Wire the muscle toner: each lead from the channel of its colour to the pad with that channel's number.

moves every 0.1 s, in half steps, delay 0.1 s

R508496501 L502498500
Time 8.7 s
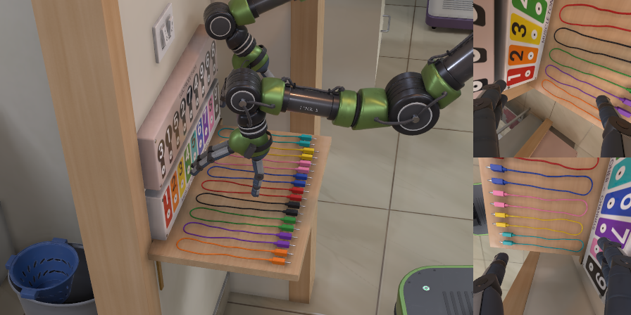C538 R500782669501600500400501503126t500425646i512574647m488574647e559687681 L484781588452588501588548498126t500575645i512426647m488426647e582732586

R508490501 L502492500
R508476501e502488500 L502478500e494476499
R506458501e502470500 L502460500e494460499
R510446503e502460502 L504446500e494446501
R512446503e502458502 L504444500e496442502
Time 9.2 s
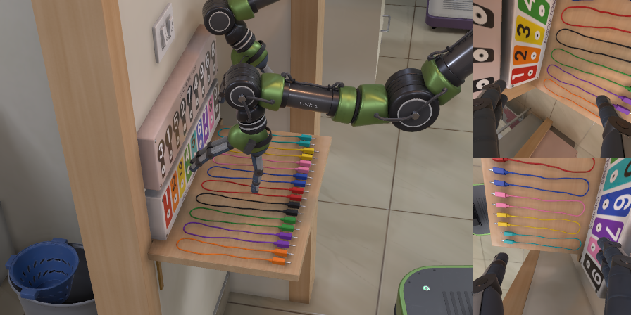C538 R499776669500600500400500503126t500425646i512574647m488574647e559681681 L484776588452588501588548498126t500575645i512426647m488426647e582728586

R516456504e506472503 L504452500e496444502
R516474502e506490501 L504470502e496460502
Re506504501 Le496476502
R502490500
hold
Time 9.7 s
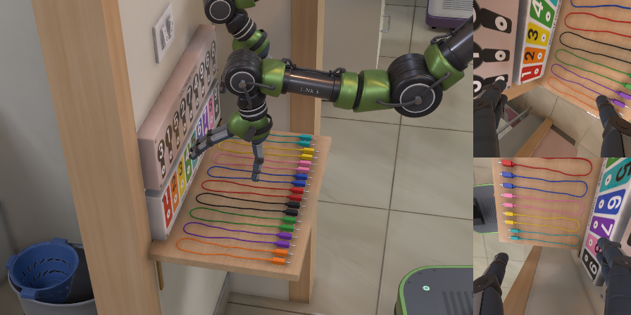C538 R500771669501600500400501503126t500425646i512574647m488574647e559677681 L485771589452588501588548498126t500575645i512426647m488426647e582721586

hold
hold
hold
R499498488499498506500t500507500i500493500m500493500 L514502500500500504500t500492500i500508500m500508500
R489500471499494510500t500512500i500488500m500488500 L528506499499500508500t500488500i500512500m500512500
R479502443496488518500t500511500i500489500m500489500 L551514498501500512500t500489500i500511500m500511500
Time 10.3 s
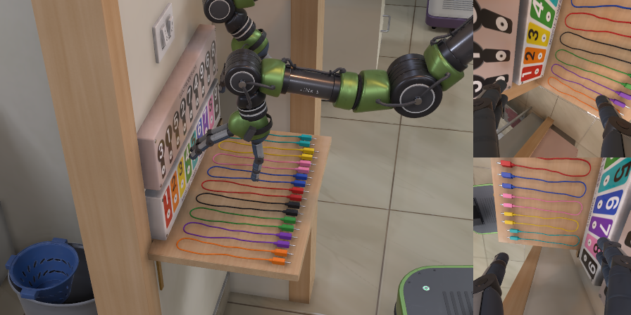C538 R499771668499600500400499502122t500429646i512569647m488569647e560678680 L485771589451587501587549498122t500570646i512431647m488431647e585724586

R473504420495484526500t500510499i500490499m500490499e527564463 L567518498500500514500t500489500i500511500m500511500
R477504409494482530500t500511500i500489500m500489500e543586461 L575518497501500512500t500489500i500511500m500511500
R487502406494482532500t500511500i500489500m500489500e553604464 L575518499501500512500t500489500i500511500m500511500
R495502409492482531500t500512500i500488500m500488500 L573516499501500510500t500489500i500511500m500511500
R501500409490482533500t500511500i500489500m500489500 L572516501501500508500t500489500i500511500m500511500
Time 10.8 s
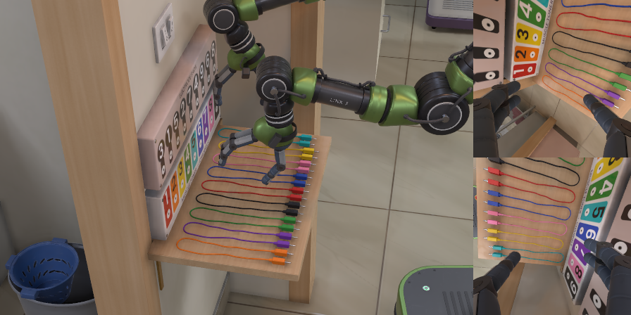C538 R493773651482598496402482491086t500447646i512551647m488551647e569696673 L498774588444583501583556498086t500552646i512449647m488449647e602735586

R515500405490480535500t500511500i500489500m500489500 L577516499499500506500t500489500i500511500m500511500
R532500403488478537500t500511500i500488500m500488500 L579518499500500504500t500489500i500511500m500511500
R553500412487478539500t500512500i500488500m500488500 L583518500500500504500t500489500i500512500m500512500
R581502431488478537500t500512500i500488500m500488500 L587518498t500488500i500512500m500512500
R604506454488480537500t500512500i500488500m500488500 L591520499t500487500i500512500m500512500
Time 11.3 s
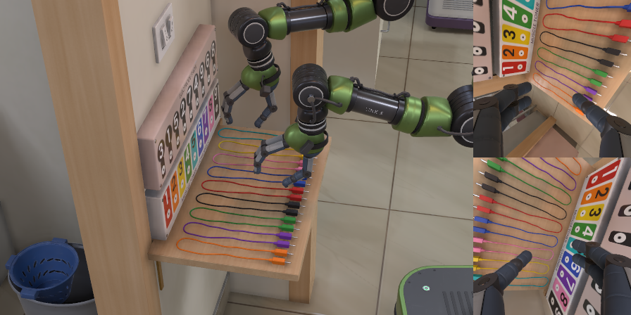C538 R497773631460590484412457479051t500465646i512534647m488534647e588719669 L514778588440580501580560498052t500535646i512466647m488466647e620742585

R627508485488482533500t500513500i500487500m500487500 L601522500t500487500i500513500m500513500
R645512519489486529500t500513500i500487500m500487500 L611524501t500487500i500513500m500513500
R653518552491490523500t500506498i500495499m500495499 L619524500t500494498i500505499m500505499
R652522578494496515500t500518493i500486495m500486495 L623524499500500498500t500482493i500514495m500514495
R644524594499500510500t500506498i500495498m500495498 L623524499501500494500t500494498i500505498m500505498
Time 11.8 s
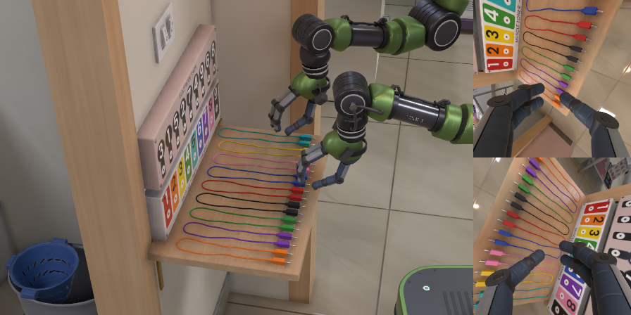C538 R525776632444578473426438474018t500482645i512518646m488518646e622741682 L536783587440580501580560498019t500518645i512482646m488482646e643746584

R639526601502504504500t500512496i500490497m500490497 L623526499501500492500t500487496i500511497m500511497
R634528607504506500500t500498502i500501501m500501501 L623526499499500490500t500506503i500495502m500495502
R630530608504508497500t500493504i500505503m500505503 L623524497499500490500t500498500i500502500m500502500
R630532610505510493500t500491504i500506503m500506503 L623524497499500488500t500509503i500495502m500495502
R630532608507512491500 L625524497499500488500t500506502i500497502m500497502
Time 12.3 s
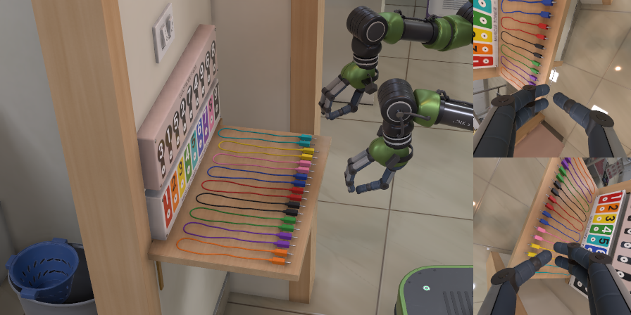C538 R553782653442577475426437476009t500487645i512513646m488513646e653746696 L562789586445583501583555498005t500510643i512488645m488488645e666744584

R632534606508516487500 L625522497500500486500
R633534602508516485500 L625522497500500484500
R636534597508518481500 L623520497500500484500
R640532593509518479500 L623520497500500482500
R643532585507520477500 L623520499500500482500
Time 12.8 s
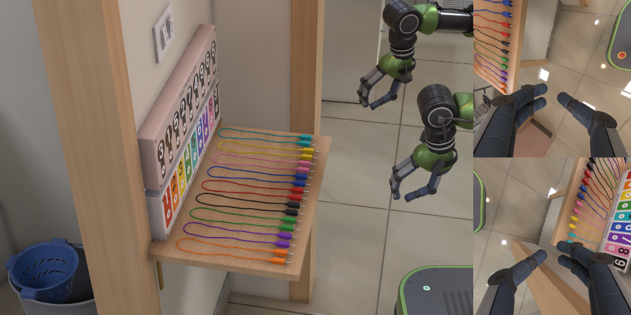C538 R581789676448584486418446481014t500484646i512515647m488515647e681740703 L588794586454589501589546498014t500516645i512485647m488485647e686737584

R648532578507522477500 L623518497498500480500
R651532568507522475500 L623518497498500480500
R656530561505522472500 L623516497498500480500
R647526548505522472500 L615514498500500480500
R631520534503520474500 L601510498500500482500
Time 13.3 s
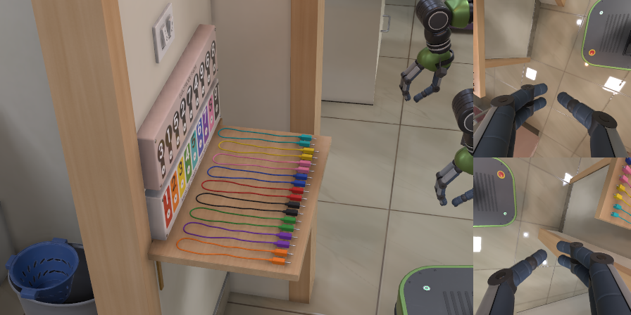C538 R613796691462593496408462493014t500484646i512515647m488515647e705728698 L614797585466594500594534497014t500516645i512485647m488485647e703727583

R604516520503516478500 L579508497500500486500
R577510513500512482500 L557506499499500488500
R549508508499508488500 L534504498
R526504503 L518502500
hold
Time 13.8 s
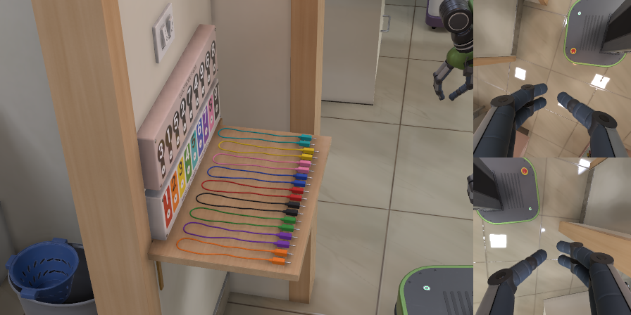C538 R632799695475597500403475502014t500484646i512515647m488515647e713721692 L629799585475597500597525497014t500516645i512485647m488485647e710722583

hold
hold
B501501500
B505505497
B512512493
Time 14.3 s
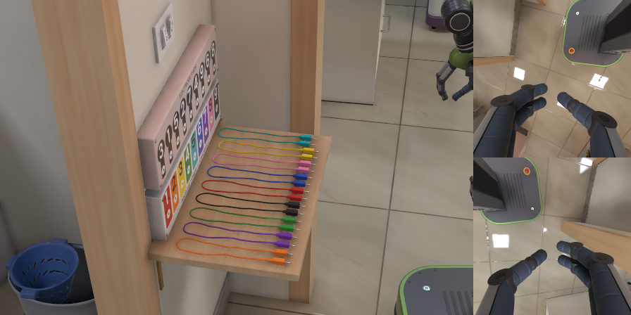C538 R633799695475597500403475503014t500484646i512515647m488515647e712721691 L629799584475597500597525497014t500516645i512485647m488485647e709721582

B521521488
B530528484
R491498493 B536535481
B541540478
B545543476
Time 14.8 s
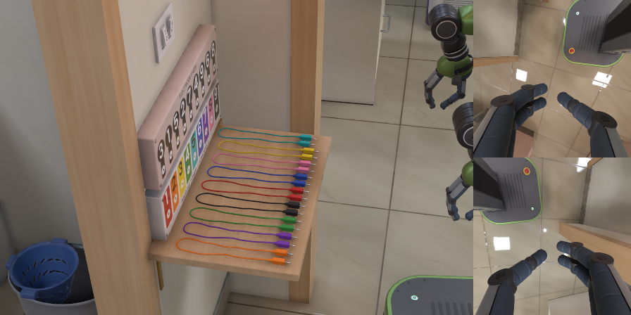C538 R618799682475597502403475509014t500484646i512515647m488515647e698722673 L608799572475597502596525491014t500516645i512485647m488485647e688722565

B548544474
B548544474
B546543475
B543541477
B539537479
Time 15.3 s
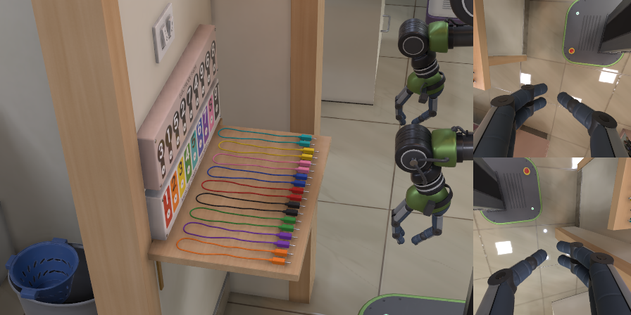C538 R596799664476597504405475518014t500484646i512515647m488515647e675721647 L575799555476597504595525482014t500516645i512485647m488485647e655721540

B533532481
B526525485
B518518490
B509509495
hold
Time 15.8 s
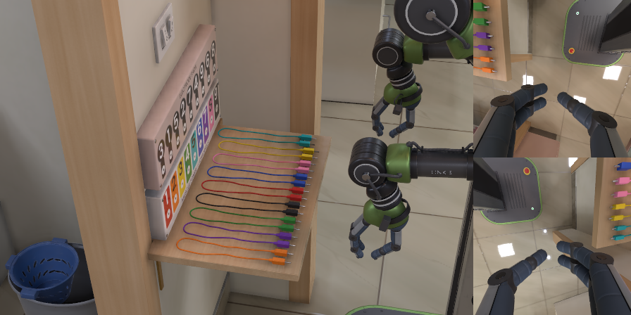C538 R584799655476597505406476522014t500484646i512515647m488515647e662721635 L558799547476597506594524477014t500516645i512485647m488485647e637721529

hold
hold
hold
hold
hold
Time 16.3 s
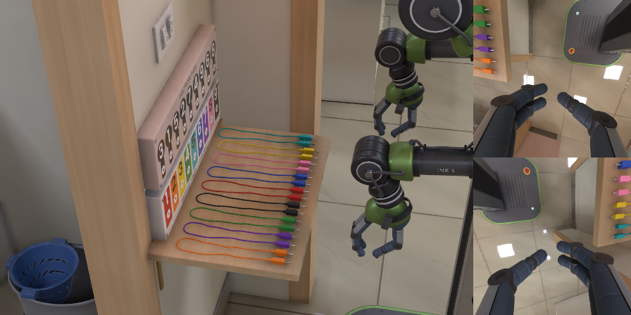C538 R585799656476597505406475522014t500484646i512515647m488515647e663721635 L559799548476597505594525477014t500516645i512485647m488485647e637721529

R489496489496504502500
R482494478493508507500
R466488459487514511500
R453486442481520512500
R435484422475526512500
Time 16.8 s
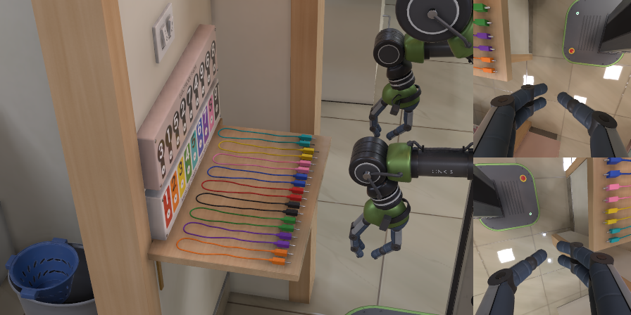C538 R580797650471596501409472530014t500484646i512515647m488515647e663722643 L559799548476597506594525477014t500516645i512485647m488485647e637721529

R421482403473530510500
R414484389472534507500
R411486384476536500500
R413488379482538496500
R413490377487542493500
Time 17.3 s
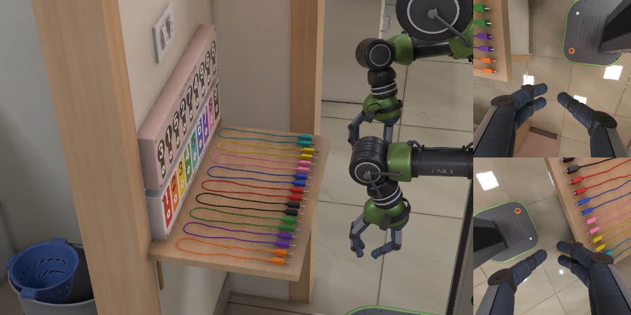C538 R563794628467594494421476556014t500484646i512515647m488515647e649731666 L559799548476597505594525477014t500516645i512485647m488485647e637721529

R412494375493546491500
R410496376495550490500
R410498376497554488500
R411500378499558486500
R411504378499560484500
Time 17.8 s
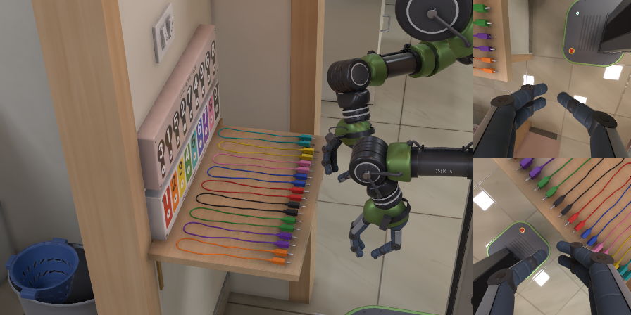C538 R545794603473596503444482581014t500484646i512515647m488515647e620743665 L559799548476597505594525477014t500516645i512485647m488485647e637721529

R411508380496562482500
R411510380494564478500
R411514382492566477500
R411518384490568473500
R412524390487570469500
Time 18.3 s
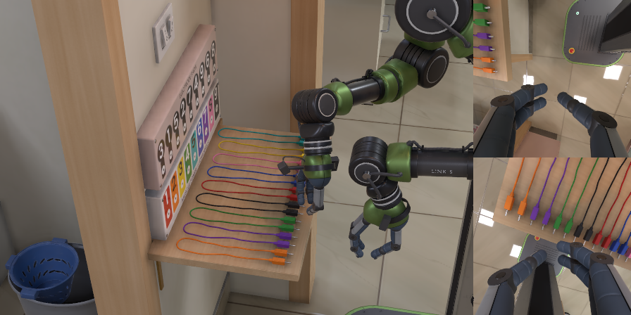C538 R526797578492599508485491598014t500484646i512515647m488515647e594746646 L559799548476597505594525477014t500516645i512485647m488485647e637721529

R421526403485566467500
R432528418485558469500
R450524440488542479500
R464520459491526489500
R482512478
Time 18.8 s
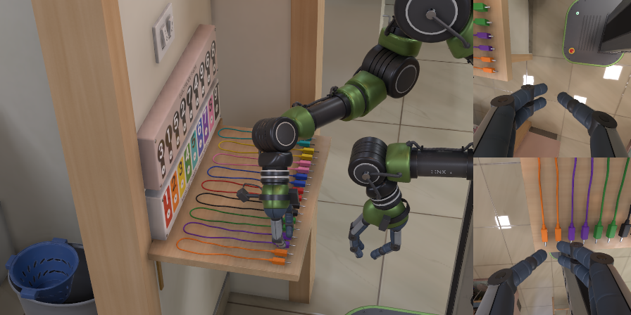C538 R513802561513599499522498598014t500484646i512515647m488515647e577741632 L558799548476597506594525477014t500516645i512485647m488485647e637721529

R493506491
hold
hold
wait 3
R502498504
hold
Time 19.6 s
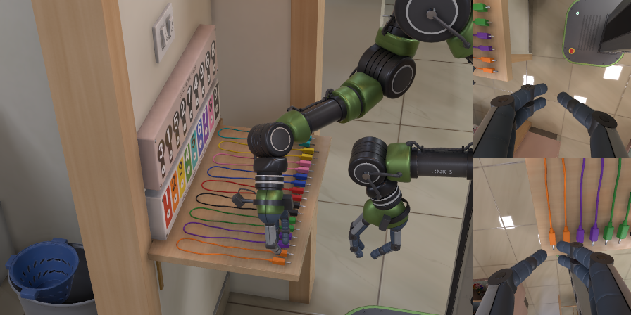C538 R512803559513599497523499597014t500484646i512515647m488515647e576741632 L559799548476597506594525477014t500516645i512485647m488485647e637721529

hold
hold
hold
R500506502
R496514502
R494522505
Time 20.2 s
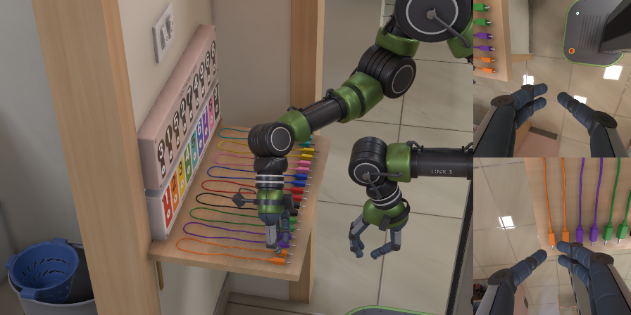C538 R512804560513599498523499597014t500484646i512515647m488515647e576741632 L559799548476597506594525477014t500516645i512485647m488485647e637721529

R494526505498500502500
R496528504
R498526502
R500524502
R500522500
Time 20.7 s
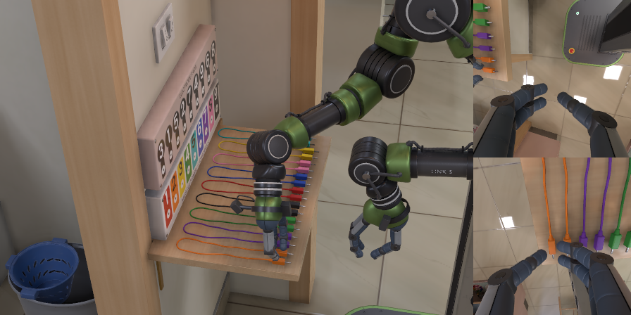C538 R511809560512599497523500597014t500484646i512515647m488515647e575740631 L559799548476597506594525477014t500516645i512485647m488485647e637721529

R500522500
R500520498
R502520500
R500516498
R502512500
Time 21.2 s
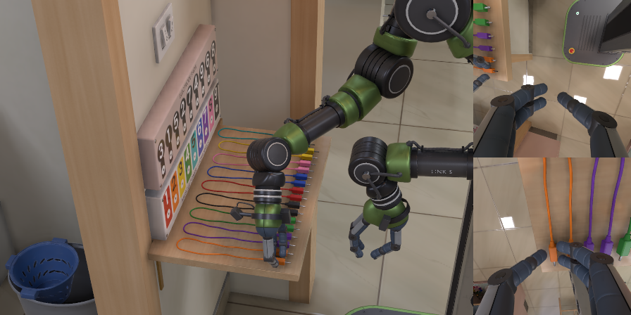C538 R511814560512599497523500597014t500484646i512515647m488515647e574740631 L559799548476597506594525477014t500516645i512485647m488485647e637721529

hold
hold
Rt500504500i500497500m500496500
Rt500505500i500496500m500495500
Rt500505500m500495500
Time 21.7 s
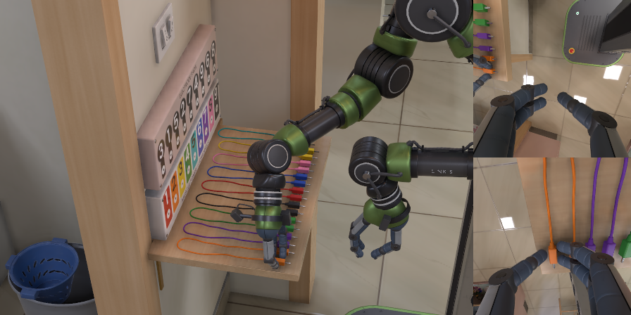C538 R511814559512599497523500597010t500486646i512514646m488513647e574740630 L559799548476597506594525477014t500516645i512485647m488485647e637721529

Rt500501500i500496501m500499500
Rt500504498i500498499m500496498
Rt500512495i500492497m500490496
Rt500519490i500486494m500485493
Rt500520489i500484493m500483492
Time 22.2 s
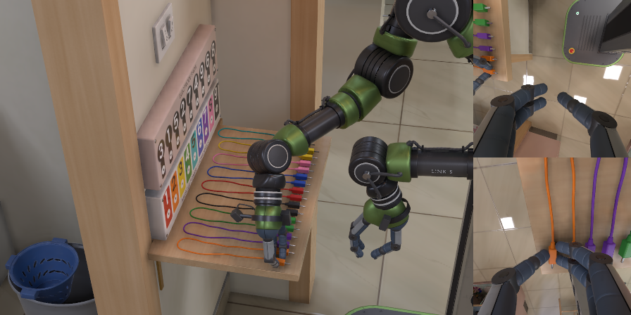C538 R511814560512599497523500597006t500489645i512513646m488512647e574740630 L559799548476597506594525477014t500516645i512485647m488485647e637721529

R502500502t500519490
R502492502t500518491
R502482502
R500468500t500512495i500488496m500487495
R500462502i500489496
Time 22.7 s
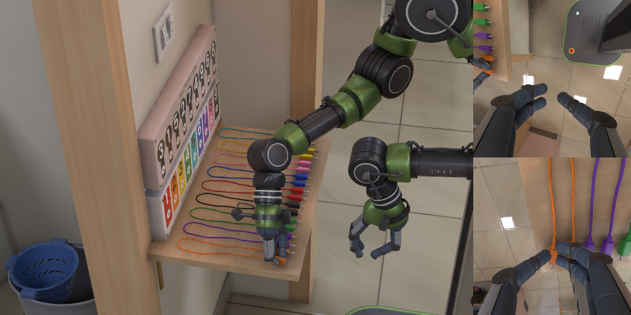C538 R511812559512599497523500597005t500490644i512513646m488512647e575740631 L559799548476597506594525477014t500516645i512485647m488485647e637721529

R502470502t500512495
R502482502
hold
hold
hold
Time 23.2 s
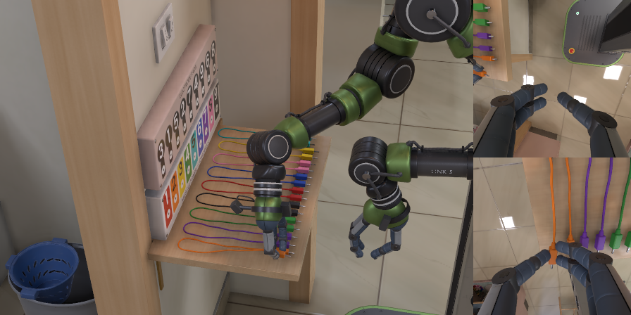C538 R511808559512599497523500597006t500489645i512513646m488512647e575740631 L559799548476597506594525477014t500516645i512485647m488485647e637721529

R500492502502490504500
R498484502505480510500
R494478505510462519500
R493474507516448527500
R491470513523432536500
R487468517530418543500
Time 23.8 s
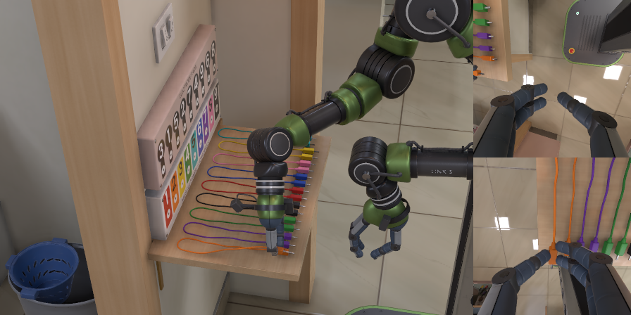C538 R509805560501600505501495600006t500489645i512513646m488512647e575740630 L559799548476597506594525477014t500516645i512485647m488485647e637721529

R482468526534410545500
R479468532538406545500
R475472538542404542500
R472476543544404540500
R466480547545402536500
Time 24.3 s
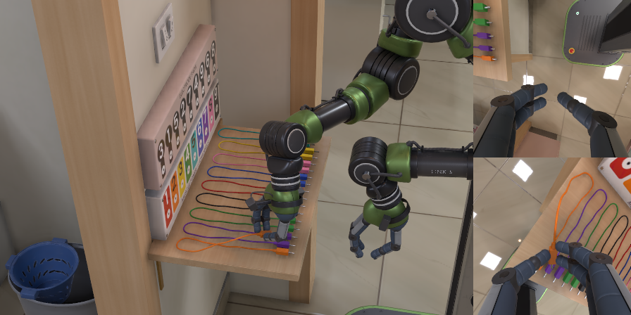C538 R504798567461590517447462576006t500489645i512513646m488512647e579741630 L559799548476597506594525477014t500516645i512485647m488485647e637721529

R462482550547402530500
R459486554548402524500
R455488556550400516500
R451494561551400507500
R449498561552400497500i500487494m500487494
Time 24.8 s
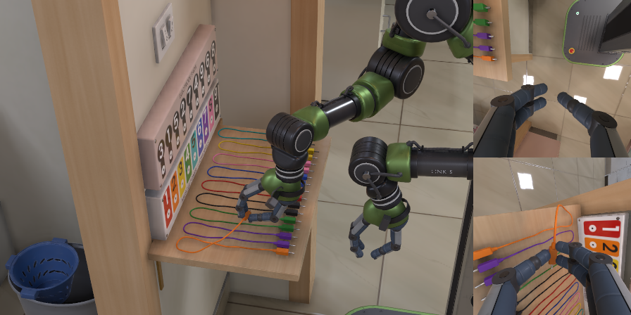C538 R495795577435576507425435509006t500489645i512513646m488512647e581742634 L559799548476597506594525477014t500516645i512485647m488485647e637721529

R445502561551400487500t500515493i500485493m500485493
R441504558548402480500t500516492i500484493m500483492
R439508556545402470500t500518491i500484493
R438512552545402464500
R438514548542404458500t500517492
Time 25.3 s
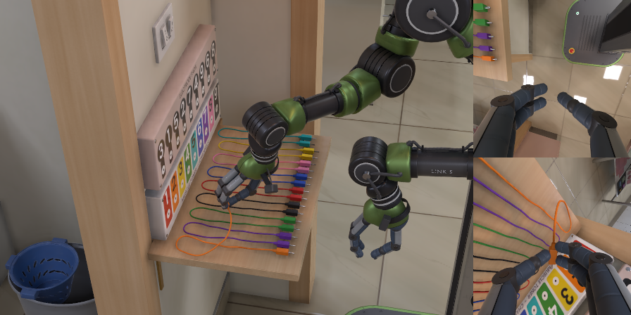C538 R482796589446584489439453436005t500490644i512513646m488511646e571739632 L559799548476597506594525477014t500516645i512485647m488485647e637721529

R440518544538406456500
R445518537532414459500
R453518530525426466500
R460518524516448476500
R467516517509468487500
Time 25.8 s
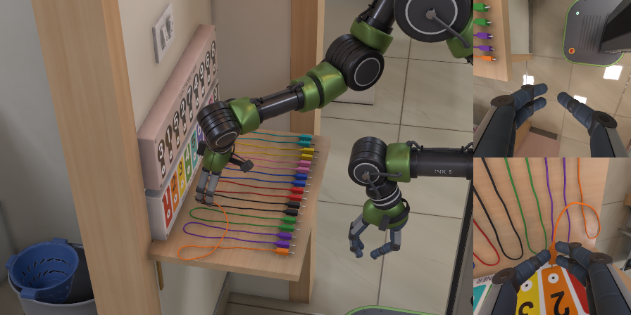C538 R471800597480597488483485403005t500490644i512513646m488511646e553729626 L558799548476597506594525477014t500516645i512485647m488485647e637721529

R481512512
Rt500512495i500488495m500487494
Rt500511496m500488495
hold
Rt500512495
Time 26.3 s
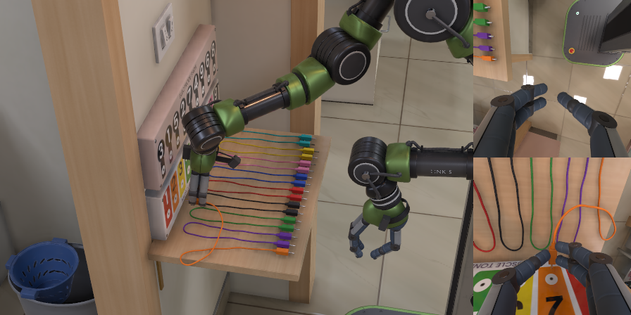C538 R467802599485598489492488401006t500489645i512513646m488511646e549726625 L559799548476597506594525477014t500516645i512485647m488485647e637721529

hold
R498498500
R494498503
R490496503
R488496503500498500500
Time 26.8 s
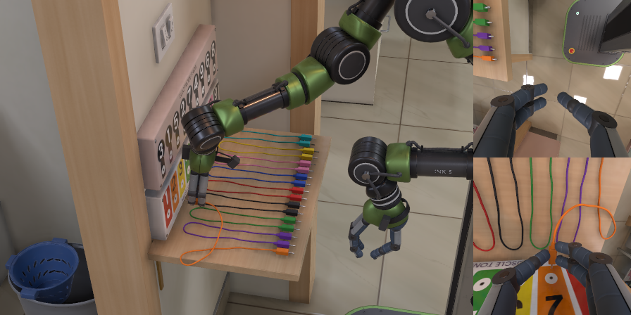C538 R467803599485598489492488401006t500489645i512513646m488511646e548726625 L559799548476597506594525477014t500516645i512485647m488485647e637721529

R486496503
R486496505
R488498505
R490498505
R490498503
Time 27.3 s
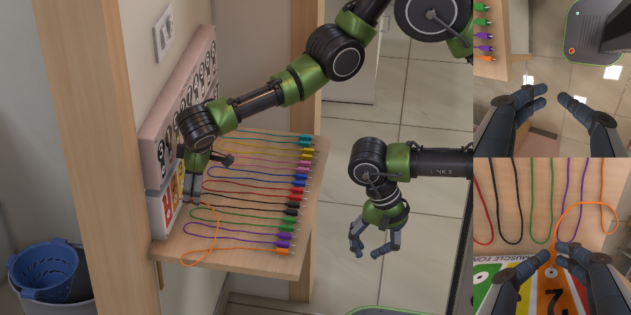C538 R464802599486598489492488401006t500489645i512513646m488511646e546723625 L558799548476597506594525477014t500516645i512485647m488485647e637721529

R490498503
R490498503
R490498505
R490498505
R490498503
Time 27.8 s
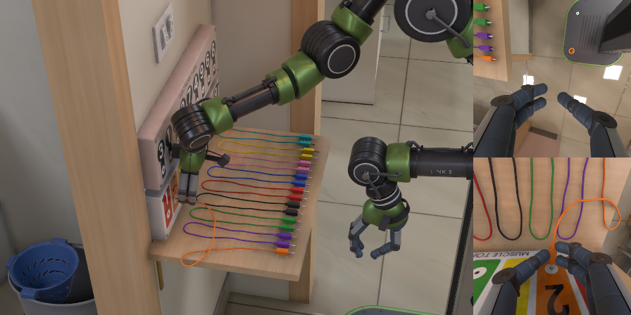C538 R461802600486598489492488401006t500489645i512513646m488511646e543721624 L558799548476597506594525477014t500516645i512485647m488485647e637721529

Rt500513494m500487495
Rt500515493i500486494m500486494
R496498502t500517491i500485493m500485493
Rt500518491i500484493m500484492
hold
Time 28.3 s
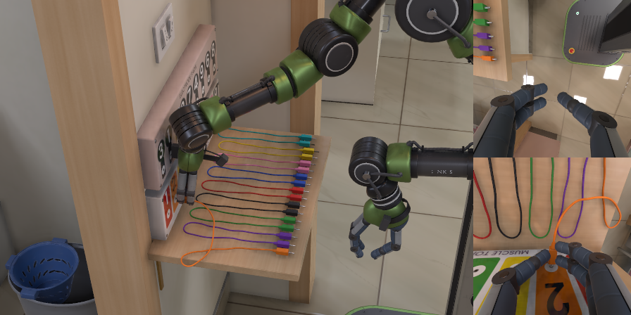C538 R460802600486598489492488401005t500489645i512513646m488511646e542720624 L559799548476597506594525477014t500516645i512485647m488485647e637721529

hold
R496498504
R490498505t500526485i500477488m500477488
R486498505t500529482i500474486m500474486
R482498506500500502500
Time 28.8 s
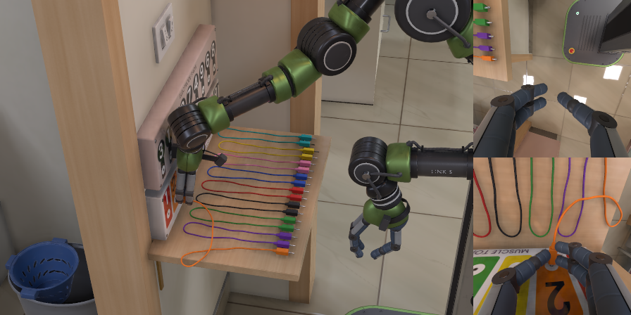C538 R460802600486598489493488401004t500490644i512513645m488511646e540718623 L559799548476597506594525477014t500516645i512485647m488485647e637721529

R478498506t500530480i500475488
R477498508500500504500
hold
hold
hold
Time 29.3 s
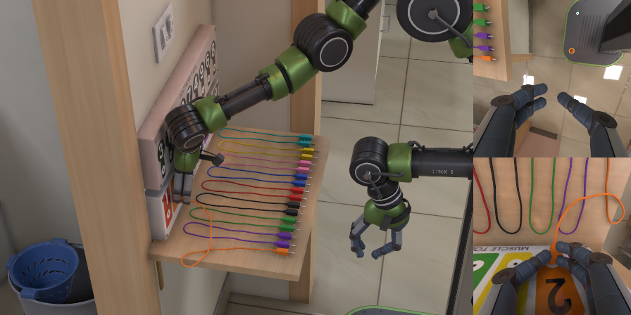C538 R458802600486598489493488401004t500491643i512513646m488511646e538716623 L559799548476597506594525477014t500516645i512485647m488485647e637721529

hold
R492498503t500529482i500475488
R502498500500500500500t500521488i500481492m500481491
R504498500t500504497i500494497m500495497
R504496500t500492502i500503501m500505500
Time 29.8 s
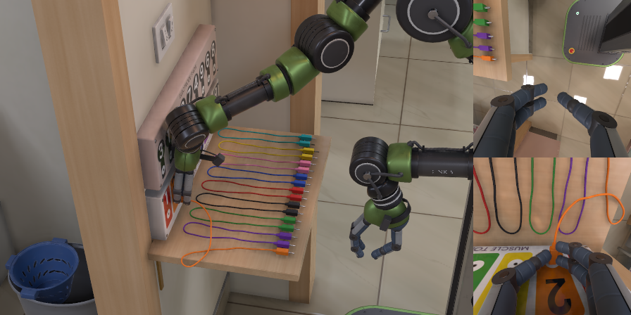C538 R458802600486598489493488401005t500490644i512513646m488512646e539717623 L559799548476597506594525477014t500516645i512485647m488485647e637721529

R504494502t500491502i500505501m500506500
R506488501t500491502i500505501m500507501
R508482501t500496501m500503501
R514478501500502500500t500501500i500499500m500501500
R522474498500510498500t500506498i500495499m500495499
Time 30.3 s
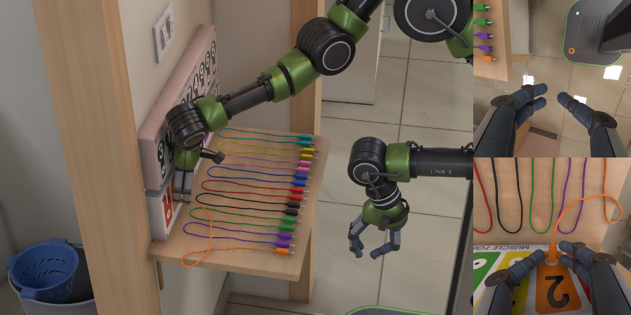C538 R459800600486598489493488401020t500481646i512518647m488518647e541720624 L558799548476597506594525477014t500516645i512485647m488485647e637721529

R534472493500524498500t500502500i500497500m500497500
R545472488496548502500t500506498i500495498m500494498
R557472483491572511500t500499501i500501500m500501500
R568474480484590524500m500501501
R578476477479600536500i500502501m500502501
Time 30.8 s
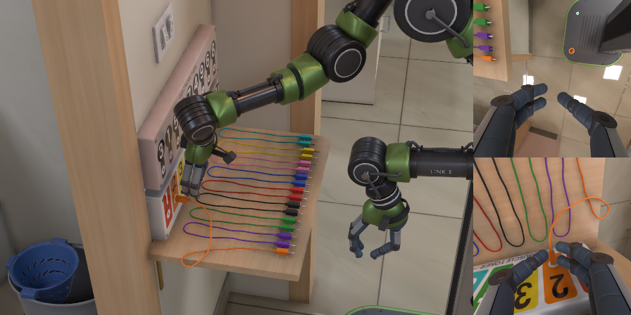C538 R468794597477597492459482411013t500484645i512515646m488515646e550727625 L558799548476597506594525477014t500516645i512485647m488485647e637721529

R584482476472602545500
R588486476464602549500
R586492476458602546500
R586494474451604541500
R584500472448606529500
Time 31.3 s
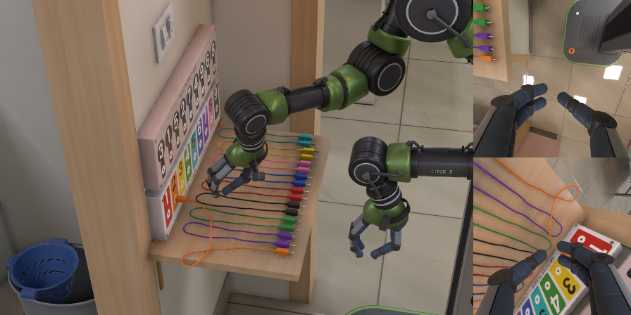C538 R485792592443582499423446467015t500484646i512516646m488515647e575741634 L559799548476597506594525477014t500516645i512485647m488485647e637721529

R582504471447608519500
R578506471446610505500
R574510473445610493500
R568512474446608483500
R564516476449606474500
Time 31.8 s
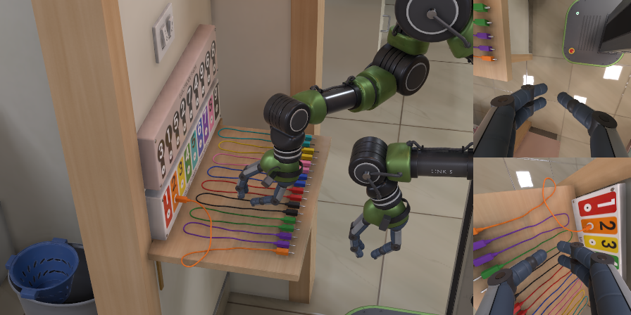C538 R500793586445582515433446550015t500484646i512516646m488515647e586744640 L559799548476597506594525477014t500516645i512485647m488485647e637721529

R560518476453606466500
R556522479454604458500
R549524482455604452500
R543524486457600450500
R533522491463590451500
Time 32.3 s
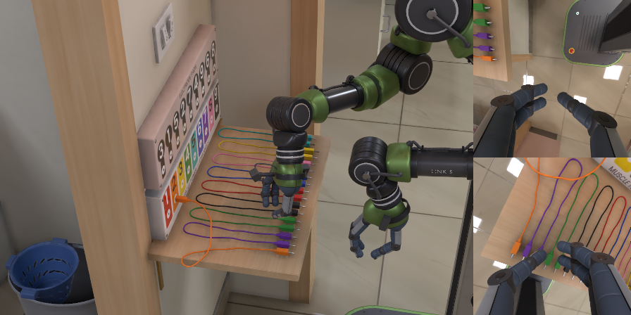C538 R512798581484598513482484597015t500483646i512516646m488515647e587745642 L559799548476597506594525477014t500516645i512485647m488485647e637721529

R526522494470576457500
R520522496479556466500
R516520497484540473500
R512514499490522483500
R506506499
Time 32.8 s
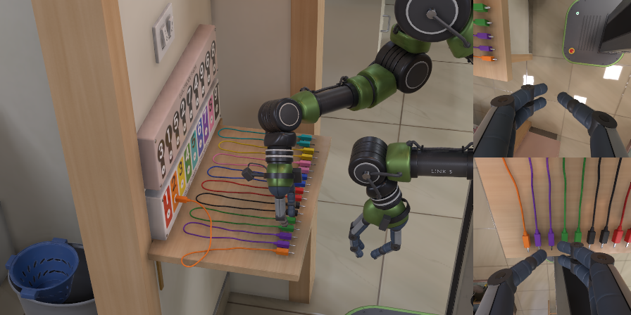C538 R517802580512599498520500598015t500483646i512516646m488515647e588745643 L559799548476597506594525477014t500516645i512485647m488485647e637721529

hold
hold
hold
R498506502t500502500i500499500m500499500
R494514503t500506498i500496499m500496499
R492524505t500502499i500498499m500498499
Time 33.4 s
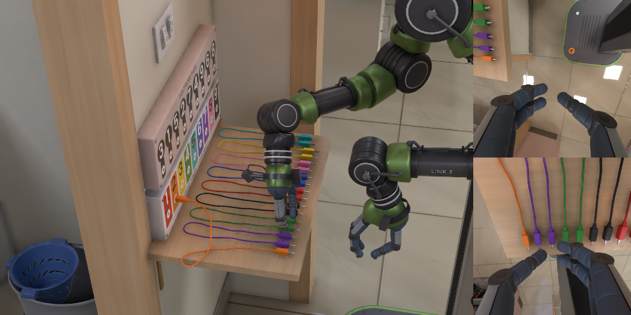C538 R517804580513599497521500598011t500486645i512515646m488514646e587745643 L559799548476597506594525477014t500516645i512485647m488485647e637721529

R490530505500502502500t500499500i500499500m500500501
R494530505i500501501m500501501
R496526502
R498524502
R500524500
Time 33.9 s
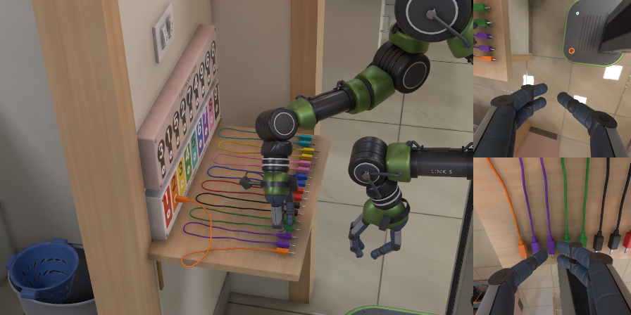C538 R516809580512599497522500597012t500485645i512514647m488514647e586745643 L559799548476597506594525477014t500516645i512485647m488485647e637721529

R500524500
R502522500
R500520502
R502516502
R502512502
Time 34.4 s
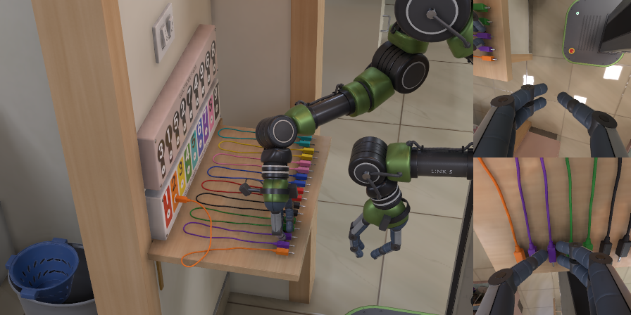C538 R515814580512599497522500597012t500485645i512514647m488514647e586745643 L559799548476597506594525477014t500516645i512485647m488485647e637721529

R502506502
Rt500503501i500496500m500495500
Rt500504501
Rt500499500i500496500m500494500
Rt500499499i500495500m500500499
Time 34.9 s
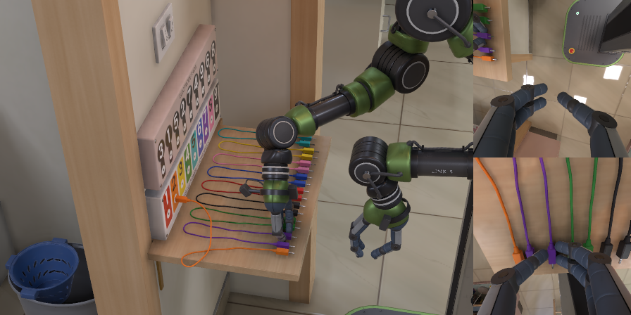C538 R515814580512599497522500597009t500486646i512512647m488511648e586745643 L559799548476597506594525477014t500516645i512485647m488485647e637721529

Rt500510496i500495498m500493497
Rt500519493i500490496m500488495
R502502500t500524489i500486493m500483492
R502494500t500521490i500485494m500482492
R502484500t500519490i500484493
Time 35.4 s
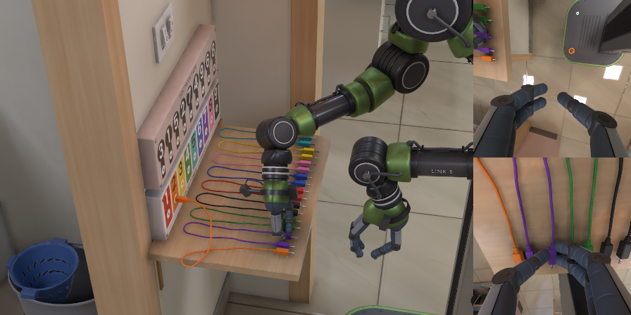C538 R516814580512599498522500597005t500489645i512512646m488511647e586745643 L559799548476597506594525477014t500516645i512485647m488485647e637721529

R502470500t500517491i500487494m500484493
R502462502t500514494i500489496m500487495
R500468502
hold
hold
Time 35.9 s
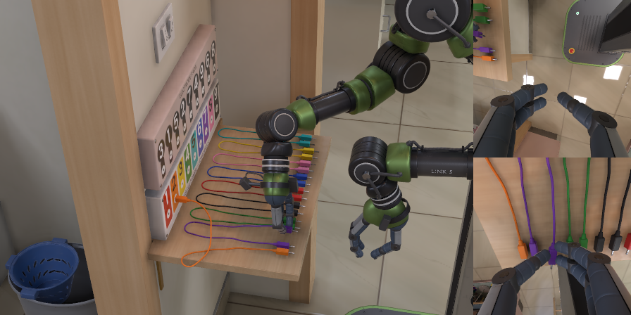C538 R516809580512599497522500597005t500489645i512512646m488511647e586745643 L559799548476597506594525477014t500516645i512485647m488485647e637721529

R500498500
hold
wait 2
R500492502501490506500
R498484504503480512500
R497478508508466521500
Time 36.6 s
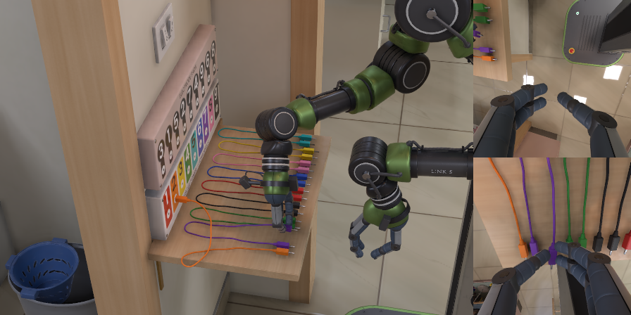C538 R515807580510600498518500598005t500489645i512512646m488511647e587745643 L559799548476597506594525477014t500516645i512485647m488485647e637721529

R497476514513452531500
R496474524520438540500
R493470537526426548500
R491470551533418553500
R489470561537414555500
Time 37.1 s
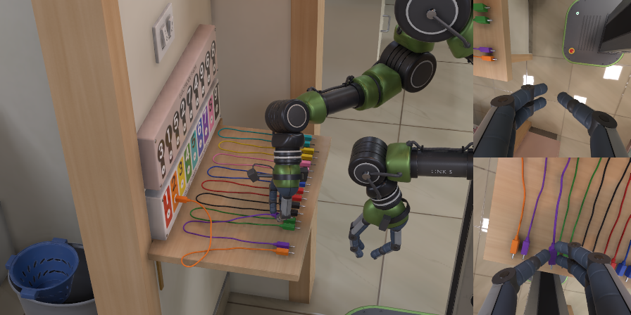C538 R513802586478597510476484596005t500489645i512512646m488511647e592746646 L559799548476597506594525477014t500516645i512485647m488485647e637721529

R487474574541414553500
R483476584545414548500t500515493i500488495m500486494
R480480594548414544500t500514493i500489495m500487494
R479482600552414539500t500515493i500488495m500486494
R476486609557412533500t500517492i500486494m500484493
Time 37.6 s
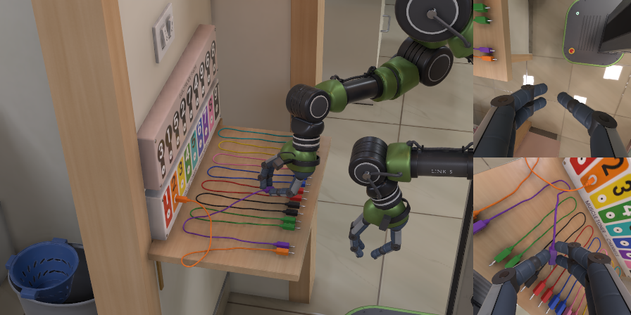C538 R508797604439578512439444555005t500489645i512512646m488511647e604746654 L559799548476597506594525477014t500516645i512485647m488485647e637721529

R474490615561412527500t500518490i500485493m500483492
R471492619564414516500t500519490i500484493m500482492
R467494623567414508500
R463498624568416498500
R459502624567416488500
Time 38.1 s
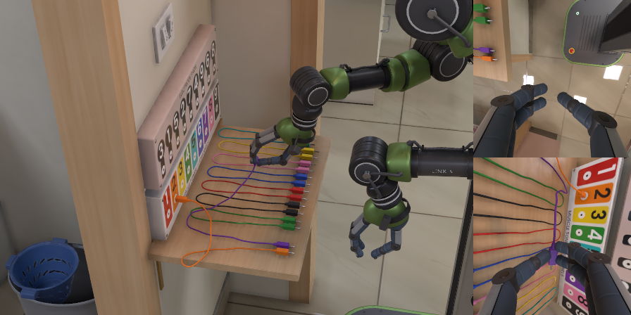C538 R501795629426567499434427482004t500490644i512512646m488511647e612745656 L559799548476597506594525477014t500516645i512485647m488485647e637721529

R457504620566418478500
R454506615563418468500
R451510607559420459500
R449512597554420451500
R447516585549420443500
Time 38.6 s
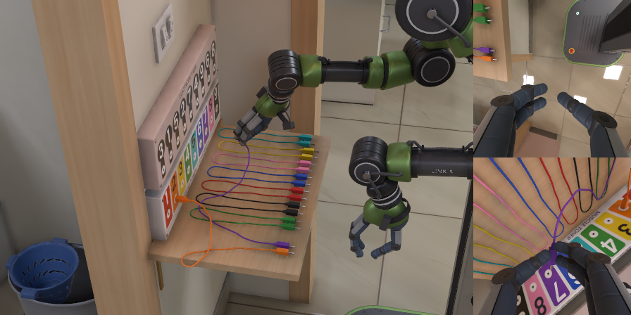C538 R493797652446584492453462420004t500490644i512512646m488511647e600746651 L559799548476597506594525477014t500516645i512485647m488485647e637721529

R446516573545422440500
R451516559537430444500
R456516544530442451500
R463516531519460466500
R468514521512478479500t500516492i500486494m500484493
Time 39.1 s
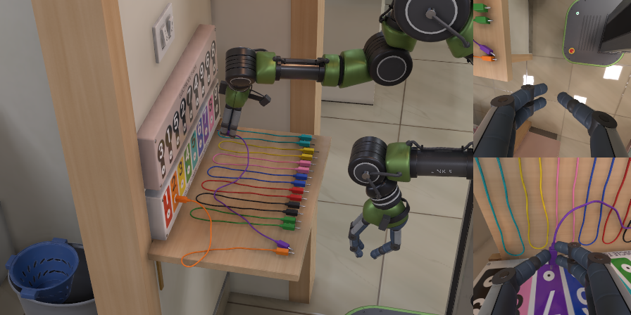C538 R483801664484599499489497401004t500490644i512512646m488511647e576743651 L558799548476597505594525477014t500516645i512485647m488485647e637721529

R479510512t500513494i500489495m500487494
hold
hold
hold
hold
hold
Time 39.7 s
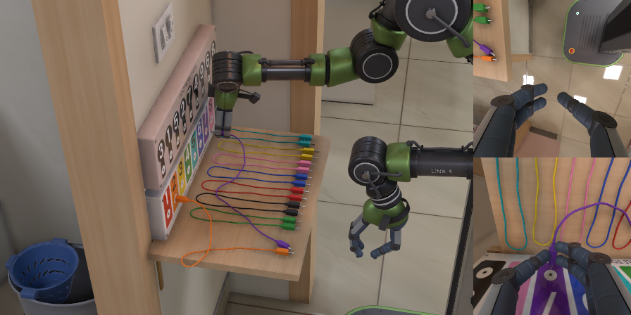C538 R481802665488599501493500400005t500490644i512512646m488511647e572742651 L559799548476597505594525477014t500516645i512485647m488485647e637721529

hold
hold
R502500498
hold
hold
R502498500
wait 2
R500498502500498500500
hold
R496498502
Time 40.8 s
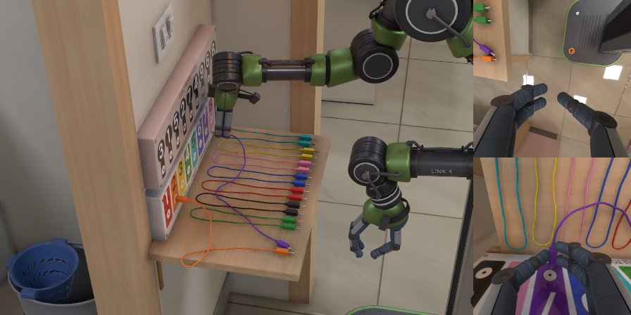C538 R480802665488599501494500400005t500490644i512512646m488511647e572742651 L559799548476597506594525477014t500516645i512485647m488485647e637721529

R494498505
R492498505
R494498505500498498500
R494498503
R492498503
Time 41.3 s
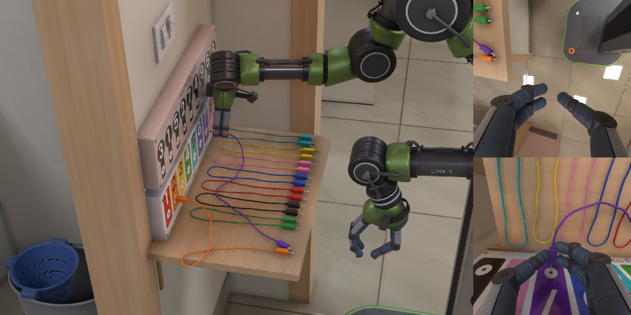C538 R479802666489599500494500400005t500490644i512512646m488511647e570741651 L559799548476597506594525477014t500516645i512485647m488485647e637721529

R490498503
R490498503
R490498503
R490498503
R490498503
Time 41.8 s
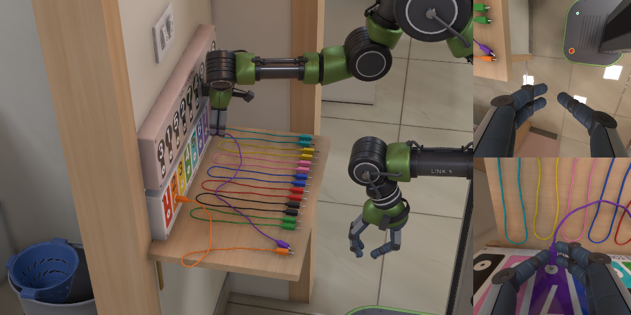C538 R477802667490599500495500400005t500490644i512512646m488511647e568740651 L559799548476597506594525477014t500516645i512485647m488485647e637721529

Rt500514494i500488495m500486494
Rt500516492i500486494m500484493
Rt500518491i500485494m500482492
Rt500519491i500484494
hold
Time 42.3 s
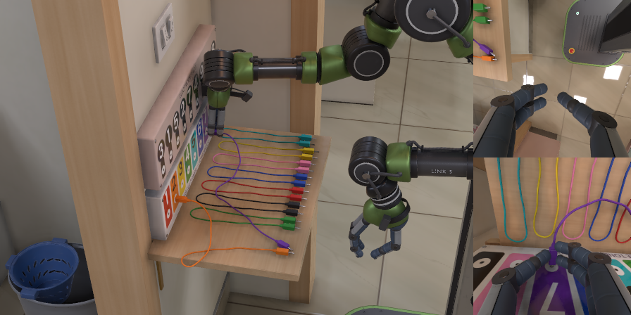C538 R476802667490599500495500400005t500490644i512512646m488511647e567740651 L559799548476597506594525477014t500516645i512485647m488485647e637721529

Rt500522488i500481491m500479490
R494498501t500529482i500475487m500473486
R490500503t500530481i500474487m500472485
R484500503500500502500t500530481
R482498504
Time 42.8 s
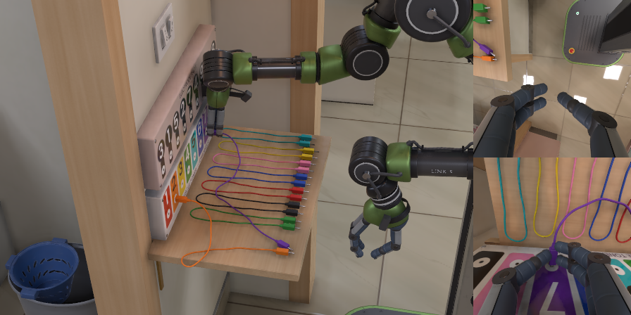C538 R475802667490599500495500400003t500491643i512512646m488512647e566739651 L559799548476597506594525477014t500516645i512485647m488485647e637721529

R478498504i500474486
R478498506500500504500
hold
R482498504
hold
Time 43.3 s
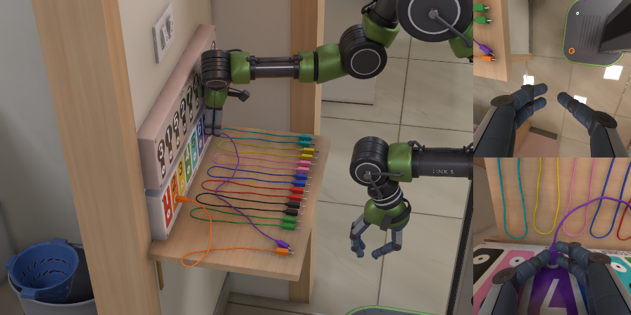C538 R474802667489599500495500400003t500491643i512512646m488512647e564739651 L559799548476597506594525477014t500516645i512485647m488485647e637721529

hold
R494498503500500502500t500528482i500474487
R502498500500498500500t500521488i500481491m500479489
R504498500t500504497i500494497m500494496
R504496500t500492502i500504500m500504499
R504494500t500490502i500505500m500506499
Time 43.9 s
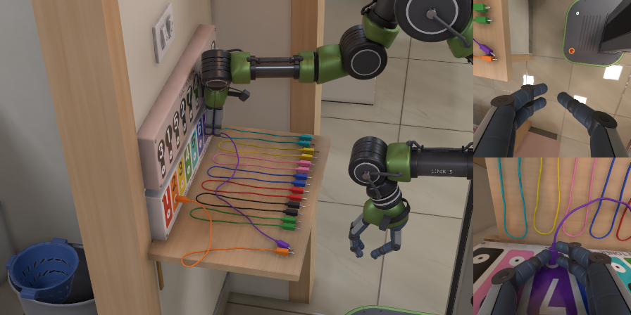C538 R474802667490599500496500400007t500489644i512514646m488513646e565739651 L558799548476597505594525477014t500516645i512485647m488485647e637721529

R506490499t500490502i500505500m500506500
R508484499t500495501i500504500
R514478497500502500500t500499500i500501500m500501500
R521474492498510502500t500507498i500495499m500495499
R529472487495520509500t500503500i500498500m500498500
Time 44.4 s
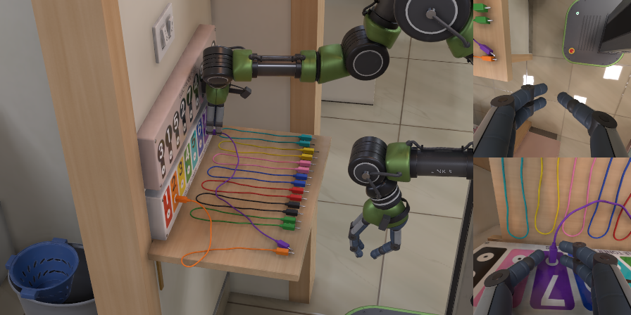C538 R476799667489599500494500400018t500482645i512517646m488517646e567740651 L559799548476597505594525477014t500516645i512485647m488485647e637721529

R538474478486538521500t500507498i500495499m500495499
R547476470479556534500t500515494i500488496m500488496
R556476455468570547500t500502500i500499500m500499500
R561478442461580556500t500494503i500504502m500504502
R564482428455584558500
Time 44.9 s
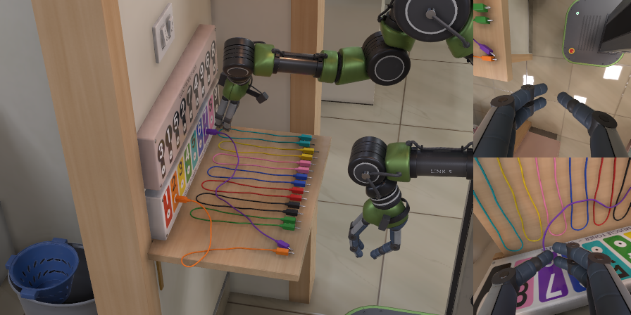C538 R485794659463593494459477412006t500489644i512512645m488512645e584745651 L559799548476597506594525477014t500516645i512485647m488485647e637721529

R565486418449588555500
R564490408442588547500
R563494402437590540500t500499500
R561498396434590530500
R561502392431592518500
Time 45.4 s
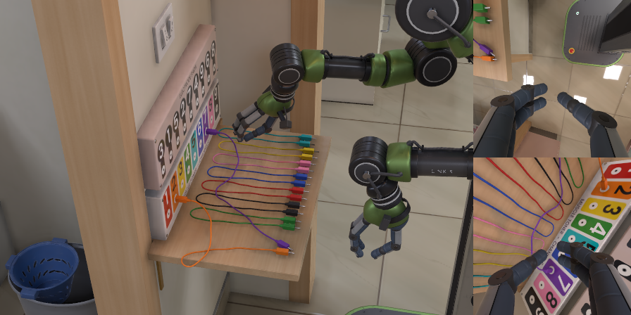C538 R497791640430571497433433467014t500484646i512515647m488515647e608746653 L559799548476597506594525477014t500516645i512485647m488485647e637721529

R556504388430592506500
R552508389431594496500
R548512391434594484500
R545514396436594476500
R541516400441594467500
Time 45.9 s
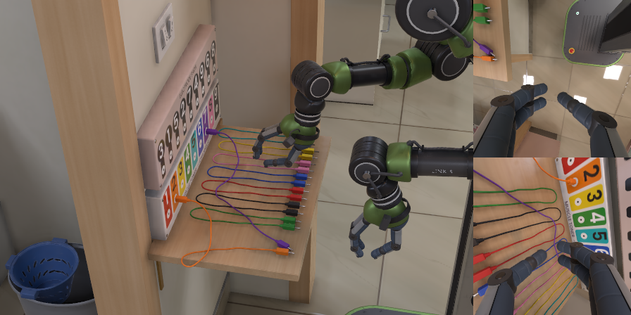C538 R508793618434574511437438547015t500484645i512515647m488515647e611745657 L559799548476597505594525477014t500516645i512485647m488485647e637721529

R538518406444594459500
R534518415448592453500
R529518423451592448500
R526520433457592444500
R523522446461590441500
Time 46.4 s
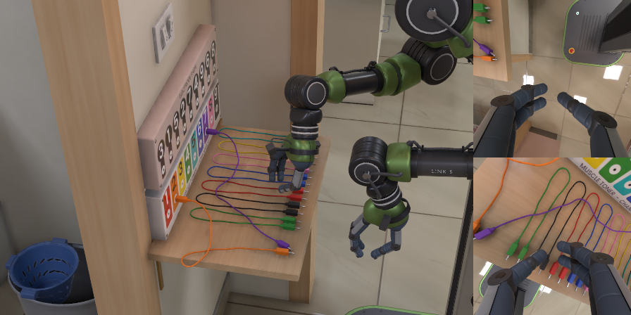C538 R516797600472595513474480595015t500484646i512515647m488515647e602746652 L559799548476597506594525477014t500516645i512485647m488485647e637721529

R520522460467580445500
R516520472474568452500
R512518481480552462500
R511518489487536469500
R507512493492520481500
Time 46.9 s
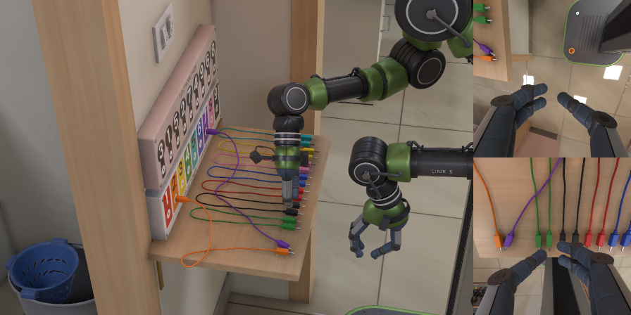C538 R520802594509600499518499598015t500484645i512515647m488515647e596746649 L559799548476597506594525477014t500516645i512485647m488485647e637721529

hold
hold
hold
R498506502t500501500i500499500m500499500
R494514505t500504499i500497499m500497499
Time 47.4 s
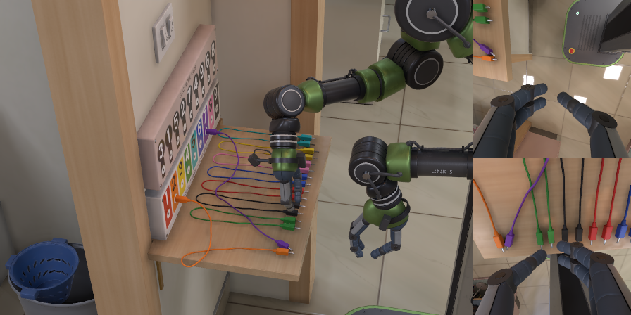C538 R521803593513599497521500598014t500484645i512515647m488515647e595746649 L559799548476597506594525477014t500516645i512485647m488485647e637721529

R491524507500502500500t500501500i500499500m500499500
R491530507
R492532505
R496528504
R498526502
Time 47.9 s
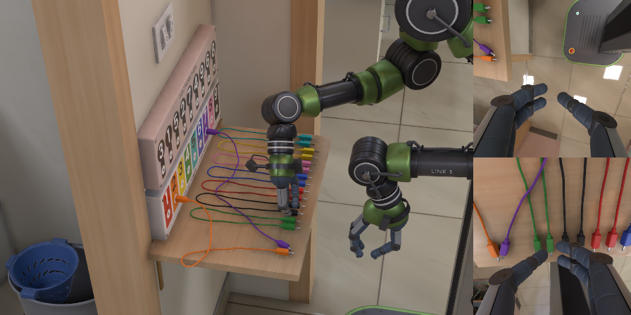C538 R519808594513599497522500597012t500485645i512514647m488514647e594746648 L559799548476597506594525477014t500516645i512485647m488485647e637721529

R500524502
R500522498
R500522496
R500520496
R502518498
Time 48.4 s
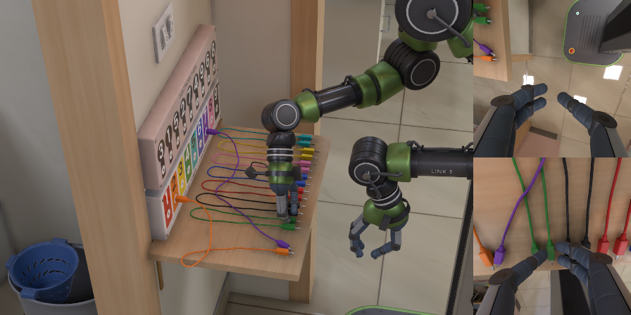C538 R519813594513599497522500597011t500485645i512513646m488514647e593746648 L559799548476597506594525477014t500516645i512485647m488485647e637721529

hold
R502506500
Rt500504500i500497500m500496500
Rm500495500
Rt500500501i500496501m500495500
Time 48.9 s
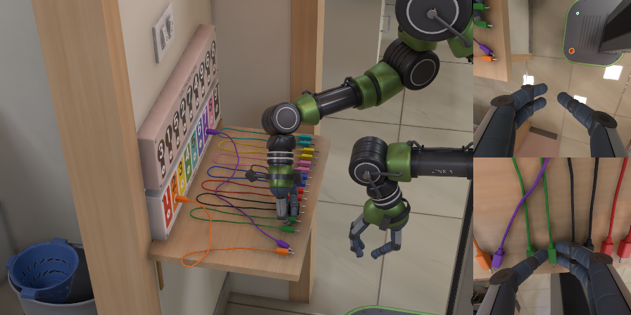C538 R519814594513599497522500597009t500487646i512513646m488513647e593746648 L559799548476597506594525477014t500516645i512485647m488485647e637721529

Rt500504499i500498500m500497499
Rt500512494i500492497m500491496
Rt500520490i500487494m500486493
Rt500521489i500485493m500484492
R502494500t500519490i500484493
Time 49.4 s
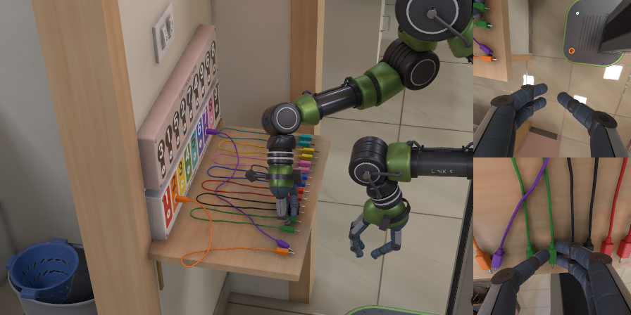C538 R519814594513599497522500597006t500489644i512513646m488511646e593746648 L559799548476597506594525477014t500516645i512485647m488485647e637721529

R502484500
R500470500t500516493i500486495m500486494
R500462500t500512495i500489496m500489495
R500470502
R500482502
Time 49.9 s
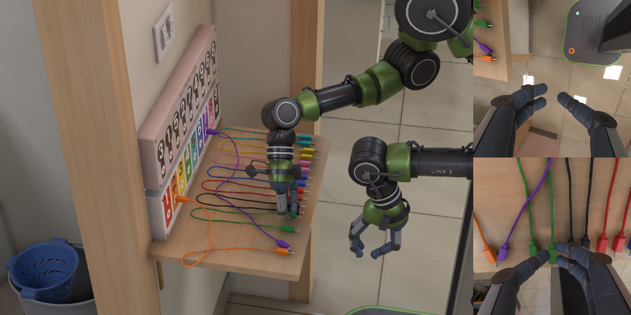C538 R519809593513599497522500597006t500489645i512513646m488511646e594746648 L559799548476597506594525477014t500516645i512485647m488485647e637721529

hold
hold
hold
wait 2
R500492500503492506500
R498484502505480512500
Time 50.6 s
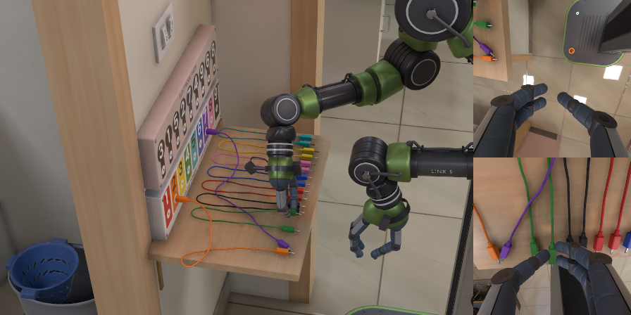C538 R519808594512599497522500598006t500489645i512513646m488511646e594746648 L559799548476597506594525477014t500516645i512485647m488485647e637721529

R496476502510464521500
R492474505516450527500
R489470509523432536500
R483468514530418541500
R480468520534410545500
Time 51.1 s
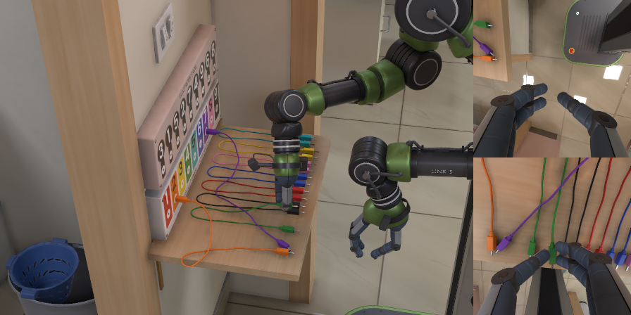C538 R516803595490599511484488598006t500489645i512513646m488511646e595746648 L559799548476597506594525477014t500516645i512485647m488485647e637721529

R474468524538406545500
R470472529542406540500
R467476533546404538500
R461480536547404532500
R457482540549402526500
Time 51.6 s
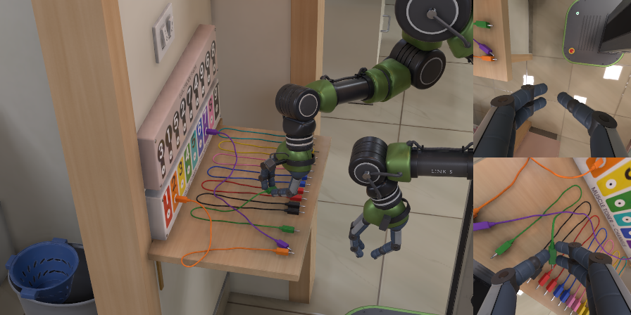C538 R509797602450585518436451559006t500489645i512513646m488511646e597746649 L559799548476597506594525477014t500516645i512485647m488485647e637721529

R452484543550402518500
R448488547553402511500i500488495
R442492547555402503500t500514494i500487495m500487495
R440496548554402493500t500516493i500485494m500485494
R438502548553404481500t500518491i500484493m500484493
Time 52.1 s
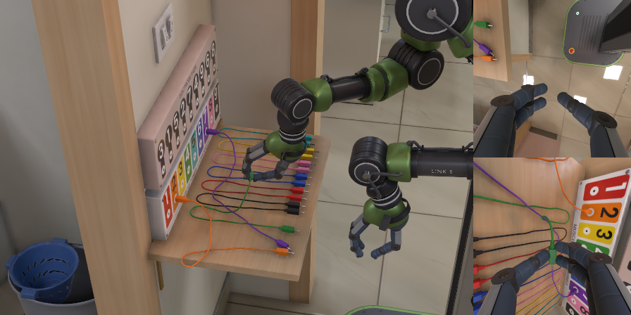C538 R497794611436576505424437484006t500489645i512512646m488511646e594746648 L559799548476597506594525477014t500516645i512485647m488485647e637721529

R436504546552404473500
R434508544549406463500i500484493
R432512542548408455500
R433516540546410450500
R435518536541412446500
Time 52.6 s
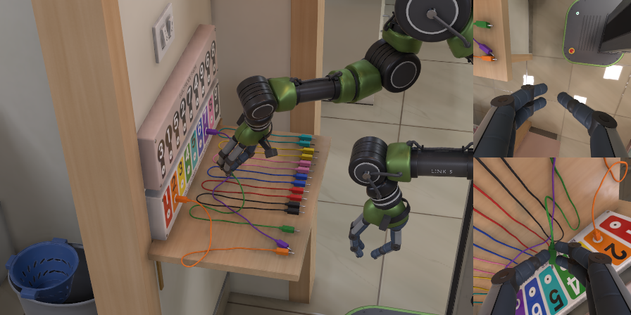C538 R483797620458591497446472420006t500489644i512512646m488511646e576742641 L559799548476597506594525477014t500516645i512485647m488485647e637721529

R442518529534420451500
R450516523528432457500
R457516518519454470500
R465516513511472483500
R479512510
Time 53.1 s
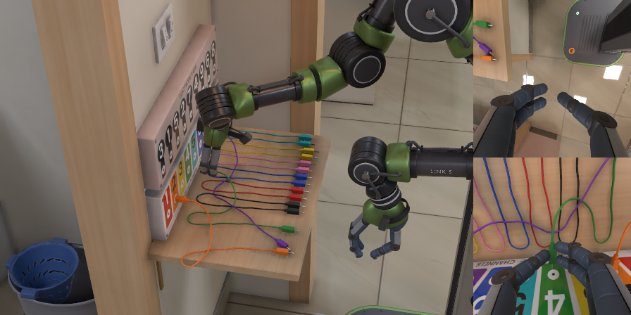C538 R473801625486599502483499402006t500489644i512512646m488511646e558734636 L558799548476597506594525477014t500516645i512485647m488485647e637721529

Rt500512495i500488495m500488495
hold
hold
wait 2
R498498500
R496498500500498500500
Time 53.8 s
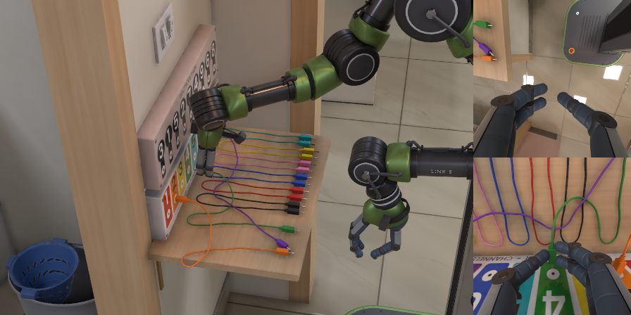C538 R471802625486599502485500401006t500488645i512512646m488511646e556733636 L559799548476597506594525477014t500516645i512485647m488485647e637721529

R494498501
R494500503
R494500503
R494500503
R492498503
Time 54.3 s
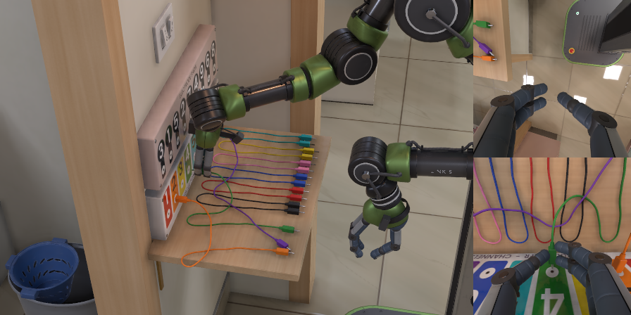C538 R470802625487599502486500401006t500488645i512512646m488511646e555732635 L559799548476597506594525477014t500516645i512485647m488485647e637721529

R490498503
R490498503
R490498503
R490498503
R492498505
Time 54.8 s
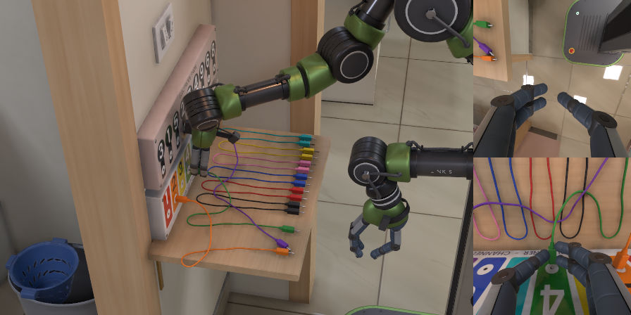C538 R467802626487599502486500401006t500488645i512512646m488511646e552731635 L559799548476597506594525477014t500516645i512485647m488485647e637721529

R494498503i500487495
R494498503500500502500t500515494i500485494m500486494
Rt500517492i500484493m500484493
Ri500483492
hold
Rt500521489i500480491m500481491
R492498503t500529483i500475487m500475487
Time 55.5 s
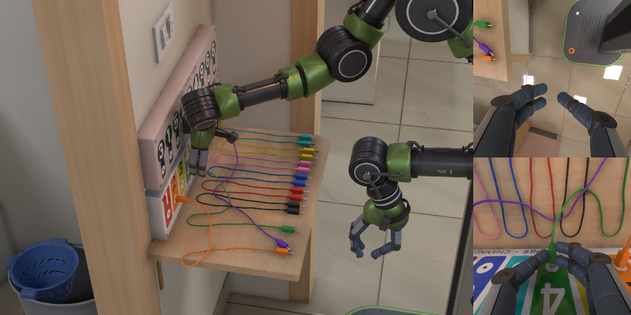C538 R467802626487599502486500401006t500489645i512512646m488511646e552731635 L559799548476597506594525477014t500516645i512485647m488485647e637721529

R486498503t500529482i500474486m500474486
R480498506
R478498506500500502500
R478498506i500473485
R476498506500500504500
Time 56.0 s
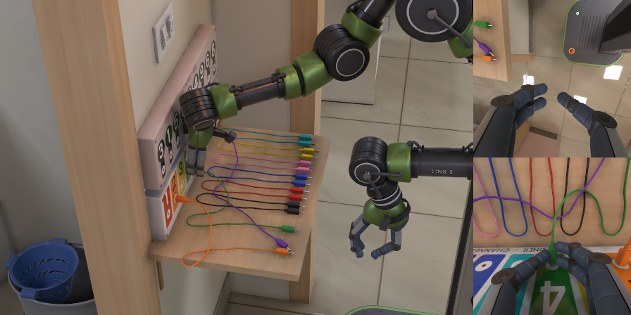C538 R466802627487599502486500401005t500490644i512512646m488511646e550729635 L559799548476597506594525477014t500516645i512485647m488485647e637721529

R476498506t500530480i500475487
hold
R478498506500500504500
hold
hold
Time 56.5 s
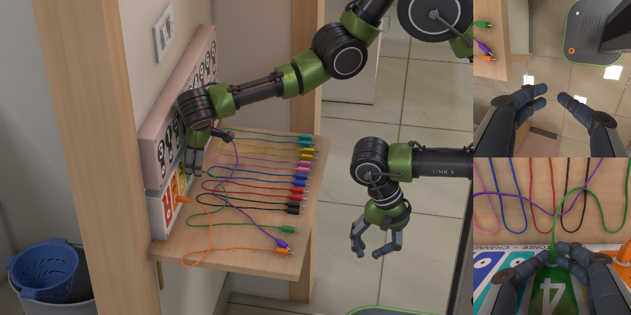C538 R464802627487599502486500401005t500490643i512513646m488512646e549729635 L559799548476597506594525477014t500516645i512485647m488485647e637721529

hold
R494498501500500502500t500516492i500486495m500486494
R502498500t500500499i500499500m500499500
R504498500500500500500t500499500i500501500m500501500
R504496500t500498500i500503500m500502500
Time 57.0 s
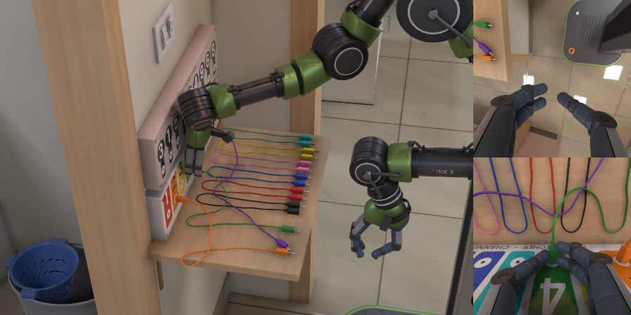C538 R464802627486599502486500401008t500488644i512514646m488513647e550729635 L559799548476597506594525477014t500516645i512485647m488485647e637721529

R506494499t500498500m500503500
R506490499
R510482499
R514476499500502500500t500496501m500500499
R522474498498510500500t500497502i500499501
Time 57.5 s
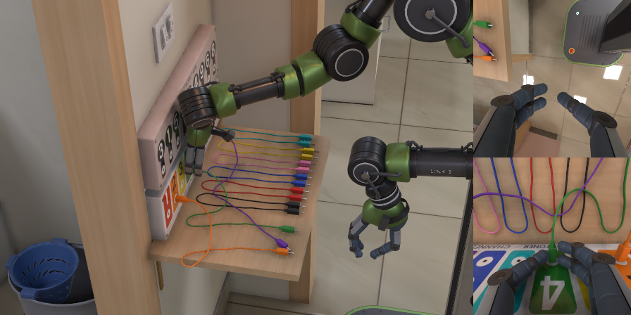C538 R465800627486599502486501401013t500486644i512516646m488516647e551730635 L558799548476597506594525477014t500516645i512485647m488485647e637721529

R532472495496522502500
R546474496489544511500i500499500
R558474497480564522500
R572476501471580537500m500500501
R585476504464588545500
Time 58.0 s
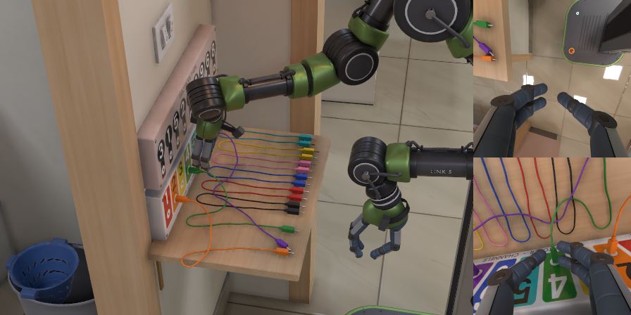C538 R473795625479598500460491409015t500483646i512515647m488515646e562737638 L558799548476597506594525477014t500516645i512485647m488485647e637721529

R593482508460594548500
R595484509458600544500
R595490511457604534500
R596494513456608524500
R594500514457608514500
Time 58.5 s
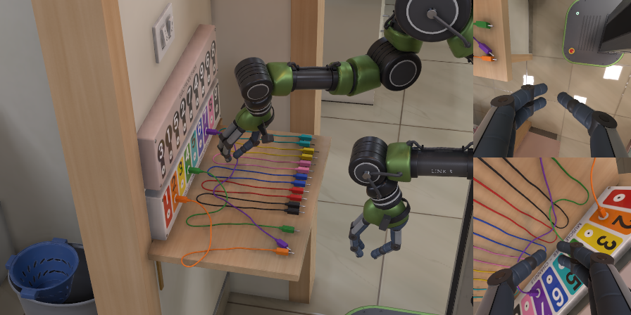C538 R491792627448585500421452461015t500483646i512515647m488515647e590745648 L559799548476597506594525477014t500516645i512485647m488485647e637721529

R592504514459610508500
R588508514460610500500
R586510516459612494500
R580514515459612486500
R576516515460610480500
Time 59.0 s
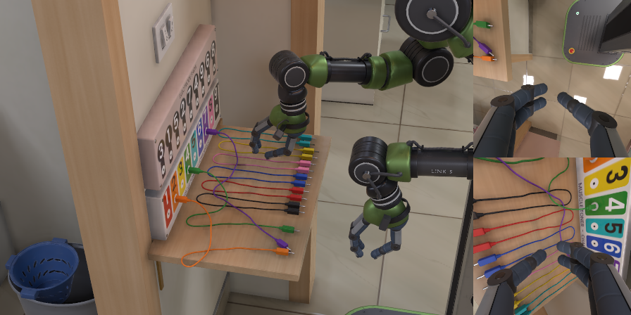C538 R510793630452586516425450543015t500483646i512515647m488515647e606746653 L559799548476597506594525477014t500516645i512485647m488485647e637721529

R568520514461608473500
R563522512461608469500
R555524511463608465500
R549524510462604461500
R541524506467592463500
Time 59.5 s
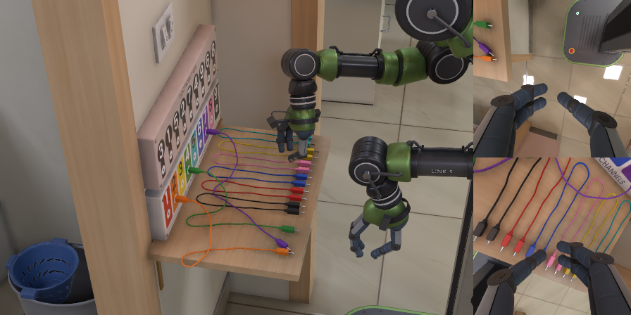C538 R524797633485598516475481595015t500483646i512515647m488515647e613745653 L559799548476597506594525477014t500516645i512485647m488485647e637721529

R531524505471578466500
R522522504477558472500
R516520503484540479500
R510514501491522487500
hold
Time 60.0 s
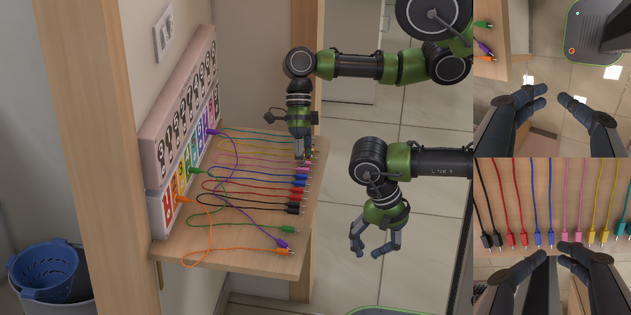C538 R530802633511599499521499598015t500483646i512515647m488515647e614745652 L559799548476597506594525477014t500516645i512485647m488485647e637721529

hold
R502500500500502500500
hold
hold
R500500500
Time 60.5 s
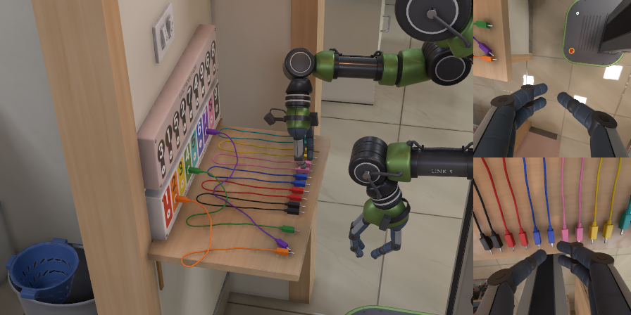C538 R531803633512599497524500597015t500483646i512515647m488515647e614745652 L559799548476597506594525477014t500516645i512485647m488485647e637721529

hold
hold
R498500500
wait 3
R496508502t500501500m500499500
R492514503500498500500t500504498i500497499m500496498
R488524503t500501500i500499500m500499500
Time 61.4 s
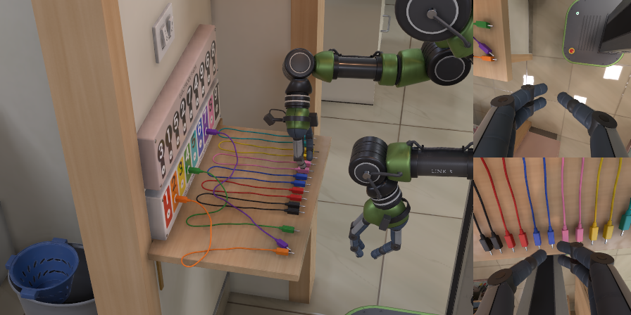C538 R530804633512599497523500597013t500484645i512515646m488514647e613745652 L559799548476597506594525477014t500516645i512485647m488485647e637721529

R488528503
R490530503500498500500
R494526503
R498524502
R500524500t500501500
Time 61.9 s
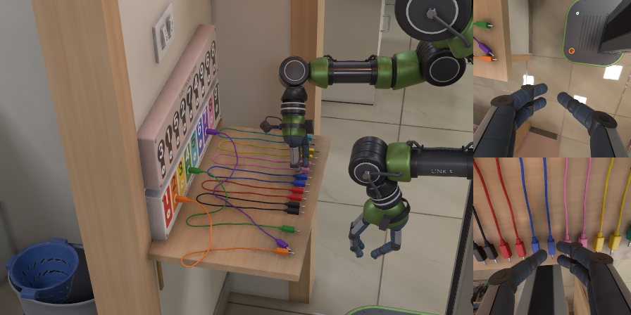C538 R528810634513599497522500598013t500484646i512514646m488514647e611746651 L559799548476597506594525477014t500516645i512485647m488485647e637721529

R500524500
R500522500
R500520500
R500516500
R500512500
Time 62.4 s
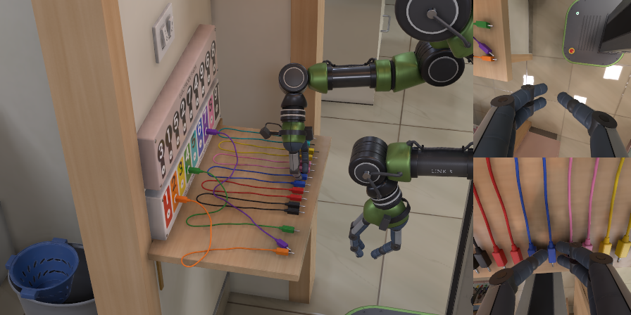C538 R528814634512599497522500598011t500485645i512514646m488513647e610746651 L559799548476597506594525477014t500516645i512485647m488485647e637721529

hold
Ri500500501m500501500
Rt500504500i500497501m500496500
Rt500505500m500495500
Rt500501500i500496501m500495500
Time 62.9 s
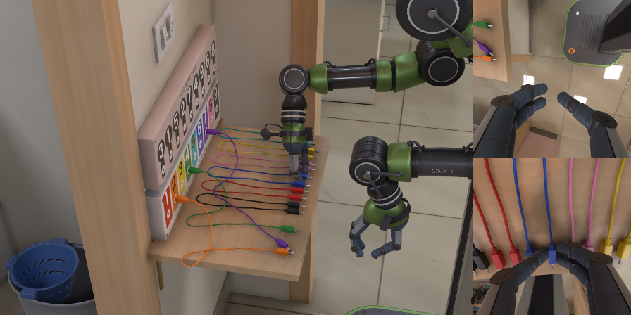C538 R528814634512599498522500597009t500487646i512513646m488512647e610746651 L559799548476597506594525477014t500516645i512485647m488485647e637721529

Rt500504498i500498499m500496498
Rt500512495i500492497m500491496
Rt500520490i500487494m500486493
R502504500t500521489i500485494m500484492
R502494500t500519490i500485494
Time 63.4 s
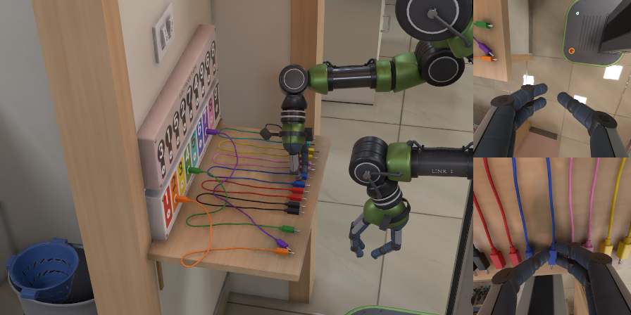C538 R528814634512599498522500598005t500489644i512512645m488511647e610746651 L559799548476597505594525477014t500516645i512485647m488485647e637721529

R502484500
R500470500t500516492i500487495m500485494
R500462500t500513494i500490496m500488495
R500470500
hold
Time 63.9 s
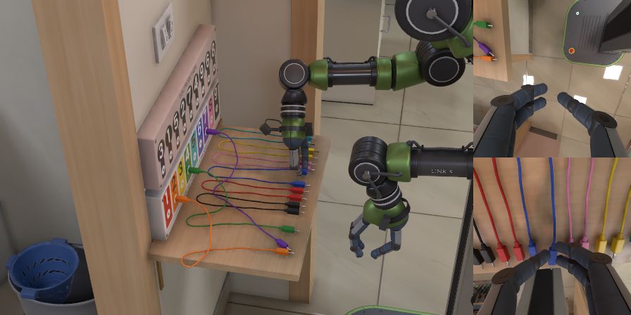C538 R528809634512599497522500598005t500490644i512512646m488511647e611746651 L559799548476597506594525477014t500516645i512485647m488485647e637721529

hold
R500498500
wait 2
R498492500502490504500
R496484500505478510500
R494476501510462519500
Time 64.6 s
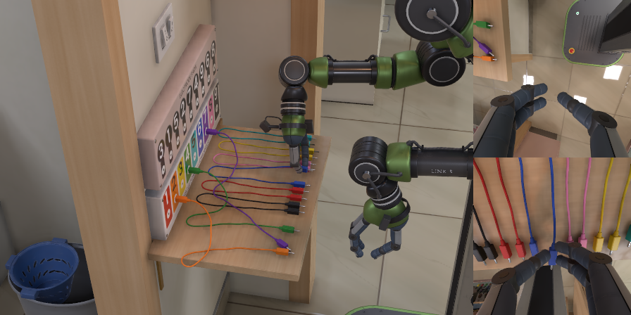C538 R528808634511599498519499598005t500490644i512512646m488511647e611746652 L559799548476597505594525477014t500516645i512485647m488485647e637721529

R492474503516448527500
R486470505523430536500
R481466508528416542500
R475466510532408543500
R469468513536404543500
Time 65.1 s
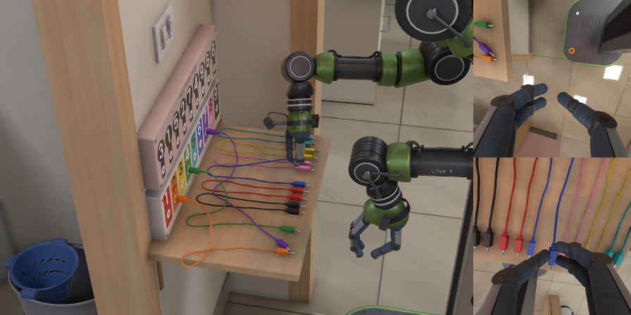C538 R524802635486598512476484596005t500490644i512512646m488511647e614745653 L559799548476597506594525477014t500516645i512485647m488485647e637721529

R463472515538402541500
R459476518541400536500
R455480518543398530500
R450482521544398524500
R446486523546398516500
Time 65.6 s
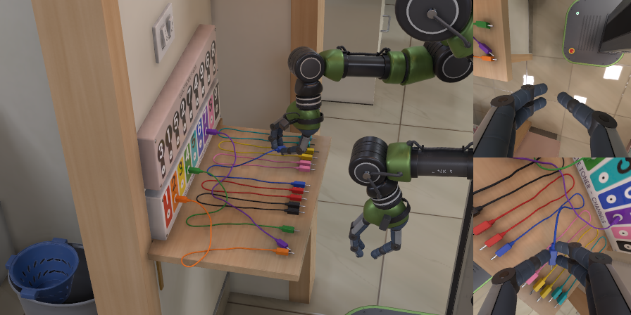C538 R515796639449585514430449550005t500490644i512512646m488511647e616745654 L559799548476597506594525477014t500516645i512485647m488485647e637721529

R442490525547398510500
R438496526548396502500
R434498526548396496500t500514494i500489496
R434502526547398486500t500516492i500487495m500486494
R434506526546400478500t500518491i500486494m500484493
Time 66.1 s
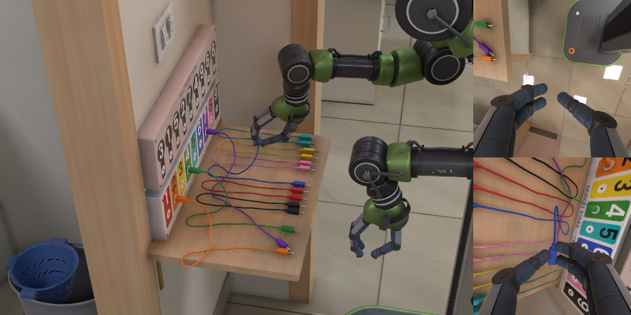C538 R502795644440580499423442472005t500490644i512512646m488511647e605746652 L559799548476597506594525477014t500516645i512485647m488485647e637721529

R432508524545400470500i500485494
R432512524545402464500
R432514522544404458500
R436518520542406454500
R441518515538416456500
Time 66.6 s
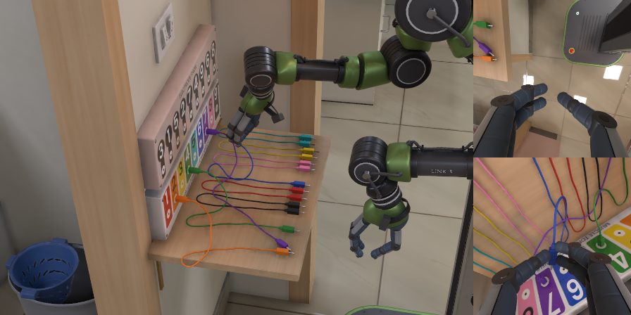C538 R488798649466593491457476413005t500490644i512512646m488511647e582744649 L559799548476597505594525477014t500516645i512485647m488485647e637721529

R449518513533430461500
R457518510522452474500
R465518509513472485500
R478512506t500516492i500487495m500485494
Rt500513494i500490496m500488495
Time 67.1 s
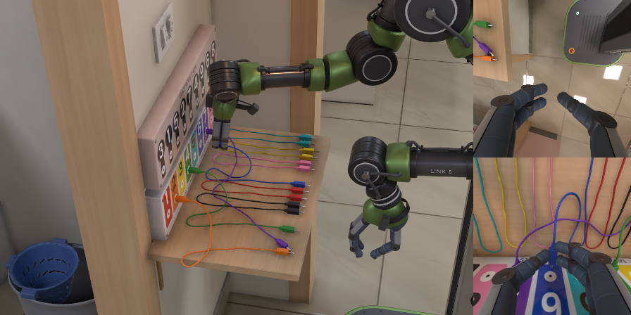C538 R478802652490599500493499400005t500490644i512512646m488511647e568740647 L558799548476597506594525477014t500516645i512485647m488485647e637721529

hold
hold
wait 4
R504498502
hold
hold
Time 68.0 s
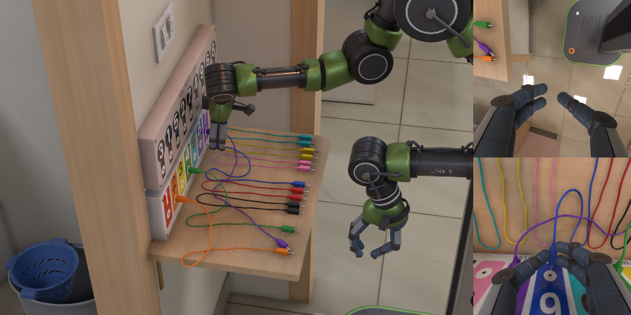C538 R478802652490599500493499400005t500490644i512512646m488511647e567740647 L559799548476597506594525477014t500516645i512485647m488485647e637721529

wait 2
R498500500
R496500500
R494500503502498500500
R494498503
R492498503
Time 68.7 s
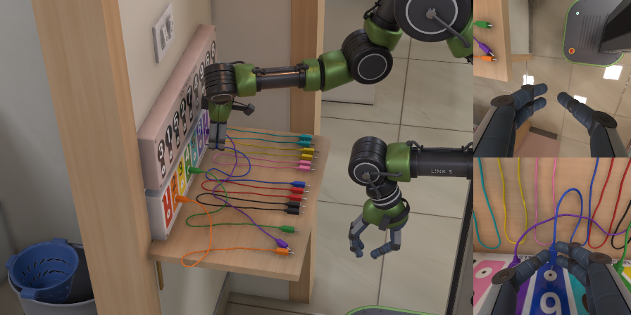C538 R477803652490599501494500400005t500490644i512512646m488511647e566740647 L559799548476597506594525477014t500516645i512485647m488485647e637721529

R492498503500500502500
R492500503
R492500503
R492498503
R490498503
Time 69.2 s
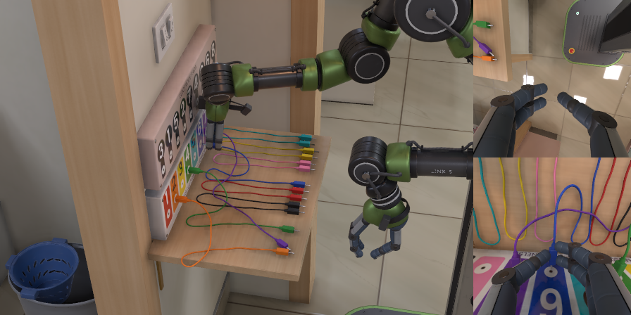C538 R475803653489599501494500400005t500490644i512512646m488511647e565739647 L559799548476597506594525477014t500516645i512485647m488485647e637721529

R490498503
R490498503
R492498503t500514494i500489496
Rt500516493i500487495m500486494
Rt500518491i500485494m500484493
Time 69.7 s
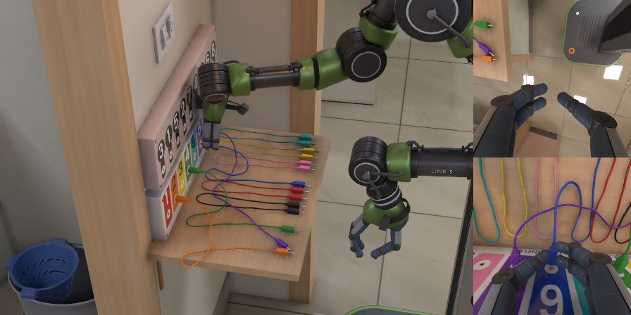C538 R473802653489599501494500400005t500490644i512513646m488511647e563738647 L559799548476597506594525477014t500516645i512485647m488485647e637721529

Rm500483492
hold
hold
R490500503t500526484i500478489m500476488
R486500503t500529481i500475487m500474486
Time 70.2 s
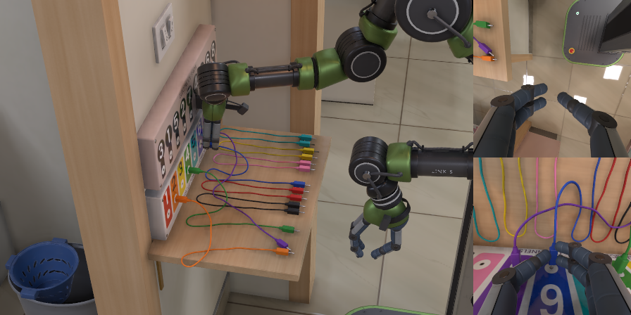C538 R473803653490599501494500400004t500491644i512513646m488511647e563738646 L559799548476597506594525477014t500516645i512485647m488485647e637721529

R480500506t500529481m500473486
R480500506500500502500
R476498506i500474487
R474496506m500473485
R474498506
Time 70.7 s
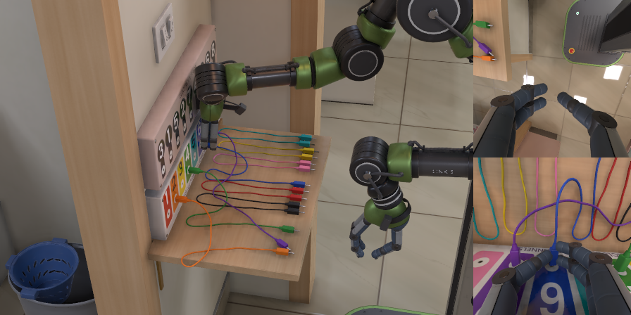C538 R472803653490599501494500400003t500492643i512513646m488512647e561737646 L559799548476597506594525477014t500516645i512485647m488485647e637721529

R476498506
hold
hold
hold
R494498501500500502500t500527483i500474487
R502498500t500519489i500481491m500480490
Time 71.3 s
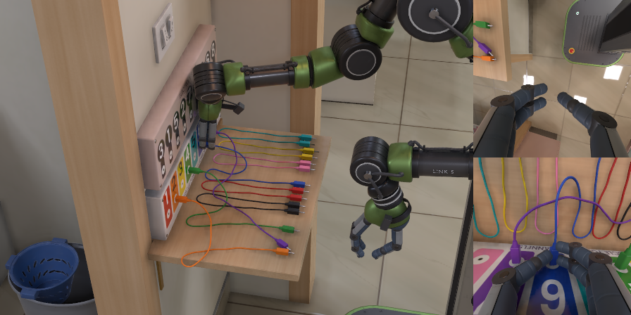C538 R471803654490599501495500400003t500492643i512513646m488512647e560737646 L559799548476597506594525477014t500516645i512485647m488485647e637721529

R504498500500500500500t500503498i500494497m500494496
R504498500t500491502i500503500m500504499
R504494500t500490503i500505501m500505500
R504490500t500490503i500505501m500505500
R508482499t500495502
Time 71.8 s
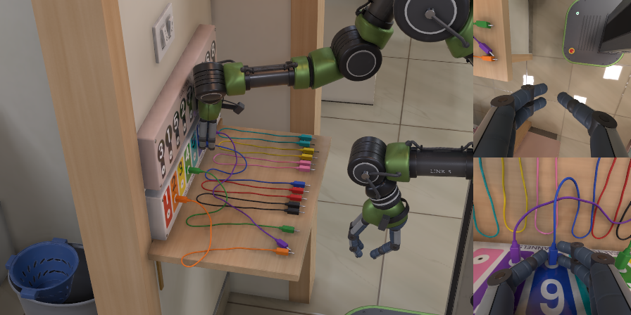C538 R471802654490599501495500400018t500482645i512517647m488517646e561737646 L558799548476597506594525477014t500516645i512485647m488485647e637721529

R514478499t500500501i500499500m500501500
R524474496498510502500t500506498i500495499m500496499
R532472495494522505500t500503499i500498500m500498500
R543474492485544515500t500507498i500496499m500496499
R554474493474562526500t500499501i500500501m500500501
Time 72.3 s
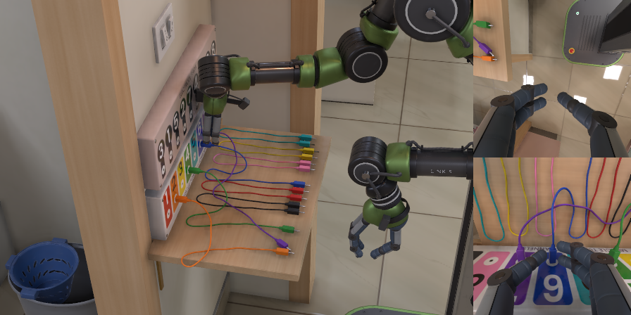C538 R476797653487599499484497401013t500485645i512515646m488515646e566739647 L558799548476597506594525477014t500516645i512485647m488485647e637721529

R568476492465582535500
R578476493460594542500t500497501
R586480492457602540500i500501500
R588484492457606538500
R588490492457608530500
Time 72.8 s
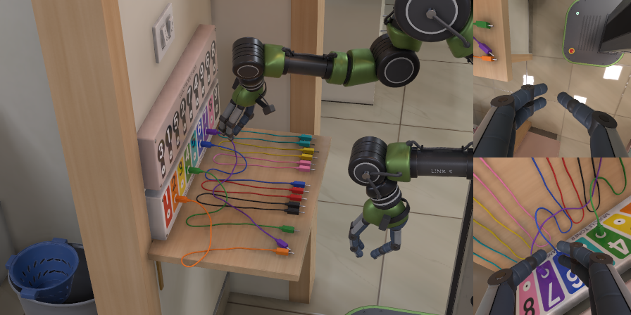C538 R491792651456589492433461436015t500483646i512516647m488516647e589745651 L559799548476597506594525477014t500516645i512485647m488485647e637721529

R587494490458610524500
R587498490457612516500
R587502490457612508500
R584508492456614500500
R580510493457614492500
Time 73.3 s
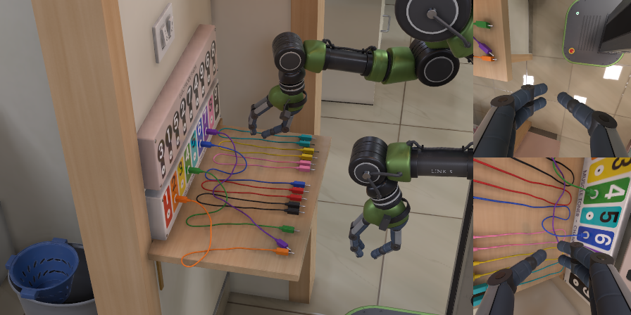C538 R508792649445583508419444516015t500483646i512516647m488516647e610746652 L559799548476597506594525477014t500516645i512485647m488485647e637721529

R576514493459614486500
R570516494460612478500
R566520494459610472500
R560522497461610465500
R554524497460608461500
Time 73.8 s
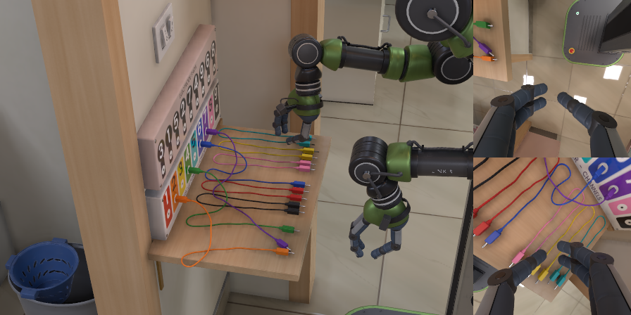C538 R523796648471594518455469584015t500483646i512516647m488516647e618745651 L559799548476597506594525477014t500516645i512485647m488485647e637721529

R548526498462604457500
R538526497466594459500
R528522497472580462500
R520522498477560470500
R516520499484542475500
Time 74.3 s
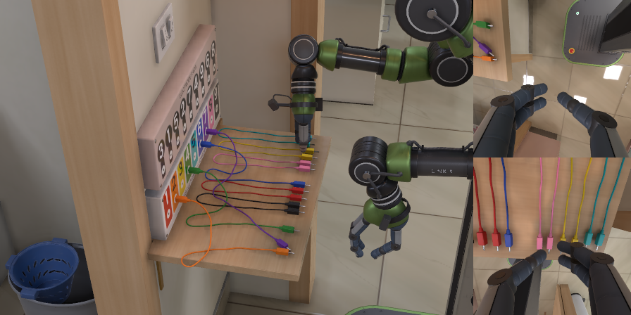C538 R532801647506600503513496599015t500483646i512516647m488516647e616745649 L559799548476597506594525477014t500516645i512485647m488485647e637721529

R510514499
R506506499495510492500
hold
hold
hold
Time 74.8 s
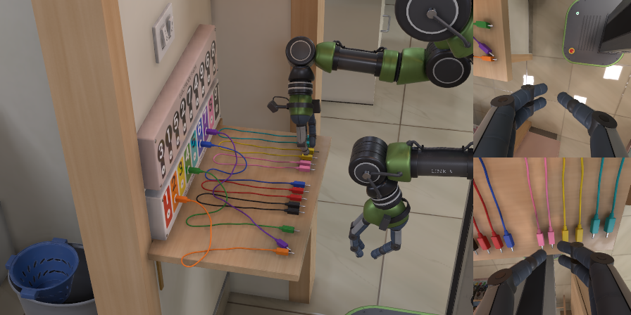C538 R533803647513599497523500597015t500483646i512516647m488516647e615745649 L559799548476597505594525477014t500516645i512485647m488485647e637721529

R498508504t500503499i500497499m500498499
R495516507t500506498i500495498m500495498
R493524507t500502499i500498499m500498499
R491530507t500499501i500500501m500500501
R494530505
R496528504
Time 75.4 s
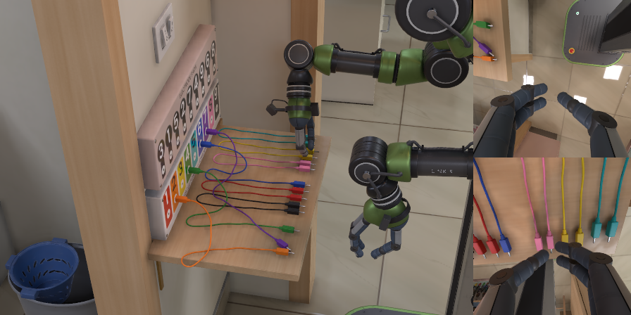C538 R532807648513599497522500597011t500486645i512513646m488514646e613745649 L559799548476597506594525477014t500516645i512485647m488485647e637721529

R498526502
R500524500
R500522498
R500520496
R500520496i500501500
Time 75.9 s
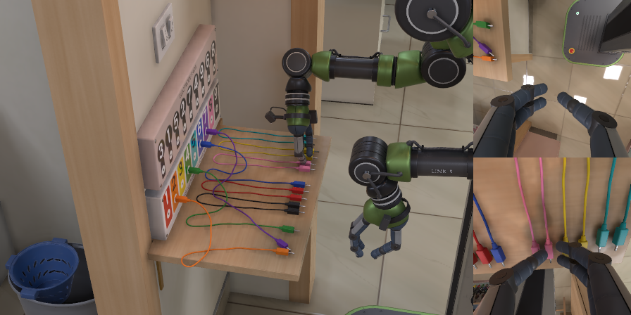C538 R532812648513599498522500597011t500485646i512513647m488514647e612746649 L559799548476597506594525477014t500516645i512485647m488485647e637721529

R500520496
hold
Rt500499500i500502500
R502506500t500505500i500496501m500495500
hold
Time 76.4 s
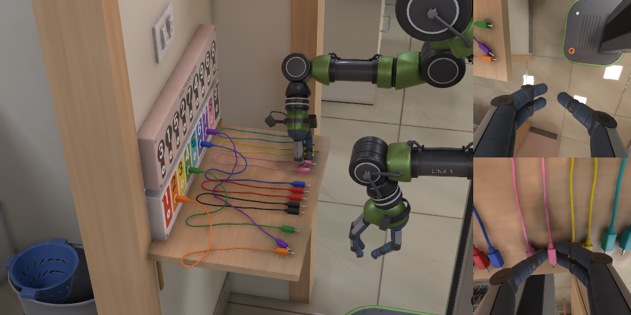C538 R531814647513599498522499597011t500485646i512513646m488513647e612746649 L559799548476597506594525477014t500516645i512485647m488485647e637721529

Rt500501500m500499500
Rt500505498i500497499m500496498
Rt500513493i500492496m500489495
Rt500521490i500486494m500484493
R500500498t500521489i500484493m500483492
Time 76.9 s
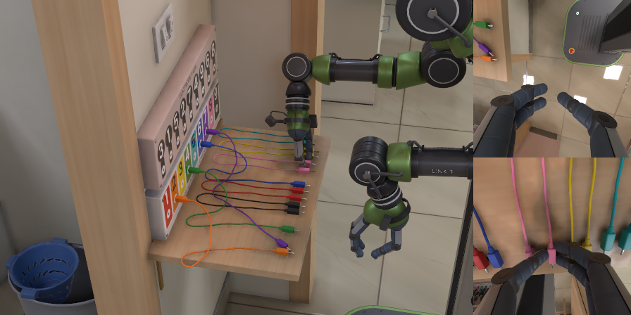C538 R532814648512599498522499597007t500488645i512512646m488511647e612746649 L559799548476597505594525477014t500516645i512485647m488485647e637721529

R500490498t500519490
R500478498
R500464500t500516492i500486494m500485493
R502466500t500512495i500488496m500487495
R502476500
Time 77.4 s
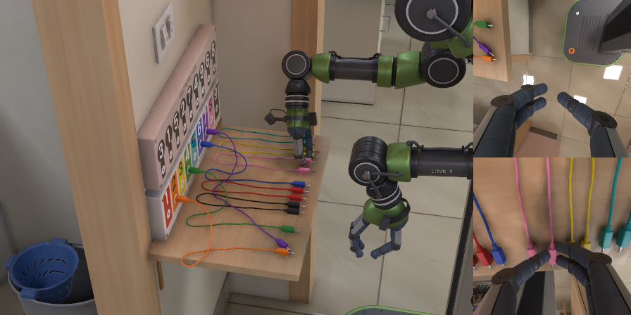C538 R531811647513599498522499597006t500489644i512512646m488511647e612746649 L559799548476597505594525477014t500516645i512485647m488485647e637721529

hold
Rt500513494
hold
hold
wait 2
R498500500
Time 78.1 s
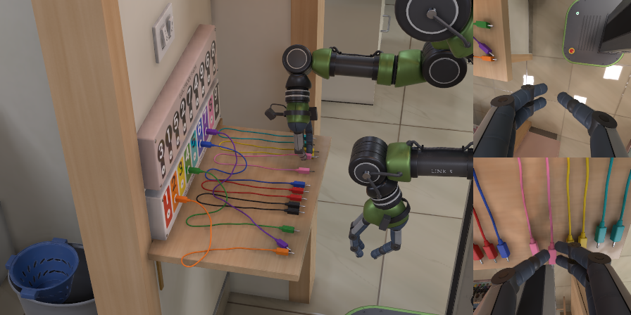C538 R532808647513599498522500597006t500488645i512512646m488511647e613745649 L559799548476597505594525477014t500516645i512485647m488485647e637721529

hold
hold
hold
R498492502503490506500
R496484502505480512500
R494476505510464519500
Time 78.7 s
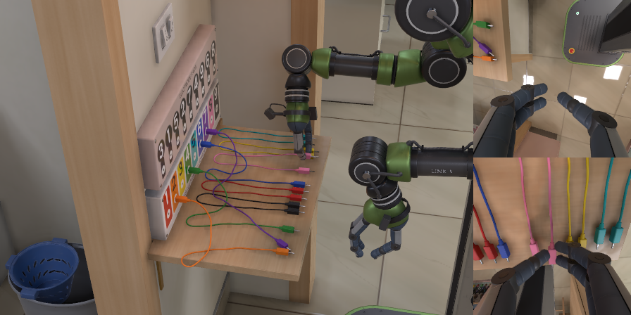C538 R531808648510599499518499598006t500488645i512512646m488511647e613745649 L559799548476597505594525477014t500516645i512485647m488485647e637721529

R492474505516450527500
R487470509525434534500
R481466514532420539500
R476466520536412543500
R470468527538406541500
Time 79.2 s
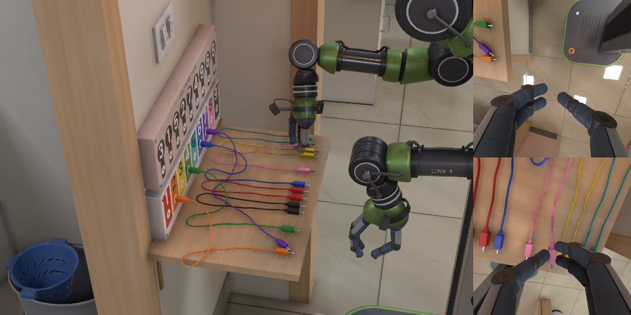C538 R527801650482597515473480594006t500488645i512512646m488511647e618745650 L559799548476597505594525477014t500516645i512485647m488485647e637721529

R465472531541404536500
R461476536543404532500
R455480538545402526500
R452484543546402520500
R448488545547402512500
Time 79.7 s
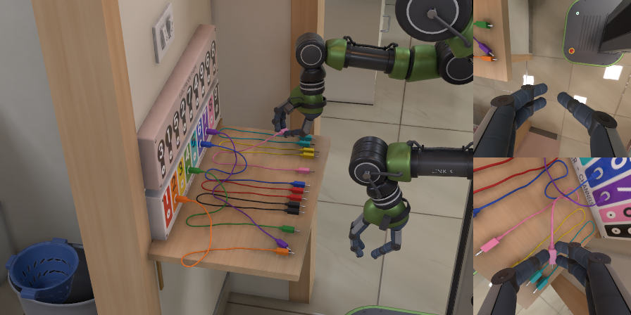C538 R518796658448583518430446546006t500488645i512512646m488511647e620744650 L559799548476597506594525477014t500516645i512485647m488485647e637721529

R446490545549402506500t500512495i500487495
R442494545548400498500t500514494i500486494m500486494
R440498546547400490500t500517493i500484493m500484493
R438504546547402482500t500519491i500483492m500483492
R438506544546402474500
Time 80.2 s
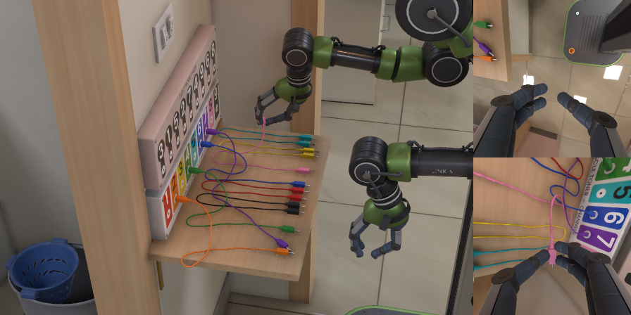C538 R505795668441581504422444471006t500488645i512512646m488511647e610746651 L559799548476597506594525477014t500516645i512485647m488485647e637721529

R438510542543404466500
R437512538541404460500
R437516534540406454500
R438516530538410452500
R444518525534420455500
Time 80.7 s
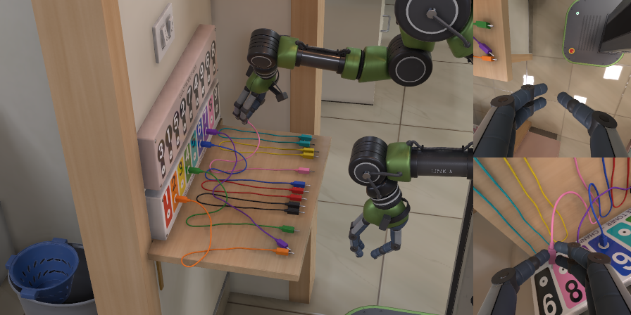C538 R492798675467594496454480414006t500488645i512512646m488511647e588745653 L559799548476597505594525477014t500516645i512485647m488485647e637721529

R451518518526434459500
R459518514520454472500
R465516511511472485500t500516493i500485493m500485494
R478512506505488493500t500512495i500488495m500488495
R490506503
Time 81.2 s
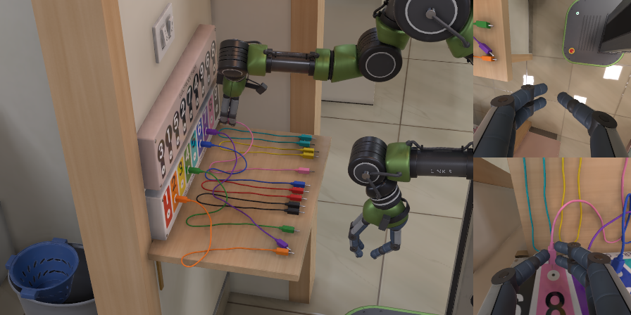C538 R484802679487599502483499402006t500488645i512512646m488511647e574742654 L559799548476597505594525477014t500516645i512485647m488485647e637721529

hold
hold
R502498500500500502500
hold
hold
R500498500
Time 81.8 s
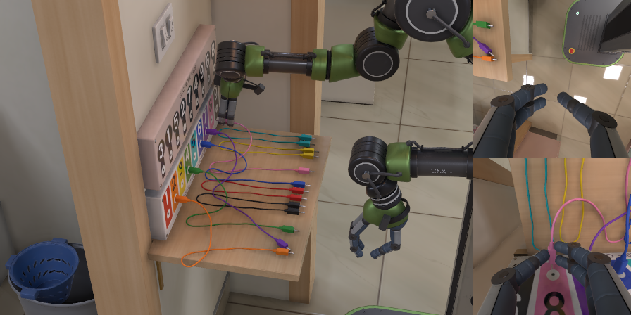C538 R483803679486599502483500401006t500488645i512512646m488511647e574742654 L559799548476597505594525477014t500516645i512485647m488485647e637721529

R496498500
R492496501500498500500
R490496503
R490496503
R490498503
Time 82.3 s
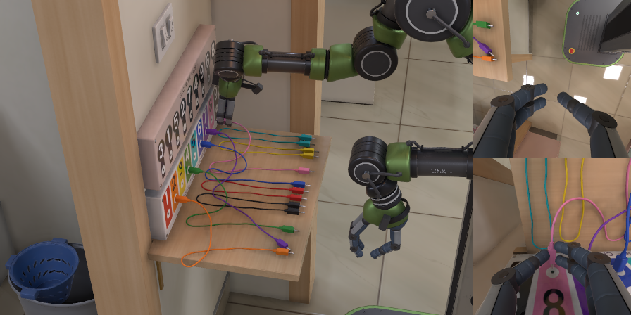C538 R482802679486599502484500401006t500488645i512512646m488511647e572742654 L559799548476597505594525477014t500516645i512485647m488485647e637721529

R490498503
R490500503
R490500503
R490498501
R490498501
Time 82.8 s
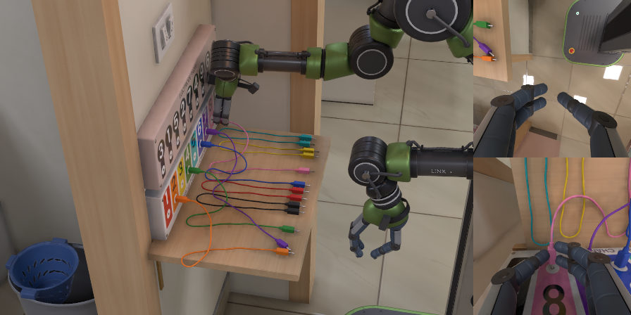C538 R480802680487599502484500401006t500488645i512512646m488511647e570741654 L559799548476597506594525477014t500516645i512485647m488485647e637721529

Rt500515494i500486494m500486494
Rt500517492i500484492m500485493
Rt500519491i500483491m500483492
hold
Rt500518491i500483492
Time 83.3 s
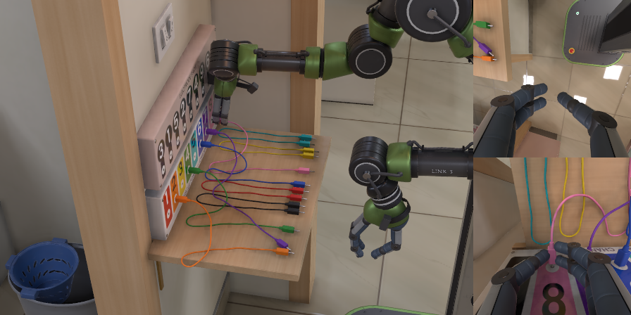C538 R479802680487599502484500401006t500488645i512511646m488511646e569741654 L559799548476597506594525477014t500516645i512485647m488485647e637721529

R494498503t500522489i500480491m500481491
R490498503t500529482i500474486m500475486
R484500503t500530482m500474486
R480500504i500473485m500473485
R480500506
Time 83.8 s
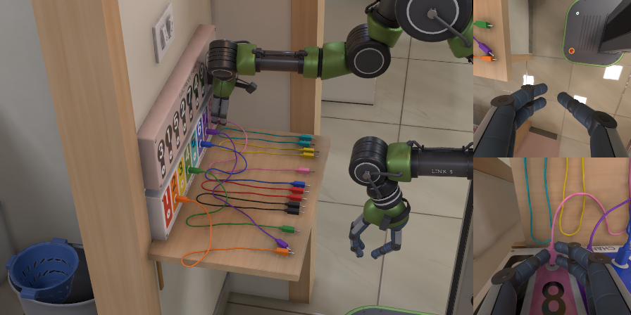C538 R478803680487599502484500401005t500489644i512512646m488511646e568740654 L559799548476597506594525477014t500516645i512485647m488485647e637721529

R478498506502500504500
R474498506
hold
Rt500531480i500475487m500474486
hold
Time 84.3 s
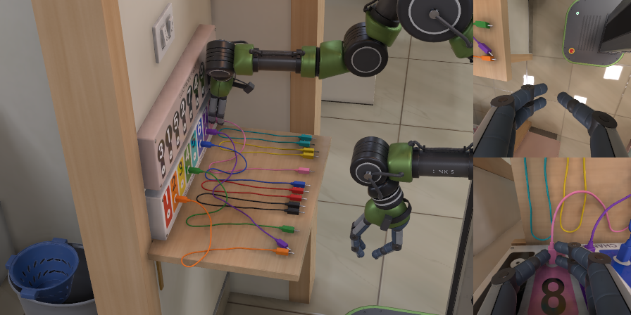C538 R477802680487599503484500401005t500489644i512512646m488511646e566740654 L559799548476597506594525477014t500516645i512485647m488485647e637721529

hold
R494500503500500502500t500517492i500487495m500486494
R502498500t500499500i500499500m500499500
R504498500500500500500t500498500i500501500m500501500
R504498500t500497500i500502500m500502500
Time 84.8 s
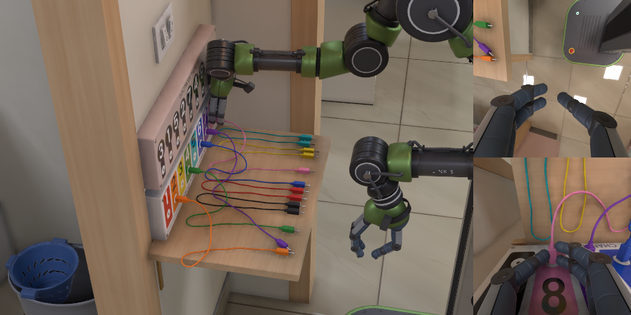C538 R477802680486599503484500401009t500487645i512513646m488512647e567740654 L559799548476597506594525477014t500516645i512485647m488485647e637721529

R504494500t500497500i500503500m500503500
R506490499
R508482497
R512478497500502500500t500501500i500498500
R522474494496510502500t500501500i500499500
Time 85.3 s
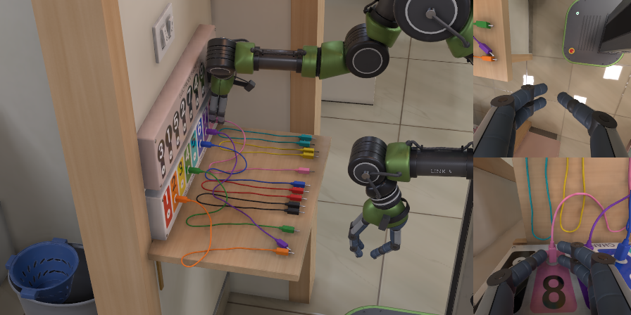C538 R478800680487599503484500401014t500484645i512516646m488515647e568740654 L559799548476597505594525477014t500516645i512485647m488485647e637721529

R532474493493520507500t500500501
R543474490486540517500t500499501
R551474487476560528500
R563476484469578537500t500499500
R571478482464590541500
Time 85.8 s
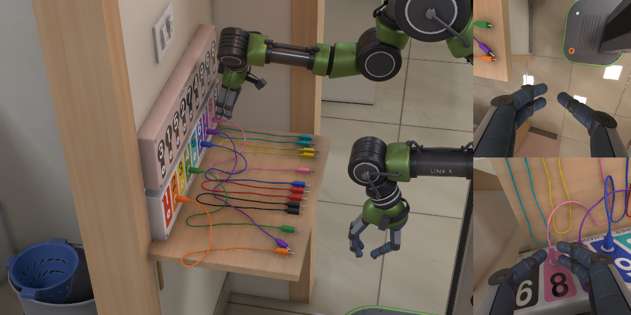C538 R486795678472596497455485412014t500484646i512515646m488515647e579744654 L559799548476597505594525477014t500516645i512485647m488485647e637721529

R578482479462598542500
R580484475461602540500
R582488473459604534500
R582492471458606526500
R584498470457608518500
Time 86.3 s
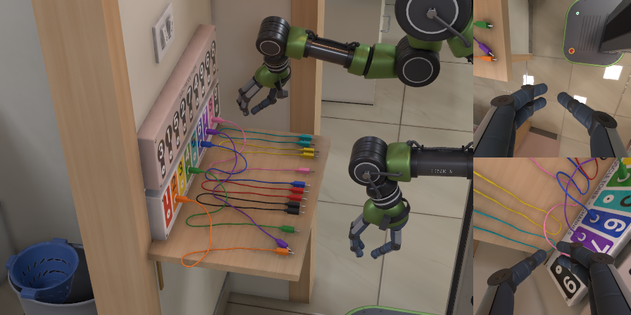C538 R502791672446584503419449471014t500483645i512515646m488515647e602746651 L559799548476597505594525477014t500516645i512485647m488485647e637721529

R582504471457608512500
R580508471458608504500
R578510471457608496500
R574512471457608488500
R570516474456608482500
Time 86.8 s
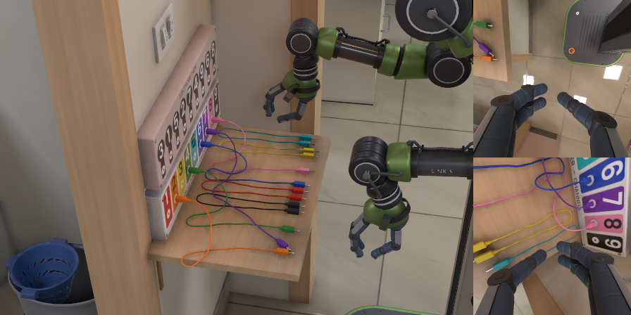C538 R518793666452586519430450550014t500483645i512515646m488515647e617745649 L559799548476597505594525477014t500516645i512485647m488485647e637721529

R562520474457606474500
R558524477459606468500
R552526479458604462500
R547526484460600459500
R537524489464590461500
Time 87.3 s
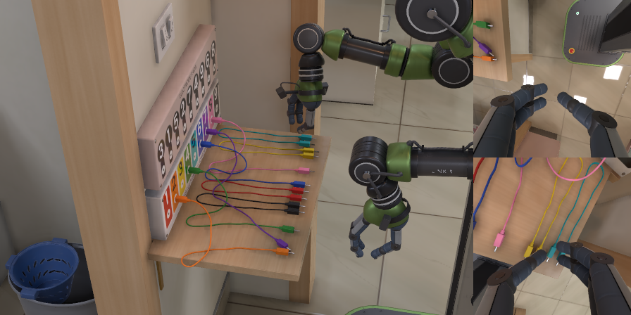C538 R531798662488598515482483597014t500483645i512515646m488515647e617745647 L559799548476597506594525477014t500516645i512485647m488485647e637721529

R529524491471576464500
R522522494477556470500
R516520497482538478500
R510514499489522485500
R506508499
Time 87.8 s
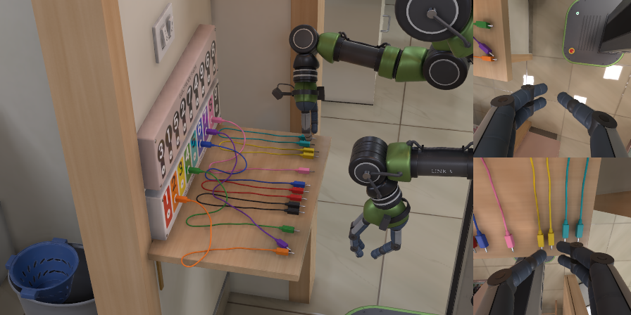C538 R536802660511599498520500598014t500483645i512515646m488515647e613745647 L559799548476597505594525477014t500516645i512485647m488485647e637721529

hold
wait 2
R496506502t500502499m500498499
R494514505t500506498i500497499m500495498
R491522507t500502499i500499500m500498499
R491528507t500505499i500496499m500495499
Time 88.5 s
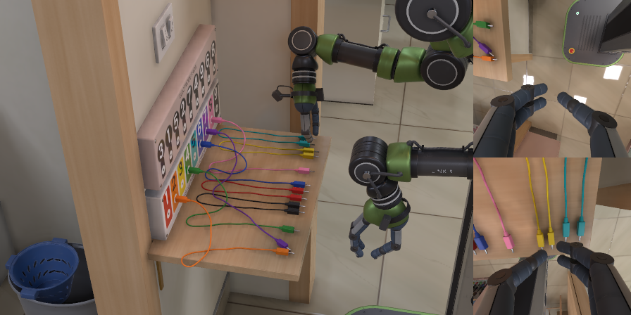C538 R536804660513599497521500598009t500487644i512514646m488513646e612745647 L559799548476597505594525477014t500516645i512485647m488485647e637721529

R493530507t500508497i500493498m500493498
R496528504t500508497
R498526502t500495502i500503501m500505501
R500524500i500506502m500507502
R500522498
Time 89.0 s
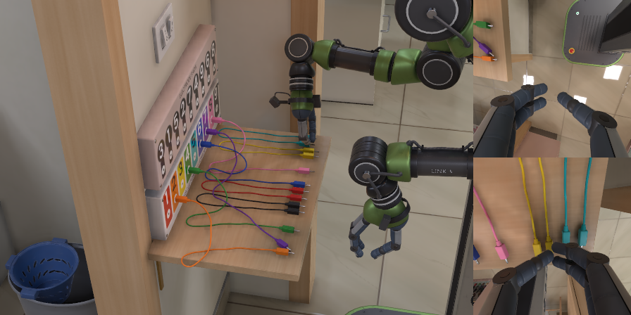C538 R535810661513599497521500598003t500490643i512510645m488510645e610746648 L559799548476597505594525477014t500516645i512485647m488485647e637721529

R500520496
R500518496
R498518496
R500514498500502500500t500498501
Ri500503502
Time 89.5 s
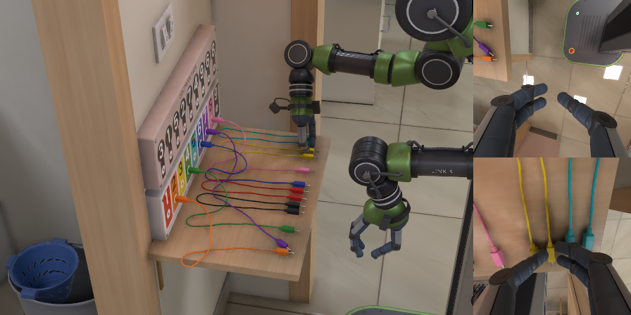C538 R534814661512599497521500598010t500485645i512511645m488514646e610746648 L559799548476597506594525477014t500516645i512485647m488485647e637721529

Ri500504502m500497501
Rm500496500
Ri500503501m500495500
Rt500504499i500499500m500498499
Rt500512495i500493498m500493497
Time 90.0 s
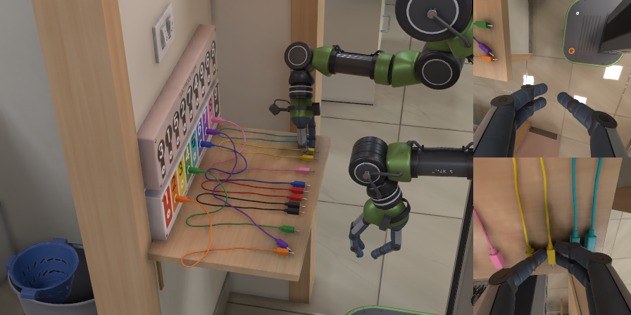C538 R534814661512599497522500598010t500484646i512512646m488511647e610746648 L559799548476597506594525477014t500516645i512485647m488485647e637721529

Rt500519491i500487495m500487494
Rt500519490i500485494m500485493
R502494500t500518491m500484493
R502482500t500517492
R500470500t500514494i500487495m500486494
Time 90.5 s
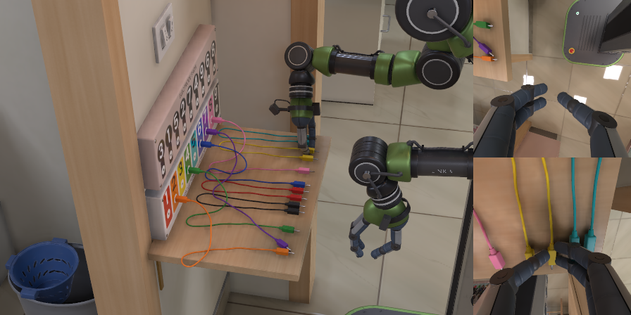C538 R535814661512599497522500598005t500488644i512511646m488511646e611746648 L559799548476597505594525477014t500516645i512485647m488485647e637721529

R500462500t500511496i500489496m500489496
R500470500
Rm500489495
hold
hold
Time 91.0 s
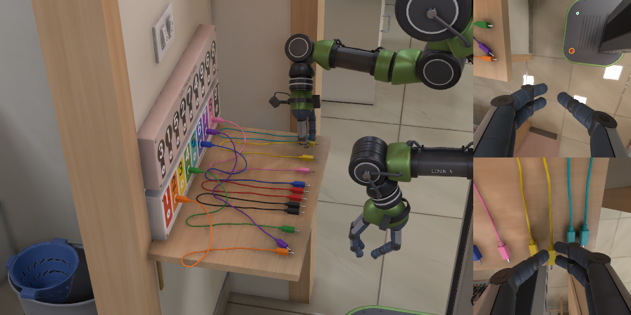C538 R535808661512599497522500598006t500487644i512511646m488510646e611746648 L559799548476597505594525477014t500516645i512485647m488485647e637721529

hold
R498492498502490504500
R494482497507478505500
R489476491511460511500
R485472487515446515500
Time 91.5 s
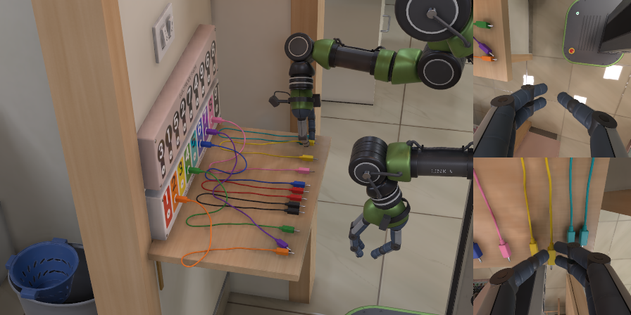C538 R534807660511599500515499599006t500487644i512511646m488510646e611746648 L559799548476597505594525477014t500516645i512485647m488485647e637721529

R476468476518428518500
R467466467522412522500
R458466454522404526500
R449468444523400530500t500514494i500488494m500489495
R442472437523400532500t500516493i500486494m500487494
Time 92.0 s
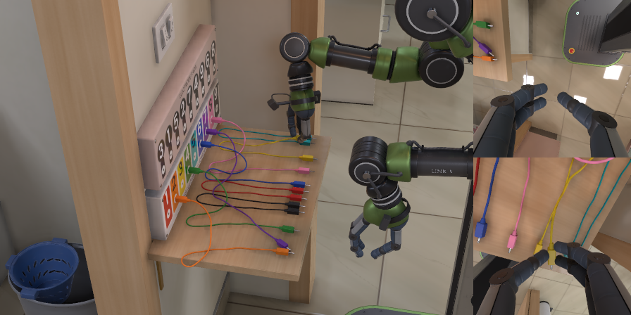C538 R527800655490598515461482590006t500487644i512511646m488510646e611746651 L559799548476597505594525477014t500516645i512485647m488485647e637721529

R438476433523400532500t500518492i500485493m500485494
R433480430523398528500m500485493
R429484426524398524500
R423488423526396520500t500517492
R419492421528396516500
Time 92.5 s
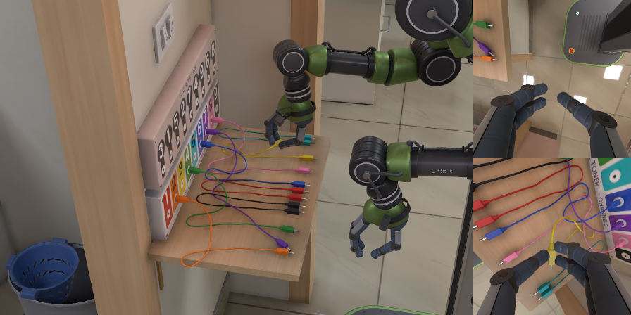C538 R512796640459590512418457537005t500488644i512511645m488510646e604746652 L559799548476597505594525477014t500516645i512485647m488485647e637721529

R417496423529396509500t500515493i500486493m500487494
R415498423530396503500t500513495i500488495m500489495
R413502426532398495500t500511495i500489495m500490495
R411504430535400487500
R414508434536402475500t500512495i500488495m500489495
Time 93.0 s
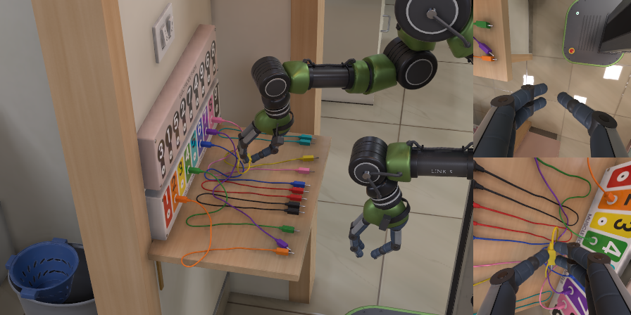C538 R494795624452588497419454463006t500487645i512511645m488510646e585745646 L559799548476597505594525477014t500516645i512485647m488485647e637721529

R414510439537404467500t500515494i500487494m500488495
R417514449539406462500t500517492i500485493m500486494
R422516459537408463500
R433518470533416467500t500517492
R444518481528428473500i500484492
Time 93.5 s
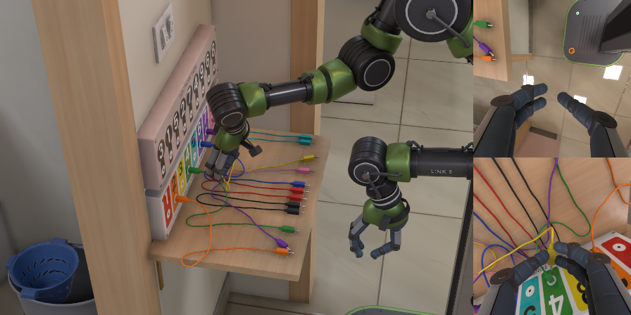C538 R476799613478597497458488410005t500488644i512511645m488510646e558734632 L558799548476597505594525477014t500516645i512485647m488485647e637721529

R457518492519448484500
R466516499509468493500
R480512504502484498500
Rt500511496i500489495m500490496
R498502502500498500500
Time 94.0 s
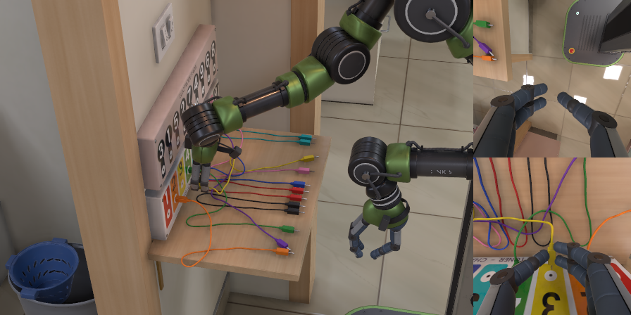C538 R468802611488599502487500401005t500488644i512511645m488510646e549727628 L558799548476597506594525477014t500516645i512485647m488485647e637721529

hold
R502498500
hold
hold
hold
R504498504
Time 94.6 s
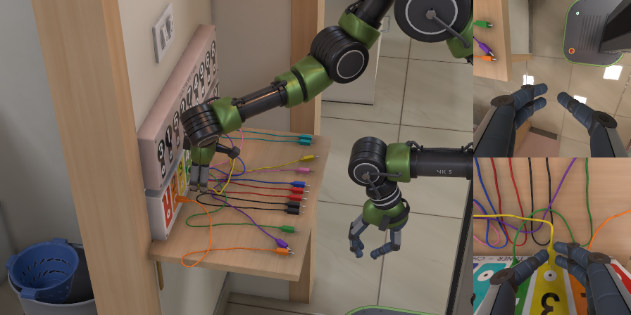C538 R468803611488599502487500401006t500487645i512511645m488510646e549727628 L559799548476597506594525477014t500516645i512485647m488485647e637721529

hold
hold
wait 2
R500498502
R498498502500502502500
R494498503
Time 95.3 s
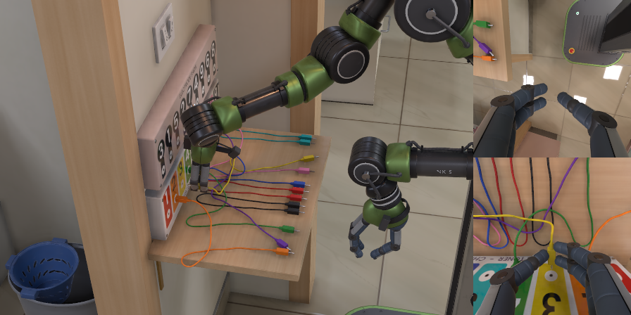C538 R468803611488599502487500401006t500487645i512511645m488510646e549727628 L558799548476597506594525477014t500516645i512485647m488485647e637721529

R492498503498504502500
R492498503
R494498505
R494498505500502500500
R492498505
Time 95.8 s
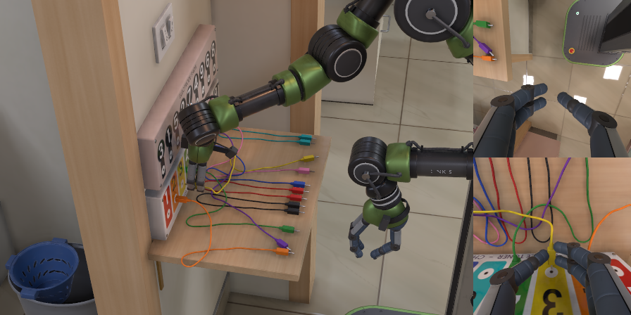C538 R466802612487599502485500401006t500487645i512511645m488510646e547726628 L558799548476597506594525477014t500516645i512485647m488485647e637721529

R490498503
R490498503
R490498503
R490498505
hold
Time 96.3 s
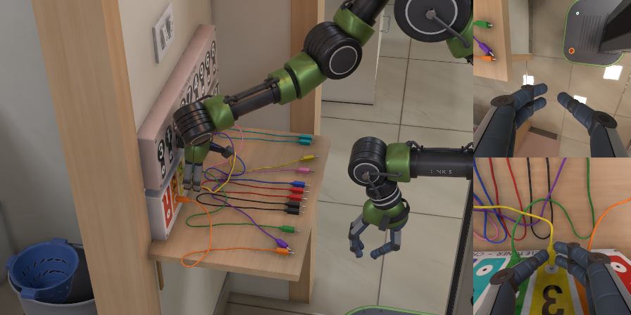C538 R464803612487599502485500401006t500487645i512511645m488510646e544723627 L559799548476597506594525477014t500516645i512485647m488485647e637721529

Rt500513494i500487494m500489495
Rt500515493i500485493m500487494
Rt500517492i500484492m500486494
hold
hold
R490498503t500525486i500477487m500479489
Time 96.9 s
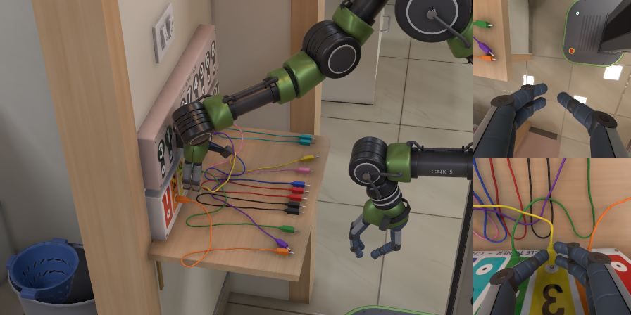C538 R464802612488599502485500401005t500488644i512511645m488510646e544723627 L559799548476597506594525477014t500516645i512485647m488485647e637721529

R486498505t500528483i500475485m500476487
R480498506t500528483i500474485
R483500508500500502500m500476487
R479498508
R477498508500500504500t500527484
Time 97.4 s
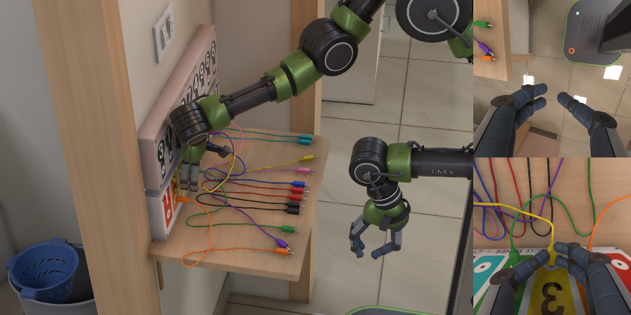C538 R462803613488599502485500401004t500489643i512511645m488510646e542721626 L559799548476597506594525477014t500516645i512485647m488485647e637721529

R477496508t500529482i500477489m500475487
hold
R484498505
hold
hold
hold
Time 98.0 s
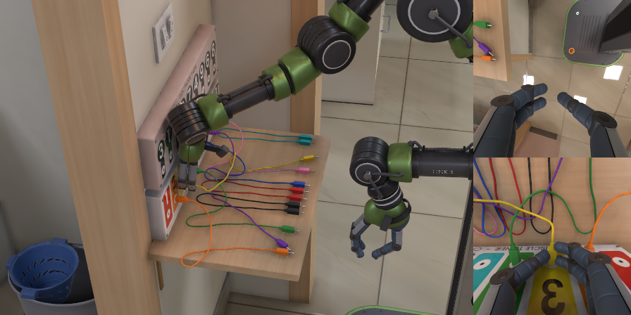C538 R461803613487599502485500401004t500489643i512511645m488510646e540720626 L559799548476597506594525477014t500516645i512485647m488485647e637721529

R494498503t500516492i500487495m500487494
R504496502500500500500t500499500i500499500m500499500
R506496501t500499500i500501500m500501500
Rt500498500i500503500m500502500
R504494500m500502500
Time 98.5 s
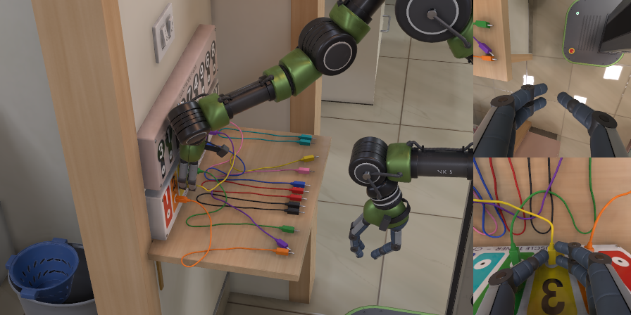C538 R462802613488599502485500401009t500486644i512513646m488512647e542721627 L558799548476597506594525477014t500516645i512485647m488485647e637721529

R506490499t500499500
R510482499
R514476499500502500500t500497502i500502501m500502500
R522474500500512498500t500498502i500501501
R534472503498524496500
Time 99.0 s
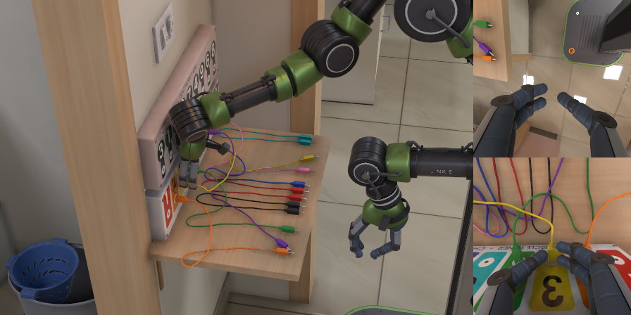C538 R463799613488599502484500401014t500484645i512515646m488514647e544723627 L559799548476597506594525477014t500516645i512485647m488485647e637721529

R549472512490546503500
R562474524483564512500
R574480538472572529500
R581482547466572543500
R588484558462576550500
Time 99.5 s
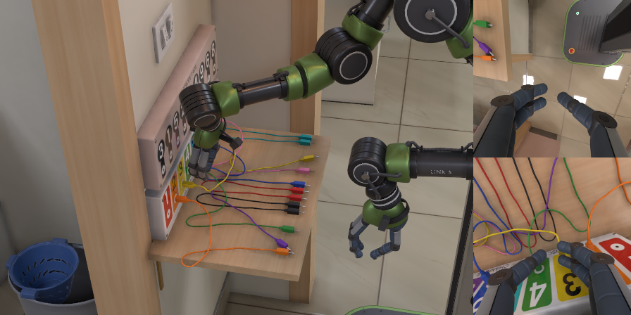C538 R473795616479598497450487415015t500483646i512516647m488515647e560736636 L558799548476597506594525477014t500516645i512485647m488485647e637721529

R592484568460588546500
R595486576459598536500
R598490584460606526500
R598496590463610513500
R599500593464612505500
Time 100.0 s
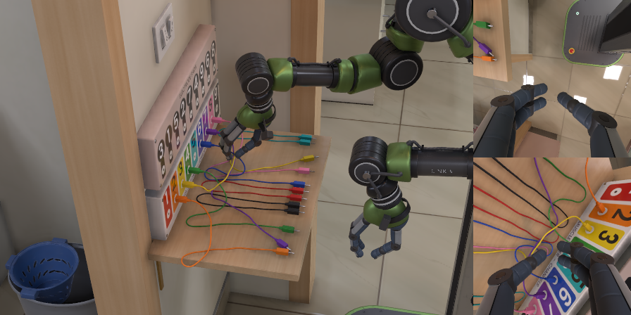C538 R492792631449586497418450470015t500483646i512516647m488515647e592746649 L559799548476597506594525477014t500516645i512485647m488485647e637721529

R597504594468614497500
R595506596469614491500
R593510596470614485500
R589512594472614480500
R585516591474614476500
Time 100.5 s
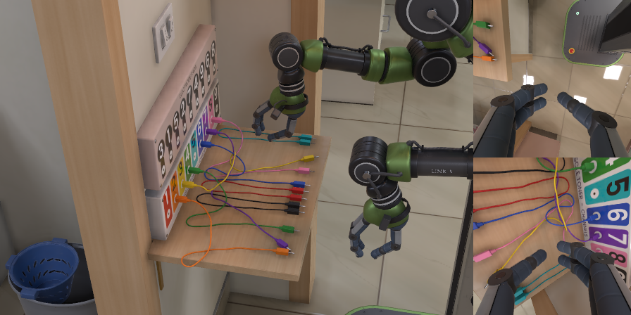C538 R512793652458589517426456550015t500483646i512516647m488515647e609746651 L559799548476597506594525477014t500516645i512485647m488485647e637721529

R580520587473612472500
R576524582471610468500
R571526576467608465500
R560526563467600467500
R547526548469586471500
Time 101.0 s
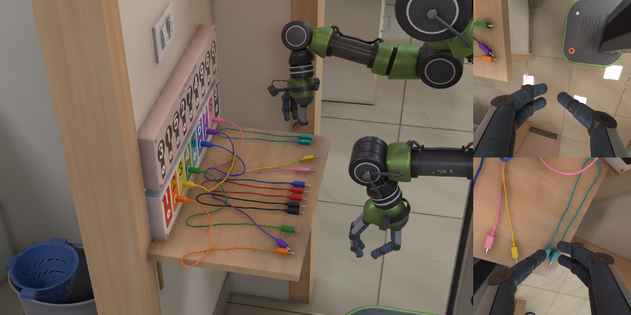C538 R529798669494599516482484597015t500483646i512516647m488515647e609746648 L559799548476597506594525477014t500516645i512485647m488485647e637721529

R535524531474568476500
R526524518478548482500
R517518509487530489500
R508510503493516495500
hold
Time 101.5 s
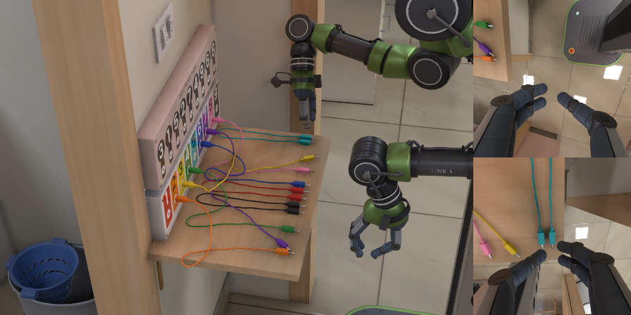C538 R536803674512599497522500598015t500483646i512516647m488515647e607746648 L559799548476597505594525477014t500516645i512485647m488485647e637721529

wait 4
R500500500
hold
hold
R496508502t500502500m500499500
R492514505t500505498i500497499m500497499
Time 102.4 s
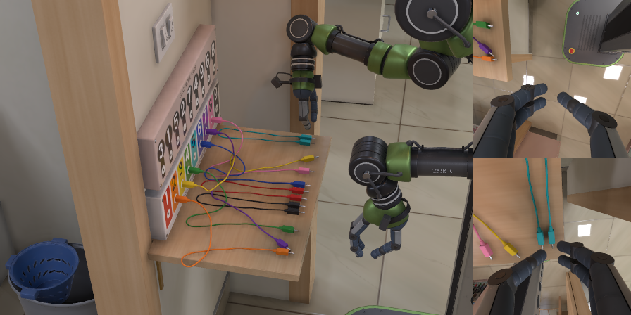C538 R536803674512599497524500597014t500484646i512516647m488515647e607746648 L559799548476597505594525477014t500516645i512485647m488485647e637721529

R489524507500498500500t500501500i500499500m500499500
R489528507i500499500
R492530505
R496526502
R498524502
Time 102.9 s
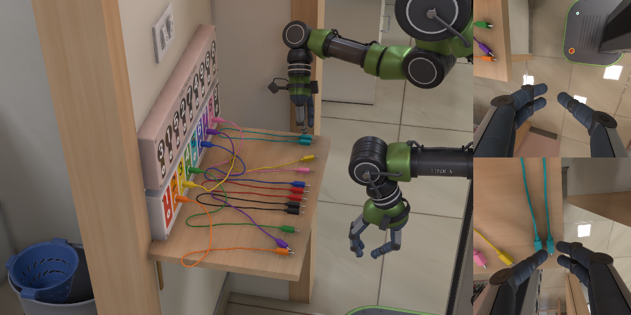C538 R534809676512599497523500597012t500485646i512514646m488514647e604746650 L559799548476597505594525477014t500516645i512485647m488485647e637721529

R500524502
R500524502
R502522504
R500518504
R502518504
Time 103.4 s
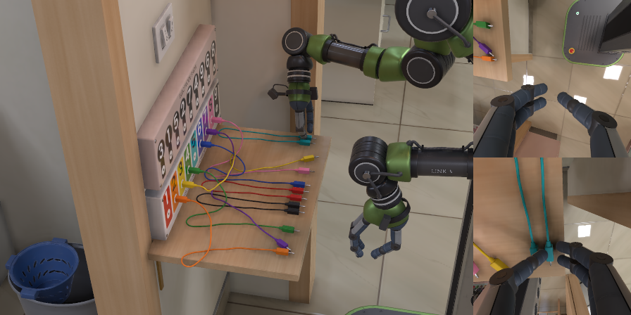C538 R534813676512599497522501597012t500485645i512514646m488514647e603746650 L559799548476597506594525477014t500516645i512485647m488485647e637721529

R502516502502500498500i500496500m500496500
R502514504m500495500
Ri500496500m500495500
Ri500497501m500494500
Ri500496501m500500499
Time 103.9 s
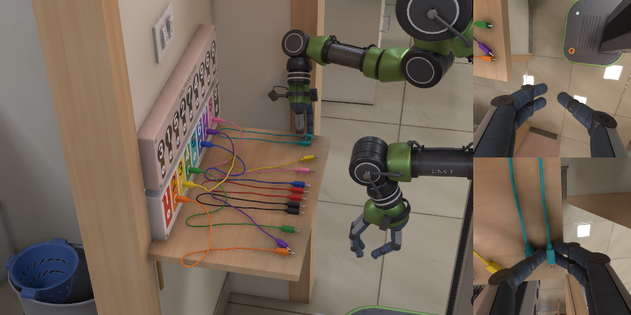C538 R534814677513599497523500597010t500483646i512510646m488510647e603746650 L559799548476597506594525477014t500516645i512485647m488485647e637721529

Rm500501499
Rt500505498i500498499m500496498
Rt500513495i500493497m500488496
Rt500520491i500487494m500483494
Rt500521489i500485493m500483492
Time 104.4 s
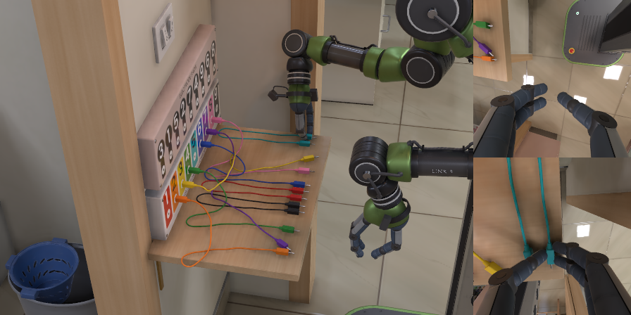C538 R534814677513599498523499597006t500485645i512509646m488509646e603746650 L559799548476597506594525477014t500516645i512485647m488485647e637721529

R500504498t500520490i500485493
R500494498m500483492
R500484498
R500470498t500517492i500486494m500485493
R502462498t500513495i500489496m500488495
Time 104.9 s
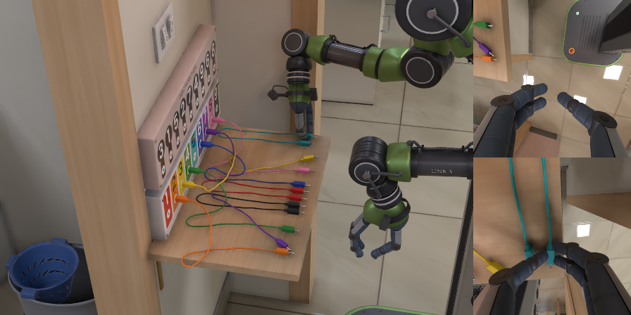C538 R534812677513599498523499597005t500486644i512509646m488509646e603746650 L559799548476597505594525477014t500516645i512485647m488485647e637721529

R502470498
hold
hold
hold
hold
R498490500502490504500
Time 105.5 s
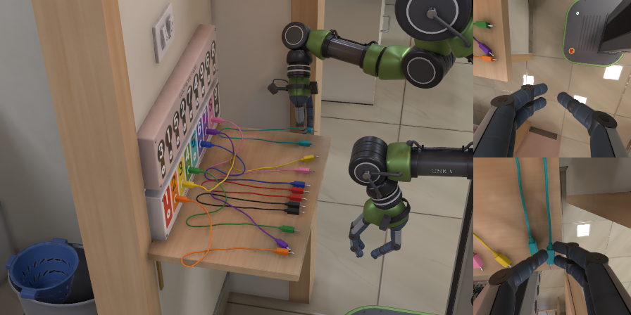C538 R534809676513599497523500597006t500486645i512509646m488509647e604746650 L559799548476597505594525477014t500516645i512485647m488485647e637721529

R494480497507476507500
R489472493513458513500
R483470486522444518500
R476466476529426528500
R467462465533410533500
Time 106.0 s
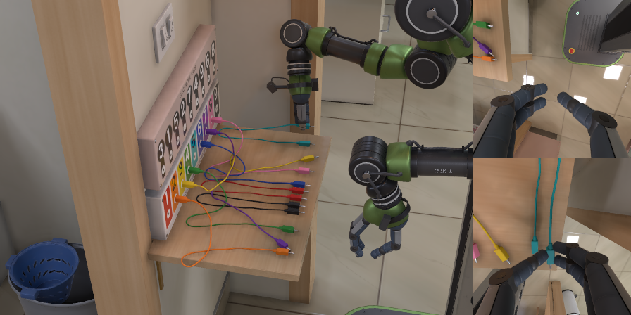C538 R531804675501599511493489599006t500486645i512509646m488509647e606746649 L559799548476597505594525477014t500516645i512485647m488485647e637721529

R458462456533398533500t500515493i500487494m500485493
R451466448533394531500t500517492i500485493m500484492
R443472445531390527500t500519491i500484492m500482491
R438476441530388523500
R432482438530386517500
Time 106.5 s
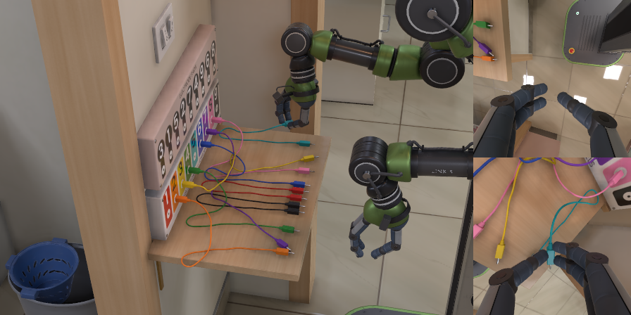C538 R520797665466592521433460562005t500486645i512509646m488508646e611746650 L559799548476597505594525477014t500516645i512485647m488485647e637721529

R428486434529386511500
R422490433531386505500
R420494433530386499500
R416498433532388493500t500517493i500486494m500484493
R414502436535388485500t500515494i500487494m500485493
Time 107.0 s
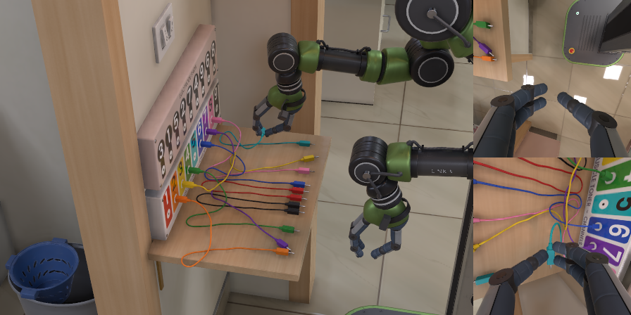C538 R503795651451587505414452485005t500486645i512509646m488508646e600746652 L559799548476597505594525477014t500516645i512485647m488485647e637721529

R412506440536390479500t500516493i500486494m500484493
R413510446538390474500t500519491i500484492m500482491
R413516454540392472500
R418518461541396470500
R429520472537406471500i500484493
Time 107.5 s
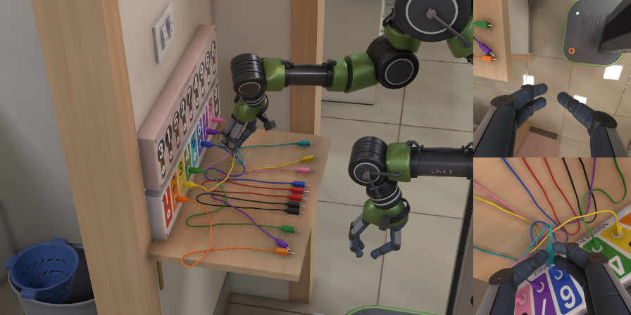C538 R485798640468595497449480417005t500486645i512509646m488508646e578743646 L559799548476597505594525477014t500516645i512485647m488485647e637721529

R440520483534422475500
R453520492522444482500
R462518499513466491500
R476512502
R490506503502494500500t500513495i500488495m500486494
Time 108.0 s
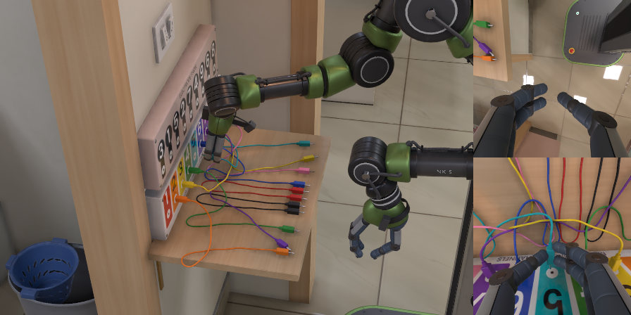C538 R474802638481598502484499401005t500486645i512509646m488508646e565739642 L559799548476597506594525477014t500516645i512485647m488485647e637721529

Rt500512496i500489495m500487494
R502500500
R502500500t500513495
hold
hold
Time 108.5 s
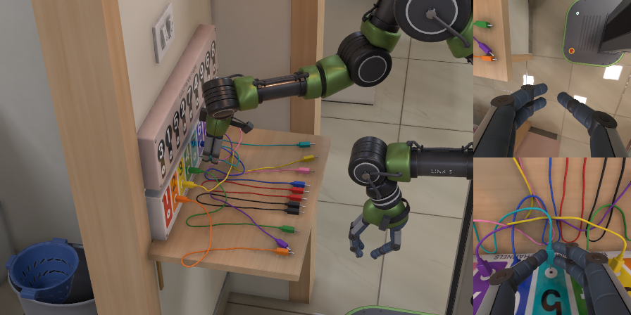C538 R474802638481598503485500401006t500485645i512509646m488508646e565738642 L559799548476597506594525477014t500516645i512485647m488485647e637721529

hold
hold
R500500502500498500500
R496500502
R492500503
R490500503500498500500
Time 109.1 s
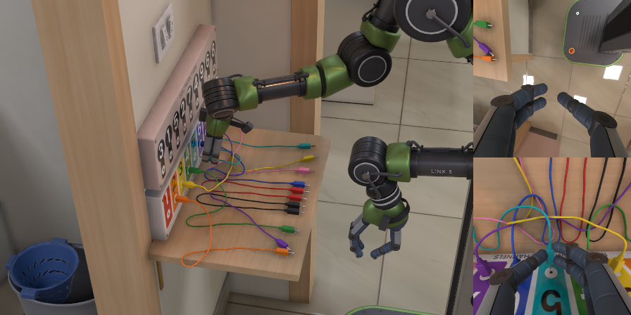C538 R474802638481598502485500401006t500485645i512509646m488508646e564738642 L559799548476597506594525477014t500516645i512485647m488485647e637721529

R490500503
R490500503
R490498503
R490498503
R490498503
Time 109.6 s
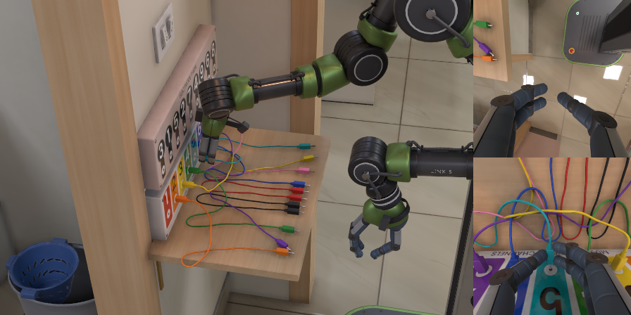C538 R471803639481598502486500401006t500485645i512509646m488508646e562737641 L559799548476597506594525477014t500516645i512485647m488485647e637721529

R490498503
R490498503t500515494i500488494m500485493
Rt500517493i500486494m500484492
Rt500519491i500484492m500482491
hold
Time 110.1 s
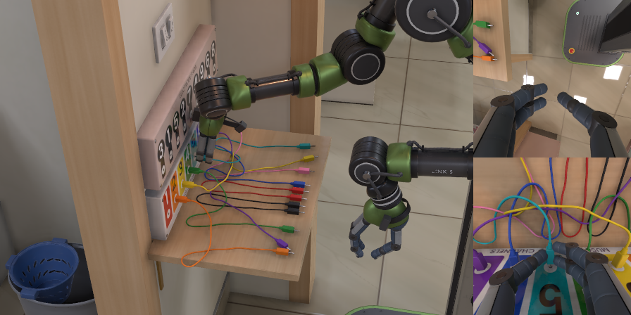C538 R470803639481598502486500401006t500485645i512509646m488508646e561737641 L559799548476597506594525477014t500516645i512485647m488485647e637721529

hold
R490498503t500522489i500481491m500479489
R484498505t500529483i500475486m500473484
R480500506t500530483
R480500506t500530483i500474486
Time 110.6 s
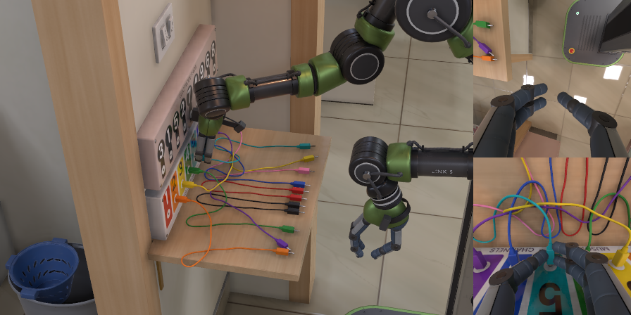C538 R469803639482598502486500401005t500487644i512509646m488508646e559736641 L559799548476597506594525477014t500516645i512485647m488485647e637721529

R476498506500500504500i500474485m500472483
R473498508
Rt500531481i500475487m500474486
hold
hold
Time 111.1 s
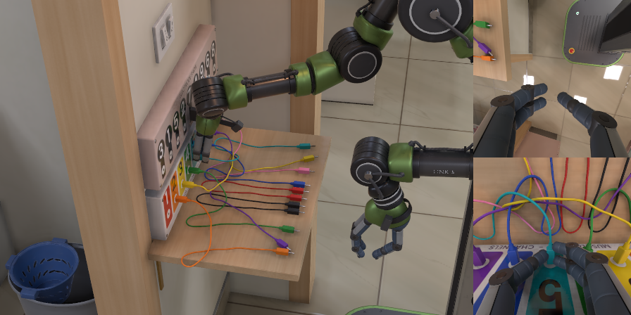C538 R468802639481598502486500401004t500487644i512509646m488508646e558735641 L559799548476597506594525477014t500516645i512485647m488485647e637721529

hold
R492500501500500502500t500524487i500481491m500479490
R502500500t500509496i500493497m500492497
R504498500500500500500t500499500i500501500m500501500
Rt500498500i500502500m500502500
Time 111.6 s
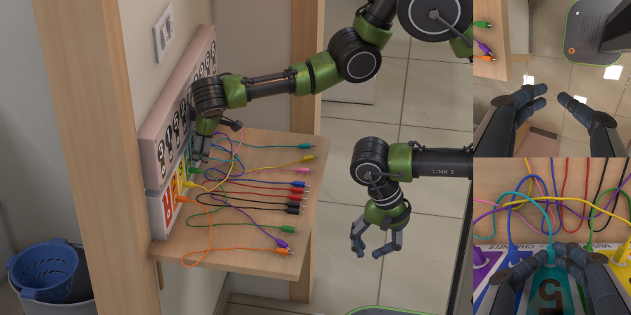C538 R468802639481598502486500401006t500486644i512510646m488509647e559736641 L559799548476597506594525477014t500516645i512485647m488485647e637721529

R504496500t500497500i500503500m500503500
R506492499i500503500m500503500
R510484499t500498500
R514476499t500501500
R522472496498508502500t500502500i500501500m500503499
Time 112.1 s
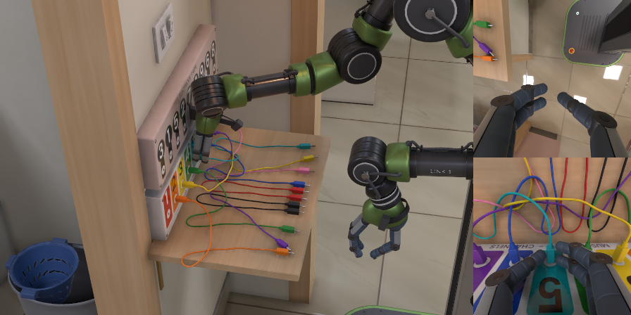C538 R469801639481598502486500401014t500482644i512514646m488513647e560736641 L558799548476597506594525477014t500516645i512485647m488485647e637721529

R532472493493520507500t500502501
R545474490484542518500t500500501i500501501m500502500
R555476487475560530500
R567476484466578541500i500501500
R577476481458588546500
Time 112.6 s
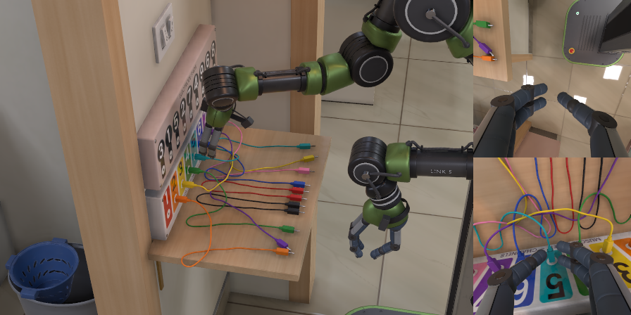C538 R476795637470595499463487408014t500484645i512515647m488515647e572741644 L558799548476597506594525477014t500516645i512485647m488485647e637721529

R584480478452594547500
R586484476448598543500
R586490474447600535500
R586496472446604527500
R584500472445606517500
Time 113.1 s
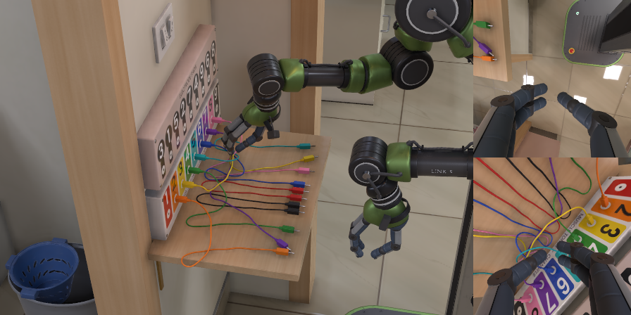C538 R492792632440580500426445461015t500484645i512515646m488516647e597746650 L559799548476597506594525477014t500516645i512485647m488485647e637721529

R582504471445606509500
R578508473446606499500
R574512473447606489500
R568514476448606481500
R564516476449606474500
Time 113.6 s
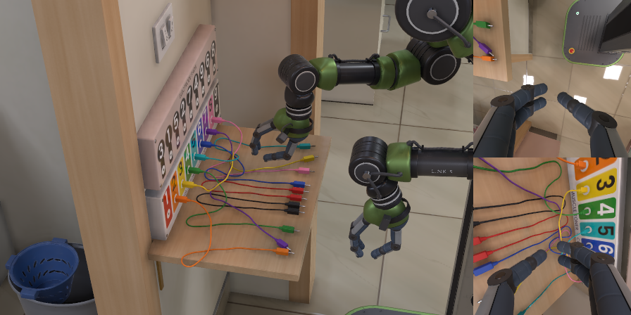C538 R509793626444581515430444543015t500484645i512515646m488515647e609746654 L559799548476597506594525477014t500516645i512485647m488485647e637721529

R558520479453606466500
R555522481454604460500
R547524484458604456500
R541524486460600453500
R533524489464590455500
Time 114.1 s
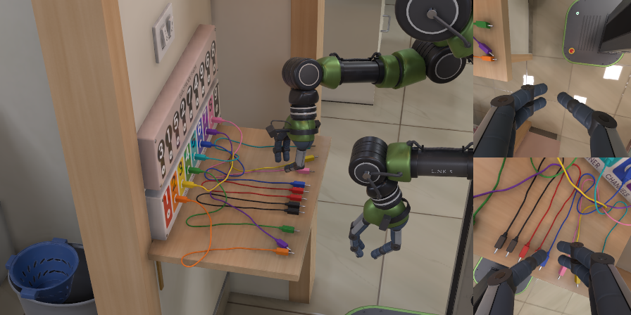C538 R521798622481597515476480595015t500484645i512515646m488515647e610746654 L559799548476597506594525477014t500516645i512485647m488485647e637721529

R526522494470576459500
R520520496477556466500
R516520497484540473500
R510514497491522485500
R506508499495510492500
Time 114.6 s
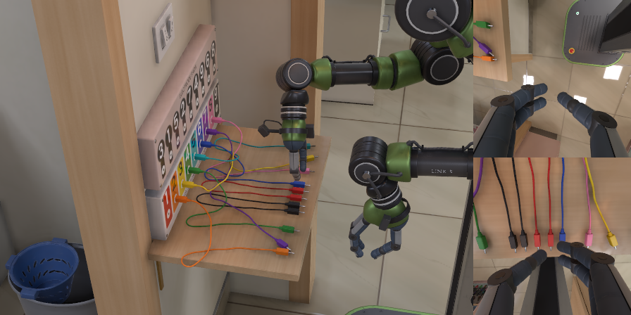C538 R527802620511599499520499598015t500484645i512515646m488515647e609746653 L559799548476597506594525477014t500516645i512485647m488485647e637721529

hold
hold
hold
R498506500t500502500i500499500m500498500
R494514503t500506498i500496499m500495498
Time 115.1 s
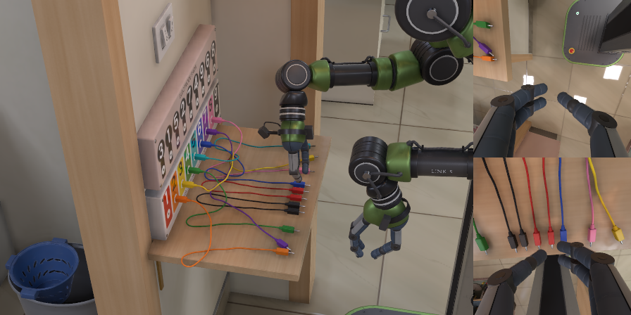C538 R527803620513599497522500597014t500484645i512515646m488515647e609746653 L559799548476597506594525477014t500516645i512485647m488485647e637721529

R490524503t500502499i500499499m500498499
R490528503t500499500i500500501m500501500
R492528501i500501501m500502501
R496526500m500501501
R498524500
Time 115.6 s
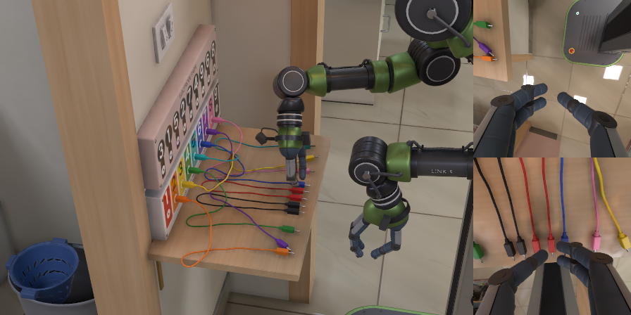C538 R525809620513599497522500598012t500485645i512514647m488514646e607746653 L559799548476597506594525477014t500516645i512485647m488485647e637721529

R500524502t500500501
R500524502
R502522504
R500520504
R502518504
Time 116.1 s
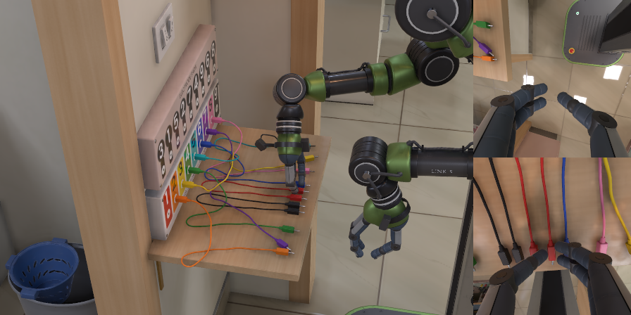C538 R525813620512599497522500598009t500485646i512511645m488512646e606746652 L559799548476597506594525477014t500516645i512485647m488485647e637721529

R504516504
Rt500501500i500497501m500496501
Rm500501501
Rm500501500
Rt500502499i500501500m500498499
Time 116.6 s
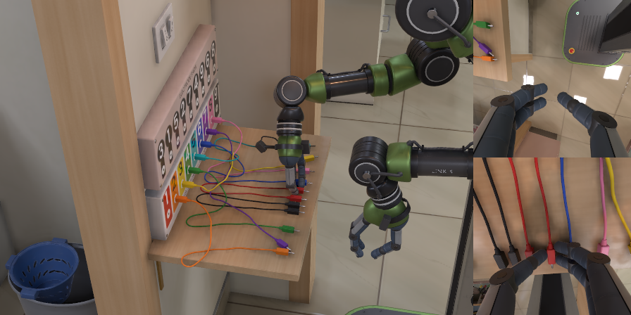C538 R525814621512599497522500597010t500485646i512511646m488513647e606746652 L559799548476597505594525477014t500516645i512485647m488485647e637721529

Rt500510496i500495498m500491497
Rt500517492i500489495m500486494
Rt500521489i500484493m500483492
Rm500484493
R502498498t500518491m500484493
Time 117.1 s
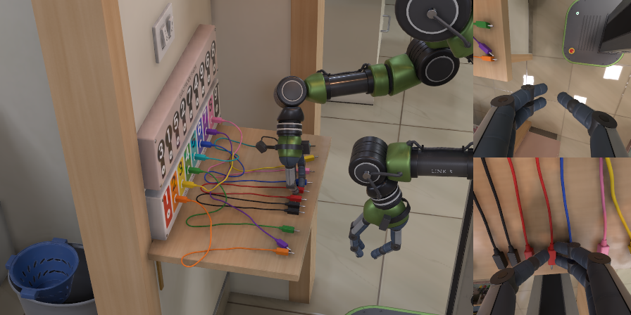C538 R525814621512599497522500597005t500488644i512511645m488510646e606746652 L559799548476597505594525477014t500516645i512485647m488485647e637721529

R502488498
R500476498
R500464500t500512495i500488496m500488495
R500464500
hold
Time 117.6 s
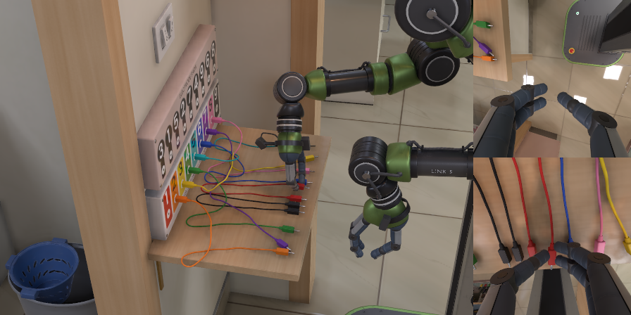C538 R525810621512599497522500598006t500488644i512511646m488510646e607746653 L559799548476597506594525477014t500516645i512485647m488485647e637721529

Rt500512495
hold
hold
R496490500503490506500
R494482499505478512500
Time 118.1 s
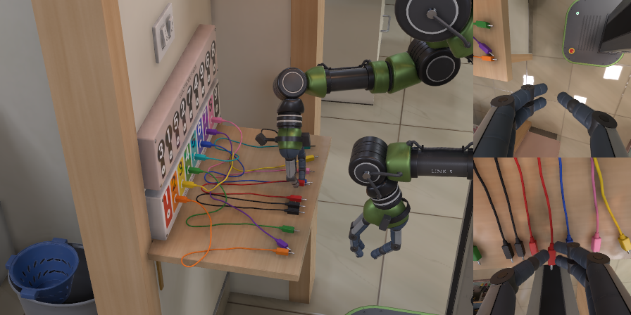C538 R525808621512599498521500598006t500488644i512511646m488510646e607746653 L559799548476597506594525477014t500516645i512485647m488485647e637721529

R490474495508460519500
R487470489512444527500
R476466480517426537500
R467464473520412544500
R457464464522402548500
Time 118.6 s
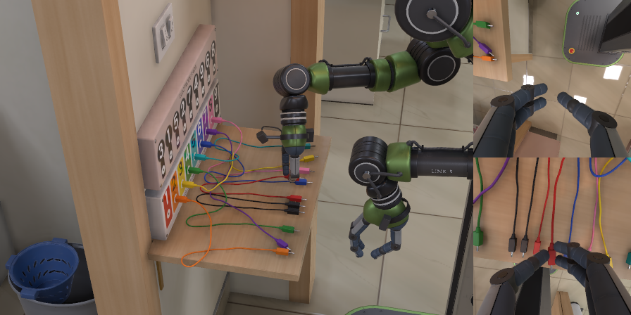C538 R521802618489599508480490597006t500488644i512511646m488510646e606746653 L559799548476597505594525477014t500516645i512485647m488485647e637721529

R450468456525398550500t500514494i500486493m500486494
R441472449526398548500t500516493i500485493m500485494
R435476446526396546500t500518492i500483492m500483493
R427480442528394544500m500484493
R422486441530394539500
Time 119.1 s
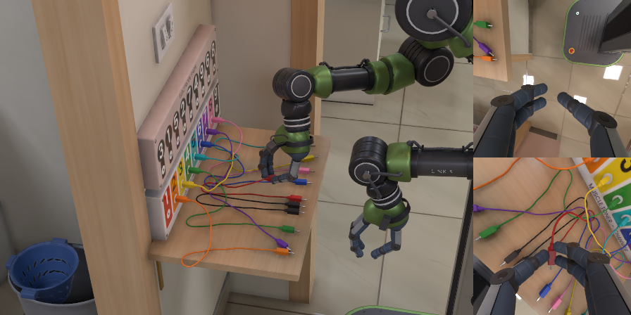C538 R507796608451587503428458556005t500488644i512510646m488510646e600746651 L559799548476597505594525477014t500516645i512485647m488485647e637721529

R416490439531392535500
R414494437533392531500t500516493i500485493m500486493
R410500438532390523500t500514494i500487494m500487494
R408504442536390517500t500516493i500485493m500485493
R407508448537388509500t500518492i500484493m500484493
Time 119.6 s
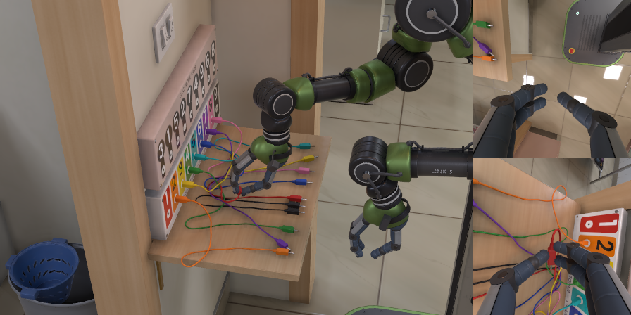C538 R488795595441578477424437481005t500488644i512510646m488510646e584744643 L559799548476597505594525477014t500516645i512485647m488485647e637721529

R407510452537388505500
R410514460538388499500i500484492
R415518468538390495500
R426520479535402493500
R437518488530416493500
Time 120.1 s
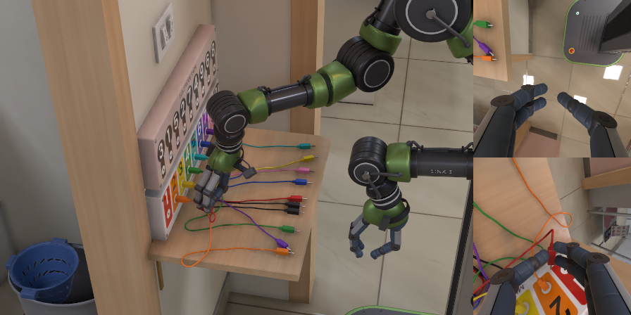C538 R470799586468586461466451420005t500488644i512510646m488510646e559734631 L559799548476597506594525477014t500516645i512485647m488485647e637721529

R451518496520442498500
R464518501512464501500
R478512504
Rt500512496i500488495m500488495
Ri500489495
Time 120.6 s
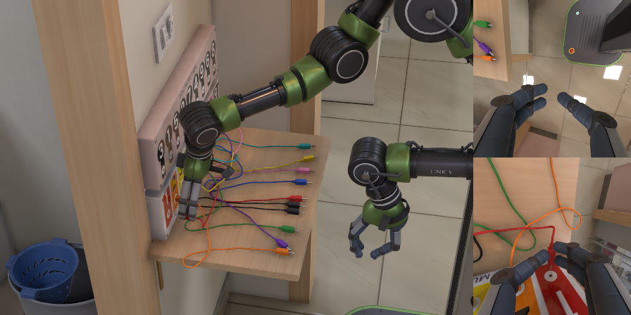C538 R462802585479590462490460409005t500487645i512510646m488510646e548726627 L558799548476597506594525477014t500516645i512485647m488485647e637721529

R502500502
Rt500513495m500489495
hold
R502498502
R498498504500498500500
R494498505
R492498505500496502500
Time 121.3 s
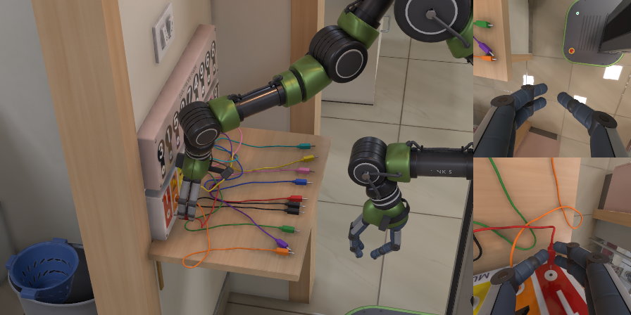C538 R462803586479590462490460409006t500487645i512510646m488509646e547725627 L559799548476597506594525477014t500516645i512485647m488485647e637721529

R492498503
R492500503
R490498503
R490498505
R490498505
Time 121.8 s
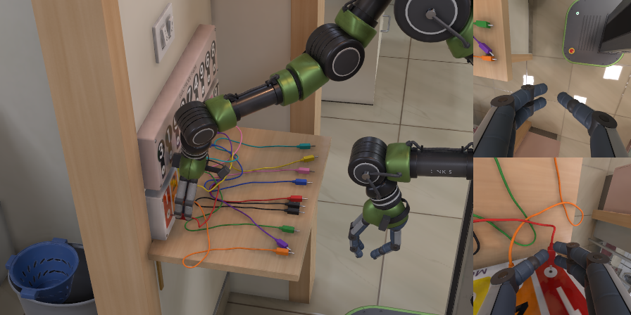C538 R459803586479590462492460409006t500487645i512510646m488509646e545724626 L558799548476597506594525477014t500516645i512485647m488485647e637721529

R490498505
R490498505t500514494i500488495m500488495
R492498503t500516493i500486494m500487494
Rt500518492i500485493m500485493
Rt500518491i500484492m500484492
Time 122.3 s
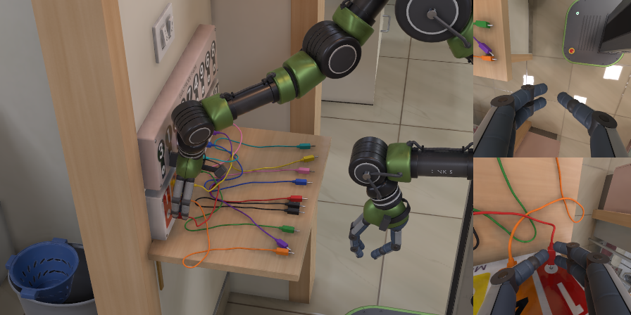C538 R458803587479590462492460409005t500487645i512510646m488509646e544722626 L559799548476597506594525477014t500516645i512485647m488485647e637721529

hold
hold
R492500503t500526485i500477488m500477488
R486500505t500529482i500475486m500475486
R482500506t500529482i500474485m500474485
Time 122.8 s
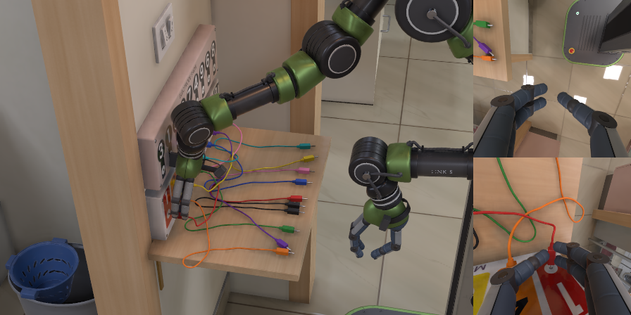C538 R458803587479590462492460409004t500488644i512510645m488509646e543722626 L559799548476597506594525477014t500516645i512485647m488485647e637721529

R482500506t500530481i500476487m500475486
R479498508
R477498508500500504500m500474486
R477498508
hold
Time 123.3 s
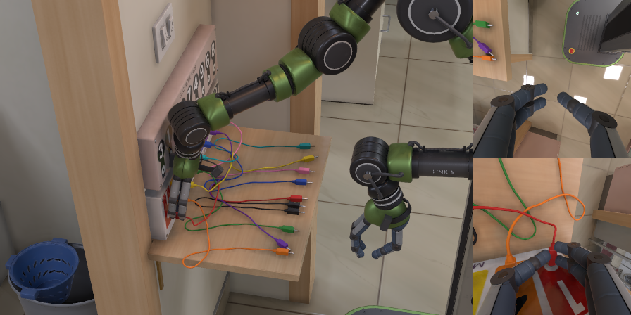C538 R456803587479590462492460409004t500490643i512511646m488510646e540719625 L559799548476597506594525477014t500516645i512485647m488485647e637721529

hold
hold
R494498503t500528483i500475487
R502498502500500500500t500521489i500482492m500481491
R504498502t500505498i500495498m500495497
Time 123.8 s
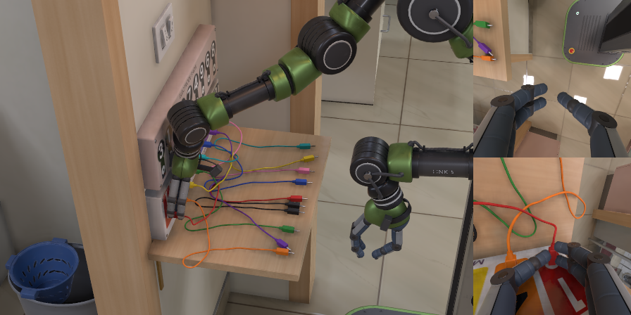C538 R456803587479590462493460409004t500490643i512511646m488511647e541720626 L559799548476597506594525477014t500516645i512485647m488485647e637721529

R504498502t500493502i500505501m500506500
R506496501t500491502i500506501m500507500
R506492503t500491502i500506500m500506500
R511484505t500495501i500504500
R515478509t500498501i500501500m500501500
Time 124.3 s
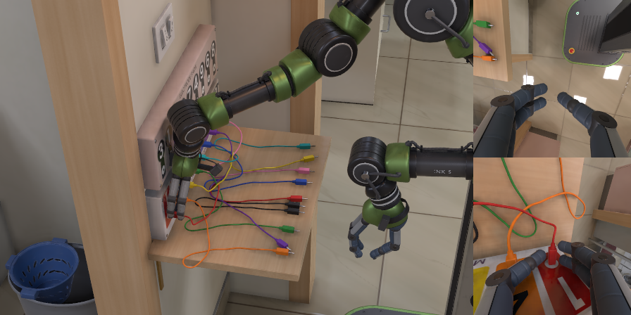C538 R456802588480590462493460409020t500481645i512518646m488518646e543722626 L558799548476597506594525477014t500516645i512485647m488485647e637721529

R525474506498508496500t500506499i500495499m500495499
R536474501495520490500t500515494i500488496m500488496
R548472498489544491500t500504499i500498500m500498500
R560474499483566493500t500508497i500494498m500494498
R572474501476588500500t500493503i500504502m500505502
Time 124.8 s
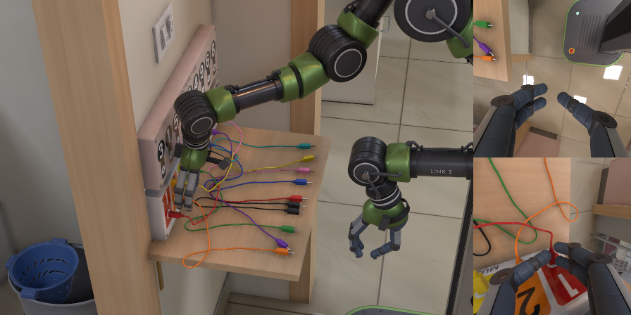C538 R463797588475589462472456414005t500490643i512512645m488512645e551728629 L558799548476597506594525477014t500516645i512485647m488485647e637721529

R585476506470600507500
R591480512465606511500
R596484517463610511500m500502501
R596490519463610507500
R598494519462610501500
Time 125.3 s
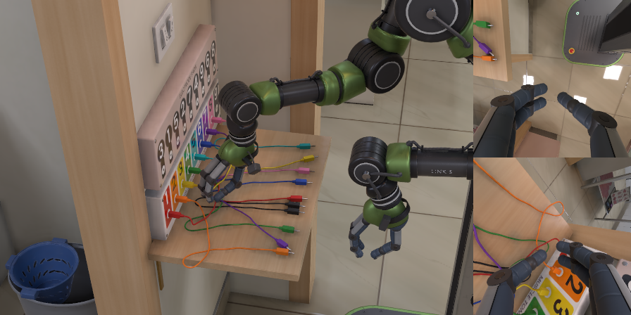C538 R481792590444579474429438467015t500483645i512515646m488516647e576742639 L559799548476597506594525477014t500516645i512485647m488485647e637721529

R596498521461610493500i500501500
R595502524461610485500
R591506524462608477500
R587510524463606471500
R580512523465606465500
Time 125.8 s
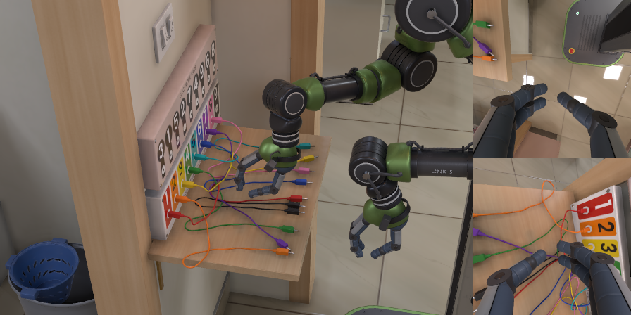C538 R500793595441581500427447544015t500483645i512516646m488516647e593746647 L559799548476597506594525477014t500516645i512485647m488485647e637721529

R576514521464604459500
R572518520466604455500
R566520520467602451500
R560524519469600447500
R552524515469596447500
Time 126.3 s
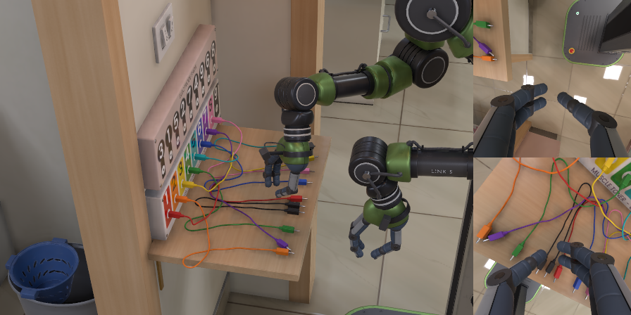C538 R515797600476596511470482594015t500483645i512516646m488516647e599746651 L559799548476597506594525477014t500516645i512485647m488485647e637721529

R541524512473586450500
R531522509478574456500
R525522506483556463500
R518520502488538473500
R512514501493522485500
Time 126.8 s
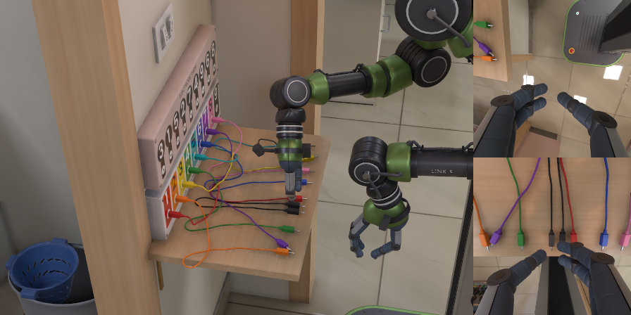C538 R523802601509600499518500598015t500483645i512516646m488516647e600746651 L559799548476597506594525477014t500516645i512485647m488485647e637721529

hold
hold
hold
hold
R496506500t500502500i500499500m500498500
R490514499t500507498i500495499m500494498
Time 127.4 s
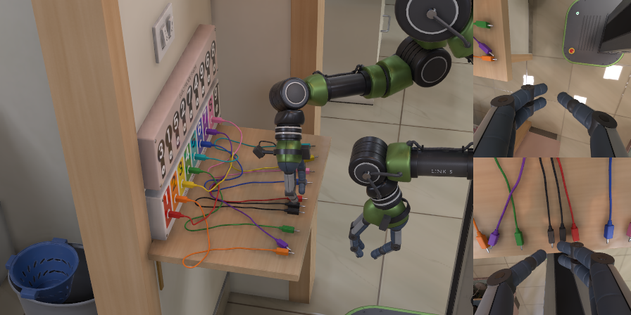C538 R524803601512599497522500598015t500484645i512515646m488515647e601746651 L559799548476597506594525477014t500516645i512485647m488485647e637721529

R488524497t500502499i500498499m500497499
R488530497502498500500t500507497i500494498m500494498
R490530499t500497501i500501501m500502501
R494526499t500497502
R496524500
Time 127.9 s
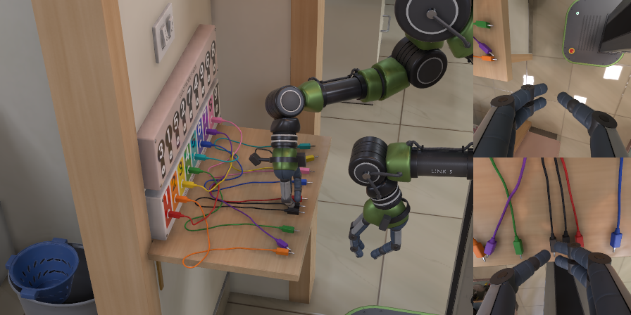C538 R521809600513599498521500598009t500486645i512513646m488512646e598746650 L559799548476597506594525477014t500516645i512485647m488485647e637721529

R500524500
R500524500
R500522498
R500518498
R502518498
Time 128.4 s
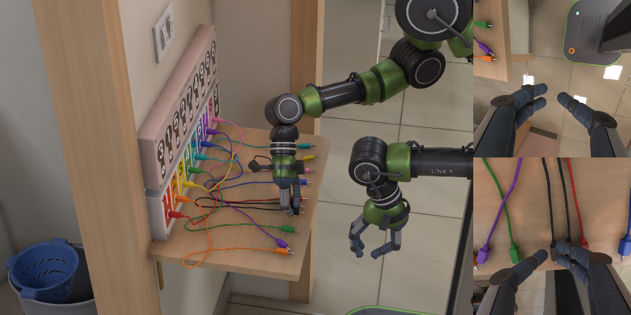C538 R521813600512599498521500598012t500485646i512514646m488514646e597746650 L559799548476597506594525477014t500516645i512485647m488485647e637721529

hold
Rt500505500i500501500
hold
Rt500503500
R502506500500500498500t500507497i500494499m500493498
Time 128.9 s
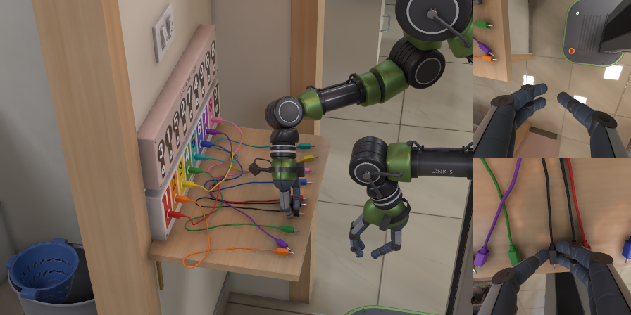C538 R521814600512599498521500598010t500488646i512514646m488515647e597746650 L559799548476597506594525477014t500516645i512485647m488485647e637721529

Rt500514493i500488496m500487495
Rt500519489i500483493m500483492
R500500500t500517491m500484493
R500490500t500517490i500485494
R500476500t500517491
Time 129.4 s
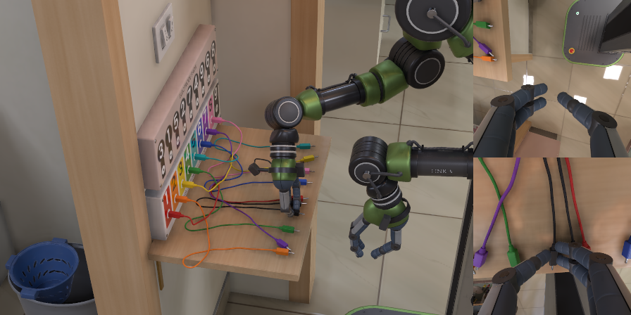C538 R521814600513599498521499598005t500491644i512512645m488512646e597746650 L559799548476597505594525477014t500516645i512485647m488485647e637722529

R500462500t500515493i500487496m500486495
R502464500t500511495i500490497m500489496
R502476500
hold
hold
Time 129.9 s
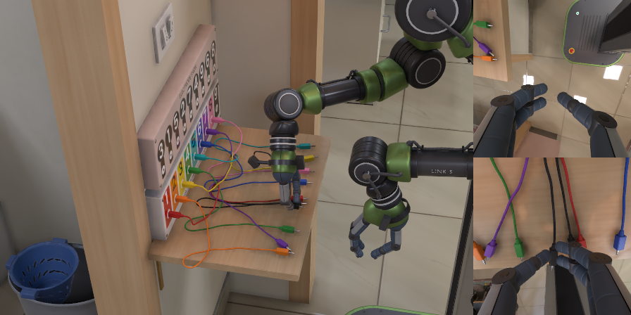C538 R521809600513599498521500598005t500490644i512513646m488513646e597746650 L559799548476597506594525477014t500516645i512485647m488485647e637721529

hold
R498492504501490506500
R497484506503480514500
R497476512508464525500
R496474518513450537500
R495470535522434548500
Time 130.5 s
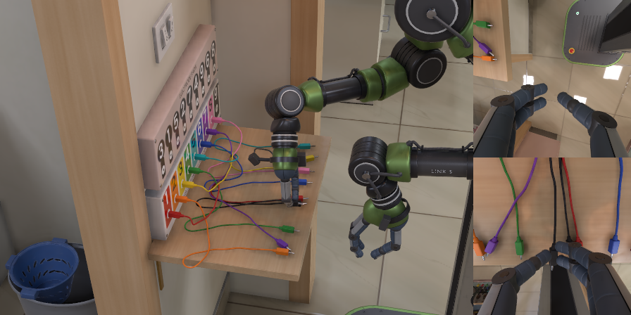C538 R520806601504600502508498600005t500490644i512513646m488513646e600746651 L559799548476597506594525477014t500516645i512485647m488485647e637721529

R493466551529422558500
R490466569538414561500
R487470583544410560500
R483474598549410558500
R480478610555410553500t500513494i500488495m500487495
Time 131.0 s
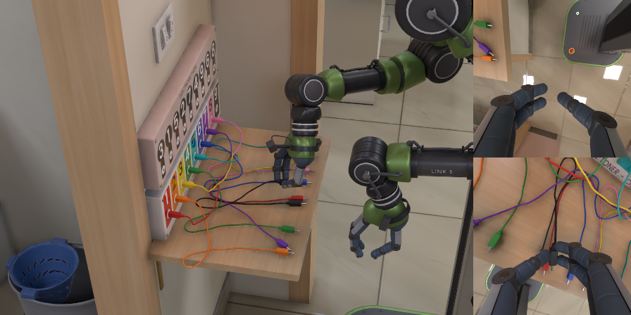C538 R517799614458590514459468585005t500490644i512513646m488513646e613745657 L559799548476597506594525477014t500516645i512485647m488485647e637721529

R477480621562410545500t500515493i500486495m500485494
R476484629570410538500t500517491i500485493m500484493
R470488637575412527500
R467492644580412517500
R463496648581414503500i500485494
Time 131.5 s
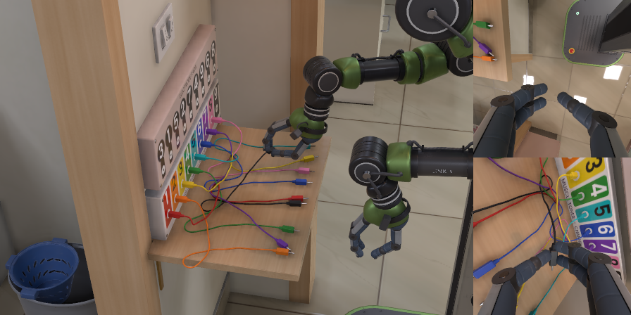C538 R511795640426566510437426523004t500491644i512512646m488512646e625743656 L559799548476597506594525477014t500516645i512485647m488485647e637721529

R461500646581414491500
R457504642578414477500
R454508637573414465500
R451510629568414456500
R451512619562414448500
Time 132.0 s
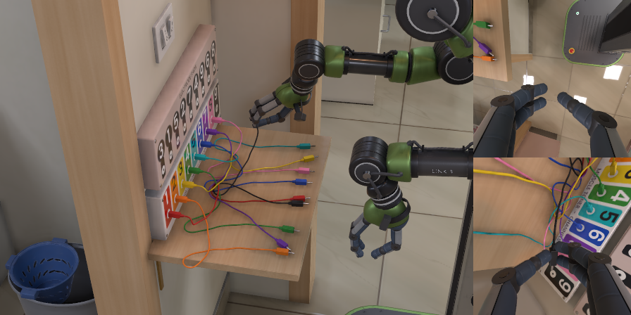C538 R502796669430572500441442443004t500491643i512512646m488512646e614745650 L559799548476597506594525477014t500516645i512485647m488485647e637721529

R449516603557414441500
R446516589551418437500
R448518571543426438500
R453516552533438447500
R459516536520456460500
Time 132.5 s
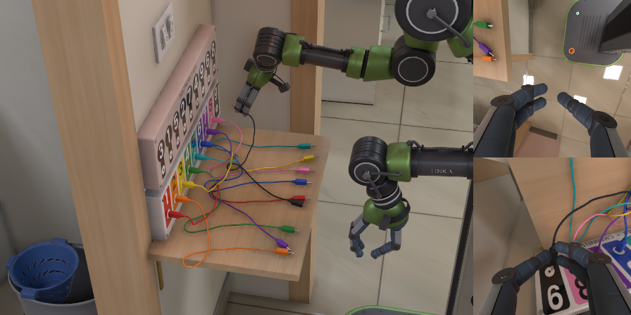C538 R492800688467594499476490404004t500491643i512512646m488512646e588745654 L559799548476597505594525477014t500516645i512485647m488485647e637721529

R466516523512474477500
R479510512t500512495i500489496m500488495
R490506505504496496500t500511495i500490496m500489495
hold
hold
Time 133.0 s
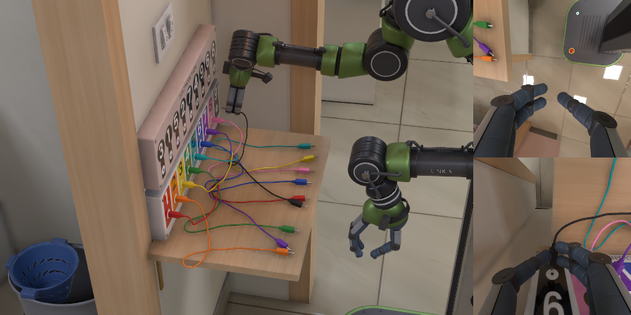C538 R487803693482598502490500400005t500490644i512513646m488513646e580744656 L559799548476597505594525477014t500516645i512485647m488485647e637721529

hold
hold
R498498500
R494498501
R492498501498498498500
R490498501
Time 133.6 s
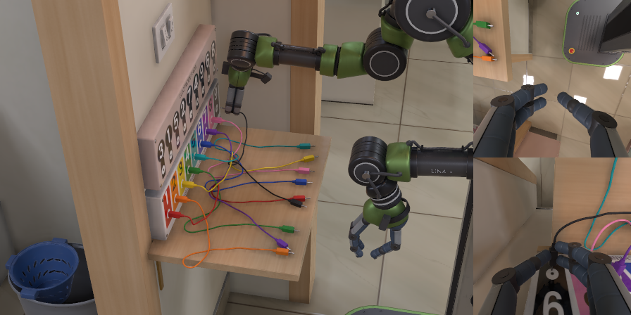C538 R486803693482598502490500400005t500490644i512513646m488513646e579743656 L559799548476597505594525477014t500516645i512485647m488485647e637721529

R490498501
R490498503
R490498503
R490498503
R490498503
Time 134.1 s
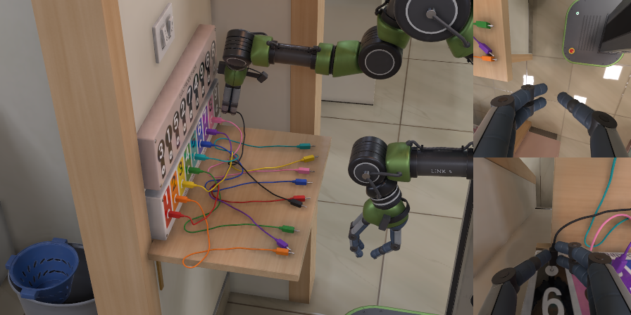C538 R484803693483598501491499400005t500490644i512513646m488513646e576743657 L559799548476597505594525477014t500516645i512485647m488485647e637721529

R488498503
Rt500512494i500489495m500488495
Rt500514493i500487494m500486494
Rt500516492i500485494m500485494
Rt500517491m500484493
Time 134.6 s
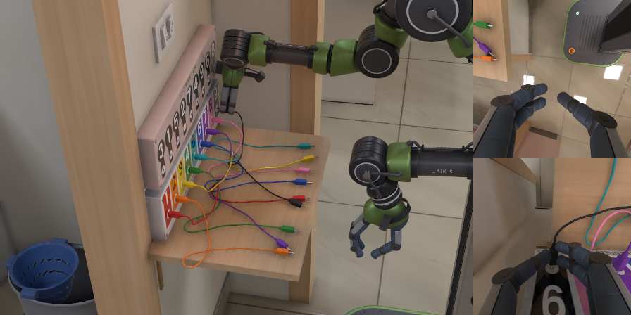C538 R483803693483599501491499400005t500491644i512513646m488513646e575742657 L559799548476597506594525477014t500516645i512485647m488485647e637721529

hold
hold
R490498503t500525485i500478489m500477489
R484498503t500528482i500475487m500474487
R480498504
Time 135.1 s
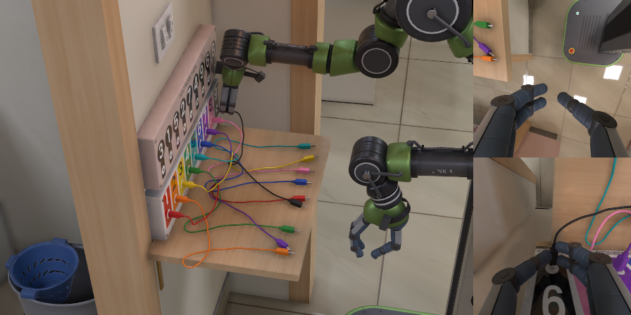C538 R482803693483599501491499400004t500492643i512513646m488513646e574742657 L559799548476597506594525477014t500516645i512485647m488485647e637721529

R480498504
R476496504502500504500i500474487
R472496507m500473486
hold
hold
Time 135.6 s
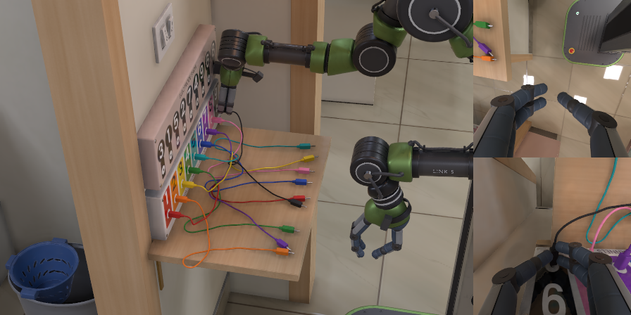C538 R482803694484599501491500400003t500493642i512513646m488513646e572742658 L559799548476597506594525477014t500516645i512485647m488485647e637721529

R474498506
hold
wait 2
R474500506501500510500
R472500507501500514500
R470500507501502510500
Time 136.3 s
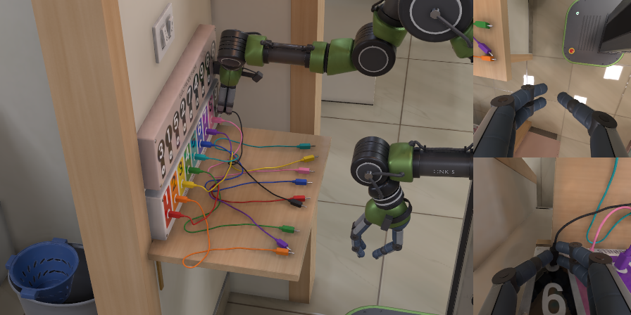C538 R482803694483598501492500400003t500493642i512513646m488513646e573742658 L559799548476597506594525477014t500516645i512485647m488485647e637722529

R468498507500502502500
R467498507500502496500
R467496507500500496500
R467496507500500498500
hold
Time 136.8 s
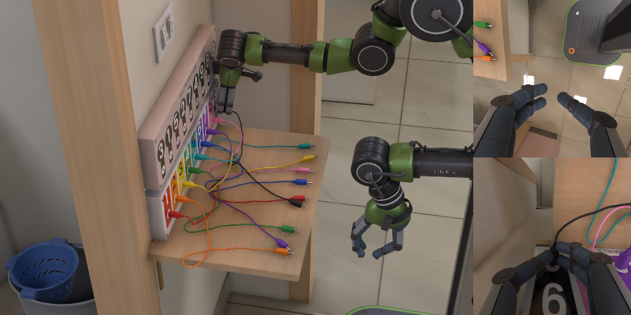C538 R481803694485599501491500400003t500493642i512514646m488513646e571741658 L559799548476597506594525477014t500516645i512485647m488485647e637722529

hold
hold
hold
hold
R488500501500500504500t500523487i500476489m500475488
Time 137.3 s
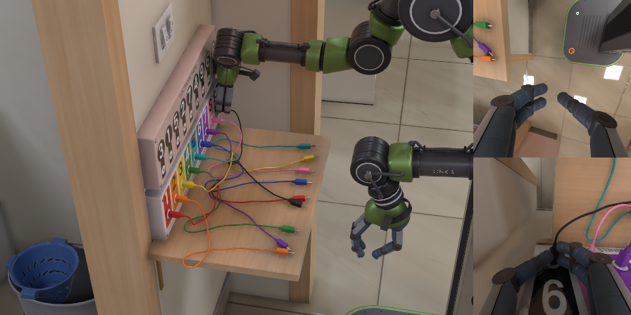C538 R481803694486599501492500400003t500493642i512514646m488513647e570741658 L559799548476597506594525477014t500516645i512485647m488485647e637722529

R500498500500500502500t500510495i500487494m500486493
R504498500t500494502i500499499m500499498
R504496500t500489504i500504501m500504500
R504494498t500489503i500505501m500504500
R504490498t500491503m500504501
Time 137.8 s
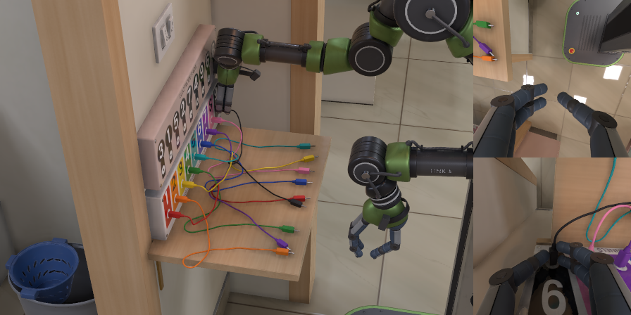C538 R480802694486599501492500400016t500483645i512517647m488516646e571741658 L558799548476597505594525478014t500516645i512485647m488485647e637721529

R508484497t500497500i500502500m500502500
R512478497498502500500t500501500i500499500m500501500
R522474494496510502500t500506498i500496499m500496499
R531474489493522509500t500503500i500497500m500497500
R541474482484540522500t500507497i500494498m500494498
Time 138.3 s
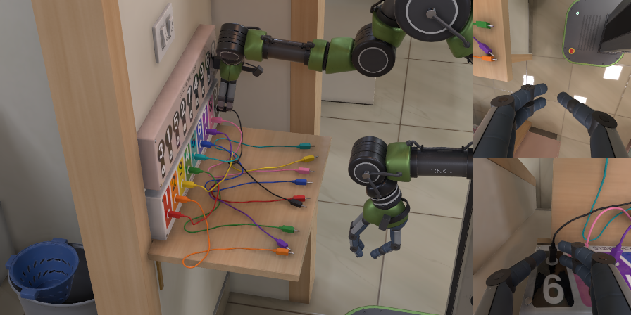C538 R484798693484599500487498401015t500484645i512516646m488516646e575742657 L559799548476597505594525477014t500516645i512485647m488485647e637721529

R548476476475560534500t500499500i500500501m500501500
R557476465466578545500t500498501i500501501m500501501
R564478456461590552500i500502501
R569480444454596550500t500499501
R572484435450598549500
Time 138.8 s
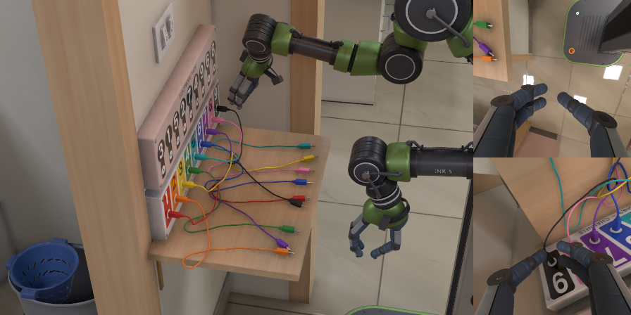C538 R494793685452588495444465425015t500483645i512515647m488516647e594746653 L559799548476597505594525477014t500516645i512485647m488485647e637721529

R572488427447600541500
R571494421445602535500
R569498415442604525500
R568502413439604516500
R568506411436604504500
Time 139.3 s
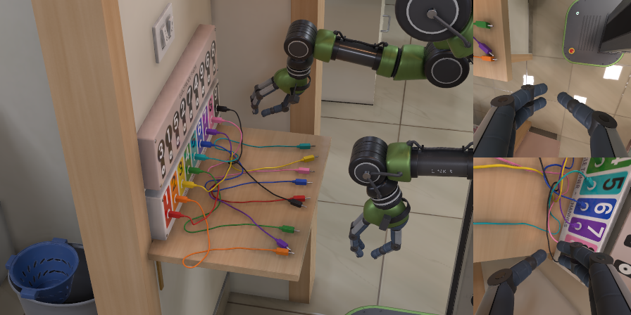C538 R508791669433573508426432498015t500483646i512515647m488516647e618745649 L559799548476597505594525477014t500516645i512485647m488485647e637721529

R564510412435604496500
R561514414436602484500
R555518417440602475500
R549520423443600465500
R544522430446600457500
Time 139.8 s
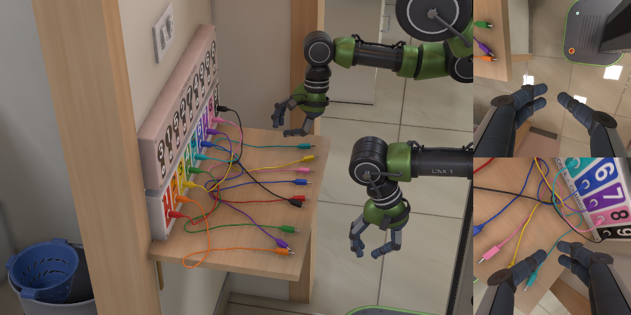C538 R522795651452586519449456574015t500483646i512515647m488516647e625743651 L559799548476597505594525477014t500516645i512485647m488485647e637721529

R539524438449600450500
R536526449453596446500
R529526461459586447500
R522522472468574453500
R516522482476556460500
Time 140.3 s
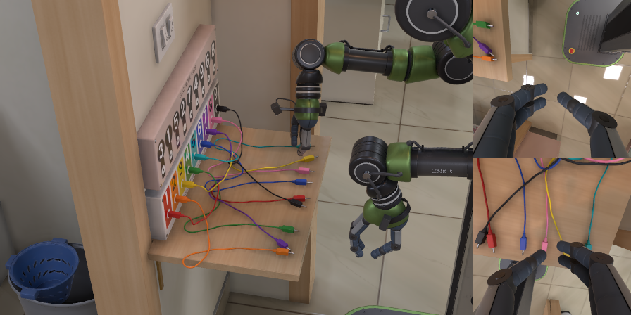C538 R530800641496600506501494600015t500483646i512515647m488516647e618745651 L559799548476597506594525477014t500516645i512485647m488485647e637721529

R513520489483538469500
R510514495490520481500
R504506498495510490500
hold
hold
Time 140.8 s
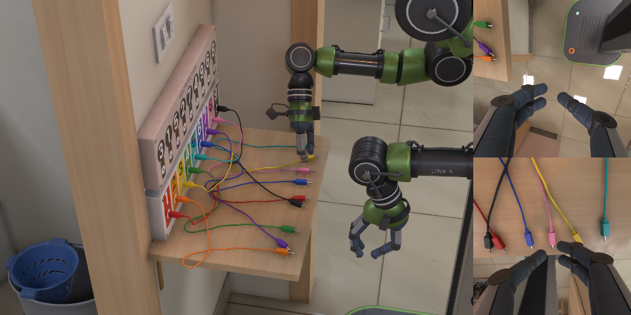C538 R532803639511599498518500598015t500483646i512515647m488516647e615745650 L559799548476597505594525477014t500516645i512485647m488485647e637721529

hold
R498508500
R496516502
R492526503500498500500
R492530503
R492530503
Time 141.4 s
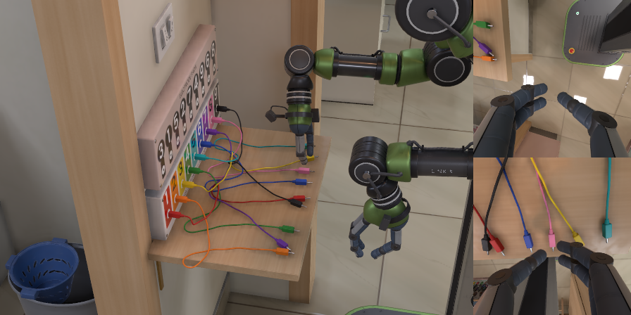C538 R531806639511599498518500598015t500483646i512515647m488516647e613745651 L559799548476597506594525477014t500516645i512485647m488485647e637721529

R496526502
R498526502
R500524500
R500524500
R500522500
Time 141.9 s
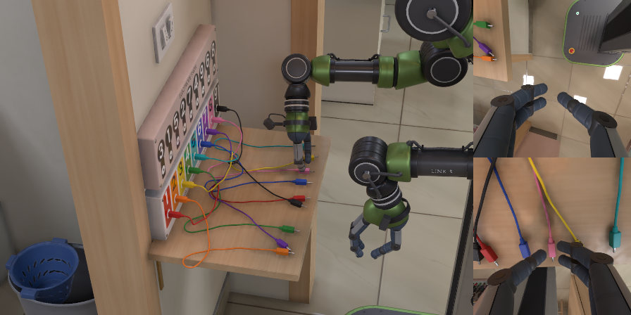C538 R530811640511599498518500598015t500483646i512515647m488516647e612746651 L559799548476597506594525477014t500516645i512485647m488485647e637721529

R502520500
R500516500
R500510500
hold
hold
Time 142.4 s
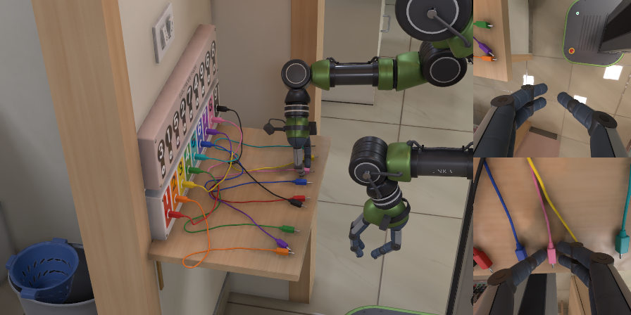C538 R530814640511599498518500598015t500483646i512515646m488516647e612746651 L559799548476597506594525477014t500516645i512485647m488485647e637721529

Rt500504500i500497501m500495500
Rt500505500i500496501m500494500
Rt500505500m500494500
Rt500501500i500495500m500499499
Rt500505498i500497499m500496498
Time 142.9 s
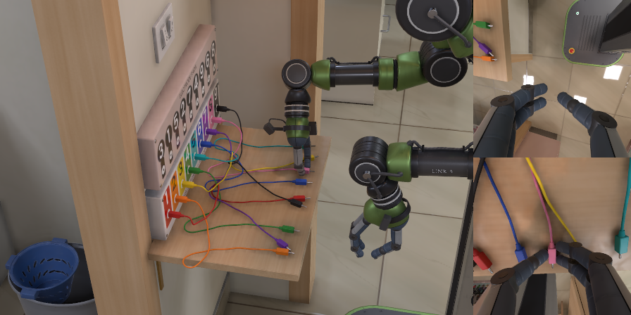C538 R530814640510599498518500598009t500486646i512514647m488512648e612746651 L559799548476597505594525477014t500516645i512485647m488485647e637721529

Rt500513494i500491496m500490495
Rt500520490i500486494m500484493
R502506498t500520489i500484493m500482492
R502504498t500519490i500484494
R502496498
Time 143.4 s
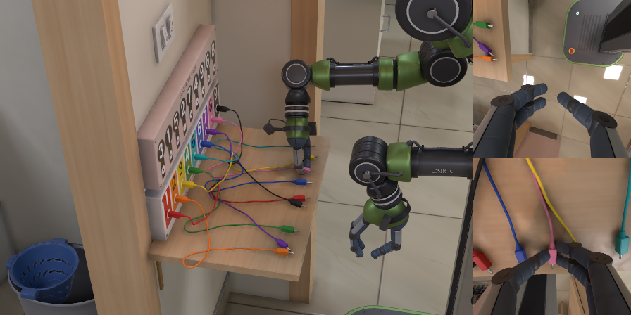C538 R530814640510599498518500598006t500489644i512513646m488511646e612746651 L559799548476597505594525477014t500516645i512485647m488485647e637721529

R502484498t500518491
R502470500
R500462500t500513495i500488496m500486495
R500470500t500512495m500487495
hold
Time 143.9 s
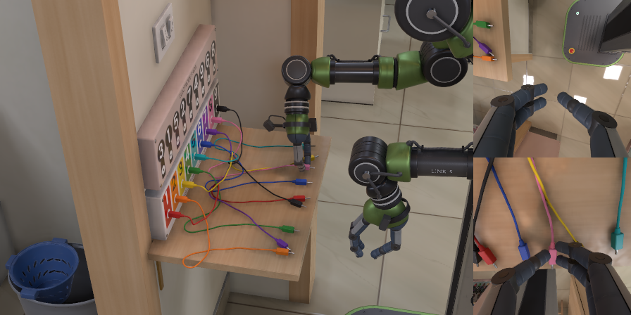C538 R530810639511599498517500598006t500489645i512513646m488511647e613746651 L559799548476597506594525477014t500516645i512485647m488485647e637721529

Rt500513494
hold
hold
R500494500 L500494500
R502480500e500482500 L500482500e500482500
R502464500e500464500 L500464500e500464500
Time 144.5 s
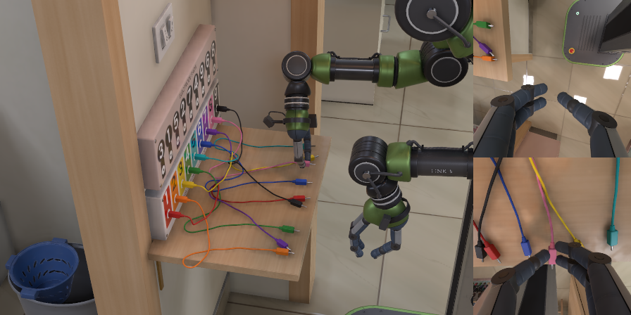C538 R530808639511599498518500598006t500489645i512513646m488511647e613745651 L559798548476597506594525477014t500516645i512485647m488485647e637721529

R500452500e500450500 L502452500e500450500
R500452500e500448500 L502452500e500448500
R500462500e500458500 L500462500e500458500
hold
hold
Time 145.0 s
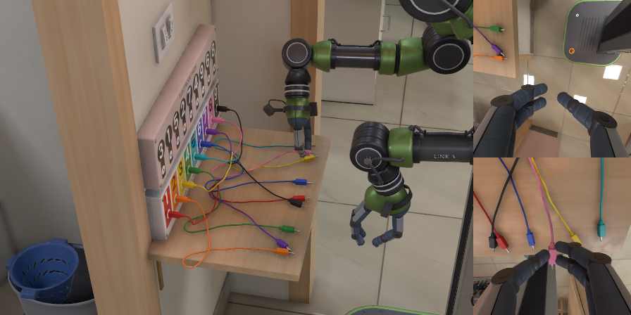C538 R530799639511599498517500598006t500489645i512513646m488511647e613736651 L559790548476597506594525477014t500516645i512485647m488485647e637712529

hold
hold
R498488502503490506500
R496480504505480512500
R497472506510464521500
R495468509515450529500
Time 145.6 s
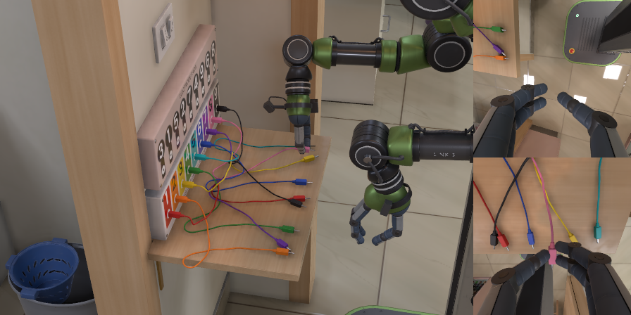C538 R530797640505600501508498600006t500489645i512513646m488511647e614736651 L559789548476597505594525477014t500516645i512485647m488485647e637712530

R491460517522434540500
R488454525528420546500
R485450535535412549500
R482448542538410547500
R478448550544408544500
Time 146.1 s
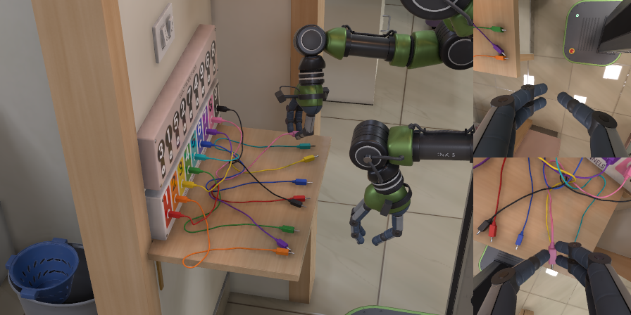C538 R526787646469594514458473587006t500489645i512513646m488511647e622734651 L559789548476597506594525477014t500516645i512485647m488485647e637712530

R475450556548406538500t500512495i500487495
R470452565551406532500
R466454569552406525500t500515494i500486494m500486494
R460456574556404517500t500517492i500485493m500484493
R457460576557404509500t500519491i500483492m500483492
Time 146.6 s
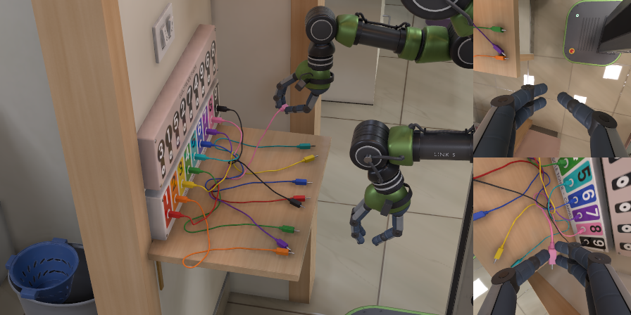C538 R519777660438578512427438529006t500488645i512512646m488511647e625733649 L559789548476597506594525477014t500516645i512485647m488485647e637712530

R451462581558404499500
R447466581555404489500
R443470579554404479500
R439474578552406471500
R436478574549406463500
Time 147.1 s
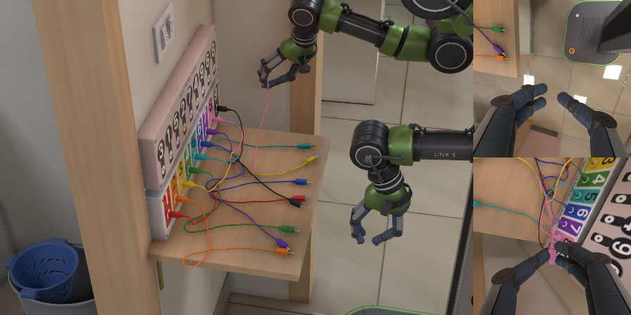C538 R508770676440580499430447452006t500488645i512512646m488511646e610736649 L559789548476597506594525477014t500516645i512485647m488485647e637712530

R434484568546408458500
R433488560542410450500
R432494552539414446500
R436498542535422447500 L502500500
R441502533528436453500
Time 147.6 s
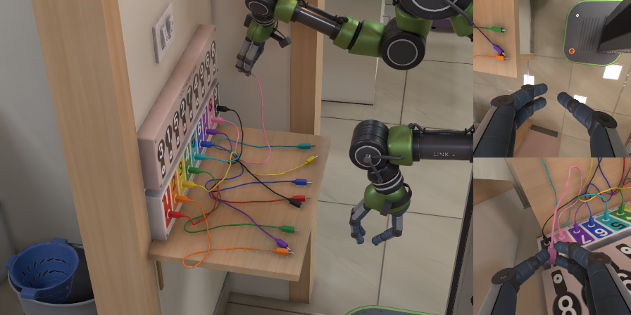C538 R494769688474597496466488407006t500488645i512512646m488511646e584735655 L559789548476597505594525477014t500516645i512485647m488485647e637712529

R450506523519458468500
R457506516513478483500t500516492i500485493m500485493
R475504508505490493500t500512495i500488495m500488495
R488502503
hold
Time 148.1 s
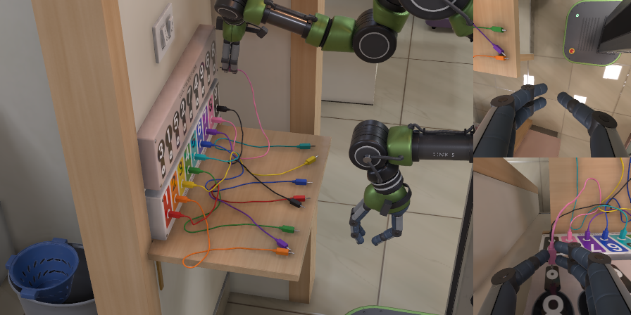C538 R487770692489599502484500401006t500488645i512512646m488511647e573732657 L559789548476597505594525477014t500516645i512485647m488485647e637712529

hold
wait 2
R500498500
R496498502500498500500
R494500503
R492500503500498498500
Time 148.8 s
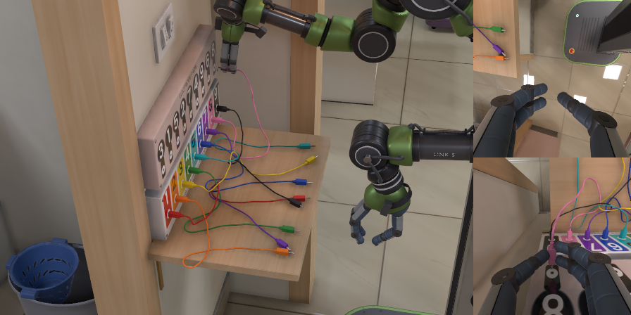C538 R486770692489599501485500401006t500488645i512512646m488511647e572732657 L559789548476597505594525477014t500516645i512485647m488485647e637712529

R492500503500498498500
R492498503
R490498503
R490498501
R490498501
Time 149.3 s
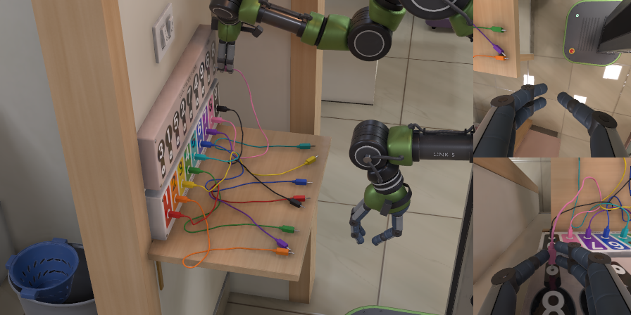C538 R483770693490599501486500401006t500488645i512512646m488511647e570731658 L559789548476597505594525477014t500516645i512485647m488485647e637712529

R490498501
R492498503
R494498503
Rt500515493i500486493m500487494
Rt500517492i500485493m500485494
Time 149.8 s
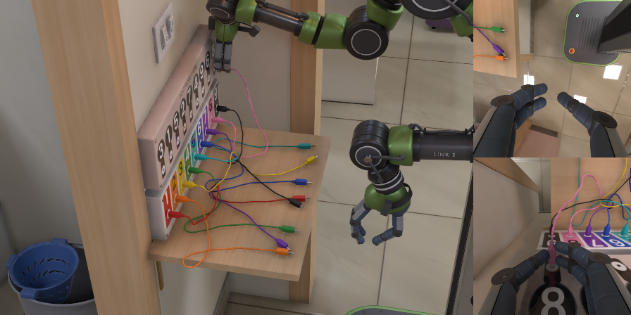C538 R482770693490600501486500401006t500488645i512512646m488511647e568730658 L559789548476597506594525477014t500516645i512485647m488485647e637712529

Rt500519491i500483492m500483493
hold
Rt500522488i500480490m500480490
R494500501t500529482i500475486m500474486
R490500501t500530481i500474485m500473485
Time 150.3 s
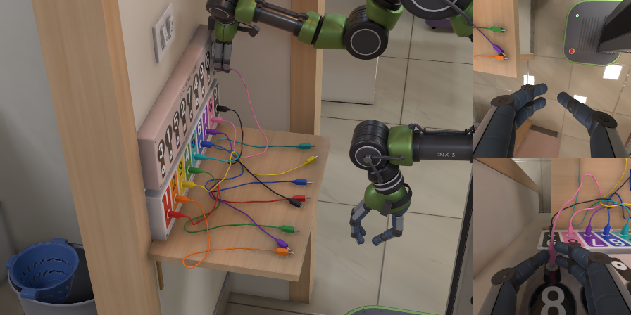C538 R482770693490600501486500401005t500489644i512512646m488511647e568730658 L559789548476597505594525477014t500516645i512485647m488485647e637712529

R488498503i500473485
R486498503t500529482
R484498503500500502500
R480500504
R478500506502500504500
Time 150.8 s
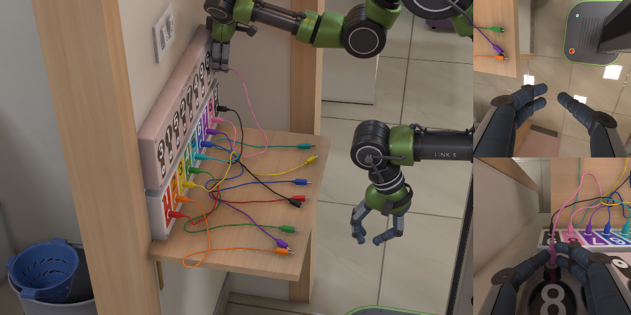C538 R480770694490600501486500401005t500489644i512512646m488511647e566729659 L559789548476597506594525477014t500516645i512485647m488485647e637712529

R480500506
R482498504
Rt500531480i500475487
hold
hold
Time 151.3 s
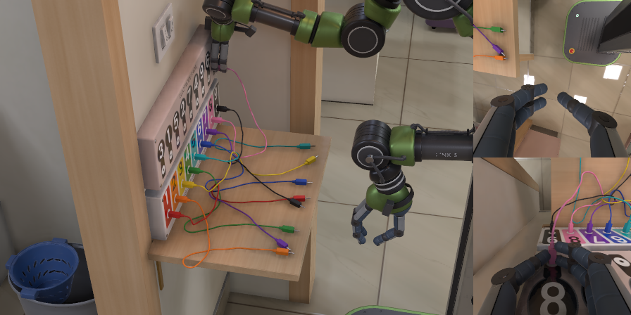C538 R480770694490600502486500401005t500490644i512512646m488511647e565729659 L559789548476597506594525477014t500516645i512485647m488485647e637712529

R494498503500500502500t500516492i500486495m500486494
R502498500t500499500i500499500m500499500
R504498500t500498500i500501500m500501500
R504496500t500498500i500502500m500502500
R504494500t500498500i500503500m500503500
R506490499t500498500m500503500
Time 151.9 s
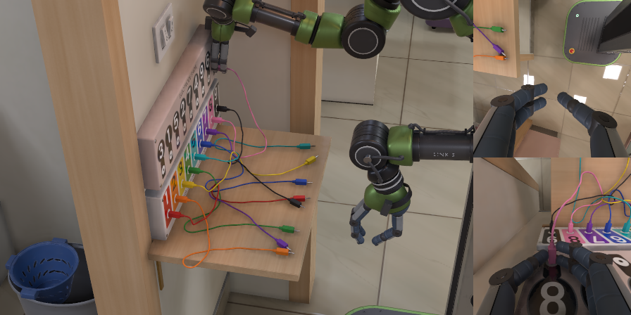C538 R480770694490599502486500401011t500486644i512515646m488513647e567730658 L558789548476597505594525477014t500516645i512485647m488485647e637712529

R508484497
R512478497500502500500t500501499i500498499m500500499
R524474494496510502500t500501500i500498500m500501500
R533474491493522509500t500500501i500499500
R547480488482542520500t500499501m500501500
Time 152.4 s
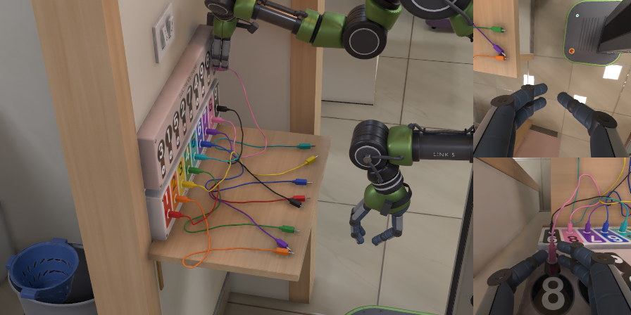C538 R482766693489599501483499401012t500485644i512515646m488515647e569731658 L559789548476597505594525477014t500516645i512485647m488485647e637712529

R557488483473562531500t500498501
R570498476465582539500
R580508469460594542500i500501500
R585522460458602542500
R586534456455606538500
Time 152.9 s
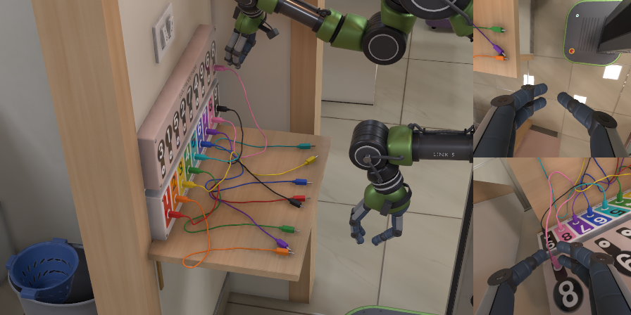C538 R495765688463592493441470425015t500484645i512515646m488516647e587735656 L559789548476597505594525477014t500516645i512485647m488485647e637712529

R586546454455610530500
R584554452454612522500
R582560450455614510500
R580566451456614500500
R574570453457614488500
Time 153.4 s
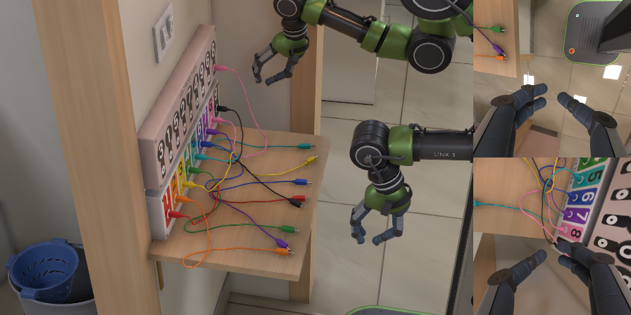C538 R511776678444583504417444500015t500484645i512516646m488516647e610736649 L559789548476597505594525477014t500516645i512485647m488485647e637712529

R570572455456612478500
R562572458457612470500
R557572463458610462500
R551570467462608455500
R546564472463606451500
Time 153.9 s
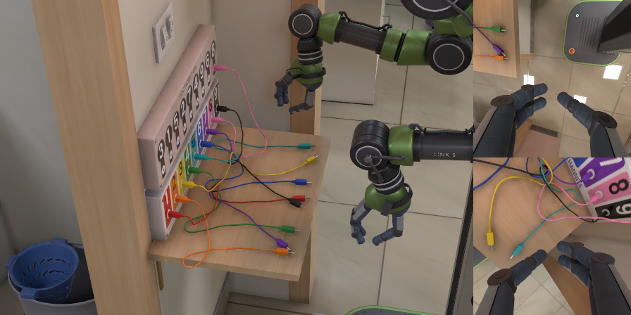C538 R526791670469594515442469575015t500484645i512516646m488516647e614735647 L559789548476597506594525477014t500516645i512485647m488485647e637712529

R536554479470594453500
R529542485474580458500
R521534490481560466500
R515526493486542473500
R512518495492524483500
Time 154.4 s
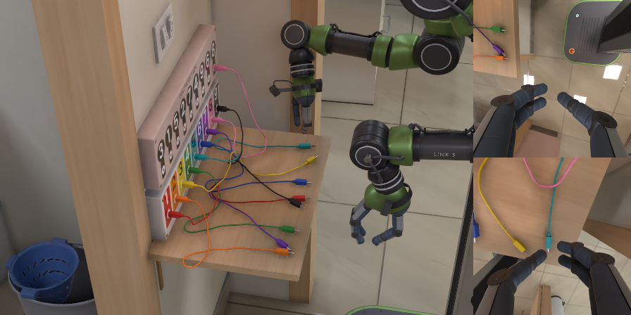C538 R533801665506600503492497600015t500484645i512516646m488516647e607736649 L559789548476597505594525477014t500516645i512485647m488485647e637712529

hold
hold
hold
hold
R498506500
R494514501
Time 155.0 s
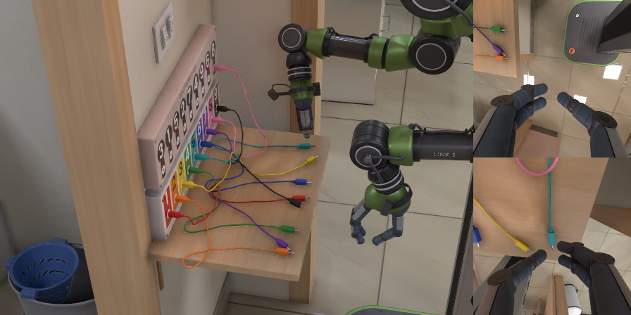C538 R534803665511599500499500600015t500484645i512516646m488516647e606736649 L559789548476597505594525477014t500516645i512485647m488485647e637712529

R492524501
R492528501
R494528501
R496526500
R498524500
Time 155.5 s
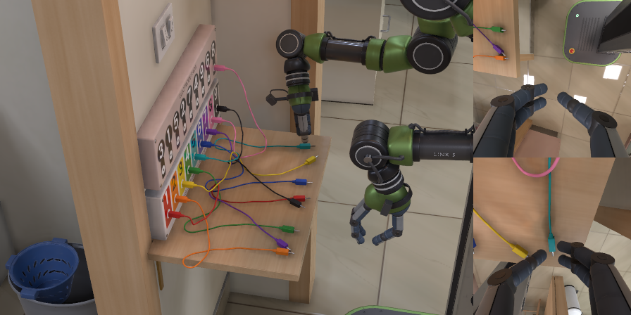C538 R533808665511599500499500600015t500484645i512516646m488516647e604736650 L559789548476597505594525477014t500516645i512485647m488485647e637712529

R500524500
R500522500
R500522500
R500520500
R500516500
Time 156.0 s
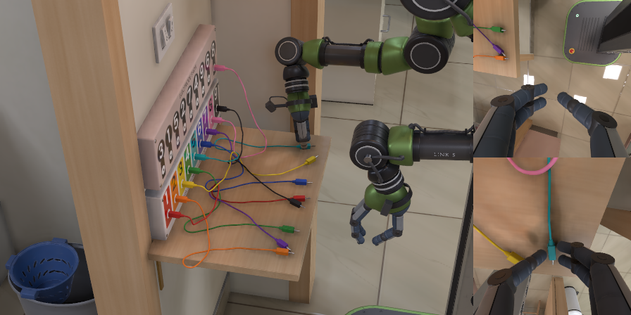C538 R532813665511599500499500600015t500484645i512516646m488516647e603736651 L559789548476597505594525477014t500516645i512485647m488485647e637712529

R500510500
hold
Ri500500501
Rt500505500i500497501m500495500
hold
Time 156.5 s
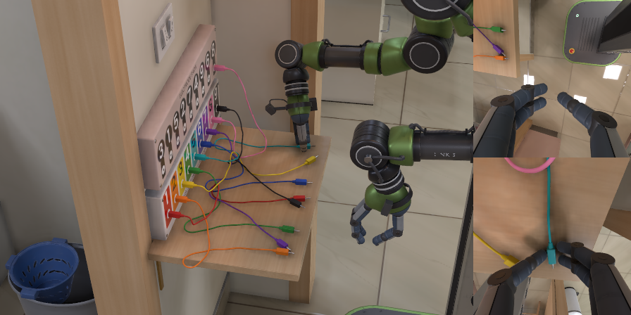C538 R532814665511599501499500600015t500484645i512515646m488516647e603736651 L559789548476597506594525477014t500516645i512485647m488485647e637712529

Rt500505500i500496501m500495500
R502504498498498500500t500500499i500496500m500499500
Rt500505498i500497499m500496498
R502506498t500513495i500492497m500490496
Rt500520490i500486494m500485493
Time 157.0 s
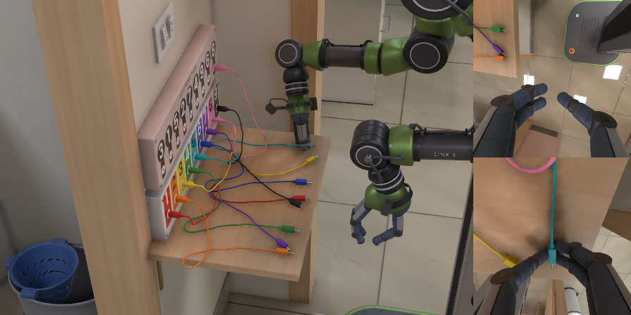C538 R532814665510599501499500600008t500487645i512514646m488512647e603736651 L559789548476597505594525477014t500516645i512485647m488485647e637712529

Rt500520490i500484494m500484493
R502498498m500483492
R502490498t500518491
R502478498i500484493
R500464498t500512494i500488495m500487495
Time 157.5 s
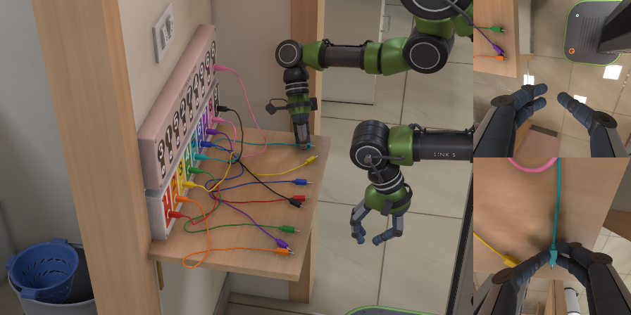C538 R532814665511599500499500600005t500490644i512513646m488511646e603736651 L559789548476597505594525477014t500516645i512485647m488485647e637712529

R500464500t500512495m500488495
R502476500i500489496
hold
hold
R500498500
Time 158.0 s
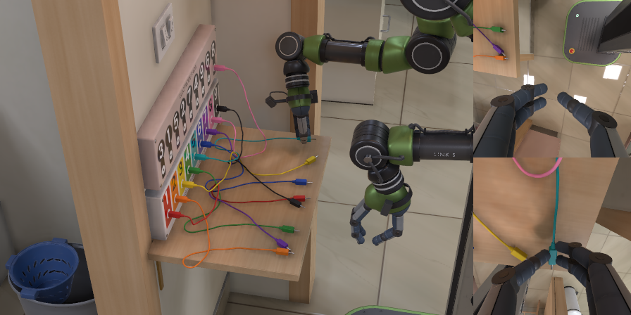C538 R533808665511599500499500600006t500489645i512513646m488511646e604736650 L559789548476597505594525477014t500516645i512485647m488485647e637712529

hold
R500496500
R498486498502490502500
R494472497505478506500
R489456491509460513500
R484446483514444519500
R477434470519426532500
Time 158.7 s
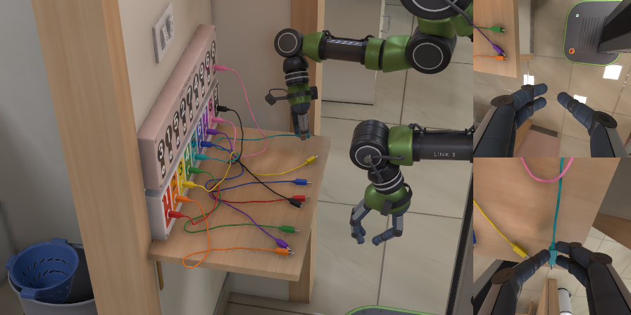C538 R531804664506600505484496599006t500489645i512513646m488511646e606736650 L559789548476597505594525477014t500516645i512485647m488485647e637712529

R470428457524412542500
R463424445526402548500t500513494i500488495m500487495
R456426438526396546500t500515493i500486494m500486494
R448430430526394542500t500517492i500485493m500484493
R441436423526392538500t500518491i500484493
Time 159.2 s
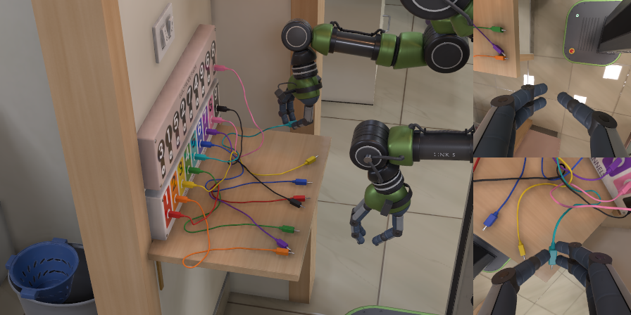C538 R523789655469594514432468566006t500489645i512513646m488511646e614736651 L559789548476597505594525477014t500516645i512485647m488485647e637712529

R434440418525390534500
R430444414527390530500
R424448411530388523500
R417454409534390519500t500515493i500486494m500486494
R411458410537390513500t500513495i500488495m500488495
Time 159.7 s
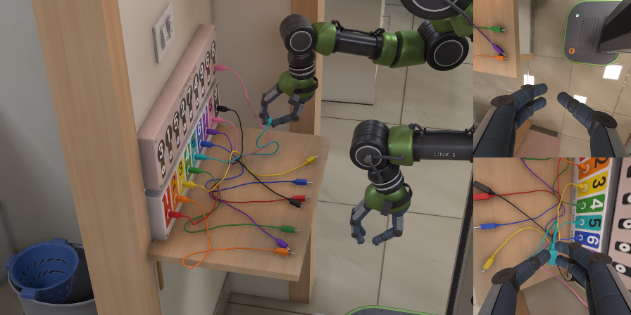C538 R508776637444583495418444493005t500489644i512513646m488511646e606736653 L559789548476597505594525477014t500516645i512485647m488485647e637712529

R408464410541390506500t500512495i500489495
R404470414546392498500t500513494i500488495
R400476421551396487500t500516493i500487494m500486494
R399482431556402475500t500517491i500485493m500485493
R400488441557410463500t500518491i500484493m500484493
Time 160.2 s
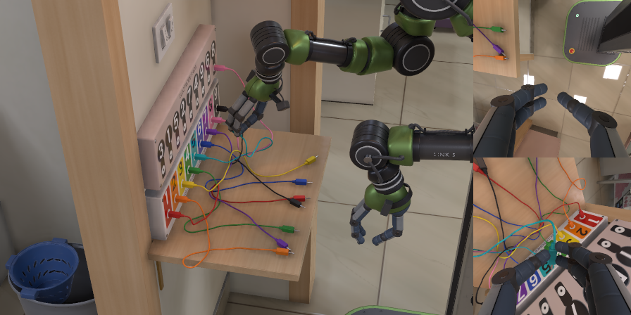C538 R488770619455587481453459422006t500489645i512513646m488511646e580734643 L559789548476597505594525477014t500516645i512485647m488485647e637712529

R408492456554424455500
R419496471546440456500
R435500488533462467500
R451504496520480478500
R472504503
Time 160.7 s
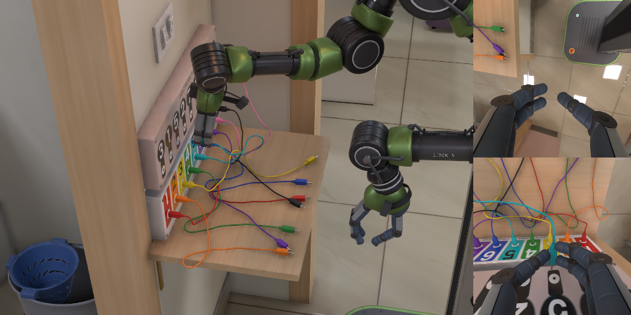C538 R470770612487599499489497401005t500489644i512513646m488511646e553720630 L558790548476597506594525477014t500516645i512485647m488485647e637712529

Rt500515493i500486494m500486493
Rt500511495i500489495m500488495
hold
Rt500512495
Ri500489496m500489495
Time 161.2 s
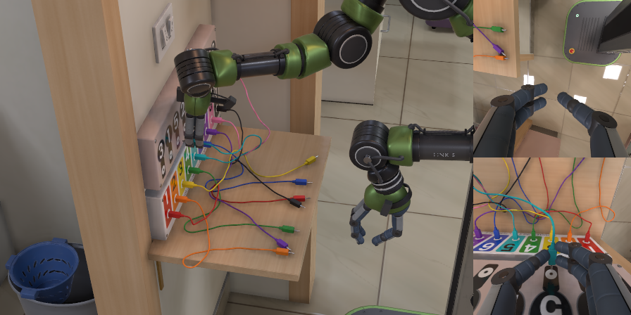C538 R467770612490600501491500400006t500489645i512512646m488511646e550718629 L559789548476597506594525477014t500516645i512485647m488485647e637712529

hold
hold
R504498502
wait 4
R500500502500498500500
R496500504
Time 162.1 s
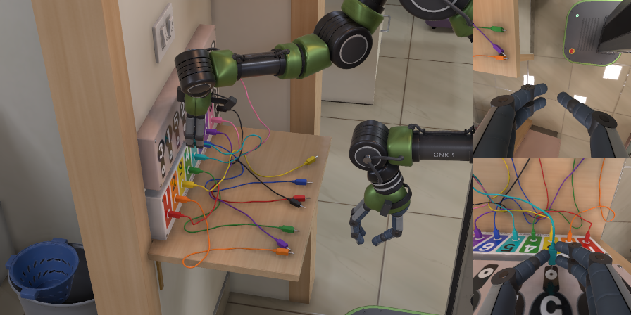C538 R468770612490600501491500400006t500489645i512513646m488511646e550718629 L559790548476597506594525477014t500516645i512485647m488485647e637712529

R494498505
R492498505500498500500
R492498503
R492498503
R492498503
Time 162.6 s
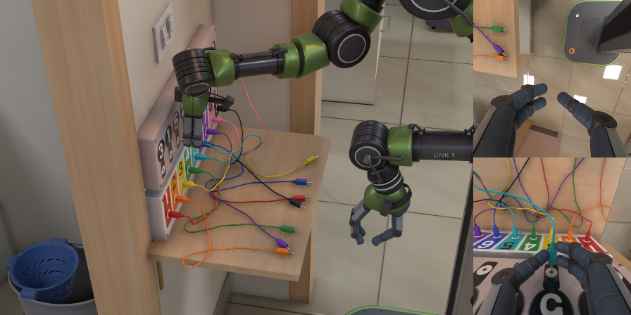C538 R466770612490600501492500400006t500489645i512513646m488511646e549717629 L559790548476597506594525477014t500516645i512485647m488485647e637712529

R490498505
R490498505
R490498505
hold
Rt500514494i500487494m500487494
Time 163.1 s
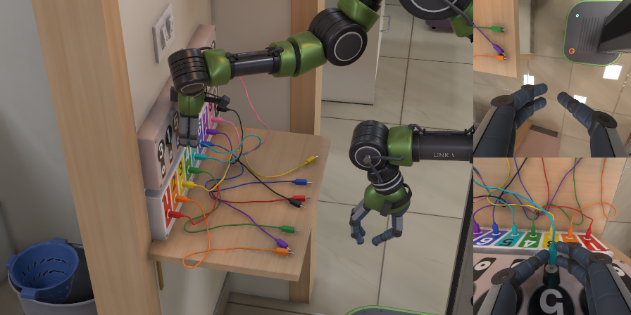C538 R464770613491600501492500400006t500489645i512513646m488511646e547716629 L559790548476597506594525477014t500516645i512485647m488485647e637712529

Rt500516493i500485493m500485493
Rt500518492i500484493m500484493
hold
hold
R492500503t500526485i500477488m500477488
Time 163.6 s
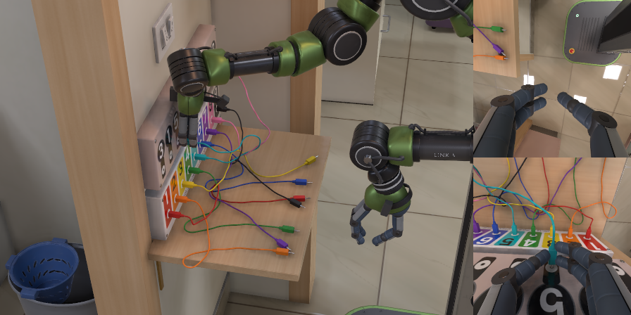C538 R464770613491600501492500400005t500489644i512512646m488511646e547716629 L559789548476597506594525477014t500516645i512485647m488485647e637712529

R488500505t500529482i500474486m500474486
R484500505
R486498505t500530481i500476488
R484498505
R481498508
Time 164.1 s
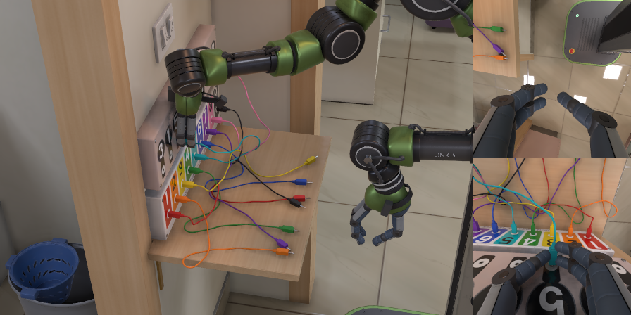C538 R463770613491600501492500400004t500490644i512513645m488511646e545715628 L559789548476597506594525477014t500516645i512485647m488485647e637712529

R479500508500500504500
R477498508
R482500506
R482498506
hold
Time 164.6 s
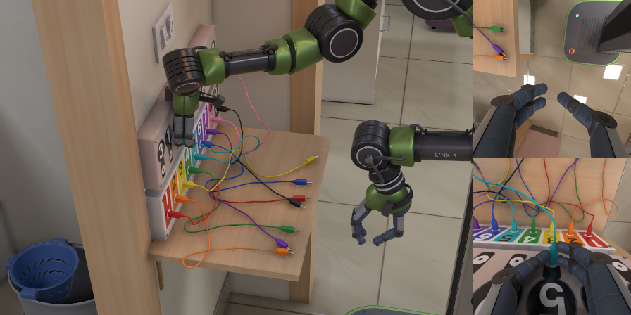C538 R461770614491600501493501400004t500491643i512513646m488511646e544714628 L559789548476597506594525477014t500516645i512485647m488485647e637712529

hold
hold
R494498503500500502500t500516492i500487495m500486494
R504498502500500500500t500501500i500499500m500499500
R506498501t500499500i500501500m500501500
Rt500497500i500502500m500502500
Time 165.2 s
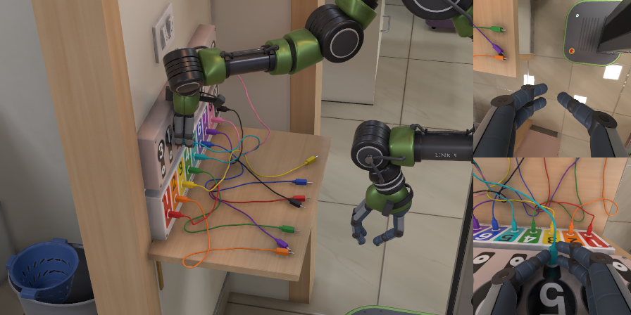C538 R461770614491600501493501400007t500489644i512515646m488513647e545714628 L559789548476597506594525477014t500516645i512485647m488485647e637712529

R506496501t500497499i500502499m500502499
R506490499
R510482499t500499500i500501500
R514476499t500497502i500499501m500501500
R528474499496504504500t500500501i500499500m500498500
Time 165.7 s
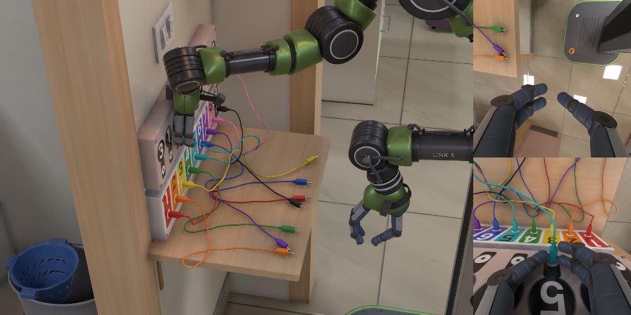C538 R462769613491600501493501400013t500486644i512517646m488515646e546715628 L558790548476597506594525477014t500516645i512485647m488485647e637712529

R547476504489512511500t500498502i500499501m500501501
R569484512476524526500t500503499i500497499m500497499
R589494524462538542500t500499500i500499500m500501500
R610508540452558547500
R621522553446576543500t500498501
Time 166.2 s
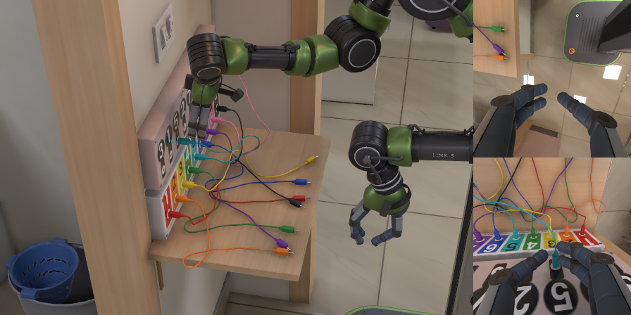C538 R473766615474596490479484404012t500485645i512515646m488514646e567729638 L558790548476597506594525477014t500516645i512485647m488485647e637712529

R628536563444588529500
R627548567447596517500
R623556569454598502500
R619562570461600493500
R613568568467600485500
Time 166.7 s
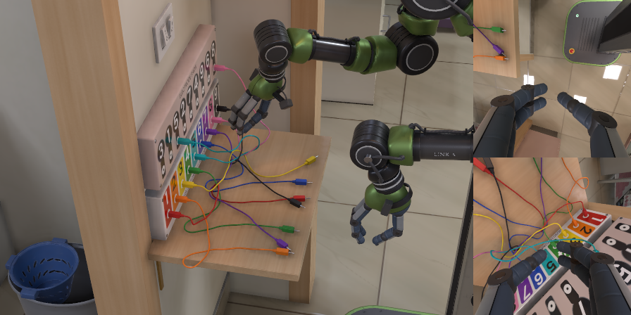C538 R499774628448584483434448447014t500484646i512515646m488515646e600736651 L559789548476597506594525477014t500516645i512485647m488485647e637712529

R611574568472600478500
R606578567475602470500
R604580567479604466500
R596580562482606459500
R587578554484604457500
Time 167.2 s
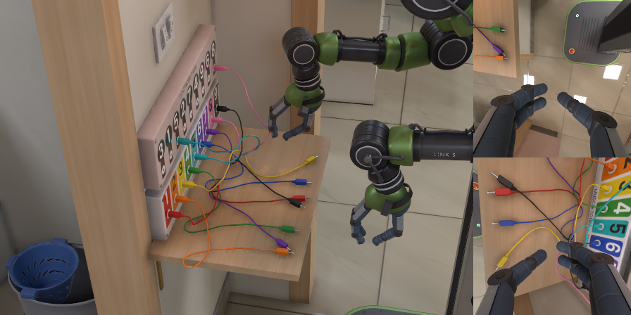C538 R522790642458591503411458517014t500484646i512515646m488515646e615735653 L559789548476597506594525477014t500516645i512485647m488485647e637712529

R570568540486596461500
R555556529487582467500
R538542517492562475500
R525532510492542481500
R514520503497524488500
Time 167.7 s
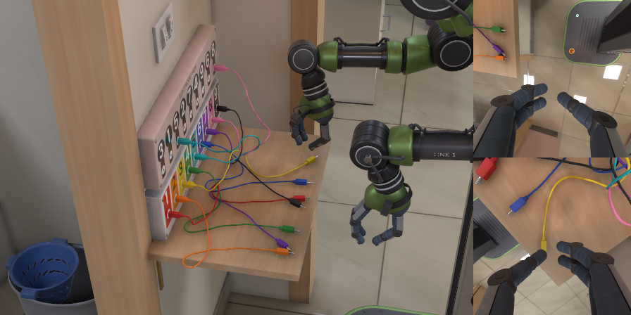C538 R535803650487598511431483570014t500484646i512515646m488515646e615735651 L559789548476597506594525477014t500516645i512485647m488485647e637712529

hold
R504504500
hold
hold
hold
hold
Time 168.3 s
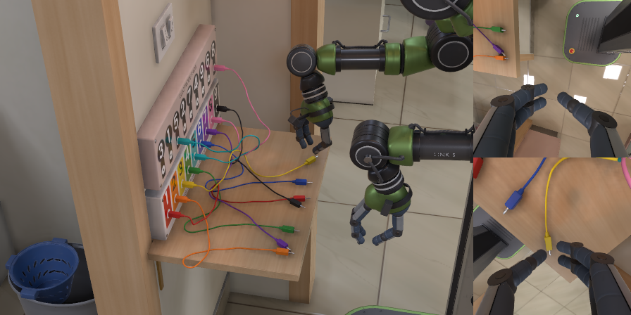C538 R537805650491599511436486575014t500484646i512515646m488515646e615735650 L559789548476597506594525477014t500516645i512485647m488485647e637712529

R498500500
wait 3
R496508496499498494500
R493518493501498488500
R491524491502498482500
R491526493504498480500
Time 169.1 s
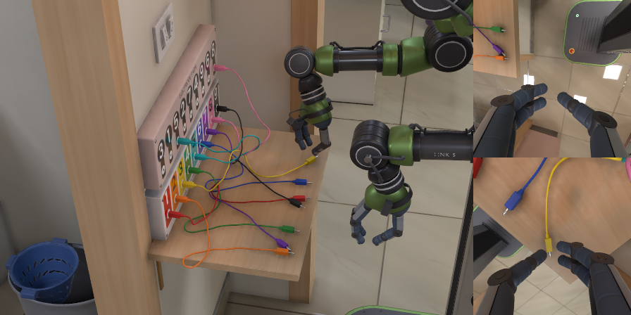C538 R536807649495599511434488575014t500484646i512515646m488515646e611736651 L559789548476597505594525477014t500516645i512485647m488485647e637712529

R496526496503498484500
R498526498
R500524500
R502522500
R502518500
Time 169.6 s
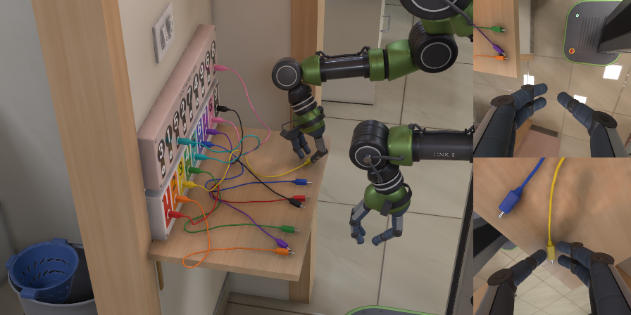C538 R535812649504599512433493574014t500484646i512515646m488515646e605736651 L559789548476597506594525477014t500516645i512485647m488485647e637712529

R500516500
hold
hold
R498506502t500503500i500497500m500497500
Rt500504500i500496500m500496500
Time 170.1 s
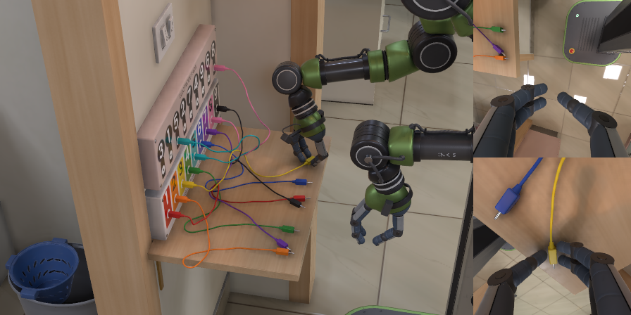C538 R536814648504599512433494574013t500484645i512515646m488515646e605736651 L559789548476597506594525477014t500516645i512485647m488485647e637712529

R498506502i500496500m500496500
Rt500499500i500496500m500496500
Rt500503499i500498499m500498499
Rt500511495i500492496m500492496
Rt500519491i500487494m500487494
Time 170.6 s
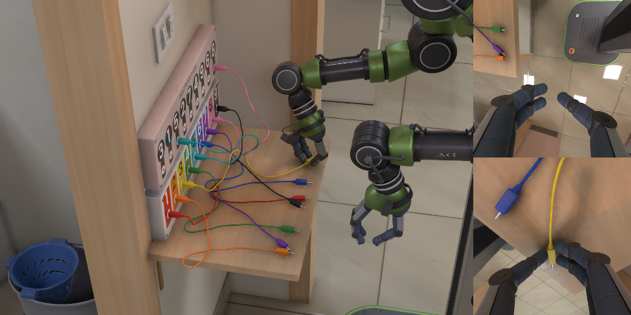C538 R535814649504599512433494574009t500486645i512512646m488512646e605736651 L559789548476597506594525477014t500516645i512485647m488485647e637712529

Rt500519491i500486494m500486494
hold
R500494500t500517492
R500484500
R500470500t500514494i500488495m500488495
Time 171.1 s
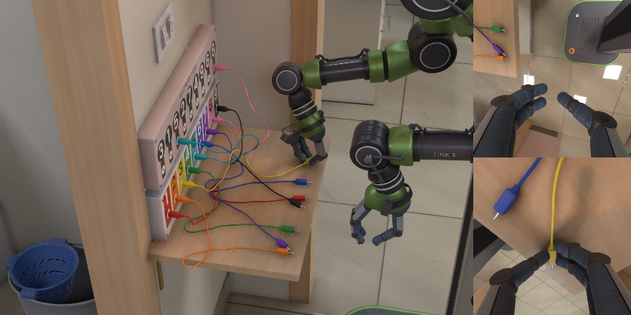C538 R535814649503599512433493574005t500489643i512511646m488511646e605736651 L559789548476597506594525477014t500516645i512485647m488485647e637712529

R500462500t500510496i500490496m500491496
R502470500
Rt500511496
hold
hold
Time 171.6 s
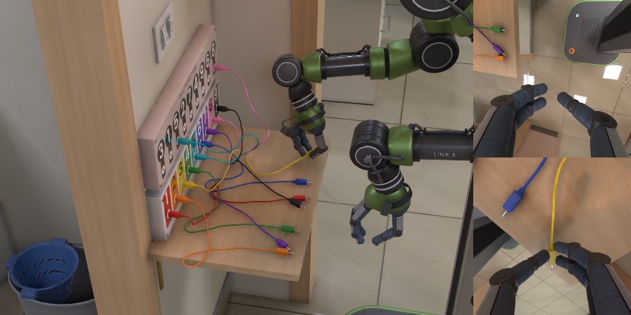C538 R535809649503599512433493574006t500488644i512511646m488511646e606736651 L559789548476597506594525477014t500516645i512485647m488485647e637712529

hold
R498484500501496506500
R494468497503490514500
R487448487504472526500
R478434474505454536500
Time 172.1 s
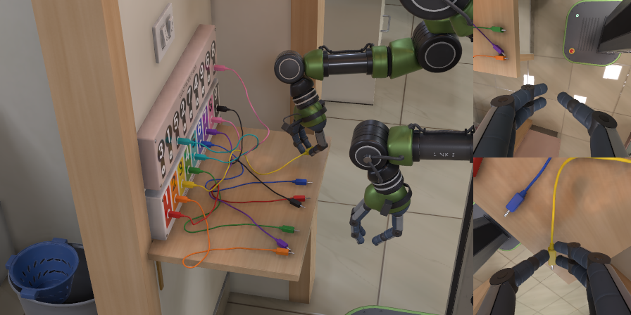C538 R534805648496599514429488570006t500488644i512511646m488511646e609736651 L559789548476597505594525477014t500516645i512485647m488485647e637712529

R464420453504432544500
R448412434504416546500
R434412418504406544500t500512495i500489496m500490496
R425418406506404542500t500514494i500488495m500488495
R417426399505406536500t500516492i500486494m500487494
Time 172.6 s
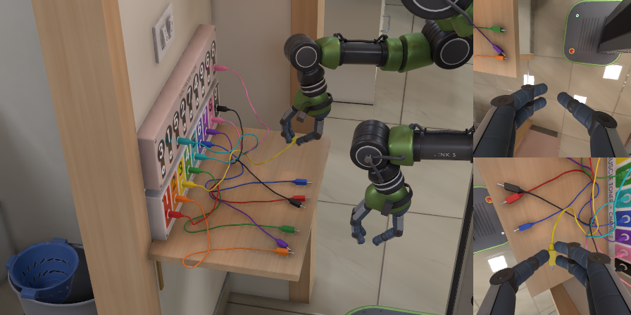C538 R522787634460592503411460520006t500488644i512511646m488511646e613736654 L559789548476597505594525477014t500516645i512485647m488485647e637712529

R412434395507410532500t500517492i500485493m500486494
R408442394510414525500t500511495i500489495m500490496
R406450392514416523500t500510496i500490496
R402454392520416518500
R398460393523418512500
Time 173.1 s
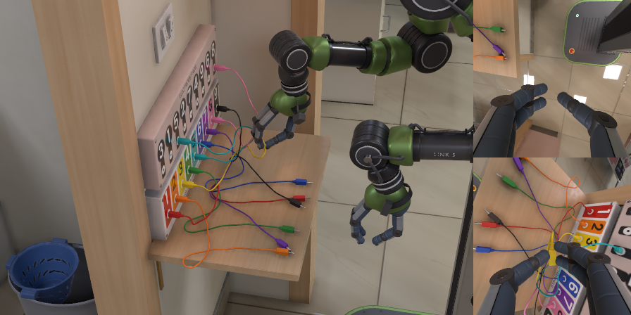C538 R502775612449583480425445462006t500488644i512511646m488511646e595736649 L559789548476597505594525477014t500516645i512485647m488485647e637712529

R392466395529418505500
R386472398534418497500
R381480404541418484500t500512495i500489495
R380482414546422472500t500515493i500487494m500487494
R388486434547430466500t500517492i500485493m500486494
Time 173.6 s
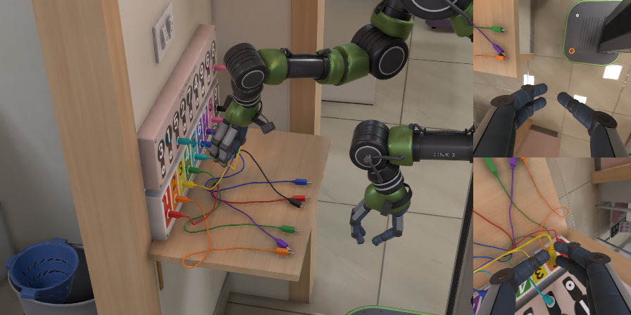C538 R478770591468592476461464415006t500488644i512511646m488511646e564726631 L559789548476597505594525477014t500516645i512485647m488485647e637712529

R402490455543438466500
R424496477530454475500
R443502495517472486500
R466504503
hold
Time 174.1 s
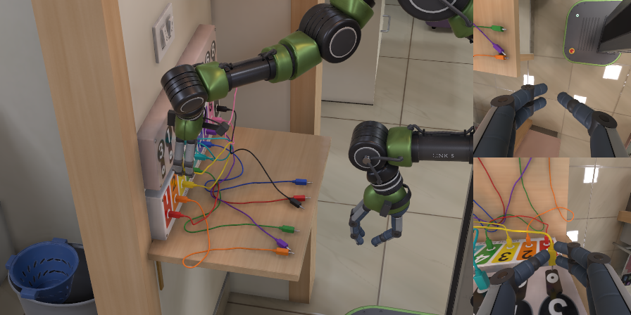C538 R462770585489599490485488402005t500488644i512511646m488511646e541706617 L558790548476597506594525477014t500516645i512485647m488485647e637712529

R496500504500498502500t500515493i500486494m500487494
Rt500510496i500490496m500490496
hold
hold
hold
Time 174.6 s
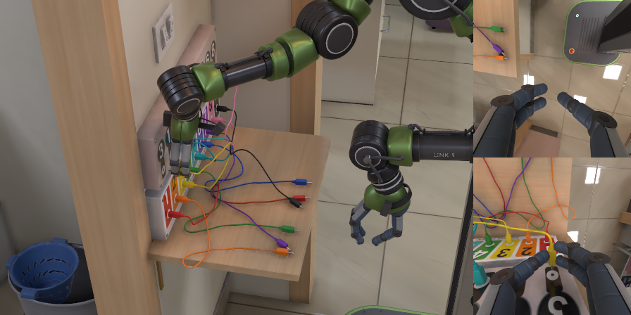C538 R461770585489599490487488402006t500488644i512511646m488511646e540705617 L558790548476597506594525477014t500516645i512485647m488485647e637712529

hold
R504498502
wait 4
R500496502500502500500
R496496502
R494496503498504500500
R494498503
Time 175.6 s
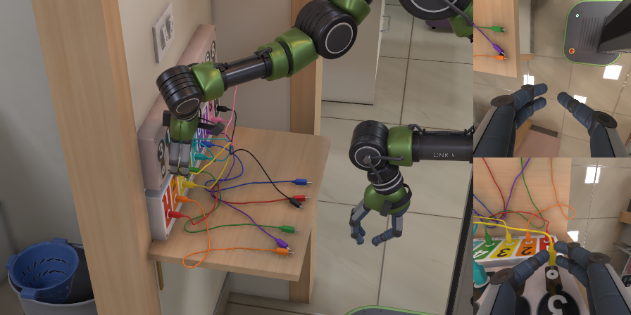C538 R461770585489599490485488402006t500488644i512511646m488511646e539704616 L558790548476597506594525477014t500516645i512485647m488485647e637712529

R494500503
R492498503
R490498505
R490498505
R490498505
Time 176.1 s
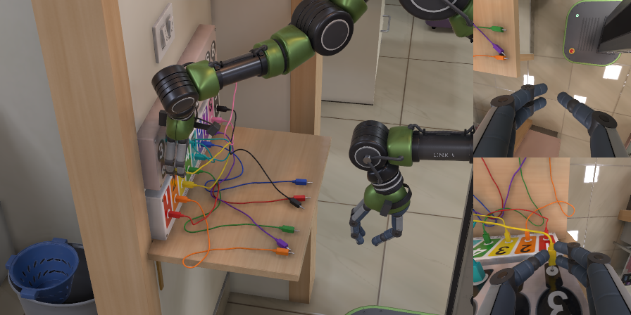C538 R458770586489599489485488402006t500488644i512511646m488511646e537702616 L558790548476597506594525477014t500516645i512485647m488485647e637712529

R492498505
hold
Rt500512495i500489495
Rt500514494i500487494m500488495
Rt500516493i500486494m500486494
Rt500516492i500485493
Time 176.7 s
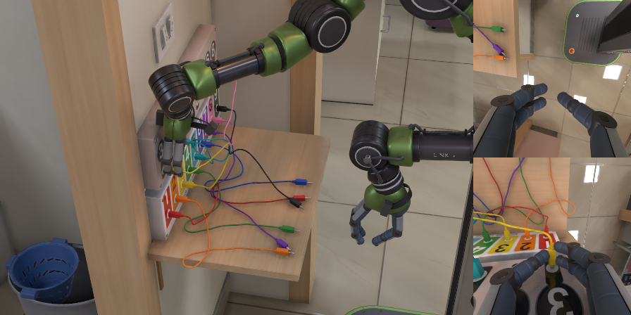C538 R458770586489599489485488402006t500488644i512511646m488511646e536701616 L559790548476597506594525477014t500516645i512485647m488485647e637712529

Rt500518491i500483492m500484493
R496498502t500527484i500476487m500477488
R492498505t500528483i500475486m500476487
R490498505m500475487
R488498505t500527484
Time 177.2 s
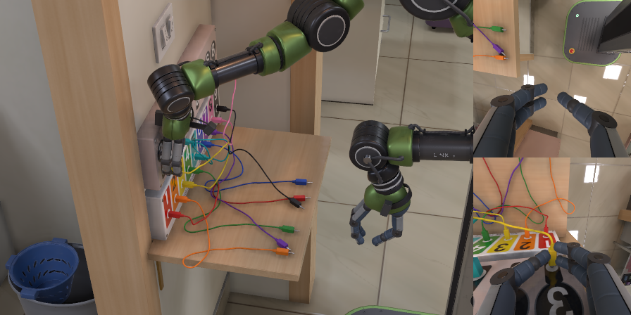C538 R457770586489599489485488402004t500490643i512511645m488511646e535699616 L559790548476597506594525477014t500516645i512485647m488485647e637712529

R486498505500500502500
R485498507
R483498508
R481498508500502504500
hold
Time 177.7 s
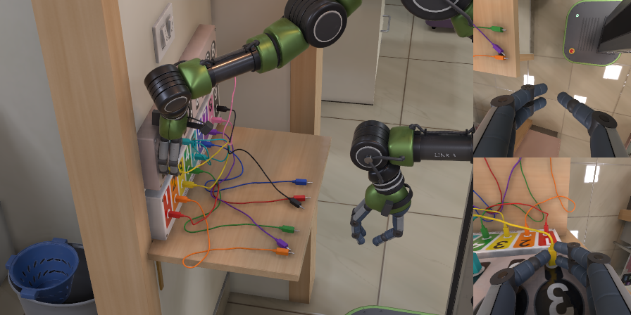C538 R455771587489599489485488402004t500489643i512511645m488511646e533697615 L559789548476597506594525477014t500516645i512485647m488485647e637712529

hold
Rt500528482i500476487m500476487
hold
R484496505
hold
R488496505t500518491i500485493m500485493
R498496502500500502500t500503499i500497499m500497499
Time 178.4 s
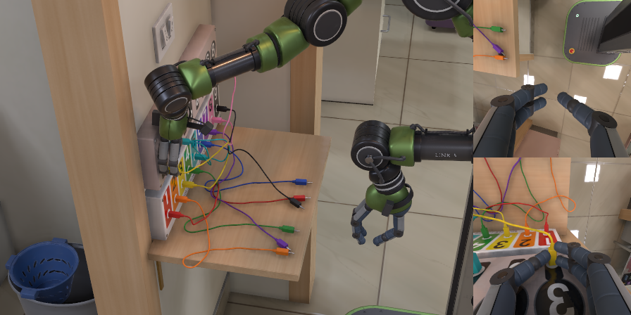C538 R455770587488599490485488402004t500490643i512511645m488511646e533697615 L559789548476597506594525477014t500516645i512485647m488485647e637712529

R506496501500500500500t500499500i500501500m500501500
Rt500498500i500502500m500502500
R506496501
R508492501
R510488501
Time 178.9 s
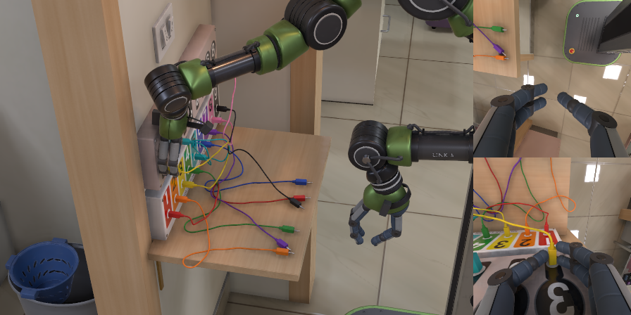C538 R455770587489599490485488402010t500486643i512514646m488514646e535699616 L558790548476597506594525477014t500516645i512485647m488485647e637712529

R512480501
R516476503500504498500t500497502i500502501m500502501
R526474502500514496500
R538478503496522498500
R549488508485526509500
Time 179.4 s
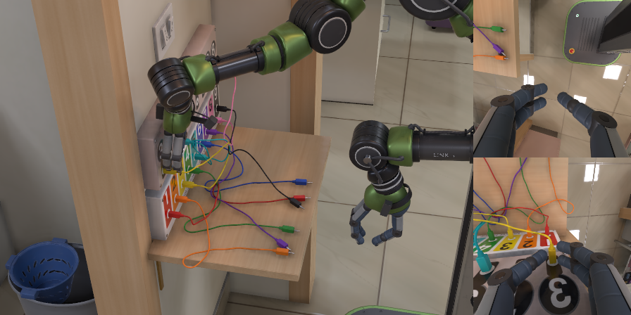C538 R459766587489599490479488403014t500484645i512516647m488515647e538703617 L558790548476597506594525477014t500516645i512485647m488485647e637712529

R557496513474524520500
R564502522465534533500
R577504531457554540500
R588508540453578538500
R594514546453594530500
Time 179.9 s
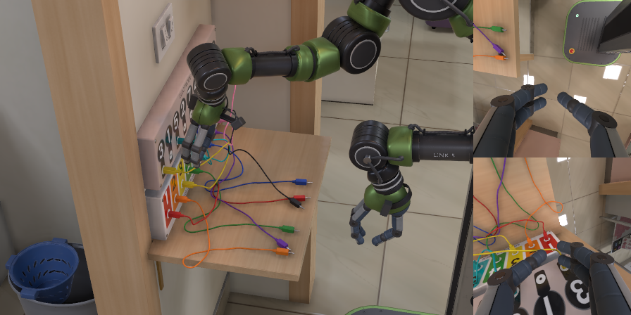C538 R472766591462589475456458420015t500484645i512516647m488515647e561725630 L559789548476597506594525477014t500516645i512485647m488485647e637712529

R597522551455604516500
R600532557460608502500
R602542561465610489500
R604550567468610479500
R605556569471610472500
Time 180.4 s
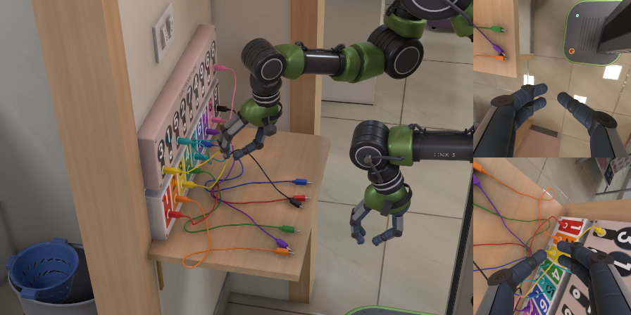C538 R493773602444582489419443486015t500484645i512516647m488515647e585735644 L559789548476597506594525477014t500516645i512485647m488485647e637712529

R603558571475612468500
R599562569475610466500
R592564568475610466500
R588564564475610466500
R582562559475610466500
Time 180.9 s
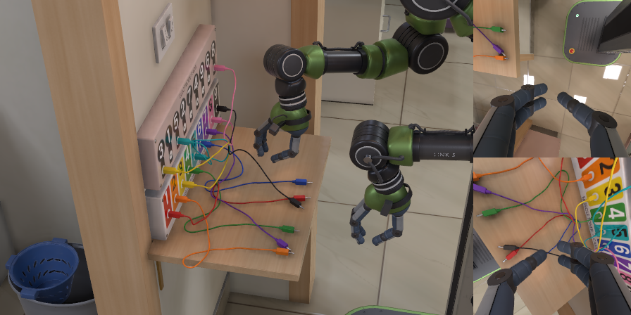C538 R513786617465593510428466560015t500484645i512516647m488515647e600736651 L559789548476597506594525477014t500516645i512485647m488485647e637712529

R573560554475610464500
R566558546474610462500
R556554539477604464500
R543546528479590466500
R532538519481572472500
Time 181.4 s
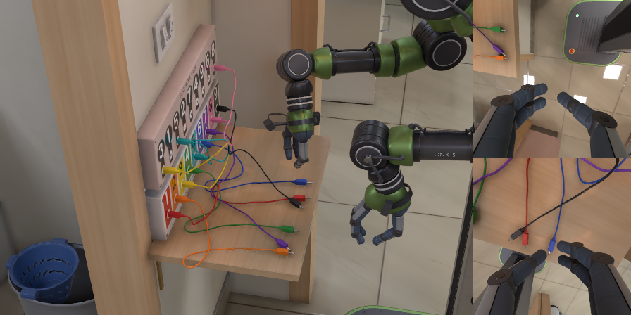C538 R527798627499600507487493599015t500484645i512516647m488515647e610736653 L559789548476597506594525477014t500516645i512485647m488485647e637712529

R523530510486552477500
R516522505491534485500
R510514503495518492500
R504506502
hold
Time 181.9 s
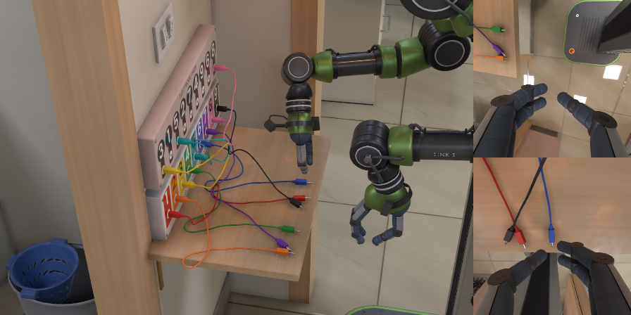C538 R531803628511599499512500599015t500484645i512516647m488515647e612736652 L559789548476597506594525477014t500516645i512485647m488485647e637712529

R500500500500500500500
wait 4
R498500500
hold
hold
hold
R496506500
R490514501
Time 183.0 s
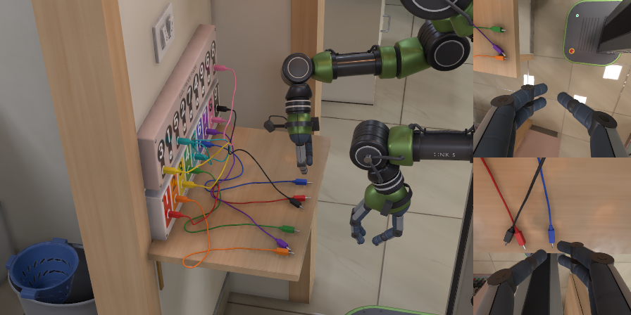C538 R530803628511599499512500599015t500484645i512516647m488515647e611736652 L559789548476597506594525477014t500516645i512485647m488485647e637712529

R486522503
R484528503500502500500
R488530503
R494528501
R496526500
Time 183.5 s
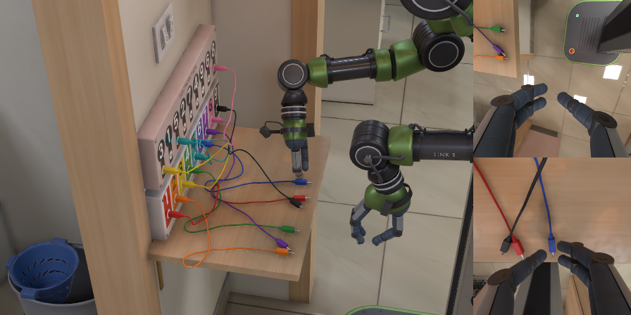C538 R528809628511599499513500599015t500484645i512516647m488515647e608736652 L559789548476597506594525477014t500516645i512485647m488485647e637712529

R498524500500500500500
R500522500
R500522500
R502520500
R502516500
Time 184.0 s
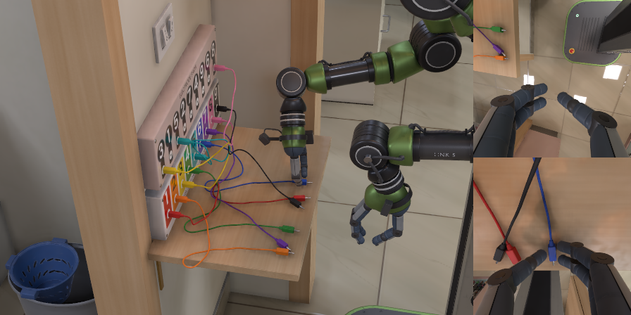C538 R527813628511599499513500599015t500484645i512516647m488515647e606736652 L559789548476597506594525477014t500516645i512485647m488485647e637712529

R502510500
R500506500
hold
Rt500504500i500497501m500495500
Rt500505500i500496501
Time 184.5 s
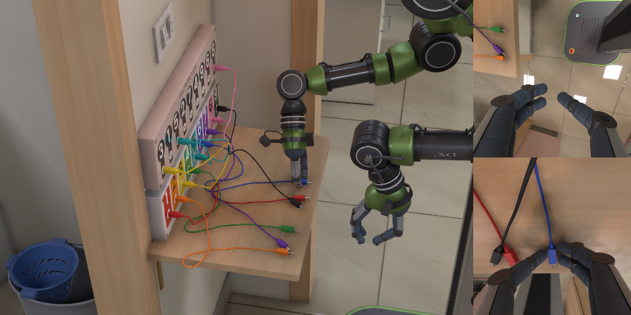C538 R528814628511599499513500599013t500484645i512515646m488515647e606736652 L559789548476597506594525477014t500516645i512485647m488485647e637712529

Rt500505500m500494500
Rt500501500i500495500m500499499
Rt500501499i500499500m500498499
Rt500509496i500494498m500492497
Rt500517492i500488495m500486494
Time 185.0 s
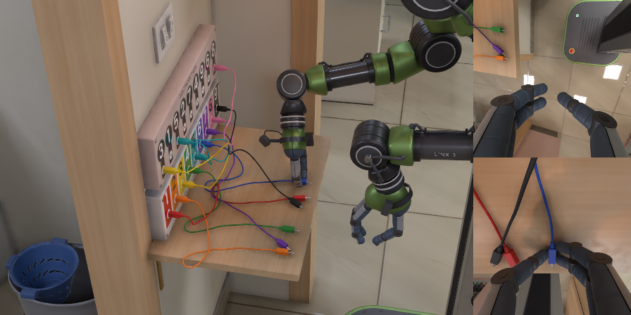C538 R527814628511599499513500599008t500487645i512514646m488512647e606736652 L559789548476597505594525477014t500516645i512485647m488485647e637712529

Rt500521489i500484493m500482492
R502502500
R502494500t500519491
R502484500t500518491i500484494
R500470500t500516493i500486495m500484493
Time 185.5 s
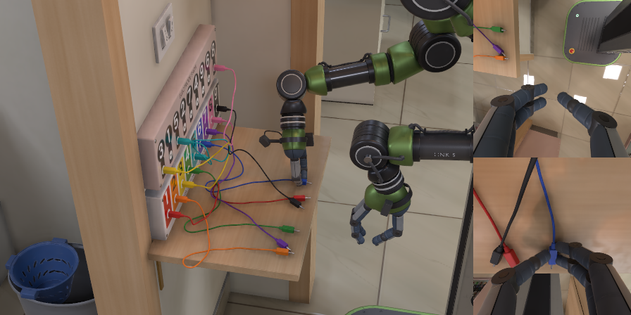C538 R527814628511599499513500599005t500490644i512513646m488511647e607736652 L559789548476597506594525477014t500516645i512485647m488485647e637712529

R500462500t500512495i500489496m500487495
R502470500
hold
R500494500
hold
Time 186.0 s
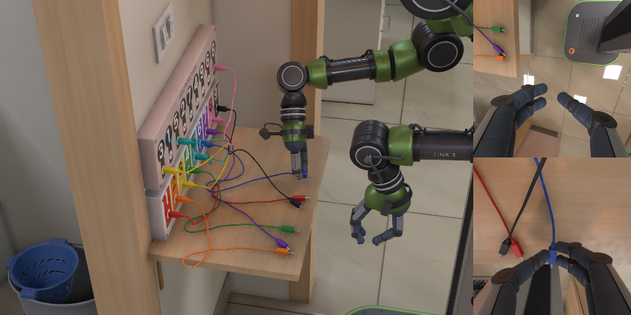C538 R528809628511599499513500599006t500489644i512513646m488511647e608736652 L559789548476597506594525477014t500516645i512485647m488485647e637712529

hold
hold
R500486502501490506500
R498472502503480512500
R497460506508464521500
R495456509511450531500
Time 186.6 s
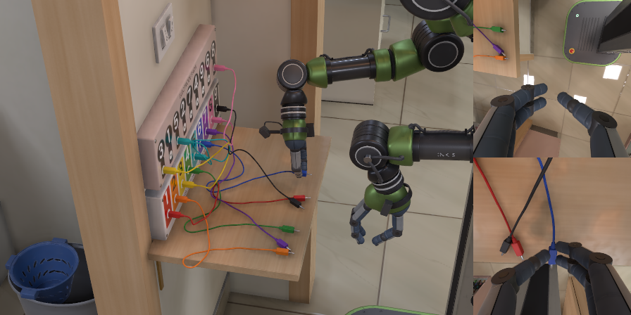C538 R527806629507600500506499600006t500489644i512513646m488511647e609736652 L559789548476597506594525477014t500516645i512485647m488485647e637712529

R493448515518432541500
R490438523524418548500
R487432531531410551500
R484432540535408553500
R478436548539408551500
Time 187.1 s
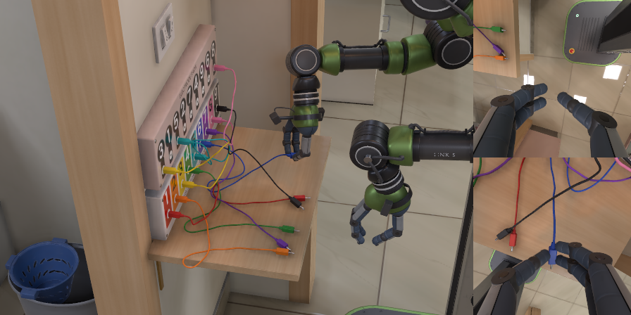C538 R524794633472596510458478588006t500489644i512513646m488511647e618735654 L559789548476597506594525477014t500516645i512485647m488485647e637712529

R475438554542406546500
R469440559548406540500
R466442565551404534500t500514494i500487495m500485494
R462446570554404525500t500516492i500485494m500484492
R458450574558404517500t500518491i500484493m500482491
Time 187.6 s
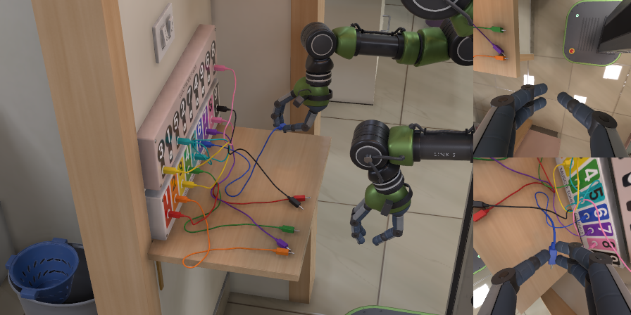C538 R517781645438578506427440532006t500489644i512513646m488511647e624733653 L559789548476597506594525477014t500516645i512485647m488485647e637712529

R455454576559404507500
R449458577560404497500m500483492
R443462577559404487500
R439468576558406479500
R434474574555406469500
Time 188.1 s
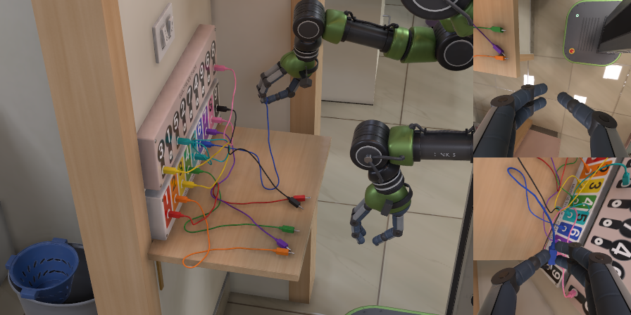C538 R507771661437577493433441454005t500489644i512513646m488510646e612736651 L559789548476597506594525477014t500516645i512485647m488485647e637712529

R432480568553408461500
R429486563550410453500
R429492555547414448500
R432498542541424448500
R439502532534436455500
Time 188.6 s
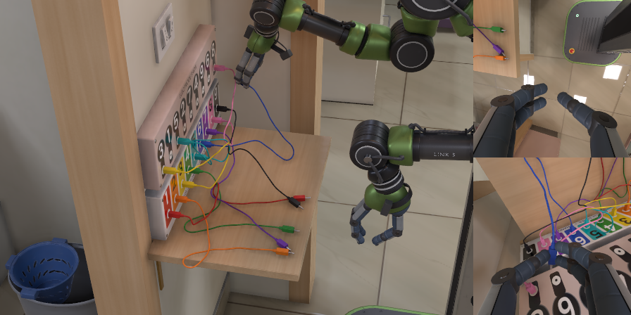C538 R493769674470595492470483406005t500489644i512513646m488510646e584735653 L559789548476597505594525477014t500516645i512485647m488485647e637712529

R448506523523458468500
R457508518514476483500t500516493i500486494m500485493
R473506510t500512496i500489496m500487495
Rt500512495
hold
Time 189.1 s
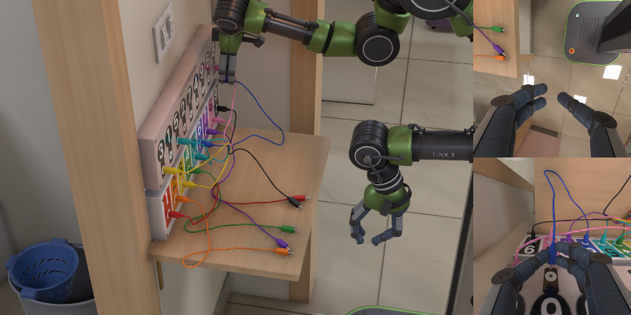C538 R484770679489599501493500400006t500488645i512513646m488510647e572732654 L559789548476597505594525477014t500516645i512485647m488485647e637712529

hold
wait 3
R504498500
hold
hold
R502498498
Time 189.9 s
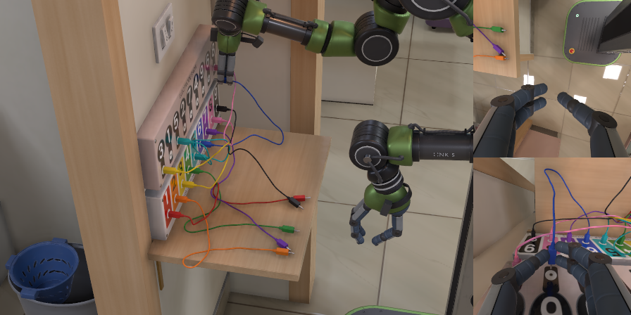C538 R484770679489599501493500400006t500488645i512513646m488510647e573732654 L559789548476597505594525477014t500516645i512485647m488485647e637712529

hold
hold
hold
R500498500
R498498502
R496498502
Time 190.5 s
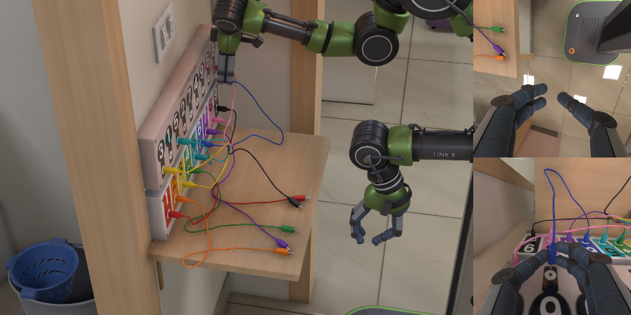C538 R483770679489599501493500400006t500488645i512513646m488510647e572732654 L559789548476597505594525477014t500516645i512485647m488485647e637712529

R494498503
R494498501500500502500
R494498501
R494498501
R492498501
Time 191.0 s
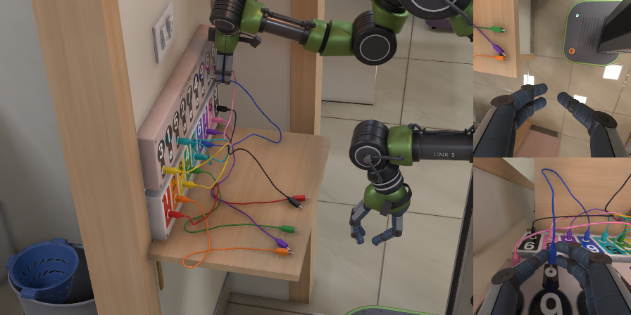C538 R482770679488599501493500400006t500488645i512513646m488510647e571732654 L559789548476597505594525477014t500516645i512485647m488485647e637712529

R492500503
R490500503
R490498503
R488498503
R490498503
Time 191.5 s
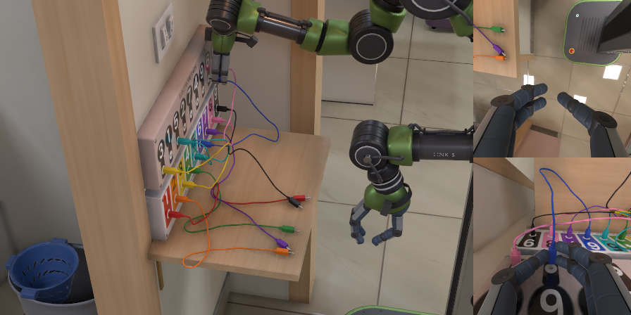C538 R480770680488599501493500400006t500488645i512513646m488510647e569731654 L559789548476597505594525477014t500516645i512485647m488485647e637712529

Rt500514494i500488495m500487494
Rt500516493i500486494m500485493
Rt500518492i500485493m500483492
Rt500518491i500484493
hold
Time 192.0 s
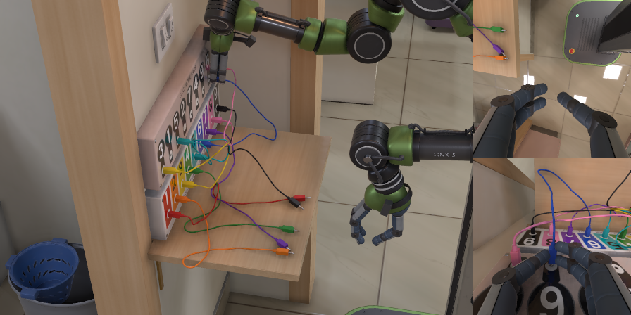C538 R479770680488599501493500400005t500489645i512513646m488510647e568731654 L559789548476597505594525477014t500516645i512485647m488485647e637712529

Rt500522488i500481491m500480489
R496498500t500529482i500475487m500473485
R492500503i500474487
R488498503t500529482i500474486m500472484
R486498503t500530480i500475487m500473485
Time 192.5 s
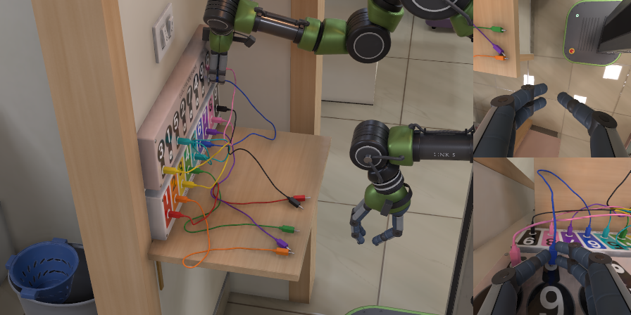C538 R478770680489599501493500400004t500490644i512513646m488510647e568730655 L559789548476597506594525477014t500516645i512485647m488485647e637712529

R482498506
R480500506500500504500
R478498506
R478500506
R480498504
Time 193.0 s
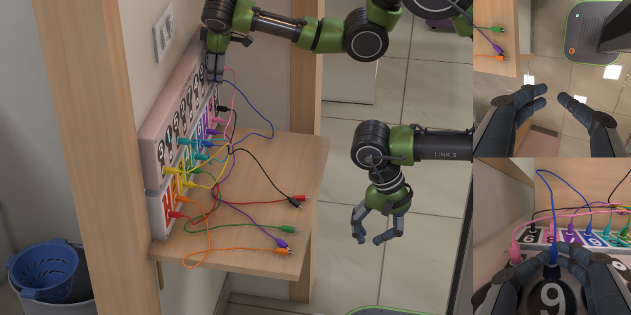C538 R477770680489599501493500400004t500491643i512513646m488511647e566730655 L559789548476597506594525477014t500516645i512485647m488485647e637712529

hold
hold
hold
R492498503500500502500t500522487i500480491m500479490
R502498500500500500500t500508496i500493497m500492497
R504498500t500499500i500501500m500501500
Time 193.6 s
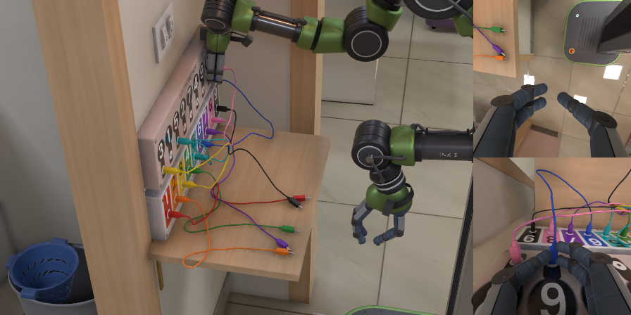C538 R477770680488599501493500400005t500491643i512514646m488512647e566730655 L559789548476597506594525477014t500516645i512485647m488485647e637712529

R504496500t500498500i500502500m500502500
R504494500t500497500i500503500m500503500
R506490499
R510484499
R514478497500502502500t500501500i500498500m500501500
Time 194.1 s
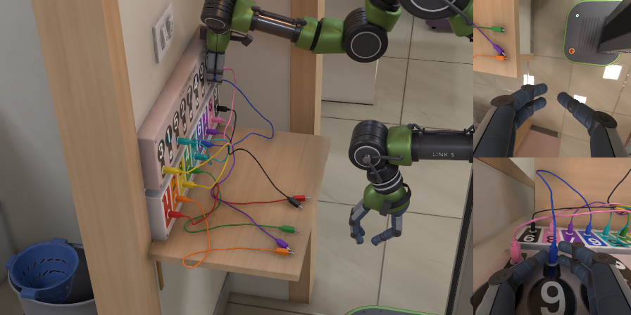C538 R477769680489599501493500400012t500487644i512517646m488515647e567730655 L558789548476597505594525477014t500516645i512485647m488485647e637712529

R521474490499510506500t500499501
R528476481495520512500t500498501m500500499
R537482471491538529500t500497501
R544488456486554547500t500498501
R552496435478568564500
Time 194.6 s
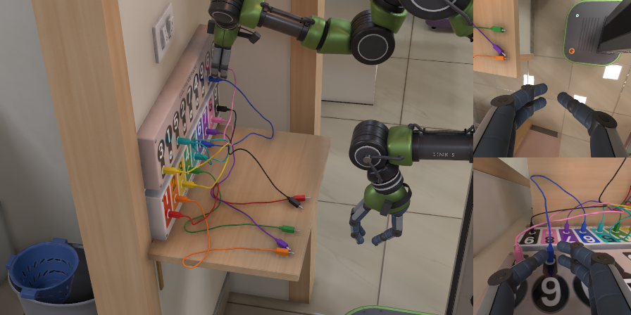C538 R482765677478598500479495402013t500485645i512515646m488515646e576733653 L558790548476597505594525477014t500516645i512485647m488485647e637712529

R557504415469576575500
R559512394459578578500t500499500
R557520380449580577500
R552528369438580570500
R550536361429578563500
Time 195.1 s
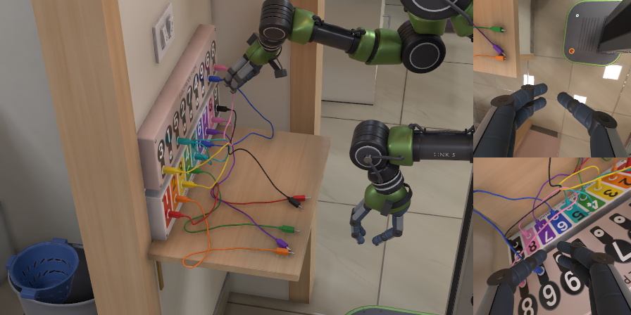C538 R492767657431573503446452431015t500483645i512515646m488515646e607736652 L559789548476597505594525477014t500516645i512485647m488485647e637712529

R545544357424578551500
R545548353419578539500
R541552352416580528500
R539554352413582516500
R535554352414586504500
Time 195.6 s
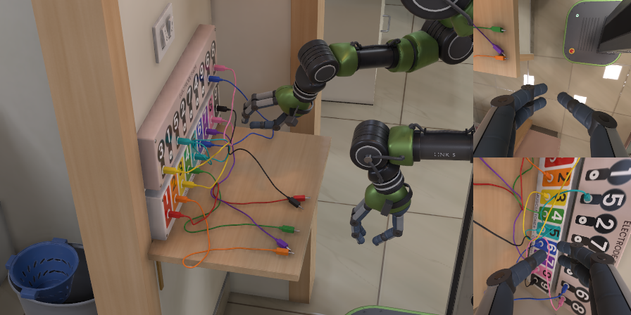C538 R501775627416551516449414503015t500483645i512515646m488515646e614735659 L559789548476597505594525477014t500516645i512485647m488485647e637712529

R531554357415590494500
R528554363420592485500
R526552369424594479500
R523550377427596472500
R522548386429596468500
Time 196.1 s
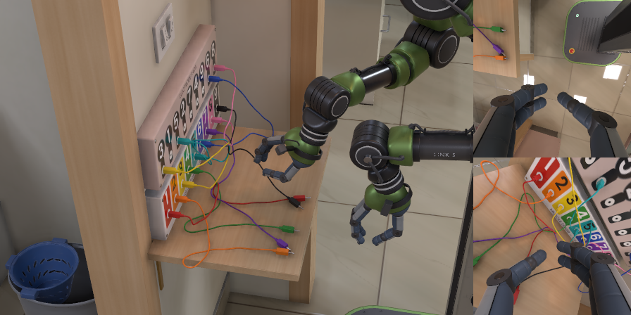C538 R508786599436570533473440575015t500483645i512515646m488515646e601736651 L559789548476597505594525477014t500516645i512485647m488485647e637712529

R519546398432598464500
R518544408434598460500
R515540424438598455500
R514538436442598455500
R512532455450588458500
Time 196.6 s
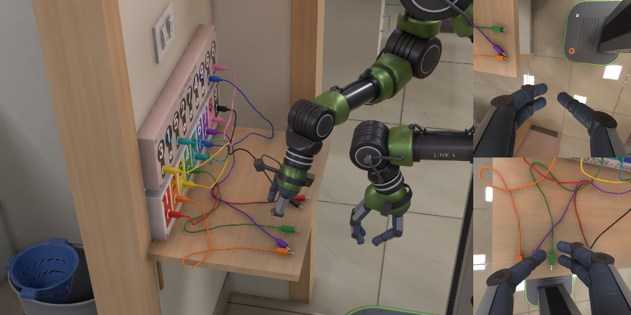C538 R513797579482595523527482595015t500483645i512515646m488515646e590735641 L559789548476597506594525477014t500516645i512485647m488485647e637712529

R511528467458576462500
R510522479469558469500
R509520487478540476500
R507514493487522485500
R506508497
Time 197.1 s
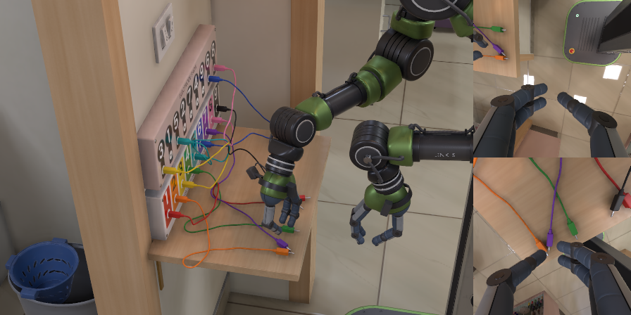C538 R515802572512599500565493576015t500483645i512515646m488515646e586735640 L559789548476597506594525477014t500516645i512485647m488485647e637712529

R504502500498504498500
R502500500
hold
hold
R498504504
R495512509
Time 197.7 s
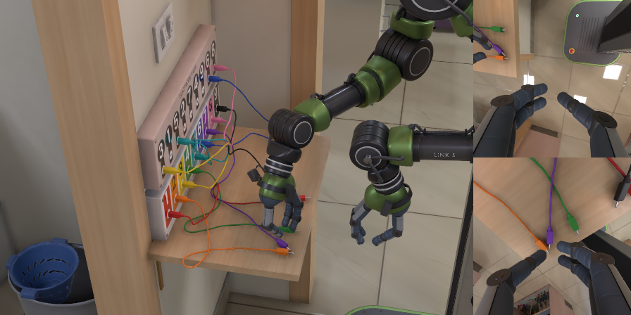C538 R516803572513599498567493574015t500483645i512515646m488515646e586735640 L559789548476597506594525477014t500516645i512485647m488485647e637712529

R491522511
R491528511
R493530509498500502500
R497526506
R498524504
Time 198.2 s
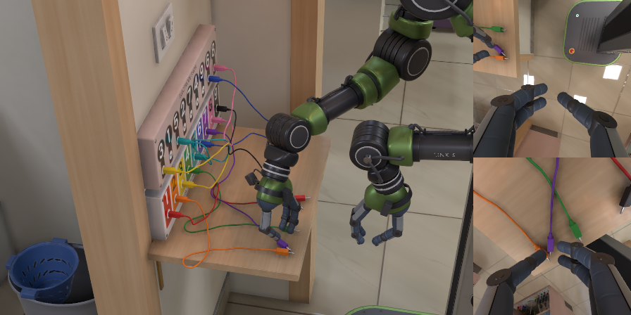C538 R514808574513599497567493574015t500483645i512515646m488515646e586734640 L559789548476597506594525477014t500516645i512485647m488485647e637712529

R500524502
R500522500
R502522500
R502520500
R502518502
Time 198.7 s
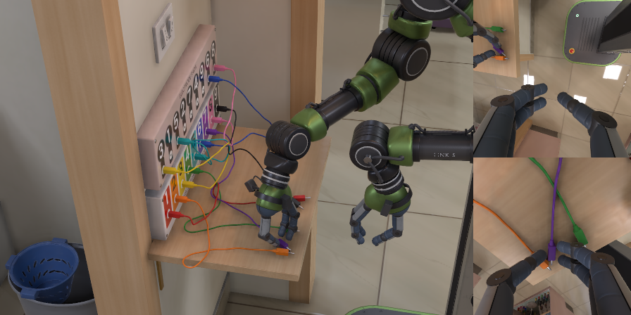C538 R514813574513599497567494574015t500483645i512515646m488515646e585734639 L559789548476597506594525477014t500516645i512485647m488485647e637712529

hold
hold
Rt500499501
Rt500502501i500497500m500497500
Rt500503501i500496500m500496500
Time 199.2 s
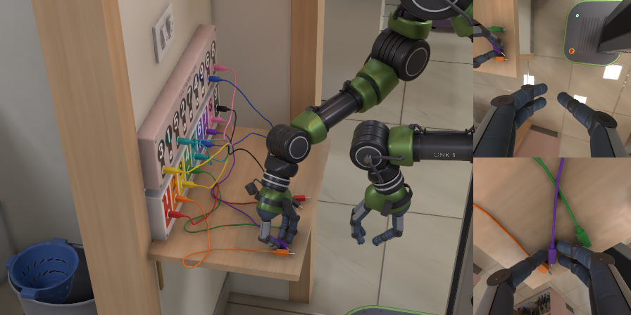C538 R514814574512599497567494574014t500484645i512515646m488515646e584734639 L559789548476597506594525477014t500516645i512485647m488485647e637712529

Ri500496500m500496500
Rt500504500i500499500m500496500
Rt500501500m500501500
Rt500508497i500494498m500495498
Rt500515493i500487495m500489495
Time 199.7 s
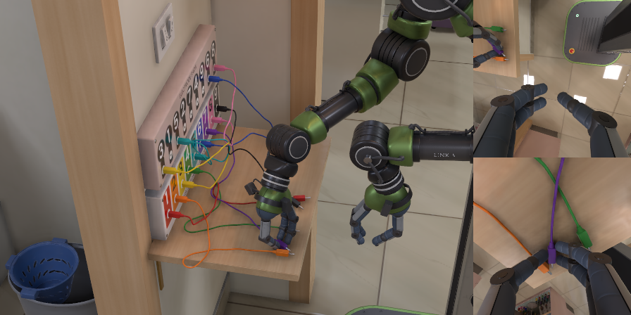C538 R513814573512599496567495574010t500486646i512513647m488512647e584734639 L559790548476597506594525477014t500516645i512485647m488485647e637712529

Rt500520490i500483493m500484493
Ri500484493
R502494502
R502484502t500518491
R502470502t500516492i500486494m500487494
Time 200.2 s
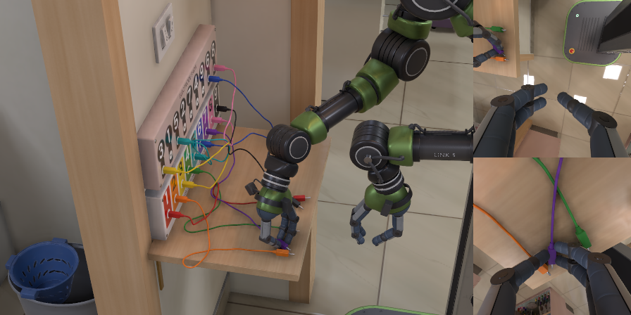C538 R514814574512599497567494574006t500488644i512512646m488511646e585734639 L559790548476597506594525477014t500516645i512485647m488485647e637712529

R500462502t500512495i500489496m500490496
R500470502
hold
hold
hold
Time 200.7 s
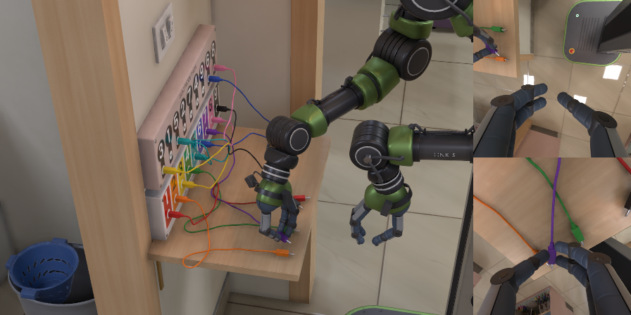C538 R514809574512599497567494574006t500488644i512512646m488511646e586734640 L559789548476597506594525477014t500516645i512485647m488485647e637712529

hold
hold
R500486502504492504500
R498474502509480507500
R498464504517464514500
R497460506524450520500
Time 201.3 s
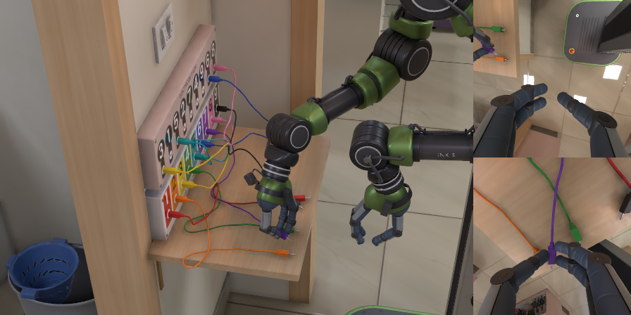C538 R513806574509600502560493579006t500488644i512512646m488511646e586734640 L559789548476597506594525477014t500516645i512485647m488485647e637712529

R495456512535432527500
R494450519543418530500
R492446527549410532500
R493444533551408532500
R491446539555408531500
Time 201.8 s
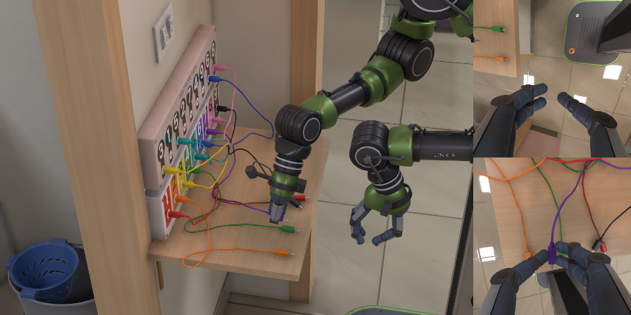C538 R511795579478593529512473596006t500488644i512512646m488511646e588735639 L559790548476597506594525477014t500516645i512485647m488485647e637712529

R490448545557408529500
R487448553561408527500t500512495i500488495
R483450560562410522500
R482452564566410518500
R478454570567412512500i500487494m500489495
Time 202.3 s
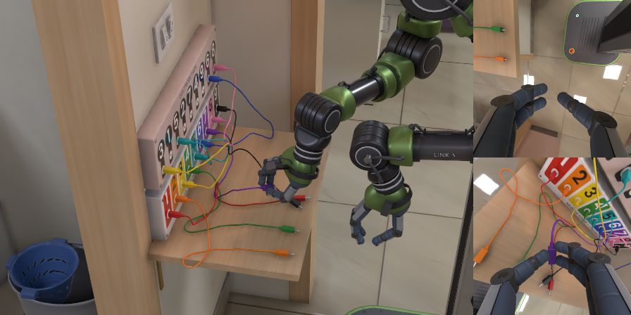C538 R507784590439570537464434566006t500488644i512512646m488511646e594736644 L559789548476597506594525477014t500516645i512485647m488485647e637712529

R477456574569412506500t500515493i500485493m500487494
R473458579570412500500t500517492i500484493m500486494
R471460583570412492500i500484493m500485494
R466460585571414484500
R464464588568416474500
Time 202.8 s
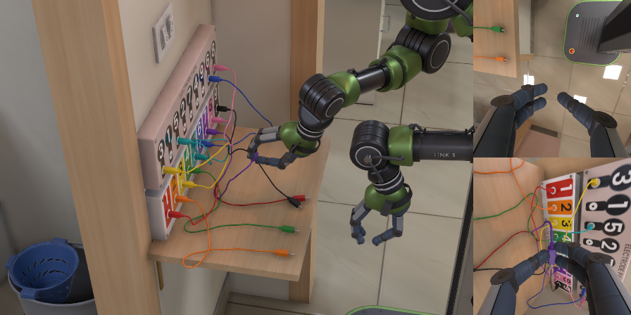C538 R501775607420556521442419495006t500488644i512512646m488511646e600736651 L559789548476597506594525477014t500516645i512485647m488485647e637712529

R458466588567418464500
R454472589562420454500
R449476585557422447500
R445480579551422437500
R442484573546424432500
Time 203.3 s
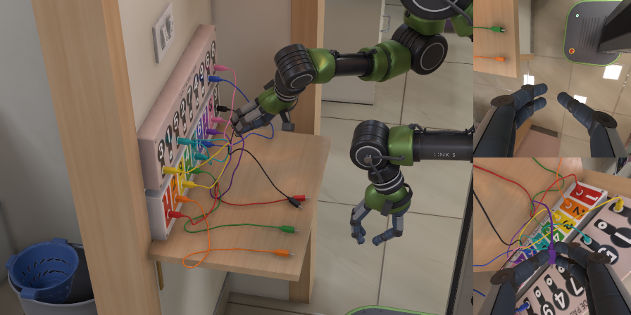C538 R491769624434575504444455431006t500488644i512512646m488511646e593736648 L559789548476597506594525477014t500516645i512485647m488485647e637712529

R438488566538424426500
R437494560533426425500
R442498549526432431500
R447500539519442442500
R454504528510462459500
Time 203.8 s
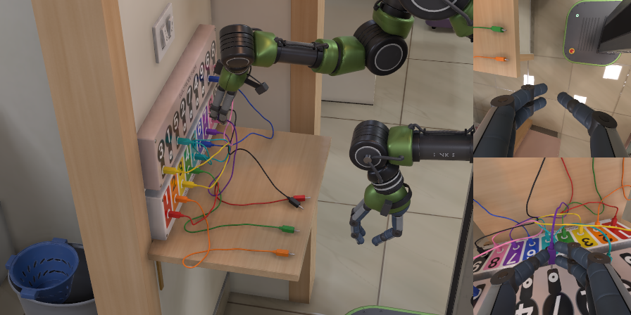C538 R479769636478598501476495403006t500488644i512512646m488511646e569730642 L558790548476597506594525477014t500516645i512485647m488485647e637712529

R462506520506478475500t500515493i500485494m500487494
R475504512t500511495i500488495m500490495
hold
hold
Rm500490496
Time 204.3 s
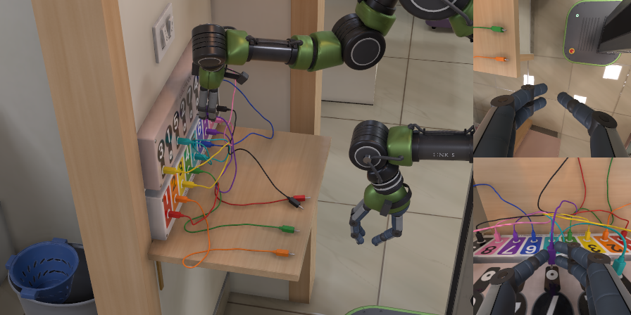C538 R474770638489599502485500401006t500488644i512512646m488511646e560727641 L559790548476597506594525477014t500516645i512485647m488485647e637712529

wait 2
R500500502
R496500502
R494500503
R492498503
R490498503500498502500
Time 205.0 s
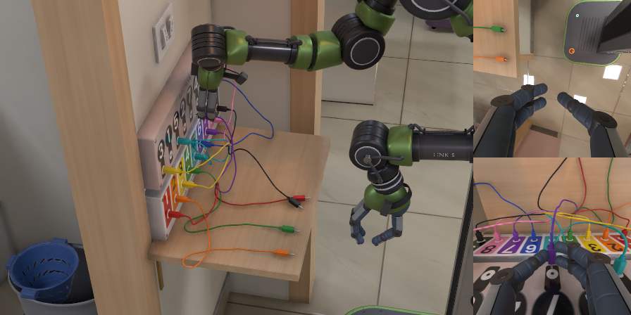C538 R473770639489599502485500401006t500488644i512512646m488511646e560726641 L559789548476597506594525477014t500516645i512485647m488485647e637712529

R490498503
R490500503
R492500503
R490500503
R490498503
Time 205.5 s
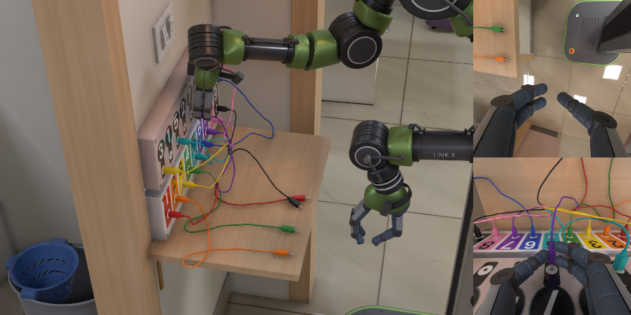C538 R471770639488599502486500401006t500488644i512512646m488511646e558725641 L559790548476597506594525477014t500516645i512485647m488485647e637712529

R492498503
R494498503t500513495i500487494m500489495
Rt500515494i500486494m500487495
Rt500517493i500484493m500486494
Rt500518492i500483492m500485493
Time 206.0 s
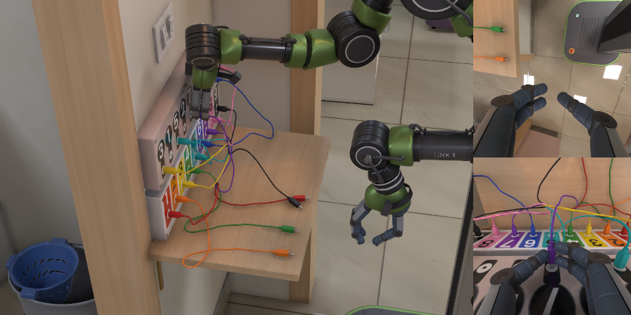C538 R470770639488599502486500401006t500488645i512512646m488511646e557725641 L559789548476597506594525477014t500516645i512485647m488485647e637712529

hold
Rt500521489i500480490m500482491
R492498503t500528483i500475486m500476487
R488498503t500529483i500474486m500475487
R484500503t500529483
R484500503t500528483m500475486
R484500505i500473485
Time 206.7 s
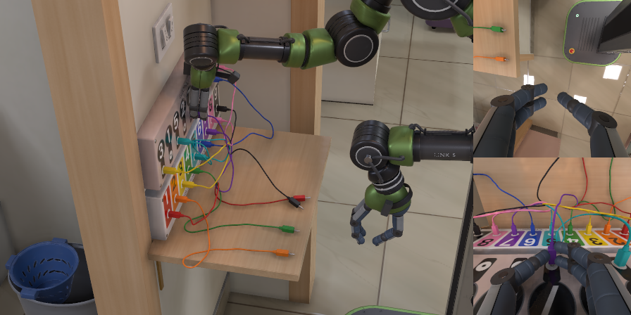C538 R469770640489599502486500401005t500489644i512512646m488510646e556724641 L559789548476597506594525477014t500516645i512485647m488485647e637712529

R480498506500500504500
R478500506
R474500506
Rt500530481i500475487m500476487
R480500506
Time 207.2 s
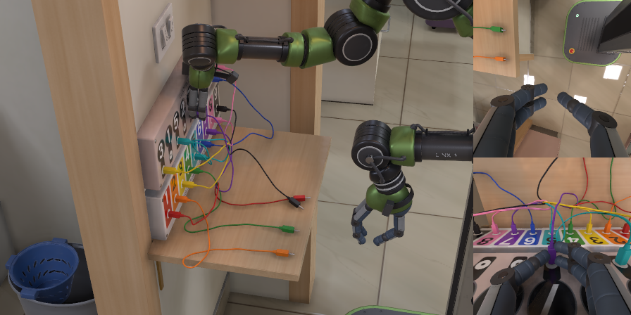C538 R467770640488599502486500401005t500489644i512512646m488510646e554723641 L559789548476597506594525477014t500516645i512485647m488485647e637712529

hold
hold
R494500503500500502500t500516492i500486494m500487494
R502498500t500499500i500499500m500499500
R504498500500500500500t500498500i500501500m500501500
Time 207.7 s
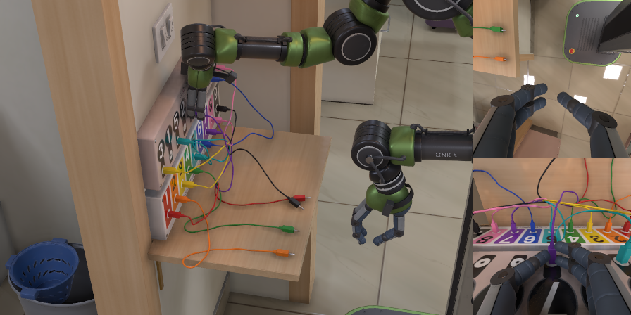C538 R468770640488599502486500401007t500488644i512513646m488511646e555724641 L559789548476597506594525477014t500516645i512485647m488485647e637712529

R504498500t500498500i500502500m500502500
R504494500t500498500i500503500m500502500
R506490499m500502500
R510482499
R514478499t500497501m500502500
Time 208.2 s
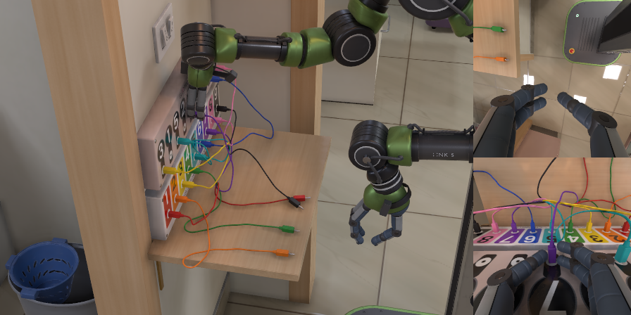C538 R468769640488599502486500401013t500485644i512516646m488514646e555724641 L558789548476597506594525477014t500516645i512485647m488485647e637712529

R524476494498508504500t500498501
R533478489495516512500t500499501i500499500
R544482480485530530500
R556488471476544546500
R567496460465558555500
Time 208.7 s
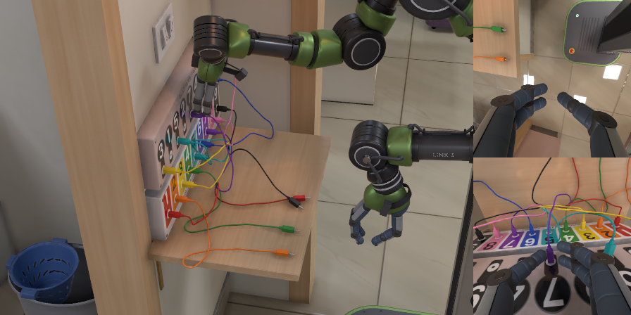C538 R474765637474597498472491404015t500483645i512515646m488516646e565729642 L558790548476597506594525477014t500516645i512485647m488485647e637712529

R574504451457570558500
R575516441449580553500
R574528431444586545500
R574538425439590536500
R573544421436592528500
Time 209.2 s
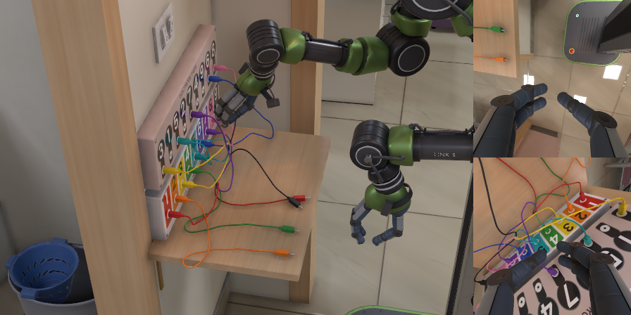C538 R488768624437578493439446442015t500483645i512515646m488516646e590736647 L559789548476597506594525477014t500516645i512485647m488485647e637712529

R571550419436592520500
R569554419435594510500
R563558420436594500500
R557560423437596492500
R553558425440596481500
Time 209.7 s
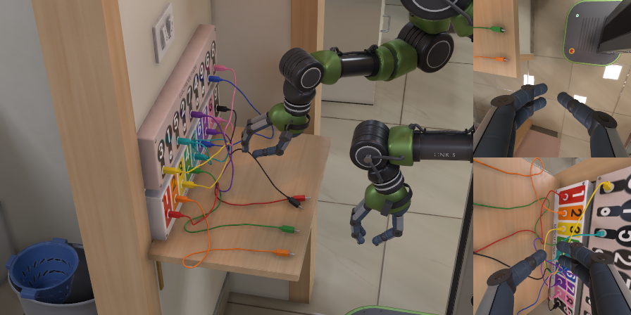C538 R502779607431572506430431519015t500483645i512515646m488516646e601736652 L559789548476597506594525477014t500516645i512485647m488485647e637712529

R548558429444596475500
R542556434445596469500
R539554440448596462500
R535550447452594458500
R534548453456594454500
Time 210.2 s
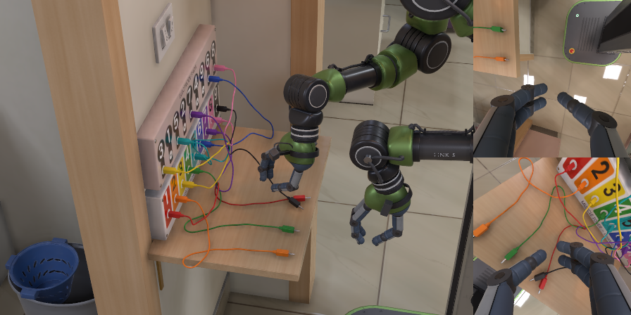C538 R512791594457589516456464582015t500483645i512515646m488516646e598736649 L559789548476597506594525477014t500516645i512485647m488485647e637712529

R531546461459594451500
R525542466461592449500
R520536474466582453500
R514530483472570458500
R513524489479554466500
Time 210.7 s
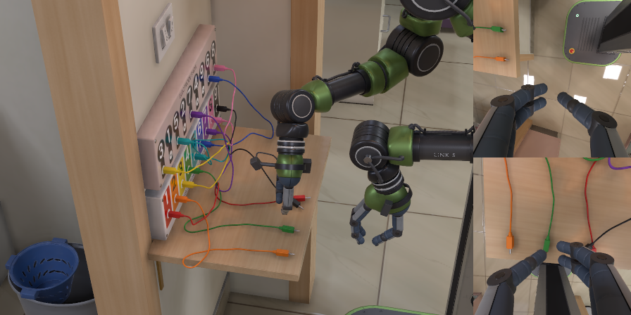C538 R518800586498600505509495599015t500483645i512515646m488516646e593736647 L559789548476597506594525477014t500516645i512485647m488485647e637712529

R511520493486538473500
R510514497491522485500
R506508499495510492500
hold
hold
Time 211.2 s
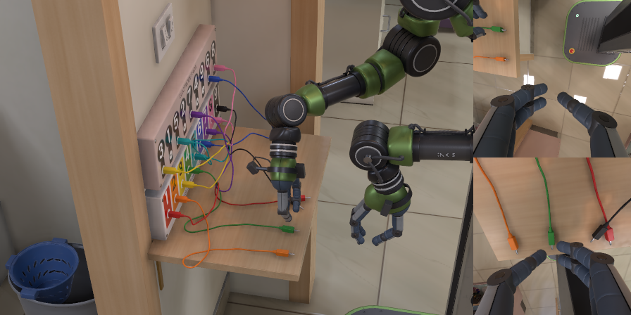C538 R519803585511599497526500596015t500483645i512515646m488516646e592736647 L559789548476597506594525477014t500516645i512485647m488485647e637712529

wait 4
R500500502
hold
hold
R496506502
R492512503
R490522503
R490526503500502500500
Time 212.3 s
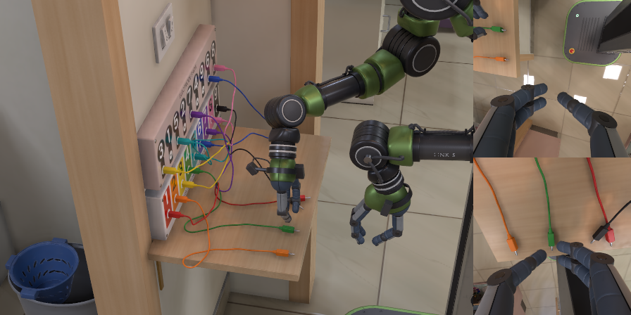C538 R519805586511599497526500596015t500483645i512515646m488516646e591736646 L559789548476597506594525477014t500516645i512485647m488485647e637712529

R492528503
R496526502
R500524502500502500500
R500524502
R502522502
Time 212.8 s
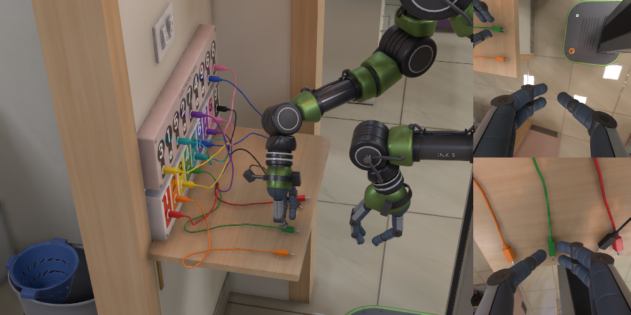C538 R517810586511599497527500596015t500483645i512515646m488516646e589736645 L559789548476597506594525477014t500516645i512485647m488485647e637712529

R500522500
R500520500
R500516500
hold
hold
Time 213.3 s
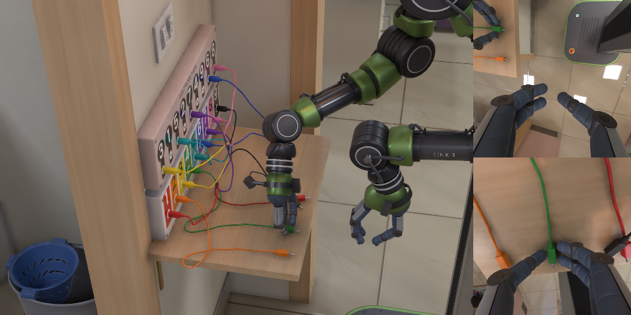C538 R517814586511599497528500596015t500483645i512515646m488516646e588735645 L559789548476597506594525477014t500516645i512485647m488485647e637712529

R502504502
Rt500505500i500496500m500496500
hold
Rt500505500i500497501m500496500
Rt500499500i500496501m500496500
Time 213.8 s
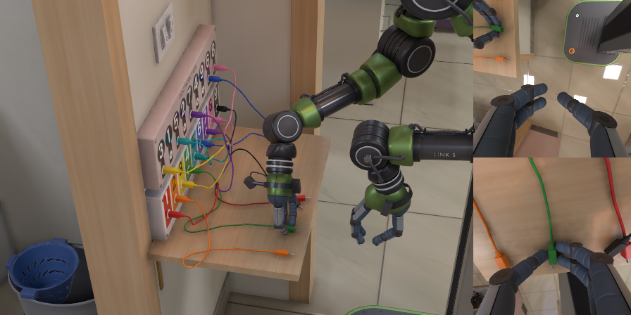C538 R517814586511599497528500596010t500487646i512514646m488513646e589735645 L559789548476597506594525477014t500516645i512485647m488485647e637712529

Rt500504498i500498499m500498499
Rt500512495i500492497m500492497
Rt500520490i500487494m500487494
Rt500520490i500485494m500485493
R500498500t500518491m500484493
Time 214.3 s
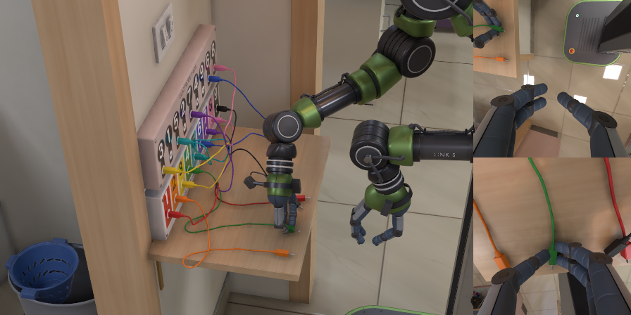C538 R517814586511599497528500596005t500490644i512513645m488512646e589735645 L559789548476597506594525477014t500516645i512485647m488485647e637712529

R500488500m500485493
R500476500
R500464500t500512494i500490496m500489495
R502466502t500512495m500490496
R502476502
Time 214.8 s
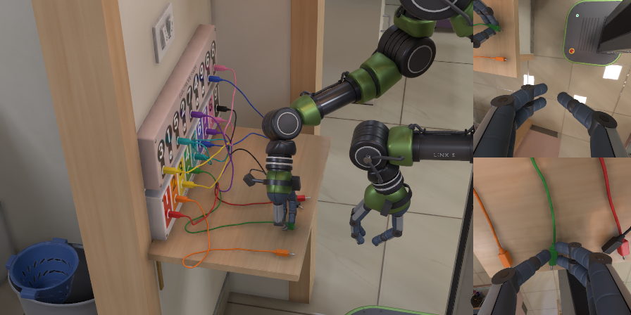C538 R517811586511599497528500596005t500490644i512512646m488512646e590736645 L559789548476597506594525477014t500516645i512485647m488485647e637712529

hold
hold
hold
R500488500503490506500
R498476502505480512500
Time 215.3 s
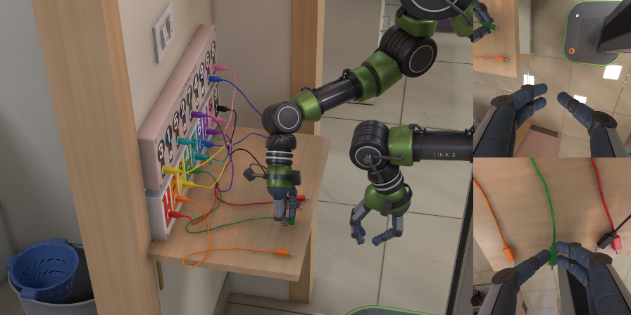C538 R517808586510599497527500596005t500490644i512512646m488512646e590736646 L559789548476597506594525477014t500516645i512485647m488485647e637712529

R496464504508464519500
R497460510512450527500
R495452516520434538500
R494446525526420546500
R493442533531412551500
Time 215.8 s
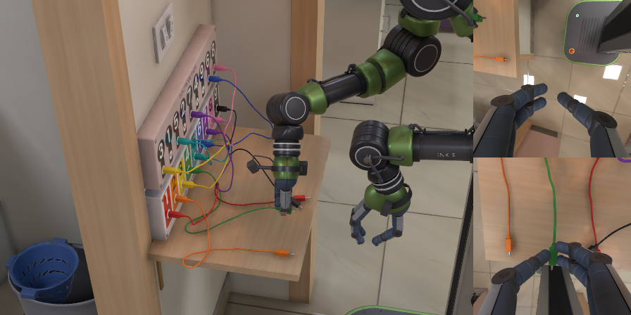C538 R515799589487599508490491599005t500490644i512512646m488512646e594736647 L559789548476597506594525477014t500516645i512485647m488485647e637712529

R492440541535410551500
R488442549539410551500
R485444556541410549500
R484446564544410544500t500514493i500489496m500488495
R480448572548410542500t500513494i500490496m500489495
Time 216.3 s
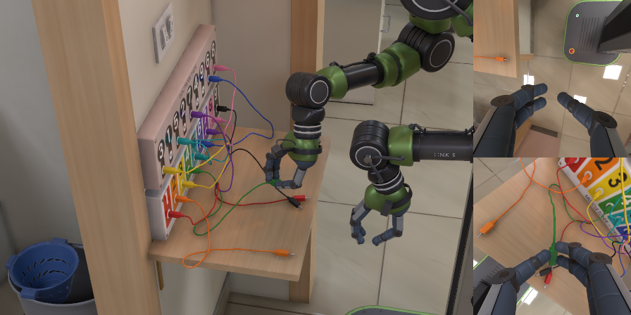C538 R512787599446584511442454567005t500490644i512512646m488512646e603736653 L559789548476597506594525477014t500516645i512485647m488485647e637712529

R477448578553410535500t500514493i500489496m500488495
R473450583557410531500t500516492i500487495m500486494
R470452587560412523500t500518491i500485494m500485493
R466456591564412514500
R460458594567412504500
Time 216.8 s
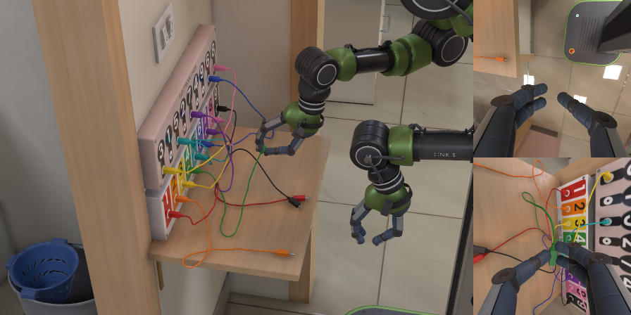C538 R506776616426568498432426499005t500490644i512512646m488512646e610736657 L559789548476597506594525477014t500516645i512485647m488485647e637712529

R456462596568412494500
R451468597567414482500
R446472595564416472500
R442476592561418462500
R437480586558420453500
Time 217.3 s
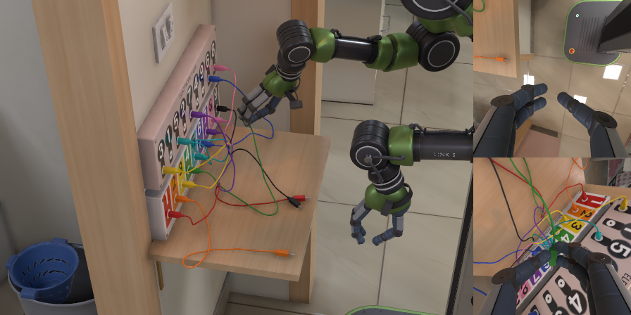C538 R496770636441580488449451429005t500490644i512512646m488512646e601736652 L559789548476597506594525477014t500516645i512485647m488485647e637712529

R435486576553420445500
R432492566549424439500
R435498554541432442500
R440500542532444449500
R448504529521462464500
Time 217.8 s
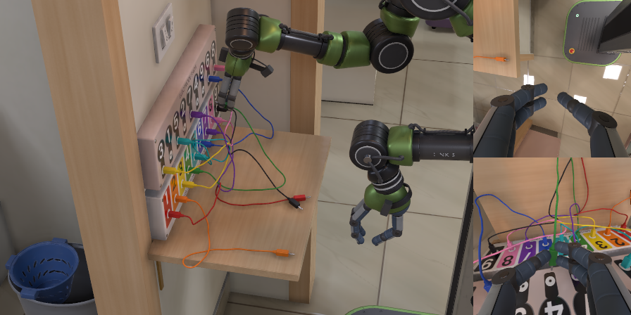C538 R483769649482598497484494401005t500490644i512512646m488512646e573732647 L559789548476597505594525477014t500516645i512485647m488485647e637712529

R458506520512480479500t500515493i500488495m500487495
R473504512t500512495i500490496m500490496
hold
R498500502
hold
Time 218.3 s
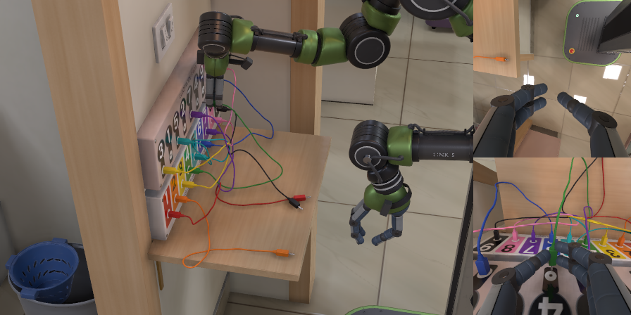C538 R477770652492600501493500400005t500490644i512512646m488512646e565729646 L559789548476597506594525477014t500516645i512485647m488485647e637712529

hold
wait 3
R504498500
hold
hold
R502498500
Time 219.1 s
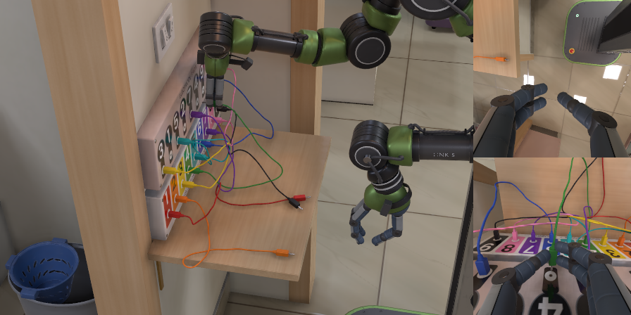C538 R478770652492600501493500400005t500490644i512512646m488512646e565729646 L559789548476597506594525477014t500516645i512485647m488485647e637712529

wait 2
R500498500500498500500
R496498502
R492498503
R490500505500500498500
R490500503
R492498503
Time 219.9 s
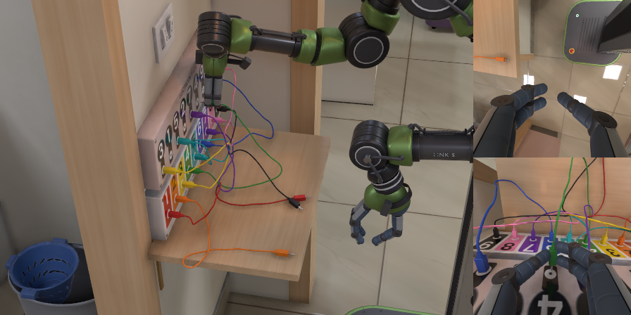C538 R476770652492600501494500400005t500490644i512512646m488512646e563728646 L559789548476597506594525477014t500516645i512485647m488485647e637712529

R492498503
R490498503
R490498503
R490498503
R492498503
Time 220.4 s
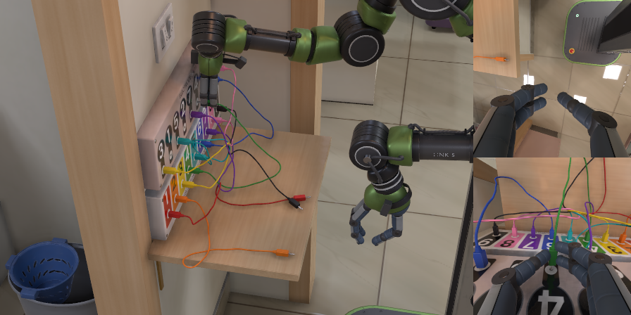C538 R474770653493600501493500400005t500490644i512512646m488512646e561727646 L559789548476597506594525477014t500516645i512485647m488485647e637712529

Rt500513494m500489496
Rt500515493i500488495m500487495
Rt500517491i500486494m500486493
Rt500518491m500485493
hold
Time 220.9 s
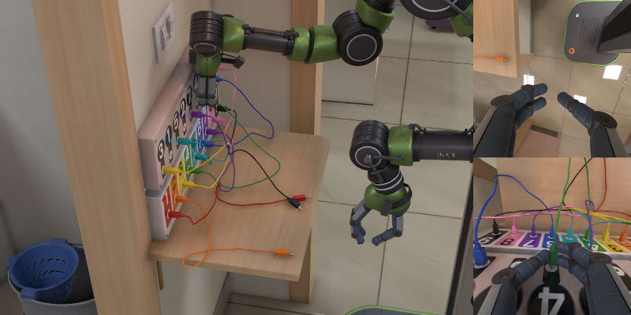C538 R473770653493600501493500400005t500490644i512512646m488512646e560727646 L559789548476597506594525477014t500516645i512485647m488485647e637712529

R498498500t500521488i500483492m500482491
R494500503t500528482i500476488m500476487
R490500503t500529481m500475487
R488500503i500475488
R486498503
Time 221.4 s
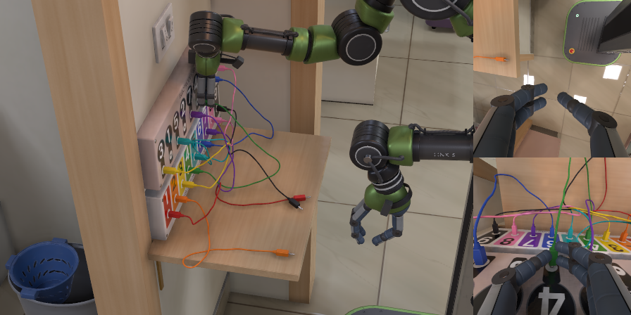C538 R472770653493600501493500400003t500491643i512513646m488512646e559727646 L559789548476597506594525477014t500516645i512485647m488485647e637712529

R484498503i500475487
R480498506
R478498506500500504500
R478498506
hold
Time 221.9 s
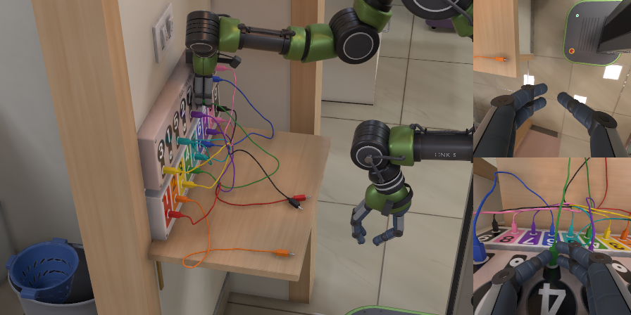C538 R471770654494600501494500400003t500492642i512513646m488512646e558726646 L559789548476597506594525477014t500516645i512485647m488485647e637712529

R480498504500500504500
hold
hold
R492498501500500502500t500527483i500475487
R502498500t500519490i500481492m500481491
R504498500500498500500t500503499i500494498m500494497
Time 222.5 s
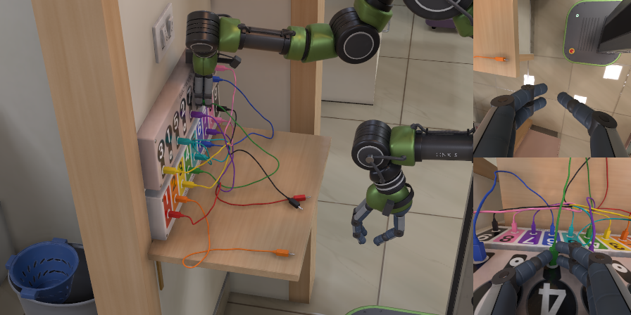C538 R471770654493600501494500400003t500492642i512513646m488512646e558726646 L559789548476597506594525477014t500516645i512485647m488485647e637712529

R504496500t500491503i500504500m500504500
R504494500t500490503i500505500m500505500
R504490500t500490502i500505500m500505500
R508484499t500495501
R514478497498502502500t500499500m500501500
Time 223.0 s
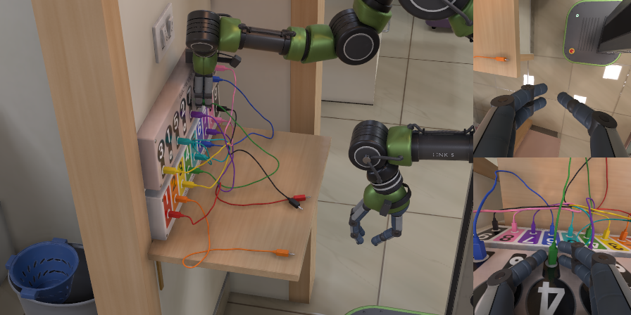C538 R471769654493600501495500400019t500481646i512518646m488517646e559726646 L558790548476597506594525477014t500516645i512485647m488485647e637712529

R523474492496510504500t500507498i500496499m500496499
R533476485493520509500t500503500i500497500m500498500
R542480472486536523500t500506498i500496499m500495499
R552488457477552538500t500513495i500490497m500490497
R561496436467566553500t500498501i500500501m500500501
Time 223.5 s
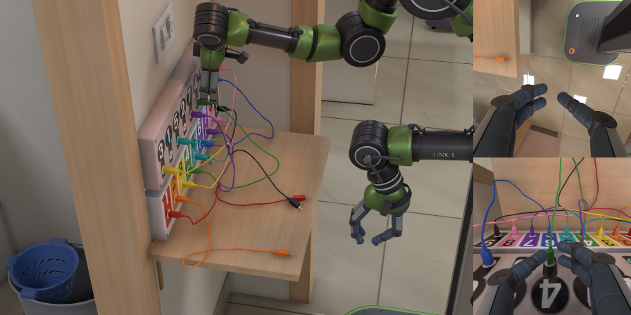C538 R476765650485599497482494402011t500486644i512515646m488514646e567730647 L558790548476597506594525477014t500516645i512485647m488485647e637712529

R569506417457574560500
R571518399449580559500t500492503m500505502
R570528387443584553500
R567538377438586544500
R563546374433586534500
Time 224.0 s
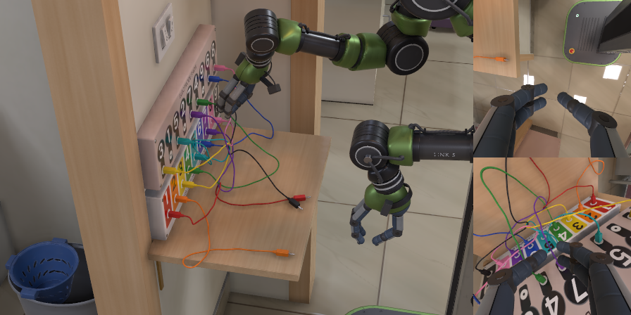C538 R489768631442580488445450433014t500484645i512515647m488515647e594736649 L559789548476597506594525477014t500516645i512485647m488485647e637712529

R559552370430586520500
R557556370428588508500
R553558371429592496500
R549558373432594486500
R543558378436594476500
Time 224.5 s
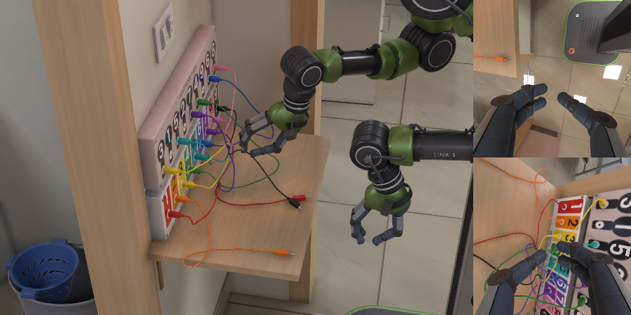C538 R500778604427568497432427506014t500483645i512515647m488515647e601736652 L559789548476597505594525477014t500516645i512485647m488485647e637712529

R540558384439594467500
R536556392444594461500
R531552399450594454500
R528550409453594450500
R523548420457594446500
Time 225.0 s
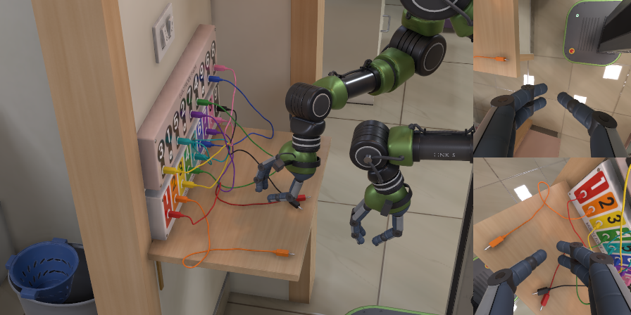C538 R509790581449586510447460574014t500483645i512515647m488515647e592736644 L559789548476597506594525477014t500516645i512485647m488485647e637712529

R522546432461594443500
R519540444465592441500
R516534458469584445500
R513528471476572452500
R511524483482554461500
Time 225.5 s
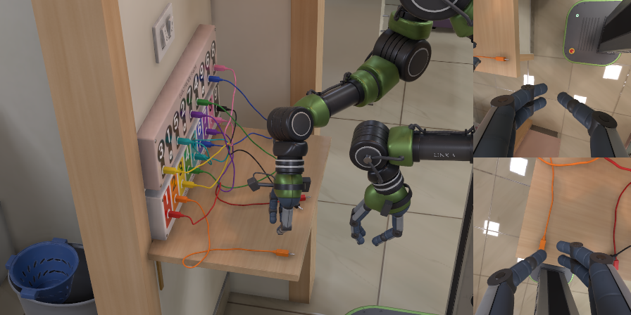C538 R514799568494600505498495600014t500483645i512515647m488515647e583734637 L559790548476597506594525477014t500516645i512485647m488485647e637712529

R509520489487536471500
R507514493492520483500
hold
hold
hold
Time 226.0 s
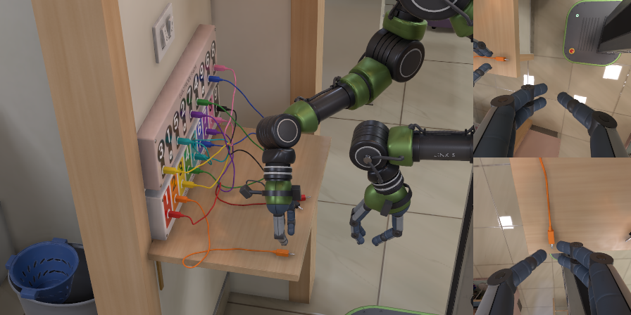C538 R516803566511599498519500598014t500483645i512515647m488515647e581733636 L559789548476597506594525477014t500516645i512485647m488485647e637712529

R502498502500500500500
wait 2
R496506502
R492514503
R488524503
R488528503500502500500
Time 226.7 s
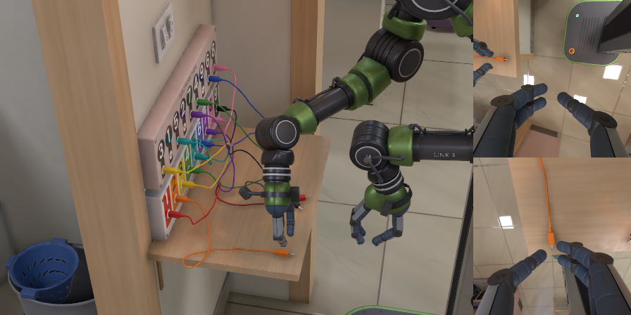C538 R515805566511599498519500598014t500483645i512515647m488515647e580733636 L559789548476597506594525477014t500516645i512485647m488485647e637712529

R492530505
R496526504
R498524502
R500524502
R500522500
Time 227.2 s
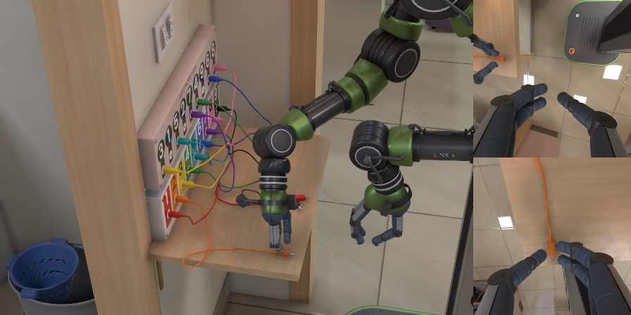C538 R513811567511599498520500598014t500483645i512515647m488515647e578732634 L559789548476597506594525477014t500516645i512485647m488485647e637712529

R500522500
R500518502
R502516502
R502510502
hold
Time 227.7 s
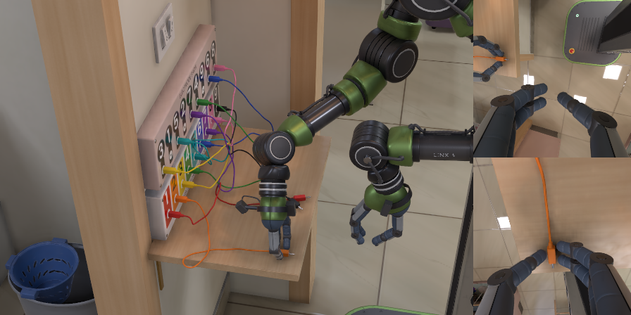C538 R513814567511599498520500598014t500483645i512515646m488515647e577731634 L559789548476597506594525477014t500516645i512485647m488485647e637712529

hold
Rt500504500i500497500m500496500
Rt500505500i500496500m500495500
Rt500505500m500495500
Rt500501500i500496501m500499500
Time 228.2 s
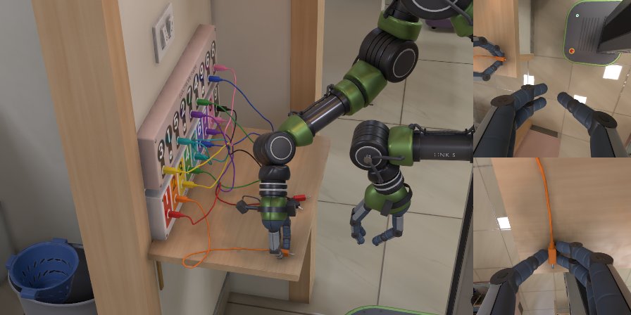C538 R513814567511599498520500598009t500487646i512514646m488512647e577731634 L559789548476597506594525477014t500516645i512485647m488485647e637712529

Rt500504498i500498499m500496498
Rt500512495i500492497m500490496
Rt500519490i500487494m500485493
Rt500520490i500484494m500483493
Rm500483492
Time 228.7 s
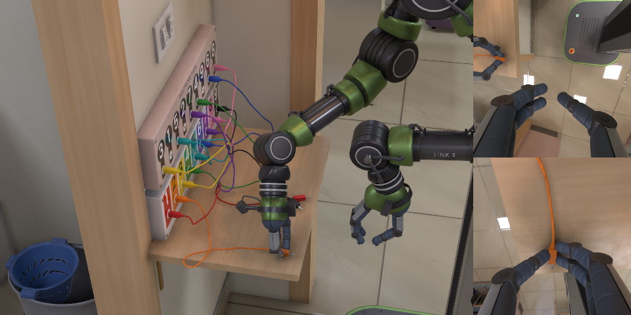C538 R513814567511599498520500598005t500489644i512513646m488511647e577731634 L559789548476597506594525477014t500516645i512485647m488485647e637712529

R502494502t500518491i500484494
R502484502
R502470500t500515493i500486495m500485494
R502462500t500512495i500489496m500488495
R502468500
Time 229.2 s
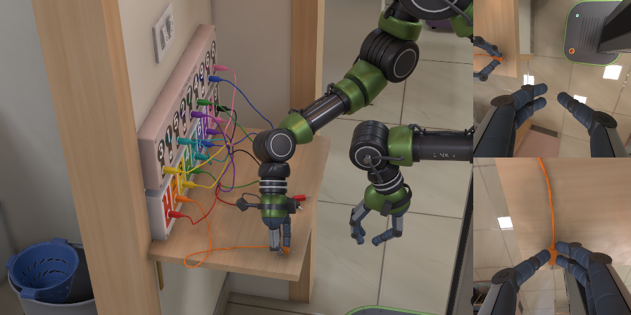C538 R513811567511599498520500598006t500489644i512513646m488511647e578732635 L559790548476597506594525477014t500516645i512485647m488485647e637712529

R502482502
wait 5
R500498502
hold
hold
R498486502502490504500
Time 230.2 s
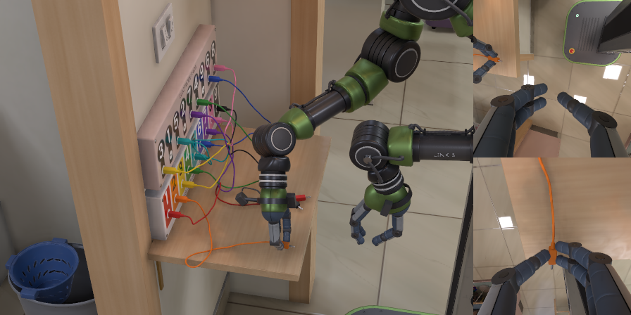C538 R513808567511599498520500598006t500489645i512513646m488511647e578732635 L559789548476597506594525477014t500516645i512485647m488485647e637712529

R496474504505478510500
R497462506510462519500
R497458510512446527500
R495450516519428536500
R492442525526414544500
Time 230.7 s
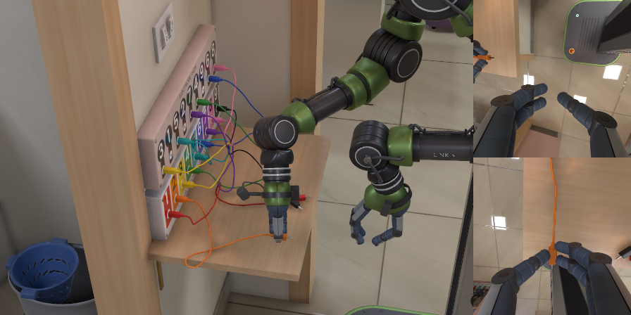C538 R512801568496600506492494599006t500489645i512513646m488511647e580733635 L559790548476597506594525477014t500516645i512485647m488485647e637712529

R489438533533408549500
R488436541535404551500
R484438550539404551500t500514494i500486494m500486494
R481438558540404547500t500516493i500485493m500484493
R478442566546404542500t500518491i500483492m500483492
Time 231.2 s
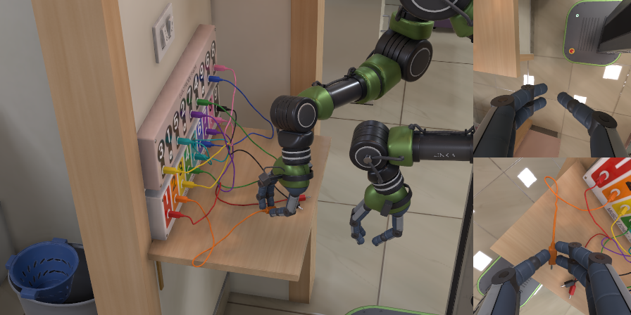C538 R508788577453588512440458568006t500489645i512513646m488511646e588735640 L559789548476597506594525477014t500516645i512485647m488485647e637712529

R474444573550402538500
R469446579553402531500i500484493
R463448584556402525500
R458450588560402515500
R452454593562404502500
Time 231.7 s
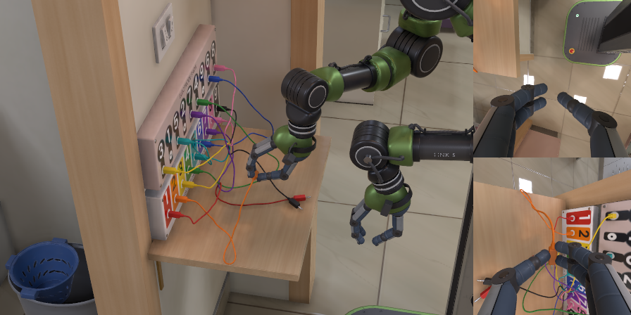C538 R500776593430572499428431495005t500489644i512512646m488511646e593736646 L559789548476597506594525477014t500516645i512485647m488485647e637712529

R448460595563406490500
R442464594564406480500
R436470592562408470500
R432476587559408465500
R427484579556412453500
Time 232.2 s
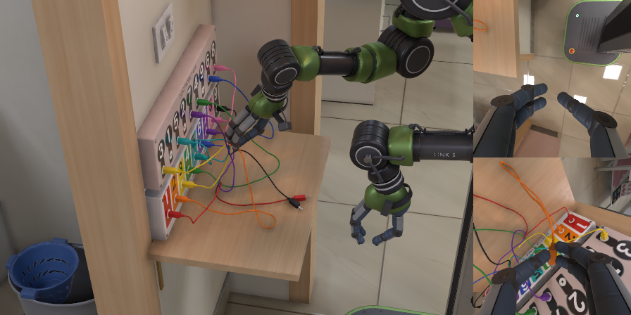C538 R488769612446584489450457425005t500489644i512512646m488511646e584735643 L559789548476597506594525477014t500516645i512485647m488485647e637712529

R424490571551416445500
R427496559545428444500
R434500546538442448500
R445504531525462462500
R456506522514480477500
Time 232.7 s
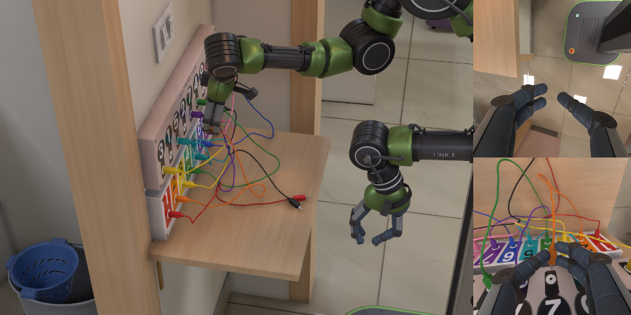C538 R474769624485599499486497401005t500489644i512512646m488511646e561726637 L558790548476597506594525477014t500516645i512485647m488485647e637712529

R473504512507492489500
Rt500512496i500488495m500488495
Rt500511496
hold
Rt500512495
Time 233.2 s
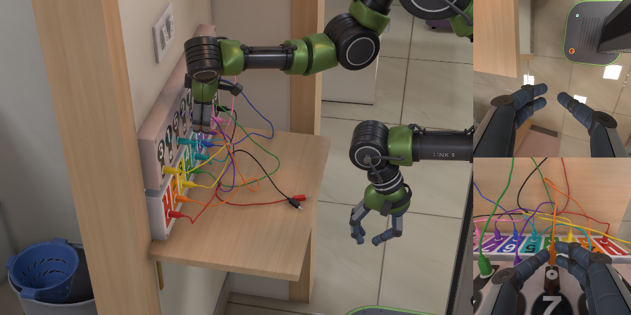C538 R471770626490599502490501401006t500488645i512512646m488511646e556723636 L559789548476597506594525477014t500516645i512485647m488485647e637712529

hold
R500500500
R498500500
R496500500
R494500503498498500500
R494500503
R494498503
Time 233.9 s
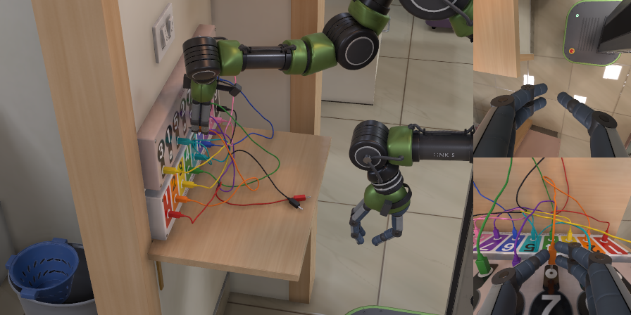C538 R470770625489599501490500401006t500488645i512512646m488511646e555723636 L559790548476597506594525477014t500516645i512485647m488485647e637712529

R494498503
R492498503
R492498503
R490498503500500500500
R490498503
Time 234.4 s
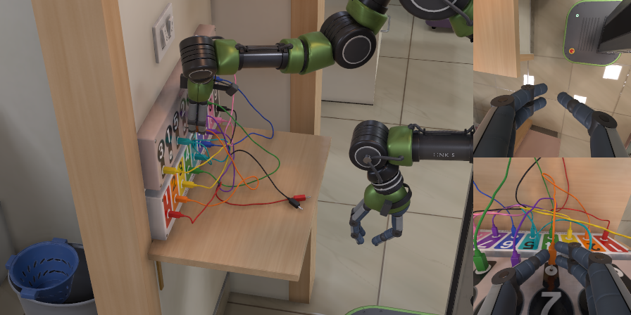C538 R468770626490599501490500400006t500488645i512512646m488511646e553722635 L559790548476597506594525477014t500516645i512485647m488485647e637712529

R490498505
R490498503t500513494i500487494
Rt500515493i500486494m500487495
Rt500517492i500484493m500485494
Rt500518491i500483492m500484493
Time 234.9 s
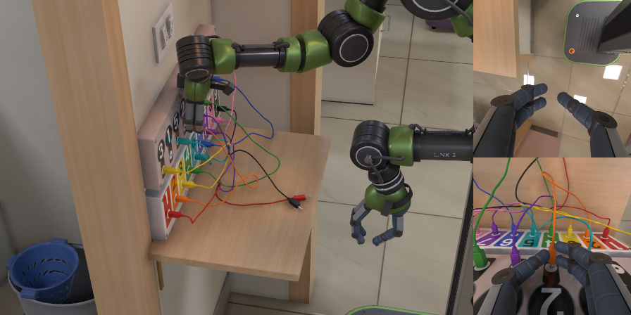C538 R467770626490600501490500400006t500489645i512512646m488511646e552721635 L559789548476597506594525477014t500516645i512485647m488485647e637712529

hold
hold
R490500505t500526485i500477488m500477488
R490500505t500529482i500474486m500475486
R486500505t500529482i500473485m500474486
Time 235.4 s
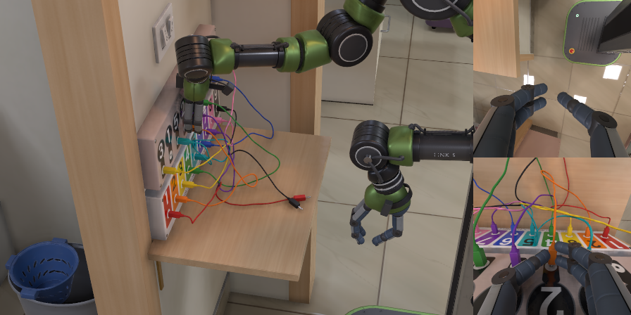C538 R466770626490600501490500400005t500489644i512512646m488510646e551721635 L559789548476597506594525477014t500516645i512485647m488485647e637712529

R484498505
R480498506t500530481i500475488
R479500508
R475500508
R473500508500500504500
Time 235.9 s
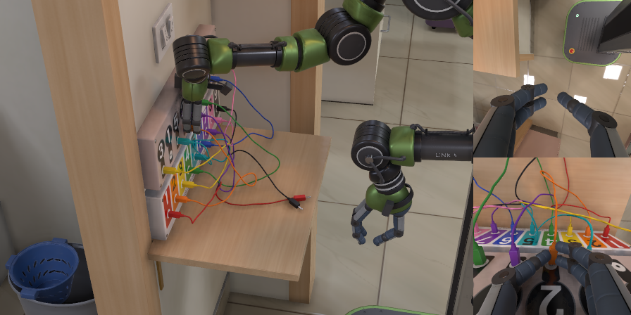C538 R465770626491600501491500400004t500490644i512513646m488511646e550719635 L559789548476597506594525477014t500516645i512485647m488485647e637712529

hold
hold
hold
R492500503t500523487i500480491m500479490
R502500500500500500500t500508496i500493497m500493497
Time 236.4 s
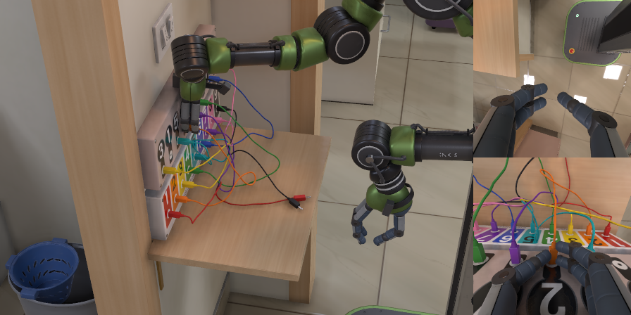C538 R464770627491600501491500400004t500491643i512513646m488511647e549719635 L559789548476597506594525477014t500516645i512485647m488485647e637712529

R504498500t500499500i500501500m500501500
Rt500498500i500502500m500502500
R504494500t500498500i500503500m500503500
R506490499t500498500i500503500m500503500
R510482499t500498500
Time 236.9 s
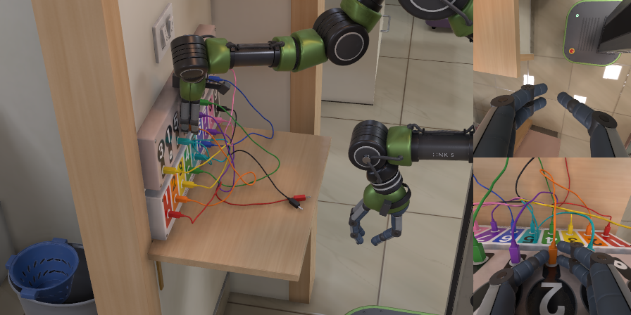C538 R464770627491600501491500400011t500487644i512516647m488514647e550720635 L558790548476597506594525477014t500516645i512485647m488485647e637712529

R514478499498502502500t500501500i500498500m500499500
R524476496497508506500t500500501m500500499
R534478493495516514500t500499501i500498500
R545482490489532535500t500498501m500501500
R555488489481548552500
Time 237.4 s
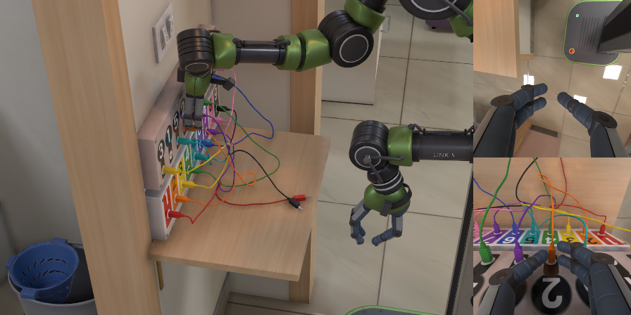C538 R468766626486599500485497401012t500486645i512515647m488515646e556724636 L558790548476597506594525477014t500516645i512485647m488485647e637712529

R567496486470566565500t500498500
R573502483462580568500
R579512481454588566500t500499500
R579520481449592563500
R578530479443594557500
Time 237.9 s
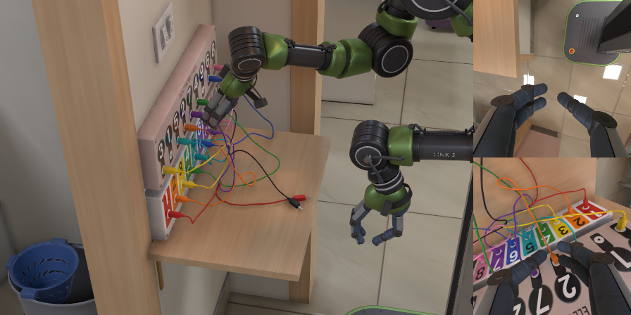C538 R481766622441581497448460424015t500484645i512515647m488516647e584735644 L559789548476597506594525477014t500516645i512485647m488485647e637712529

R576538479438594552500
R576544477434596542500
R574546477429598535500
R570548478428600525500
R566550478427600515500
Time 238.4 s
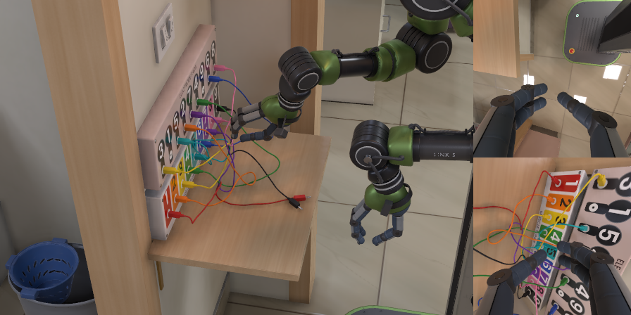C538 R496773617421559515439421495015t500484645i512515647m488516647e603736653 L559789548476597506594525477014t500516645i512485647m488485647e637712529

R562552478426600507500
R558552479426600501500
R555552481429602492500
R551550483431602488500
R547548484430602482500
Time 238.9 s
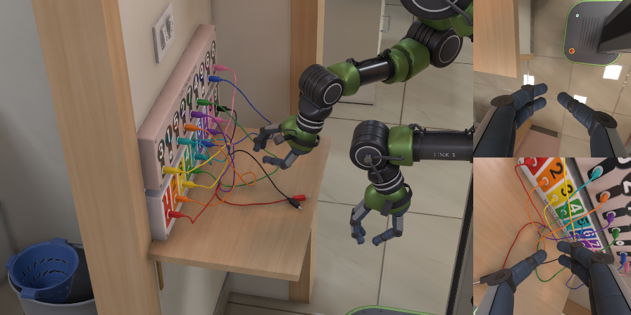C538 R509784613439571535468437571015t500484645i512515647m488516647e607736656 L559789548476597506594525477014t500516645i512485647m488485647e637712529

R545548486432602478500
R541546486434602476500
R537544489435602472500
R533542491435602470500
R530540493437600470500
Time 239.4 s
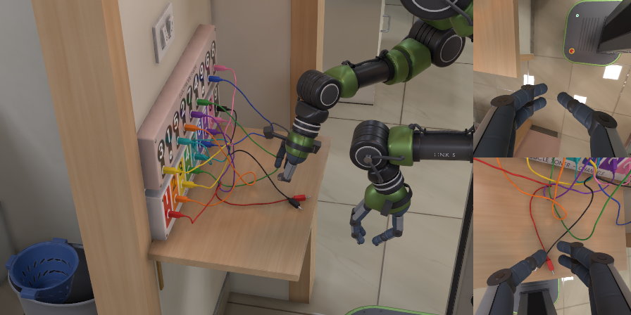C538 R518795610478594527527480594015t500484645i512515647m488516647e609736656 L559789548476597506594525477014t500516645i512485647m488485647e637712529

R524534496445592471500
R518528498453578474500
R514522499464558479500
R514520499472542484500
R508514499485524491500
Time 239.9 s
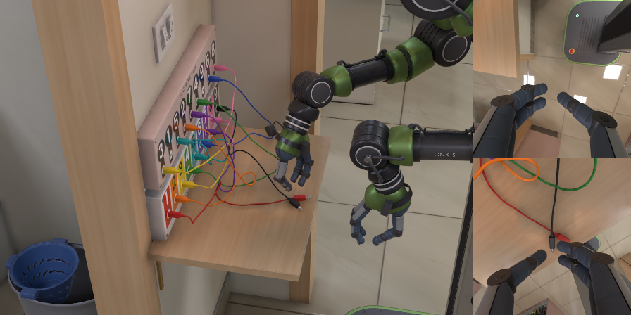C538 R523802608504600496574500567015t500484645i512515647m488516647e612736657 L559789548476597506594525477014t500516645i512485647m488485647e637712529

hold
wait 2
R502500500500500500500
hold
R504502498t500498501i500502500m500501500
R505508493500496500500
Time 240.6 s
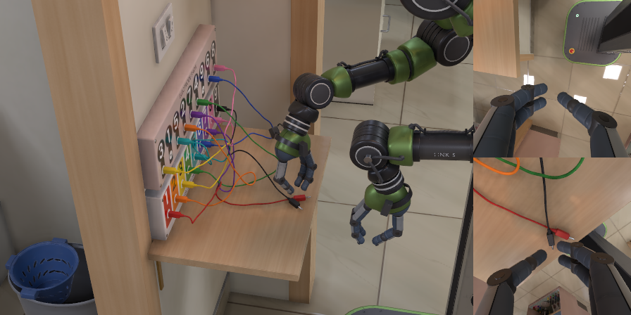C538 R524803608507599491579500561015t500484645i512515647m488516647e613736657 L559789548476597506594525477014t500516645i512485647m488485647e637712529

R511516487500494500500t500499500i500501500
R513526483500490500500
R513530483500490500500
R509530487500490498500
R505528491500492498500
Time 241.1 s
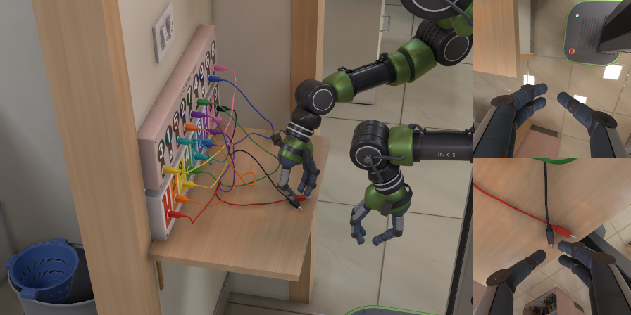C538 R526807605507599492575500566017t500482645i512517647m488517647e612736657 L559789548476597506594525477014t500516645i512485647m488485647e637712529

R504526496
R502524498
R502522500
R498516502
R497510506
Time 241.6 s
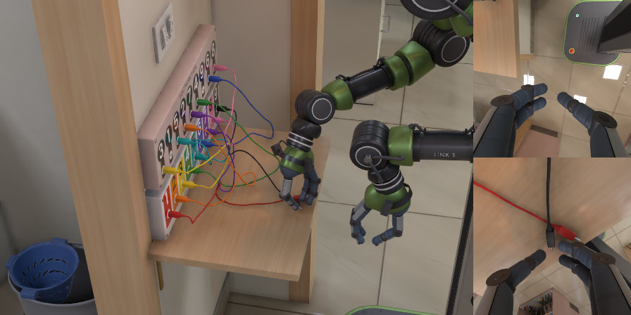C538 R527813604508599492574500568017t500482645i512517647m488517647e611736656 L559789548476597506594525477014t500516645i512485647m488485647e637712529

R493506509
R491502511
R491500511
R491500511
R491500511
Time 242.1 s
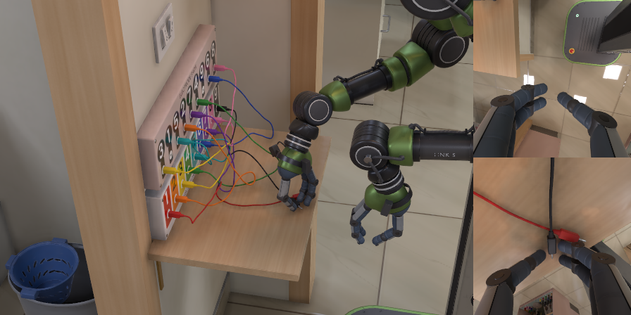C538 R525814606508599492574500568017t500482645i512517647m488517647e610736655 L559789548476597506594525477014t500516645i512485647m488485647e637712529

R491500511
R491500511
R491500509
R493502509
R497506506
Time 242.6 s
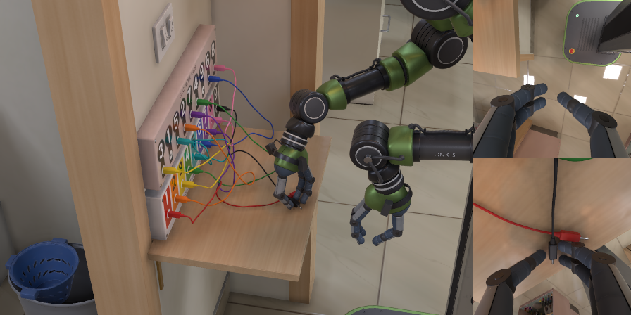C538 R523814608508599492574500568017t500482645i512517647m488517647e609736655 L559789548476597506594525477014t500516645i512485647m488485647e637712529

R498508502
R500506500
hold
hold
Rt500505500i500496501m500494500
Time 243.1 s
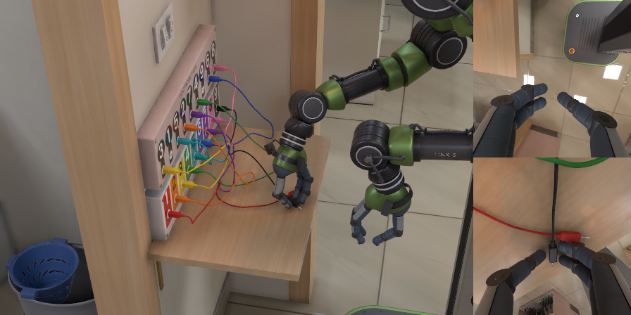C538 R523814608508599492574499568017t500482645i512517646m488517647e609736655 L559789548476597506594525477014t500516645i512485647m488485647e637712529

hold
Rt500505500m500494499
Rt500505500i500495500m500494500
Rt500499500i500494500m500499500
Rt500501499i500498499m500498499
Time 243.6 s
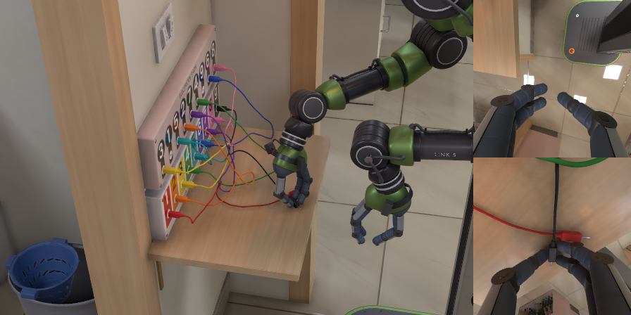C538 R523814609508599492574499567010t500487646i512516647m488512648e609736655 L559789548476597506594525477014t500516645i512485647m488485647e637712529

Rt500509496i500493498m500493497
Rt500518492i500488495m500487494
R500506500t500522489i500484494m500483492
Rt500520490
R500500500
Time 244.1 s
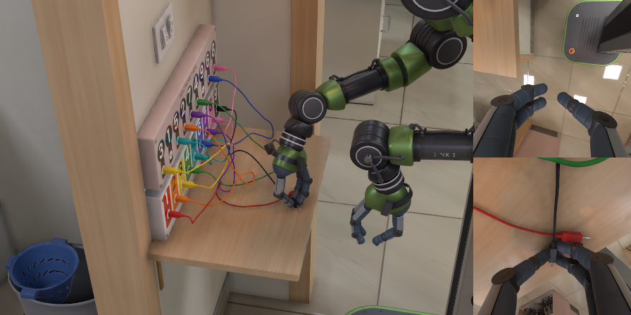C538 R523814608508599492574499568006t500489644i512514646m488511647e609736655 L559789548476597506594525477014t500516645i512485647m488485647e637712529

R500490500t500518491m500482492
R500478500
R500464500
R502466500
R502476500
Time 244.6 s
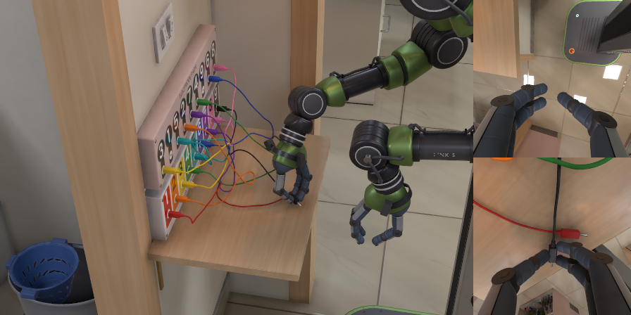C538 R523810608508599492574500568006t500489644i512514646m488511647e610736655 L559789548476597506594525477014t500516645i512485647m488485647e637712529

hold
hold
hold
R498488502503490506500
R496476502509480511500
R496466504518464516500
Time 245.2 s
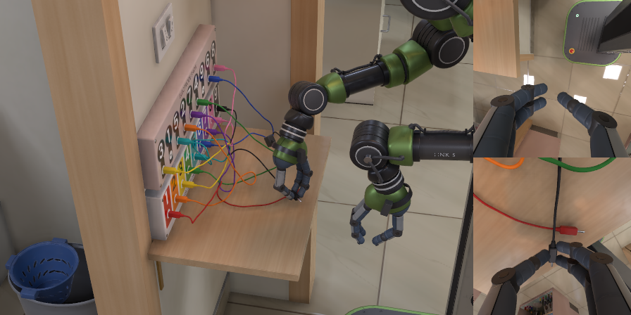C538 R523808609507599493572500570006t500489644i512514646m488511647e611736655 L559789548476597506594525477014t500516645i512485647m488485647e637712529

R495460507526448522500
R495454511535430529500
R493448517543418536500
R490446525550410540500
R489446529554408539500
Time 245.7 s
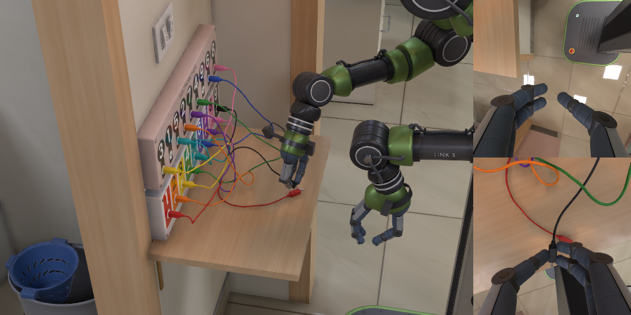C538 R521799611485598514536492593006t500489644i512514646m488511647e613735658 L559789548476597506594525477014t500516645i512485647m488485647e637712529

R487446535558408537500
R485448539559408535500
R480450546563410532500
R479452552565410530500
R477454556569410526500
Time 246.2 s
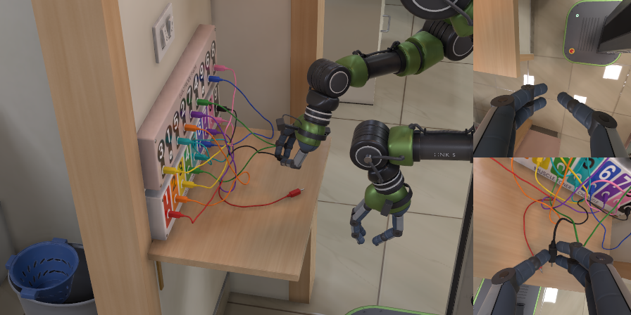C538 R517787620446579529479454586006t500489644i512514646m488511647e619734662 L559789548476597506594525477014t500516645i512485647m488485647e637712529

R476456562572412522500
R472458565574412517500
R468460569577414511500m500481491
R464460572579416503500
R460464574580416495500
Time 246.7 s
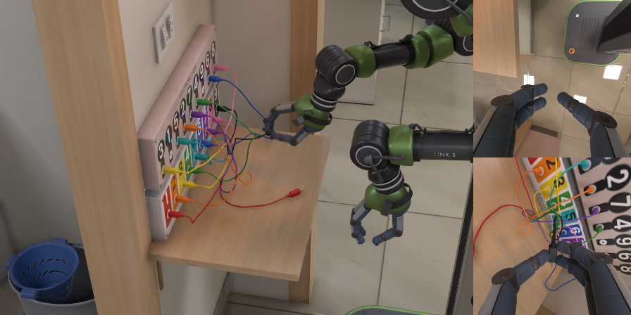C538 R510777633419556520450418526006t500489644i512514646m488511647e625733662 L559789548476597506594525477014t500516645i512485647m488485647e637712529

R457466574581418485500
R453470577580420477500
R449472575577420465500
R445476575572422457500
R440480572566422448500
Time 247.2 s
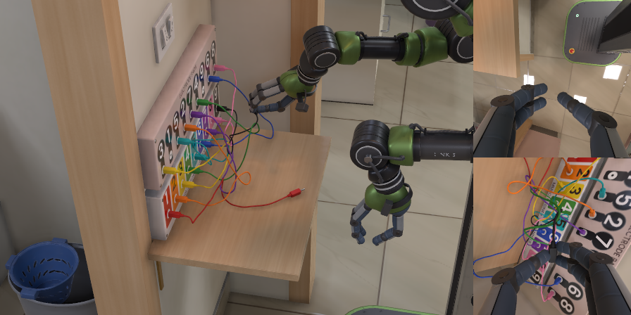C538 R501771648421561502447433449006t500489644i512514646m488511647e617735655 L559789548476597506594525477014t500516645i512485647m488485647e637712529

R438486566561424440500
R435490560554424433500
R434494552550426429500
R438496544540434432500
R443500533531444441500
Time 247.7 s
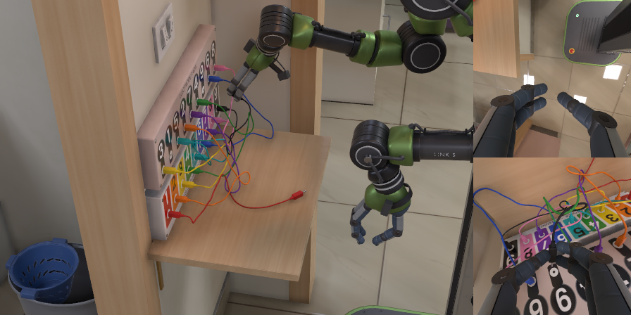C538 R488769661456590498470483406006t500489644i512514646m488511647e588736651 L559789548476597505594525477014t500516645i512485647m488485647e637712529

R452502524520462458500
R459506518512480475500
R475504510505492488500
hold
hold
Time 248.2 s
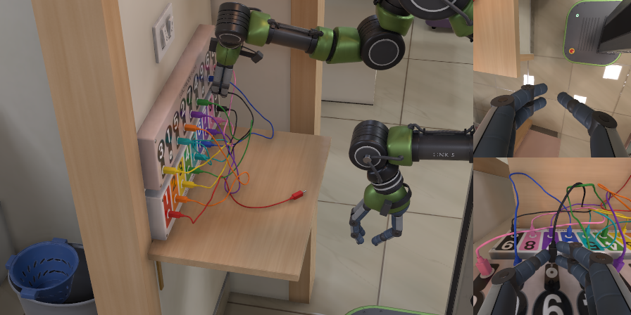C538 R480771666480598502489500401006t500489644i512514646m488511647e573732651 L559789548476597506594525477014t500516645i512485647m488485647e637712529

hold
R502498500500500502500
hold
R500500500
R496500500t500517492m500481490
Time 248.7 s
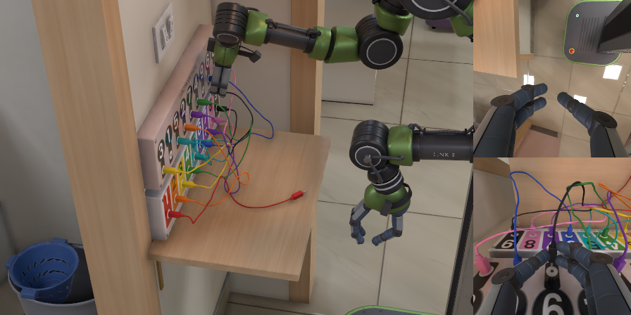C538 R479771666480598502489500401006t500489644i512514646m488511647e573732651 L559789548476597506594525477014t500516645i512485647m488485647e637712529

R494498501500498502500
R492498501
R492498501
R492498501500500502500
R492498503
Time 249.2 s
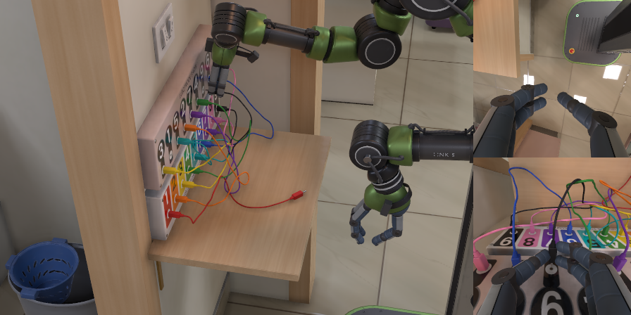C538 R478771666479598502490500400006t500489645i512514646m488511646e572732651 L559789548476597506594525477014t500516645i512485647m488485647e637712529

R490498503
R490498503
R490498503
R490498503
hold
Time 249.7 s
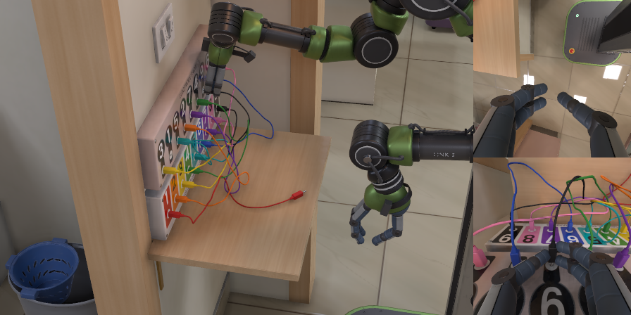C538 R476771667479598502490500400006t500489645i512514646m488511646e570731651 L559789548476597505594525477014t500516645i512485647m488485647e637712529

hold
hold
hold
R496498502t500526486i500478490m500474486
R492498503t500529483i500475488m500472484
R488498503t500529482i500475487m500471483
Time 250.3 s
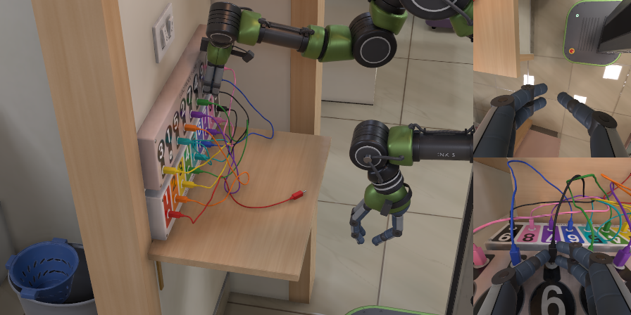C538 R475771667479598502490500400005t500489644i512513646m488510646e569731651 L559789548476597506594525477014t500516645i512485647m488485647e637712529

R486498503
R484498503500500502500t500529482
R482498504
R480500504500500504500
R478498504
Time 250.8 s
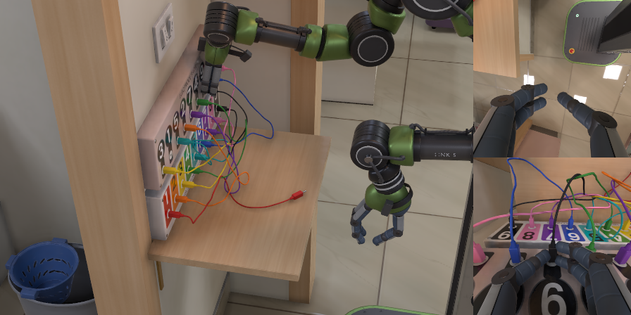C538 R474771667479598502490500400005t500489644i512513646m488511646e568730651 L559789548476597506594525477014t500516645i512485647m488485647e637712529

Rt500531480m500474486
hold
hold
R478498504
hold
R486498503
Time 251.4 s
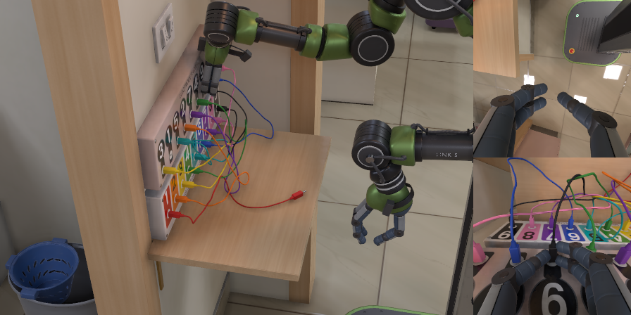C538 R474771667479598502491500400005t500490644i512513646m488511646e567730651 L560789548476597506594525477014t500516645i512485647m488485647e637712529

R492498501
R496500500500500502500
R496500498t500524486i500480491m500479490
Rt500508496i500493497m500493497
R496498498t500499500i500501500m500501500
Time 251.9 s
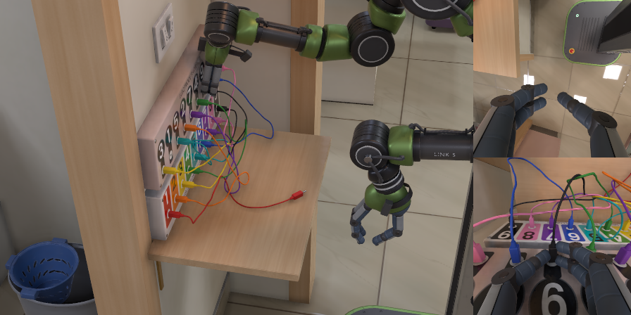C538 R474771667479598502491500400007t500489644i512514646m488511646e568731651 L559789548476597505594525477014t500516645i512485647m488485647e637712529

Rt500498500i500502500m500502500
Rt500498500i500503500m500503500
hold
R498500500500502500500i500501500
R502498498499504490500i500498500
R506498497498508480500m500503501
R508498497
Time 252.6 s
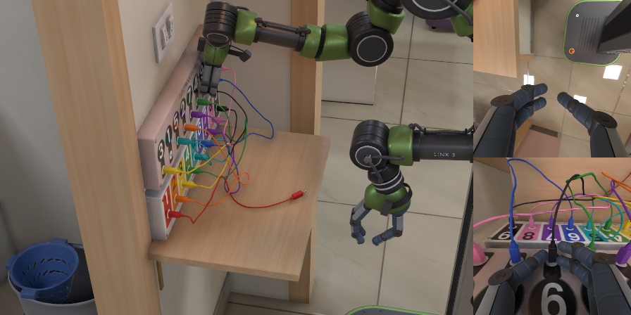C538 R474771667483599502489500401012t500486644i512516646m488514646e566730651 L559789548476597505594525477014t500516645i512485647m488485647e637712529

R508500497499504488500
Rm500500499
Rm500499500
Rt500501499
R504498500t500498501i500497501m500497501
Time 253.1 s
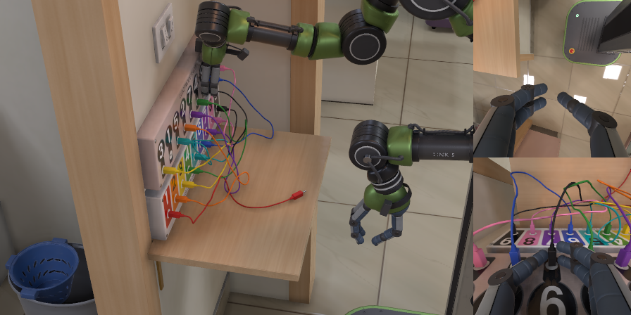C538 R475771667489599502487500401012t500486644i512515646m488515647e564729651 L559789548476597505594525477014t500516645i512485647m488485647e637712529

Ri500496501m500495500
Rt500497501i500496500m500494499
Ri500494500m500494500
Ri500494500m500499500
Ri500499499m500499499
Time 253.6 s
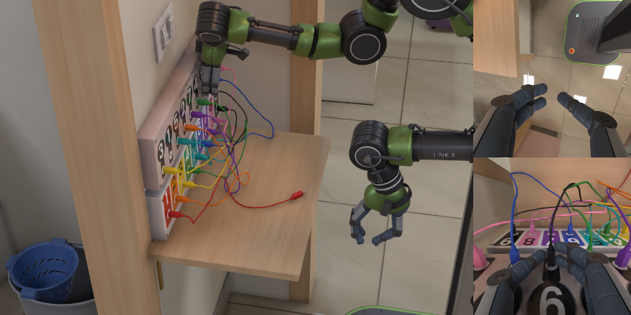C538 R475771666489599502487500401010t500483645i512510647m488510648e564729651 L559790548476597506594525477014t500516645i512485647m488485647e637712529

Rt500509497i500494497m500493497
Rt500520491i500485492m500483492
Rt500528484i500478488m500476487
Rt500522489i500482491m500480490
hold
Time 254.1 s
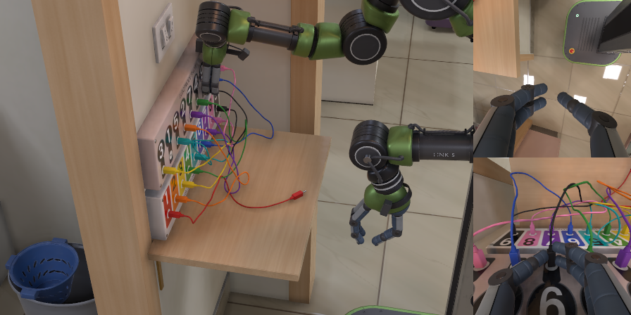C538 R475771666489599502487500401004t500487643i512508646m488509646e564729651 L559789548476597506594525477014t500516645i512485647m488485647e637712529

R498498502t500520490
R492498503
R488498503500500502500t500522489i500481491m500479490
R486498505t500525487i500479489m500477488
R482498506t500527484i500476487m500474486
R480498506t500528483i500475486m500473485
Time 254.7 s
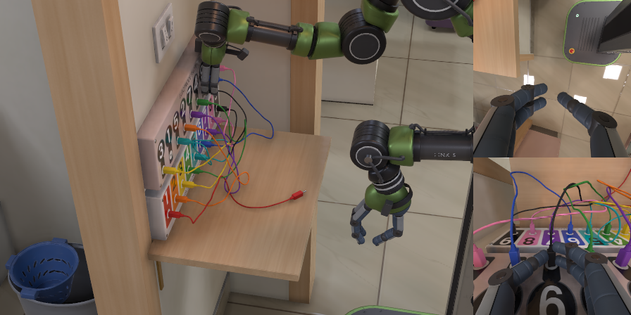C538 R474771667489599501487500401004t500488643i512509646m488510647e563728651 L559789548476597506594525477014t500516645i512485647m488485647e637712529

R476498506500500504500
R475498508
R475496508
hold
hold
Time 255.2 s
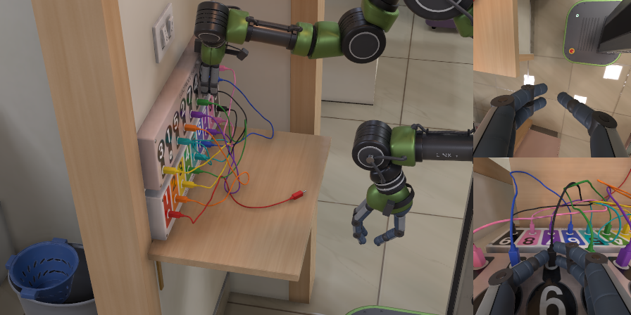C538 R474771667489599501487500401004t500488643i512509646m488510647e562728651 L560789548476597506594525477014t500516645i512485647m488485647e637712529

R488498503
R502498500500500502500t500520490i500482491m500481490 L494500503
R504498500t500506498i500497497m500496497
R504496500t500495502i500507500m500507500
R504494498t500493503i500508501m500508500
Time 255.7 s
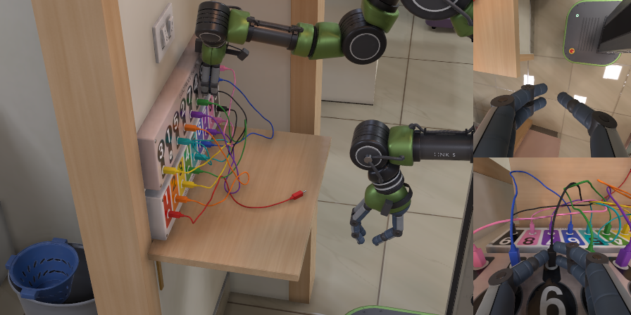C538 R474771667489599501487500401007t500487643i512512646m488512646e564729651 L558789548476597505594525477014t500516645i512485647m488485647e637712529

R504490498t500492503i500508501m500507500
R510484497t500496501m500503500
R514476497500502500500t500501500i500499500m500499500
R523474492496508502500t500506498i500495499m500496499
R535476487491520507500t500502500i500497500m500498500
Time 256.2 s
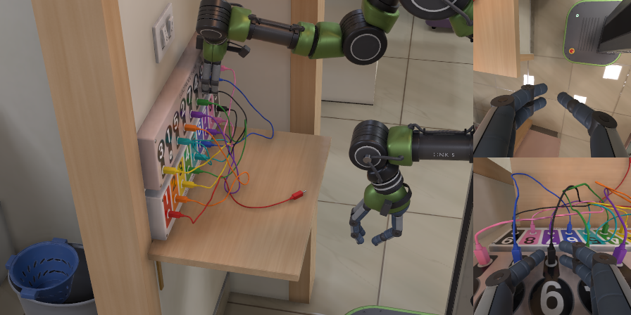C538 R476768666488599501486499401016t500483645i512516646m488516646e565729650 L559789548476597506594525477014t500516645i512485647m488485647e637712529

R550482477482538518500t500506498i500496499m500496499
R563488468470558529500t500499501i500500501m500500501
R578502451460572542500
R588516434450580549500
R595532419446588543500t500499500i500501500
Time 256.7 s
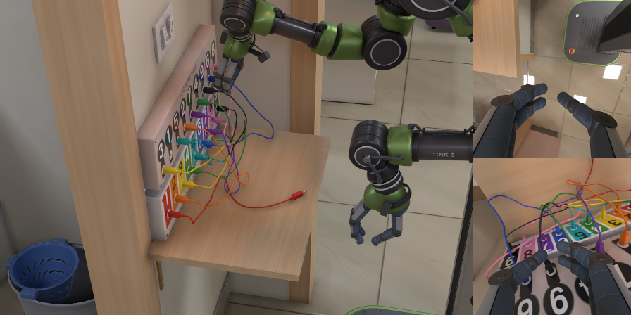C538 R488767658464593489452472417014t500484646i512515647m488515647e583735651 L558789548476597506594525477014t500516645i512485647m488485647e637712529

R596544409445594531500
R594558403445598513500
R589568400445600497500
R581576398450602480500
R577580401457602468500
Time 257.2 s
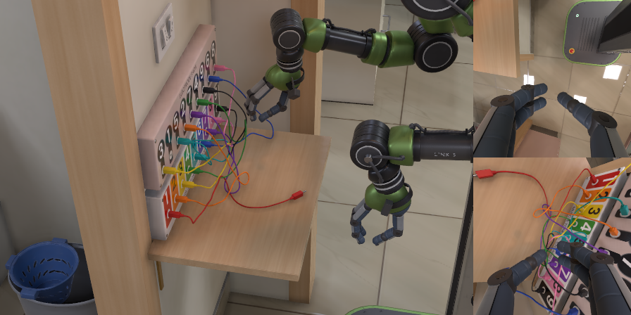C538 R507778638446583490419445482015t500484645i512516647m488516647e606736652 L559789548476597505594525477014t500516645i512485647m488485647e637712529

R572582405466602455500
R566580412473600444500
R557576423480598440500
R548572433488596437500
R538562448495588442500
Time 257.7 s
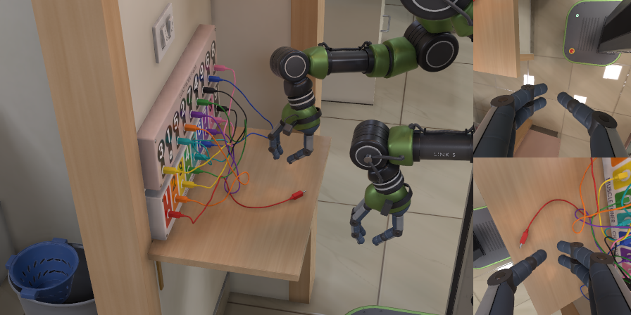C538 R521795620477597504418479553015t500483645i512516647m488516647e602736652 L559789548476597505594525477014t500516645i512485647m488485647e637712529

R527550463497574450500
R520538476500556460500
R517528486499538470500
R511518493500522482500
hold
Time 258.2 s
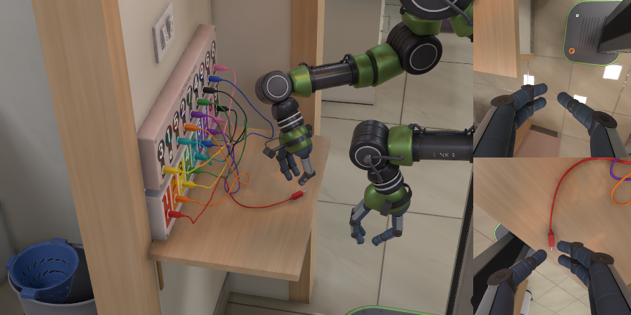C538 R526803615508599507442499581015t500483645i512516647m488516647e594736650 L559789548476597506594525477014t500516645i512485647m488485647e637712529

hold
R500500500
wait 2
R498506500
R494514501
R492522501500498500500
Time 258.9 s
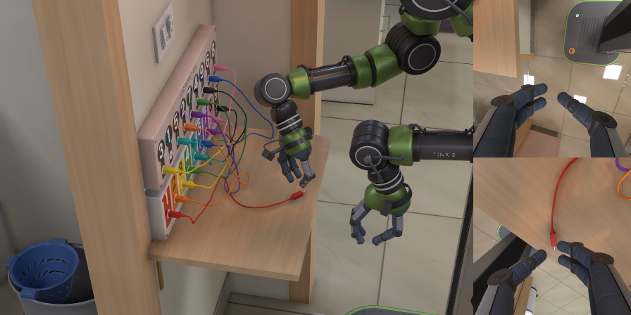C538 R526804615509599507443499582015t500483645i512516647m488516647e593736649 L559789548476597506594525477014t500516645i512485647m488485647e637712529

R492526501
R494528501
R498526500
R500524500
R500522500498500500500
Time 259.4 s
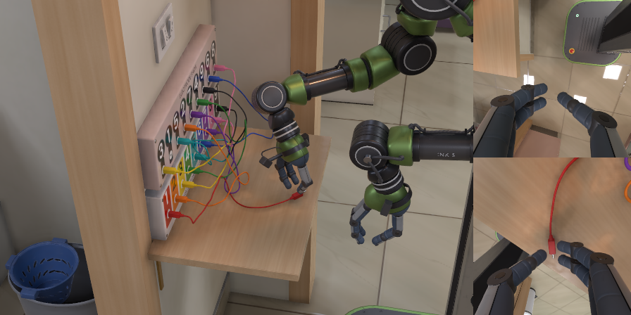C538 R525809615509599507442500582015t500483645i512516647m488516647e590736649 L559789548476597506594525477014t500516645i512485647m488485647e637712529

R500522500
R500520500
R500520500
R500516500
R502512502
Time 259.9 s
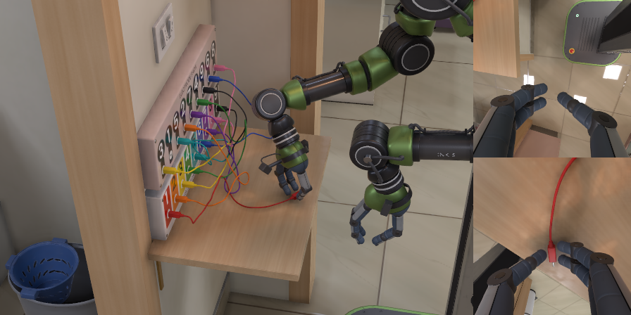C538 R525814615509599506442500582015t500483645i512516647m488516647e589736648 L559789548476597506594525477014t500516645i512485647m488485647e637712529

hold
hold
Rt500504500i500497501m500495500
Rt500505500i500496501m500494500
Rt500505500m500494500
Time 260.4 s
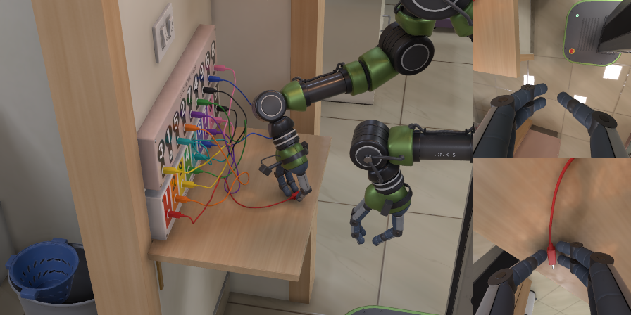C538 R524814615508599506442500582010t500486646i512514646m488513647e589736648 L559789548476597506594525477014t500516645i512485647m488485647e637712529

Rt500501500i500495500m500499499
Ri500495500m500499499
R504506498i500497500
Rt500509496i500495498m500492497
Rt500517492i500489495m500486494
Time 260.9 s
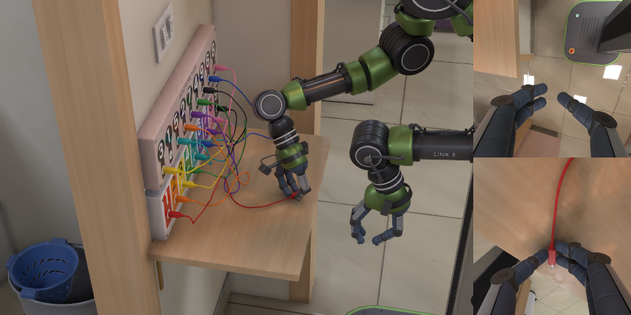C538 R524814615508599506442500582008t500487646i512513646m488512647e589736648 L559789548476597505594525477014t500516645i512485647m488485647e637712529

R504504500t500522489i500484493m500482492
R504494500t500520490m500482492
R504484500
R502470500t500517492i500487495m500484493
R502462500t500513494i500490496m500487495
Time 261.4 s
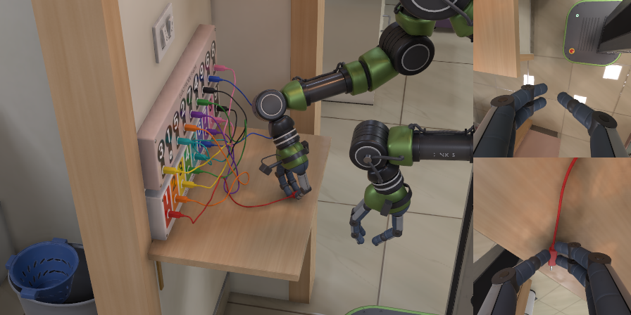C538 R525812615509599506442500582005t500489644i512512646m488511647e590736648 L559789548476597506594525477014t500516645i512485647m488485647e637712529

R500470502
R500482502i500489496
hold
hold
hold
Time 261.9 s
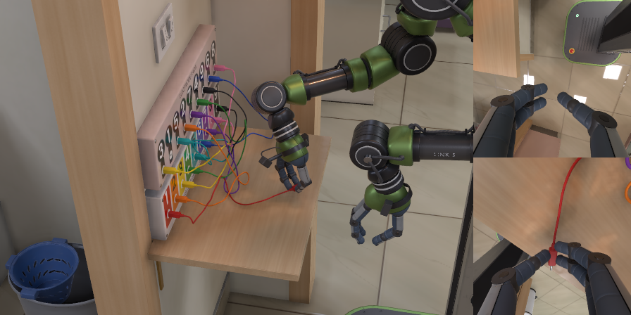C538 R525808615509599506442500582005t500489644i512512646m488511647e591736649 L559789548476597506594525477014t500516645i512485647m488485647e637712529

R498486500500490502500
R496470498501480506500
R490454497501462512500
R485442493502446520500
R477428488501432538500
R468418483501422554500
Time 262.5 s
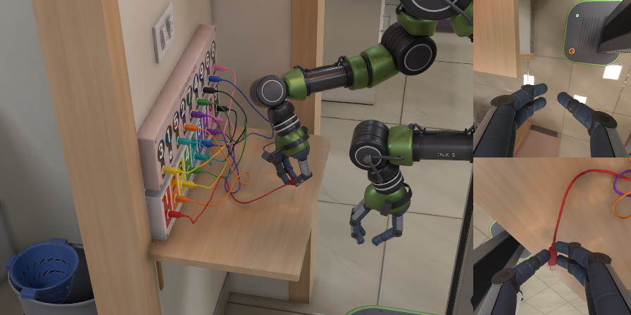C538 R522801614499600508425494566005t500489644i512512646m488511647e592736648 L559789548476597506594525477014t500516645i512485647m488485647e637712529

R462416477502414562500
R453418474504410562500
R445424471509406557500
R435428470517402551500
R427436466524400542500
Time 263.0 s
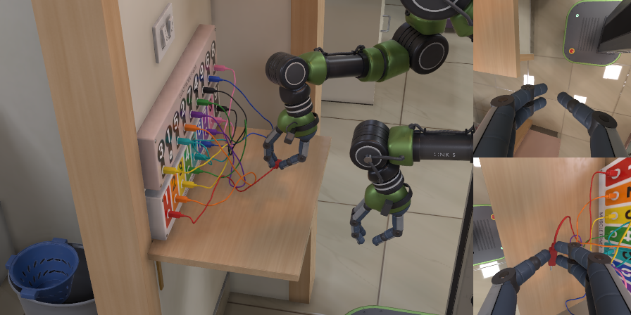C538 R512784609456590495410457511005t500489644i512512646m488511647e597736650 L559789548476597506594525477014t500516645i512485647m488485647e637712529

R421442465529398536500
R414448464536398525500
R410456464542398516500t500514493i500488495m500486494
R405464466549400504500t500516492i500487494m500484493
R401470471554404493500t500518491i500485494m500483493
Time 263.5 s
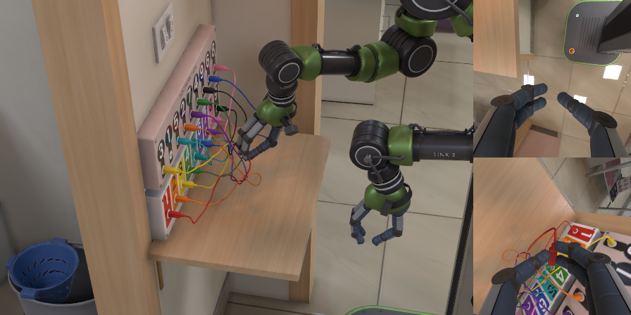C538 R494772601448583478440447440005t500490644i512512646m488511647e584734642 L559789548476597505594525477014t500516645i512485647m488485647e637712529

R400478477558410477500t500519490i500484493m500482492
R400486481561418464500
R409492488557430459500
R419496495549444459500
R436502504534464471500
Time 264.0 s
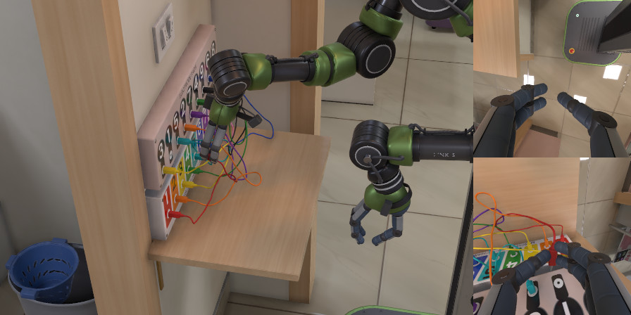C538 R473770597478597491484487402004t500490644i512512646m488511647e555720626 L558789548476597505594525477014t500516645i512485647m488485647e637712529

R453504508521482484500
R475504508
R491502507502498498500t500516492i500487494m500484493
R498500504t500513495i500489496m500487495
hold
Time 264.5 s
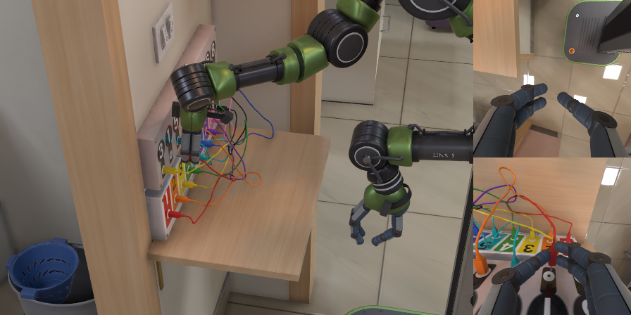C538 R465771598489599501495500400004t500490644i512512646m488511647e546713622 L559789548476597506594525477014t500516645i512485647m488485647e637712529

hold
R502498502500500502500
hold
hold
hold
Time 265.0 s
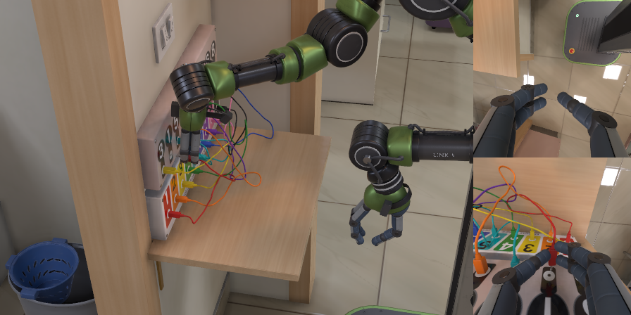C538 R465771598489599501495500400005t500490645i512512646m488511647e546713622 L558789548476597506594525477014t500516645i512485647m488485647e637712529

hold
hold
R504498500
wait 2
R502498502
R500498504500502498500
R497498506
R495496507500502498500
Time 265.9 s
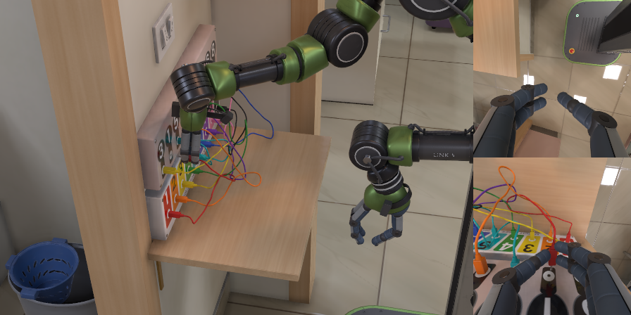C538 R465770598489599501495500400005t500490645i512512646m488511647e546712621 L559789548476597506594525477014t500516645i512485647m488485647e637712529

R495498507500502498500
R494498505500502498500
R494498505500502498500
R494498505
R492498505
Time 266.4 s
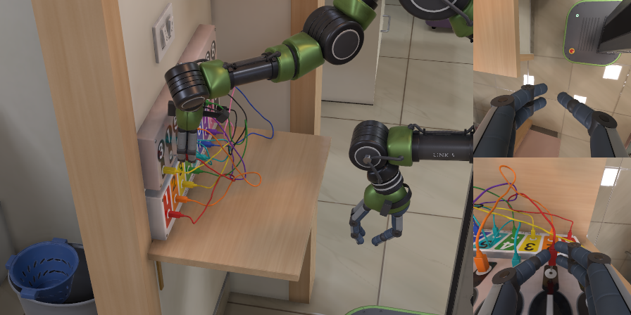C538 R463770599491600501493500400005t500490645i512512646m488511647e544710621 L558789548476597506594525477014t500516645i512485647m488485647e637712529

R492498505
R490498503
R490498503
R492496503
Rt500514493i500488495m500485494
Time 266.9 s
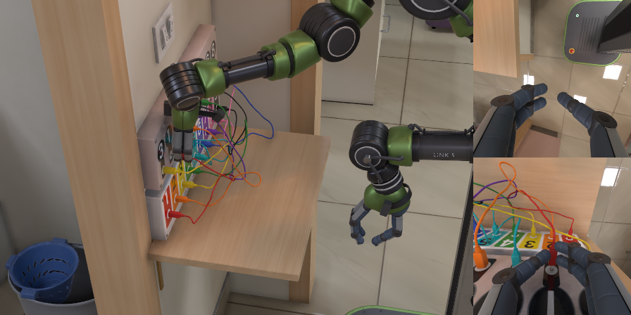C538 R461770599491600501493500400005t500490645i512512646m488511647e542709621 L559789548476597506594525477014t500516645i512485647m488485647e637712529

R496498504t500516492i500487494m500484493
Rt500518491i500485493m500482492
Rt500519490i500484493
hold
Rt500522488i500481492m500479490
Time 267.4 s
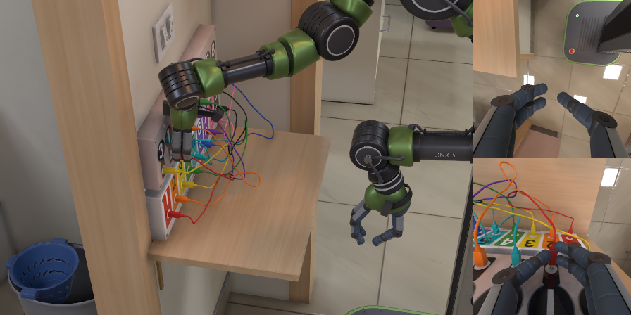C538 R461770599491600501493500400004t500490644i512512646m488511647e541708621 L559789548476597506594525477014t500516645i512485647m488485647e637712529

R494498505t500529481i500475487m500472485
R490498505t500530481i500474487
R486498505t500529481
R482498506i500474486m500471484
R484498505
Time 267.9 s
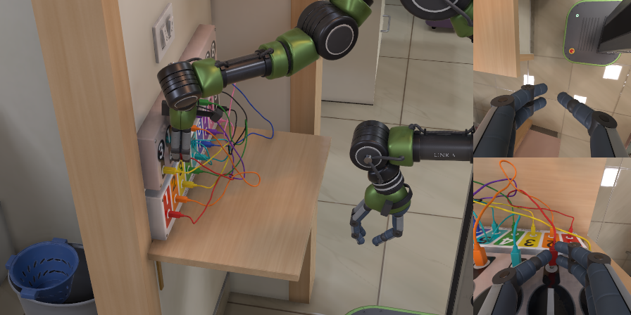C538 R460771600491600501493501400003t500491643i512512646m488512647e540707621 L559789548476597506594525477014t500516645i512485647m488485647e637712529

R481496508
R479496508498500504500
R477498508
R477498508
R479498508500502504500
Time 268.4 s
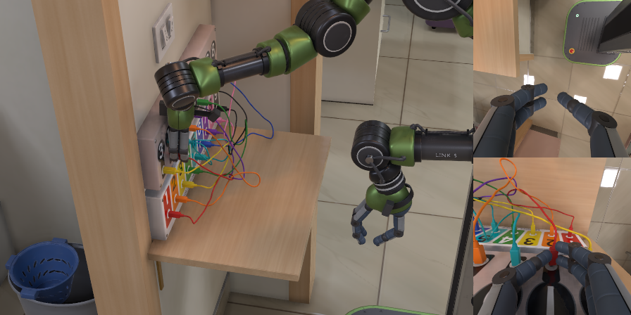C538 R459771600492600501494500400003t500492643i512513646m488512647e539706620 L559789548476597506594525477014t500516645i512485647m488485647e637712529

R479498508
hold
hold
hold
R494498503500500502500t500525485i500476488m500474486
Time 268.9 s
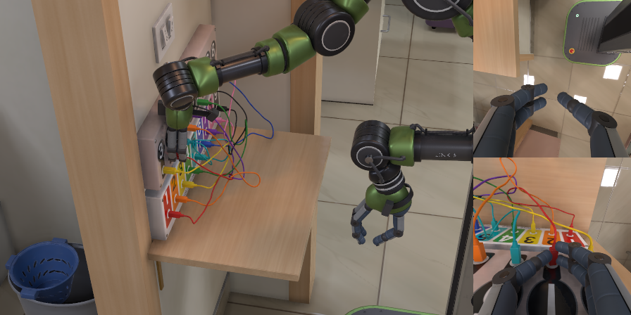C538 R459770600491600501494500400003t500492643i512513646m488512647e538705620 L559789548476597506594525477014t500516645i512485647m488485647e637712529

R504498502500500500500t500512494i500487494m500486493
R506498501t500496501i500500499m500500498
R506496501t500490502i500505500m500505499
R506494501t500490503i500505501m500506500
R508490501t500492502i500505501m500505500
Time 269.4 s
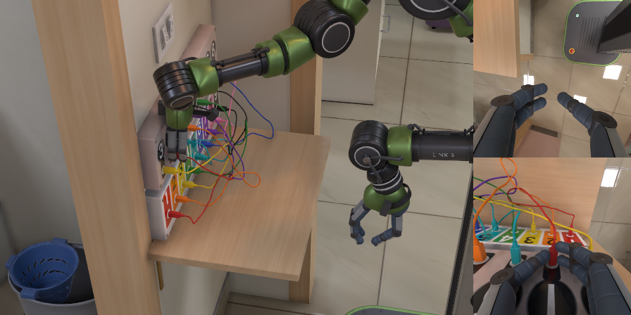C538 R459770600492600501494501400013t500485644i512515646m488515646e539707621 L558790548476597506594525477014t500516645i512485647m488485647e637712529

R512482501t500497501m500502500
R514476499500502500500t500500499i500501500
R516476499502504504500t500501500i500499500
R522478496507506509500
R532480497510508517500
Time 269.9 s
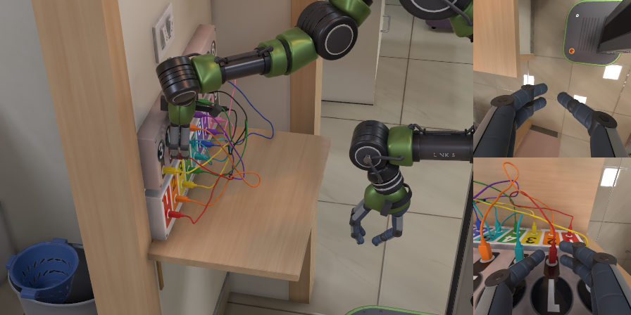C538 R461767600490600502492501400020t500481645i512518647m488518647e542709621 L559789548476597506594525477014t500516645i512485647m488485647e637712529

R542480496512508525500t500496500i500504500m500504500
R550480499511506531500t500487500i500513500m500512500
R556484503509502537500t500480500i500520500m500519500
R563488506508502539500
R569492510506504542500
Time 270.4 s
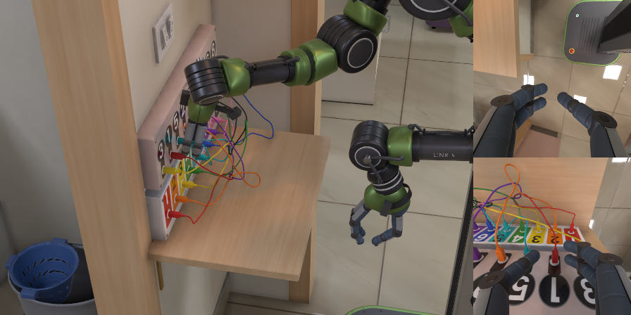C538 R469763599471595510488506401048t500466646i512532647m488532647e558721623 L559789548476597506594525477014t500516645i512485647m488485647e637712529

R576496515506508542500
R584504522504510542500
R595512530504510542500
R604522535504510540500
R608530540503508538500
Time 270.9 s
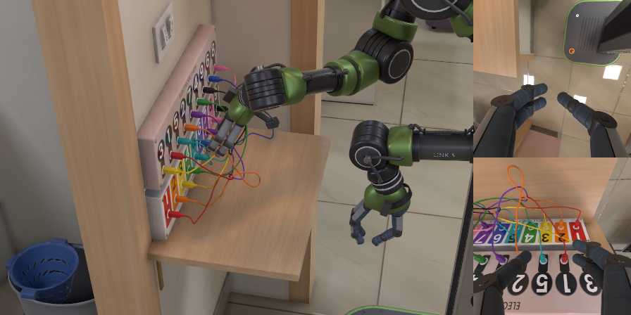C538 R485763603444582515480505402060t500461646i512538647m488537647e581732634 L559789548476597506594525477014t500516645i512485647m488485647e637712529

R606536545501506534500
R594536544501502528500
R580534539500500522500
R559526531499500516500
R542520522501500512500
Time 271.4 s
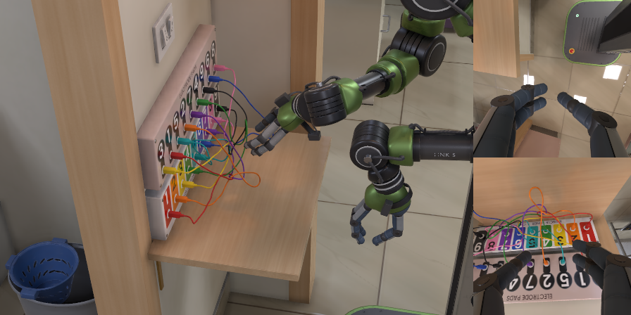C538 R505770611428567518477501403060t500461646i512538647m488537647e599736650 L559789548476597506594525477014t500516645i512485647m488485647e637712529

R523512514
hold
R504502502
hold
hold
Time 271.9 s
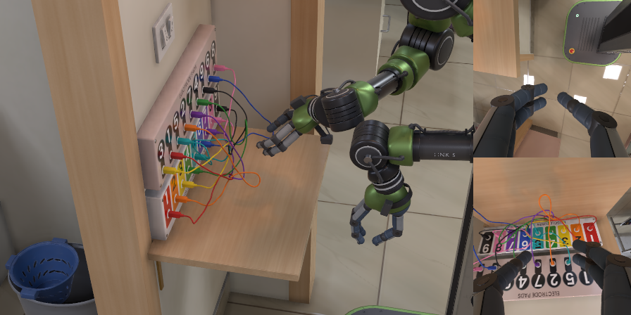C538 R509772614426564518477500403060t500461646i512538647m488537647e602736653 L559789548476597506594525477014t500516645i512485647m488485647e637712529

hold
hold
R498502500
hold
hold
R500500500
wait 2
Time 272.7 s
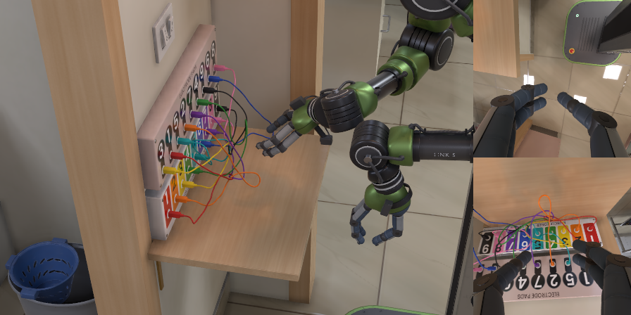C538 R509772613426564518477500403060t500461646i512538647m488537647e601736652 L559789548476597506594525477014t500516645i512485647m488485647e637712529

hold
hold
hold
hold
hold
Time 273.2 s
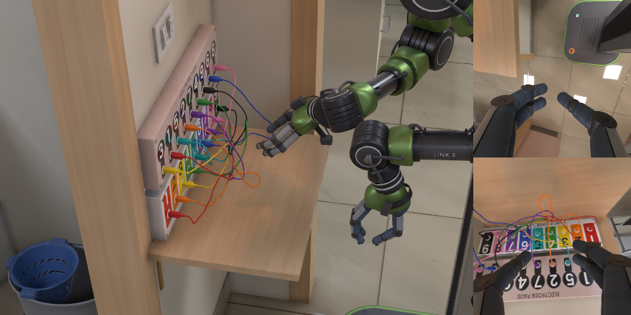C538 R509772613426564518477500403060t500461646i512538647m488537647e601736652 L559789548476597506594525477014t500516645i512485647m488485647e637712529

done
